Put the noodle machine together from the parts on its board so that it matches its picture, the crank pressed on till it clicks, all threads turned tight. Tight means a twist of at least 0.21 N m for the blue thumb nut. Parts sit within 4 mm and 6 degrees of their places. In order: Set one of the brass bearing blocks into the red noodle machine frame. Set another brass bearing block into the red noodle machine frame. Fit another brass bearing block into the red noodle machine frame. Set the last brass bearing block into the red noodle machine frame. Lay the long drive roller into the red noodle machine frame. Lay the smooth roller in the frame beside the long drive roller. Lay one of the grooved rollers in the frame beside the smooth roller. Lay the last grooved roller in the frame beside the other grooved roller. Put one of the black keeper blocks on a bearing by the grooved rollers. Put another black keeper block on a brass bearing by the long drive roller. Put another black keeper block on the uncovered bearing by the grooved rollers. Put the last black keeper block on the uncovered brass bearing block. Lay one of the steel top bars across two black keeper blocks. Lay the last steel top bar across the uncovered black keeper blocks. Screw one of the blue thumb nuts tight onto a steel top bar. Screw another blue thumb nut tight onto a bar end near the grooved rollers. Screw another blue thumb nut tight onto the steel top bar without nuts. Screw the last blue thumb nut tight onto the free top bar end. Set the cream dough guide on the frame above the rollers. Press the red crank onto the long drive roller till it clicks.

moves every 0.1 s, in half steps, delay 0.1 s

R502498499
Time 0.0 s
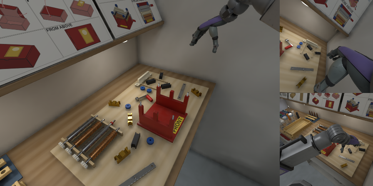C537 R568554410500600500439500579093t515490622i521603619m504605623r487605619l472601598e596511367

R502494499
R502482499e500484500
R502466499e500468500
R502452499e500454500
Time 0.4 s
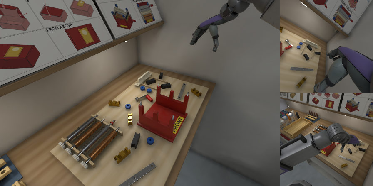C537 R568551410500600500439500579093t515490622i521603619m504605623r487605619l472601598e596510367

R502442499e500444500
R502442499e500444500
R502448499e500450500
R502450499e500452500
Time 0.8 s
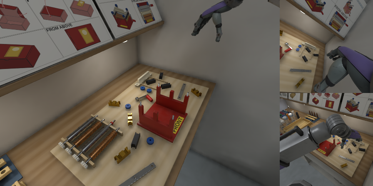C537 R568541410500600500439500579093t515490622i521603619m504605623r487605619l472601598e596499367

R503454500e501456502
R503458500e501460502
R502464499e500464500
R502462499e499462498
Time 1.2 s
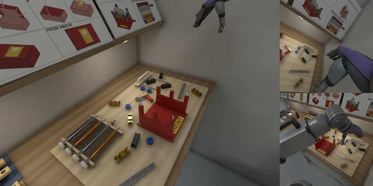C537 R569532410500600500439500579093t515490622i521603619m504605623r487605619l472601598e596490367

R502464499e500464500
R502476499
hold
hold
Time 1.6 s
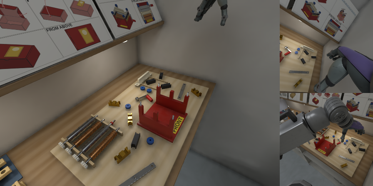C537 R569527410500600500439500579093t515490622i521603619m504605623r487605619l472601598e596484367

hold
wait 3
Ri501500500r500493502l500498501
Ri502500500m501500500r500464501l501481507
Rm502500500r501442485l504457503
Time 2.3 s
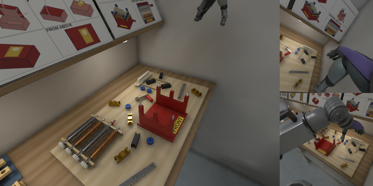C537 R568527410500600500439500579093t515490622i521603619m504605623r487604620l472601599e596484367

Rm502500500r503440464l509440482
Ri501500500r504463462l509453467
Rr503485473
Rl502495488
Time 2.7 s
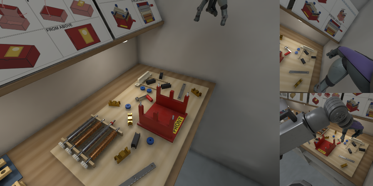C537 R568527410500600500439500579093t515490622i523603619m506605623r490535591l479539587e596484367

Rr500499495l502498494
R503516497502492499500t500504500i500497501m500496500r500500497
R505544496503476497500t500507500i500494502m500493500
R506576492506460495500t500510500i500491503m500490500
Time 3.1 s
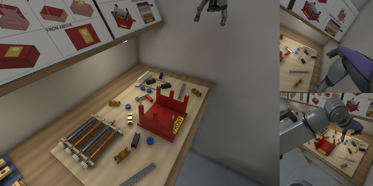C537 R569527410501600500438500578093t515491622i524603619m506604623r491532579l481532572e596484367

R508600491508448494500t500511500i500492502m500489500
R508614488509440492500t500511500i500491502m500489500
R509618489510438494500t500511500i500491501m500489500
R511618488510438497500t500510500i500490501m500489500
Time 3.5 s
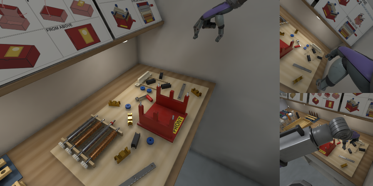C537 R570546408504600506416500554073t515504622i524592622m506591623r491532578l482532571e600500370

R511618488510438497500t500507500i500489500m500489500
R511616488512438498500t500506500i500489500m500489500
R511618488513438500500t500505500i500490500
R511616488511440501500t500506500i500496500m500495500
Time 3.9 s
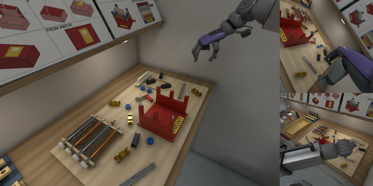C537 R571570407502599515401500514048t515514622i524578623m506577623r491532578l482532571e605520374

R512612490511442501500t500507500i500495500m500496500
R511602491511446501500t500507500
R509588492508454501500t501509498i499491499m500492498r500499498l501500499
R506572495506468500500t500500499i500499500m500499500r500499500l500501500
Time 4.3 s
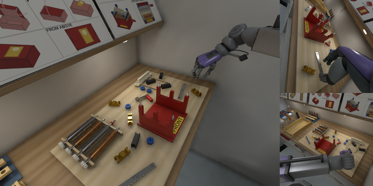C537 R573592405494597522403500475034t515522622i524571623m506571623r491532578l482532571e607540380

R505556496503480500500t499500500i500501500
R503538497501490502500t499499501l500500501
R502524499
R502512499
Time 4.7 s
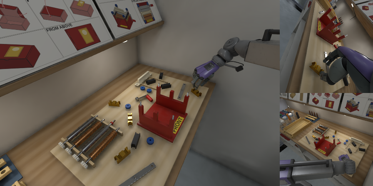C537 R574605404489597523409500459030t515524622i524570623m506569623r491531579l481533570e608550383

R502504499r500500499
hold
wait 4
R502496499
hold
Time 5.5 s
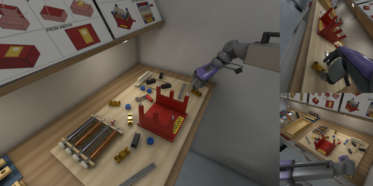C537 R574607404489597523409500459030t515525622i524570623m506570623r492531578l481532571e608552383

hold
hold
R500512497
R500528497
R499534498
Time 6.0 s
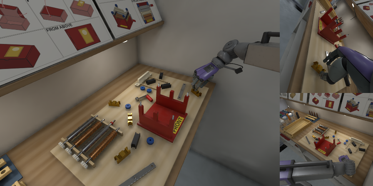C537 R574607404489597523409500459030t515525622i524570623m506570623r492531578l481532571e608552383

R500530500
R500520500502500499500
R502512499
hold
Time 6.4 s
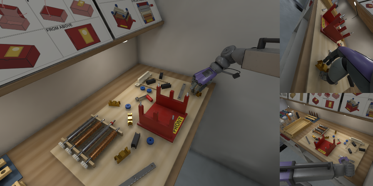C537 R574613404489597523409500459030t515525622i524570623m506570623r492531578l481532571e608558383

hold
R502500499
hold
hold
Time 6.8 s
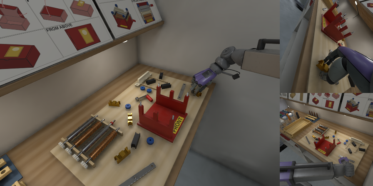C537 R574614404490597524409500459030t515525622i524570623m506570623r492531578l481532571e608558383

Rt500504500i500497500m500496500
Rt500506500i500495500m500495500
Ri500495500m500495500
Rt500505500i500495500m500495500
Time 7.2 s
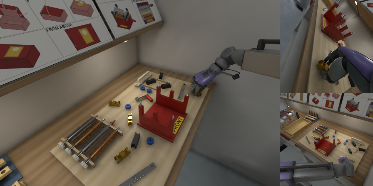C537 R574614404490597524409500459022t515529622i524566623m506566623r492531578l481532571e608558383

Rt500505500i500495500m500495500
Rt500502500i500495499m500499500
Rt500504499i500498500m500498499
Rt501512495i499496499m500494497r500499497l501500498
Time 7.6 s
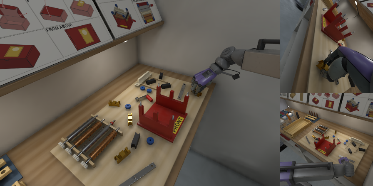C537 R574614404490597524409500459017t515531623i524563623m506563624r492531578l481532571e608558383

Rt502518493i499493498m500491496r500499496l502499496
Rt502518493i498491498m500490496r500499496
R500486497t502518493r500499496l502500496
R497464497m499490496r500499496l502500496
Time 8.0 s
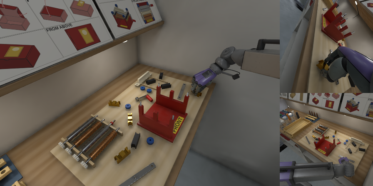C537 R574614404490597524409500459015t515533622i523563623m507562623r492530575l483531567e608558383

R486442483500494500500i499491498r500499496l501499496
R466430463500484500500r500499496l501499496
R447428443500474500500r500499496l500499496
R437430438500470500500r500499496
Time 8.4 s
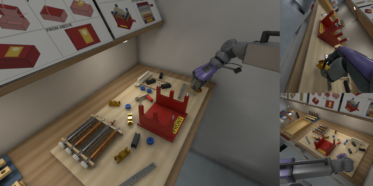C537 R569603399488597523412501453015t515533622i523562623m506562623r492529570l484530561e605550381

R435432435498470501500r500499496l500500498
R435432432498470501500
R435434432498470501500r500500497l501501499
R435436432500470500500
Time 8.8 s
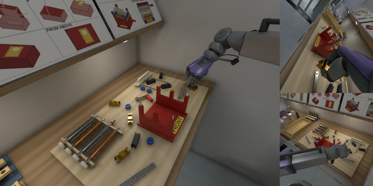C537 R556590386484597520424501435015t515533622i523562623m506562623r492528567l483530558e593539374

R439440437500470500500
R444444440498472501500
R453458448498476501500r500501498
R461476457498480501500
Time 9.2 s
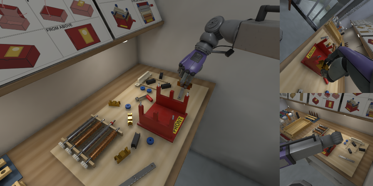C537 R543579374481597516438501421015t515533622i523562623m506562623r492528566l484531557e580529368

R474500469498486501500
R489520483
R499528496r499500497
R502522499
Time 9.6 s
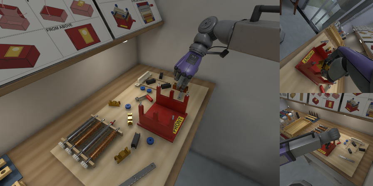C537 R539580368479597514445500417015t515533622i523562623m506562623r492529565l484531557e574528364

R503512500
hold
hold
R502498499
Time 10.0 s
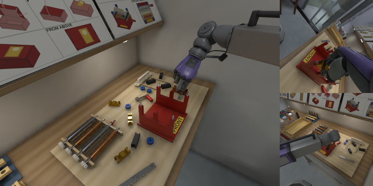C537 R539583369479597514444500417015t515533622i523562623m506562623r492528564l483531557e574532365

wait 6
R506498500501498502500
R506502500
R506506500
R502506499
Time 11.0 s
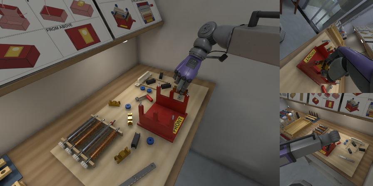C537 R539584369478597514445500416015t515533622i523562623m506562623r492528564l483531557e574532365

R500502497
hold
R504498502
R504502505
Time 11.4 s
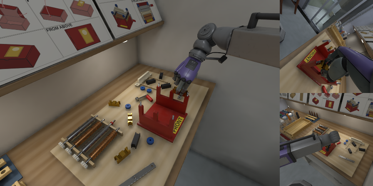C537 R539585369478597514445500416015t515533622i523562623m506562623r492528564l483531557e574533364

R504506505
R503510500
R503512500
R503512500
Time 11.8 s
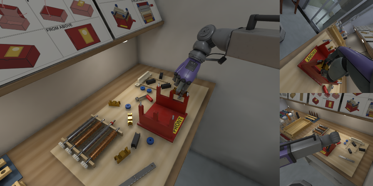C537 R539586369478597514445500416014t515533622i523562623m506562623r492528564l483531557e574534365

R503510500
R503510500
R503510500
R503510500
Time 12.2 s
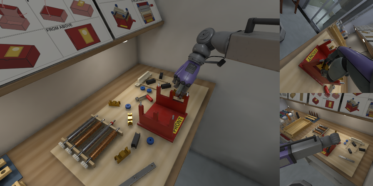C537 R539589369478597514445500416014t515533622i523562623m506562623r492528564l483531557e574536365

R503510500
R502510499
R502510499
R502510499
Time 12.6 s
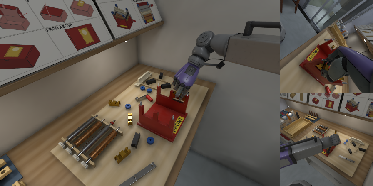C537 R539591369478597514445500416014t515533622i523562623m506562623r492528564l483531557e574539365

R502510499
R502510499
R502510499
R502510499
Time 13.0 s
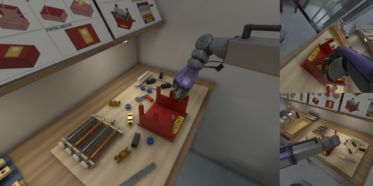C537 R539594369478597514445500416015t515533622i523562623m506562623r492528564l483531557e574541365

R502506499
hold
R503498500
hold
hold
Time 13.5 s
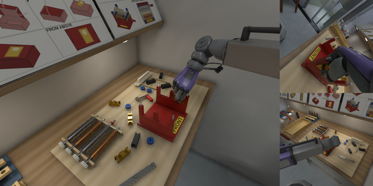C537 R539596369478597514445500416014t515533622i523562623m506562623r492528564l483531557e574542365

R502500499t501514495i499494498m500493497r500500499l501500500
Rt500505498i500498499m500498499l500500501
Rt500499500i500501500m500501500r499500500l500500501
Rr499500500l500500501
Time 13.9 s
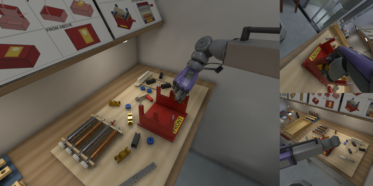C537 R539596369478597514445500416015t515532622i524563623m506563623r492528565l483531557e574542365

R502498499t500499500m500501500r500500499l501500500
Ri500501500m500501500r500500499l501500500
R502496499t500497500i500503500m500503500
R501492502t500493500i500506500m500506500r500500503l500500503
R503476500t500495500l500501509
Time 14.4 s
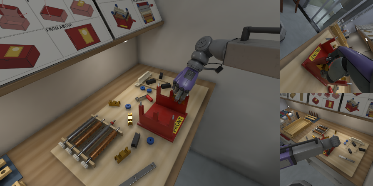C537 R539596369478597514445500416020t515530622i524565623m506565623r492528565l483531557e574542365

R502458499r500502507l499501507
R499442496500502500500r500501506l500500507
R491438489498508501500r500501505l500500505
R469450463498528501500l500501505
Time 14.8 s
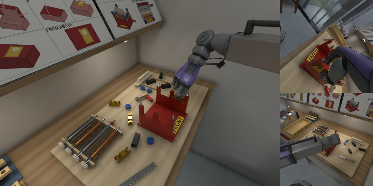C537 R539589369478597514445500417030t515525622i524570623m506570623r492529572l482531564e574537365

R444470437500550500500r499501503
R430482420500562500500
R426488418498566501500r499501502l500501502
R425494417500568503500r500501501
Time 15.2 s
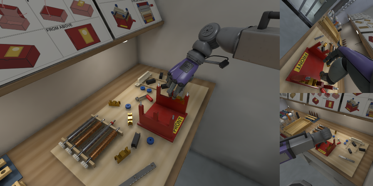C537 R530582359484597519424500435030t515525622i524570623m506570623r491530577l482532569e570530349

R425498417501568502500
R423506418501568502500
R424516423501568502500
R423528427501568502500
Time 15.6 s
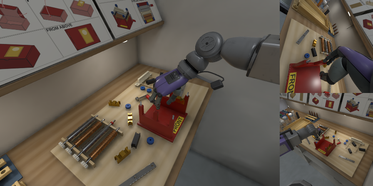C537 R515581343495597525403501476030t515525622i524570623m506570623r491531578l482532570e562530324

R419536432501568502500
R417544436501566502500
R416548440501566502500
R418548443501564502500
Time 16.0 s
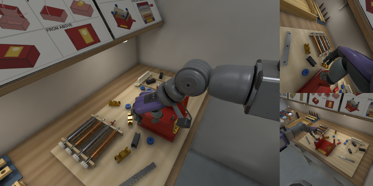C537 R499588330507597525403501523030t515525622i524570623m506570623r491531578l482532570e546535302

R422546448503562503500
R432542453503556503500
R445540463500546503500
R462538474498532501500
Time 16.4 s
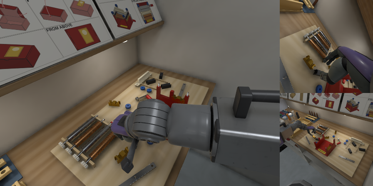C537 R484598319516596521420500560030t515525622i524570623m506570623r491531578l482532570e524544287

R477536485498520501500
R491528492
R499518498
R503508500500500500500
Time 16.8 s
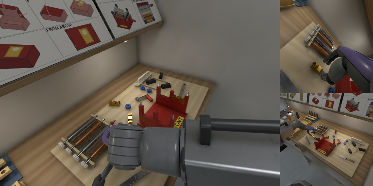C537 R478605316518597518431500573030t515525622i524570623m506570623r491531578l482532570e515550283

R503502500
hold
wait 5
R504498502
hold
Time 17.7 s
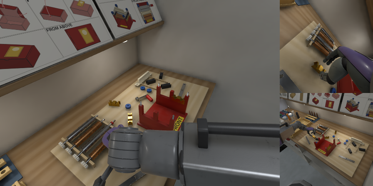C537 R478607316518597518431500573030t515525622i524570623m506570623r491531578l482532570e515551282

hold
hold
R501512502
R501528504
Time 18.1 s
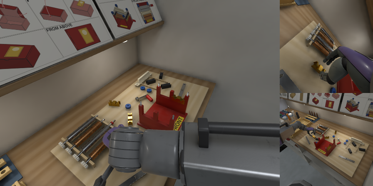C537 R478607316518597518431500573030t515525622i524570623m506570623r491531578l482532570e515551283

R501534504
R501528502500502500500
R503520500
R501512502
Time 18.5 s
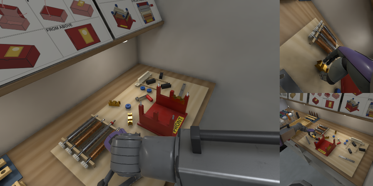C537 R478613316519597518432500573030t515525622i524570623m506570623r491531578l482532570e514556283

R501504502
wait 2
Rt500502500i500499500m500498500
Rt500505500i500496500m500495500
Rt500505500i500496500m500495500
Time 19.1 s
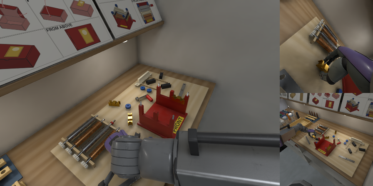C537 R478614316519597518432500573030t515525622i524570623m506570623r491531578l482532570e514558283

Rt500505500i500495500m500495500
Rt500504500i500495500m500495500
Rt500504500i500495500m500495500
Rt500499500i500495499m500499500
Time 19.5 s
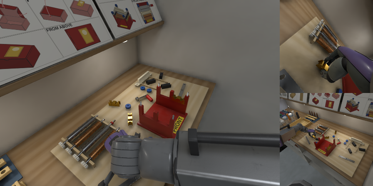C537 R478614316519597518432500573018t515531622i524564623m506564623r491531578l482532570e514558283

Rt500505499i500498500m500497499
Rt501512496i499496499m500494497r500499497l501499498
Rt502519493i499494499m499491496r500499496l502499496
R503494500500498500500t502519493i499492498m499491496r500499496
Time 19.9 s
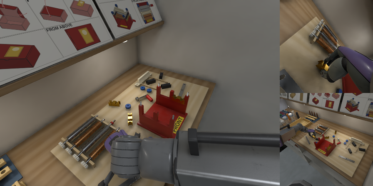C537 R478614316519597518432500573016t515531622i524562623m507562623r491531578l482532570e514558283

R504474502500496500500i499491498m499490496r500499496l502500496
R511450504500490500500r500499496l501499496
R526438512500470500500i498491498r500499496l501499496
R545440520500448500500r500499496l501499496
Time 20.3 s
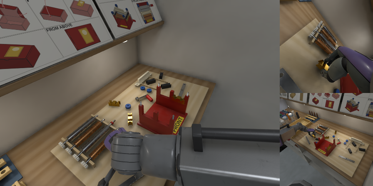C537 R479610317518597518430500571015t515532622i524562623m506562623r492530573l483531564e515554284

R555444525500434500500t502519493r500499496l501500496
R557448528500430500500r500499496
R557450528500430500500r500499496l500500498
R557452528500430500500
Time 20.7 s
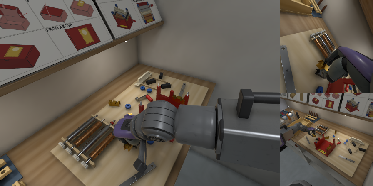C537 R488599321510597524407501538015t515532622i523562623m506561623r492528568l484530559e533545292

R557454528500430500500r500500497l500501499
R556452529500430500500
R556452529498430501500
R557452530498430501500r500501497
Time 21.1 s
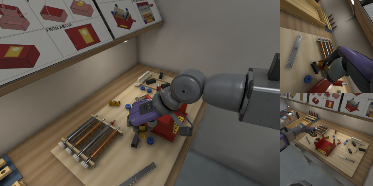C537 R498590326498596526400500491014t515532622i523562623m506561623r492528566l483531557e548537306

R557456530500430500500
R557456530499430498500
R553460529499434498500
R550464528499438498500
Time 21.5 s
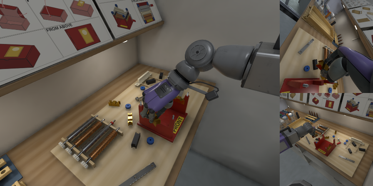C537 R508582332486596523415500447014t515532622i523561623m506561623r492529564l483531556e556530321

R545476525499446498500
R538490520500456497500
R523514512500474497500
R511530504
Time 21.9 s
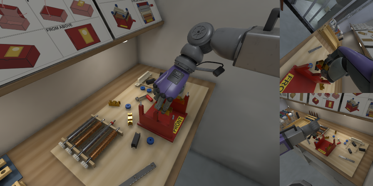C537 R517577337478596516440500420014t515532622i523561623m506561623r492529564l483531556e559526334

R503532500499498498500
R503520500
R503508500
hold
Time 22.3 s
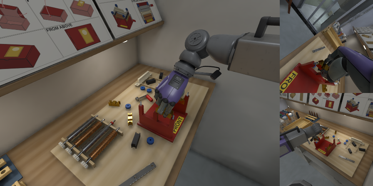C537 R518582337478596515444500417014t515532622i523561623m506561623r492529564l483531556e558531336

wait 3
R503498500
hold
Rt501519493i499492498m500491497
hold
hold
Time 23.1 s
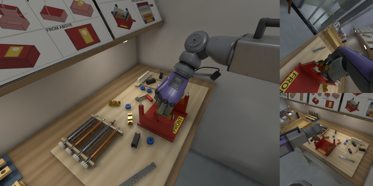C537 R518583337478596515444500417015t515532622i523561623m506561623r492529564l483531556e558531336

R503498500499498498500
R503500503500496497500
R504504505500494497500
R503506503
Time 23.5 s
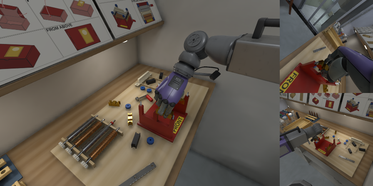C537 R518583337479597514445500416015t514532622i523561623m506562624r492529564l483531556e558531337

R504506502
R504504502
R503500500
R500500497
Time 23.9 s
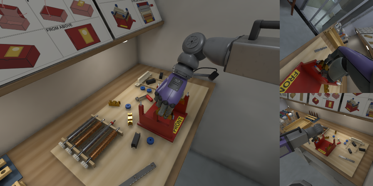C537 R518585338479597514447501415015t514532622i523561623m506562624r492529564l483531556e557533338

R499502496
R500506497
R502508499
R502510499
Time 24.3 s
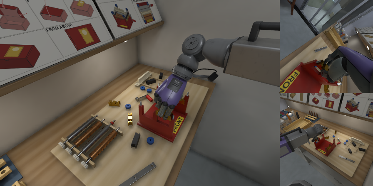C537 R518586338479597514447501415014t515532622i523561623m506561623r492529564l483531556e557533337

R502510499
R502510499
R503510500
R503510500
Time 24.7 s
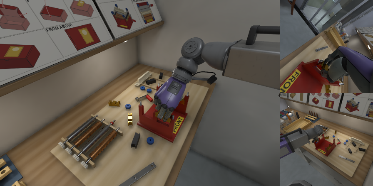C537 R518588338479597514447501415014t515532622i523561623m506561623r492529564l483531556e557536337

R503510500
R502510499
R502510499
R502510499
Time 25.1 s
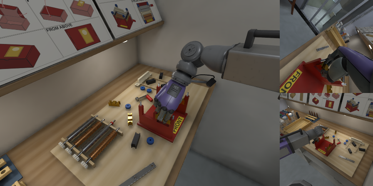C537 R518591338479597514447501415014t515532622i523561623m506561623r492529564l483531556e557538337

R503510500
R503510500
R503510500
R503510500
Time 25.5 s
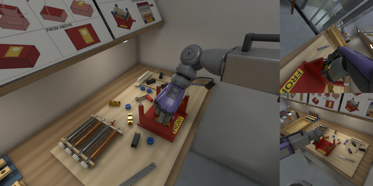C537 R518593338479597514447501415014t515532622i523561623m506561623r492529564l483531556e557540338

R503508500
R503506500
Rt502519493m499490495
hold
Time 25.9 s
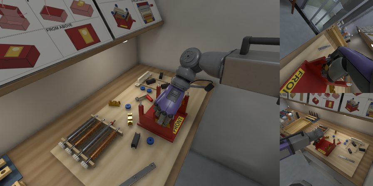C537 R518596338479597514447501415014t515532622i523561623m506561624r492529564l483531556e557542338

hold
R502500499t501510497i500496499m500495498r500500499
Rt500501500i501500500m501500500r500500499l500500499
Rt500499500i500501500m500501500r499500500l499500500
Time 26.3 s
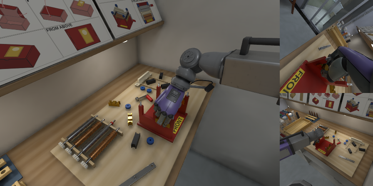C537 R518596338479597514447501415015t515532622i523561623m506561623r492529564l483531556e557542338

Rm500501500r499500500l500500501
Rt500500499i499501500m500501500r500500501l500500501
Rt500499499i500502500m500501500r501500500l501500500
R503498500t500496500i500505500m500505500l501500501
R503492500t500493500i500507500m500507500r500501505l500500505
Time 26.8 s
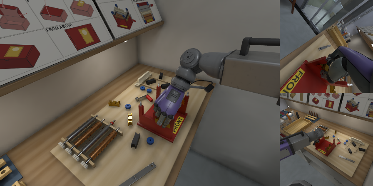C537 R518596338479597514447501415020t514529622i523564623m506564623r492529565l483531556e557542338

R503474500t501496500r499501506l500500509
R500456500l499501510
R498442501500502500500t500501500r499500503l500501505
R492438506499506498500t500501500r500501503
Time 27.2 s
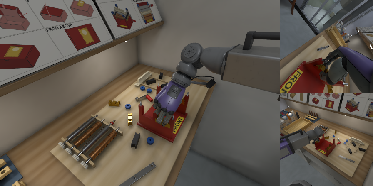C537 R518590338479597514447501415031t515524622i523570623m506570623r492530572l482532565e557538338

R461444525494522492500r500501503l500501502
R428458545486538486500r500501503
R404472563482548481500r499501503l500501502
R403486568480552483500r500500503l500500504
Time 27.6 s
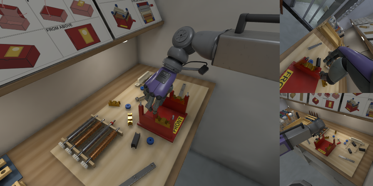C537 R509581344488599511433500426030t515525622i523570623m506570623r492531575l482533567e550530341

R413510571479556484500r500500502l500500501
R426540567476560487500l500500502
R437568553475560489500
R448582531477556491500
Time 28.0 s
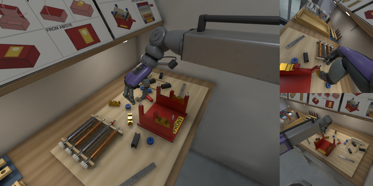C537 R492585357502600496410500457030t515525622i523570623m506570623r491531578l482533569e534531354

R461582509479550494500
R472574498485542497500
R484560493490528501500
R492550494494516500500
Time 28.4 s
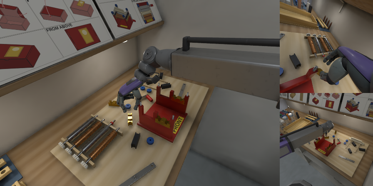C537 R484600358502598482401500488030t515525622i523570623m506570623r491531578l482533570e528546357

R500534497
R502520499
R504508499
hold
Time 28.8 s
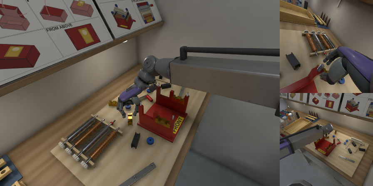C537 R483607358502598480400500492030t515525622i523570623m506570623r491531578l482533570e527553356

hold
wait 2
R501512502
R501526502
R503532503
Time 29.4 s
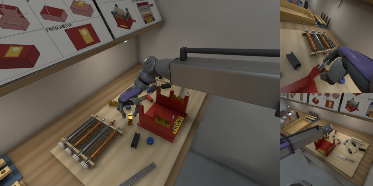C537 R483608358502598480400500492030t515525622i523570623m506570623r491531578l482533570e527554356

R503528500
R503520500
R502512499501500502500
hold
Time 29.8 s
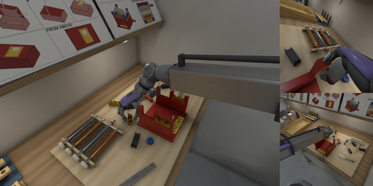C537 R483614358502598480400500492030t515525622i523570623m506570623r491531578l482533570e527559357

hold
hold
Rt500503500i500497500m500495499
Rt500505500i500496500m500494499
Ri500496500m500494500
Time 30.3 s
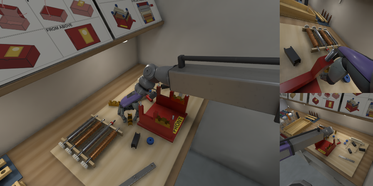C537 R483615358501598481400500492029t515526622i523570623m506569623r491531578l482533570e527560357

Rt500504500i500496500m500496500
Rt500504500i500496500m500496500
R503498500t500504500i500496500m500495500
Rt500499500i500495499m501500500
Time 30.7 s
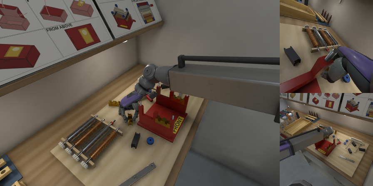C537 R483615358501598481400500492018t515531622i523564623m506563623r491531578l482533570e527560357

Rt500501500i500499500m500499500
Rt501509497i500498499m500496498r500500498l501500500
Rt501517495i499495499m499492497r500499496l501499497
Rt502520493i499492498m499490496l502499496
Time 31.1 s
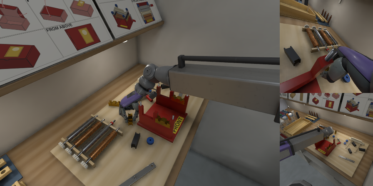C537 R483615358501598481400500492017t515531622i524563623m506562623r491531578l482533570e527560357

Rt502518493i499491498r500499496
R504486502m500490496r500499496l502500496
R507466505500498500500r500499496l501499496
R517458520500486500500r500499496l501499496
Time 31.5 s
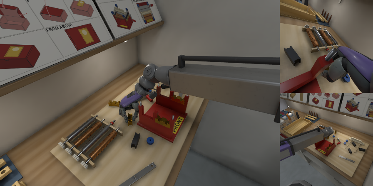C537 R483614358501598481400500492015t516533622i524563623m506562623r492530574l483531565e528560357

R533464545498468501500r500499496l500499496
R542480562498458501500i498491498r500499496
R542488562500460500500r500499496l500500497
R531498547500470500500r500499496
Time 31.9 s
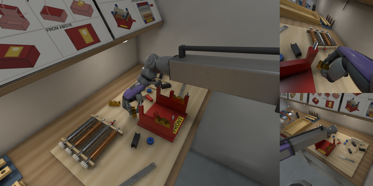C537 R488608366504598481403499475015t516533622i524562623m507562623r492529569l483530560e529555367

R519512526500482500500
R510520512
R505520503500496500500r500501498l501501499
R503510500
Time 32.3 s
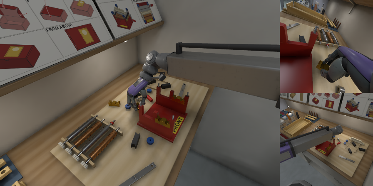C537 R493610372507598482408499461015t516532622i523562623m507561623r492528566l483530558e529557377

R502502499
Rr500501497
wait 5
R503498500
R503502500500496503500
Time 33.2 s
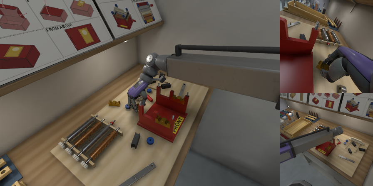C537 R493612372507598482408499460015t516532622i523562623m507561623r492529564l483531556e529558377

R504506502
R503508500
R503508500
R502506499
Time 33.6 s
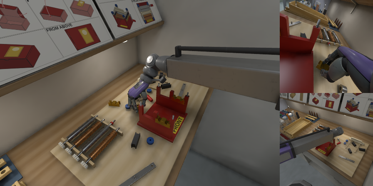C537 R493614373506598482409498459015t516532622i523562623m507561623r492529564l483531556e530560378

hold
hold
hold
R503500500t501509497i500496499m499495498r500500499
Rt499500500i500501500m500501500r500500501
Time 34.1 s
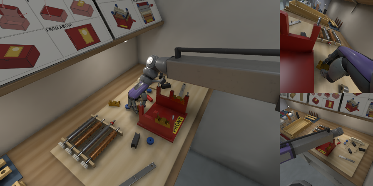C537 R493615373506598482409498459015t516532622i523562623m507561623r492529564l483531556e529561378

Rt500499500r499500500
Rr500500499
Rt500499500i500501500m500501500r500500499
hold
R502496499t500495500i500505501m500506500r500500501l500500501
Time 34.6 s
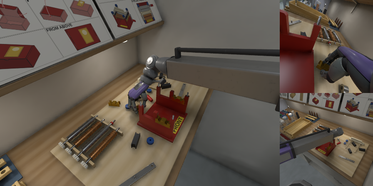C537 R493615373506598482409498459019t515530622i523564623m507563623r493529565l484531556e529561378

R502492499t500494500i500506500m500509500r499500503l499500502
R501474502t500496500i500505500m500507500r499501509l499500507
R501456502503500500500i500502500m500502500l499500510
R503446500516500507500i500501499r499502508l500501507
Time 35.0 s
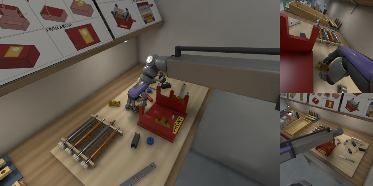C537 R493612373506598482409498459031t515525622i524570624m507571623r492529571l482531561e529560378

R505448496530500514500r500502505l500501506
R506460492545502520500r500501503l500500504
R507474489552502522500l500501504
R507484489552502522500r500500501
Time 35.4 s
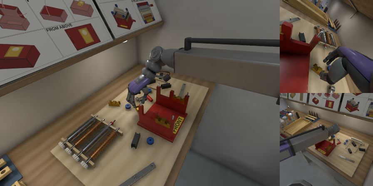C537 R493604373497600504409499459031t515524622i524570623m507571623r492531577l482532569e534550369

R507492489545502520500
R505506493533502514500l500500501
R503518495521502509500
R503522497511502504500
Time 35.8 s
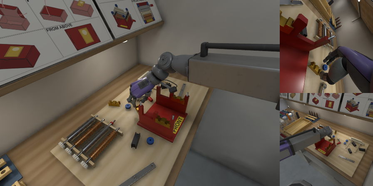C537 R493603372487594531408500460031t515524622i524570623m507571623r492531578l482532570e541549353

R503518497504500502500
hold
hold
hold
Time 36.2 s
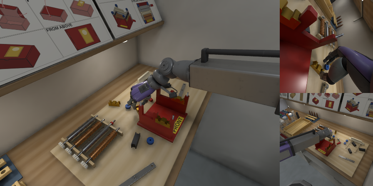C537 R493607372486593534408500460031t515524622i524570623m507571623r492531578l482532570e542553351

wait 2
R503512500
R504528499
R504534499
R503528500
R502518499
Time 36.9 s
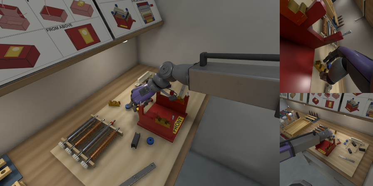C537 R494611372486593534408500460031t515524622i524570623m507571623r492531578l482532570e542557351

R502512499
hold
R503500500
hold
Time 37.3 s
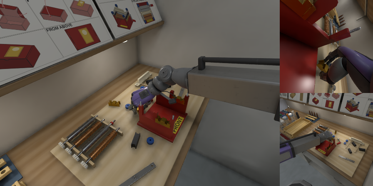C537 R494614372486593534408500460031t515524622i524570623m507571623r492531578l482532570e542560351

hold
Rt500504500i500498500m500496500
Rt500505500i500497500m500494500
Rt500505500i500497500m500494500
Rt500505500i500497500m500494500
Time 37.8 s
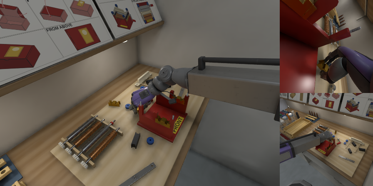C537 R494614372486593534408500460024t515528622i524568623m507566623r492531578l482532570e542560351

Rt500505500i500497500m500494500
Rt500504500i500497500m500499499
Rt499500500i500497500
Ri500497500
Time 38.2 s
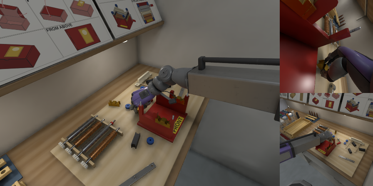C537 R494614372486593534408500460018t516531623i524565623m507564623r492531578l482532570e542560351

Rt500504499i500500499m500497499
Rt501512496i500498499m499494498r500499497l501500499
Rt502518493i499495498m499491497r500499496l501499496
Rt502519492i499492498m499490496r500499496l502499496
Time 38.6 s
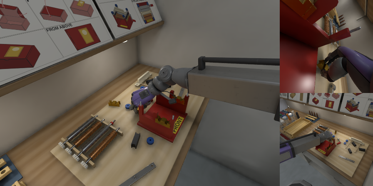C537 R494614372486593534408500460016t515533622i524564622m506563623r492531577l482532569e542560351

R502486499t502517493r500499496l502499496
R503464500r500499496l502500496
R513436497498492501500t501516494i499491498r500499496l501499496
R529412494497478503500r500499496l501499496
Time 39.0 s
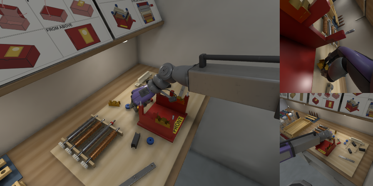C537 R494610372485593534408500460015t516534621i524564622m506563623r492530573l484531563e542557351

R542398485497466503500r500499496l500499496
R549396474498460501500r500499496
R545404457500460500500r500499496
R536410441500460500500r500500496l500501499
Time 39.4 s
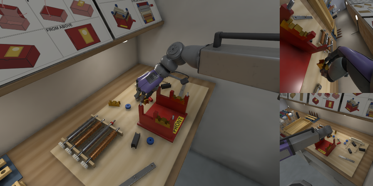C537 R501592368477593529420499440015t516534622i524564622m506563623r492528568l484530559e548542354

R525424427500462500500
R512438422500464500500
R506460427500470500500r500500497l500501499
R501484439500476500500
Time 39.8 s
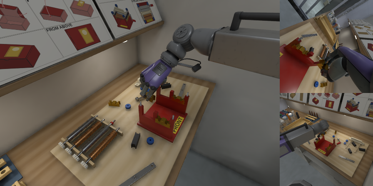C537 R505578354471593523437499422015t516534622i524564622m506563623r492528566l483531557e551530348

R501506457500484500500
R500524479500492500500
R500528494
R502522499
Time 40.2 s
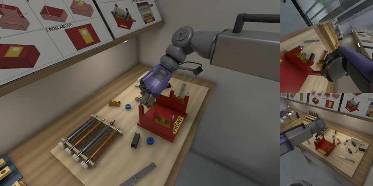C537 R504580347469593521444500417015t516534622i524564622m506563623r492528564l483531556e550530343

R503512500
hold
R503498500
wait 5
R504498499500496500500
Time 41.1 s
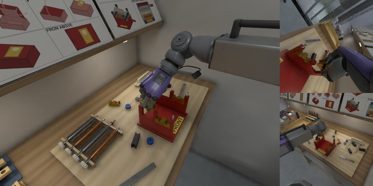C537 R504583347469593520444500417015t516534622i524564622m506563623r492528564l483531556e550533343

R507500502501490502500
R507504502501488502500
R505506503
R504506502
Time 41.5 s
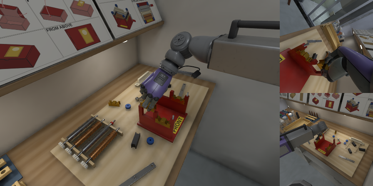C537 R505584347467592519449500414015t516534622i524564622m506563623r492528564l483531556e549533344

R504502502
R503500500
R502500496
R500502494
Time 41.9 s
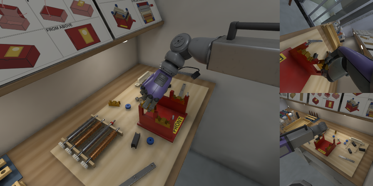C537 R505585347467592519450500414015t516534622i524564622m506563623r492528564l483531556e549534345

R500506497
R502508499
R502510499
R502510499
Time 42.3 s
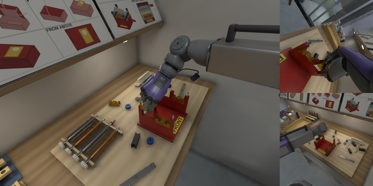C537 R505586347467592519450500414015t516534622i524564622m506563623r492528564l483531556e549536344

R503510500
R503510500
R503510500
R503510500
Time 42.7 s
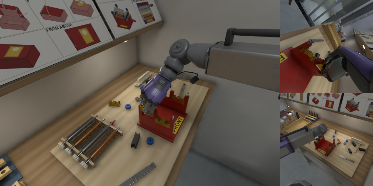C537 R505589347467592519450500414015t516534622i524564622m506563623r492528564l483531556e549538345

R503508500
R504508499
R503510497t500516494i498491498r500501498
R502510499
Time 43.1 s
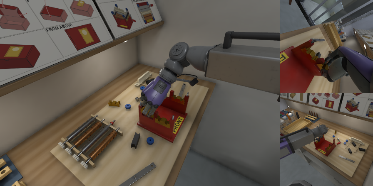C537 R505592347467592519450500414015t516534622i524564622m506563623r492528564l483531556e549540345

R503510500
R503508500
R503508500
R503510500
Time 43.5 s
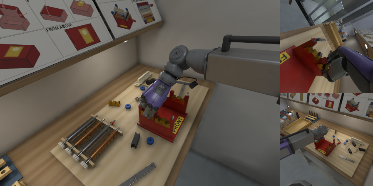C537 R505594347467592519450500414015t515533622i523563623m506563623r492529563l483531556e549542345

R503508500
hold
hold
R502500499t501512496i499493499m500493498
Rt500504499i500498500m500498500r500500499
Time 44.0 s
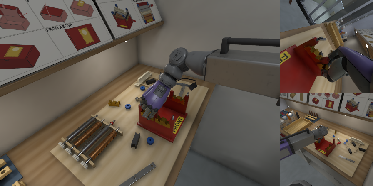C537 R505596347467592519450500414015t515533622i523563623m506563623r492529563l483531556e549544345

Rt500499500i500501500m500501500r500500501
Rr499500500
Ri500501500r500500499
R503498500t500500499i500501500m500501500r500500499
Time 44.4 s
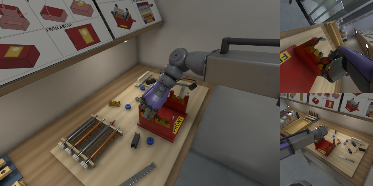C537 R505596347467592519450500414018t514531622i523564623m506564623r492529564l483531556e549544345

R503496500t500497500i500503500m500503500r500500501
R503492500t500493500i500506500m500506500r500500503l500499504
R502474499r499501507l500500508
R502454499t501496500i501503500m500503500r499500505l500499508
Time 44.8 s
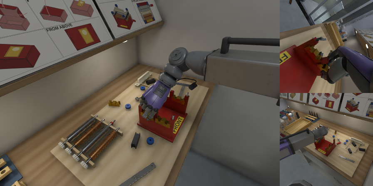C537 R505595347467592519450500414027t514527622i523569623m506569623r492529566l483531558e549544345

R498440501500504500500t501499500i501500500r500500506l500501508
R494434505499512498500r500500505
R479444512495530494500r500501503l500502504
R464458520491550489500r499501502
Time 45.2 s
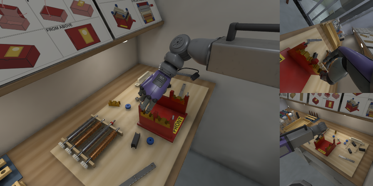C537 R504584348469593520445500416031t515525622i524570623m506570623r492529575l482531567e549535344

R454476526488564489500r499501502l500501502
R456488529488568489500r500501502l500501502
R460498533488568492500
R463504537486566493500
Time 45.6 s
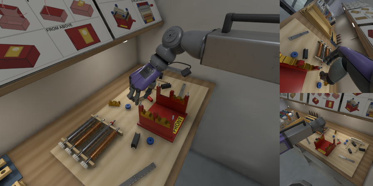C537 R496580353486597522415500447031t515525622i524570623m506570623r491531578l482533569e543529342

R465512540486568496500l500500501
R465516540485568497500
R463520537484568500500
R463520537484568500500
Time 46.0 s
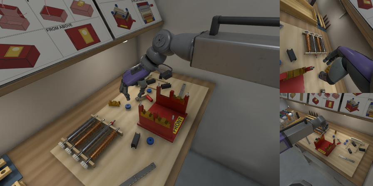C537 R489582360498599515401500490031t515525622i524570623m506570623r492531578l482533570e536530342

R464522535486568502500
R466522534485566504500
R467522533487566506500
R469522534485568507500
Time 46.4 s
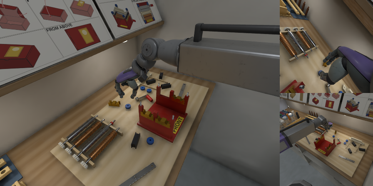C537 R481587367501600503406500535031t515525622i524570623m506570623r492531578l482533570e528534343

R469522534486568509500
R469522534488568510500
R469524534491566511500
R469524534492568512500
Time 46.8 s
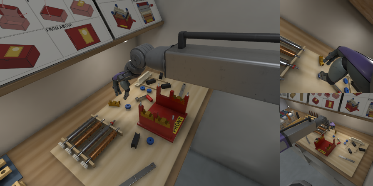C537 R474592373495600494432501573031t515525622i524570623m506570623r492531578l482533570e520538343

R467524533494568515500
R469524531494568515500
R470524530496564517500
R472522529497562515500
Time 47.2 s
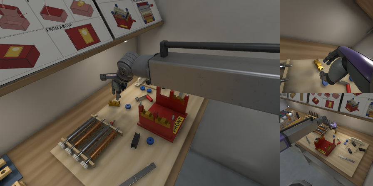C537 R467597380482598494472500596030t515525622i524570623m506570623r492531578l482533570e509544343

R475520523499556514500
R478522521500548513500
R484526516502536509500
R491530511502526506500
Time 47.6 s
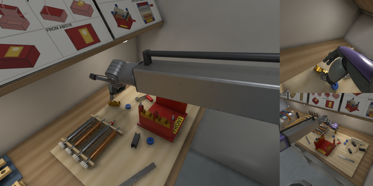C537 R461601385472596502507500600030t515525622i524570623m506570623r492531578l482533570e499549342

R497526505
R501518502
R503508500
hold
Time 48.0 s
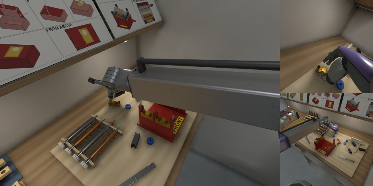C537 R460606386471596505515500599030t515525622i524570623m506570623r492531578l482533570e495554342

hold
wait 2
R503512500498502501500
R504526502
R504532502
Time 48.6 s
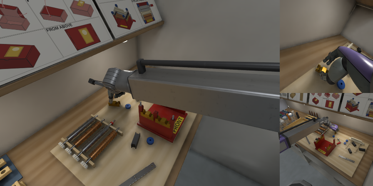C537 R460608386471595505516500599030t515525622i524570623m506570623r492531578l482533570e495556342

R504528502
R503520500
R503512500
hold
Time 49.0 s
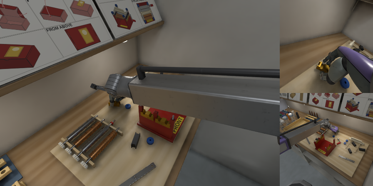C537 R460614387471595505516500599030t515525622i524570623m506570623r492531578l482533570e495561343

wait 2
Rt500503500i500496500m500496500
Rt500505500i500495500m500495500
Ri500494500m500495500
Rt500504500i500494500m500495500
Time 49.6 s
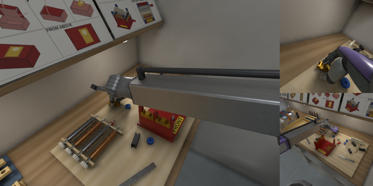C537 R460614387471595505516500599025t515527622i524567623m506567623r492531578l482533570e495562343

Rt500504500i500494499m500495500
Rt500504500i500495499m500495500
Rt500502499i499499500m500498499
Rt501510497i499497500m500496498r500500497l501499499
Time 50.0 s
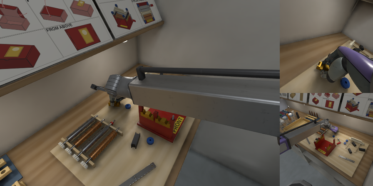C537 R460614387471595505516500599017t515530622i524561623m506562624r492531578l482533570e495562343

Rt502517493i498493498m500493496r500499496l501499496
Rt502518493i499491498m500492496r500499496l502499496
R503486497500498500500t501518493i499490497m499491496r500499496l502500496
R503462497500494500500t501517494r500499496l502500496
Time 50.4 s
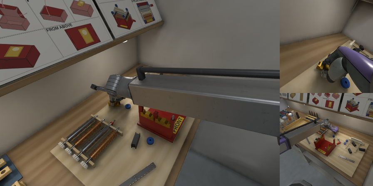C537 R460614387471595505516500599014t516532621i524562623m507562623r492530575l482531567e495562343

R504452492500480500500m499490496r500499496l501499496
R506462482500458500500r500499496l501499496
R508476475500440500500i498492498r500499496l500499496
R508486472498432501500r500499496
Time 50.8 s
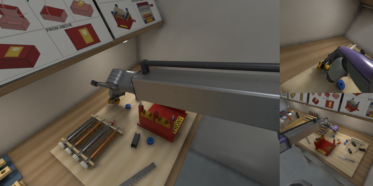C537 R461608385471596500502500600014t515532621i524560622m506562623r492529571l484531561e499556343

R507490471498432501500r500499496l500500498
R507492474498434501500r500500496l500501498
R505494475501440502500
R506496479500448503500
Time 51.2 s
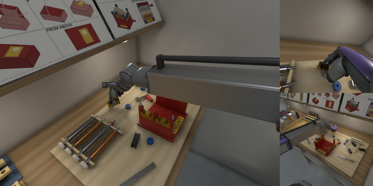C537 R462606379474596487458501591014t515532621i524561622m506562623r492528566l483531558e509554346

R504506483498460501500r500500497
R505520491498476501500
R503526495500488500500
R503522497
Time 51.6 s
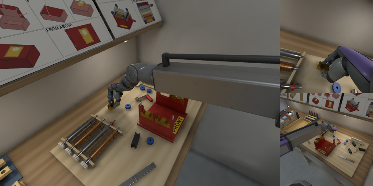C537 R462608375478596480435501576014t515532621i524561622m506562623r492528564l483531556e513556351

R502512499
hold
hold
hold
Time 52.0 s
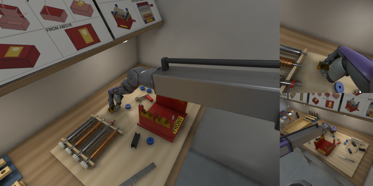C537 R462612375478596480433501574014t515532621i524561622m506562623r492528564l483531556e513559351

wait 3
R504498499500500506500
R504502499499498514500
R504506499500496516500
R504506499
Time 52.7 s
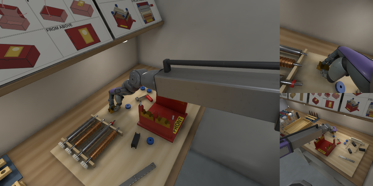C537 R462613375473594479433497574014t515532621i524561622m506562623r492528564l483531556e515560351

R503508500
R503506500498500501500
R503502500
hold
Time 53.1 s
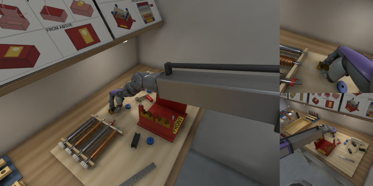C537 R462614375471593479432496573014t515532621i524561622m506561623r492528564l483531556e517563351

hold
R503500500t502513495i499493498m500493497
Rt501505499i500498500m500498500r500500499
Rt499500500i500501500m500501500r500500499
Rt499500500r499500500
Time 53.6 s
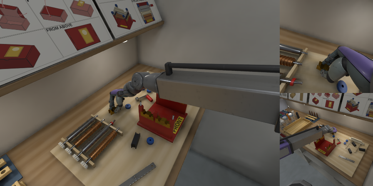C537 R462614375471593479432496573015t515531622i524561623m506562623r492528564l483531556e517564352

Rt500499500i500501500m500501500r499500500
Ri500501500m500501500r500500499
R502496499t500497500i500504500m500503500r500500499
R503492500t500494500i500507500m500506500r500500503l500499504
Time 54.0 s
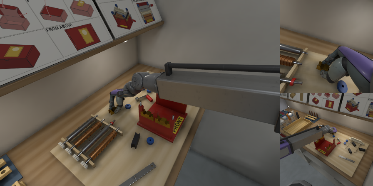C537 R462615375471593479432496573019t515529622i524563623m506564623r492528564l483531556e517564352

R504476502t500495500m500506500r500499505l500500505
R508460504502500499500t500498500r499502508l500500509
R507450502506500492500r499501506l500501505
R506450500514500483500l500500506
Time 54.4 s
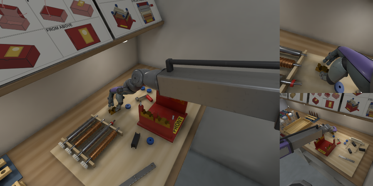C537 R463610375472594479432496573030t515525622i524569623m506570623r492529571l482531563e517560352

R499460496525502471500r500501503l500500505
R494472492535502460500r500501503
R492484491536502456500r500501502
R491488492533502459500r500501502l500501502
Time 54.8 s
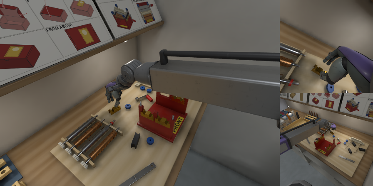C537 R463604375493600497432497573030t515525622i524570623m506570623r491530576l482531568e510551345

R494490492529502466500
R495496494525502471500
R499510496517502480500l500501501
R499522496510502487500l500501501
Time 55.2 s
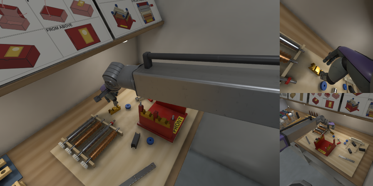C537 R462603375515598515433499574030t515525622i524570623m506570623r491531578l482531570e499548337

R502524499
R502516499
hold
hold
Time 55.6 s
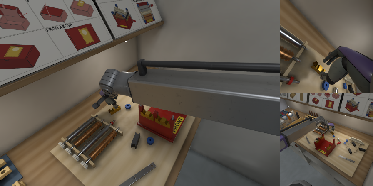C537 R462607375519597517433500575030t515525622i524570623m506570623r491531578l482532570e495553335

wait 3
R503512500500496500500
R503526500
R502532499498496501500
R502526499
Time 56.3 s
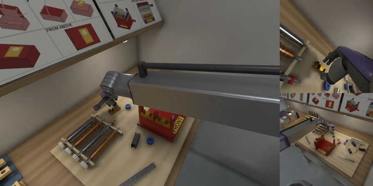C537 R462610374519597518432500573030t515525622i524570623m506570623r491531578l482532570e496555335

R503518500
R503510500
R503504500
hold
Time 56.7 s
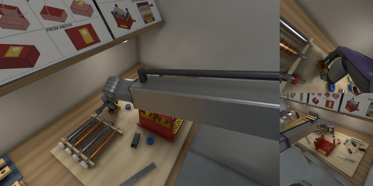C537 R462614374519597517431500573030t515525622i524570623m506570623r491531578l482532570e496559335

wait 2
Rt500504500i500497500m501496500
Rt500505500i500496500m501495500
Rt500505500i500495500m500495500
Rt500505500i500495500m500495500
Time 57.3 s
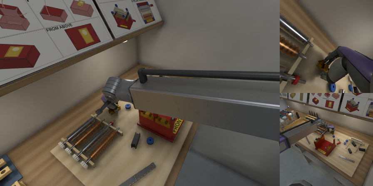C537 R462614374519597517431500573024t515528622i524567623m507567623r491531578l482532570e496559335

Rt500504500i500495500m500495500
Rt500502500i500495499m500495500
Rt500504499i499498500m500498499
Rt501511496i499496499m499495497r500499497l501500498
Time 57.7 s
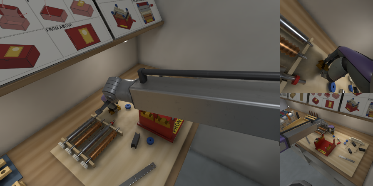C537 R462614374519597517431500573017t515531622i524563623m507563624r491531578l482532570e496559335

Rt502518493i498493498m499492496r500499496l502499496
Rt502518493i498492498m499491496r500499496
R503484500t502518493i498491498r500499496l502499496
R506464500501502502500r500499496l501499496
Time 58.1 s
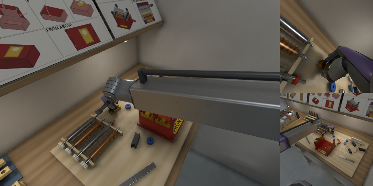C537 R462615374519597517431500573015t515533622i523563623m506562623r492530575l483531567e496559335

R524442501501514502500t501517494i499490498r500499496l501499496
R555430503500534500500r500499496l501499496
R582428507500550500500r500499496l501500497
R591432509502558499500r500499496
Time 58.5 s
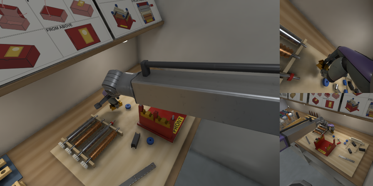C537 R467606375520597516439500579015t515532622i523562623m506562623r492529571l484530561e498551334

R597434510502562499500i499492498r500499496l500501498
R600434510500564497500
R601434512499564498500t502518493r500500496l500501498
R600436510499564498500
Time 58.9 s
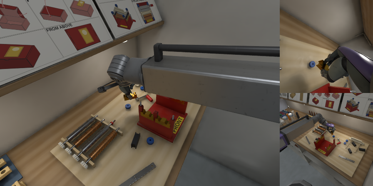C537 R485593376524597507476499597015t515532622i524562623m506562623r492528567l483531558e505540333

R600438510502564499500
R603440510500564497500
R598446511500562497500r500501498
R594456512499558498500
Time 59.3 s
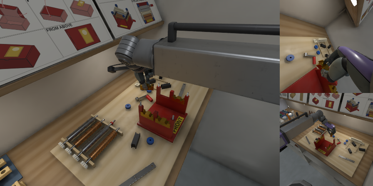C537 R505581377525597496519499598015t515532622i524562623m506562623r492528565l483531557e512530337

R586474512499550498500
R570496509499538498500
R548516507500526497500
R525528505
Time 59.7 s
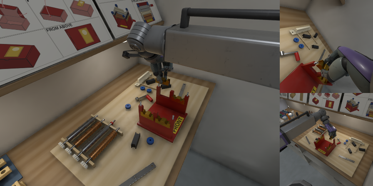C537 R521576379522597487550500586015t515532622i524562623m506562623r492529564l483531556e519526344

R510530502
R503522500
R502512499
hold
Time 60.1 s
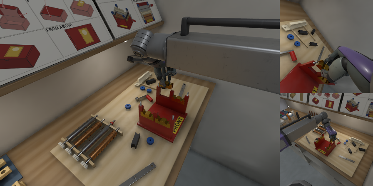C537 R524582380522597486555499583015t515532622i524562623m506562623r492529564l483531556e520531345

hold
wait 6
R503498500
R500500500501502502500
R500504500
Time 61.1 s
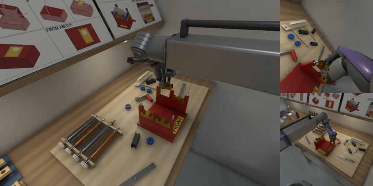C537 R524583380522597486555499584015t515532622i524562623m506562623r492529564l483531556e520532345

R502506499
R502506499
R500502497
R502500499
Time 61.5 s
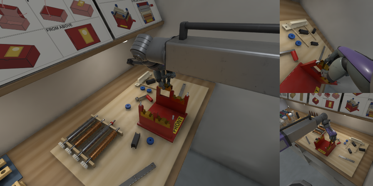C537 R523585380522597487556499583015t515532622i524562623m506562623r492529564l483531556e520533345

R504498502
R507502505
R505506503
R503508500
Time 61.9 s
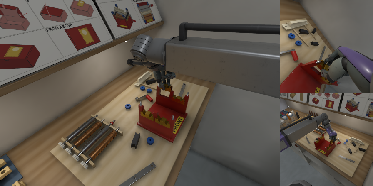C537 R523585380522597486556499583015t514532622i524562623m506562623r492529564l483531556e520534345

R503508500
R503510500
R503510500
R503510500
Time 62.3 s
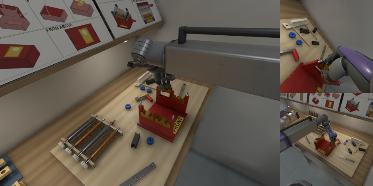C537 R523588380522597487556499583015t514532622i524562623m506562623r492529564l483531556e520536345

R503510500
R504510499
R504510499
R503508500
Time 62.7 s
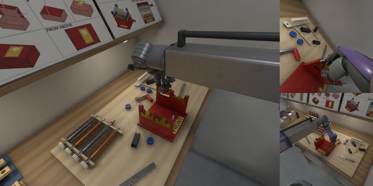C537 R524590380522597487556499583015t514532622i524562623m506562623r492529564l483531556e520538345

R502508499
R502510499
R502510499
R503510500
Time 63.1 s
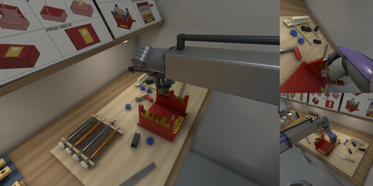C537 R524593380522597487556499583015t514532622i524562623m506562623r492529564l483531556e520540345

R503508500
R503510500
R502506499
hold
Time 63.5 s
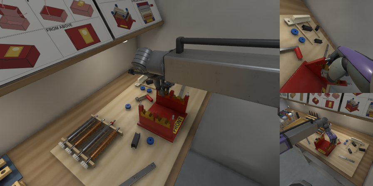C537 R524596380522597487556499583015t514532622i524562623m506562623r492529564l483531556e520542345

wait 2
R503500500t501509497i499496499m500496498
Rt500501500i500501500m500499500r500500501
Rt500499500m500501500r500500501
Ri500501500m500501500r500500499
Rt500499500i500501500m500501500r500500499
R503498500i500501500m500501500
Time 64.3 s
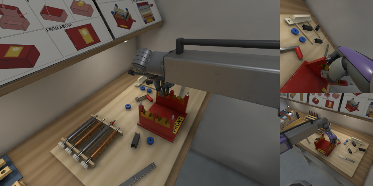C537 R523596380522597487556499583018t514530622i523563623m506564623r492529565l483531557e520543345

R503496500t501496500i500505500m500505500r500500501
R503492500t501494500i500507500m500506500r500500503l499500502
R503474497t501496500i500505500r499502509l499500509
R503456497l500499509
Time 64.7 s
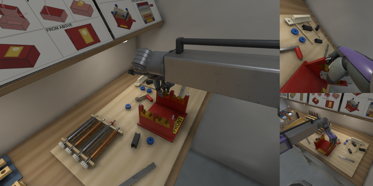C537 R523595380522597487556499583028t515526622i523569624m506569623r492529567l483531558e520543345

R502440496501498502500r499502508l500501509
R498436488500494503500r500501503l500500505
R477446460501476504500r500501503
R452462436502458509500l500501502
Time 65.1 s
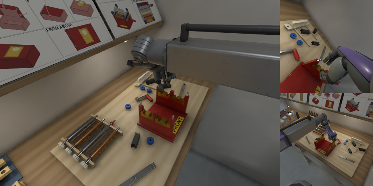C537 R523584378521597487553500585030t515525622i524570623m506570623r492531576l482531568e520534344

R423480437502448509500l500501502
R402494455502448509500
R388508466501446510500
R388514466499444511500l500501501
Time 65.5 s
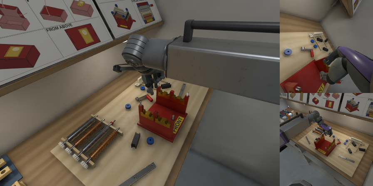C537 R506581368519598496521500598030t515525622i523570623m506570623r492532578l482532570e517530329

R393520457499442511500
R401524447499442511500
R406530438497440513500
R412532433497438513500
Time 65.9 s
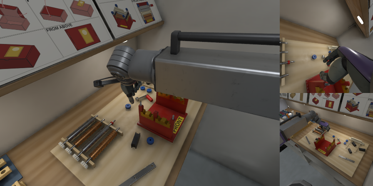C537 R485586359513599501482501598030t515525622i524570623m506570623r492532578l482532570e509532321

R415534430496438511500
R417536429496438511500
R418538430493440511500
R423534437492444509500
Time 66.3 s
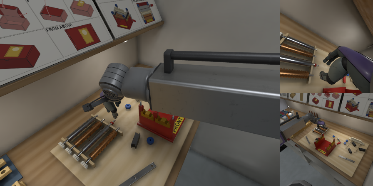C537 R467593345506600503443501582030t515525622i523570623m506570623r492532578l482532570e506538313

R432532444494450508500
R443530454494458508500
R460532468495472507500
R476532481495482504500
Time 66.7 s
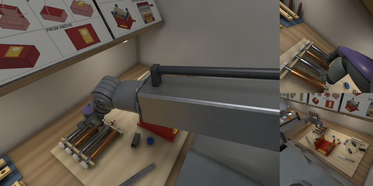C537 R453599335501600501420500560030t515525622i523570623m506570623r492532578l482532570e501544311

R491530489
R499520496
R503508500
hold
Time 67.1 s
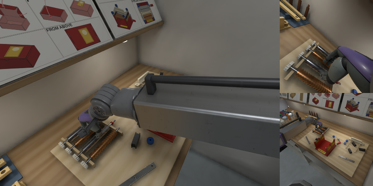C537 R451605333500600499417501555030t515525622i523570623m506570623r492532578l482532570e499549311

hold
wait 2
R501512502
R500528503503498500500
R500534503
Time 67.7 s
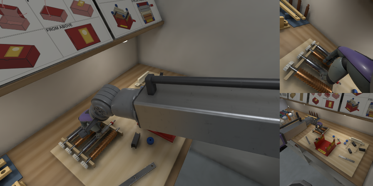C537 R451606333500600499417501556030t515525622i523570623m506570623r492532578l482532570e499550311

R501530502
R503520500
R503512500
hold
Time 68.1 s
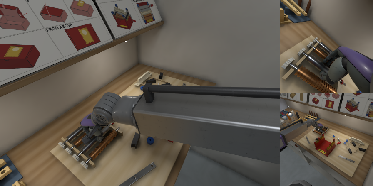C537 R451612334500600500416500555030t515525622i523570623m506570623r492532578l482532570e499556311

Rm501501500
R503500500
hold
Rm500502501
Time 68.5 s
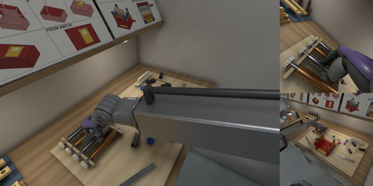C537 R451613334500600501416500555029t515525622i523570623m507569622r492532578l482532570e499557311

hold
Rt500504500i500495500m500498501
Rt500506500i500493500m500496500
Ri500492499m500495500
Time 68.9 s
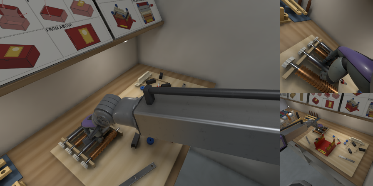C537 R451613334500600501416500555026t515527622i524567623m506568623r492532578l482532570e499557311

Rt500500499m500494500
Rt500502499i500498500m500499500
R502498499t501514496i499494499m500496498r500499498l501500499
Rt502524492i498489498m499492496r500499496l501499496
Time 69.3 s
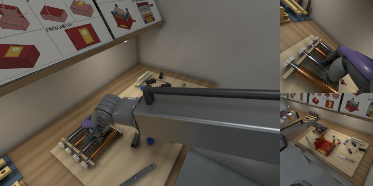C537 R451613334500600500416500555023t515526622i524564623m507564623r492532578l482532570e499557311

Rt503530488i498485496m499488494
R503486500r500499496l501499496
R503466500i498485496m499488495r500499496l502500496
R514444507500500503500r500499496
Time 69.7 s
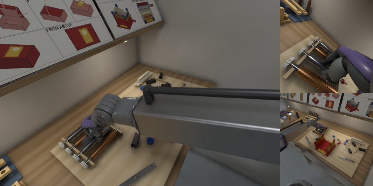C537 R451612333500600500416500555020t515529622i524564623m506564622r492530574l483531565e499557311

R537430516501500504500r500499496l501500496
R560422528504500507500r500499496l500499496
R576426535505500509500
R585430539506500510500i498484496r500499496l500500497
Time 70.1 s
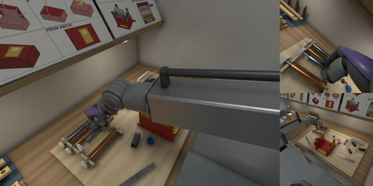C537 R458599337497600502417496555020t514529622i524564623m506564623r492529569l483531560e506547313

R587434542505500509500
R587434542505500509500r500500496
R589436540505500509500
R590438542508500509500
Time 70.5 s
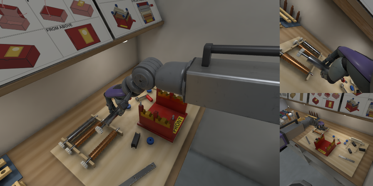C537 R475586345490599505417489555020t513529622i524563623m506564623r492529566l483531557e524538317

R591442543508500509500t506528488i497486496m500487495r500500497
R597454544506500510500
R601466543506500510500
R599486543506500510500
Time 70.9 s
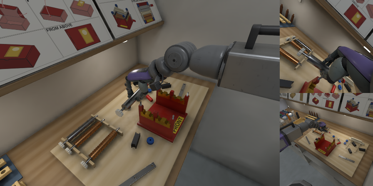C537 R493576354483598510418480554020t514528622i523563623m506564623r492529564l483531557e544531321

R589506543508500509500
R570524540506500508500
R550536534505502506500
R529540525504502505500
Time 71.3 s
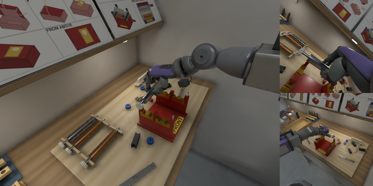C537 R509579362477596514419473552020t514528622i523563623m506563623r492529564l483531557e561534325

R514538514
R507530505
R503522500
R503510500
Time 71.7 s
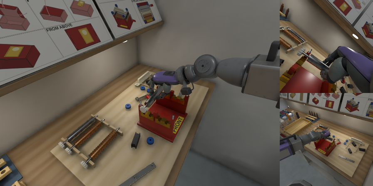C537 R511586365476596516420471553020t514528622i523563623m506563623r492529564l483531557e565541327

hold
hold
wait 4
R502498499503500500500
R500502500506500498500
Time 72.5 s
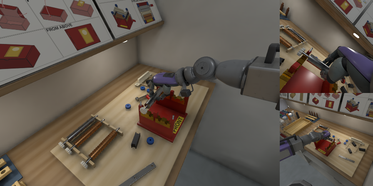C537 R511588365476596516420471553020t514528622i523563623m506563623r492529564l483531557e565543327

R500506500506500498500
R501508502
R502506499
R502504496
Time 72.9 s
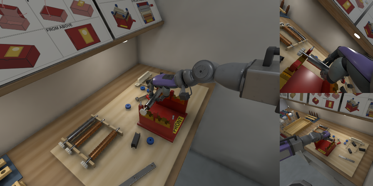C537 R511589365477595519420470552020t515528622i523563623m506563623r492529564l483531557e564544326

R500504494
R500506497
R502506499
R503508500498502501500
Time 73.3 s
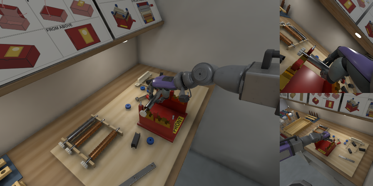C537 R511591365477595519420470552020t514528622i523563623m506563623r492529564l483531557e564546326

R504508502497502503500
R504508502494500505500
R505506503492500506500
R504504502
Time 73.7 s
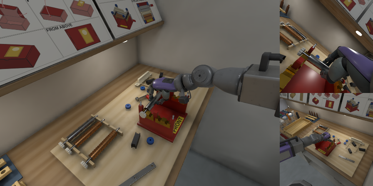C537 R511593365475595516421470553020t515528622i523563623m506563623r492529564l483531557e564548327

hold
R503496500
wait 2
R503500500t503517494i499492498m500494497r500500499
Rt500502500i500499500m500499500r500500499l501500500
Rt500499500i500501500m500501500r499500500l500500499
Rr499500500l500500501
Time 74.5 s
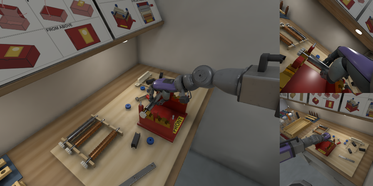C537 R511594365474595515421470554021t515527622i524563623m507564623r492529564l483531557e565549328

Rt500500499i500501500m500501500r500500499l500500501
R502498499t500499500i500501500m500501500r501500500
R502496499t500496500i500504500m500505500
R503492500i500506500m500505500r500500504l500501504
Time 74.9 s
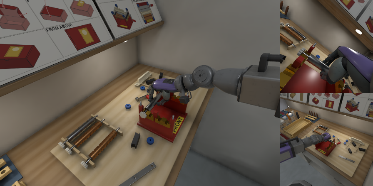C537 R511594365474595515421470554025t514526622i524565623m506566623r492529565l483531557e565549328

R504476499t501499500i500505500m500503500r499502509l500500508
R497460497499498498500t501501500i500502500l500499508
R465454498496498495500t500502500r499501505l500501507
R428460501494498492500r499501503
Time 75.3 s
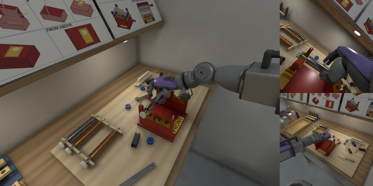C537 R511590365474595515421470554032t515523622i524570623m506570623r492530572l483531564e565545327

R401478500494496490500r500501503l500502505
R392494496494496490500r500501503l500501504
R388508487494498490500l500501502
R390514481494500490500l500500502
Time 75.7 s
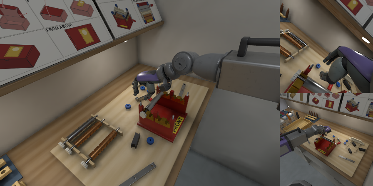C537 R494586365480598510418478553031t515525622i524570623m506570623r492531577l482532569e547539331

R395518471495500491500
R395520465495500491500
R397522461495500491500
R397522461495500491500
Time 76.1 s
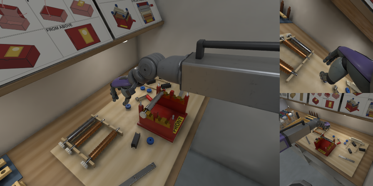C537 R472590360488599506417486554031t515525622i524570623m506570623r492532578l482532571e524540330

R400522462495500491500
R400522462496500493500
R407522464496502493500
R411520465496502493500
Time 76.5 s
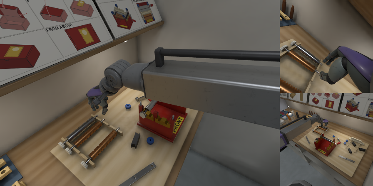C537 R451595352494600503416494554031t515525622i524570623m506570623r492532578l482532571e501543326

R422520469495500494500
R434520474496500495500
R457524484
R475526489499500498500
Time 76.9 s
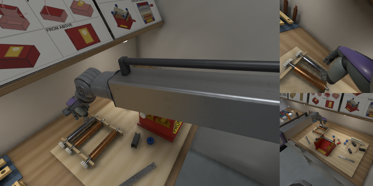C537 R435600346500600500417500555031t515525622i524570623m506570623r492532578l482532571e484546323

R491522495
R499514498
R503506500
hold
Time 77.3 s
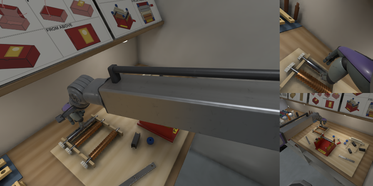C537 R431604345500600499417501555030t515525622i524570623m506570623r492532578l482532571e479550322

hold
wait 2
R503512500
R504526502501502502500
R503534503
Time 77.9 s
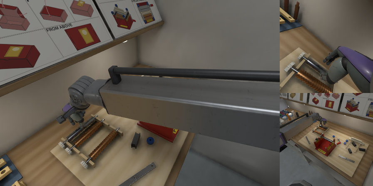C537 R432606345500600499416501555030t515525622i524570623m506570623r492532578l482532571e479551322

R501528502
R503520500
R503512500
R503504500
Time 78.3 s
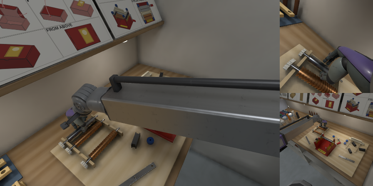C537 R432612345500600500417500556030t515525622i524570623m506570623r492532578l482532571e480557322

hold
hold
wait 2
Rt500505500i500494500m500496500
Rt500506500i500492500m500495500
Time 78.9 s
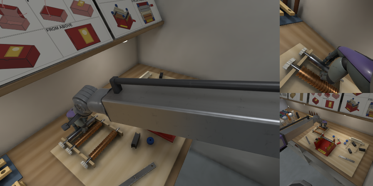C537 R432613345500600500417500556030t515525622i524570623m506570623r492532578l482532571e480557323

Rt500506500i500492499m500495500
Rt500500499i500498500m500495500
Rt501507498i499495499m500497499
Rt502518494i499490498m499493497r500499496l501500497
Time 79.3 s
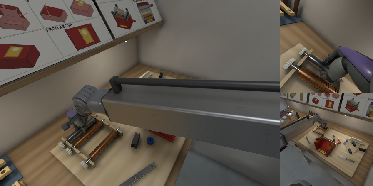C537 R432613345500600500417500556023t515527623i524565623m507565623r492532578l482532571e480557323

Rt503528489i498486496m499489495l502499496
Rt504529488i498485496m499488495r500499496
R503486500i497484496r500499496l502499496
R503466500m500488495r500499496l501499496
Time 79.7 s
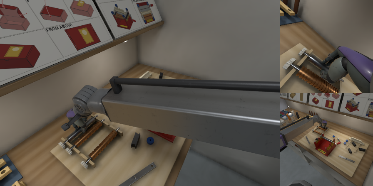C537 R432613345500600500417500556020t515529622i524564623m506564623r492531575l483531567e480558322

R516452507r500499496l501499496
R543446516i498485496r500499496l501499496
R566452528r500499496l501500497
R578460534r500499496
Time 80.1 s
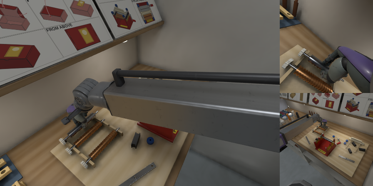C537 R435606347500600500417500556020t514529622i523563623m507564623r492529571l484530562e483551324

R576470535r500499496l500501498
R567476530
R556480526t504529488r500500496l500501499
R545482520
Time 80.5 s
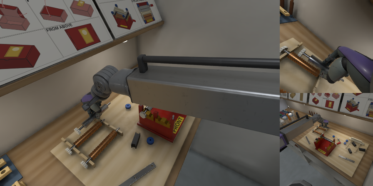C537 R449600353499600500417500556020t514529622i523563623m507564623r492528567l483530558e497546328

R534486516
R523488509
R514492504i498486496r500501497l501500500
hold
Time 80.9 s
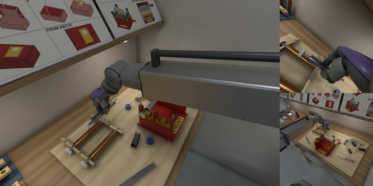C537 R456598356500600500417500556020t514529622i523563623m507564623r492528565l483531557e503544331

hold
hold
B498503500
B491511500
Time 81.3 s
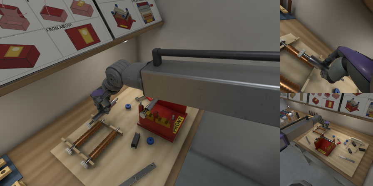C537 R457598356500600500417500556020t514529622i523563623m507564623r493529564l483531557e503544331

B481523500
B473532500
B470536501
B471535501
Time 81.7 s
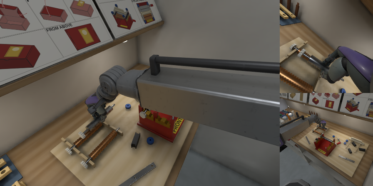C537 R454598343500600500417500556020t514529622i523563623m507564623r493529564l483531557e501544320

B477528500
R504498505500500500500 B485518500
Rt506529487m498487494
hold
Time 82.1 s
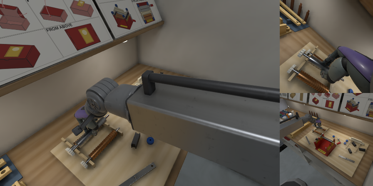C537 R451598330500600500417500556020t514529622i523563623m507564623r493529564l483531557e498544306

hold
Rt505529488m500489495
R500494497
R502494499
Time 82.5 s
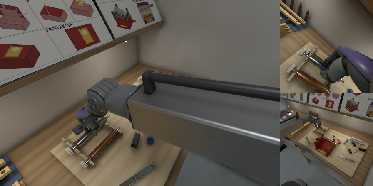C537 R451598331500600500417500556020t515529622i523563623m506564622r493529564l483531557e498544305

hold
hold
R523484509504500507500
R548470520509500514500
R575454531515500521500
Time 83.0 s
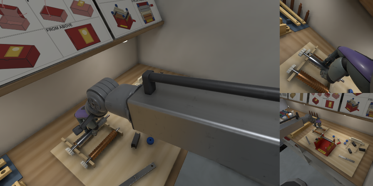C537 R451597331499600501417498556020t515529622i523563623m506564622r493529564l483531557e499544305

R589448535517498527500
R599444540519498529500
R600444541520498530500
R597446541520500530500
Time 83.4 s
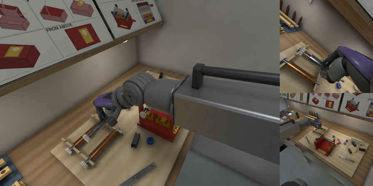C537 R467588338482598512418479553020t515528622i523563623m506563622r493529564l483531557e521542306

R597448541519500529500
R599454540519500529500
R603464539517500530500
R605482538517500530500
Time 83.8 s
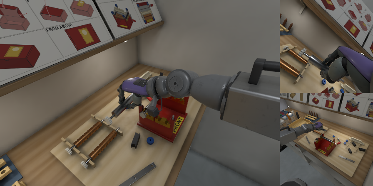C537 R485578347463590524425456549020t515528622i523563623m506563622r493529564l483531557e545541307

R600498536517500527500
R592512535516500526500t503529488
R586522535516502526500
R574526532515502524500
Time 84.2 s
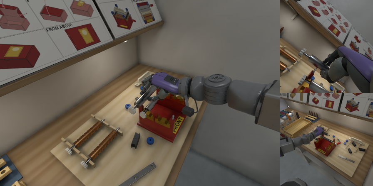C537 R505577354447578534435437542020t515528622i523563623m506563622r493529564l483531557e566549309

R563530528514502520500
R541530518507502512500
R522532508
R508528501501500502500
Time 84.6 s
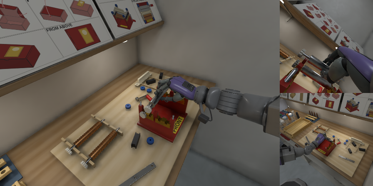C537 R517583360438567541445425537020t514528622i523562623m506563622r493529564l483531557e577561312

R502520499
R502510499
hold
hold
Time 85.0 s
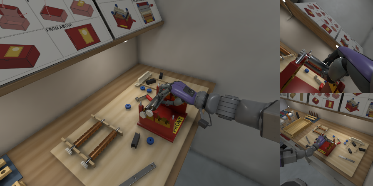C537 R517588360437566541445425537020t514528622i523562623m506563622r493529564l483531557e578566312

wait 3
R502496499
hold
Rt505529488m499489496
R502496499
hold
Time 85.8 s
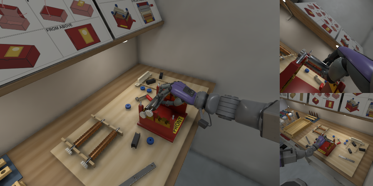C537 R517588360437566541445425537020t514528622i523563623m506564622r493529564l483531557e578566312

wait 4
R502498499
R502502499502498499500
R501506502504494499500
R501508502
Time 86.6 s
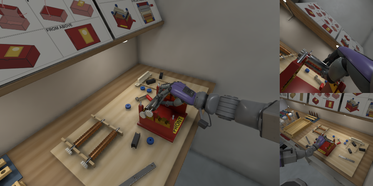C537 R517588360437566541444425536020t514528622i523563623m505563622r493529564l483531557e578566312

R501508502
R502506499
R500506494
R500506494
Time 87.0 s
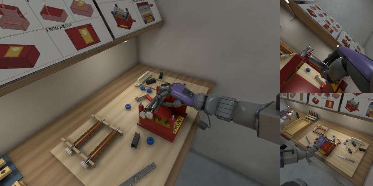C537 R517590360437566541444425534020t514528622i523563623m505563623r493529564l483531557e578568314

R502506496
R502506499
R503508500497500503500
R504508502494500502500
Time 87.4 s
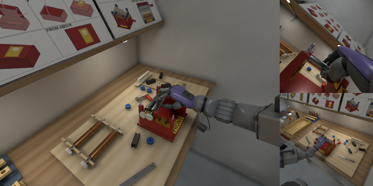C537 R517592360437566541444425534020t514528622i523563623m505563622r493529564l483531557e578569313

R504508502493500504500
R504506502494500505500
R504504502
R503500500498500501500
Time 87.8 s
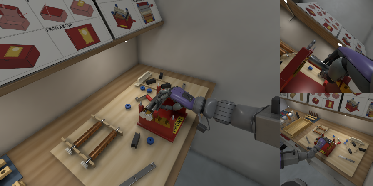C537 R517594360435565538446424537020t514528622i523563623m505563622r493529564l483531557e578571314

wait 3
Rt504527489i499488497m500491496
R503500500t502513496i500495499m500496498r500500499
Rt500499500i499500500m500501500r500500501l499500500
Ri499501500r499500500l499500500
Rt500499500r500500499l501500500
R500498500i500501500m500501500r500500499l501500500
Rt500499500i500501500m500502500
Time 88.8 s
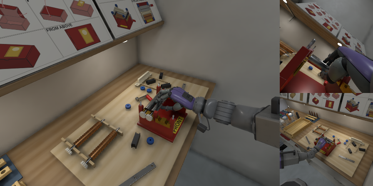C537 R517594360435565538446425538024t514526623i523565623m505565623r492529564l483531556e578572314

R502494499t500495499i500507500m500506500r500500502l500500502
R509478495t501496499i500505500m500507500r499501507l500500506
R508460488499500498500t501499500m501504500r499501505l500501510
R481446477493500488500t501502500i501500500m501500500l500500506
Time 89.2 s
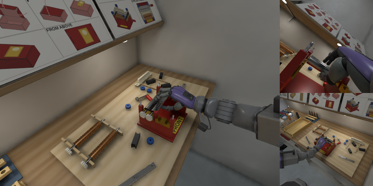C537 R518592360435566538446425538034t514522622i523570623m506571623r492529569l483531560e578571314

R446442467488498479500r500500505
R421448462485498473500r500500505l500500505
R413460461484500472500t500501500
R407478458484500469500r499501503
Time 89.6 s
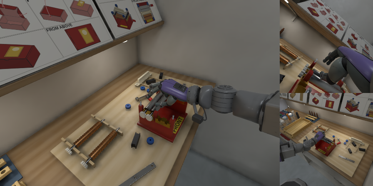C537 R507583353445577531435437543031t515524622i524570623m506570623r492530575l482531567e571556310

R407498455483500467500l500501502
R406520451481500469500r500501501l500501502
R411534450480502467500r500501501
R411540450480502467500l500501502
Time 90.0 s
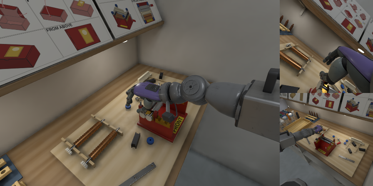C537 R488584344463591521424458549030t515525622i524570623m506570623r491531578l482531569e550546306

R414542450482502466500
R415544451483502467500
R422540453483502470500
R430538460484500474500
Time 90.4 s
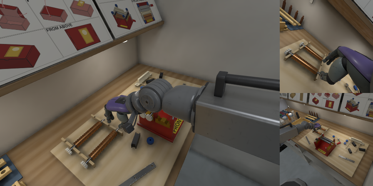C537 R471593334485598509418483554030t515525622i524570623m506570623r491532578l482532570e527544303

R442534465486500478500
R459534477490500485500
R477534485494500492500
R491528492497500497500
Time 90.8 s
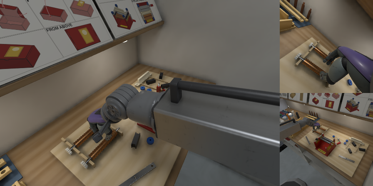C537 R461601327499600501417499555030t515525622i524570623m506570623r491532578l482532570e509546301

R499518496499500498500
R503508500
hold
hold
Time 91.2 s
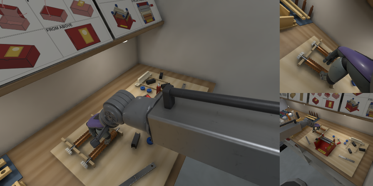C537 R460605327500600500417500555030t515525622i524570623m506570623r491532578l482532570e506550301

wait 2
R503512500
R501526502
R503534503
R501528502501500502500
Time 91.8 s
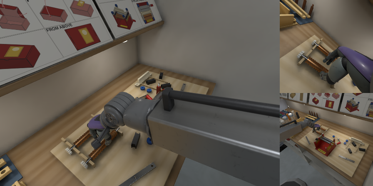C537 R460608327500600499417500555030t515525622i524570623m506570623r491532578l482532570e506552302

R503520500
R503512500
R503504500
hold
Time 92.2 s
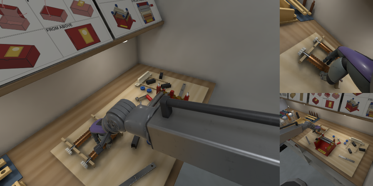C537 R460613327500600500417500555030t515525622i524570623m506570623r491532578l482532570e506557302

hold
hold
Rt500503500i500494500m500497500
Rt500505500i500493499m500496500
Rt500505500i500492499m500496500
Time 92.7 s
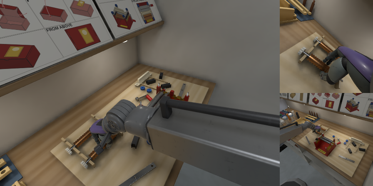C537 R460613327500600500417500555029t515525622i524568623m506570623r491532578l482532570e506557302

Rt500499500i500498500m500496500
Rt500499500i499500500m500496500
Rm500495500
Rt501508498i499496499m500498499
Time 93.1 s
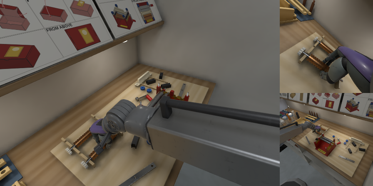C537 R460613327500600500417500555024t515526622i524565623m506565623r491532578l482532570e506557302

Rt502518494i499490498m499494497r500499496l501500497
Rt503527490i498486497m499489495l502499496
Rt503527489i498485496m499488495r500499496
R503486500t503527489i498485496m499487495r500499496l502499496
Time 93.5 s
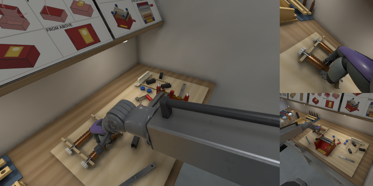C537 R460613327500600500417500555020t515528622i524564623m506564623r491531576l482532568e506557302

R503464500r500499496l501499496
R514440504503500503500r500499496l501499496
R533420511507500505500r500499496l501500496
R554410520511498509500r500499496l501500497
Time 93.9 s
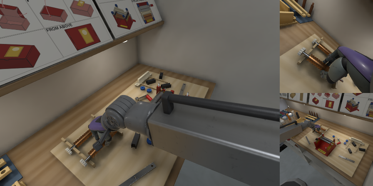C537 R461608327499600501417499555020t515529622i524563623m505563623r492530572l483530563e507552302

R566408526514496514500r500499496l500500497
R575408531516496516500r500499496
R577412529516498516500
R582418533514498517500r500500496l500501499
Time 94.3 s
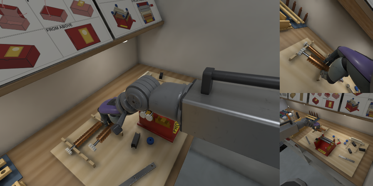C537 R472590332491599509416487553020t515528622i524563623m505563623r492529568l483530558e522540301

R589432535515498518500
R599452540514498520500
R607478543511500519500
R611498545510502521500
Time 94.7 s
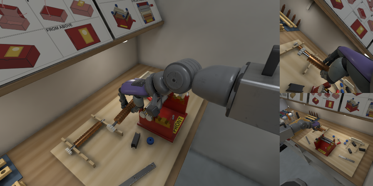C537 R489577340479596519418472550020t515528622i523563623m505563623r492529565l483531557e543534302

R612510547508502522500
R608516545508502519500
R600516541507502518500
R588518536506502516500
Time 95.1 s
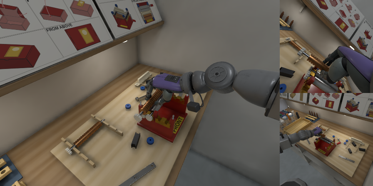C537 R510578349466591525423458548020t515528622i524563623m505563623r492529565l483531557e566540306

R573518531506502513500
R552524522505500509500
R530530511502500506500
R513528503
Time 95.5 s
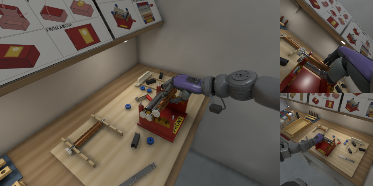C537 R524582355458586529428449547020t515528622i524563623m505563623r492529565l483531557e580547309

R504522499
R502510499
hold
hold
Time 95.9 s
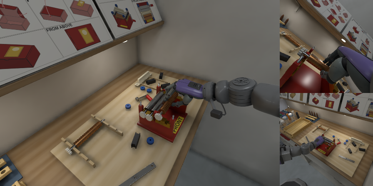C537 R525587356457585529429448547020t515528622i524563623m505563623r492529565l483531557e581552310

hold
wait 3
R503500500502500499500
R502504499505498496500t502527489i498485496m500488494r500500498l501500500
R502508499505498496500
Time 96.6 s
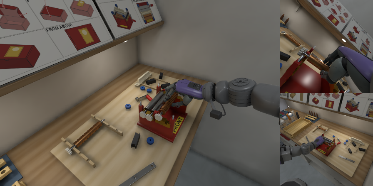C537 R526588356457585530429448547020t515528622i524563623m505563623r492529565l483531557e581552310

R502508499504498499500
R502506499
R500504497
R499504496
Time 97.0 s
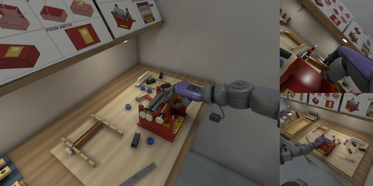C537 R525590356458585531427448545020t513528622i524562623m506563622r492529564l483531556e581554310

R500506497
R502508499
R503508500497500500500
R504510499496500501500
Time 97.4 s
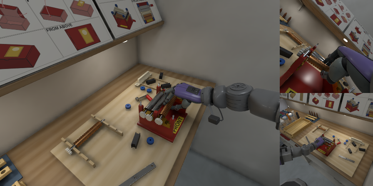C537 R525592355458585531428448545020t514528622i524563623m506563622r492529564l483531556e580555310

R506508500494500505500
R505508503492500506500
hold
R503500500
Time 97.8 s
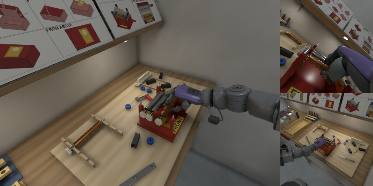C537 R525594356455585527429448547020t514528622i524563623m506563622r492529564l483531556e581557311

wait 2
R502500499t502517495i499491498m500493498
Rt500503500i500498500m500499500r500500499
Rt500499500i500501500m500501500r500500501
Rr499500500
Rt500500499i500501500m500501499r500500499
Rt500499500r500500499
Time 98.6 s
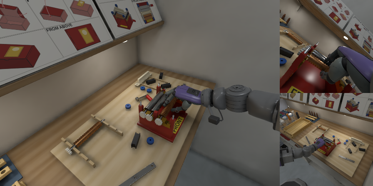C537 R526594356455585527429448547024t514526622i524565623m506565623r492528565l483531556e581558311

R502498499t500496500i500504500m500504500
R502492499i500508500m500505501r500500503l499501504
R505474496t501499500i500505500r500499506l499500505
R499456493499500498500t501501500r499502509l500500509
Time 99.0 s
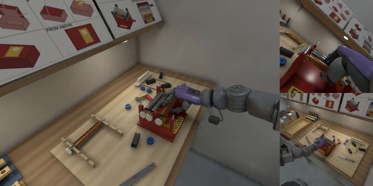C537 R525594356455585527429448547030t514523622i524569624m506569622r492528566l483531557e581557311

R467444486495500494500i500499500m501500500r499502508l500501507
R428446482494500490500t500501500r500501504l500501504
R400452480491500486500t500501500r500501503l500501502
R391460479490500485500r500501503l500501505
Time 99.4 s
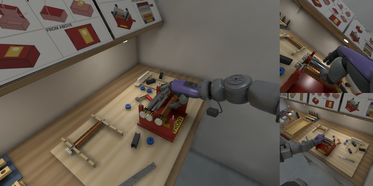C537 R519585353459588525427452549031t515524622i524570623m507570623r492530575l482532566e575548310

R385476479490500485500
R384494477490500482500
R385514479490500482500
R388526479489500483500
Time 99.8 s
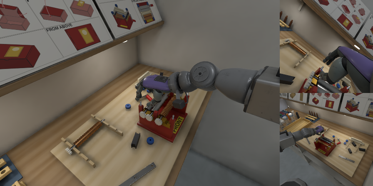C537 R497580349469593518422464551030t515525622i524570623m507570623r492531579l482532570e553540310

R388534479489500483500
R390538480489500483500
R391538482490500482500
R392540481490500482500
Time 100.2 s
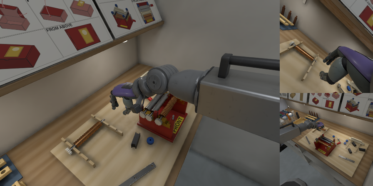C537 R474587345481598511418478554030t515525622i524570623m507570623r492531579l482532570e528541311

R395538481489500483500
R399536483490500485500
R412532485491500486500
R429530487493500488500
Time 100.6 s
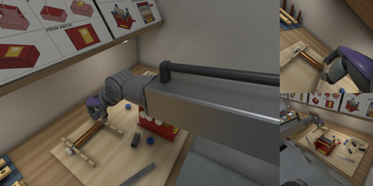C537 R453595341493600504417492555030t515525622i524570623m507570623r492531579l482532570e502544313

R450532490
R469532494497500497500
R489526496499500498500
R499516498
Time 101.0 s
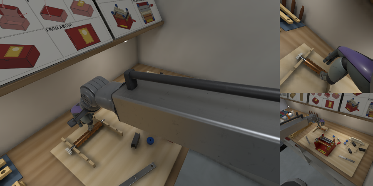C537 R442603339500600500417500555030t515525622i524570623m507570623r492531579l482532570e489548314

hold
R503500500
R503498500
hold
hold
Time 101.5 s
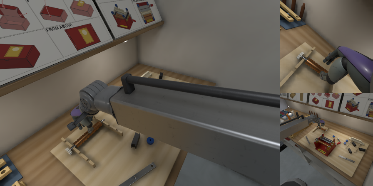C537 R441605339500600500417500555030t515525622i524570623m507570623r492531579l482532570e488550314

hold
R503512500
R504526502
R504534502500502500500
R504528502
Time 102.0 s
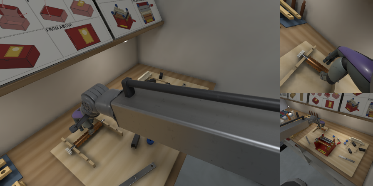C537 R441609339500600500417500555030t515525622i524570623m507570623r492531579l482532570e488553314

R503520500
R503512500
hold
hold
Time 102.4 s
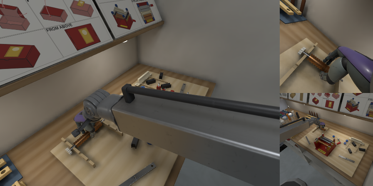C537 R442613340500600500417500556030t515525622i524570623m507570623r492531579l482532570e488557314

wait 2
Rt500502500i500494500m500498500
Rt500505500i500491499m500495500
Rt500505500i500491499
Rt500505500i500498500m500495500
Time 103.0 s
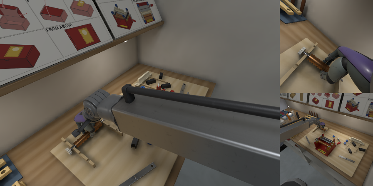C537 R442613340500600500417500556024t515527622i524565623m507567623r492531579l482532570e488557314

Rt500500499m500495500
Rt500506498i499495499m499498499r500500499
Rt501516495i498490498m499493497r500499497l501499498
Rt503526490i498485496m499489494r500499496l501499496
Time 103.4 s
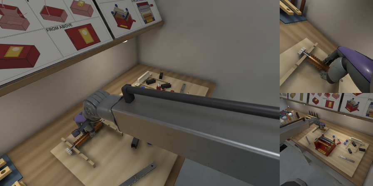C537 R442613340500600500417500556022t515528622i524565623m506565623r492531579l482532570e488557314

R503494500t503528489i498484496m499487495r500499496
R503474500m499487495r500499496l501499496
R508452501501500502500i497484496r500499496l501499496
R534432506506498508500r500499496l501500496
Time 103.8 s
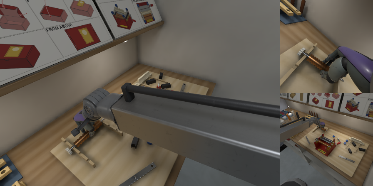C537 R442611340500600500417500556020t515529622i524563623m506564622r492530574l483531565e488556314

R563424510510498515500t504528488r500499496l501500496
R588424515512498521500r500499496l501500496
R601430517515498524500r500499496
R606434521518498524500r500499496l500500497
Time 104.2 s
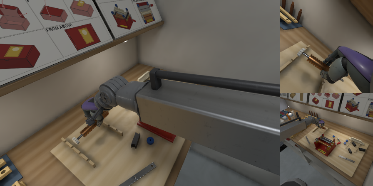C537 R454597342490599507417488554020t514528622i523563623m506564622r492528569l484531560e501547312

R606432521518498524500
R605434519516498526500i498486496r500500497
R605436519516498526500
R609444518516498526500
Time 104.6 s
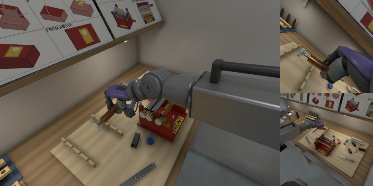C537 R474584346472594518420467550020t514528622i523563623m506563622r492528566l484531557e528542310

R613452517516498526500
R618468516516498526500m500489495r500501498
R622484515515498527500
R624506514515498527500
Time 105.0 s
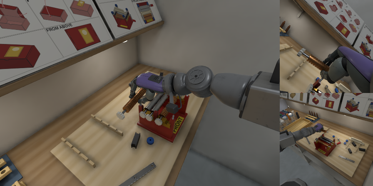C537 R495576350456586528427448544020t514528622i523563623m506563622r492528565l483531557e553542308

R621518513515500527500
R611522508513502525500
R605522504512504521500
R591522499510504518500
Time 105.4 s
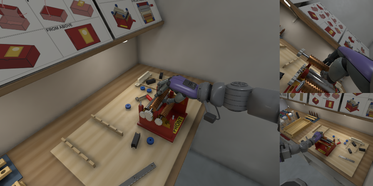C537 R518579352442573536438432539020t514528622i523562623m506563622r492528565l483531557e576552306

R574522498509504514500
R549526496506502510500
R526530497
R509528498501500502500
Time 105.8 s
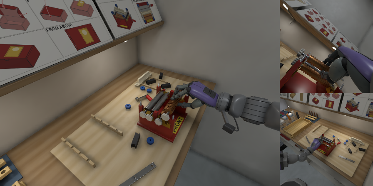C537 R531584352437566542445425536020t514528622i523562623m506563622r492528565l483531557e590561303

R502518499
R502508499
hold
hold
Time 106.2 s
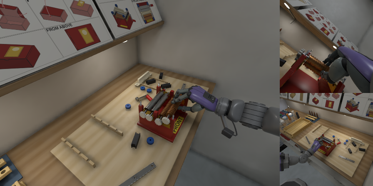C537 R532588352437566542445424536020t514528622i523562623m506563622r492528565l483531557e590565303

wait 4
R500500500
R499504498
R499506498499502498500
R500506500
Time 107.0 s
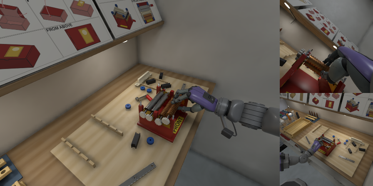C537 R531588352437566542445425536020t514528622i523562623m506563622r492528565l483531557e590565304

R500506500500500500500
R499506496
R499506496
R499506496
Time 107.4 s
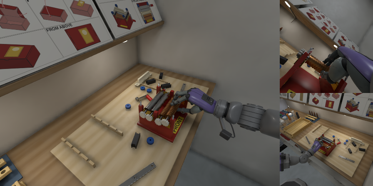C537 R531590352438566542445425537020t514528622i523562623m506563622r492528565l483531557e590567303

R502508499
R502508499498500501500
R503510500497500503500
R504510502493500504500
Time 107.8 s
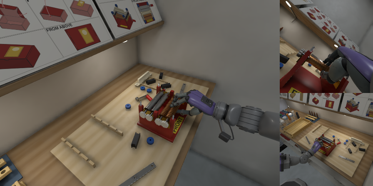C537 R531592351438566542445425537020t514528622i523562623m506563622r492528565l483531557e589568303

R504508502493500504500
R504504502495500504500
hold
hold
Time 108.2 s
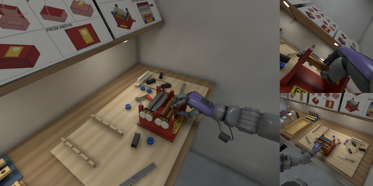C537 R531594352436566539447425540020t514528622i523562623m506563622r492528565l483531557e590570304

Rt505526490i499489497m500492497r500500498
R500500500t502511497i500495499m500497499r500500499
Rt500499500i499500500m500501500r500500501
Ri499501500r500500501
Rm500501500r500500499
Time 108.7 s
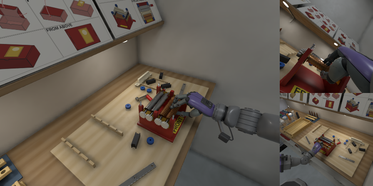C537 R531594352436566539447425540022t514527623i524563623m506564622r492528565l483531557e590571304

Rt500500499i500501500m500501500r500500499
R501498502t500498500i500502500m500502500
R503494500t500496500i500508500m500506500r500500502l500500502
R507478496t501498500i500506500m500508501r499500503l499500505
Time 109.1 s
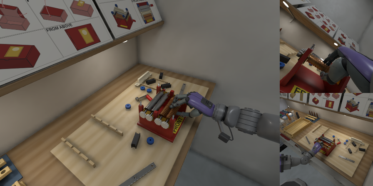C537 R531594352436566539447425540026t514524622i523565623m506566622r493528566l483531557e590571304

R508462491497496497500t501500500m500504501r499502506l499501510
R484448487493484485500t501502500i501500500m500500501r499502506l499501507
R452444486487474472500m500498500r500501505l500501503
R424448478484476459500t501502500r500501504l500501502
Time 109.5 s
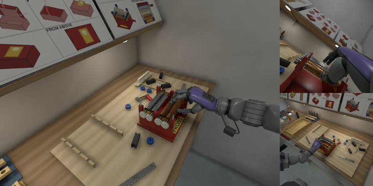C537 R529587350438571533440430538033t514523622i524570623m506571623r492530573l482531565e590564304

R410460464484482453500l500501502
R406476451487486451500r500501503l500501505
R408496446490486451500
R414524450491488452500l500500503
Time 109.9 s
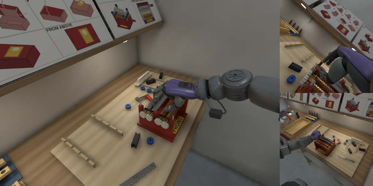C537 R512581342460590517417457535030t515525622i524570623m506570623r492531577l482532568e574545307

R420548455493492454500
R429562465495492460500
R440566475496492464500
R452562483496492470500
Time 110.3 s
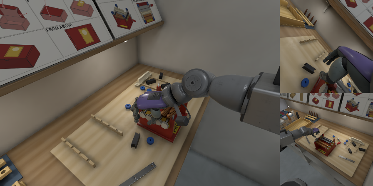C537 R497591333488599511406485531030t515525622i524570623m506570623r492531578l482532570e551541305

R463556487496494477500
R477546491498496486500
R489538496499498493500
R497526497500500497500
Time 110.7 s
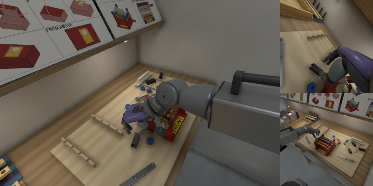C537 R491602331502600509404500528030t515525622i524570623m506570623r492531578l482532570e537546306

R500516500
R503506500
hold
hold
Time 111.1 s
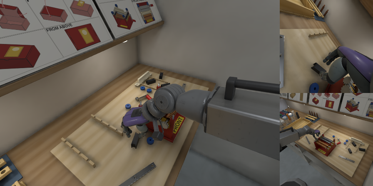C537 R490606331503600509404500528030t515525622i524570623m506570623r492531578l482532570e535550306

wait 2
R503512500
R503526500
R503534500500498500500
R503530500
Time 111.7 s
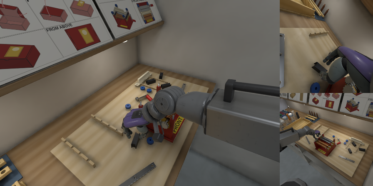C537 R490608331503600509404500528030t515525622i524570623m506570623r492531578l482532570e535552306

R503520500
R503512500
hold
hold
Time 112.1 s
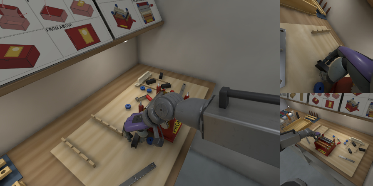C537 R491613331503600509404500527030t515525622i524570623m506570623r492531578l482532570e535556306

hold
Rt500504500i500495500m500496500
Rt500506500i500494500m500495500
Rt500506500i500493500m500495500
Rt500505500i500493499m500495500
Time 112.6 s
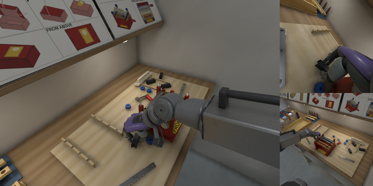C537 R491613331503600509404500527023t515528622i524566623m506567623r492531578l482532570e535556306

Rt500505500i500494499m500495500
Rt500500499i499499500m500494500
Rt501507498i499498500m500498499
Rt502514495i499494499m500496497r500499497l501500498
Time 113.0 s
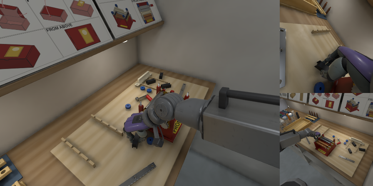C537 R491613331503600509404500527017t515530623i524562623m506562624r492531578l482532570e535556306

Rt502521492i499491498m500493496r500499496l502499496
Ri498490497m499491496r500499496
R503486500r500499496l502499496
R502466499r500499496l501499496
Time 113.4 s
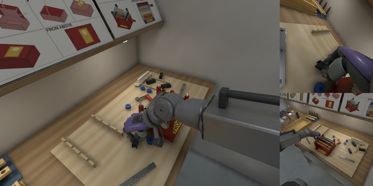C537 R491613331503600509404500527015t515532622i524561623m506562623r492530575l483531567e535556306

R507442486t502518493i499489497r500499496l501499496
R512422464r500499496l501499496
R519412445r500499496l501500497
R521410435r500499496l500500498
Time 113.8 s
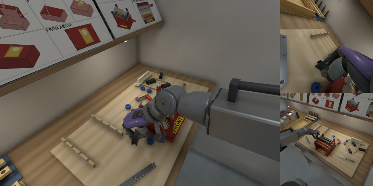C537 R491604328503600509404500527015t515532622i524562623m506562623r492529571l484530561e536548304

R523414434r500499496l500500498
R521420438
R518426443
R516436450r500500497l500501499
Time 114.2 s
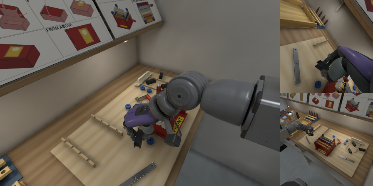C537 R495587315503599510404500527015t515532622i524561623m506562623r492528567l483530558e541534291

R515448459
R513458468
R510470478
R507480486
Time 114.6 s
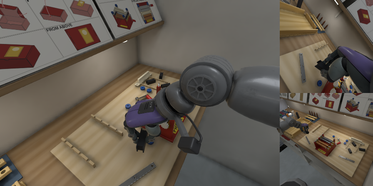C537 R498576307503599510404500527015t515532622i524561623m506562623r492528565l483531557e545525284

R504488492r499501498
hold
hold
R503498500
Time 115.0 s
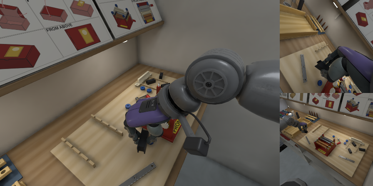C537 R498573305503600509404500527015t515532622i524561623m506562623r492528564l483531556e545523282

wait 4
R504500502
hold
hold
hold
B501498500
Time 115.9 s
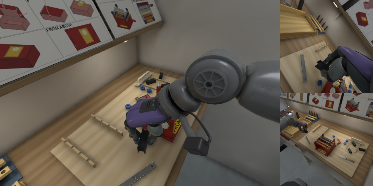C537 R498574305503600509404500527015t515532622i524561623m506562623r492528564l483531556e545523282

B504490500
B509479500
R504498505 B514469500
B518459499
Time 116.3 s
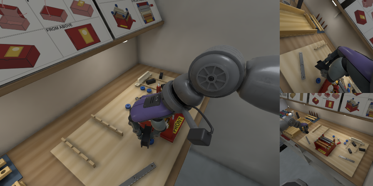C537 R501573310503599510404500527015t515532622i524561623m506562623r492528564l483531556e548523286

B522451499
B525445499
B527441500
B528438500
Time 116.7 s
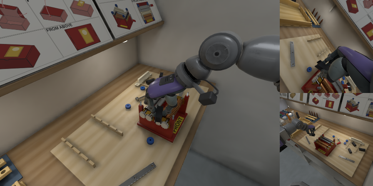C537 R512573331503600509404500527015t515532622i524561623m506562623r492528564l483531556e558523305

B528438499
B527439499
B525443499
B522449500
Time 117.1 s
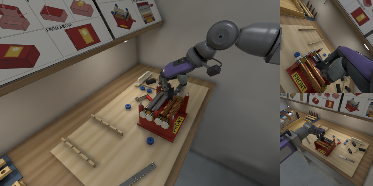C537 R526574356503600509404500527015t515532622i524561623m506562623r492528564l483531556e571523330

B519457500
B516465500
B511476499
B506487499
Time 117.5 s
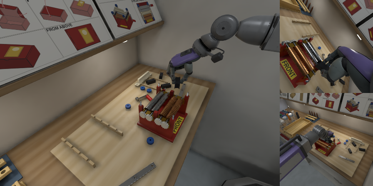C537 R535574373503600509404500527015t515532622i524561623m506562623r492528564l483531556e581523348

hold
hold
hold
hold
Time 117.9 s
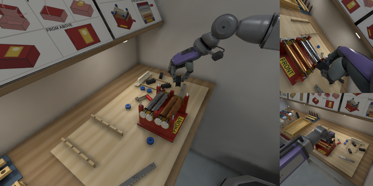C537 R536574374503600509404500528015t515532622i524561623m506562623r492528564l483531556e583523351

hold
R504498499500486500500
R505498496500470500500
R506498495500454500500
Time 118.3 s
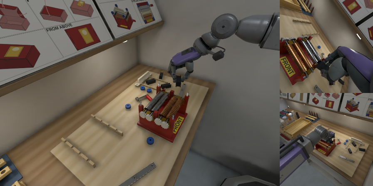C537 R536574374503600510402501522015t515532622i524561623m506562623r492528564l483531556e583523352

R508498494500444500500
R508496491500438500500
R508496491498436501500t502517494i497489497
R508498491498434501500
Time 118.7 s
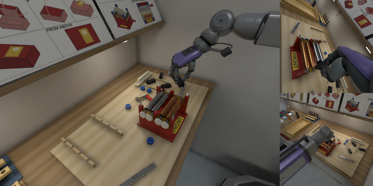C537 R537573372499599510401501484015t515532622i524561623m506562623r492528564l483531556e584523359

R508498494500436500500
R508498494499436498500
R506500492499438498500
R508500494499442498500
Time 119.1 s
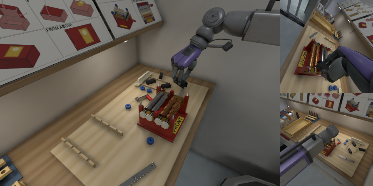C537 R538573371495599509418501443015t515532622i523562623m506562623r492528564l483531556e581523367

R508502494499450498500
R506510495499460498500
R505522496500468500500
R503530497500482500500
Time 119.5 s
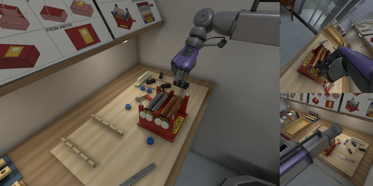C537 R538575369492599507440501420015t515532622i523562623m506562623r492528564l483531556e575524374

R503532500
R503526500
R503518500t501517494m500491496
hold
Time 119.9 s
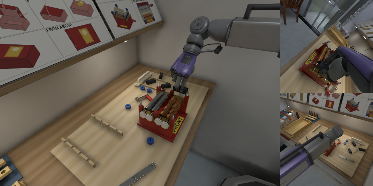C537 R538581369492600506445501417015t515532622i523562623m506562623r492528564l483531556e574529375

hold
R503498500
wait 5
R503498500497502500500
R503500500494506500500
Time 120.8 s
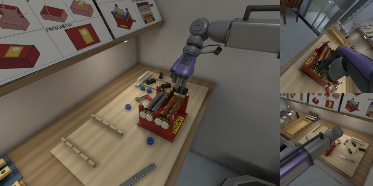C537 R538582369492600506445501417015t514532622i523561623m506562622r492528564l483531556e574530375

R503502500494506500500
R503506500
R502506499
R500504497
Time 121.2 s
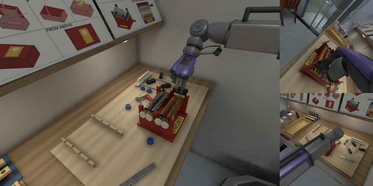C537 R539583369493600503442499419015t514532622i523561623m506562622r492528564l483531556e574531376

R502502499
R504500505
R505502506
R505506503
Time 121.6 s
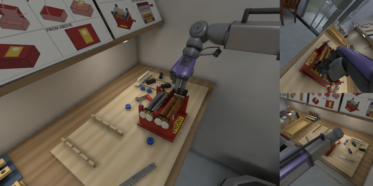C537 R539584369493600503442499419015t514532622i523561623m506562622r492528564l483531556e574532376

R503510500
R503512500
R501512502
R503510500
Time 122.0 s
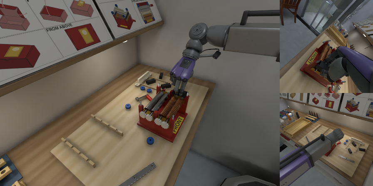C537 R539586369493600503442498418015t514532622i523561623m506562622r492528564l483531556e574533376

R504510502
R504512502
hold
hold
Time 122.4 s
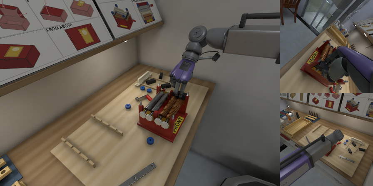C537 R539588369493600503442499418015t514532622i523561623m506562622r492528564l483531556e574535376

R503500500
hold
hold
Rt500511496i500493498m500494498
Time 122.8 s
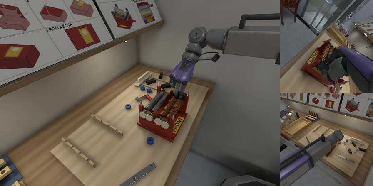C537 R539589369493600503442499418015t514532622i523561623m506562622r492528564l483531556e574536376

R504500502t500503500i500498500m500499500r500500499
Rt500499500i500501500m500501500r500500501
R503498500r499500500
R503496500t500499499i499500499m500500499r500500499
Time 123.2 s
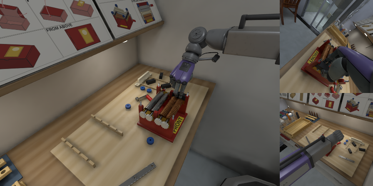C537 R539589369493600503442499419018t514531622i523564623m506564623r492528565l483531557e574536376

Rt500499500i499500500m500500499r500500499
R503496500t500496500i500503500m500503500
R501492502t500494500i500507499m500507500r500500503l500500505
R501476502i501507499m500506500r499502506
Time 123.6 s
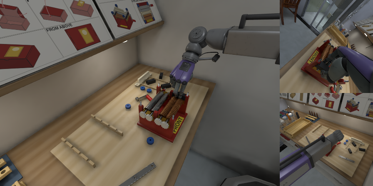C537 R539589369493600503442499418022t514528622i523565623m506566623r492528565l483531557e574536376

R502460506500504500500t501498500i501503500m500502500r499502507l500501510
R500460534500516500500r500501505l500501506
R496474572500528500500r500501503l500500503
R492494599500540500500r500501503l500501502
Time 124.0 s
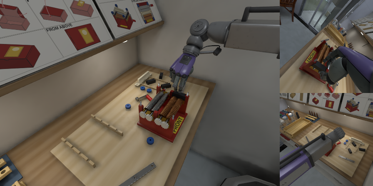C537 R538582374493600504437499423030t515525622i524570623m506570623r492530573l482531565e575531377

R491510610500546500500r500501503l500501502
R491520613501548502500r500501503l500501502
R489526611501546502500l500501504
R489528611503546500500
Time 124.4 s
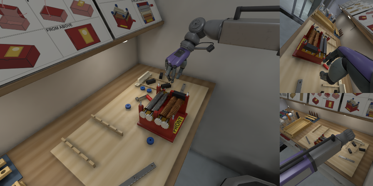C537 R536585395495600505416499445030t515525622i524570623m506570623r492531577l482532567e577532391

R488528613503548500500r500500501
R488528613503548500500
R489528611503548500500l500500501
R489530611503548500500
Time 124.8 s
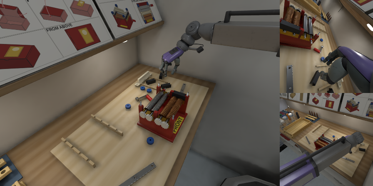C537 R534590417497600507403499474030t515525622i524570623m506570623r492532578l482533570e577537404

R489528611504548499500
R490528606504546499500
R489526598503542500500
R490526587503538500500
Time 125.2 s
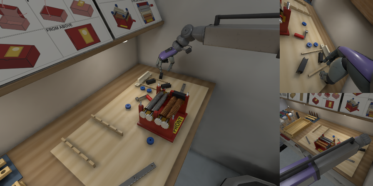C537 R532596439501600508400500506030t515525622i524570623m506570623r492532578l482532570e575542416

R493524572503532500500
R497528549503522500500
R499530530503514500500
R500526513
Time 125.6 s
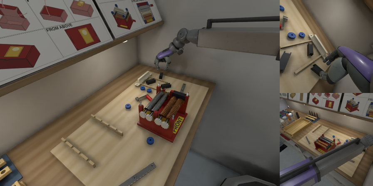C537 R530602452502600508403500524030t515525622i524570623m506570623r492532578l482532570e572547424

R500518503
hold
R502500499
hold
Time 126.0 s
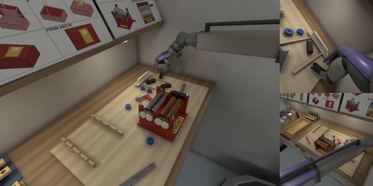C537 R530605453503600509403500526030t515525622i524570623m506570623r492532578l482532570e571551425

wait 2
R503512497
R503528497
R503534497
R503530500
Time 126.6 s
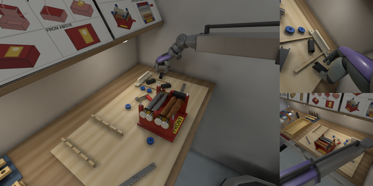C537 R530609453503600509403500526030t515525622i524570623m506570623r492532578l482532570e571553425

R503520500
R503512500501498502500
hold
R502500499
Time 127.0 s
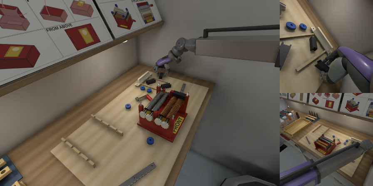C537 R530613453502600510403500525030t515525622i524570623m506570623r492532578l482532570e572557425

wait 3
Rt500502500i500496500m500499500
Rt500505500i500493500m500496500
Rt500505500i500493499m500496500
Rt500505500i500493499m500496500
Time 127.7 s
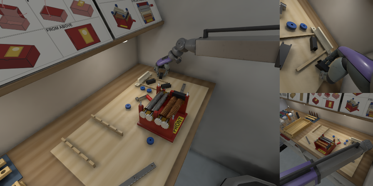C537 R530613453502599510403500525025t515527622i524566623m506568623r492532578l482532570e572558425

Rt500504500m500496500
Rt500499500i500501500m500496500
Rm500496500
Rt500503499i499498500m501500500
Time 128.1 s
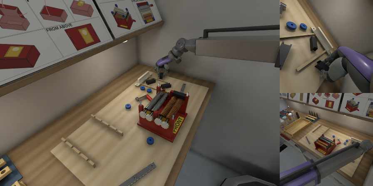C537 R530613453502599510403500525018t515530622i524562623m506563623r492532578l482532570e572558425

Rt501510497i499494499m500497499r500499498l501500499
Rt502517495i499491498m500494497r500499496l501499496
R502494499t502519493i499490497m499491496l502499496
R502476496r500499496l502499496
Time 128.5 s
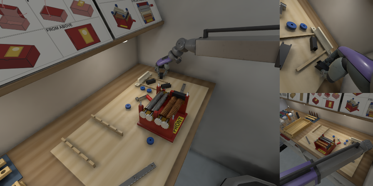C537 R530613453502599510403500525015t515531622i524561623m506562623r492531577l482532569e572558425

R502454487500496500500r500499496l501499496
R499442459500480500500r500499496l501499496
R498442426500466500500r500499496l501499496
R496446406500456500500r500499496l501500496
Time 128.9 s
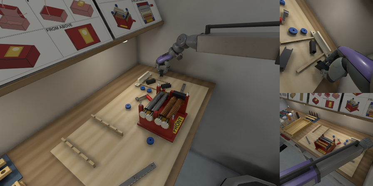C537 R530607450502599510402500521015t515532622i524561622m506562622r492530572l483531563e572552423

R496448399500452500500r500499496
R496450396499450498500r500499496l500500498
R494450395497448500500r500499496l500500498
R494452395498448501500
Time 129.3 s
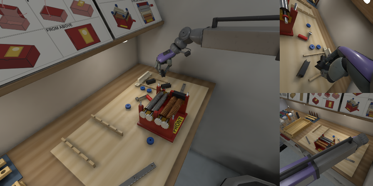C537 R529597431499599511401500489015t515532622i524561622m506562622r492529568l484530559e572543412

R494452395498450501500
R494452395497450500500r500500497l500501500
R496452393497450500500
R496454396497450500500
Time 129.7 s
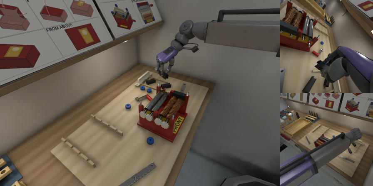C537 R527587410495599510410500456015t515532622i524561622m506562622r492528566l483531557e569535402

R496454396500450500500
R496458406500454500500
R496462415497458500500
R497478429497464500500
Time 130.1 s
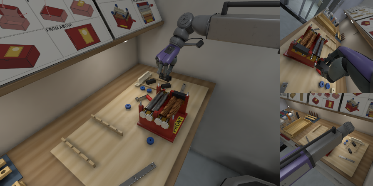C537 R525579390493599508429500429015t515532622i524561622m506562622r492528565l483531557e565527391

R497496444497472500500
R500516466499484498500
R501528486
R502526499
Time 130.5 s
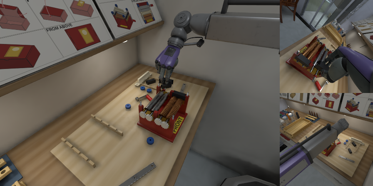C537 R524578378492600506444500417015t515532622i524561622m506562622r492528565l483531557e560526384

R503518500
hold
hold
hold
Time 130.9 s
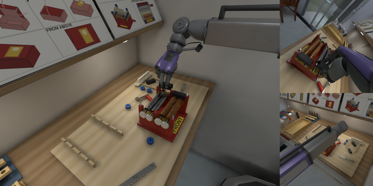C537 R524582378492600505445500417015t515532622i524561622m506562622r492528565l483531557e560530384

R503498500
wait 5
R503498500500502503500
R504500502498508504500
R505504503498510504500
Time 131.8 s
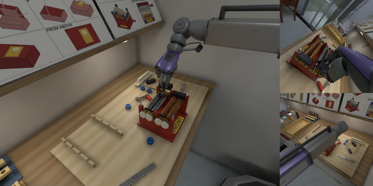C537 R524582378491599505444499417015t515532622i524561622m506562622r492528565l483531557e560530384

R504508502
R503508500
R500504497
R502500499
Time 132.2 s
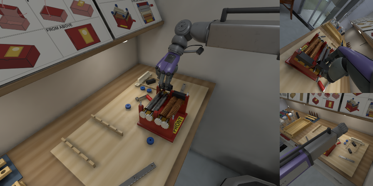C537 R524584378490599505441498420015t515532622i524561622m506562622r492528565l483531557e562532384

R505500503
R507502505
R505506503
R503508500i498489497r500501498
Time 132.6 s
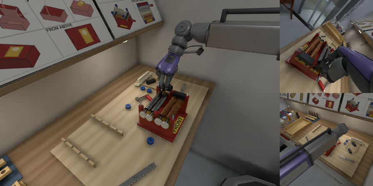C537 R525584379490599505441498420015t515532622i524561622m506562622r492528565l483531557e562533384

R503510500
R503510500
R503510500
R503510500
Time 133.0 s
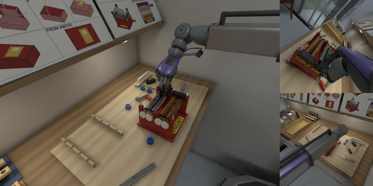C537 R525587379490599505441498420015t515532622i524561623m506562622r493529564l483531556e562534384

R503510500
R503508500
hold
hold
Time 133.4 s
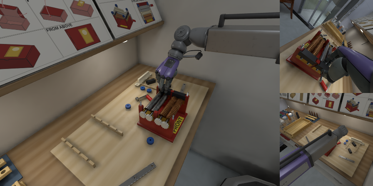C537 R525589379490599505441498420015t515532622i524561623m506562622r493529564l483531556e562536384

hold
Rt502511497i498493499m500494498
R503500500t500503500i500498500m500499500r500500499
Rt500499500i500501500m500501500r500500501l499500500
R503498500r499500500l499500500
Ri500501500m500501500r500500499l501500500
R503496500t500499500i500501500r500500499l501500500
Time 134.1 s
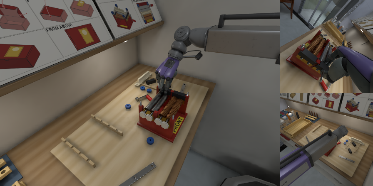C537 R525589379490599505441498420018t515530622i524563623m506564623r492529564l482531556e562537384

Rt500496500i500504500m500504500
R503492500t500495500i500507500m500505500r500500503l500501504
R503474500m500505500r499501509l500500506
R505458503500504500500i500503500l500500509
R516456515500522500500l500499508
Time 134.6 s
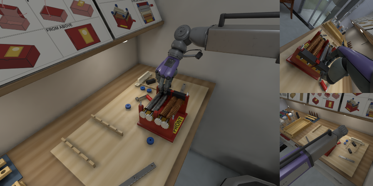C537 R525587379490599505441498420028t515526622i524569623m506569623r492529568l483532560e562535384

R526466528501544502500r500501503l500501507
R530484538500560503500r500501503l500501506
R525500542500564500500r500501503l500502504
R518510545500566500500l500501502
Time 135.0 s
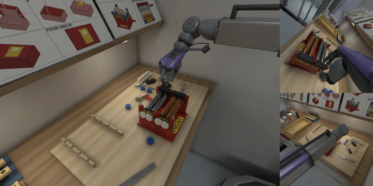C537 R528581383491599507422498437030t515525622i524570623m506570623r492530576l482531568e570530383

R512514545500566500500r500501501l500501501
R508518546500566500500l500500501
R505520546502568499500
R505522546503568500500
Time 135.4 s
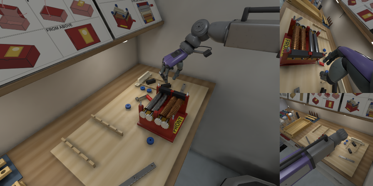C537 R531584393496600509403498477030t515525622i524570623m506570623r492532578l482532570e577532381

R503522544503568500500
R503522544503568500500
R503522544502568499500
R503524544502566499500
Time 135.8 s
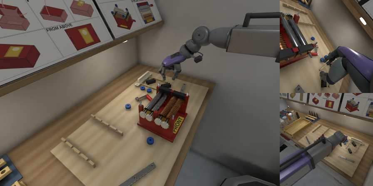C537 R532589402501599510403499524030t515525622i524570623m506570623r492532578l482532570e577536377

R502524546502566499500
R502524546502568499500
R502524546500568500500
R503524544502566499500
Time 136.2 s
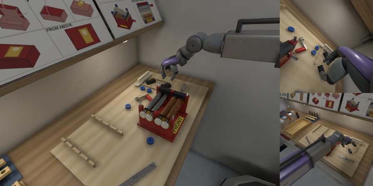C537 R533594411506599508423500564030t515525622i524570623m506570623r492532578l482532570e572540375

R505522543502562499500
R503522537502554499500
R503522531502546499500
R502528524502534499500
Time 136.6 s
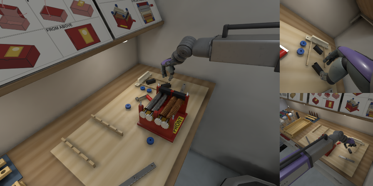C537 R533598419509600504456500590030t515525622i524570623m506570623r492532578l482532570e564544378

R503530516500524500500
R504526507500512500500
R503516503
R502508499
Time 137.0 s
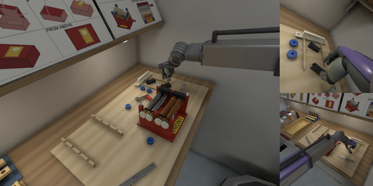C537 R533604423510599503474500596030t515525622i524570623m506570623r492532578l482532570e559549380

R502502499
hold
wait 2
R503512500
R503528500
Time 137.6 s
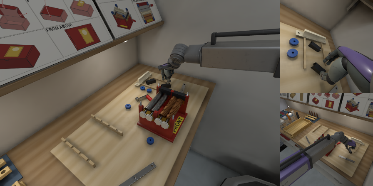C537 R533605423510599503473500596030t515525622i524570623m506570623r492532578l482532570e559550380

R503534500
R503528500
R502520499
R502512499
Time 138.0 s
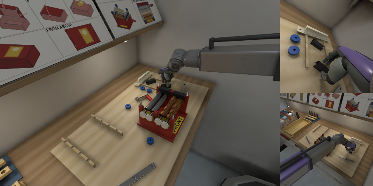C537 R533611423510599503473500596030t515525622i524570623m506570623r492532578l482532570e559555380

hold
R503500500
hold
hold
Rt500504500i500496500m500496500
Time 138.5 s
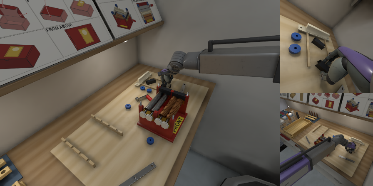C537 R533613423510599503473500596030t515525622i524570623m506570623r492532578l482532570e558557380

Rt500505500i500495500m500495500
Rt500505500i500494500m500495500
Rt500504500i500494499m500495500
Rt500504500i500495499m500495500
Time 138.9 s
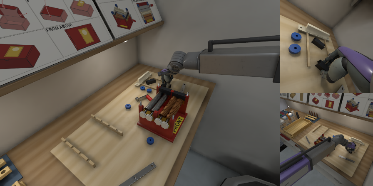C537 R533613423510599503473500596019t515530622i524564623m506565623r492532578l482532570e558557380

Rt500499500i499500500m500495500
Rt501504499i499500500m500498499
Rt501511496i499497499m500496497r500499497l501500498
Rt502518493i499493498m500493496r500499496l502499496
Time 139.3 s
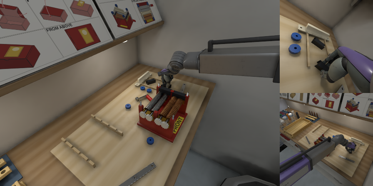C537 R533613423510599503473500596017t515530622i523563623m506562623r492532578l482532570e558557380

Rt502518493i499492498m499491496r500499496
R503486497t501516494i499491498r500499496l502499496
R503464495r500499496l501499496
R502442477498508501500r500499496l501499496
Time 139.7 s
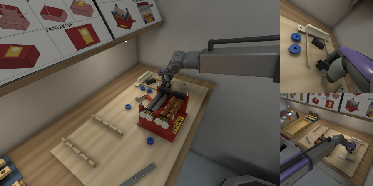C537 R533612422510599503473500596015t515533621i524562623m506562622r492530574l483531565e559556380

R500428450498518501500r500499496l501499496
R498424426500524500500r500499496l501500497
R497426413500528500500r500499496l501500498
R498428408500530500500r500499496l500500498
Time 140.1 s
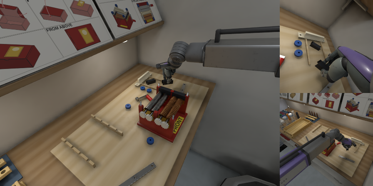C537 R533598412510600501485500599015t515532621i524562623m506562622r492529569l484530560e557546372

R498428408500532500500
R496430406500532500500r500500496l500501499
R494434403500530500500
R490444398499530498500
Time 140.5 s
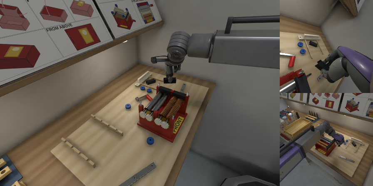C537 R532585393509600500507499600015t515532621i524562623m506562622r492528566l483530558e552534356

R483456394499530498500r499500497l500501499
R476468392497532500500
R474478389497532500500
R471484388499530498500
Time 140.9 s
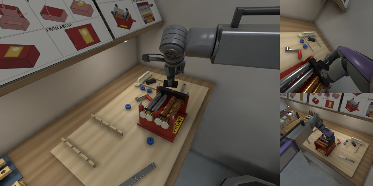C537 R528577373509600498527500596015t515532621i524562623m506562622r492529564l483531556e544526339

R469488390499530498500
R470490394499528498500
R473490403497526500500
R476496416497522500500
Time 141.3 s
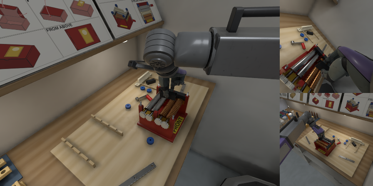C537 R521575351509600496546499589015t515532621i524562623m506562622r492529564l483531556e534524323

R480508433497518500500
R488522455499512498500
R495532478500506500500
R500530494
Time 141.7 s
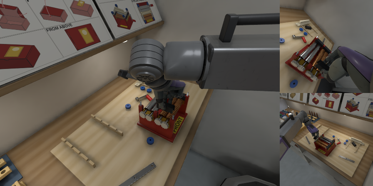C537 R518577339509599495555499583015t515532621i524562623m506562622r492529564l483531556e527525313

R501524502
R501512502
R501504502
hold
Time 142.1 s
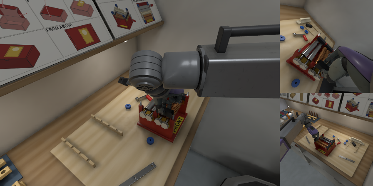C537 R517582339508600495555500583015t515533621i524562623m506562622r492529564l483531556e526530313

R503498500
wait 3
Rt500515495
hold
hold
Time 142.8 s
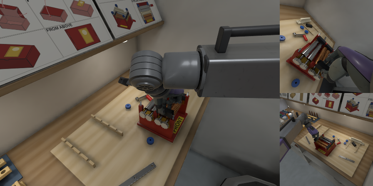C537 R517582339508600495555500583015t514532621i524562623m506562622r492529564l483531556e526530313

R502500499502500499500
R499504498507498499500
R499508498507498499500
R502508499
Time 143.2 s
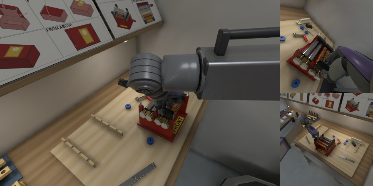C537 R517582339509600498555497584015t514532621i524562623m506562622r492529564l483531556e526531312

R503508500
R504504502
R501502502
R500500497t502516495m500492497
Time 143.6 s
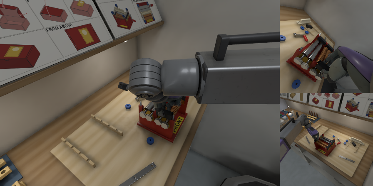C537 R517584339509600498555496584015t514532621i524562623m506562622r492529564l483531556e526533311

R499502496
R500506497
R502510499
R503512500i498490497
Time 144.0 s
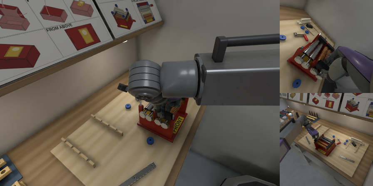C537 R517585338509600498555496584015t515533622i524562623m506562623r492529564l483531556e525533311

R503510500
R501510502
R500510500
R502512499
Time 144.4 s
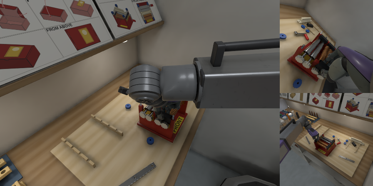C537 R517588339509600498555496584015t515533622i523562623m506562623r492529564l483531556e525536311

hold
hold
hold
R503500500t501510497i499493499m500494498
Rt500502500i500498500m500499500r500500499
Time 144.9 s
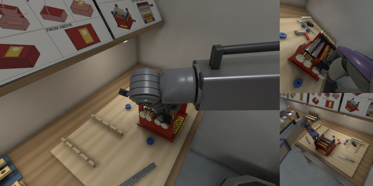C537 R517589338509600498555496584015t515533622i523563623m506563623r492529564l483531556e525537311

R501500502t500499500i500501500m500501500r500500501
Rr499500500
Rt500499500i500501500m500501500r500500499
R502498499i500502500r500500499
R502496499t500496500i500504500m500504500r500500501l500500501
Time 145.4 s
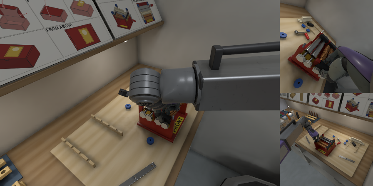C537 R517589338509600498555496584018t515531622i523564623m506564623r492529564l483531556e525537311

R503492500t500494499i500508499m500505499r500501506l500499504
R504476502t500495500i500506500r500501506l500500509
R501460507500498500500i501502500l500499508
R493458538500488500500m500501500r500501503l500501507
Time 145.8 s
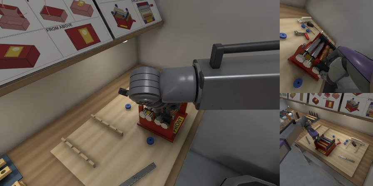C537 R517588338509600498554496584029t514526622i523571623m506569623r492529569l482531560e525536311

R481468574500476500500r500501503
R476486602500468500500i500499500r499501503l500502505
R473498610500466500500r499501503l500501503
R472504615500464500500r500501503
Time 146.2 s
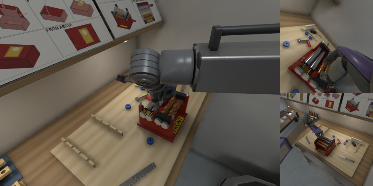C537 R514582350510600499543497590030t514525622i524570623m506570622r492531574l482531567e525531320

R475506616500462500500l501501502
R481510616501462502500r500500502
R486514617501462502500
R493520616501464502500l500500501
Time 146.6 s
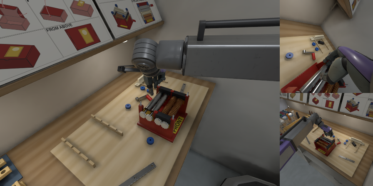C537 R509583373510599501519497598030t514525622i524570623m506570622r492532577l482532570e526532337

R500526618498464501500
R506530615498466501500
R510532614500466503500
R512534613501466502500
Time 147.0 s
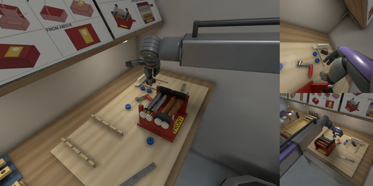C537 R508588396510599501495499600030t514525622i524570623m506570622r491531578l482532570e531536357

R512534613500466500500
R512532610500468500500
R513530605500470503500
R511530590500472503500
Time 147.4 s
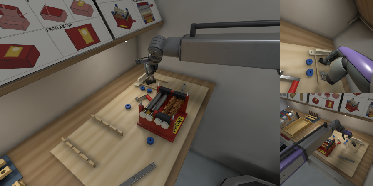C537 R510595418510599503473500596030t514525622i524570623m506570622r491531578l482532570e537541377

R509530576500476500500
R507530554500484500500
R506530535501490502500
R504526515
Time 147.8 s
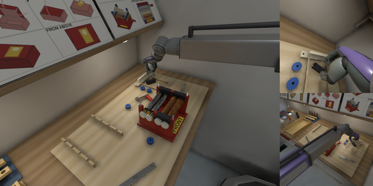C537 R511601434510599504458500591030t514525622i524570623m506570622r491531578l482532570e541547393

R504518505
R503508500
hold
hold
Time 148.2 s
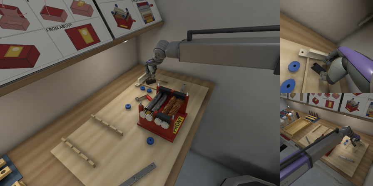C537 R511606436509600505456500590030t514525622i524570623m506570622r491531578l482532570e542551395

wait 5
R503496497
hold
hold
R503496500
hold
R503504500
R504520502499500498500
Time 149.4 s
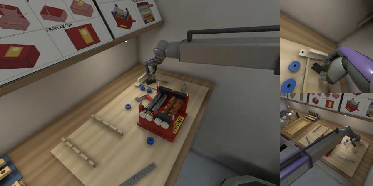C537 R511606436509600505456500590030t514525622i524570623m506570622r491531578l482532570e542551394

R504530502
R504530502
R504524499
R503516500
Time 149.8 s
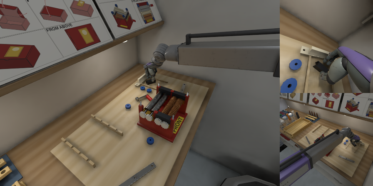C537 R512611436510599504456500590030t514525622i524570623m506570622r491531578l482532570e542555395

R503506500
R503500500
hold
hold
Rt501504500i500497500m500498500
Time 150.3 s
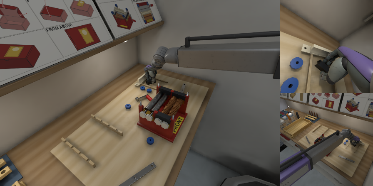C537 R512613436509599504456500590030t514525622i524570623m506570622r491531578l482532570e542557395

Rt501506500i500495500m500496500
Ri500495500
Rt500505500i500495500m500496501
Rt500504500i500495500m500496501
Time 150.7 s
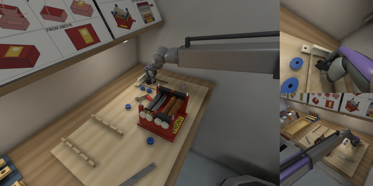C537 R512613436509599504456500590020t515530622i524565623m506566623r491531578l482532570e542557395

Rt500505500i500495499m500495500
Rt500499500i499500500m500494500
Rt501507497i499497499m500496498r500500499l501500500
Rt502515494i499494499m500494497r500499496l501500497
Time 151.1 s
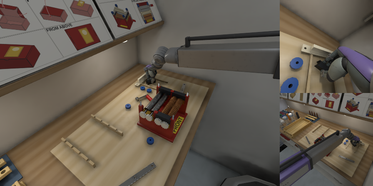C537 R512613436509599504456500590017t515530623i524563623m506562624r491531578l482532570e542557395

Rt502521492i499490498m500492496l502499496
R502486496r500499496
R500464494t501518493m499491496r500499496l502500496
R496448474498508501500r500499496l501499496
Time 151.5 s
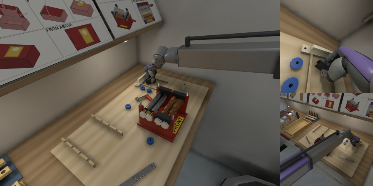C537 R512612436509599504456500590015t515533622i524562623m507562623r492530575l483531566e542557395

R489444441498522501500t502518493r500499496l501499496
R485448411500532500500r500499496l501499496
R481450398502536499500r500499496
R482454395500536500500r500499496l500500497
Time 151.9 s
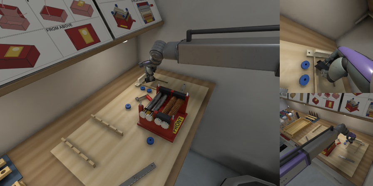C537 R509602423509600503470500595014t515532622i524561623m506562623r492529570l484530561e538548385

R480456393500536500500t503518493r500499496
R480456393500536500500
R480456393500538500500r500500496l500501499
R483456394500538500500
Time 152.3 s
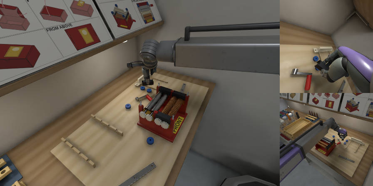C537 R505593403509600501494500600014t515532622i524562623m506562623r492528567l483530558e529541366

R488456393499538498500
R495458392499536498500
R499458391499536498500
R505458391497538500500
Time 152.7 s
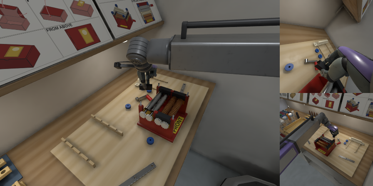C537 R502585381509600499519500598014t515532622i524562623m506562623r492528565l483531557e520534348

R507460391497538500500
R509460396499536498500
R509464406499532498500
R508476417499528498500
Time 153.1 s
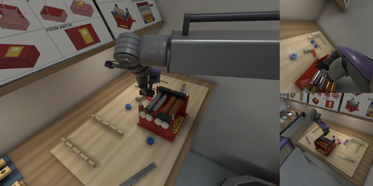C537 R503578360509600496543500590014t515532622i524562623m506562623r492528565l483531557e516527332

R507490431499524498500
R504508452499516498500
R503524476
R502530493
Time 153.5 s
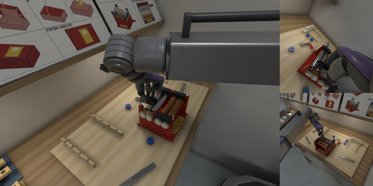C537 R504577348508600495555500583014t515532622i524562623m506562623r492528565l483531557e513525322

R503524500
R501514502
hold
hold
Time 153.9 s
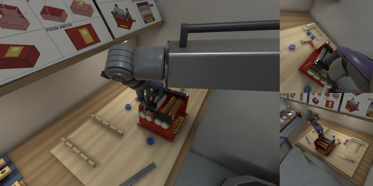C537 R504582348509599494555500583014t515532622i524562623m506562623r492528565l483531557e512530321

hold
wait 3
R502498499501502502500
R500500497505504503500
R500504497507504502500
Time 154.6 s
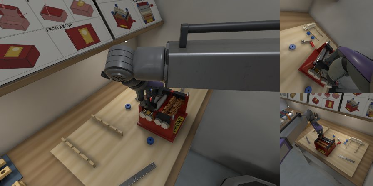C537 R503582348508600495556500583014t515532622i524562623m506562623r492528565l483531557e512530321

R502506499
R503506500
R504504502
hold
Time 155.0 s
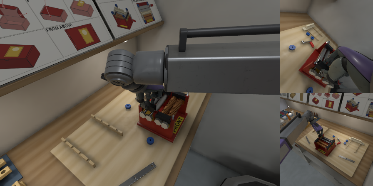C537 R503583348508600497557498582014t515532622i524562623m506562623r492528565l483531557e512532320

R500500497
R499502496
R500508497
R502510499
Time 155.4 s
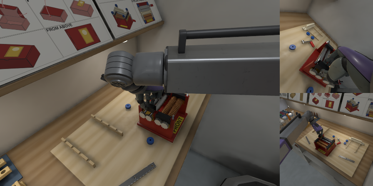C537 R503584348508600498557498582014t515532622i524562623m506562623r492528565l483531557e512532320

R502512499
R502510499
R502510499
R502510499
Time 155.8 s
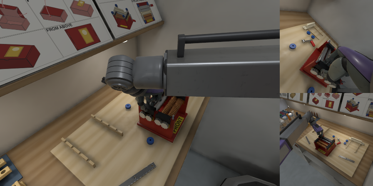C537 R503586348508600498557498582014t515532622i524562623m506562623r492528565l483531557e512534320

R502510499
R502508499i498490498r500501498l501500500
hold
hold
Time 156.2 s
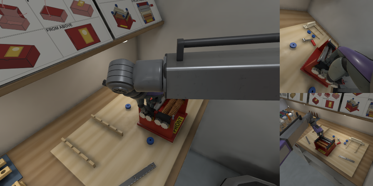C537 R503589348508600497557498582014t515533622i524562623m506562623r492529564l483531557e512536320

hold
Rt502512496i499493498m500495498
R502500499t501503500i500498500m500499500r500500499
Rt500499500i500501500m500501500r500500501
R502498499r499500500
Rt500499499i500501500m500500499r500500499
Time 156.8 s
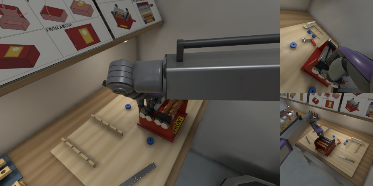C537 R503589348508600497557498582017t515532622i524563623m506564623r493529564l483531556e512537320

R503496500t500499500m500500499r500500499
R503494500t500496500i500503500m500503500
R501492502t500494500i500509500m500507500r500500503l500499504
R501478502i500506500m500505500r500499506l499500508
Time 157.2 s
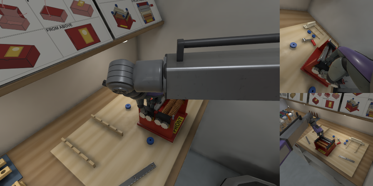C537 R503589347508600497557498582022t515529622i524566623m506566623r493529565l483531556e512536320

R502464496i500503499r499501509l500500506
R497460471l500502509
R489468444i500499500
R482482423r500501503l500501505
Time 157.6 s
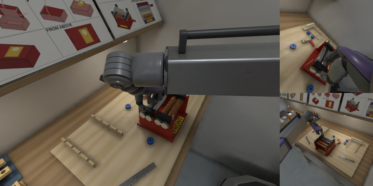C537 R502583344507600497557498582031t515525622i524571623m506570623r492529574l483531566e511532318

R481492419r500501502
R483496425r500501502l500501502
R484496435l500501502
R489498449
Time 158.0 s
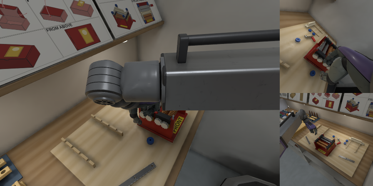C537 R498581329508600498557497582030t515525622i524570623m506570623r492531578l482532569e508530305

R492498460
R495498473
R499498483l500500501
hold
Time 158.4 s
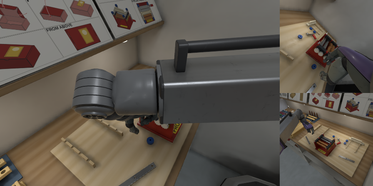C537 R496581321508600498557498582030t515525622i524570623m506570623r492531578l482532570e505530297

R502498499
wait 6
R501500502
hold
hold
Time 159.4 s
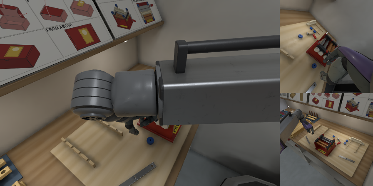C537 R496581321508600497557498582030t515525622i524570623m506570623r492531578l482532570e505530297

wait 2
Rt500496501i499505500m500497499
Rt500486503i498516500m499488495
Rt500474502i496526498m499475481
Rt500472500i495527496m500475474
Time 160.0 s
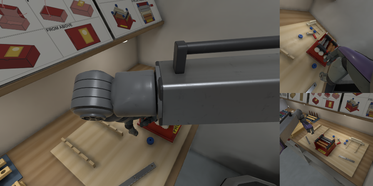C537 R496581321508600497557498582036t515520623i523576623m506566621r492531578l482532570e505530297

Rt500479498i494518496m501481473
Rm501490483
Rm500495490
hold
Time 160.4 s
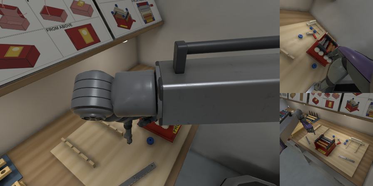C537 R496581321508600497557498582064t515492623i516603619m506538591r492531578l482532570e505530297

R503498500500498500500t500501500i499499501
R501508492501486502500t500505500i499495502
R498520479501470502500t501508499i500492502
R494532465500452503500t500510500i500491503
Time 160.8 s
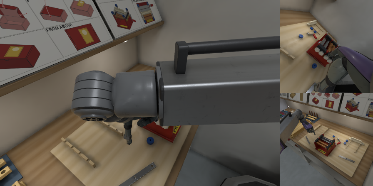C537 R496582321507600498554498584062t515492622i515601619m506536587r492531578l482532570e506531296

R493540458500442506500t500509499i500491501
R494544455500436506500t500510494i500491496
R492544454500434506500t500511488i500491490
R492544454500434506500t500509488i501491486
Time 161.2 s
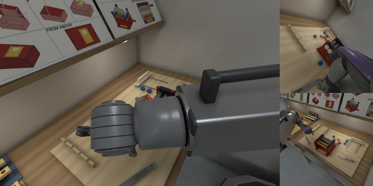C537 R494590313505600500521499598043t515505620i515589621m506536587r492531578l482532570e515537286

R494544455500436506500t501509490i501491488
R493544458497438505500t501509493i501490493
R493542461497442505500t501510495i501490497
R494538465497450505500t501510497i501494499
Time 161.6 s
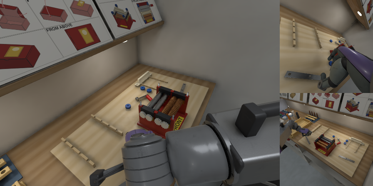C537 R492599304502600502477499597024t516518607i516577606m506536587r492531578l482532570e526545280

R495536470497456503500t501504499i501495500
R499536480497470503500t501503500i501495500
R499536490498482501500t500502500
R500528497498492501500t500502500
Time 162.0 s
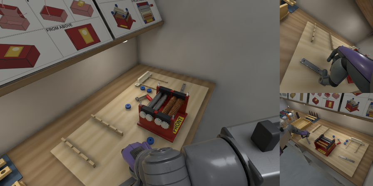C537 R491607298501600500449500586012t517526604i518569606m506536586r492531578l482532570e533551279

R500518500
R503508500t500501499i500496498m500500499r500500499l501500500
Rt500499500i500499500m501500500r499500500
Rt500500499i500499500
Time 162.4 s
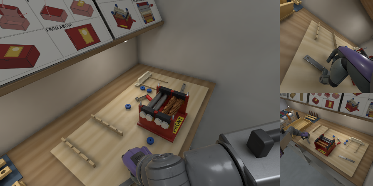C537 R491611298500600500446500584008t517528604i518566605m506536586r492531578l482532570e533555279

Rt500501500i500501500m500500501l500500501
Ri500501500
Rr500500499
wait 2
R500514503
R498530504
R498536504
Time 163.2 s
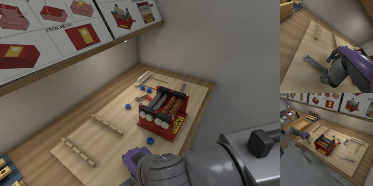C537 R491612298500600500446500584007t517529604i518566605m506536587r491531578l482532570e533556279

R500528503
R501520502
R501514502
R503508500
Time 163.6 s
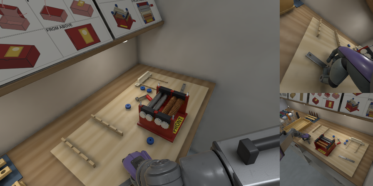C537 R490618298500600500446500584007t517529604i518566605m506536587r491531578l482532570e532561279

hold
hold
hold
Rt500503501i500497500
Rt500505500i500495499
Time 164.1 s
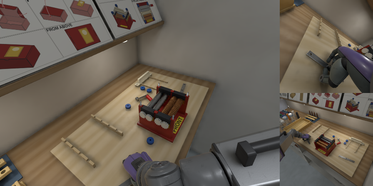C537 R490620298500600500446500584007t517529604i518566605m506536587r491531578l482532570e533562279

hold
Ri500495499
Rt500497500i501496499
Rt500499499i500499499l501501500
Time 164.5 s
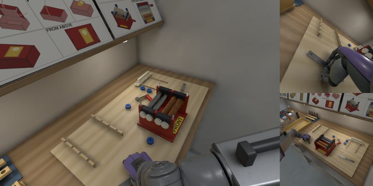C537 R490619298500600500446500584001t517533604i518561604m506536587r491531578l482532570e533562279

Rt501503498i501498499m500499497r501499496l501500498
Rt500503499i500498499m500498496l502499496
Rt501505498i501496498m500498496r500499496
Rt500504499m500498496r500499496l502499496
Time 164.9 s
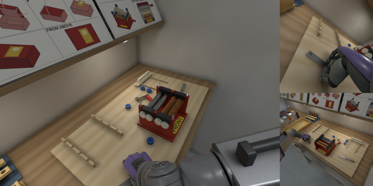C537 R490619298500600500446500584000t518533604i519560603m506535584r492530576l483531567e533562279

R501496502t500504498i501495498m500498496r500499496l501499496
R501488502t500504498m500499496r500499496l501499496
R501476502501498502500m501499496r500499496l501500497
R501466502t500504497m501499496r500499496l501500497
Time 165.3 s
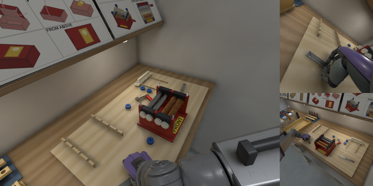C537 R490618298500600500446500584000t518534605i519560604m506533579r492529571l483530562e533561279

R506458510500484500500m500499496r500499496
R511450525500464500500m500499496r500499496l500500498
R520444538500446500500
R522444544500436500500m500500497r500500496l500501499
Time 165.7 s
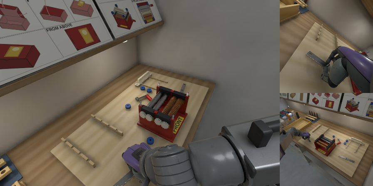C537 R491610301500600500433500574000t518534604i519560604m507532574r492528567l483530559e536555283

R523448546500434500500
R522450547500434500500m500501498l501501499
R520448546501432502500
R522448547501432502500
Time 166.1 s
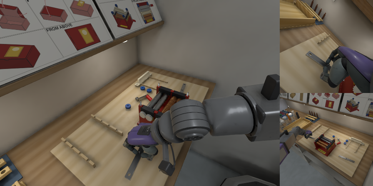C537 R496600310500600500408500538000t518534604i519560604m507532571r492528565l483531557e547546299

R523450549500432500500m500500499r500501498
R524452550500432500500
R526454552500430500500
R528454552500430500500
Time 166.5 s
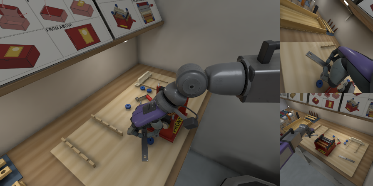C537 R500591320500600501400500493000t518534604i519560604m507532570r493529564l483531557e552538317

R528456555500432500500
R529458556499432498500
R529462559499434498500
R529464559499438498500
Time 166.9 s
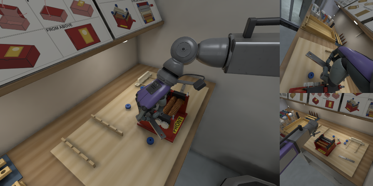C537 R505582330499600501414499448000t518534604i519560604m507532570r493529564l483531557e552531336

R527472556499444498500
R524480550500450497500
R518496537499462496500
R512514524499476496500
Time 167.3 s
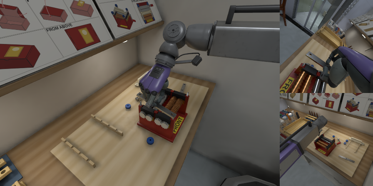C537 R510578341498600500438499421000t518534604i519560604m507532570r493529564l483531557e548527352

R508524512500488497500
R505522503
R503512500
hold
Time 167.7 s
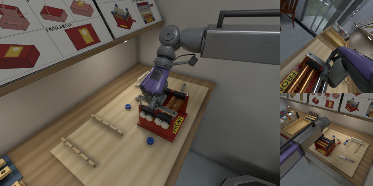C537 R511582343500600500445500417000t518534604i519560604m507532570r493529564l483531557e546530357

R503500500
hold
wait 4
R502498499496500495500
R500502500489498491500
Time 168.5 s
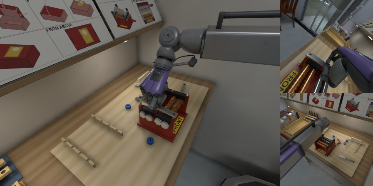C537 R511583343500600500445500417000t518534604i519560604m507532570r493529564l483531557e546531357

R500504500488498489500
R501504502491500492500
R503504500
R503508500
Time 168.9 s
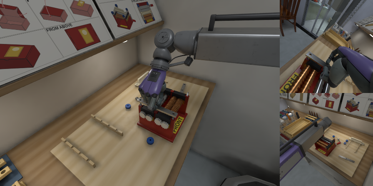C537 R511584343506600493445498416000t518534604i519560604m507532570r493529564l483531557e542533360

R503510500
R503510500
R503508500
R503508500
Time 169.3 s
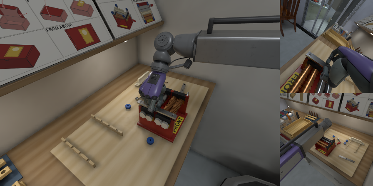C537 R511586343507600493445498417000t518534604i519560604m507532570r493529564l483531557e542535360

R503508500
R503510500
R502508499
R502504499
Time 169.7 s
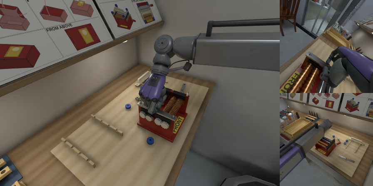C537 R511589343507600493445498417000t518534604i519560604m507532570r493529564l483531557e542537360

hold
R503498500
hold
Rt499503498
R503500500t499501499i500497499r500500499
Rt500499500i500501500r500501500
Rr499500500
Rt500499500r500500499
Rt500498500i500502501r500500499
Rt500498500i499503501
R503498500t500495500i499507501m500500502r500500501l500500502
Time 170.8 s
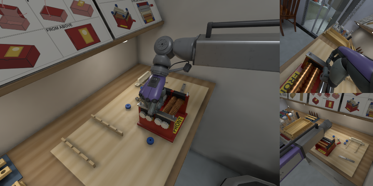C537 R511589343507600493445498417000t518532604i519561604m507532570r493529565l483531557e542538360

R503496500t500497500m500501508r499500503l499500506
R503482500m500502511r499499506l500499507
R503464500i499500500m499502511r499501508l499501506
R514458520503512503500m499503508r499502506l500501504
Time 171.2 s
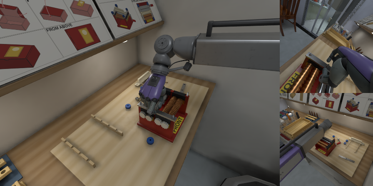C537 R511587343507600493445498417007t518529604i518568605m507533579r492529570l483530562e542537360

R534466550504530507500i500499500m500501503r499502505
R555482577504546507500t499500500m500501503r500501504l500501506
R564498590505552506500m500501502r500501503
R565506595505554503500m500501502
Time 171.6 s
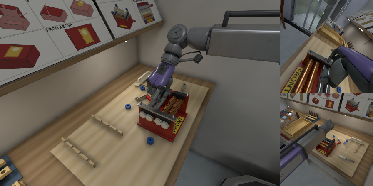C537 R518582354501600494428497431007t518529604i518567605m506535585r491531577l482532568e553531364

R566510596504554502500
R564514598504556502500
R564518598506556500500
R563526596506556500500
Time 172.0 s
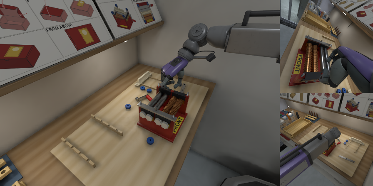C537 R530585373498600497408497462007t517529604i518567605m507536586r491532578l482532570e572533371

R562536592507554499500
R559546589507554499500
R558552587507554499500
R554554582506552498500
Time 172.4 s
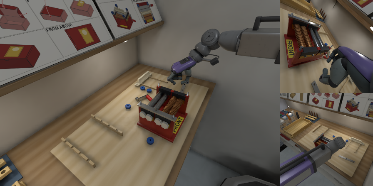C537 R542592391498600501400498498007t517529604i518567605m507536586r491532578l482532570e587538376

R550552578507550496500
R545550572506546495500
R539544561505538496500
R529542546503528497500
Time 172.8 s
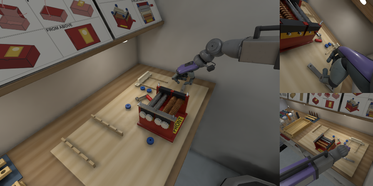C537 R552603406501600504405500531007t517529604i518567605m507536586r491532578l482532570e594546380

R518540527503518497500
R509534513502510499500
R505524506
R503512500
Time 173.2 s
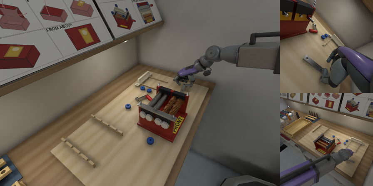C537 R555610411502600504409500542007t517529604i518567605m507536586r491532578l482532570e596553382

hold
hold
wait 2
R501514502
R501530502501502502500
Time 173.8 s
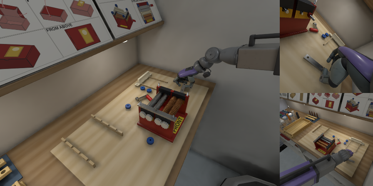C537 R555611411502600505409500542007t517529604i518567605m507536586r491532578l482532570e596554382

R501534502
R502528499
R503520500
R503514500
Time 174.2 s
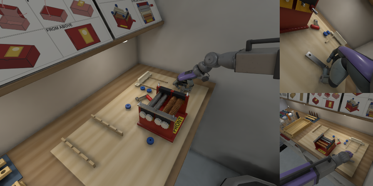C537 R555617412502600505409499542007t517529604i518567605m507536586r491532578l482532570e596559382

R503508500
hold
hold
hold
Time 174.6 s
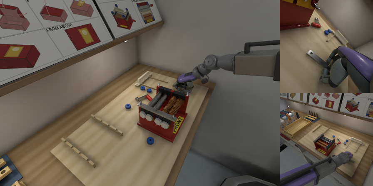C537 R555620412502600505409499542007t517529604i518567605m507536586r491532578l482532570e596561382

Rt500503500i500497500
Rt500505500i500495500
hold
Ri501495499
Rt500497499i500499499
R500498500t501500498i501497498m500500499r500499499
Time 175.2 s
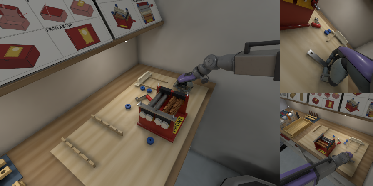C537 R555620412502600505409499542001t517533605i518562605m507536586r491532578l482532570e596561382

Rt501502498i501496498m500499496r500499496l501500497
Rt501504499i501495498m500498496l502499496
R502494499t500505498i501495498m500498496r500499496
R502486499i500496499m500498496r500499496l501499496
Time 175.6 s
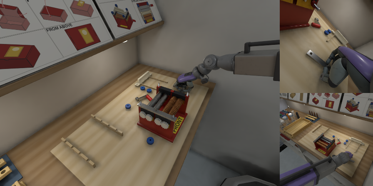C537 R555619412502600505409499542000t518532604i519560603m507535583r491531576l483532567e596561382

R502478499t500505498m500499496r500499496l501499496
R502470499500498500500i501494497m500499496r500499496l501499496
R497460490500488500500m500499496r500499496l501500496
R486446475500470500500m500499496r500499496
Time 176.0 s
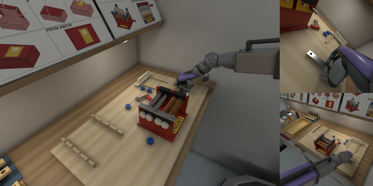C537 R555616411502600505409500542000t518534604i519560605m507533578r492530572l483530562e596558382

R476436460500452500500t499504497m500499496r500499496l500500498
R470434449498440501500m500499496r500499496l500500498
R469434445498436501500
R468434443498434501500m500500497r500500496l500501499
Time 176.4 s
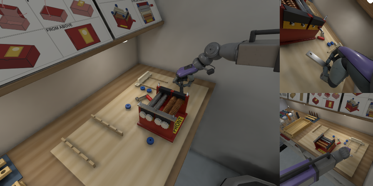C537 R551605405501600506401500515000t518534605i519560605m507532573r492528568l483530558e594549382

R468436443497434500500
R468438446497434500500
R466438445497434500500
R466438445498434501500
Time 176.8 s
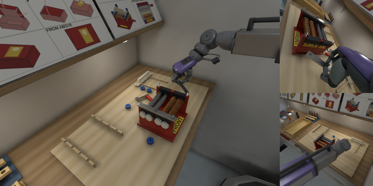C537 R544593394498600505404500471000t518534605i519560605m507532571r492528565l483531557e587539384

R466442442498436501500
R466448442500440500500
R469458445499446498500
R470470449499454498500
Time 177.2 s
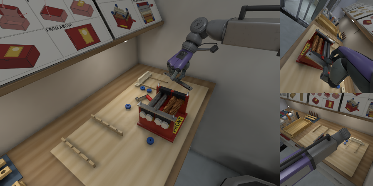C537 R537582383496600504425500434000t518534605i519560605m507532571r492528565l483531557e575530384

R476488460498466501500
R486510475498480501500
R495520488
R500520497
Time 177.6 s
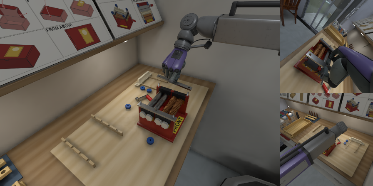C537 R532579375496600503444500417000t518534605i519560605m507532571r492528565l483531557e566528382

R503510500
hold
R503498500
hold
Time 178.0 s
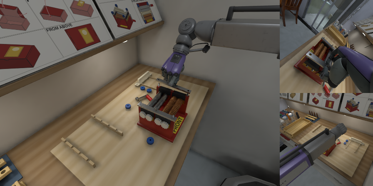C537 R531582374496600503444500417000t518534605i519560605m507532571r492528565l483531557e565531382

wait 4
R503498500497500497500
R504500502491502492500
R504502502488502492500
R503504500
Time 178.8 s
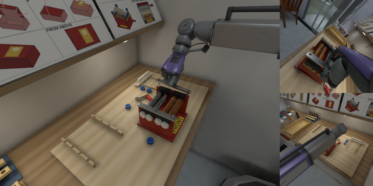C537 R531583374498600500444499417000t518534605i519560605m507532571r492528565l483531557e564531383

R503506500
R503508500
R503508500
R502508499
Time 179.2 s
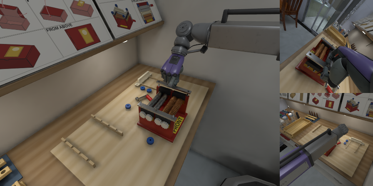C537 R532585374500600497443497418000t518534605i519560605m507532571r492528565l483531557e563533384

R502508499
R503508500
R503510500
R503510500
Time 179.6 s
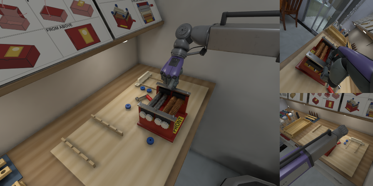C537 R531587374500600497443497418000t518534605i519560605m507532571r492528565l483531557e563535384

R504508499
R504504499
hold
hold
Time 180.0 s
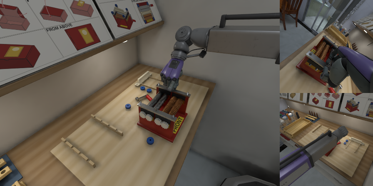C537 R532589374500600497443497418000t518534605i519560605m507532571r492528565l483531557e563537384

R503500500i500496498
Rt500501499i500499499r500500499
Rt500499500i500501500r500500499
Rr499500500
R500498500t500498500r499500500
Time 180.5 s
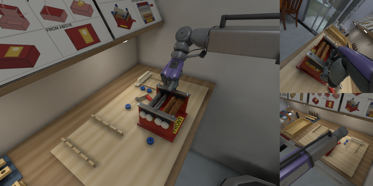C537 R532589374500600497443497418000t518534604i519560604m507532571r492528565l483531557e563537384

Rt500498500i500502501r500500499
R503496500t500496500i499505501r501500500
R503492500t500496500i499506501m500501506r500500503l500500502
R503476500t500498500i499504500m500502509r500500505l500500508
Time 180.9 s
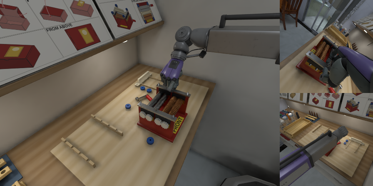C537 R532589374500600497443497418003t518530604i518564605m507532571r492528565l483531557e563537384

R500460503m500502509r499502508l500499508
R490462522m499503509l500501506
R477474541m500501503r500501503l500501505
R472488547m500501503r500501503l500502504
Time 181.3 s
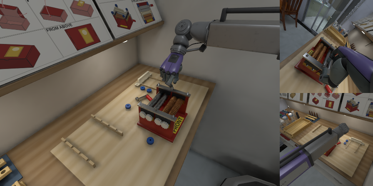C537 R530583377500600497443497418007t518529604i518567605m506534582r491530574l482531565e562532386

R475492542m500501503r500501503l500501502
R485494529l500501502
R493494516m500501503r500501501l500500502
R498496507m500501502l500500503
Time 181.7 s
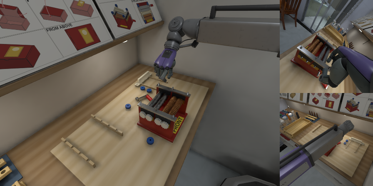C537 R525582384500600496443497418007t518529604i518567605m506535585r491531577l482532568e557531394

Rl500500502
hold
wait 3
Rt500497503i499504505
Rt501487512i498515513
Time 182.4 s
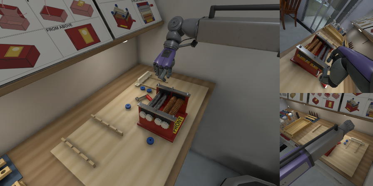C537 R525582385500600497443497418008t518529605i518567605m507536587r492532578l482532570e556531394

Rt500475516i497528514
Rt498469513i499528508
Rt497474506i500521500
hold
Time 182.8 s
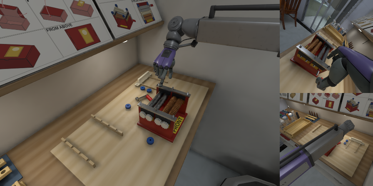C537 R525582385500600497443497418052t517500622i515597620m507536587r492532578l482532570e556531394

hold
Rt499498500
R501494502500502500500t499501500i500499501
R492482512498514501500t499505500i500495502
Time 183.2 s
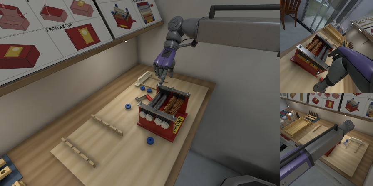C537 R525582385500600497443497418065t515490622i515603618m507536587r492532578l482532570e556531394

R481474527498528501500t500508499i500492502
R468494548500542503500t500510500i500491503
R459524563501552502500t500510500i500491502
R456552572503556500500t500511500i500493502
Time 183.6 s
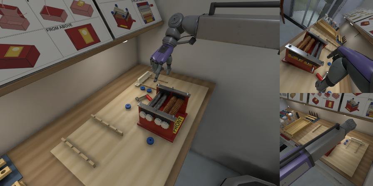C537 R520580392498600496427496431050t515500622i515594621m507536587r492532578l482532570e557529397

R460566568504554499500t500510500i500492501
R466572563504548499500t500509500i500491501
R470568557504544499500t500507500i500490501
R475560550504538499500t500505500i500491501
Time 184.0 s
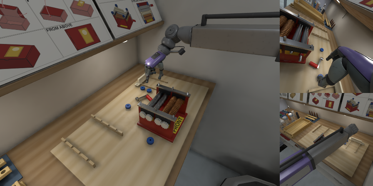C537 R512593405499600498408498461033t515512622i515584623m507536587r492532578l482532570e555539402

R480552541504530499500t500504500
R489546525503520500500t500505500i500494500
R495538512t500506500
R500528503500504500500t500497499i500494499
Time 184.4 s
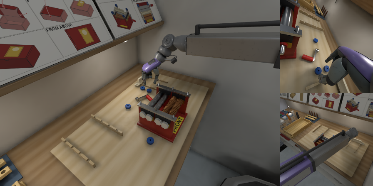C537 R508603412500600499402500478022t515518622i515575623m507536587r492532578l482532570e552548405

R503516500t500501499i500491499m500499497r500499497l501500499
R504506499t500499500i499500500m499500500r500499500l500500501
Rm500500501
R502498499t500502500i500504500r500500501
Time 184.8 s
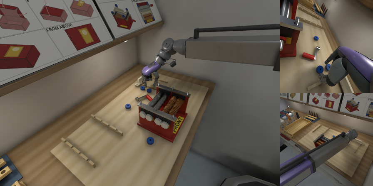C537 R508607412500600499402500479019t515518622i515570623m506536586r492531578l482532570e552552405

Rt500501500i501500500
Rt500505500i500501500
Rt500504500
hold
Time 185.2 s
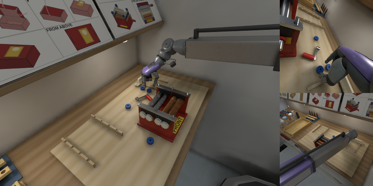C537 R508607412500600499402500479018t515521622i515572623m507536587r492531579l482532571e552552405

hold
Ri500499500
hold
R503500500
R503512500
R503526500501500502500
R503532500
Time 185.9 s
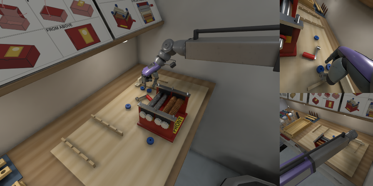C537 R508609412500600500402500479016t515523622i515572623m507536587r492531579l482532571e552553405

R503528500
R503518500
R503512500
hold
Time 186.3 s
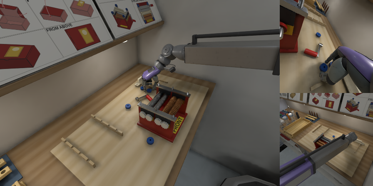C537 R508614413500600500402500479016t515523622i515572623m507536587r492531579l482532571e552558405

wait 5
R503496497
hold
hold
hold
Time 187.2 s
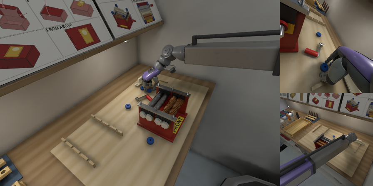C537 R508615412500600500402500479016t515523622i515572623m507536587r492531579l482532571e552559405

Rt500503500i500494500
Rt500505500i501493499
Ri501493499
Rt500504500
Rt500502499i500501500m500500499r500500499
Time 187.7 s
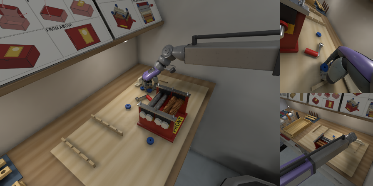C537 R508615412500600500402500479009t515526622i516565622m507536587r492531579l482532571e552559405

Rt501508497i501495499m500499497r500499497l501500498
Rt501513496i501488498m500498496r500499496l502499496
Rt501513496i501486497m500498496r500499496
R503486500i502486497m500498496r500499496l502499496
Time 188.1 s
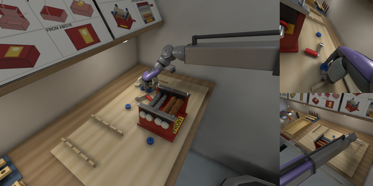C537 R508615412500600500402500479006t515529621i515565623m507535584r492530576l483531568e552559405

R502464499t501513497i502485497m500498496r500499496l502500496
R507440486500498500500t501514496i502486497m500499496r500499496l501499496
R514422467500492500500m500499496r500499496l501499496
R520412449500490500500t502515495i502488497m500499496r500499496l500500497
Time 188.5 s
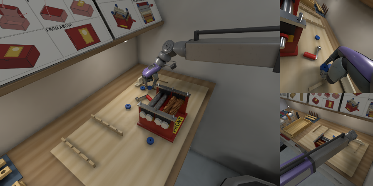C537 R508607411500600500402500478005t515528622i516564622m507533579r492529572l484530562e553554404

R520408441500488500500m500499496r500499496
R522408437500486500500m500499496r500499496l500500498
R524412438500486500500t502514496i502486497m500500496r500499496l500501498
R524416438500486500500
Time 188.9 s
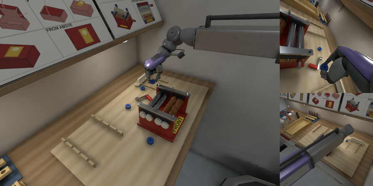C537 R512589399499600501405500470004t515529621i516565623m507532574r492528568l483530559e556539395

R523426441499488498500
R522440445497490500500m500501497r500501498l501500499
R518454450497492500500
R515478461498492501500
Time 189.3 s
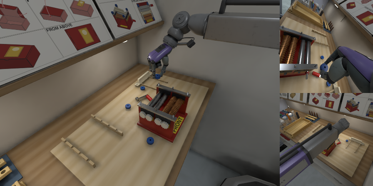C537 R516576388500600500407500463005t515528622i516564623m507532571r492528565l483531557e559526386

R509506477r499501498
R505522490500498500500
R503520497
R503510500
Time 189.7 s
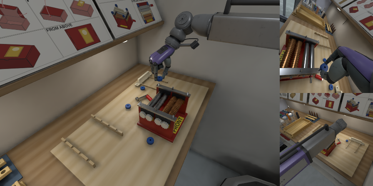C537 R517577383500600500408500460005t515528622i516564623m507533570r492529564l483531556e561526382

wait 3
R503498500
hold
hold
R503500500
R502502499
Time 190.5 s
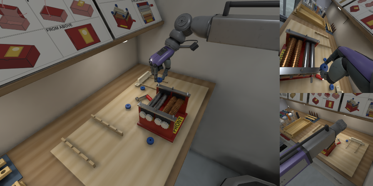C537 R517578383500600500408500460005t515528622i516564623m507533570r492529564l483531556e561527382

R500504500
hold
R503504500
R503506500
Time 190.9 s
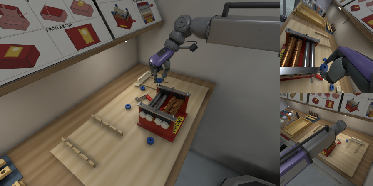C537 R517579384500600500408500460005t515528622i516564623m507533570r492529564l483531556e560528382

R503508500
R503508500
R503508500
R503508500
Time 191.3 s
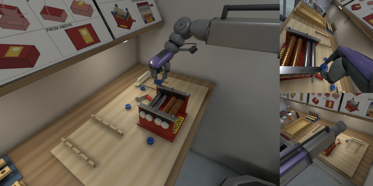C537 R517581384500600500408500460005t515528622i516564623m507533570r492529564l483531556e560530382

R503506500
R503498500
hold
Rt503515495i501488497l500500501
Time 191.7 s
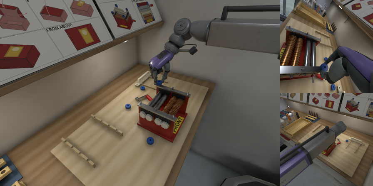C537 R517582383500600500408500460005t515528622i516564623m507533570r492529564l483531556e560530382

hold
hold
hold
R503498500500540500500
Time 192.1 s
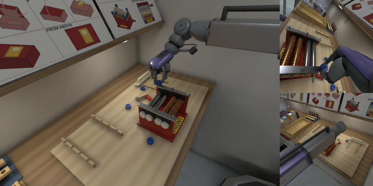C537 R517582384500600500408500460005t516529622i515564622m507533570r492529564l483531556e561530382

R503498500500580500500
R503498500500604500500
R503498500500604500500
R503498500503606500500
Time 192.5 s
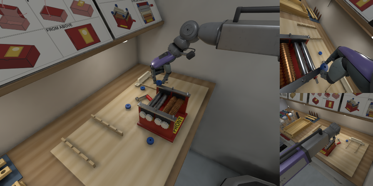C537 R517582384501600500401501510005t516529622i515565622m507533570r492529564l483531556e565530372

R503498500503606500500
R503498500503606500500t502513496i502486497
R503498500501606502500
R503498500503608500500
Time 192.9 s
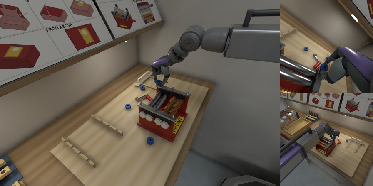C537 R517582384501600499432501573005t516529621i515565623m507533570r492529564l483531556e562530355

R504498502502600499500
R504498502502566499500
R504498502502530499500
hold
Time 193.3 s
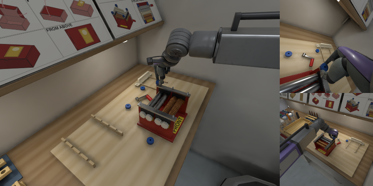C537 R517582384500600500481500598005t516529622i515565623m507533570r492529564l483531556e550530347

R501498502
hold
R503498500500502500500t500507498i501493499r500500499
R503498500500510500500t500501500i500501500r500499500
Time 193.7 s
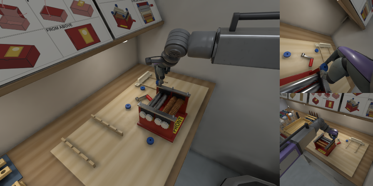C537 R517582384501600500482500598005t516528622i515564623m507533570r492529564l483531556e549530347

R503498500500512500500t500499500r499500500
R503498500500510500500i500501500r500501500
R503498500500506500500t501500500i500501500r500501500
Rt501499500i500501500r500500499
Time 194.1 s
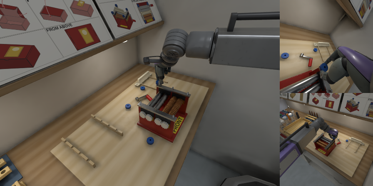C537 R518582384500600500489500599008t516526622i516566623m507533570r492529565l483531557e547530346

R502498493500496500500t501496499i500505500m500500501r500499500l500500501
R506496482500486500500t500495499i500506500m500502505r500500505l500500502
R517496477500480500500t499497500m500501510r500500506l500500509
R537496485500476503500t499500501m500502512r499502509l500500506
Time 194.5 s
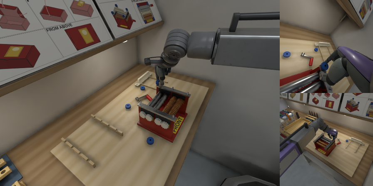C537 R518582382501600500484500599016t516523621i515573623m507534573r492529568l483531558e548530345

R534498513498476501500i499497500r499502507l500501506
R511498551500476500500i499494500m500501503
R481498555500478500500m499501503r500501503l500502506
R464500523500478500500i500499500m499501503l500501505
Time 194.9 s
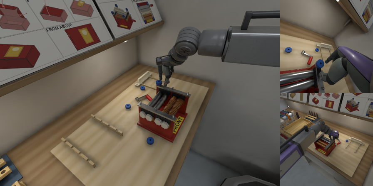C537 R522582387501600500468500595015t515523622i515572623m507535583r491531576l482531566e556530348

R457498487500476500500l500501502
R451498479501476502500m500501502l500500502
R468498469500478503500
R503500448500478503500t508510499
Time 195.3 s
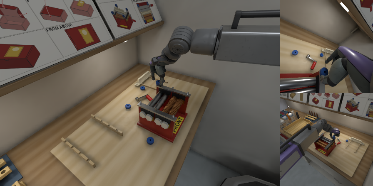C537 R513582385501600500453500588023t511516623i515572623m506536586r491531578l482532569e552530351

R536498453500478500500
R545498488500476500500t500501500
R545498522498476501500
R550500534498478501500
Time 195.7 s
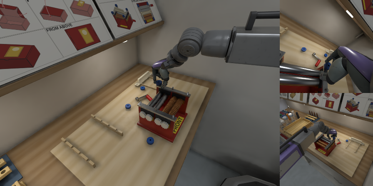C537 R518582380500600500440500580017t516524622i516576623m506536587r491531578l482532570e559530347

R531498539500478500500
R487498550500478500500i500492500
R459498538500478500500
R459500501500478500500i500499500
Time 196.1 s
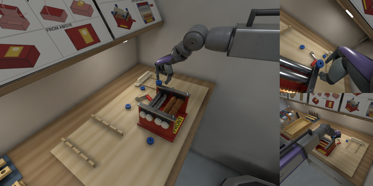C537 R520582388500600500428500570015t515523622i515571623m506537587r491531578l482532570e565530356

R468498469500476500500i500501500
R467498458500476500500
R487498456498478501500t507505499
R528498453500478503500t508509499i500501500
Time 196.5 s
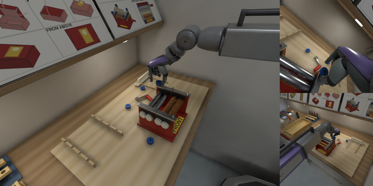C537 R513582383501600500418501557023t511516623i515571623m506537587r491531578l482532570e559530358

R553498473500478503500t505508499
R545498509500478500500t500501500
R528498539500476500500
R528500552500476500500
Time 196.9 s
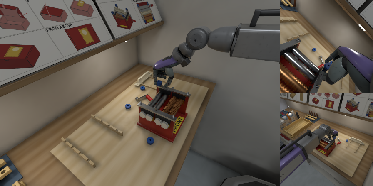C537 R519582380500600500410500543017t516524622i516575623m506537587r491531578l482532570e567530356

R512500548499478498500t499499500i499495499
R467500538499478498500i499492499
R444498514500478500500i500496499
R463498481500478500500i500500501
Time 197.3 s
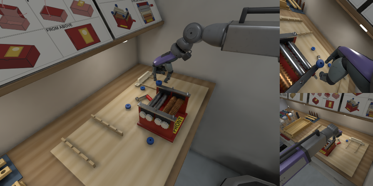C537 R517582389500600500404500528015t515523622i515571623m506537587r491531578l482532570e567530368

R488496455500478500500
R492496444498478501500i500501500
R488498455498482501500t507504500
R492498475t508509499
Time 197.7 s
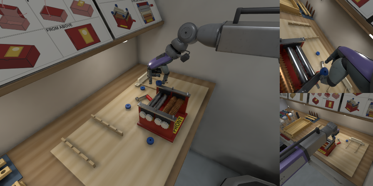C537 R513582381500600500401500513023t511516623i515572623m506537587r491531578l482532570e562530367

Rt505509499
Rt500503500
Rt498499500
R503498500
hold
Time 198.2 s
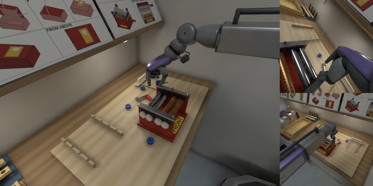C537 R512582379500600500401500511015t516524622i515572623m506537587r491531578l482532570e561530366

hold
R503500500
hold
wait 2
R541496499501490502500
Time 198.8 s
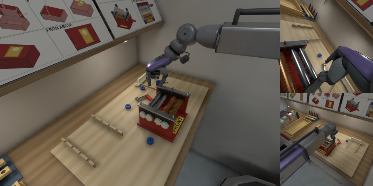C537 R512582379500600500401500511016t515523622i515572623m506537587r491531578l482532570e561530366

R571494500501480502500
R560494518500476500500
R518496537500478500500
R500498552500478500500
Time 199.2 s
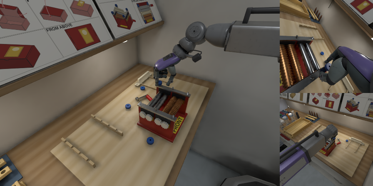C537 R521582380500600500400500500017t515523622i515573623m506537587r491531578l482532570e569530368

R498498557500478500500
R473500536500482500500i499493499
R444498505500488500500i500492499
R457498477i500498499
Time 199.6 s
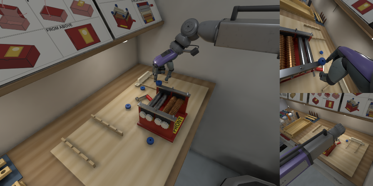C537 R519582389500600500401500486017t515523622i515573623m506537587r491531578l482532570e566530380

R492498460i500501500
R511498451
R511498448
R534498469t507506500
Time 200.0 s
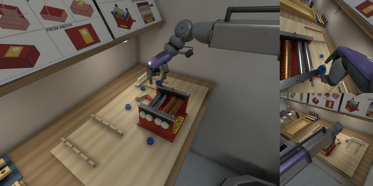C537 R514582383500600501401500483021t509518622i515571623m506537587r491531578l482532570e561530375

R560498496t506508499i500501500
R548498525t502503500
R512498539t499500500
R493498551
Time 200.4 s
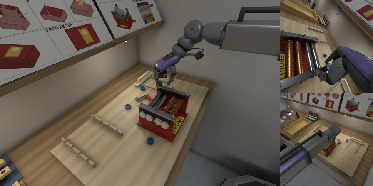C537 R522582380499600500401499484016t517524622i516573623m506537587r491531578l482532570e569530373

R494498555i498496500
R473498533i498492500
R444498503i500491500
R457498474i500498500
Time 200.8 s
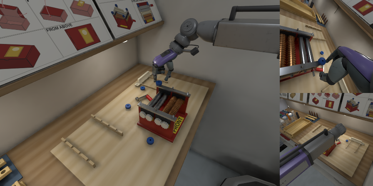C537 R519582389500600500401500483017t515523622i515573623m506537587r491531578l482532570e565530381

R493498458
R511498451i500502500
R511498448t505502500
R534498469t507506500
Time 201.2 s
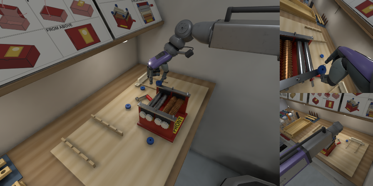C537 R514582383500600501401500484021t510518622i515571623m506537587r491531578l482532570e561530375

R560498496t506508499
R546498526t501503500
R511498541t499500500
R493498551
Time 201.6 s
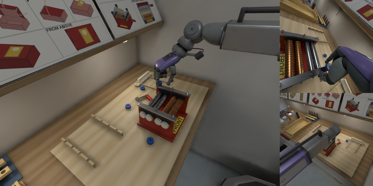C537 R522582380499600500401499484016t517524622i515573623m506537587r491531578l482532570e569530373

R496500554i499496500
R473500533i499492500
R447498503i500491499
R457498474i500498500
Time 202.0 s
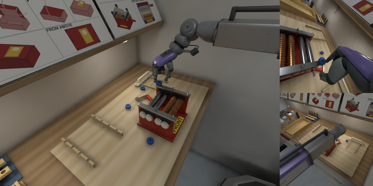C537 R519582389500600500401500484017t515523622i515573623m506537587r491531578l482532570e565531381

R491498458i500501500
R511496451
R511496448t505502500i500501500
R534498469t507506500
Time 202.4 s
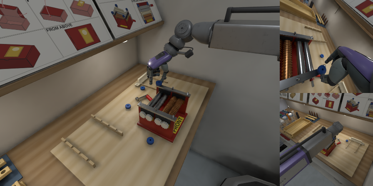C537 R514582383500600501401500484021t510518622i515572623m506537587r491531578l482532570e561531375

R560498496t506508499
R548498525t501503499
R511498541t499500500
R493500551
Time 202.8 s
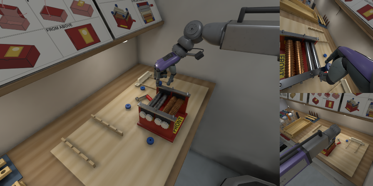C537 R522582380499600500401499484015t517524622i515573623m506537587r491531578l482532570e569531373

R501500557
R507498539i499492499
Ri500491499
Ri500497500
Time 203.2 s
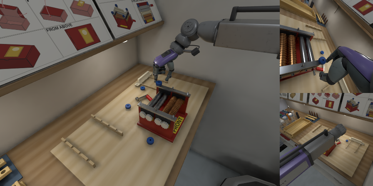C537 R521582389500600500401500483017t515523622i515574623m506537587r491531578l482532570e567531381

R502498499i500501501
hold
R483498496
R450498490
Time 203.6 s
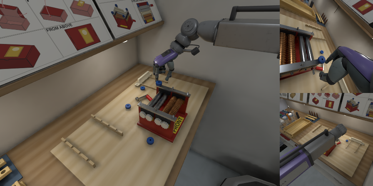C537 R521582390500600500401500484016t515523622i515572623m506537587r491531578l482532570e567531381

R445498478499500498500
R477498464
R505498454
R510498447
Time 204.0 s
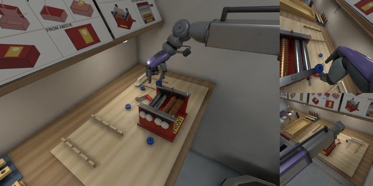C537 R513583386501600500401501484017t512522622i515572623m506537587r491531578l482532570e560530378

R521498456t507504500
R550498481t508509499
R557498512t503506499
R530498535t500501500
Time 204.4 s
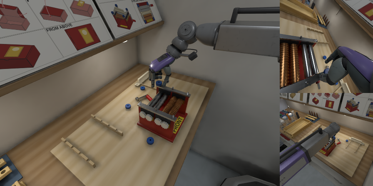C537 R518583378500600500401500484017t516522622i515572623m506537587r491531578l482532570e564531371

R500498547
R497500555t499499500
R486500546
R456498519i499492499
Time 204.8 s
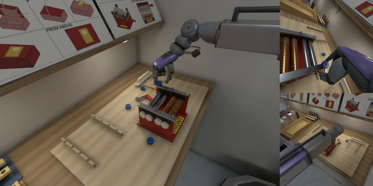C537 R520583386500600500401500483019t516523622i516578623m506537587r491531578l482532570e566531378

R447498487t499500500
R475498464i500499500
R505498454i500502500
R510496447t503501500
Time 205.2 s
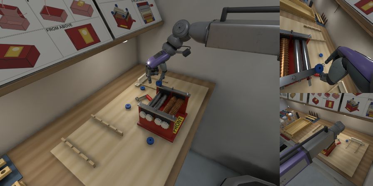C537 R513583386501600500401501484017t512522622i515570623m506537587r491531578l482532570e559531379

R521498456t507504500i500501500
R550498481t508509499
R557498512
R530498535t500501500
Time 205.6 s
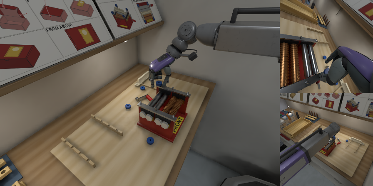C537 R518583378500600500401500484017t515522622i515572623m506537587r491531578l482532570e564531371

R499498545
R497498555
R485500544i499494500
R456500519i499491500
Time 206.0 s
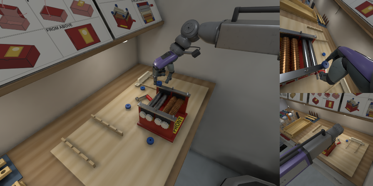C537 R520583385500600500401500483019t516524622i516579623m506537587r491531578l482532570e566531378

R447498487
R476496465i500499500
R505496454i500501500
R510498447
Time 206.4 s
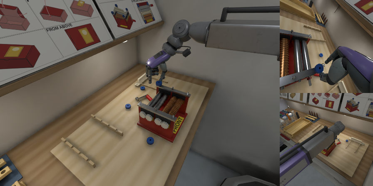C537 R513583386501600500401501484017t512521622i515570623m506537587r491531578l482532570e560531379

R521498456t506505499i500501500
R551498480t508509499
R557498512t504506499
R528498534t500501500
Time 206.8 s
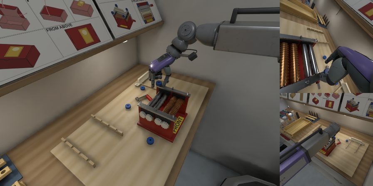C537 R518583378500600500401500484016t515523622i515571623m506537587r491531578l482532570e564531371

R492500533t499499500
R474500522502500496500
R476502512503502495500
Ri499499499
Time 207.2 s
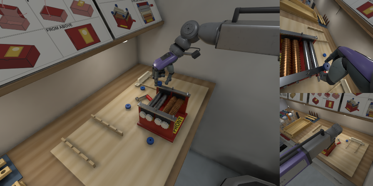C537 R519583383501600500401501483016t516523622i516573623m506537587r491531578l482532570e565531376

R499498498
R502496499500500500500
Ri500501500
hold
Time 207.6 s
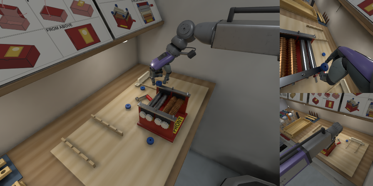C537 R517583384503600501401503484016t515523622i515571622m506537587r491531578l482532570e563531376

hold
R504496499t500503500
Rt500504500i500498500
Rt500504500
Rt500504500
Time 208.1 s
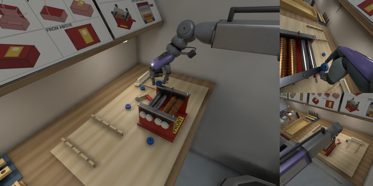C537 R517583383503600501401503484012t516527622i515571623m506537587r491531578l482532570e563530376

R503498500500506500500i500498500
R503498500498514501500t500503500
R503496500498524501500t500499500i500498500
R502496499500530500500t500498500i500498500
R502498499500534500500
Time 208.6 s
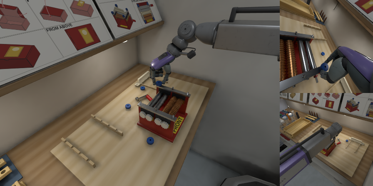C537 R518583384503600500400503492009t515528622i515569623m506537587r491531578l482532570e564530374

R503498500500532500500i500497500
R503498500501522502500i500501500
Rt501507498i501495499m500499499r500500498l501500500
R503498500t501513497i501489498m500498496r500499496l501499497
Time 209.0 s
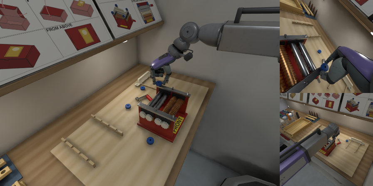C537 R517583383503600499401503513011t515526622i515568623m506537587r491531578l482532570e564530369

R503498500500500500500t501510497i501491498l502499496
Rm500498496r500499496l502499496
Ri501491498m500498496r500499496l502500496
R504496502500514500500t500509497m500498496r500499496l501499496
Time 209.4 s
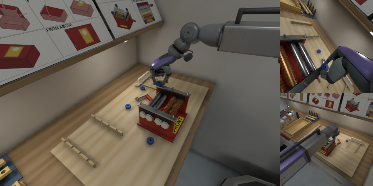C537 R517583383503600499401503514007t516529621i516567622m506535583r491530575l483531566e564530369

R503496503500540500500m500499496r500499496l501499496
R503496503502560499500i501490498m501499496r500499496l500500497
R503496503500568500500t501508498i501492499m501499496r500499496l500500498
R503496500500570500500t502510497i501490498m500499496r500499496l500500498
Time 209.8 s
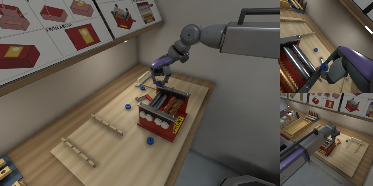C537 R517583384503600499407503536005t514529621i516566622m507533578r492529571l484530561e564530364

R504498502500570500500t503508498i500494499m500499496r500499496l500501498
R503498500502570499500t505511497i501491498m500500496r500500496
R503498500500570500500t506513496i501489497l500501499
R504498499500572500500t506515495i501486497m500500497r500500497
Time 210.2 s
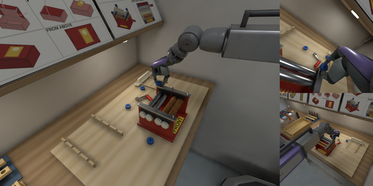C537 R517583384502600497433504574004t512529621i516566622m507532573r492528567l483531558e560530355

R504498499500570500500t507518494i501485496m500500498r500500497
R502496499502562499500t509519493i502482495
R499496498500544500500t509520493i503482495r500501498
R499496498500530500500t511519493r500501498
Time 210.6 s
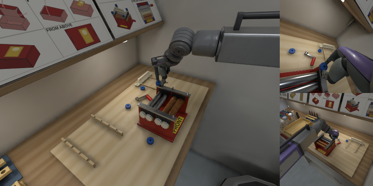C537 R518583384501600497473503596002t510531621i516564622m507532570r492528565l483531557e552530349

R499496498500524500500t512520493
R499498498500524500500t513520492i502484495
R499498498500524500500
R499498498498524501500t515520492
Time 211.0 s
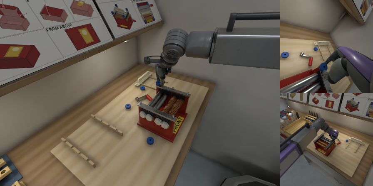C537 R518583384500600497491503600001t508531621i516563622m507532570r492529564l483531557e547530348

R503498500500492500500
hold
R500498500t516520492
hold
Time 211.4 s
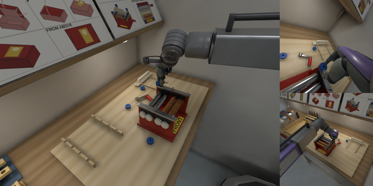C537 R519583384501600498492502600001t511531621i516563622m507532570r492529564l483531557e547531347

hold
R497498500498502501500t515526488i503478493
R497498500498506501500t515528487i503476492
R497498500498516501500
R499498498500524500500t516528486i504477492
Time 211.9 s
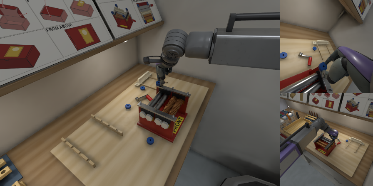C537 R519583384500600498494502600001t511531621i516563622m507532570r492529564l483531557e547531347

R499498498500530500500
R499498498498530501500
R497498500498522501500
hold
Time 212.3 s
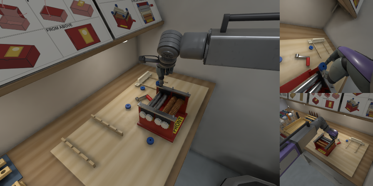C537 R519583384500600498511502599001t511532621i516563622m507532570r492529564l483531557e543531347

hold
Rt517528486
hold
R501498502500500500500
hold
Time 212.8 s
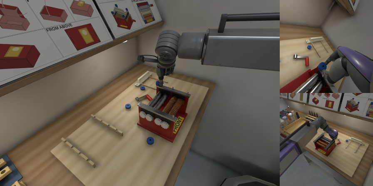C537 R519583384500600498516502599000t512532621i516563622m507532570r492529564l483531557e542531347

hold
Ri503481493
Rt512525488i503483494
Rt506511496i501492498r500500499
Rt500499500i500501500r500501500
Rr499500500
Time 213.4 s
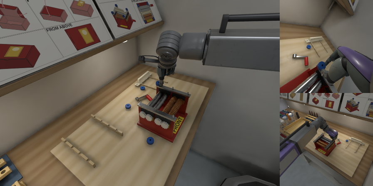C537 R520583384500600499516501599000t515532621i516561622m507532570r492529564l483531557e542531346

Rr500500499
Rt502501500i501500500r500500499
Rt503500499i500501500
Rt505495500i500506501m500500503r500500502l500500502
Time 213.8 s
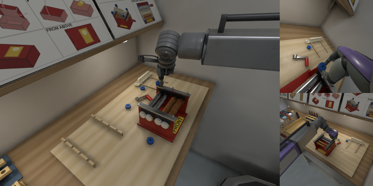C537 R519583384500600499516501599004t512529621i516563622m507532570r492529565l483531557e542531347

Rt505491500i499511501r499501507l499501505
R500500500t505492501i499511501m499502510l500500506
Rt501496501i499506500m499502507r499502508l500500509
Rt499500501r500501507
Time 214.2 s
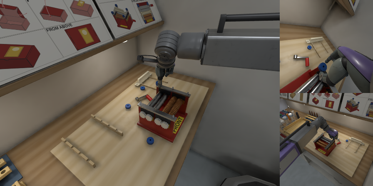C537 R519583384500600498516502599018t517521621i515575623m507533577r491530571l482531562e542531347

Ri500499500m500501506
R496498498497472500500t499502500i500498500m500501506l500501503
R486498499496438501500l500501503
R489496499497438500500m500501503r500501501l500501503
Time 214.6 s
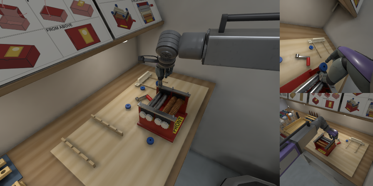C537 R518583384501600497504503600018t516522622i515574623m506534584r492531577l482532568e543531347

R494496500498464501500m500501502
Rm500502502
hold
hold
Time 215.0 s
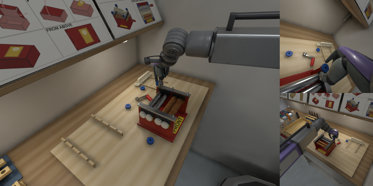C537 R516583384501600496482504598018t515522622i515573623m506536587r492532579l482532570e548530348

R507498499501500502500t500502500i500498500
R510498499t500505500i500495500
R508498501501502502500
Rt499504500i500494500
R503498500500508500500t499504500i500494499
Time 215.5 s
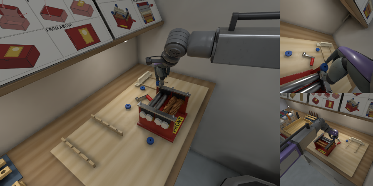C537 R517583384500600497482503598012t516526622i515569623m506537587r492532579l482532570e549530348

R503498500500514500500t500499500i501494499
R503498500500524500500t501506498i501494499m500499499r500499499
R503498500500530500500t502518494i503482496m500498496r500499496l501500497
R502498499500534500500t503529488i504472491l501499496
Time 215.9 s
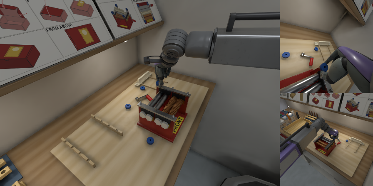C537 R518583384500600497491503600010t515527622i515566623m506536587r492532579l482532570e547530348

R502496499500532500500t504530487i505470489m500498496r500499496l502499496
R502496499500520500500t504527489i500473490m500498496r500499496l501499496
Rt505529487i498471488m500498496r500499496l501499496
Rt507526490i500474491m500499496r500499496l501499496
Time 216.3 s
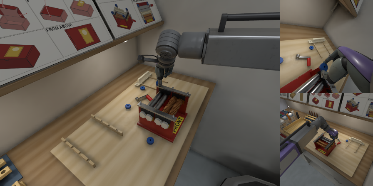C537 R518583384499600497512503599005t513529621i520564623m506534582r492530574l483531565e542531347

R500496500500500500500t508528488i500472490m500499496r500499496l501500496
Rt509525490i502476492m500499496r500499496l501500497
Rt510528488i504472490m500499496r500499496l500500497
R504496499500512500500t510529487i503471489m500499496r500499496
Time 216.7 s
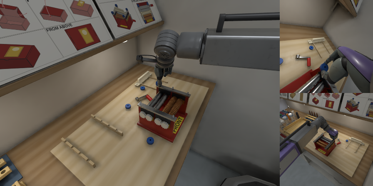C537 R517583384500600497512503599004t512529621i517564623m507532577r492529570l484530560e541530347

R504496499500536500500m500500496r500500496l500501498
R504496499500546500500t511529487r500500496
R503496497500538500500i502471489m500501498
R503496497500528500500m500501498r500500497
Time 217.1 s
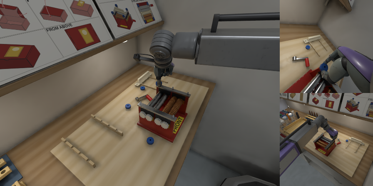C537 R518583384499600498530503595003t511529621i520563623m507532572r492529566l483531557e537531348

R503496497500524500500t514529486
R503496500500498500500
Rt515530486i503472489
R504496499
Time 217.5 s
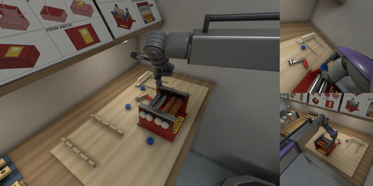C537 R518583384499600498541502591003t510530621i517563623m507533570r492528564l483531556e534531348

hold
Rt515530486i503472490
hold
R503498500500516500500
R503498500500530500500
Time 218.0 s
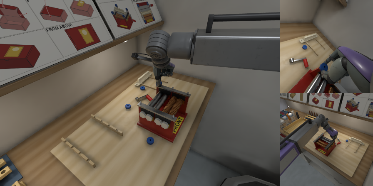C537 R518583384499600498538502593004t512529621i518563623m507533570r492528564l483531556e535531348

R502498499500528500500t516530485
hold
hold
Ri502471489
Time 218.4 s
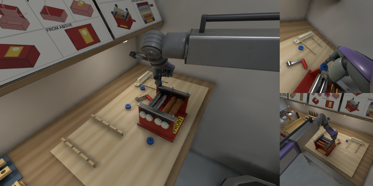C537 R518583384498600498550502586004t513530621i519563623m507533570r492528564l483531556e531531349

hold
Rt510517494i500483495r500500499
R503496500t500502500i501498500r500500499l500500501
Rt499500500i501500500r499500500l500500499
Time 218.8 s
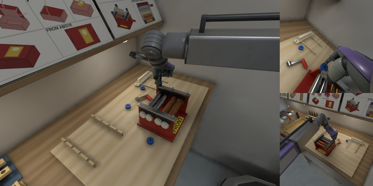C537 R518583384498600498550502587004t513529621i517564623m507533570r492528564l483531556e531531349

Rt500500499i501500500r499500500l501500500
Rt501500499i501500500r501500500l501500500
Rt501499499i500501500r501500500l500500501
Rt501496500i500504501
Rt503493500i499508500m500501508r499500504l500500502
Rt502496501i497506500m500501511r499501509l500500506
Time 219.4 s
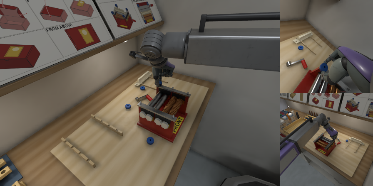C537 R518583384499600498551502586009t512526621i519567623m507533570r493528565l483531556e531531349

Rt502499501m500502511l500501510
Ri498500500m500503508r499502508l499501508
Rm500501503r499502505l499501507
R503490500m500501503l500500502
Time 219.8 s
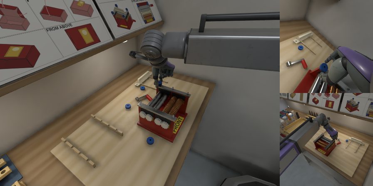C537 R518583384499600498551502586017t514522622i516573623m507535583r492530574l483532565e531531349

R501470502t500501500m500501503r500501502l500501502
R490464513500492500500l500501502
R470480539500478500500
R454512563500466500500l500500502
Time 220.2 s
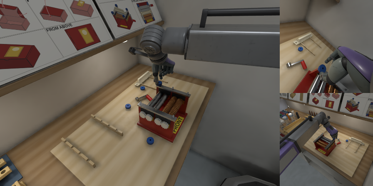C537 R517579385499600498549502587016t515523622i516572623m507536586r491531578l482532569e531527350

R453536577500458500500
R457552579501454502500
R464560581503452500500
R465562577503452500500
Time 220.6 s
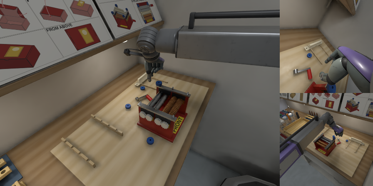C537 R508584398500600498525502597016t515523622i516572623m507536587r491531579l482532570e528532361

R470560573501456502500
R471556564503460503500
R477550556503466503500
R484542540503474503500
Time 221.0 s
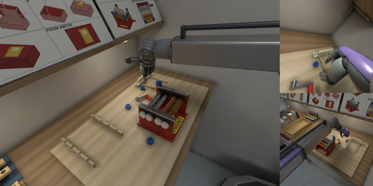C537 R501596413501600498495502600016t515523622i516572623m507536587r491531579l482532570e528542373

R492538525501486502500
R498532510501494502500
R501524504
R503512500
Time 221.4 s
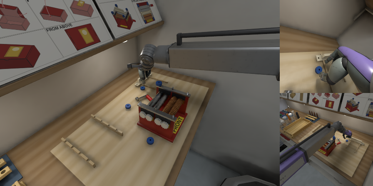C537 R498605419500600499483501599016t515523622i516572623m507536587r491531579l482532570e528550379

R503502500
hold
hold
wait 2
R503514500500498500500
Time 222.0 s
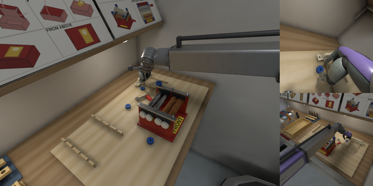C537 R498607419500600500483500599016t515523622i516572623m507536587r491531579l482532570e528552379

R503528500
R503536500
R503530500
R503522500
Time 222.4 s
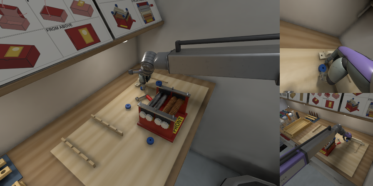C537 R499612419500600500482500598016t515523622i516572623m507536587r491531579l482532570e528556379

R503512500
hold
hold
hold
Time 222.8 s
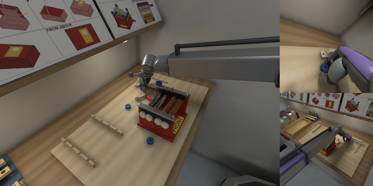C537 R499615419500600500482500598016t515523622i516572623m507536587r491531579l482532570e528559379

Rt500503500i500492499
Rt500505500i500491499
hold
Rt500501500i499502500
Rt501506498i501496499m500499499r500499498l501500500
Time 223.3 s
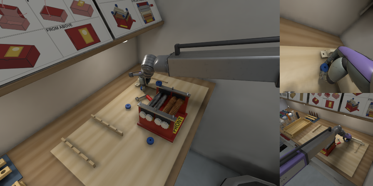C537 R499615419500600500482500598011t515526622i515566623m507536587r491531579l482532570e528559379

Rt501512496i501490498m500498496r500499496l501499496
Rt501514496i502485497
Rt501512496m500498496r500499496l502499496
R504486499500498500500i502486497m500498496r500499496l502500496
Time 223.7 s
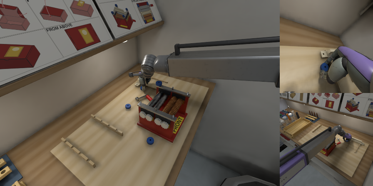C537 R499615419500600500482500598007t515528621i515565623m507535583r491531575l483531566e528559379

R507466496500496503500t500513496i502486497m500498496r500499496l501500496
R522452489498488507500m500499496r500499496l501499496
R542454478496476514500m500499496r500499496l500499496
R549464471496472517500m500499496r500499496
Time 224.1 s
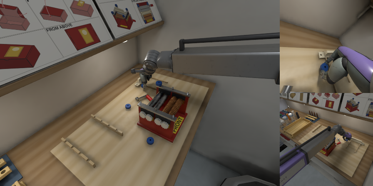C537 R501609418497600499477501597006t515528621i515565623m507533578r492529571l484531561e532554379

R546472474496474517500m500499496r500499496l500500498
R534480482496480514500m500499496r500499496l500501498
R522486489496486508500
R512492492498492504500m500500497r500500497
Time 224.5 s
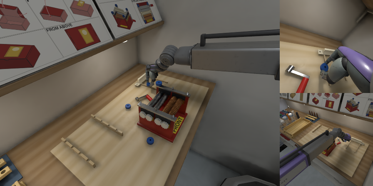C537 R508604413487599495461500592005t515528621i515565623m507532573r492528567l483531558e548550377

hold
R504498499498500501500
Rm500501498r500501498
hold
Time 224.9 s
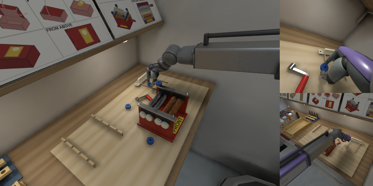C537 R509604412487599494459500591005t515528621i515565623m507532571r492528566l483531557e551550377

B499500500
B491496500
B477490500
B464484500
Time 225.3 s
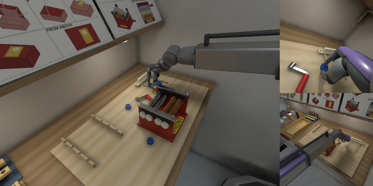C537 R511604411487599494459500591006t515528621i515565623m507533570r492529565l483531557e552550376

B458482500
B461483500
B473488500
B488495500
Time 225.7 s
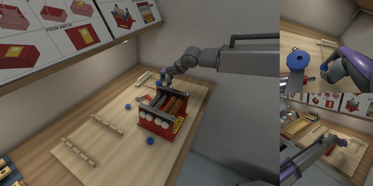C537 R527603402486599494459500591006t515528621i515565623m507533570r492529565l483531557e567549368

hold
hold
hold
hold
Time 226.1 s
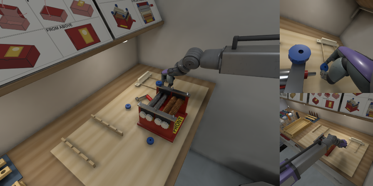C537 R528604402487599494459500591006t515528621i515565623m507533570r492529565l483531557e570550366

R511486488502486499500
R517474477502470499500
R527460467503452497500
R530452458502442496500
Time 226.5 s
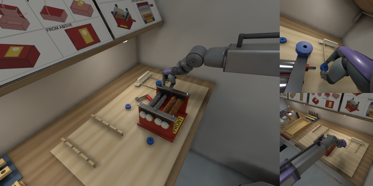C537 R530601399488599493448500585006t515528621i515565623m507533570r492529565l483531557e572548366

R532450454503436495500
R531450453505436496500
R531448450503436497500
R530450449503434497500
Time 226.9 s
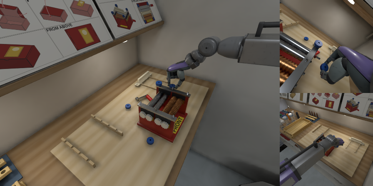C537 R536591390495600493417500556006t515528621i515565623m507533570r492529565l483531557e582540365

R528450450504434499500
R527452448504434499500
R524454445504436499500
R523456444504436499500
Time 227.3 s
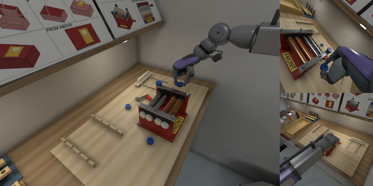C537 R541582379499600495401500515006t515528621i515565623m507533570r492529565l483531557e588532365

R520460446504440499500
R518466450503446500500
R516474457503454500500
R513484466501460502500
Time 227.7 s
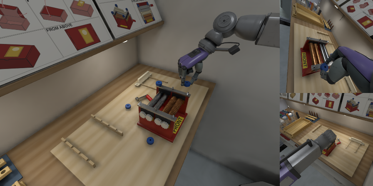C537 R544575369500600499403500476006t515528621i515565623m507533570r492529565l483531557e589525364

R509502477500474500500
R505520488499486498500
R503524495
R502516499
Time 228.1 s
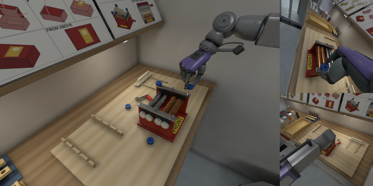C537 R545577365500600500408500460006t515528621i515565623m507533570r492529565l483531557e589525363

R503506500
hold
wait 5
R502500499501500502500
R499504498501498504500
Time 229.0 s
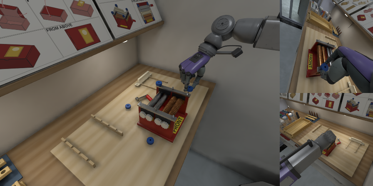C537 R545578365501600500408500460006t515528621i515565623m507533570r492529565l483531557e588527364

R499506498
hold
R503502500
R503506500
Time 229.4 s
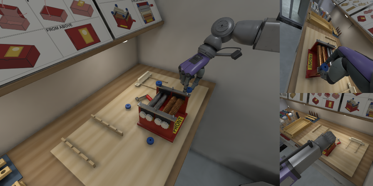C537 R545580365499600500409499459006t515528621i515565623m507533570r492529565l483531557e589528363

R503508500t500512497i502485497r500500498
R503508500
R503508500
R503510500t501515496i502488497
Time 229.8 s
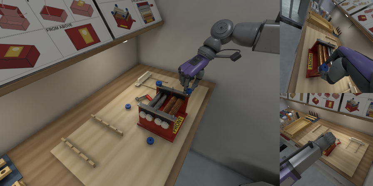C537 R545581365499600500409499460006t515527622i516563622m507533570r492529565l483531557e589530363

hold
R503498500
hold
hold
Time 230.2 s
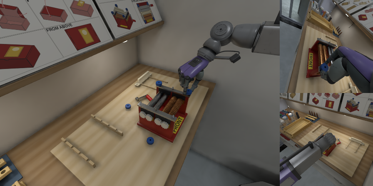C537 R545582365499600500409499460006t514528622i516564622m507533570r492529564l483531557e589531363

hold
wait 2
R503498500500540500500
R503498500500580500500
R503498500501604502500
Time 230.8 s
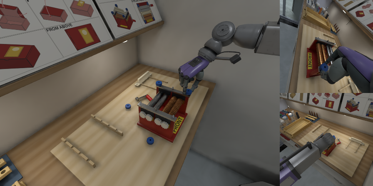C537 R545582365500600500403500475006t514528622i516564623m507533570r492529564l483531557e589530362

R503500500501606502500t503513496i502486497
R504498502501606502500
R503498500501606502500
R503498500503606500500
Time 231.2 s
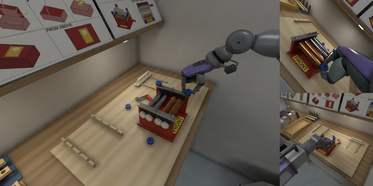C537 R545582365500600500410500544005t514528622i516565623m507533570r492529564l483531557e593530344

R503498500503606500500
R503498500503608500500
R503498500503600500500
R503498500502568499500
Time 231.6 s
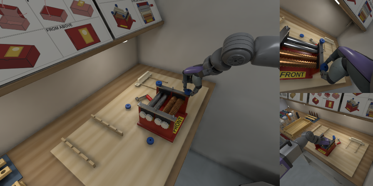C537 R545582365500600501462499592006t514528622i516564623m507533570r492529564l483531557e584530331

hold
hold
hold
R503498500500506500500t502507499i501493499r500500499
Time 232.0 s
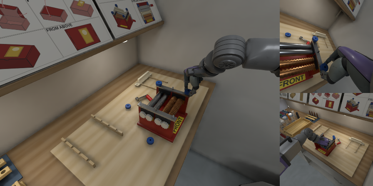C537 R545582365501600501482499598006t514528622i516564623m507533570r492529564l483531557e577530328

R503498500500512500500t499500500i500499500r500499500
R503498500500514500500t500499500i500501500r499500500
R502500499500510500500r500500499
Rt501500500i500501500
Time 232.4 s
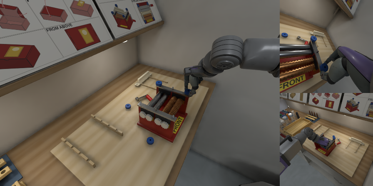C537 R545582365501600501488499599008t513526622i516566623m507533570r492528565l483531557e575530328

R503498497500500500500t501499500r500500499
R504496489498490501500t501495499i500505500m500500501r500500501
R509496479498482501500t501495500i499507500m500502505r499501506l499501504
R527496480498478501500t500498500i498506500m500501510l499500506
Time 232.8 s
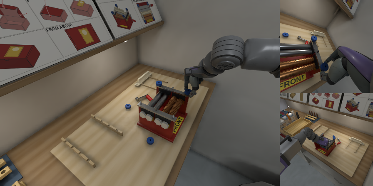C537 R545582364500600501486499599014t514523621i516571623m507533570r492528566l483531557e576530327

R540496495500478500500m499502512r500500506l500500509
R524498532500478500500t500501500i499496499r500502507l500501507
R496498561500476500500i500495499m500502504r500502506
R470500542500476500500i500497500m500501503
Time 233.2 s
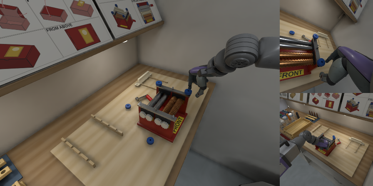C537 R550582366500600500470500596017t515522622i515574623m506535583r492530575l482532566e584530328

R462498501500478500500m500501503r500501502l500500504
R453498479500478500500
R454498476500476503500t506503500i500499500m500501502
R485498460500476503500t508507500
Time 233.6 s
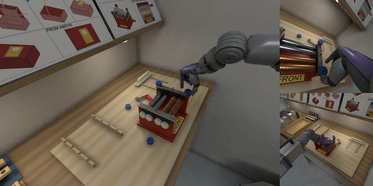C537 R542582367501600500455500590024t509516622i515573623m506536586r492531578l482532570e581530333

R523498444500478503500t506510500
R544498468500478500500t502504500
R545498509500478500500t499500500
R544500533500476500500
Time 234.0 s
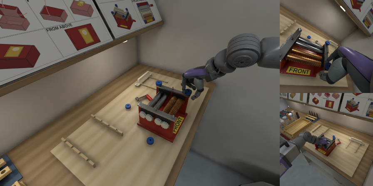C537 R545582360500600501442499581015t517525622i516573623m506537587r492531578l482532570e586530328

R544500536500478500500
R509498542500478500500i499493500
R470498549500478500500i500493500
R454498523500476500500i500499500
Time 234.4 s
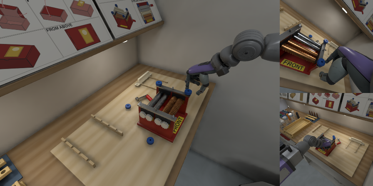C537 R549582368500600501430499571016t515523622i515572623m506537587r492531578l482532570e594530336

R465500483500478500500
R468498459498478501500
R471498456498478501500t506503500
R505498456498478501500t508508499
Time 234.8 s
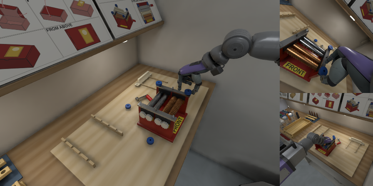C537 R541582366500600500419500559024t509515623i515571623m506537587r492532578l482532570e588530340

R546500461500478500500t506510499
R555498490500476500500t502504500
R536498527498476501500t499500500
R524498547498476501500
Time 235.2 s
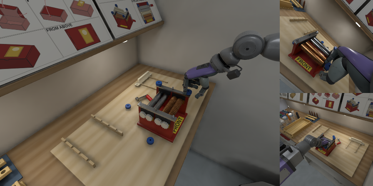C537 R547582360500600501411500545015t517525622i516573623m506537587r492532578l482532570e594530337

R524498553500478500500t499498500
R491498542500478500500i499494499
R451498529500478500500i500494499
R448500497500478500500i500499500
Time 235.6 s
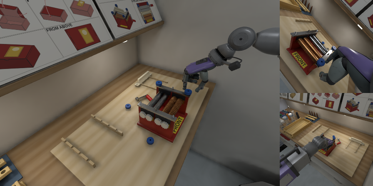C537 R547582369499600500405499530016t515523622i515571623m506537587r492532578l482532570e597530348

R476500468500478500500
R493498448500478500500
R490498445500478500500t505503500
R489498462500486500500t508507500
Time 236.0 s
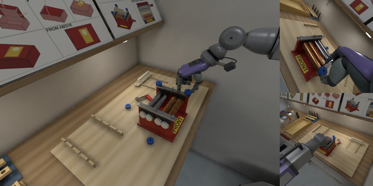C537 R541582364500600501401500515024t509516622i515572623m506537587r492532578l482532570e590530349

Rt506510499
R502498499498500501500
Rt499501500
hold
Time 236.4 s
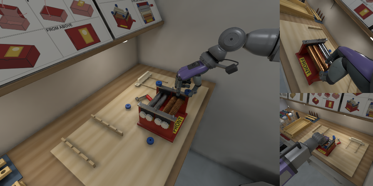C537 R540582360500600500401500511014t517525622i515572623m506537587r492532578l482532570e589530347

R523498499500496500500t498498500
R558498498500486500500
R566498510498478501500t500499500
R536498527498476501500
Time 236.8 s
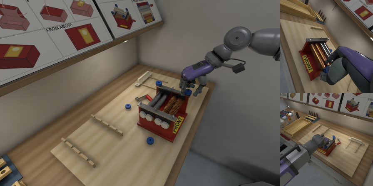C537 R546582360500600500400500505016t515523622i515572623m506537587r492532578l482532570e593530347

R506498547499476498500
R499498558500478497500
R486500549500482500500
R454500520500486500500i500492499
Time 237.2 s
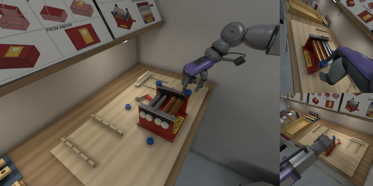C537 R548582369500600500401500489019t515523622i515577623m506537587r492532578l482532570e595530358

R446498488
R476498465i500500499
R505498454i500502500
R510498447
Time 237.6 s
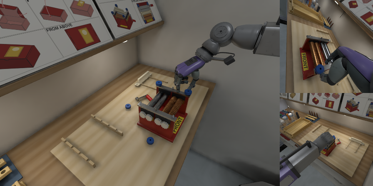C537 R541582367500600500401500484018t511521622i515571622m506537587r492532578l482532570e588530360

R519498458t506504500
R550498481t507509499
R557498512
R530498535t500501500
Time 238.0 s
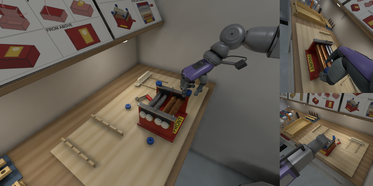C537 R547582360500600500401500484016t516523622i515572623m506537587r492532578l482532570e592530353

R499498545
R497500555i499498500
R486500546i499494500
R455498518500500500500i499491500
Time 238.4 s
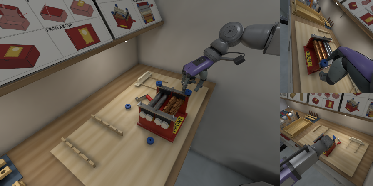C537 R548582369500600499401500484019t515523622i515578623m506537587r492532578l482532570e595530359

R447498487
R476498465i500499500
R505498456i501501500
R508498448i500502500
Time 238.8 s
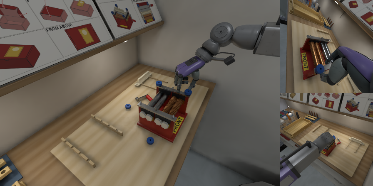C537 R541583367500600500401500484018t511521622i515570623m506537587r492532578l482532570e588531360

R521498456t506504500
R550498481t508509499
R557498512
R528498534t500501500
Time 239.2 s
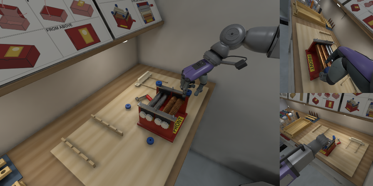C537 R547582360500600500401500484016t516523622i515572623m506537587r492532578l482532570e593530353

R499498545
R495500556t498499500
R486500546i499494500
R455498518i500491500
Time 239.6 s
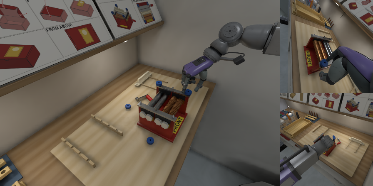C537 R548583369500600499401500484019t515523622i515578623m506537587r492532578l482532570e595531360

R447498487i500495500
R476498465i500499500
R507498455i500502500
R510496447
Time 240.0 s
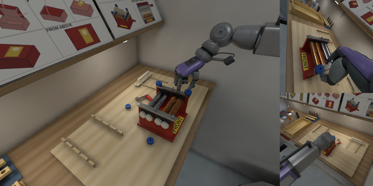C537 R541583367500600500401500484017t510521622i515570623m506537587r492532578l482532570e588531360

R521498456t507504500
R550498481t508508500
R557498512t504506499
R528498534t500501500
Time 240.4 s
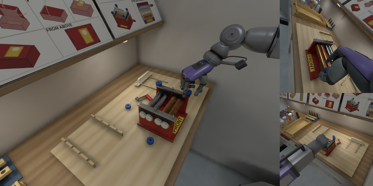C537 R547583360500600500401500484016t516523622i515572623m506537587r492532578l482532570e593531353

R499500545
R495500556t498499500
R504500549i499494499
R508498528i499492499
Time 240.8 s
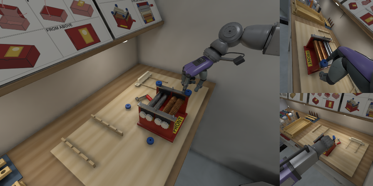C537 R548583369500600499401500484019t515523622i515578623m506537587r492532578l482532570e594531360

Ri500493499
Ri500499500
Ri500502500
hold
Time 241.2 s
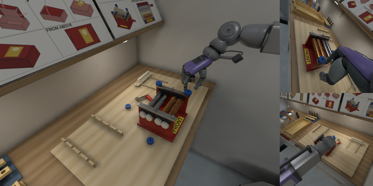C537 R549583371500600499401500484015t515523622i515570623m506537587r492532578l482532570e595531363

Ri500502500
R483498496
R448498489501500502500
R443498480
R476498465
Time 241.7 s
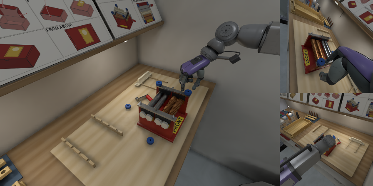C537 R545583370500600500401500484016t515523622i515572623m506537587r492532578l482532570e591531362

R507496455
R510496447500500500500
R521498456t508505500
R550498481t509510499
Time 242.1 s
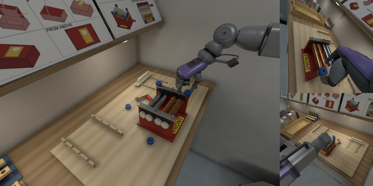C537 R542582363500600500401500484024t508515622i515572623m506537587r492532578l482532570e589531355

R556498510t505508499
R528498534t500502500
R500500547t499499500
R497500555t498498500
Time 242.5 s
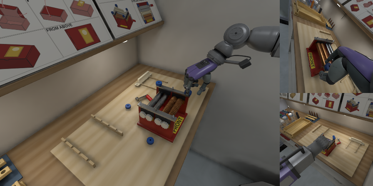C537 R549582362500600500401500484015t517525622i516573623m506537587r492532578l482532570e596531355

R485500544i499495500
R453498516i499492500
R447498487i500496500
R477498467i500499500
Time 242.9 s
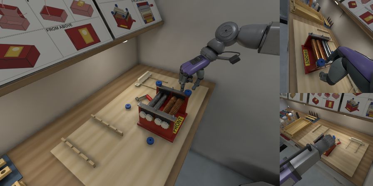C537 R545583370500600500401500484016t515523622i515572623m506537587r492532578l482532570e591531362

R507498455i500501500
R509498445
R521498456t507505500i500501500
R550498481t509510500
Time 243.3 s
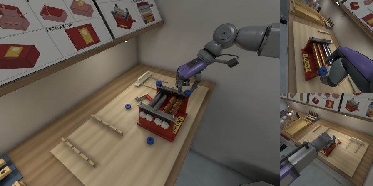C537 R542583363500600500401500484024t509515622i515571623m506537587r492532578l482532570e589531355

R557498512
R528498534t500502500
R500498547t498499500
R497500555
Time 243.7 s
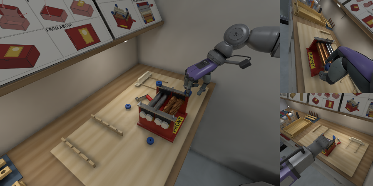C537 R549583362500600500401500484016t517524622i516573623m506537587r492532578l482532570e596531355

R485500544i499495500
R455498518i500492500
R447498487i500496500
R476498465i500499500
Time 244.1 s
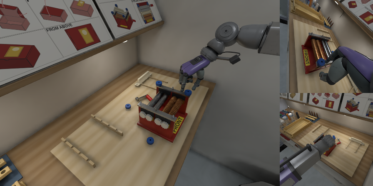C537 R545583370500600500401500484016t515523622i515572623m506537587r492532578l482532570e591531362

R507498455i500501500
R508498448
R521498456t508505500
R550498479t512509500
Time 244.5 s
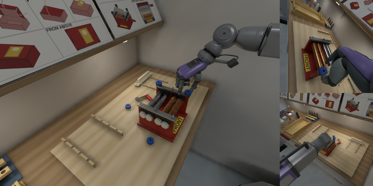C537 R542583363500600501401500484023t506516622i515571623m506537587r492532578l482532570e589531356

R556498510t508509499
R528498534t501502500
R492500533t498499500
R474500522502500496500
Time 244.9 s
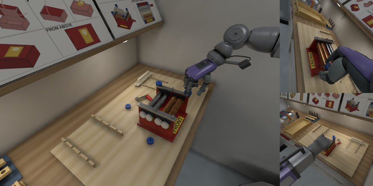C537 R549583362500600500401500484015t518525622i516573623m506537587r492532578l482532570e596531355

R475500514503502495500
Ri499499499
hold
R502498499500500500500
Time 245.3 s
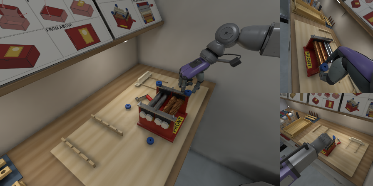C537 R545583365503600501401503484016t515523622i515572623m506537587r492532578l482532570e590530357

Ri500501500
hold
hold
R504498499t500504500i500499501
R506498500499500498500t500505500i500498500
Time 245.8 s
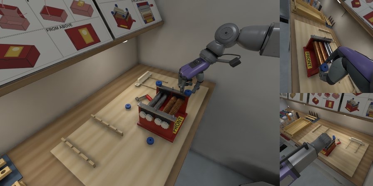C537 R545583365503600501401503484016t515523622i515572623m506537587r492532578l482532570e590530357

Rt499505500i500496500
Rt499505500i500494500
R503498500498506501500t499500500
R503498500498514501500t500501499i500499500
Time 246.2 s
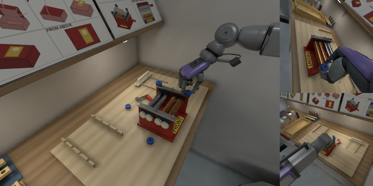C537 R545583365503600500401504484010t515528622i515569623m506537587r492532578l482532570e590530357

R503498500500524500500t501510497i501492499m500499499r500499498l500500499
R503498500501530502500t502519494i502483497m500498496r500499496l501499497
R503498500501534502500t503524491i504477494m500498496l502499496
R503496500500532500500m500498496r500499496l502500496
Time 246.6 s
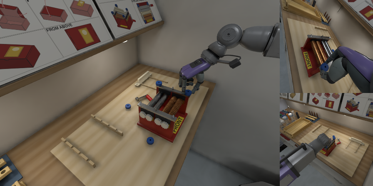C537 R545583365503600500400503498008t514529622i515566623m506536585r492531577l482532569e591530354

R503496500500522500500t504524491i504477494m500498496r500499496l502500496
Rm500498496r500499496l501499496
Rt505524491m500499496r500499496l501499496
Ri501477493m500499496r500499496l500499496
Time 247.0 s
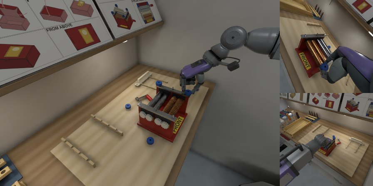C537 R545583365503600499401503514005t514530622i518566623m506533580r492530572l484531563e592530350

Rm500499496r500499496
Rt506524491m500499496r500499496l500500498
R503498500500504500500i503478494m500499496r500499496l501501498
R503496500500526500500
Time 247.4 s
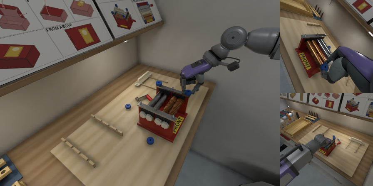C537 R545583365503600499401503514004t513529622i515565623m507532575r492528568l483530559e592530350

R501496502502550499500t507524491m500500497r500500497l500501499
R501496502502564499500
R503496500500568500500
R503496500500570500500t510525490m500501498r499501498
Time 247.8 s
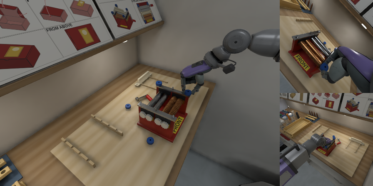C537 R545583365503600499408504540003t511530622i515565623m507532572r492528565l483531557e591530344

R503496500500570500500
R503496500502570499500
R503496500502566499500t513524490
R503498500500492500500
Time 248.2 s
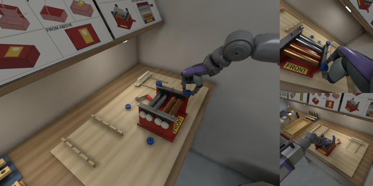C537 R545583365502600497436504577003t509530622i516564623m507533570r492529564l483531556e587530336

hold
Rt515524490i503480494
hold
hold
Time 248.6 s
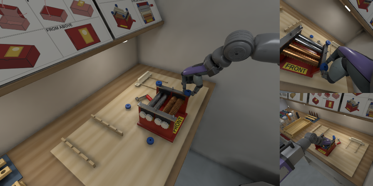C537 R545583365502600497433504574004t513530622i515565623m507533570r492529564l483531556e588530336

R502498499498504501500
R502498499498508501500t511531486i504473491
R502498499500516500500t512532485i505471490
R499498498500522500500i501469489
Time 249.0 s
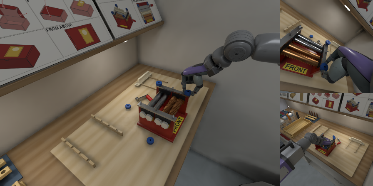C537 R545583365502600497434504575003t514530622i520565623m507533570r492529564l483531556e588530336

R496498495500526500500i498468487
R499498498500526500500i503469489
R502498499500518500500t515532484i503471489
hold
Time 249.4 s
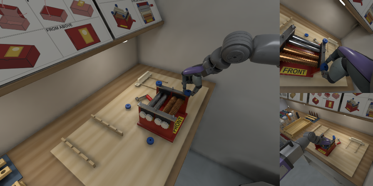C537 R545583365502600497447503585003t511530622i517564623m507533570r492529564l483531556e585530334

hold
Rt517532484i504471490
hold
Rt510517494i501485496r500500499
Rt499500500i500499500r500500501
Rt500499500i500501500r499500500
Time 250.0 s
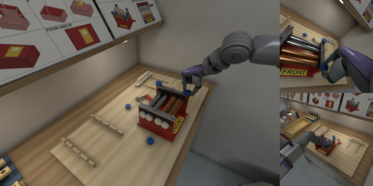C537 R545583365502600497449503586004t510530622i517565623m507533570r492529564l483531556e584530333

Rt501499500r500500499
Rr500500499
Rt501499500i500501500
Rt501495500i500505500m500500501r500500501l500500501
Rt504491500i499508500m500502505r500500504l499501504
Rt504494500i499507500m500501510r500502509l500500506
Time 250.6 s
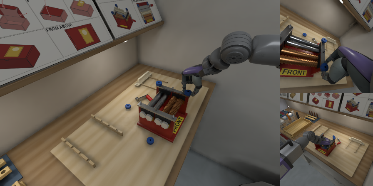C537 R545583365502600497450504586009t510527622i517568623m507533570r492529565l483531557e584530333

Rt503498500i499503500m500502512l500500509
Rt502501500i499499500r499502507l500501507
Rt501502500m500502504r499501505l500501506
R502486499i500498500m500501503l500500504
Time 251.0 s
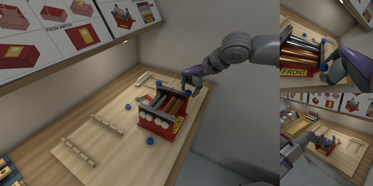C537 R545583365502600497450504586018t514522622i516574623m507535582r492531575l482531566e584530333

R502466499m500501503l500500504
R487458482503496497500i500499500
R463466453506486492500m500501502
R441480427508480488500l500501501
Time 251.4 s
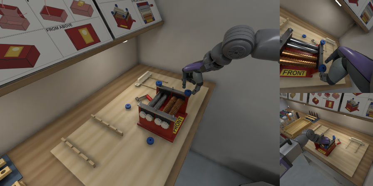C537 R544578364502600497449503586016t515523622i515572623m507536586r491531578l482532570e583526332

R433490415510476487500
R429496410511474485500
R431498409511474485500
R431506412512474487500
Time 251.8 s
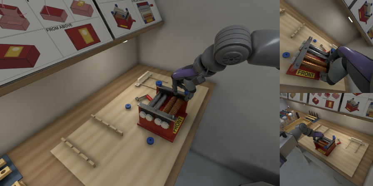C537 R532576349511599505437503577016t515523622i515572623m507537587r491531579l482532570e571524319

R430520418515472487500
R431540428517468489500
R434562443518466490500
R444578459518468493500
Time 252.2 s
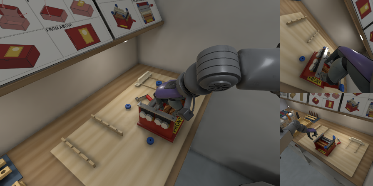C537 R517580333519596519423503564016t515523622i515572623m507537587r491531579l482532570e557528304

R451584470516470494500
R459580477515472496500
R466570484513476497500
R477556491509484498500
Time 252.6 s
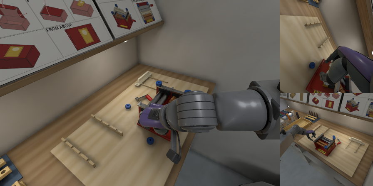C537 R506596326519592534412501547016t515523622i515572623m507537587r491531579l482532570e548544297

R490546501506490500500
R500534506503494500500
R504522507
R505510506500500500500
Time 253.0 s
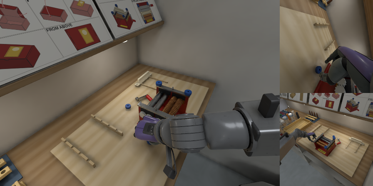C537 R503606326516590540408500539016t515523622i515572623m507537587r491531579l482532570e546554296

hold
hold
hold
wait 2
R502512506
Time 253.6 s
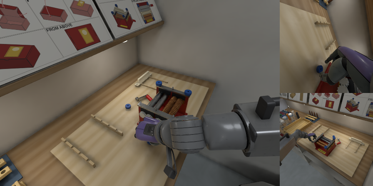C537 R503608327517590540408500539016t515523622i515572623m507537587r491531579l482532570e547555296

R503526513500498500500
R506530516
R506526513
R506518510
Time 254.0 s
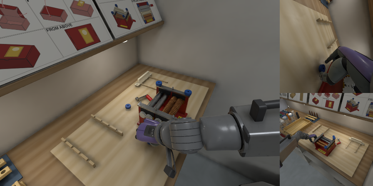C537 R504612329516590540407500538016t515523622i515572623m507537587r491531579l482532570e547558298

R504512507
hold
hold
hold
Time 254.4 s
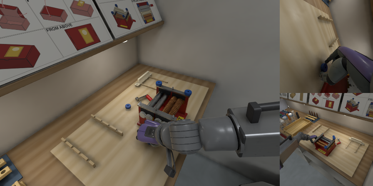C537 R504615330516590540407500538016t515523622i515572623m507537587r491531579l482532570e547561299

Rt500501500i500494499
Rt500505500i500491499
Ri500493499
Rt500504500i500498500
hold
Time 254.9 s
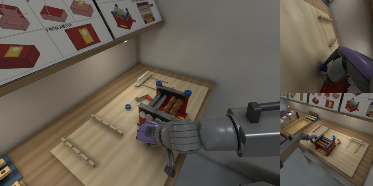C537 R504615330516590540407500538010t515526622i515566623m507537587r491531579l482532570e547561299

Rt501508498i501493499m500499497r500499497l501500498
Rt502513496i502487497m500498496r501499496l502499496
Rt501513496i502486497m500498496r501499496
R502496499t501515495i502484496m500498496r500499496l502499496
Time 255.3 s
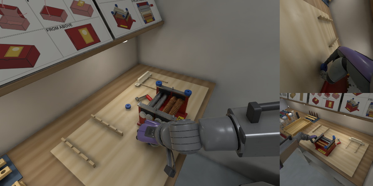C537 R504615330516590540407500538007t515528622i515565623m507535584r492530576l483532567e547561299

R499480493m500498496r500499496l501499496
R500458484500496500500m500499496r500499496l501499496
R509430479500482500500t501514496m500499496r500499496l501499496
R523412481500466500500m500499496r500499496l501500497
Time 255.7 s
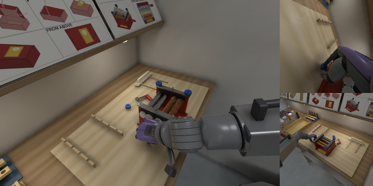C537 R504610328516590541407500536006t515529621i515565623m507533579r492529572l484530562e547558298

R537400487500456500500m500499496r500499496l500500497
R543398495499452498500m500499496r500499496
R549402503499448498500m500499496r500499496l500500498
R552406511500446500500
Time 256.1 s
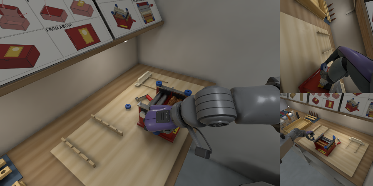C537 R510591326504590543400501507005t515528622i515565623m507532574r492528568l484530558e559542301

R555420522500448500500m500500497r500500497l500501499
R554436530500452500500
R551458533498458501500
R543476532498466501500
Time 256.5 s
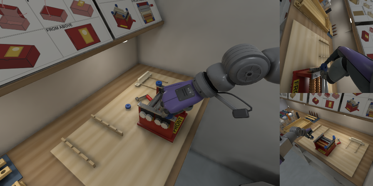C537 R520576330488590542404500472005t515528622i515565623m507532571r492528565l483531557e574529311

R527502522500478500500m500500499r500501498
R515520511
R505524503
R503516500
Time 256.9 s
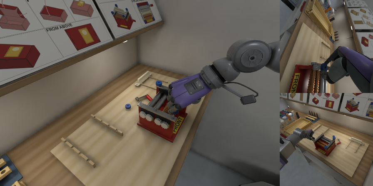C537 R524577333482590540408500460005t515528622i515565623m507532570r492528564l483531556e581528319

hold
hold
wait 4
R503498503497500500500
R504500502
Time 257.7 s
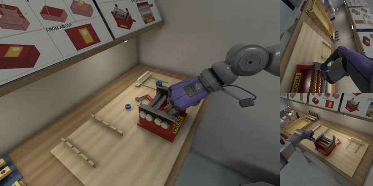C537 R524579333483590540408500460005t515528622i515565622m507532570r492529564l483531556e581530319

R504500502497498500500t500514496
hold
R503502500498500501500
R503506500
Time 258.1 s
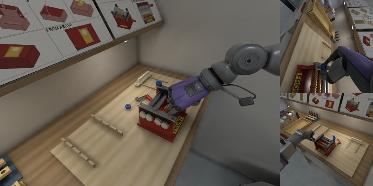C537 R525579333483591538409500459005t515528622i515565622m507532570r492529564l483531556e581530320

R503510500
R501510502
R501508502
R501496502
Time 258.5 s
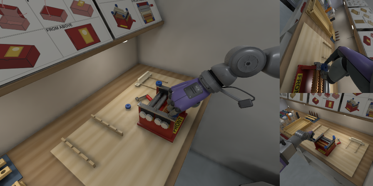C537 R525580333482591538408499460005t514528622i515565622m507532570r492529564l483531556e581532320

R501496502
hold
hold
hold
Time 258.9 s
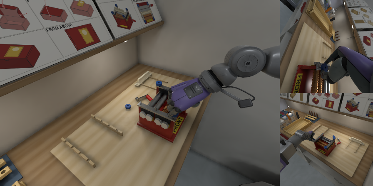C537 R525580333482591538408499460005t514528622i515565622m507532570r492529564l483531556e581531320

hold
R503494500
R503488500
R501486502
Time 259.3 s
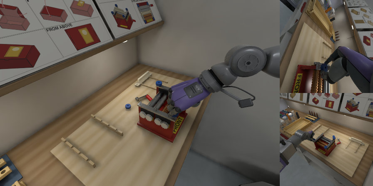C537 R525580333482591538408499460005t514528622i515565622m507532570r492529564l483531556e581531320

hold
R503496500
hold
hold
Rt503515496
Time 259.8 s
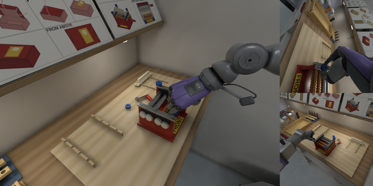C537 R525578333482591538408499460005t514528622i515565622m507532570r492529564l483531556e582530320

hold
hold
hold
hold
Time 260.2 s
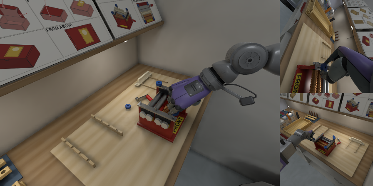C537 R525578333482591538408499460005t516528622i515565622m507532570r492529564l483531556e582530320

hold
R500498500
R500500500500500497500
R500500500t500514495
R502500499
R502502499
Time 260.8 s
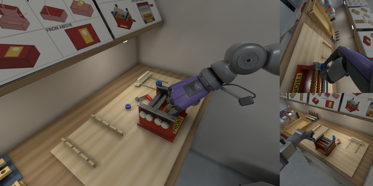C537 R524579333484591538408500460005t516528622i515565622m507532570r492529564l483531556e581530320

R503506500
R501508502
R501510502
R503510500
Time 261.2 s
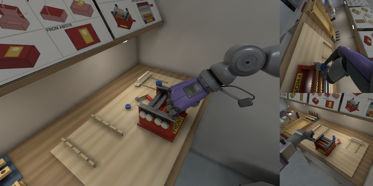C537 R524580333484591538408500460005t515528622i515565622m507532570r492529564l483531556e581531320

R503508500
R503506500
hold
hold
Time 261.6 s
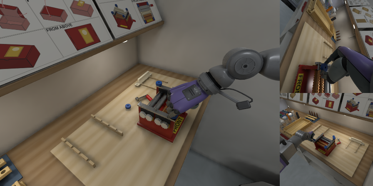C537 R524582333484591538408500460005t515528622i515565622m507532570r492529564l483531556e581533320

R503498500
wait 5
R499500498502538499500
R496500498502576499500
R493498498500600500500
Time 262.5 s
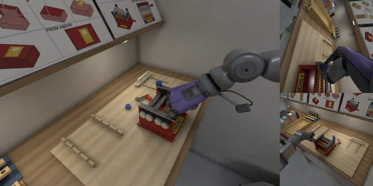C537 R524582333490591540403501474005t514529621i515565623m507532570r492529564l483531556e580533318

R493498501501604502500
R494498502503608500500
R494498502503608500500
R494498505503606500500
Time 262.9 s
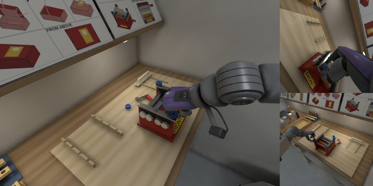C537 R524582333519591537410501543005t514529621i515565623m507532570r492529564l483531556e568533303

R495498507502606499500t503514496
R497498505502606499500
R498498507502602499500
R498498504502570499500
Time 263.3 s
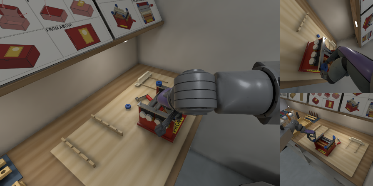C537 R523582334538591516460501592005t514529622i515565623m507532570r492529564l483531556e547533298

hold
R503498500500508500500
hold
hold
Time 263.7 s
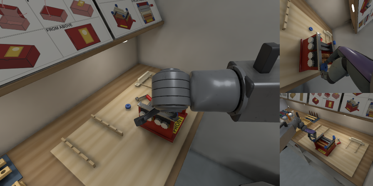C537 R523582334541591508481500598005t514529622i515565623m507532570r492529564l483531556e537533300

R502498499499508498500t501508498i501491498
R503498500499514498500t500501500i500499500r500500499
R501498502500514500500t500499500i500501500r500501500
R503498500500508500500t500499500r499500500
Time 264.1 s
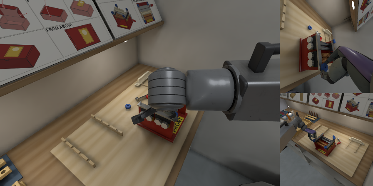C537 R523582334542591505487501599007t514528622i515567623m507532570r493529564l483531556e535533301

Rt500499500r500500499
R503498500500502503500t500499500i500501500r500500499
R506498500499500517500t500497500i500503500
R508496501497500531500
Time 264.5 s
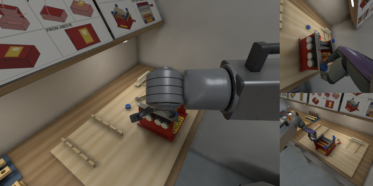C537 R523582334541591504490500599009t514527622i515568623m507532570r493529564l483531557e534533301

R511494501494500539500t501497500m500500503r500500502l500500502
R508494501494500542500r500499505l500499505
R508496501495500544500i500501500m500502510r499501509l499500507
R510496499497500539500m500502507l499501509
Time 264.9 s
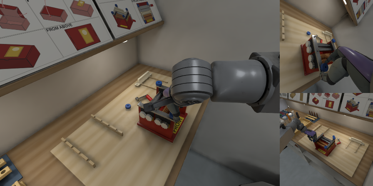C537 R524582334515599501489501599013t514524622i515571623m507532573r493528568l483530560e546530302

R509498489498492525500i500501500r499502507l500501507
R512498480499482511500m499501506r500502505l500501506
R527498482500478503500m499501506
R540498498498476501500r500501501
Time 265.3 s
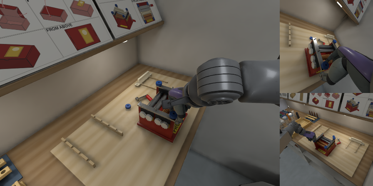C537 R525582331500600500482500598017t515523622i515576623m507534582r492531577l482531569e557530301

R524500532499476498500i500493500m500501503l500501501
R497498558500476500500i500493500m500501502
R471498540500478500500i500497500
R460498502500478500500i500501500m500501501l500500501
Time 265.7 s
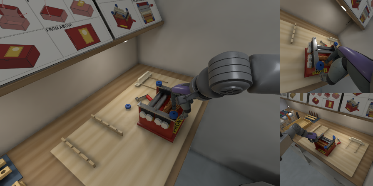C537 R527582338500600499466501594015t514523622i515571623m506535586r492531578l482532570e565530307

R453498479500478500500i500501500
R454498476501476502500t507503500
R485500460501476502500t508507500
R523500447500476500500t506508499
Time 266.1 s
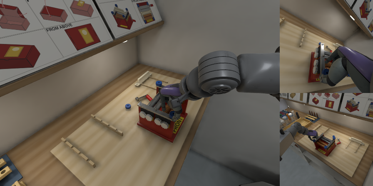C537 R519582335501600500452500588019t514520622i515572623m506536587r492531578l482532570e560530307

R544498468498478501500t501502500
R545496509498478501500t499500500
R544498531498478501500t498499500
R545500538500478500500
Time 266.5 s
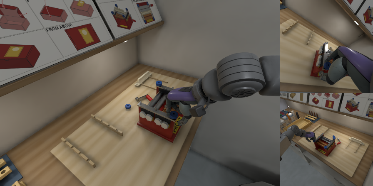C537 R525582330500600500438500579018t516524622i516577623m506536587r492531578l482532570e569530305

R511500543500478500500i499493499
R470498549500478500500i499492499
R453498522500476500500i500498500
R463498484500476500500i500501500
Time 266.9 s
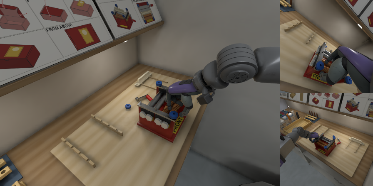C537 R525582339501600500427501568015t515523622i515570623m506536587r492531578l482532570e573530314

R469498461500478500500
R471500456500478500500t506505500i500501500
R505500456500478500500t508508499
R546498461498476501500t506509499
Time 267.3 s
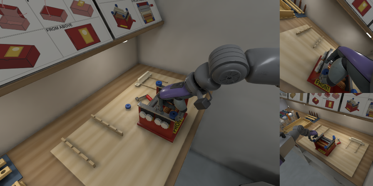C537 R519582332501600500417501556020t514519622i515572623m506536587r492531578l482532570e568530314

R555496490500478503500t501503500
R536498527498478501500t499500500
R524500547500478500500t498498500
R527500550500478500500
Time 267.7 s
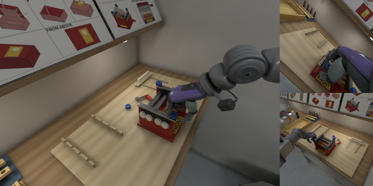C537 R526582331500600500409500542017t516524622i516576623m506536587r492531578l482532570e577530314

R524498532500486500500t499499500i499493500
R513498512i499492500
R504498502i500497500
Ri501500500
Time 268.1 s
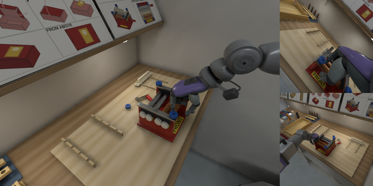C537 R530582337500600500406500534016t515523622i514571623m506536587r492531578l482532570e581530322

Ri501501500
R482498507500494500500
R449498517500486500500
R440498509500480500500
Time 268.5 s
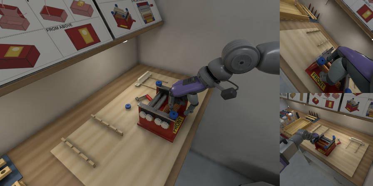C537 R528582338500600500405500532016t515523622i516572623m506536587r492531578l482532570e580530322

R465498483500478500500
R489498457500476500500
R490498445498476501500
R507498452498478501500t507506500
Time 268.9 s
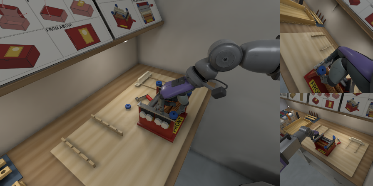C537 R521582334501600500401501516023t509517622i516572623m506536587r492531578l482532570e572530325

R546498471498478501500t509511500
R561498501500478500500t505509499
R537498529500478500500t500501500
R508500546500476500500
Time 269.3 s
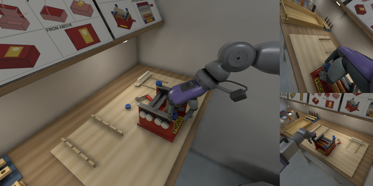C537 R528582330501600501400501501014t517525622i516572623m506536587r492531578l482532570e578530323

R501500557500476500500t498498500i499499500
R486500546500478500500i498495500
R452498517500478500500i499492500
R444498487500478500500
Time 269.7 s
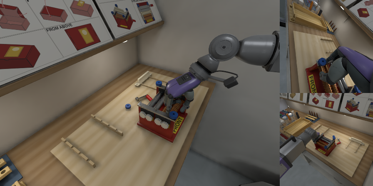C537 R526583339500600501401500485016t515523622i515573623m506536587r492531578l482532570e576530334

R476498465500476500500i500499500
R511498454500478500500i500501500
R517498446498480501500
R528498458498486501500t507504500
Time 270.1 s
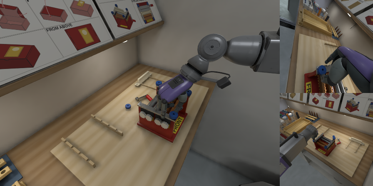C537 R521583333501600501405501470021t509518622i515571623m506536587r492531578l482532570e569530335

R553498489t508509500i500501500
R553498523t505508499
R522498539t500502500
R491498545t499499500
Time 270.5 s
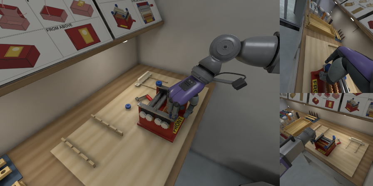C537 R529582331500600500406500465015t517524622i515572623m506536587r492531578l482532570e576531333

R484500553
R477500541t499499500i499495499
R452498509i499493499
R451498476i500497500
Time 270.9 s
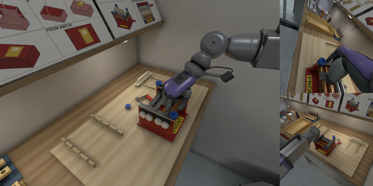C537 R524583339500600500406500465016t515523622i515572623m506536587r492531578l482532570e573531341

R483498462i500501500
R515498456500500500500
R520498449
R529498460t508504500
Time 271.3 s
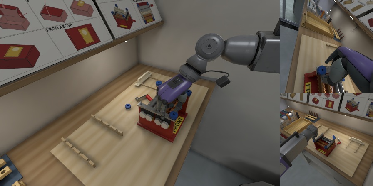C537 R521583333500600501406501465022t508517622i515572623m506536587r492531578l482532570e568531336

R552498490t509509499
R553498523t505508499
R521498540t500502499
R491498545t498500500
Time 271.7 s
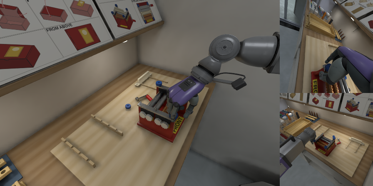C537 R529583331500600500406500465015t517524622i515572623m506536587r492531578l482532570e576531333

R486498551t498499500
R478500539i499495500
R452498509i500493500
R449498477i500496500
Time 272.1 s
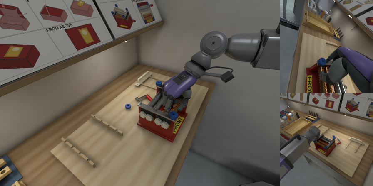C537 R525583339500600500406500465016t515524622i515573623m506536587r492531578l482532570e573531340

R483498462i500499500
R515498456i500501500
R520498449
R511498454t508504500
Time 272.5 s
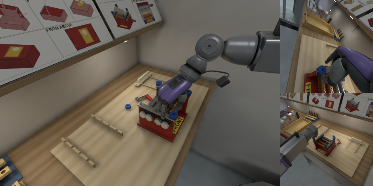C537 R521583333500600501406501465021t508518622i515571623m506536587r492531578l482532570e568531336

R504498471t510509500
Rt506510499
Rt501503500
Rt498500500
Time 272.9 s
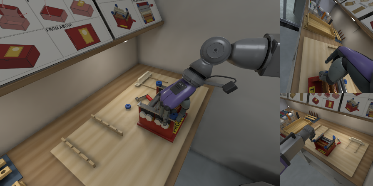C537 R521583327500600500406501465015t518524622i515572623m506536587r492531578l482532570e569531331

R508498504
R536498514t498499500
R559496526498498501500
R541496536
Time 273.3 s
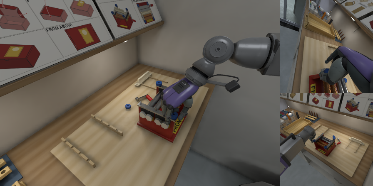C537 R525583329500600500406500465015t515524622i515572623m506536587r492531578l482532570e571531332

R502498540
R484500545
R485498550
R467498526i499493500
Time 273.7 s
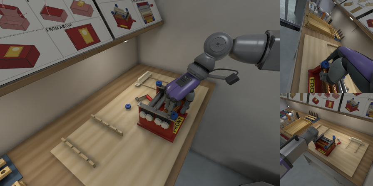C537 R527583337500600499407500464019t515523622i515578623m506536587r492531578l482532570e574531338

R445498491i500492500
R462498464i500498500
R501498457i500501500
R521498453
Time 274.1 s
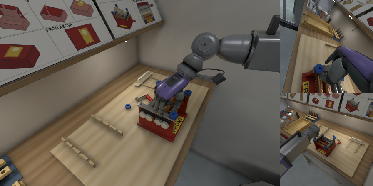C537 R519583335500600500407500464016t512522622i515571623m506536587r492531578l482532570e567531339

R522498452t506502500
R539498475t509506500
R558498506t507509499
R540498534t502504500
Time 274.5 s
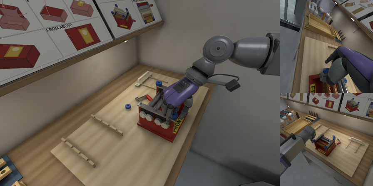C537 R525583329500600500407500464017t516522622i515572623m506536587r492531578l482532570e572531332

R504498541t499500500
R485500547
R485500550i499497499
R467498526i499494499
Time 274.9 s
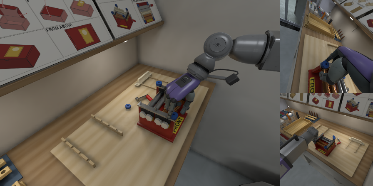C537 R527583336500600500407500464019t516523622i515578623m506536587r492531578l482532570e574531338

R445498491i500493499
R463498466i500499500
R502498459
R521496453
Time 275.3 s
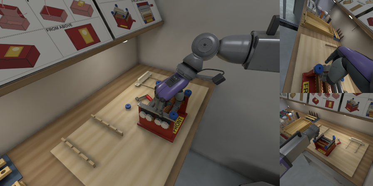C537 R519583335500600500407500464017t512522622i515571623m506536587r492531578l482532570e567531339

R522498452
R540498476t508507499
R559498508t506510499
R541498533t501504499
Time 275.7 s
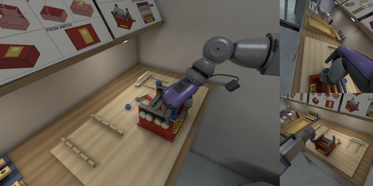C537 R525583329500600500407500464017t516522622i515572623m506536587r492531578l482532570e572531332

R504498541t499500500
R483500548
R483500551
R467498526i499493500
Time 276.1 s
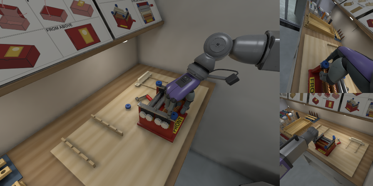C537 R527583337500600499407500464018t516524622i515578623m506536587r492531578l482532570e574531338

R447498490i499493500
R463498466i500498500
R500498460i500501500
R521496453
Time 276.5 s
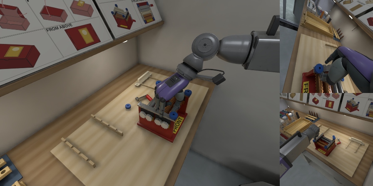C537 R519583336500600500407500464017t512522622i515571623m506536587r492531578l482532570e567531339

R521498451
R540498473t510506500
R559498505t511510500
R541498533t503504500
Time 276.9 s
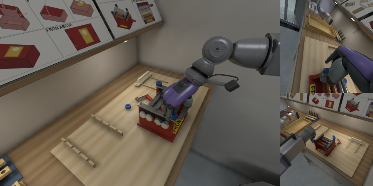C537 R525583329500600500407500464017t515522622i515572623m506536587r492531578l482532570e571531332

R503498537t499500500
R474500522502500496500
R469502510503502495500
R480502504503502495500i498498499
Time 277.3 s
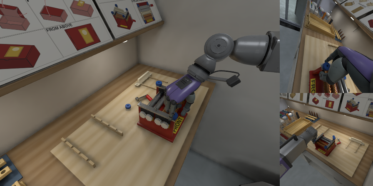C537 R526583334501600500407501464017t516523622i516573623m506536587r492531578l482532570e574531336

hold
hold
Ri500501500
hold
hold
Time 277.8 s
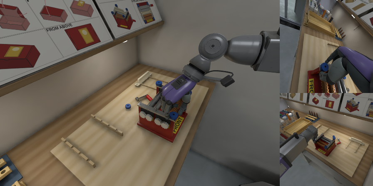C537 R524583334503600501407503465016t516523622i515572623m506536587r492531578l482532570e570531336

R502498499t499504500
Rt499505500i500498500
R502496499t500505500
Rt500505500i500497500
R500498500500506500500t500500499
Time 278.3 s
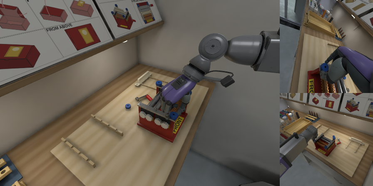C537 R524583334503600501407503465011t515527622i515570623m506536587r492531578l482532570e570531336

R500498500500514500500t500499499i500497500
R502498499498524501500i500497500
R503496500498530501500i500497500
R503498500501534502500i500496499
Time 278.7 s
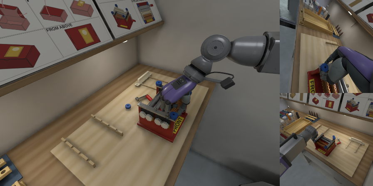C537 R524583334503600500403503475011t515526622i515567623m506536587r492531578l482532570e571531334

R503498500501532502500t501500500i501495499
R502498499500522500500t501505499m500500499
Rt502515496i502487497m500499496r500499496l501500497
Rt503521493i503481495m500498496l502499496
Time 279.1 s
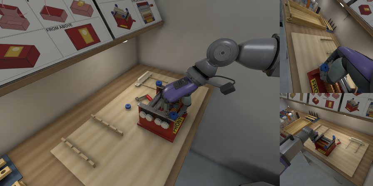C537 R524583334503600500400503494010t515525622i516565622m506536586r492531578l482532570e573531330

Rt501513497i501489498m500498496r500499496
Rt501510498i500492499m500498496r500499496l502500496
R504496502501514502500m500498496r500499496l502500496
R504498502502538499500i501491498m500499496r500499496l501499496
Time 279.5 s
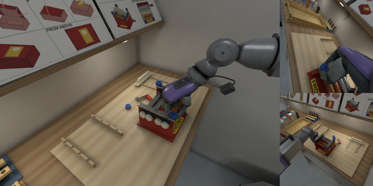C537 R524583334503600500400503494008t515526622i515565623m506534581r492530573l483531565e573531329

R506498500502558499500m500499496r500499496l500499496
R504498502502568499500t502510497i501489498m500499496r500499496l500499496
R504496502501570502500t504512496i502487497m500499496r500499496
R503496500501570502500t504513495i502484496m501499496r500499496l501501498
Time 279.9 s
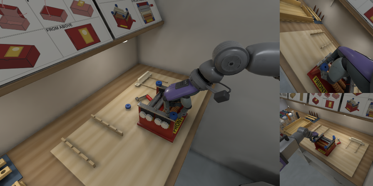C537 R524583334503600499406503533005t513528621i515565623m506532576r492529568l483530559e574530322

R504498499500568500500t505516495i502482496m501500496r500500496
R504498502502570499500t507518494i503480495l500501499
R504496502502560499500t508520493i503478494m500500497r500500497
R506496500502544499500t509520493i503479494
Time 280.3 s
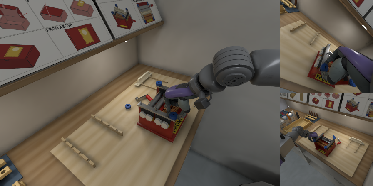C537 R524583334502600498430503571004t510529621i516563622m507532572r492529565l483531557e570530313

R506496500500530500500t510521492
R503498500500498500500t511521492i503481494
hold
hold
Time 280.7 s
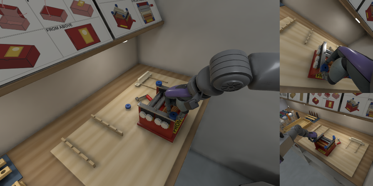C537 R524583334502600498438503579004t510528621i517563622m507532570r492528564l483531557e567531310

hold
Rt512521492r499501498
Rt512523491i502479493
R503496500500502500500t513529487i504473490
R503496500500506500500r500500499
R503496500500516500500t513530487
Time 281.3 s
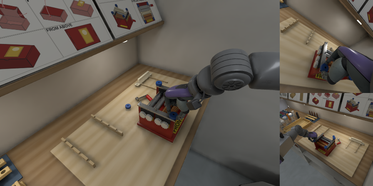C537 R524583334502600498437503578004t511528621i516563622m507532570r492529564l483531556e568531310

R503496500500526500500
R503496500500534500500
R503496500500536500500
R503496500500526500500t515530486
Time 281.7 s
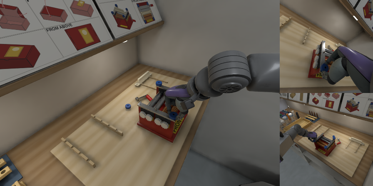C537 R524583334501600498449503586004t511529621i516563622m507532570r492529564l483531556e565531308

hold
R503496500500504500500
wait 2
Rt517530486
hold
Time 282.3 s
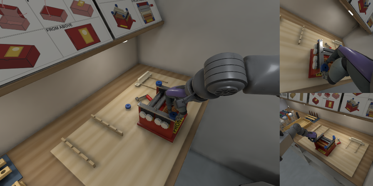C537 R524583334501600497458503591004t510529621i516563622m507532570r492529564l483531556e563531307

hold
hold
Rt511519493i502484495
Rt502503499i500497499r500500499l501500500
Rt500499500i500501500r500501500l501500500
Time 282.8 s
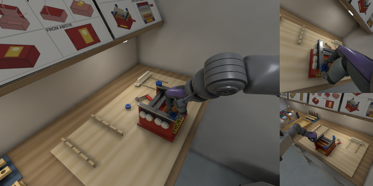C537 R524583334501600497458503591005t511528621i516563622m507532570r492529564l483531556e563531307

Rr499500500l500500501
R504496499t501500500i500501500r499500500l500500501
Rt501500500r500500499
Rt501496500i500503500r500500499
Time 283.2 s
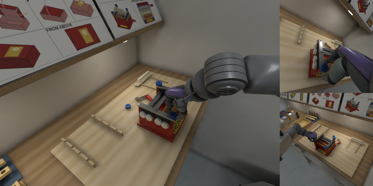C537 R524583334501600497459503591008t510526621i516566622m507532570r492529564l482531557e563530307

Ri500503500
Ri500503500
Rt502498500m500500504r500500503l500500502
R501490502t503499500i500502500m500501507r500501506l501499506
R500472503t503500500m499500509l501499508
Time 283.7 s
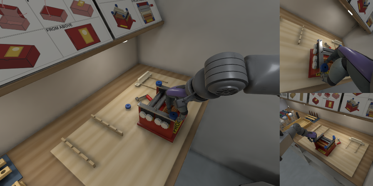C537 R524583334501600497459503591013t511522621i516569622m507532571r492529565l482531557e563530307

R493460514m499503510l500500506
R481466530i499501501r500500505l500501504
R471480543t501501501m500503505r499500505l500501503
R471488543m500501503
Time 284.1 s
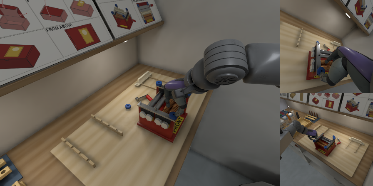C537 R522577337501600497459503591016t514522621i515571623m506534582r492530572l482531564e561526309

R479490534m500501503r500501503l500501502
R487492522r500501502l500501502
R493494514r500501502l500501504
hold
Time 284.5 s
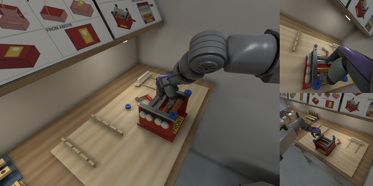C537 R517576343501600497459503591016t515523622i515572623m506536586r492530577l482532567e556524315

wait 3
R503498500
hold
R503500500
hold
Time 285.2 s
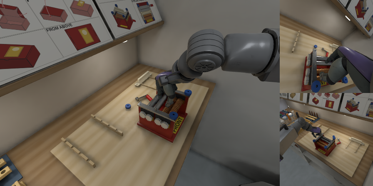C537 R517576344501600497459503591016t515523622i515572623m506536586r491531579l482532570e556524316

hold
hold
B502501500
B512504500
B526509500
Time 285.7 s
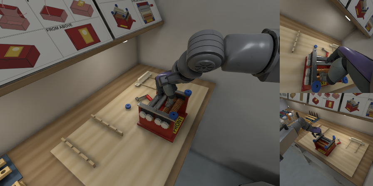C537 R516576344501600497459503591016t515523622i515572623m506536586r491531579l482532570e555524316

B540513500
B547515499
B547515499
B541514500
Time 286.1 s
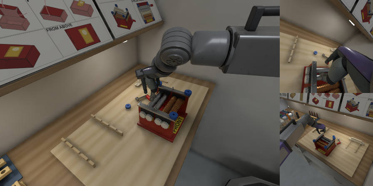C537 R502576355501600497459503591016t515523622i515572623m506536586r491531579l482532570e543524324

B530510500
B514505500
hold
hold
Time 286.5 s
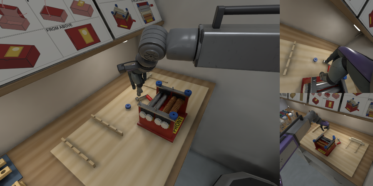C537 R493576361501600497459503591016t515523622i515572623m506536586r491531579l482532570e532524332

hold
hold
hold
hold
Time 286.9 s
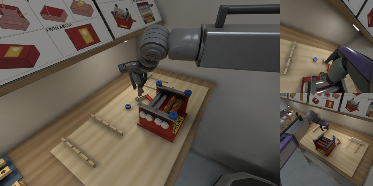C537 R493576361501600497459503591016t515523622i515572623m506536586r491531579l482532570e532524332

hold
R493516514500496500500
R481538530501492502500
R469560547501490502500
R463570555501488502500
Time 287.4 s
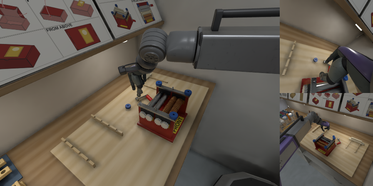C537 R491579363501600498457503590016t515523622i515572623m506536586r491531579l482532570e531527334

R463574558504486502500
R463572555504486502500
R469562547503488503500
R476554539501490502500
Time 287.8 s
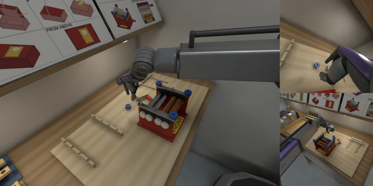C537 R484594374501600499449501586016t515523622i515572623m506536586r491531579l482532570e524540345

R485546526501494502500
R493540514
R500528503
R501516502
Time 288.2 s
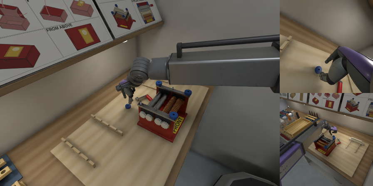C537 R480604380500600500445500584016t515523622i515572623m506536586r491531579l482532570e521549350

R502506499
hold
hold
hold
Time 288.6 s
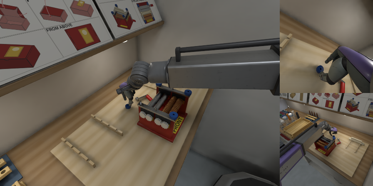C537 R479607380500600500445500584016t515523622i515572623m506536586r491531579l482532570e521552350

hold
R504512502
R503526503
R503534503
R501528502
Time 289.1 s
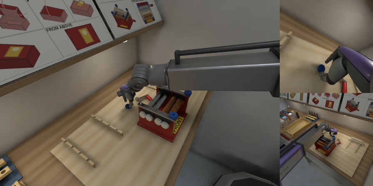C537 R479610380500600500445500584016t515523622i515572623m506536586r491531579l482532570e521554351

R503520500
R503512500
hold
hold
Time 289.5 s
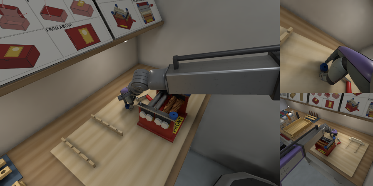C537 R480615381500600500445500584016t515523622i515572623m506536586r491531579l482532570e521558351

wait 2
Rt500503500i500494500
Rt501506500i501491499
Rt500506500i501492499
Rt500505500
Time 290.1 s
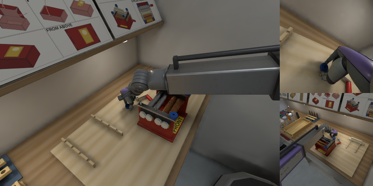C537 R480615381500600500445500584011t515526622i515567623m506536586r491531579l482532570e521558351

Rt500504499i500498500r500500499
Rt501510497i501492499m500499497r500499497l500500498
Rt502515494i502486497m500498496r500499496l501499496
Ri502485497m500498496r500499496
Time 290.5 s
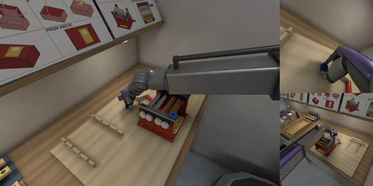C537 R480615381500600500445500584007t515528622i515566623m506536586r491531578l482532569e521558351

R502494499t502516495i503483496m500498496r500499496l502500496
R503476497498498501500m500498496r500499496l501500496
R505454496498492501500m500499496r500499496l501500496
R513438484500474500500m500499496r500499496l501499496
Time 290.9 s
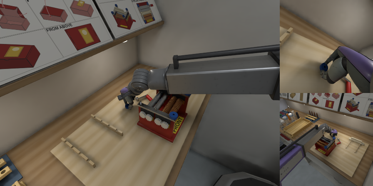C537 R479613380500600500445500583005t515529622i516564623m506533580r492530573l483531564e521557351

R521432469500454500500m500499496r500499496l500500496
R527430461500442500500m500499496r500499496l500500497
R529434460500438500500m500499496r500499496l500500498
R527438458500436500500m500500497r500500496l500500498
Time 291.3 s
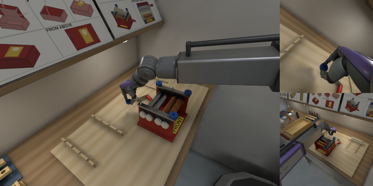C537 R482601375500600500425500566004t515529622i516564623m507532575r492528569l483531559e529546351

R527440458498436501500
R527440458498436501500m500501498r500500497
R529440460498436501500
R527440458498436501500m500501498r500501498
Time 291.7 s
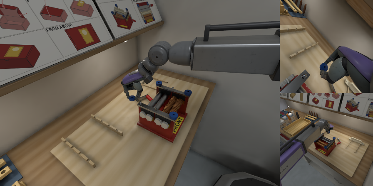C537 R487589367500600500404500529004t515529622i516564623m507532572r492528565l483531556e538536352

R527442458497438500500
R527448458499442498500
R526456462499446498500
R523468465497452500500
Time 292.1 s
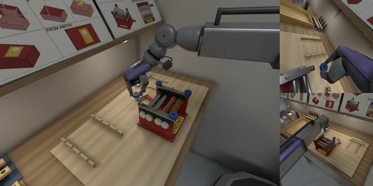C537 R492578359500600500401500487005t515529622i516564623m507533570r492529565l483531556e543527355

R521480472497462500500
R514500480499476498500
R509518489499488498500
R505524496499494498500
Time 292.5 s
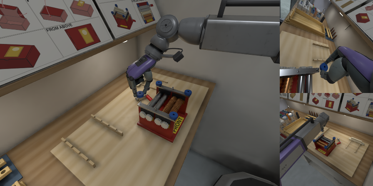C537 R496574353500600500408500462005t515529622i516564623m507533570r492529564l483531556e543524356

R503516500
R503508500
hold
Rt503516495r500500498
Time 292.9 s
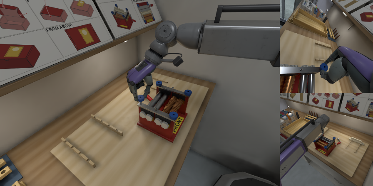C537 R496578352500600500409500459005t515529622i516564623m507533570r492529564l483531556e543527356

hold
hold
hold
hold
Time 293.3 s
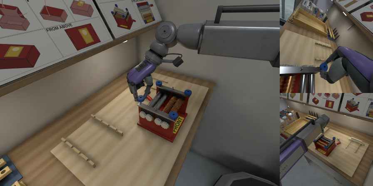C537 R496578352500600500409500459005t516529622i516564623m507533570r492529564l483531556e543527356

hold
R503498500501500502500
R501500502503502503500
R500502503503502503500
R501502502
R503504500501500502500
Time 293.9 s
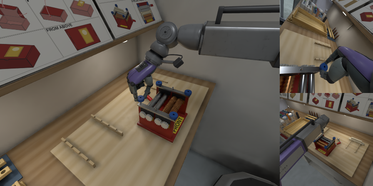C537 R496579353499600501408500460005t516529622i516564623m507533570r492529564l483531556e543528356

R503506500
R502508499
R502508499
R503508500
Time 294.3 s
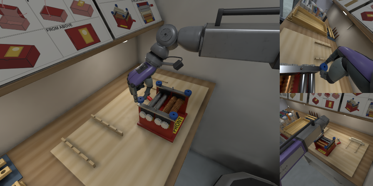C537 R496580353499600501408499460005t516529622i516564623m507533570r492529564l483531556e543529356

R501508502
R501506502
hold
R503498500
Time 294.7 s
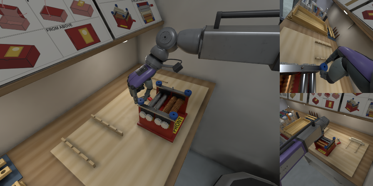C537 R496582353499600501408499460005t516528622i516564623m507533570r492529564l483531556e543530356

hold
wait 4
R503498500500548500500
R504500502500596500500
R506498500501620502500
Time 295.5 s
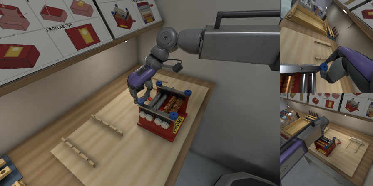C537 R496582353499600501405500469005t516528622i517564623m507533570r492529564l483531556e544530354

R506498500501620502500
R504500499501618502500
R504500499501620502500
R504498499503626500500
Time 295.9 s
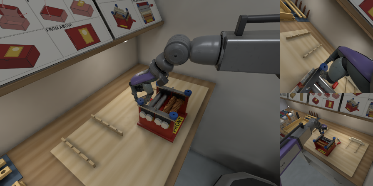C537 R496582353501600501412500547005t515529622i517564623m507533570r492529564l483531556e547530335

R504498499503626500500
R503498500504594499500
R503498500503548497500
R504498502502514499500
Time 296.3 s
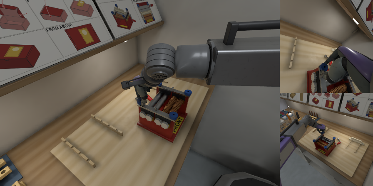C537 R497582353500600501471499596005t515529622i517564623m507533570r492529564l483531556e533530322

Rt504516495i501485496
hold
R503498500500502500500t502511497i501490498r500500499
R503498500500508500500t500503500i501498500r500500499
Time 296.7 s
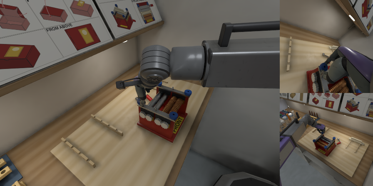C537 R497582353501600502477499597005t517529622i516564622m507533570r492529564l483531556e532531321

R503498500500512500500t499500500i501500500r499500500
R501498502500512500500t499499500i500501500r499500500
R503500500500508500500i500501500r500500499
Rt500499499i500501500r501500500
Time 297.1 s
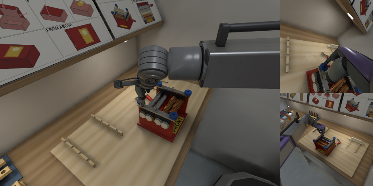C537 R497582353501600501483499599007t516527622i516566623m507533570r492529564l483531556e530530321

R502498496500498500500t500497499i500504500
R503496485497490500500t500494499i500507500m500500505r500500503l500500506
R510494478496482501500t499496500i499505500m500501507r499499505l500500505
R528496484497478503500t500499500m500502510r499502509l499501509
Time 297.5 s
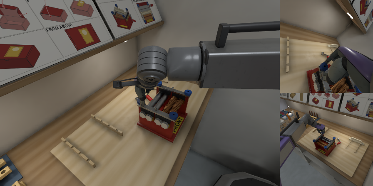C537 R497582352501600501482499598013t516524621i516570623m507533571r493529565l483531558e530530320

R538496504498476501500i499498500m500501504r499501506l500500505
R518498540500476500500i499494500m500501507l500500506
R487498559500476500500m500501506r500501503l500500505
R465500533500478500500r500501503l500501505
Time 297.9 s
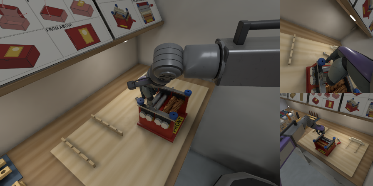C537 R502582352501600500467500594016t515522621i515573623m507534580r492529574l482531566e539530323

R459498495500478500500t499500501m500501503l500501502
R454498476501476502500i500501500m500501502r500501501l500501502
R460498471500476503500t506504500
R494500456500478503500t508509500
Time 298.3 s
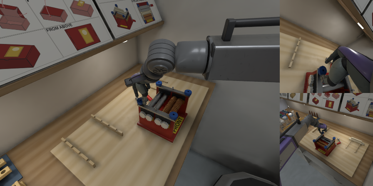C537 R494582355501600500452501588022t509516623i515571623m507536586r492531577l482532569e535530327

R531498450500478500500t505509499
R547498478500478500500t501502500
R544498515500476500500t499499500
R545498535500478500500i500498500
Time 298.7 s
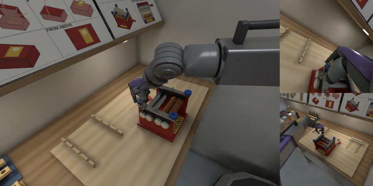C537 R496582347501600500439500579015t517525622i515574623m507536587r492531578l482532570e540530323

R538498539500478500500
R499498545498478501500i499492499
R461500544500476500500i500494499
R455500512500478500500i500499500
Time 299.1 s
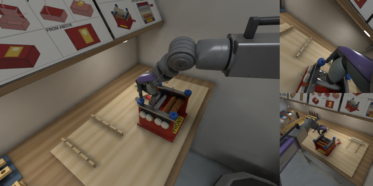C537 R501582355500600500427500568016t515523622i515572623m507536587r492531578l482532570e548530331

R468498475500478500500i500502500
R472496458498478501500
R478498456498478501500i500501500
R515498456500478500500t508508499
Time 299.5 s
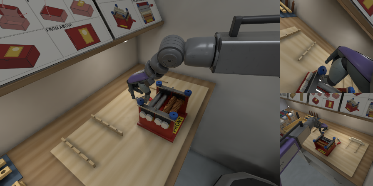C537 R493582354501600500417501556022t509516623i515571623m507536587r492531578l482532570e542530334

R551498467500476500500t505509498
R551498501498476501500t501502499
R531498534498478501500t499500500
R523500551500478500500
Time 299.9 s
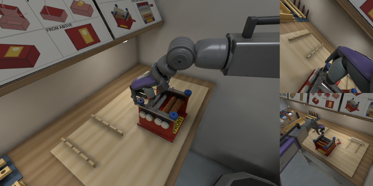C537 R498582348500600500409500542015t517525621i515573623m507536587r492531578l482532570e549530332

R517500551500478500500t499499501
R480500541500478500500i499492499
R446498520500478500500
R456498488500478500500i500499500
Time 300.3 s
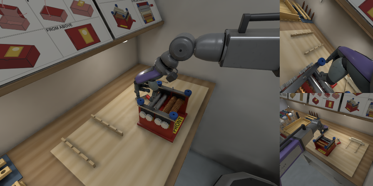C537 R499582357500600500404500527016t515523622i515572623m507536587r492531578l482532570e550530343

R482498460500476500500
R494498447500476500500
R491498450498480501500t506503499i500501500
R491498468t508508499
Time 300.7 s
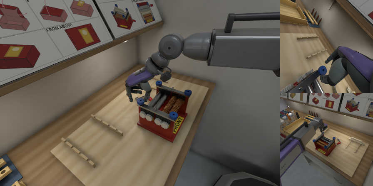C537 R493582352501600501401501511022t509517623i515571623m507536587r492531578l482532570e544530343

R497498487498496501500t506510498
Rt501504499
R504498502500500500500t499500500
hold
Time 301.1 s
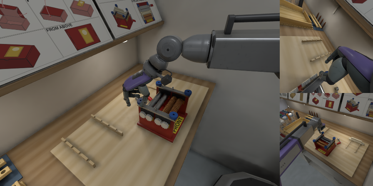C537 R491582348500600500400500506014t517525621i515572623m507536587r492531578l482532570e543530341

R503498500
R528496499500494500500t499499500
R564496501500486500500
R563496515498480501500
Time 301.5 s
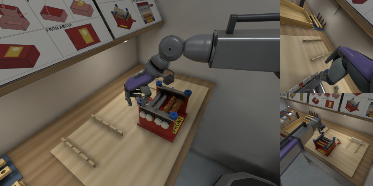C537 R495582348500600501400500503016t516524622i515572623m507536587r492531578l482532570e545530341

R526498533498478501500
R499498551500476500500
R498500559502476499500i499497500
R480500541500478500500i499493500
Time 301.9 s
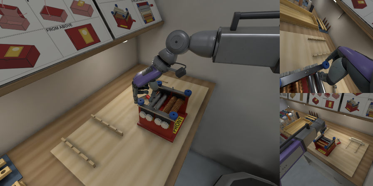C537 R499582354500600500401500487019t515523622i515578623m507536587r492531578l482532570e550530349

R447498508500478500500i500491500
R448498479500478500500i500496500
R486498462500478500500i500501500
R515498453500482500500
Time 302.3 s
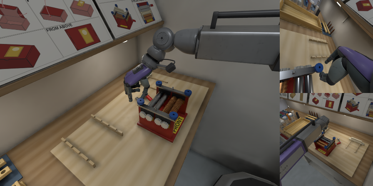C537 R492582355500600501404500472016t514522622i515570623m507536587r492531578l482532570e541530356

R518496448500488500500
R531498466500494500500t506505500
R556498497t506508500
R549498529
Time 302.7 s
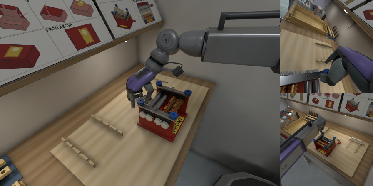C537 R497582347500600501406500465017t515522622i515572623m507536587r492531578l482532570e543530350

R514498541t500501500
R488498544t499499500
R487500553i499497499
R473500536i499493499
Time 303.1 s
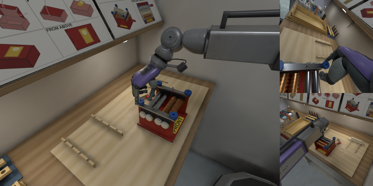C537 R499582354500600500407500464019t516524622i516578623m507536587r492531578l482532570e547530355

R447498503i500491499
R454498471i500496500
R492498460i500500501
R519498455i500502500
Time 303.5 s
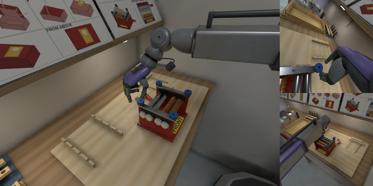C537 R492582355500600501406501465016t514523622i515570623m507536587r492531578l482532570e539530358

R520496449498500501500
R532498467t507505500
R556498497t507508499
R550498528t503505499
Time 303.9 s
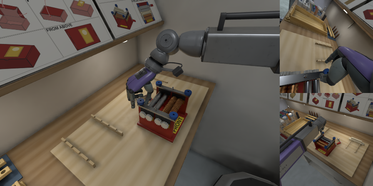C537 R497582347500600501406500465018t515521622i515572623m507536587r492531578l482532570e543530350

R514498541t500501500
R486500546t498499500
R487500553i499497499
R474498535i499494499
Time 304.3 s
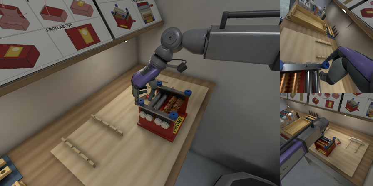C537 R499582354500600500407500464019t516523622i516578623m507536587r492531578l482532570e547531355

R449498502i500492499
R454498471i500496500
R490498461i500500501
R518496456
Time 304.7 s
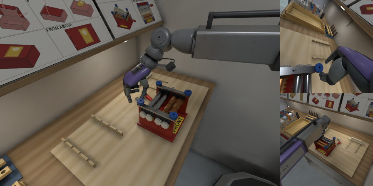C537 R492583355500600500406500465016t514522622i515571623m507536587r492531578l482532570e539531358

R520498449i500501500
R534498466t507505500
R557498496t508509500
R549498529t503505500
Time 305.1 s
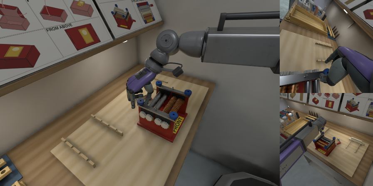C537 R497583347500600501406500465018t515521622i515572623m507536587r492531578l482532570e543531350

R514498541t500501500
R486498546t498499500
R487500553
R496500545i498494499
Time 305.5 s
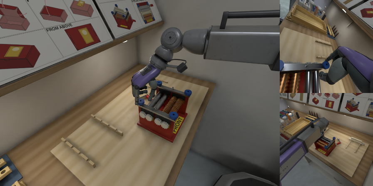C537 R499582354500600500407500464018t516524622i516578623m507536587r492531578l482532570e547531355

R502498524i499492499
hold
Ri501500500
hold
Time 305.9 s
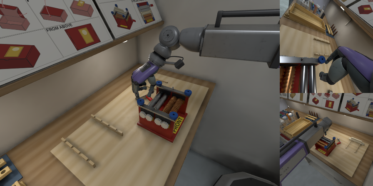C537 R499583359500600500406500465015t515523622i515570622m507536587r492531578l482532570e546531360

R493498495i500502501
R463498484
R446498470
R469498461
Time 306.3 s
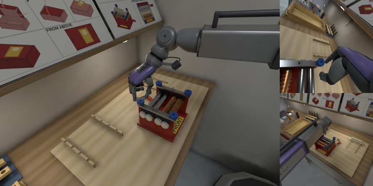C537 R494583357500600500406500465016t515523622i515572623m507536587r492531578l482532570e544531359

R506496458
R522496452
R525498455t508504500
R546498480t510508499
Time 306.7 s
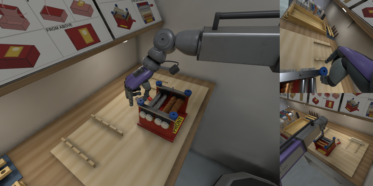C537 R494582349500600500406500465024t509516623i515572623m507536587r492531578l482532570e541530353

R557498514t507509499
R534498537t501502500
R498498544t498500500
R485498547
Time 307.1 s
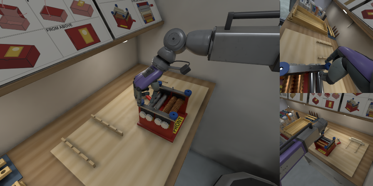C537 R501582351500600500406500465016t517524622i516574623m507536587r492531578l482532570e549531353

R482498547t498499500
R462498520i499493499
R447498487i500494499
R472498464i500499500
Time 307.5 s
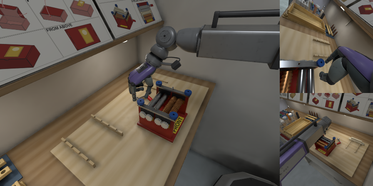C537 R494582357500600500406500465015t515523622i515571623m507536587r492531578l482532570e543531359

R506498458
R521498451t502501500
R524498454t507503500i500501500
R544498481t509508499
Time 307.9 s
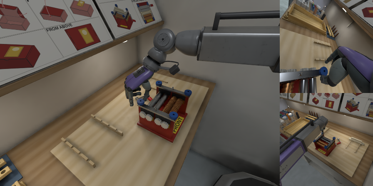C537 R494583349500600500406500465023t510516623i515572623m507536587r492531578l482532570e541531353

R557498514t506509499
R534498537t501502500
R499498543t498499500
R483500548
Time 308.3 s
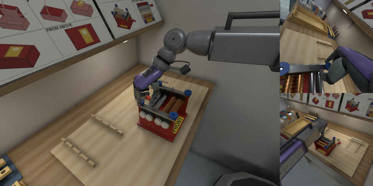C537 R501583351500600500406500465016t517524622i516574623m507536587r492531578l482532570e549531353

R482500547i499496499
R462498520i499492499
R447498484i500493499
R469498463i500499500
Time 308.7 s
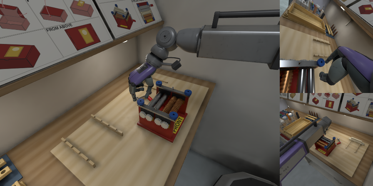C537 R495583357500600500406500465016t515523622i515571622m507536587r492531578l482532570e544531359

R506498458
R519496452i500502501
R524498454t507504500
R544498481t508509500
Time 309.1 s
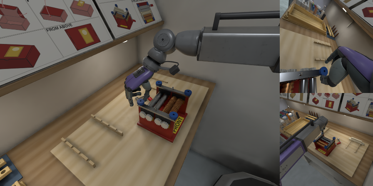C537 R494583349500600500406500465024t510515622i515572623m507536587r492531578l482532570e541531353

R559498513t506510499
R534498537t501503500
R496498535t499499500
R472500519502500496500
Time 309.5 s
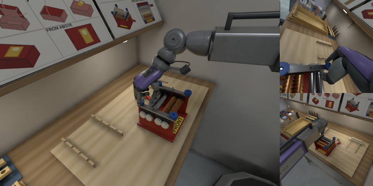C537 R501583351500600500406500465015t517525622i516574623m507536587r492531578l482532570e549531353

R474502506502500493500i499497499
R483500499i499497499
R496498498502500499500
Ri500501500
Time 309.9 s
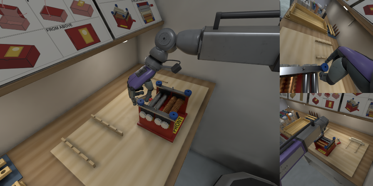C537 R496583352503600501407503465015t516523622i515571623m507536587r492531578l482532570e543531355

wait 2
Rt500502500
Rt500505500i500498500
hold
Rt500505500
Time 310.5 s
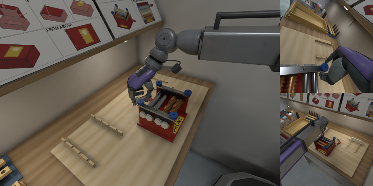C537 R496583352503600501407503465014t516525622i515572623m507536587r492531578l482532570e543530354

R503496500500506500500t500504500i500498500
R502496499500514500500t500499500i500498500
R502498499500524500500i500498500
R502498499500532500500i500498500
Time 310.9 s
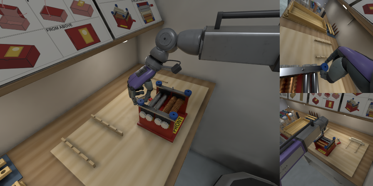C537 R496583352503600501405503468010t515528622i515569623m507536587r492531578l482532570e543530354

R503498500500534500500i500498500
R503498500498532501500i500498500
R503498500500522503500t500501500i500501500
Rt501509498i501493499m500500499r500500499l501500499
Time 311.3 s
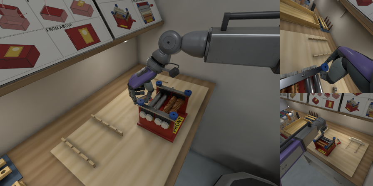C537 R496583352503600500401503490010t515526622i515567623m507536587r492531578l482532570e545530349

Rt501514496i502488498m500498496r500499496l502499496
R501498502t501511497i501491498
Rt501512497i501490498m500498496r500499496l502499496
Rm500498496r500499496l501499496
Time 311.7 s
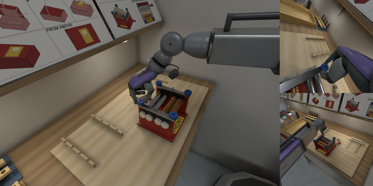C537 R496583352502600500400502494007t515528622i516566623m507535584r492531575l483531567e546531348

R501498502500504500500t501515496i502488498m500498496r500499496l501499496
R501498502500526497500t501516495i502486497m500499496r500499496l501499496
R501498502500550497500t501518494i502484496m500499496r500499496l501500497
R501498502502566499500t502519493i502482495m500499496r500499496
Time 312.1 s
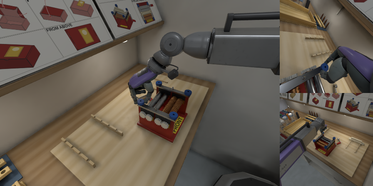C537 R496583352503600500400503500006t515529622i516566623m507532579r492529571l484530562e546530347

R504496502500568500500m500499496r500499496l500501498
R504496502500568500500t505519493m500499496r500499496
R504496502500568500500t506512496i500490498m500500497r500500496l500501498
R503496500503570500500t506510497i499492498m500500497
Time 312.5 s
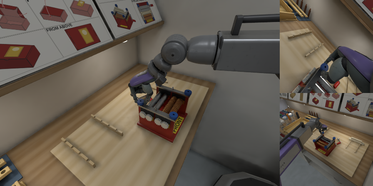C537 R496583352504600498410504543004t512530622i517565623m507531574r492528567l483530558e545530337

R503496500501570502500t507512497i500489498m500501498r499500497
R502498499500570500500t507515495i501486497m500501498r499500497
R503498500500568500500t508517494i502484496
R503498500502570499500t508519493i502482495
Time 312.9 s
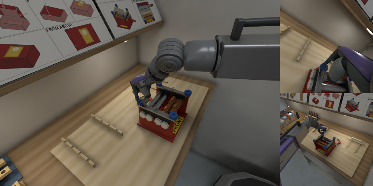C537 R497583353502600497439504579004t512530622i516565623m507532571r492528565l483531557e540530328

R502498499500566500500t509522492i502480495
R503498500500552500500t511522491i503479494
R503498500500488500500
Rt513523491i502480494
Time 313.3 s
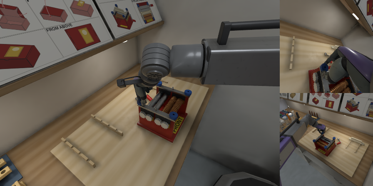C537 R496583353500600497477503597004t509530621i516565623m507532570r492528564l483531556e531530323

hold
hold
hold
R503498500500504500500t512526489i504476493
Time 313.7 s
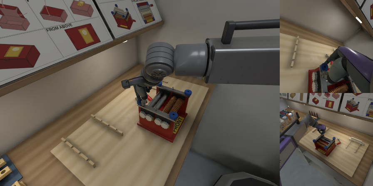C537 R496583353501600497464503593004t512530621i515565623m507532570r492528564l483531556e534530325

R503498500500506500500t513530486i505473490
R503498500500514500500t513531486i505472490
R503498500500520500500
R503498500500524500500t513531485
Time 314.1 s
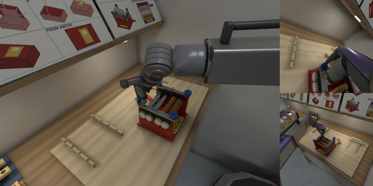C537 R497583353501600497469503595004t512530622i515564622m507533570r492528564l483531556e534530324

R503498500500522500500
R503498500500516500500
hold
hold
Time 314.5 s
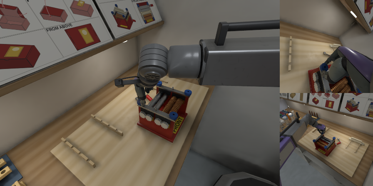C537 R497583353500600497481503598004t512530621i515565622m507533570r492528564l483531556e531530323

Rt511524490i503479494r500500499
Rt504509498i501493499
Rt500499500i500501500r499500500l499500500
Rr499500500l499500500
Rt501499500r500500499l501500500
Rt501499500i500500499r501500500l501500500
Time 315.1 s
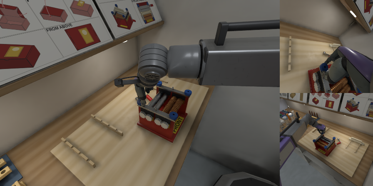C537 R497583353500600497481503598007t511528622i515567623m507533570r491528564l482531556e530530323

Rt501497500i500502500
Rt503494499i500506500m500500504r500500503l500500502
R502494499t503494500i500507501m500500507r500499505l500500508
R503478500t503497500i500505500m500502511r499502508l500499508
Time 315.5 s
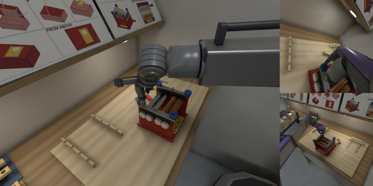C537 R497583353500600497481503598011t512525622i515569623m507532571r492528565l483531557e530530323

R502462506t502500501i500501500m500502507r499501506l500501508
R504462536i500498500r500501504
R503472566m499501503r500501503l500501503
R505484583t500501500r500501503l500501502
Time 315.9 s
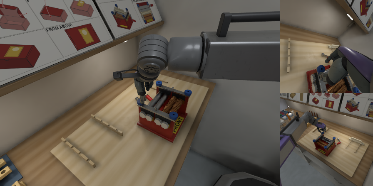C537 R497578355500600497482503598017t515522622i516573623m507534581r492529574l482531566e530526325

R505490583m500501503l500501502
R505496574m500501503r500501502l500501502
R505496564m500501503l500501503
R503496550
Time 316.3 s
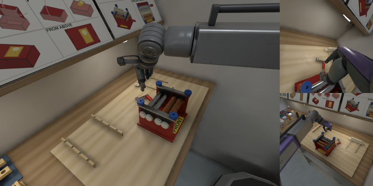C537 R497576371501600497482504598016t515523622i516572623m507535584r492530577l482532568e530524339

R504496539
R504496526m500501501
R503496516
R502498509
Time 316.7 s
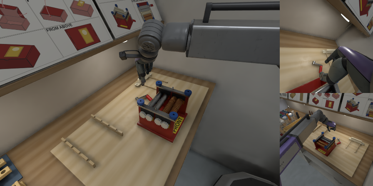C537 R498576379501600497481503598016t515523622i516572623m506536586r492531578l482533570e530524346

hold
R503498500
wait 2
Rt500499500i500502500m500500501
Rt500492501i501510500m499506511
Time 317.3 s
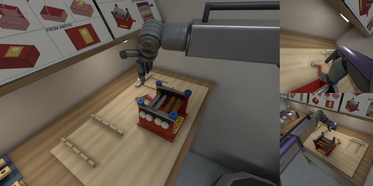C537 R498576380500600497482503598016t515523622i516572623m506537587r492531578l482533570e530524346

Rt500481502i502520499m498520526
Rt500473500i506526496m499549533
Rt500475499i506521496m501558524
Rt500485498i506512497m502542509
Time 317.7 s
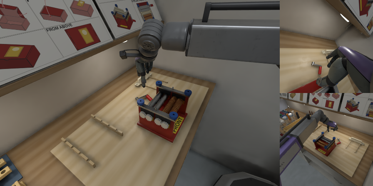C537 R498576380500600497481503598068t515501624i520596621m504570620r492531578l482533570e530524346

Rm501524500
hold
hold
R504506523500492500500t500503500i500497501m500495500
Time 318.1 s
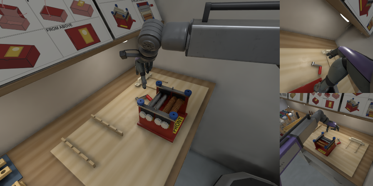C537 R498576380500600497482503598093t515490622i524603619m506604623r492531578l482533570e530524346

R505514549500482500500t500507500i500494502m500491500
R505524577500472500500t500510500i500491503m500488500
R507528594501466502500t500510500i500490503m500489500
R507532604501462502500t500510500i500490502m500489500
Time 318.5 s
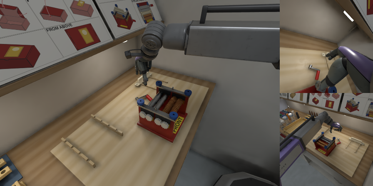C537 R498579391501600497468503595081t515499622i524596621m506594623r492531578l482533570e532526354

R507534607503462503500t500511500i500489501m500489500
R506532605503462503500t500510500i500489501m500489500
R506532605503462503500t500508500i500489500m500489500
R507532604501462502500t500506500i500490500
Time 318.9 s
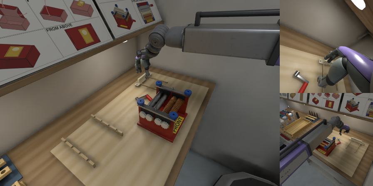C537 R499586412501600498445502583055t515511622i524582623m506580623r492531578l482533570e538533375

R507532604501462502500t500506500i500492500m500495500
R506532600503464503500t500507500i500496500m500496500
R507530591503468503500t500508500i500497500
R506528579501472502500t500504499i499494499m500495499r500500499
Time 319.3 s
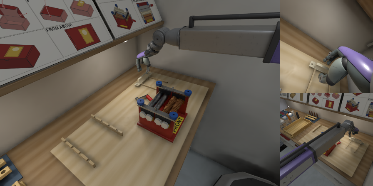C537 R500593432501600499426501567039t515519622i524573623m506572623r492531578l482533570e542539397

R506526563501478502500t500499500i500499500m501500500r499500500
R504528541501486502500t500501500
R505530525501492502500
R504524507
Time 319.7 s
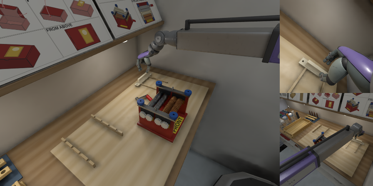C537 R500599443500600500417500556035t515522622i524571623m507571623r491531578l482533570e544545413

R504514502
R503504500500500500500
hold
R502498499
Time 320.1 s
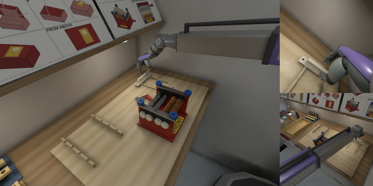C537 R501602444500600500417500555034t515523622i524572623m507572623r491531578l482533570e544548414

R502498499
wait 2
R503512500
R502528499
R502534499
R502530499
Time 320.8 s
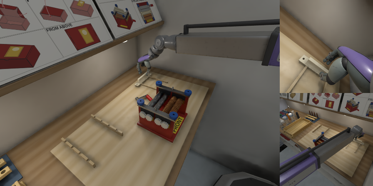C537 R500605444500600500417500555034t515523622i524572623m507572623r491531578l482533570e544551414

R503520500
R503512500
hold
hold
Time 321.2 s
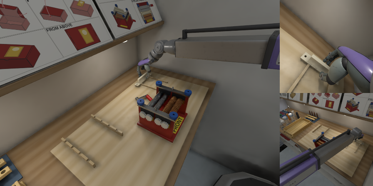C537 R500610444500600500417500555034t515523622i524572623m507572623r491531578l482533570e543555414

hold
Rt500504500i500495500m500496500
Rt500505500i500493500m500494500
Rt500505500i500493500
Rt500505500i500492499m500494500
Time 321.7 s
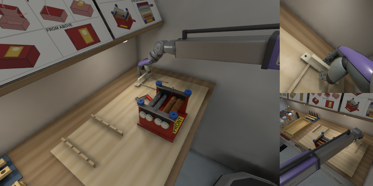C537 R500610444500600500417500555027t515526622i524568623m507568623r491531578l482533570e543555414

Rt500505500i500493499m500494500
Rt500505500i500494499m500494500
Rt499500500i499500500m500494500
Rt500503499i499499500m499499499
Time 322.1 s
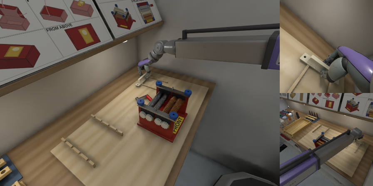C537 R500610444500600500417500555016t515530623i524560622m507562623r491531578l482533570e543555414

Rt501510497i499496499m499496498r501500498l501499499
Rt502518494i499492498m499494497r501499496l501499496
Rt502520492i499490497m500491496l502499496
Rt502519493r500499496l502500496
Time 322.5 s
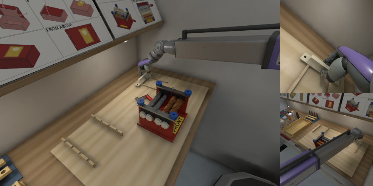C537 R500610444500600500417500555014t515531622i524560622m506561623r492531577l482532569e543555414

R503486497i498489497m499490496r500499496l502500496
R503464495r500499496l501499496
R506444476r500499496l501499496
R513434447m500491496r500499496l500499496
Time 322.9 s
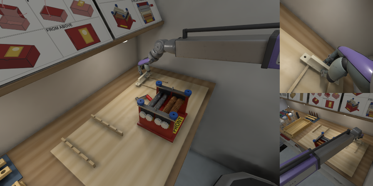C537 R500608443500600500417500555013t515531622i524559622m506560623r492530572l484531563e544553414

R518434419i498491497r500499496
R520438407r500499496l500500498
R521440404r500499496l500501498
R522440402500500500500
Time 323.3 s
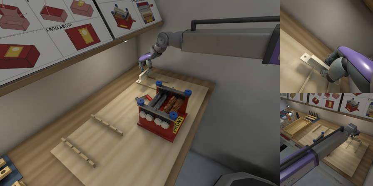C537 R503596430500600500417500555013t515531622i523559622m506560623r492528568l483530559e547542401

R522440402
R522442402i499490497r500501498
R522442402
R522442402
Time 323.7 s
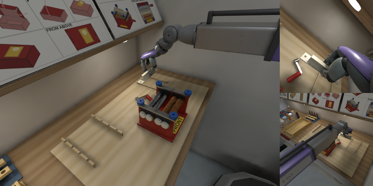C537 R507584411500600501417499555013t515531622i523559622m506560623r492528565l483531557e552532383

R524448401r500501498
R527452399
R530462396
R534472395
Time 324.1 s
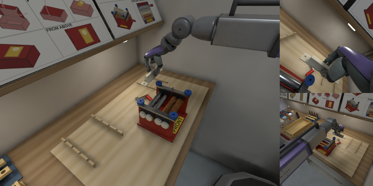C537 R511574391500600501417499555013t515531622i524559622m507560623r492529564l483531557e558524365

R534484398
R533490406
R529496417
R527502430
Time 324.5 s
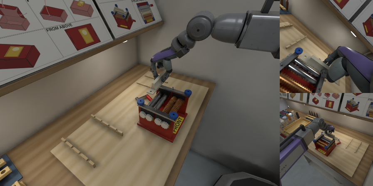C537 R517571370500600501417499555013t515531622i524559622m507560623r492529564l483531557e565521347

R518512448
R511522470
R505524488
R503520497
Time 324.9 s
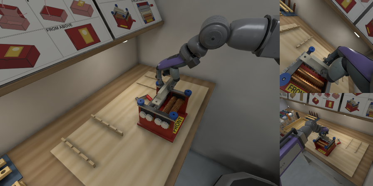C537 R520573359500600501417499555013t515531622i524559622m507560623r492529564l483531557e569523337

R503512500
hold
hold
hold
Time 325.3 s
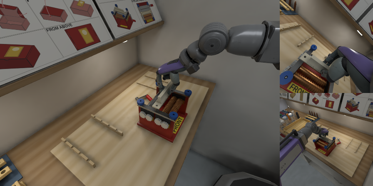C537 R520576359500600500417500555013t515531622i524559622m507560623r492529564l483531557e569525337

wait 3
R501500502500502500500
R500502500499504498500
R500504500497504497500
R500504500
R501506502500502500500
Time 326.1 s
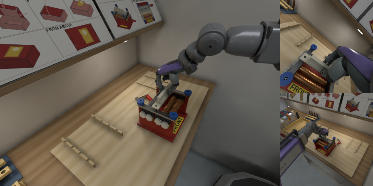C537 R520577359501600499418501557013t515531622i524559622m507560623r492529564l483531557e568525337

R503508500
R503510500
R503510500
R503510500
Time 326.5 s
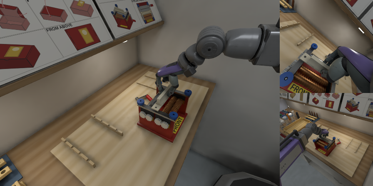C537 R520579359501600499418501558013t515531622i524559622m507560623r492529564l483531557e568527337

R503510500
R501508502
R501504502
hold
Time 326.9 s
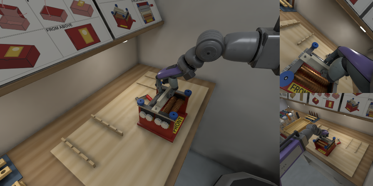C537 R520581359501600500418501558013t515531622i524559622m507560623r492529564l483531557e568529337

hold
R503500500t502514495i499493498m499494497
Rt501504499i500498499m500498499r500500499
Rt500499500i500501500m500501500r500500499
Rr499500500
Rt500499500m500501500r499500500
Rt500499500i500501500r500500499
Rt500497500i500503500m500503500r500500499
R503494500t500493499i500509500m500509499r500500503l500500502
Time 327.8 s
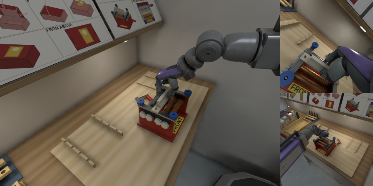C537 R520581359501600500418501558018t515529622i524561622m507562623r492529565l483531557e568529337

R503476500t500494500i500510501m500509500r500499506l500500508
R500458506500496500500r499501509l500499508
R496452532500480500500t500499500i500502500l500500505
R491458563499462498500l500500502
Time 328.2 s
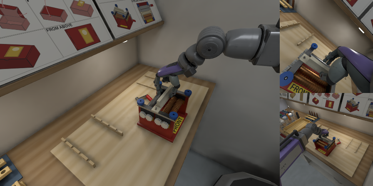C537 R520577359501600500418501557033t515523622i524571623m507571623r492529571l483531563e568526337

R487476590499446498500r500501503l500501502
R485496602500438500500r500501503l500501502
R487516605500436500500r500501503l500502506
R488530600500436500500l500501505
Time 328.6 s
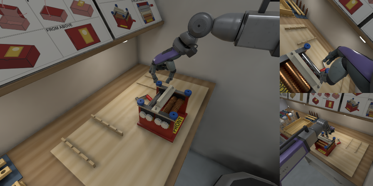C537 R518573374503600500404503527033t515523622i524571623m507572623r492530576l482531566e566522357

R483552582500434503500r500501501l500501502
R478570561500436503500l500500501
R474586538500440503500l500500501
R473590521500446503500
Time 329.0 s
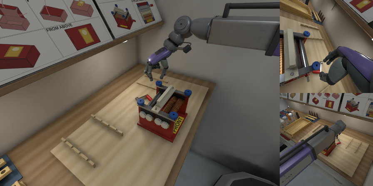C537 R514582391502600500401502484033t515523622i524571623m507572623r492531578l482532569e559530383

R477584507500454503500
R481572503500464503500
R488558502500476500500
R494544502500488500500
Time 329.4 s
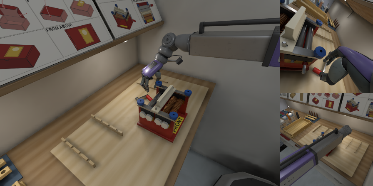C537 R509600394500600500412500453033t515523622i524571623m507572623r492532578l482532570e550545394

R500530500
R503516500
R503506500
hold
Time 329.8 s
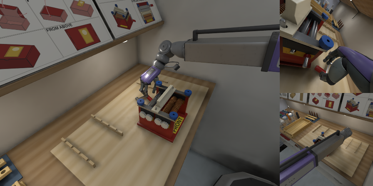C537 R508607394500600500415500448033t515523622i524571623m507572623r492532578l482532570e548551396

hold
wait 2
R503512500
R503526500500498500500
R503532500
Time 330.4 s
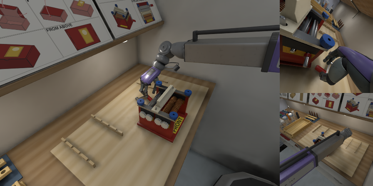C537 R508608394500600500415500448033t515523622i524571623m507572623r492532578l482532570e548553396

R503528500
R504520499
R504512499
hold
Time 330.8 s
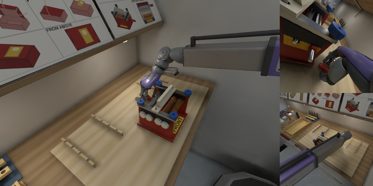C537 R508614394501600500415500447033t515523622i524571623m507572623r492532578l482532570e548558396

hold
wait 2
Rt500502500m500498500
Rt500505500i500497500m500495500
Rm500495500
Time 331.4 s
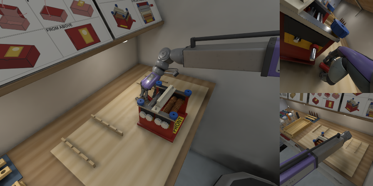C537 R508615394500600500415500447033t515523622i524571623m507571623r492532578l482532570e548558396

Rt500504500m500494500
Rt500504500i500497500m500495500
Rt500504500m500495500
Rt500504500i500497500m500494500
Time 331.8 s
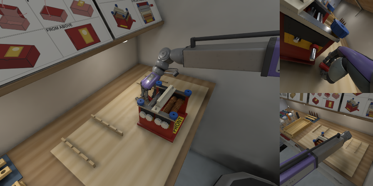C537 R508615394500600500415500447022t515529622i524568623m507564623r492532578l482532570e548558396

Rt500501500i500497500m500499499
Rt500499500i500497500m500500499
Ri500497500
Ri500497500
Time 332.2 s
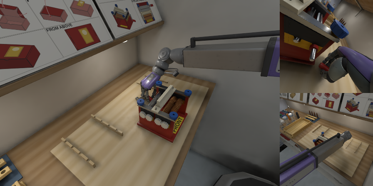C537 R508615394500600500415500447018t515530622i524564623m507563623r492532578l482532570e548558396

Ri500497500
Rt500502500i499501500
Rt501509498i499498500m499496499r500499498l500500499
Rt501516495i499494498m499493497r500499496l501499496
Rt502518493i499491497m499491496
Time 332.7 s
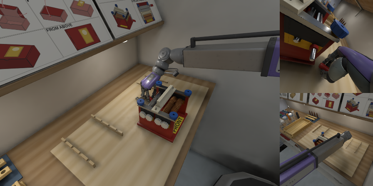C537 R508615394500600500415500447017t515531622i524563623m506563623r492531578l482532570e548558396

R503494500i499491498r500499496l502499496
R505474503501498502500i498491498m500491497r500499496l502500496
R513454510501492502500t501516494i498490498r500499496l501500496
R539456530500470500500r500499496l501499496
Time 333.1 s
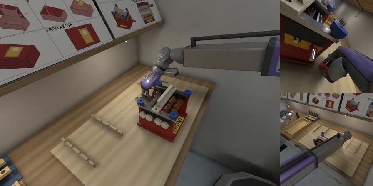C537 R508613395500600500415500447014t515533621i524562623m506562622r492530574l483531564e548557396

R567470554500448500500r500499496l500499496
R582484569498434501500r500499496
R585490572499432498500i499492498m499491496r500499496l500500498
R582494569499434498500t502517494r500499496l500501498
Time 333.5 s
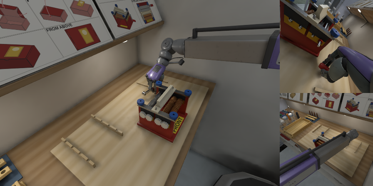C537 R518607403499600501434500425014t515532622i523561623m507562623r492529569l484530559e552552409

R579496564499438498500
R568498555500446500500r500500497
R557502546502456499500
R539514530500470497500
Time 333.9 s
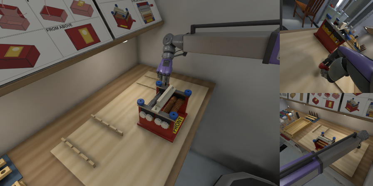C537 R533607416499600500471499404014t515532622i523561623m506561623r492528566l483531557e555552424

R521528516500484497500
R508528506r500501498
R503520500500498500500
hold
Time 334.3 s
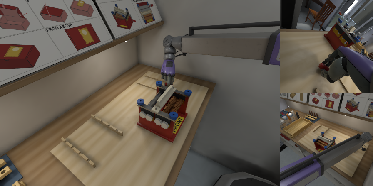C537 R538611420500600500484500401014t515532622i523561623m506561623r492528565l483531557e555556429

R502502499
hold
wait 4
R503500497
R502504496500502503500
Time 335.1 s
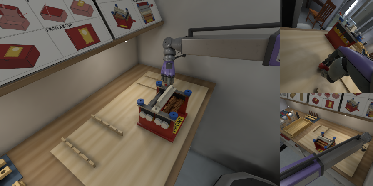C537 R538612420500600500485500401014t515532622i523561623m506561623r492529564l483531557e555557429

R502506496498504504500
R503508497
R503510497
R502510499501500502500
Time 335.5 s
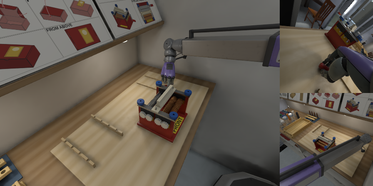C537 R538614419498600499483499401014t515532622i523561623m506561623r492529564l483531557e556559429

hold
R502496499500500500500
hold
R502498499t501517494
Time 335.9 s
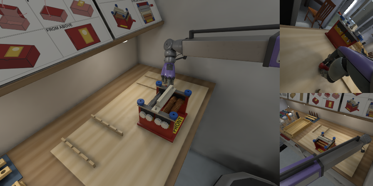C537 R538615419498600499483499401014t515532622i523561623m506561623r492529564l483531557e556559428

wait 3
Rt501510497i499495499m500495498
R503500500t500502500i500499500m500499500r500500499
Rt500499500i500501500m500501500r500500499
Rr499500500
Rt500499499i500501500m500501499r499500500
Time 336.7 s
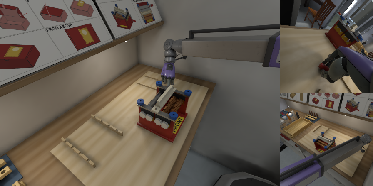C537 R538615419498600499483499401017t514530622i523562623m506563623r492529564l483531557e556559428

R502498499i500501500m500501500r500500499
R502496499t500496500i500504500m500504500r500500499
R502492499t501493500i500509500m500508500r500500503l500500502
R503476500t501495500i500508500l500500509
R503458500500504500500i500504500m500504500r499501509l500500506
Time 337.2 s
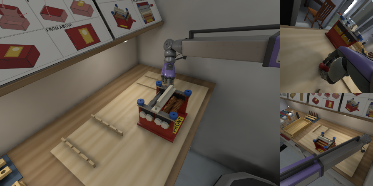C537 R538615419498600499483499401026t514526622i523567623m506567623r492529565l483531557e556559428

R503450500500518500500l500501509
R503456500500536500500l500501506
R503472500500552500500r500501503l500501506
R503484500501562502500r500501502l500501502
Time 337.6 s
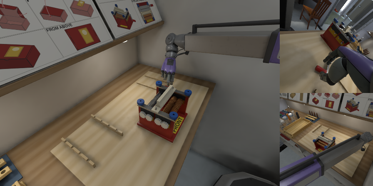C537 R538607419498600500471499404032t515524621i523571623m506571623r491530575l482531566e559552428

R503492500501566502500r500501502l500501502
R503494497500568500500l500501502
R502494499500568500500
R502494499500566500500
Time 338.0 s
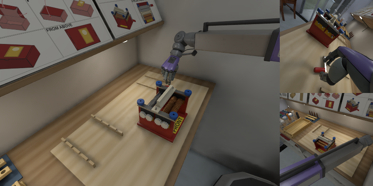C537 R538605419499600500433499425032t515524621i523571623m506571623r491531578l482532569e570550422

R503494500501566502500
R503494500501568502500
R503494500501568502500
R502496499500566500500
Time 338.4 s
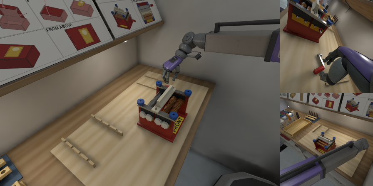C537 R538604420499600501407500463032t515524621i523571623m506571623r491531578l482532570e578549413

R502496499500566500500
R502496499502566499500
R503496497503568500500
R502496499503566500500
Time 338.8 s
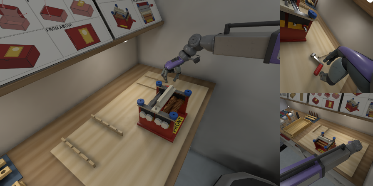C537 R538603420500600500400500508032t515524621i523571623m506571623r491531578l482532570e582548401

R503496500500566500500
R502496499500566500500
R502496499502568499500
R502496499502568499500
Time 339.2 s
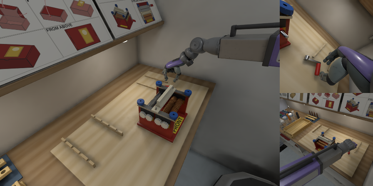C537 R539603420500600500414500552032t515524621i523571623m506571623r491531578l482532570e581547390

R500496500502566499500
R501498502502566499500
R501498502502566499500
R503498500500566500500
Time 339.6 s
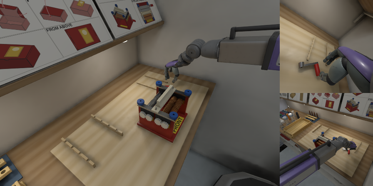C537 R538602420500600500446500584032t515524621i523571623m506571623r491531578l482532570e574547381

R503496500502566499500
R503496500502562499500
R500500500502554499500
R501504502499546498500
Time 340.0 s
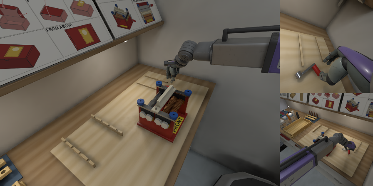C537 R538602420500600500488500599032t515524621i523571623m506571623r491531578l482532570e565547377

R503514500499536498500
R503520500500526500500
R503522500
R502516499500504500500
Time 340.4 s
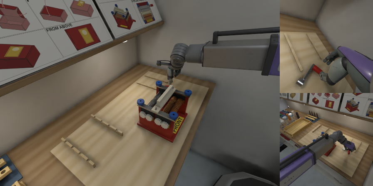C537 R538605420500600500514500599032t515524621i523571623m506571623r491531578l482532570e558549377

hold
hold
R503498500
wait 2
R500514500
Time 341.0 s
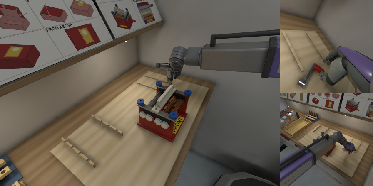C537 R538607420500600500516500599032t515524621i523571623m506571623r491531578l482532570e557551377

R500528500500498500500
R500534500
R502528499
R502520499
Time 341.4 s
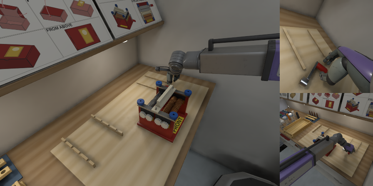C537 R538612420500600500515500599032t515524621i523571623m506571623r491531578l482532570e557555377

R503514500
R503506500
hold
hold
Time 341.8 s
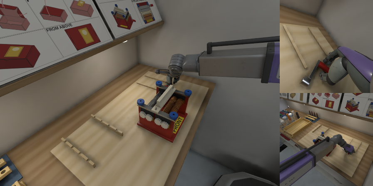C537 R538615420500600500515500599032t515524621i523571623m506571623r491531578l482532570e557558377

Ri500498500m500499500
Rt500504500i500495500m500496500
Ri500495500m500496500
Ri500494500m500496500
Rt500503500i500494499m500496500
Rt500503500i500494499m500496500
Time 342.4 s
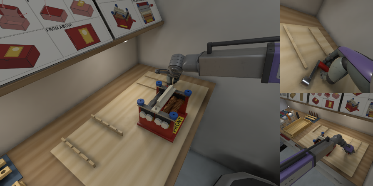C537 R538615420500600500515500599024t515527621i523565623m506567623r491531578l482532570e557558377

Rt500503500m500496500
Rt500499500i500502500m500496500
Rm500496500
Rm500495500
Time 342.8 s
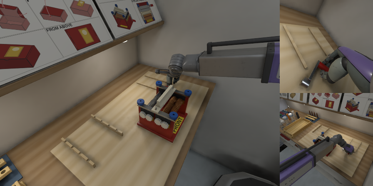C537 R538615420500600500515500599018t515529622i524562623m506562623r491531578l482532570e557558377

Rt500504499i500500501m500499499
Rt501512497i499496499m500497498r500499497l501499498
Rt502519494i499492498m500494496r500499496l501499496
Ri499493498m500492496r500499496l502499496
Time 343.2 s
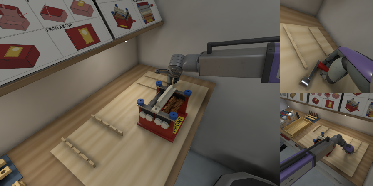C537 R538615420500600500515500599017t515529621i523562623m506561623r491531578l482532569e557558377

R503494500t501515495i499493498m499491496r500499496l502500496
R502476499500498500500r500499496l501500496
R499458498500494500500r500499496l501499496
R493450495500476500500r500499496l501499496
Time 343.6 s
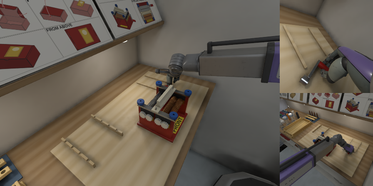C537 R538614420500600500515500599015t516531621i523561622m506560622r492530573l483531564e557557377

R486454493500456500500r500499496l501500496
R482462489500442500500
R480466488500440500500t500516495r500499496l500500498
R480470488500438503500
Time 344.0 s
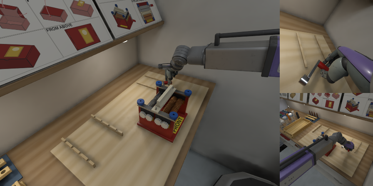C537 R535605418501600500489500599015t516531621i523561622m505560622r492529569l484531559e561549376

R478472490500438503500r500500496l500500499
R480472488500438503500
R480472488500440500500
R480474488498444501500
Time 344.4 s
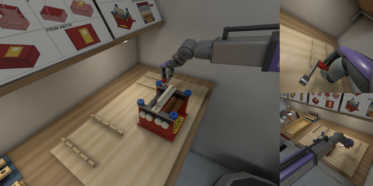C537 R530600416501600500449500586015t515531622i523561622m505560622r492528566l484531557e567545378

R481478490498450501500
R483480486498458501500
R483484483498466501500
R482488476498478501500
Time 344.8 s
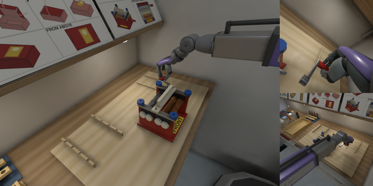C537 R526595414501600500423500563015t515531622i523561622m505560622r492528565l484531556e568541382

R484494475
R488496476
R493498485
hold
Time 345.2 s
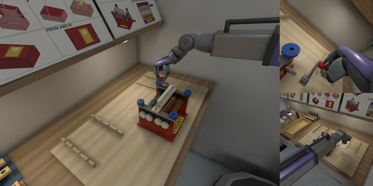C537 R522594409500600500417500555015t515531622i523561622m505560622r492528565l484531556e567540381

hold
hold
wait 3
R500498497500498500500
R498498494497494500500t499516494m500492497r500501497
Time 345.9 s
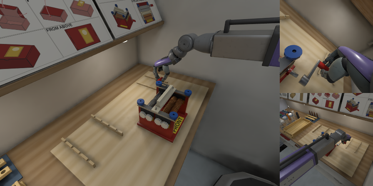C537 R522594408500600500417500556015t515531622i523561622m505560622r492528565l484531556e566540380

R495496491495492497500
R495496491493492498500
R496496493
R499498493
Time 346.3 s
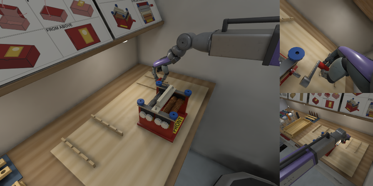C537 R521594407502600497414503551015t514531621i523561622m506561623r492529564l483531556e565540381

R499498493
R499498493
R499498496
R498498494
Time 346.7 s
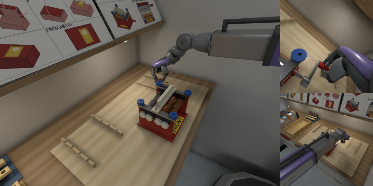C537 R520594405501600496414503551015t514531621i523561622m506561623r492529564l483531556e564540380

R498498491
R498496491
hold
Rt503515495i500494499m500490496
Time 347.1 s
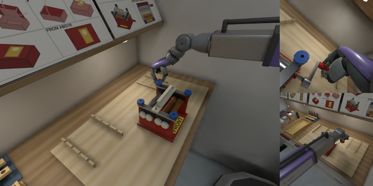C537 R519594404501600496414503551014t513532621i523561622m506561623r492529564l483531556e564540379

hold
hold
R508498506
R512498514
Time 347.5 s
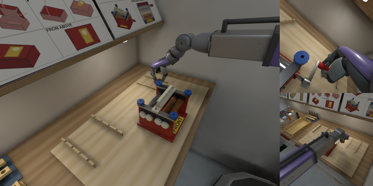C537 R519594404501600496414503551014t514532621i524561622m506561623r492529564l483531556e563540379

R516498518
R514496517
R512496514
R509498511
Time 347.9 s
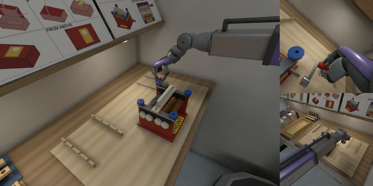C537 R521594407501600496414503551014t515531621i524561622m506561623r492529564l483531556e565540382

hold
hold
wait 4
R503496497501502502500
R502496493501506504500
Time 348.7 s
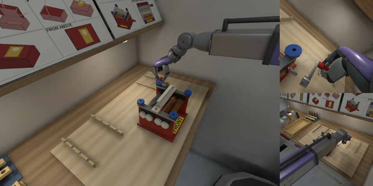C537 R522594408501600496414503551014t515531621i524561622m506561623r492529564l483531556e566540383

R501496489500510506500
R498496488499510508500
R498496491500506506500t502516494
R499496493
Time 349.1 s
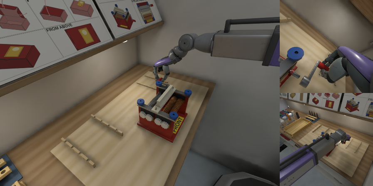C537 R521594407498600496417500556014t515531621i524561622m506561623r492529564l483531556e567540380

R498496494
R498496494
hold
R502496499
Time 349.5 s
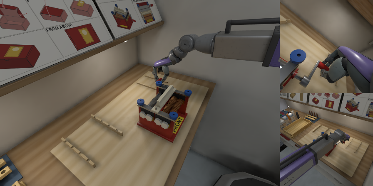C537 R521594406497600496418499557014t515532621i524561623m506561623r492529564l483531556e566540379

hold
R500498500
R502500499
hold
hold
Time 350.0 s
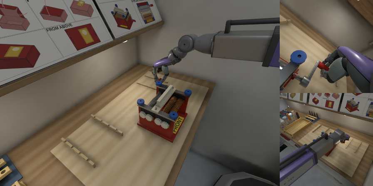C537 R520594405497600496418499557014t515532621i524561623m506561623r492529564l483531556e566540378

R504498499
R505496496
hold
R502496499
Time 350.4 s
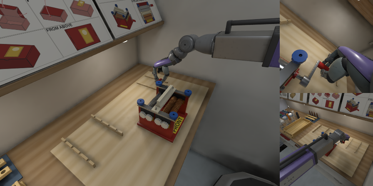C537 R521594405497600497418499557014t515532621i524561623m506561623r492529564l483531556e566540378

R499498498
R498498494
R496496493
hold
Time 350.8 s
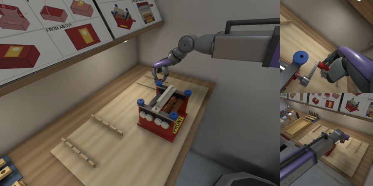C537 R520594404497600497417499556014t515532621i524561623m506561623r492529564l483531556e566540378

hold
R503498500
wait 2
R502498499t504524489i498488496m499486493
R502498496t504527487i498487496m499484492
R499498493t505529487i497485496m499483492
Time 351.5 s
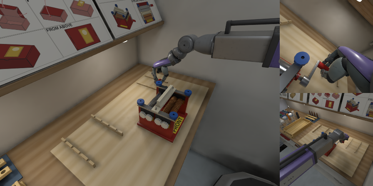C537 R519594404497600497418499557014t515532621i524561622m506561623r492529564l483531556e566540377

R497498490
R495498488t504529486m500483492
R495498488
R495498488
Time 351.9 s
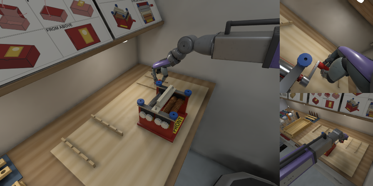C537 R518594402497600497418499557013t515532622i522560622m505560623r492529564l483531556e565540376

R497498490
hold
R502498499
hold
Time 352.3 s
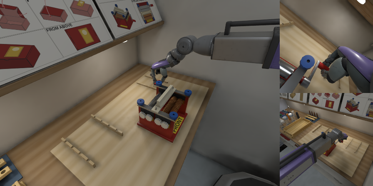C537 R518594401497600497418499557013t514532621i522560622m507560623r492529564l483531556e564540375

hold
R503496497
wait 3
R504498502
R505498503
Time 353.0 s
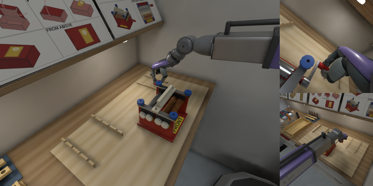C537 R518594401497600497418499557013t514532621i522560622m507560623r492529564l483531556e564540375

R508498506
R508498506
hold
R504496502
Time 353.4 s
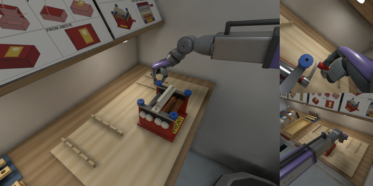C537 R518594402497600496417499556013t515532622i522560622m507560623r492529564l483531556e565541376

R504496502t505530485i499487496m498483491
hold
hold
hold
R502498499t503516494i499494498m500491496r500500499
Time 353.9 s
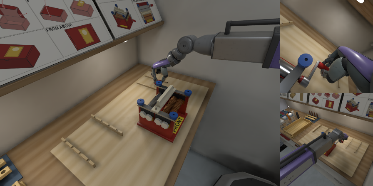C537 R518594402497600496417499556013t515532622i523559622m505560623r492529564l483531556e565540376

R500498497t500499500i499500500m501500500r500500501l501500500
Ri500501500m500501500r499500500l499500500
R502496499r500500499l499500500
Rt500500499i500501500m499501499r500500499l500500501
R502494499i500501500l501500500
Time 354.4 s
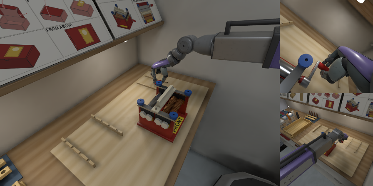C537 R518594402497600496418499557017t515529622i523561623m506562623r492529564l482531556e565540376

Rt501496500i500505501m500505500r500500501l501500501
R503490500t500493500i500509500m501508500r500501507l500499505
R503474500t500491500i500511500m501511500r500501506l500501510
R504454502t500491500i500511499m501511500l500501507
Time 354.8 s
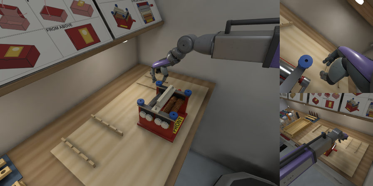C537 R518593402497600496418499557028t515525621i523568624m506568623r492529569l483530559e565540375

R505434503t500490500i500511499m500511500r499501503
R508420506t500492500i500509499m500509500r499501503l500500502
R511416509t500495501r499501503l500500502
R510422512r500501503l500501502
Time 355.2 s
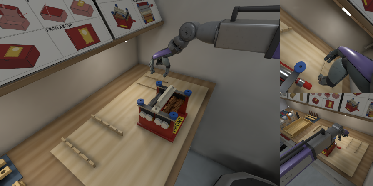C537 R519579403497600497418499557052t515514621i523581623m506581623r492530574l482531565e565530376

R509436511r500501503l500501502
R508448509l500501502
R505464506r500500502l500501504
R504476505
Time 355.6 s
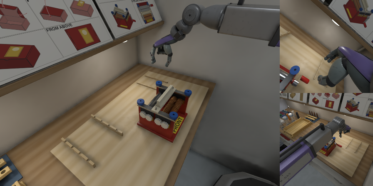C537 R520567405497600497418499557055t515513622i523582623m506582623r491532577l482532567e566519377

hold
hold
Rl500500501
hold
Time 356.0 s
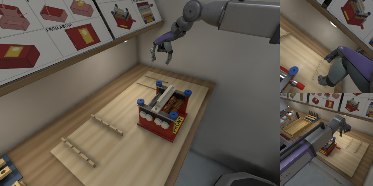C537 R520566405497600496418499557055t515512622i523582623m506582623r492531578l482532570e566517378

hold
hold
hold
hold
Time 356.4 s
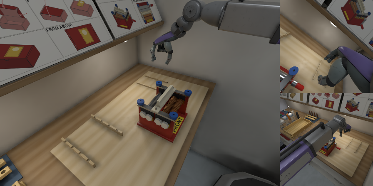C537 R520566405497600496418499557055t515512622i523582623m506582623r492531578l482532570e566517378

hold
hold
hold
hold
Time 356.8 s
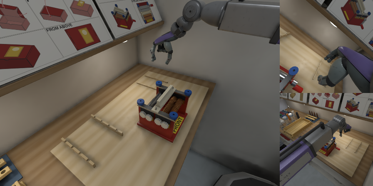C537 R520566405497600496418499557055t515512622i523582623m506582623r492531578l482532570e566517378

hold
hold
hold
hold
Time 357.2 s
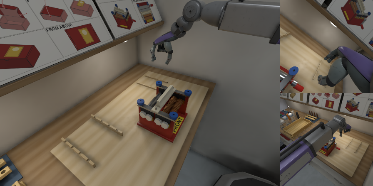C537 R520566405497600496418499557055t515512622i523582623m506582623r492531578l482532570e566517378

hold
hold
hold
hold
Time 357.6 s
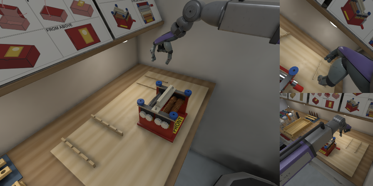C537 R520566405497600496418499557055t515512622i523582623m506582623r492531578l482532570e566517378

hold
hold
hold
hold
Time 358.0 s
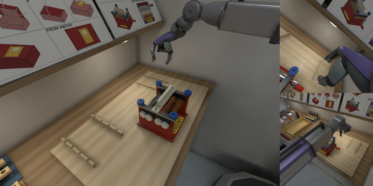C537 R520566405497600496418499557055t515512622i523582623m506582623r492531578l482532570e566517378

done
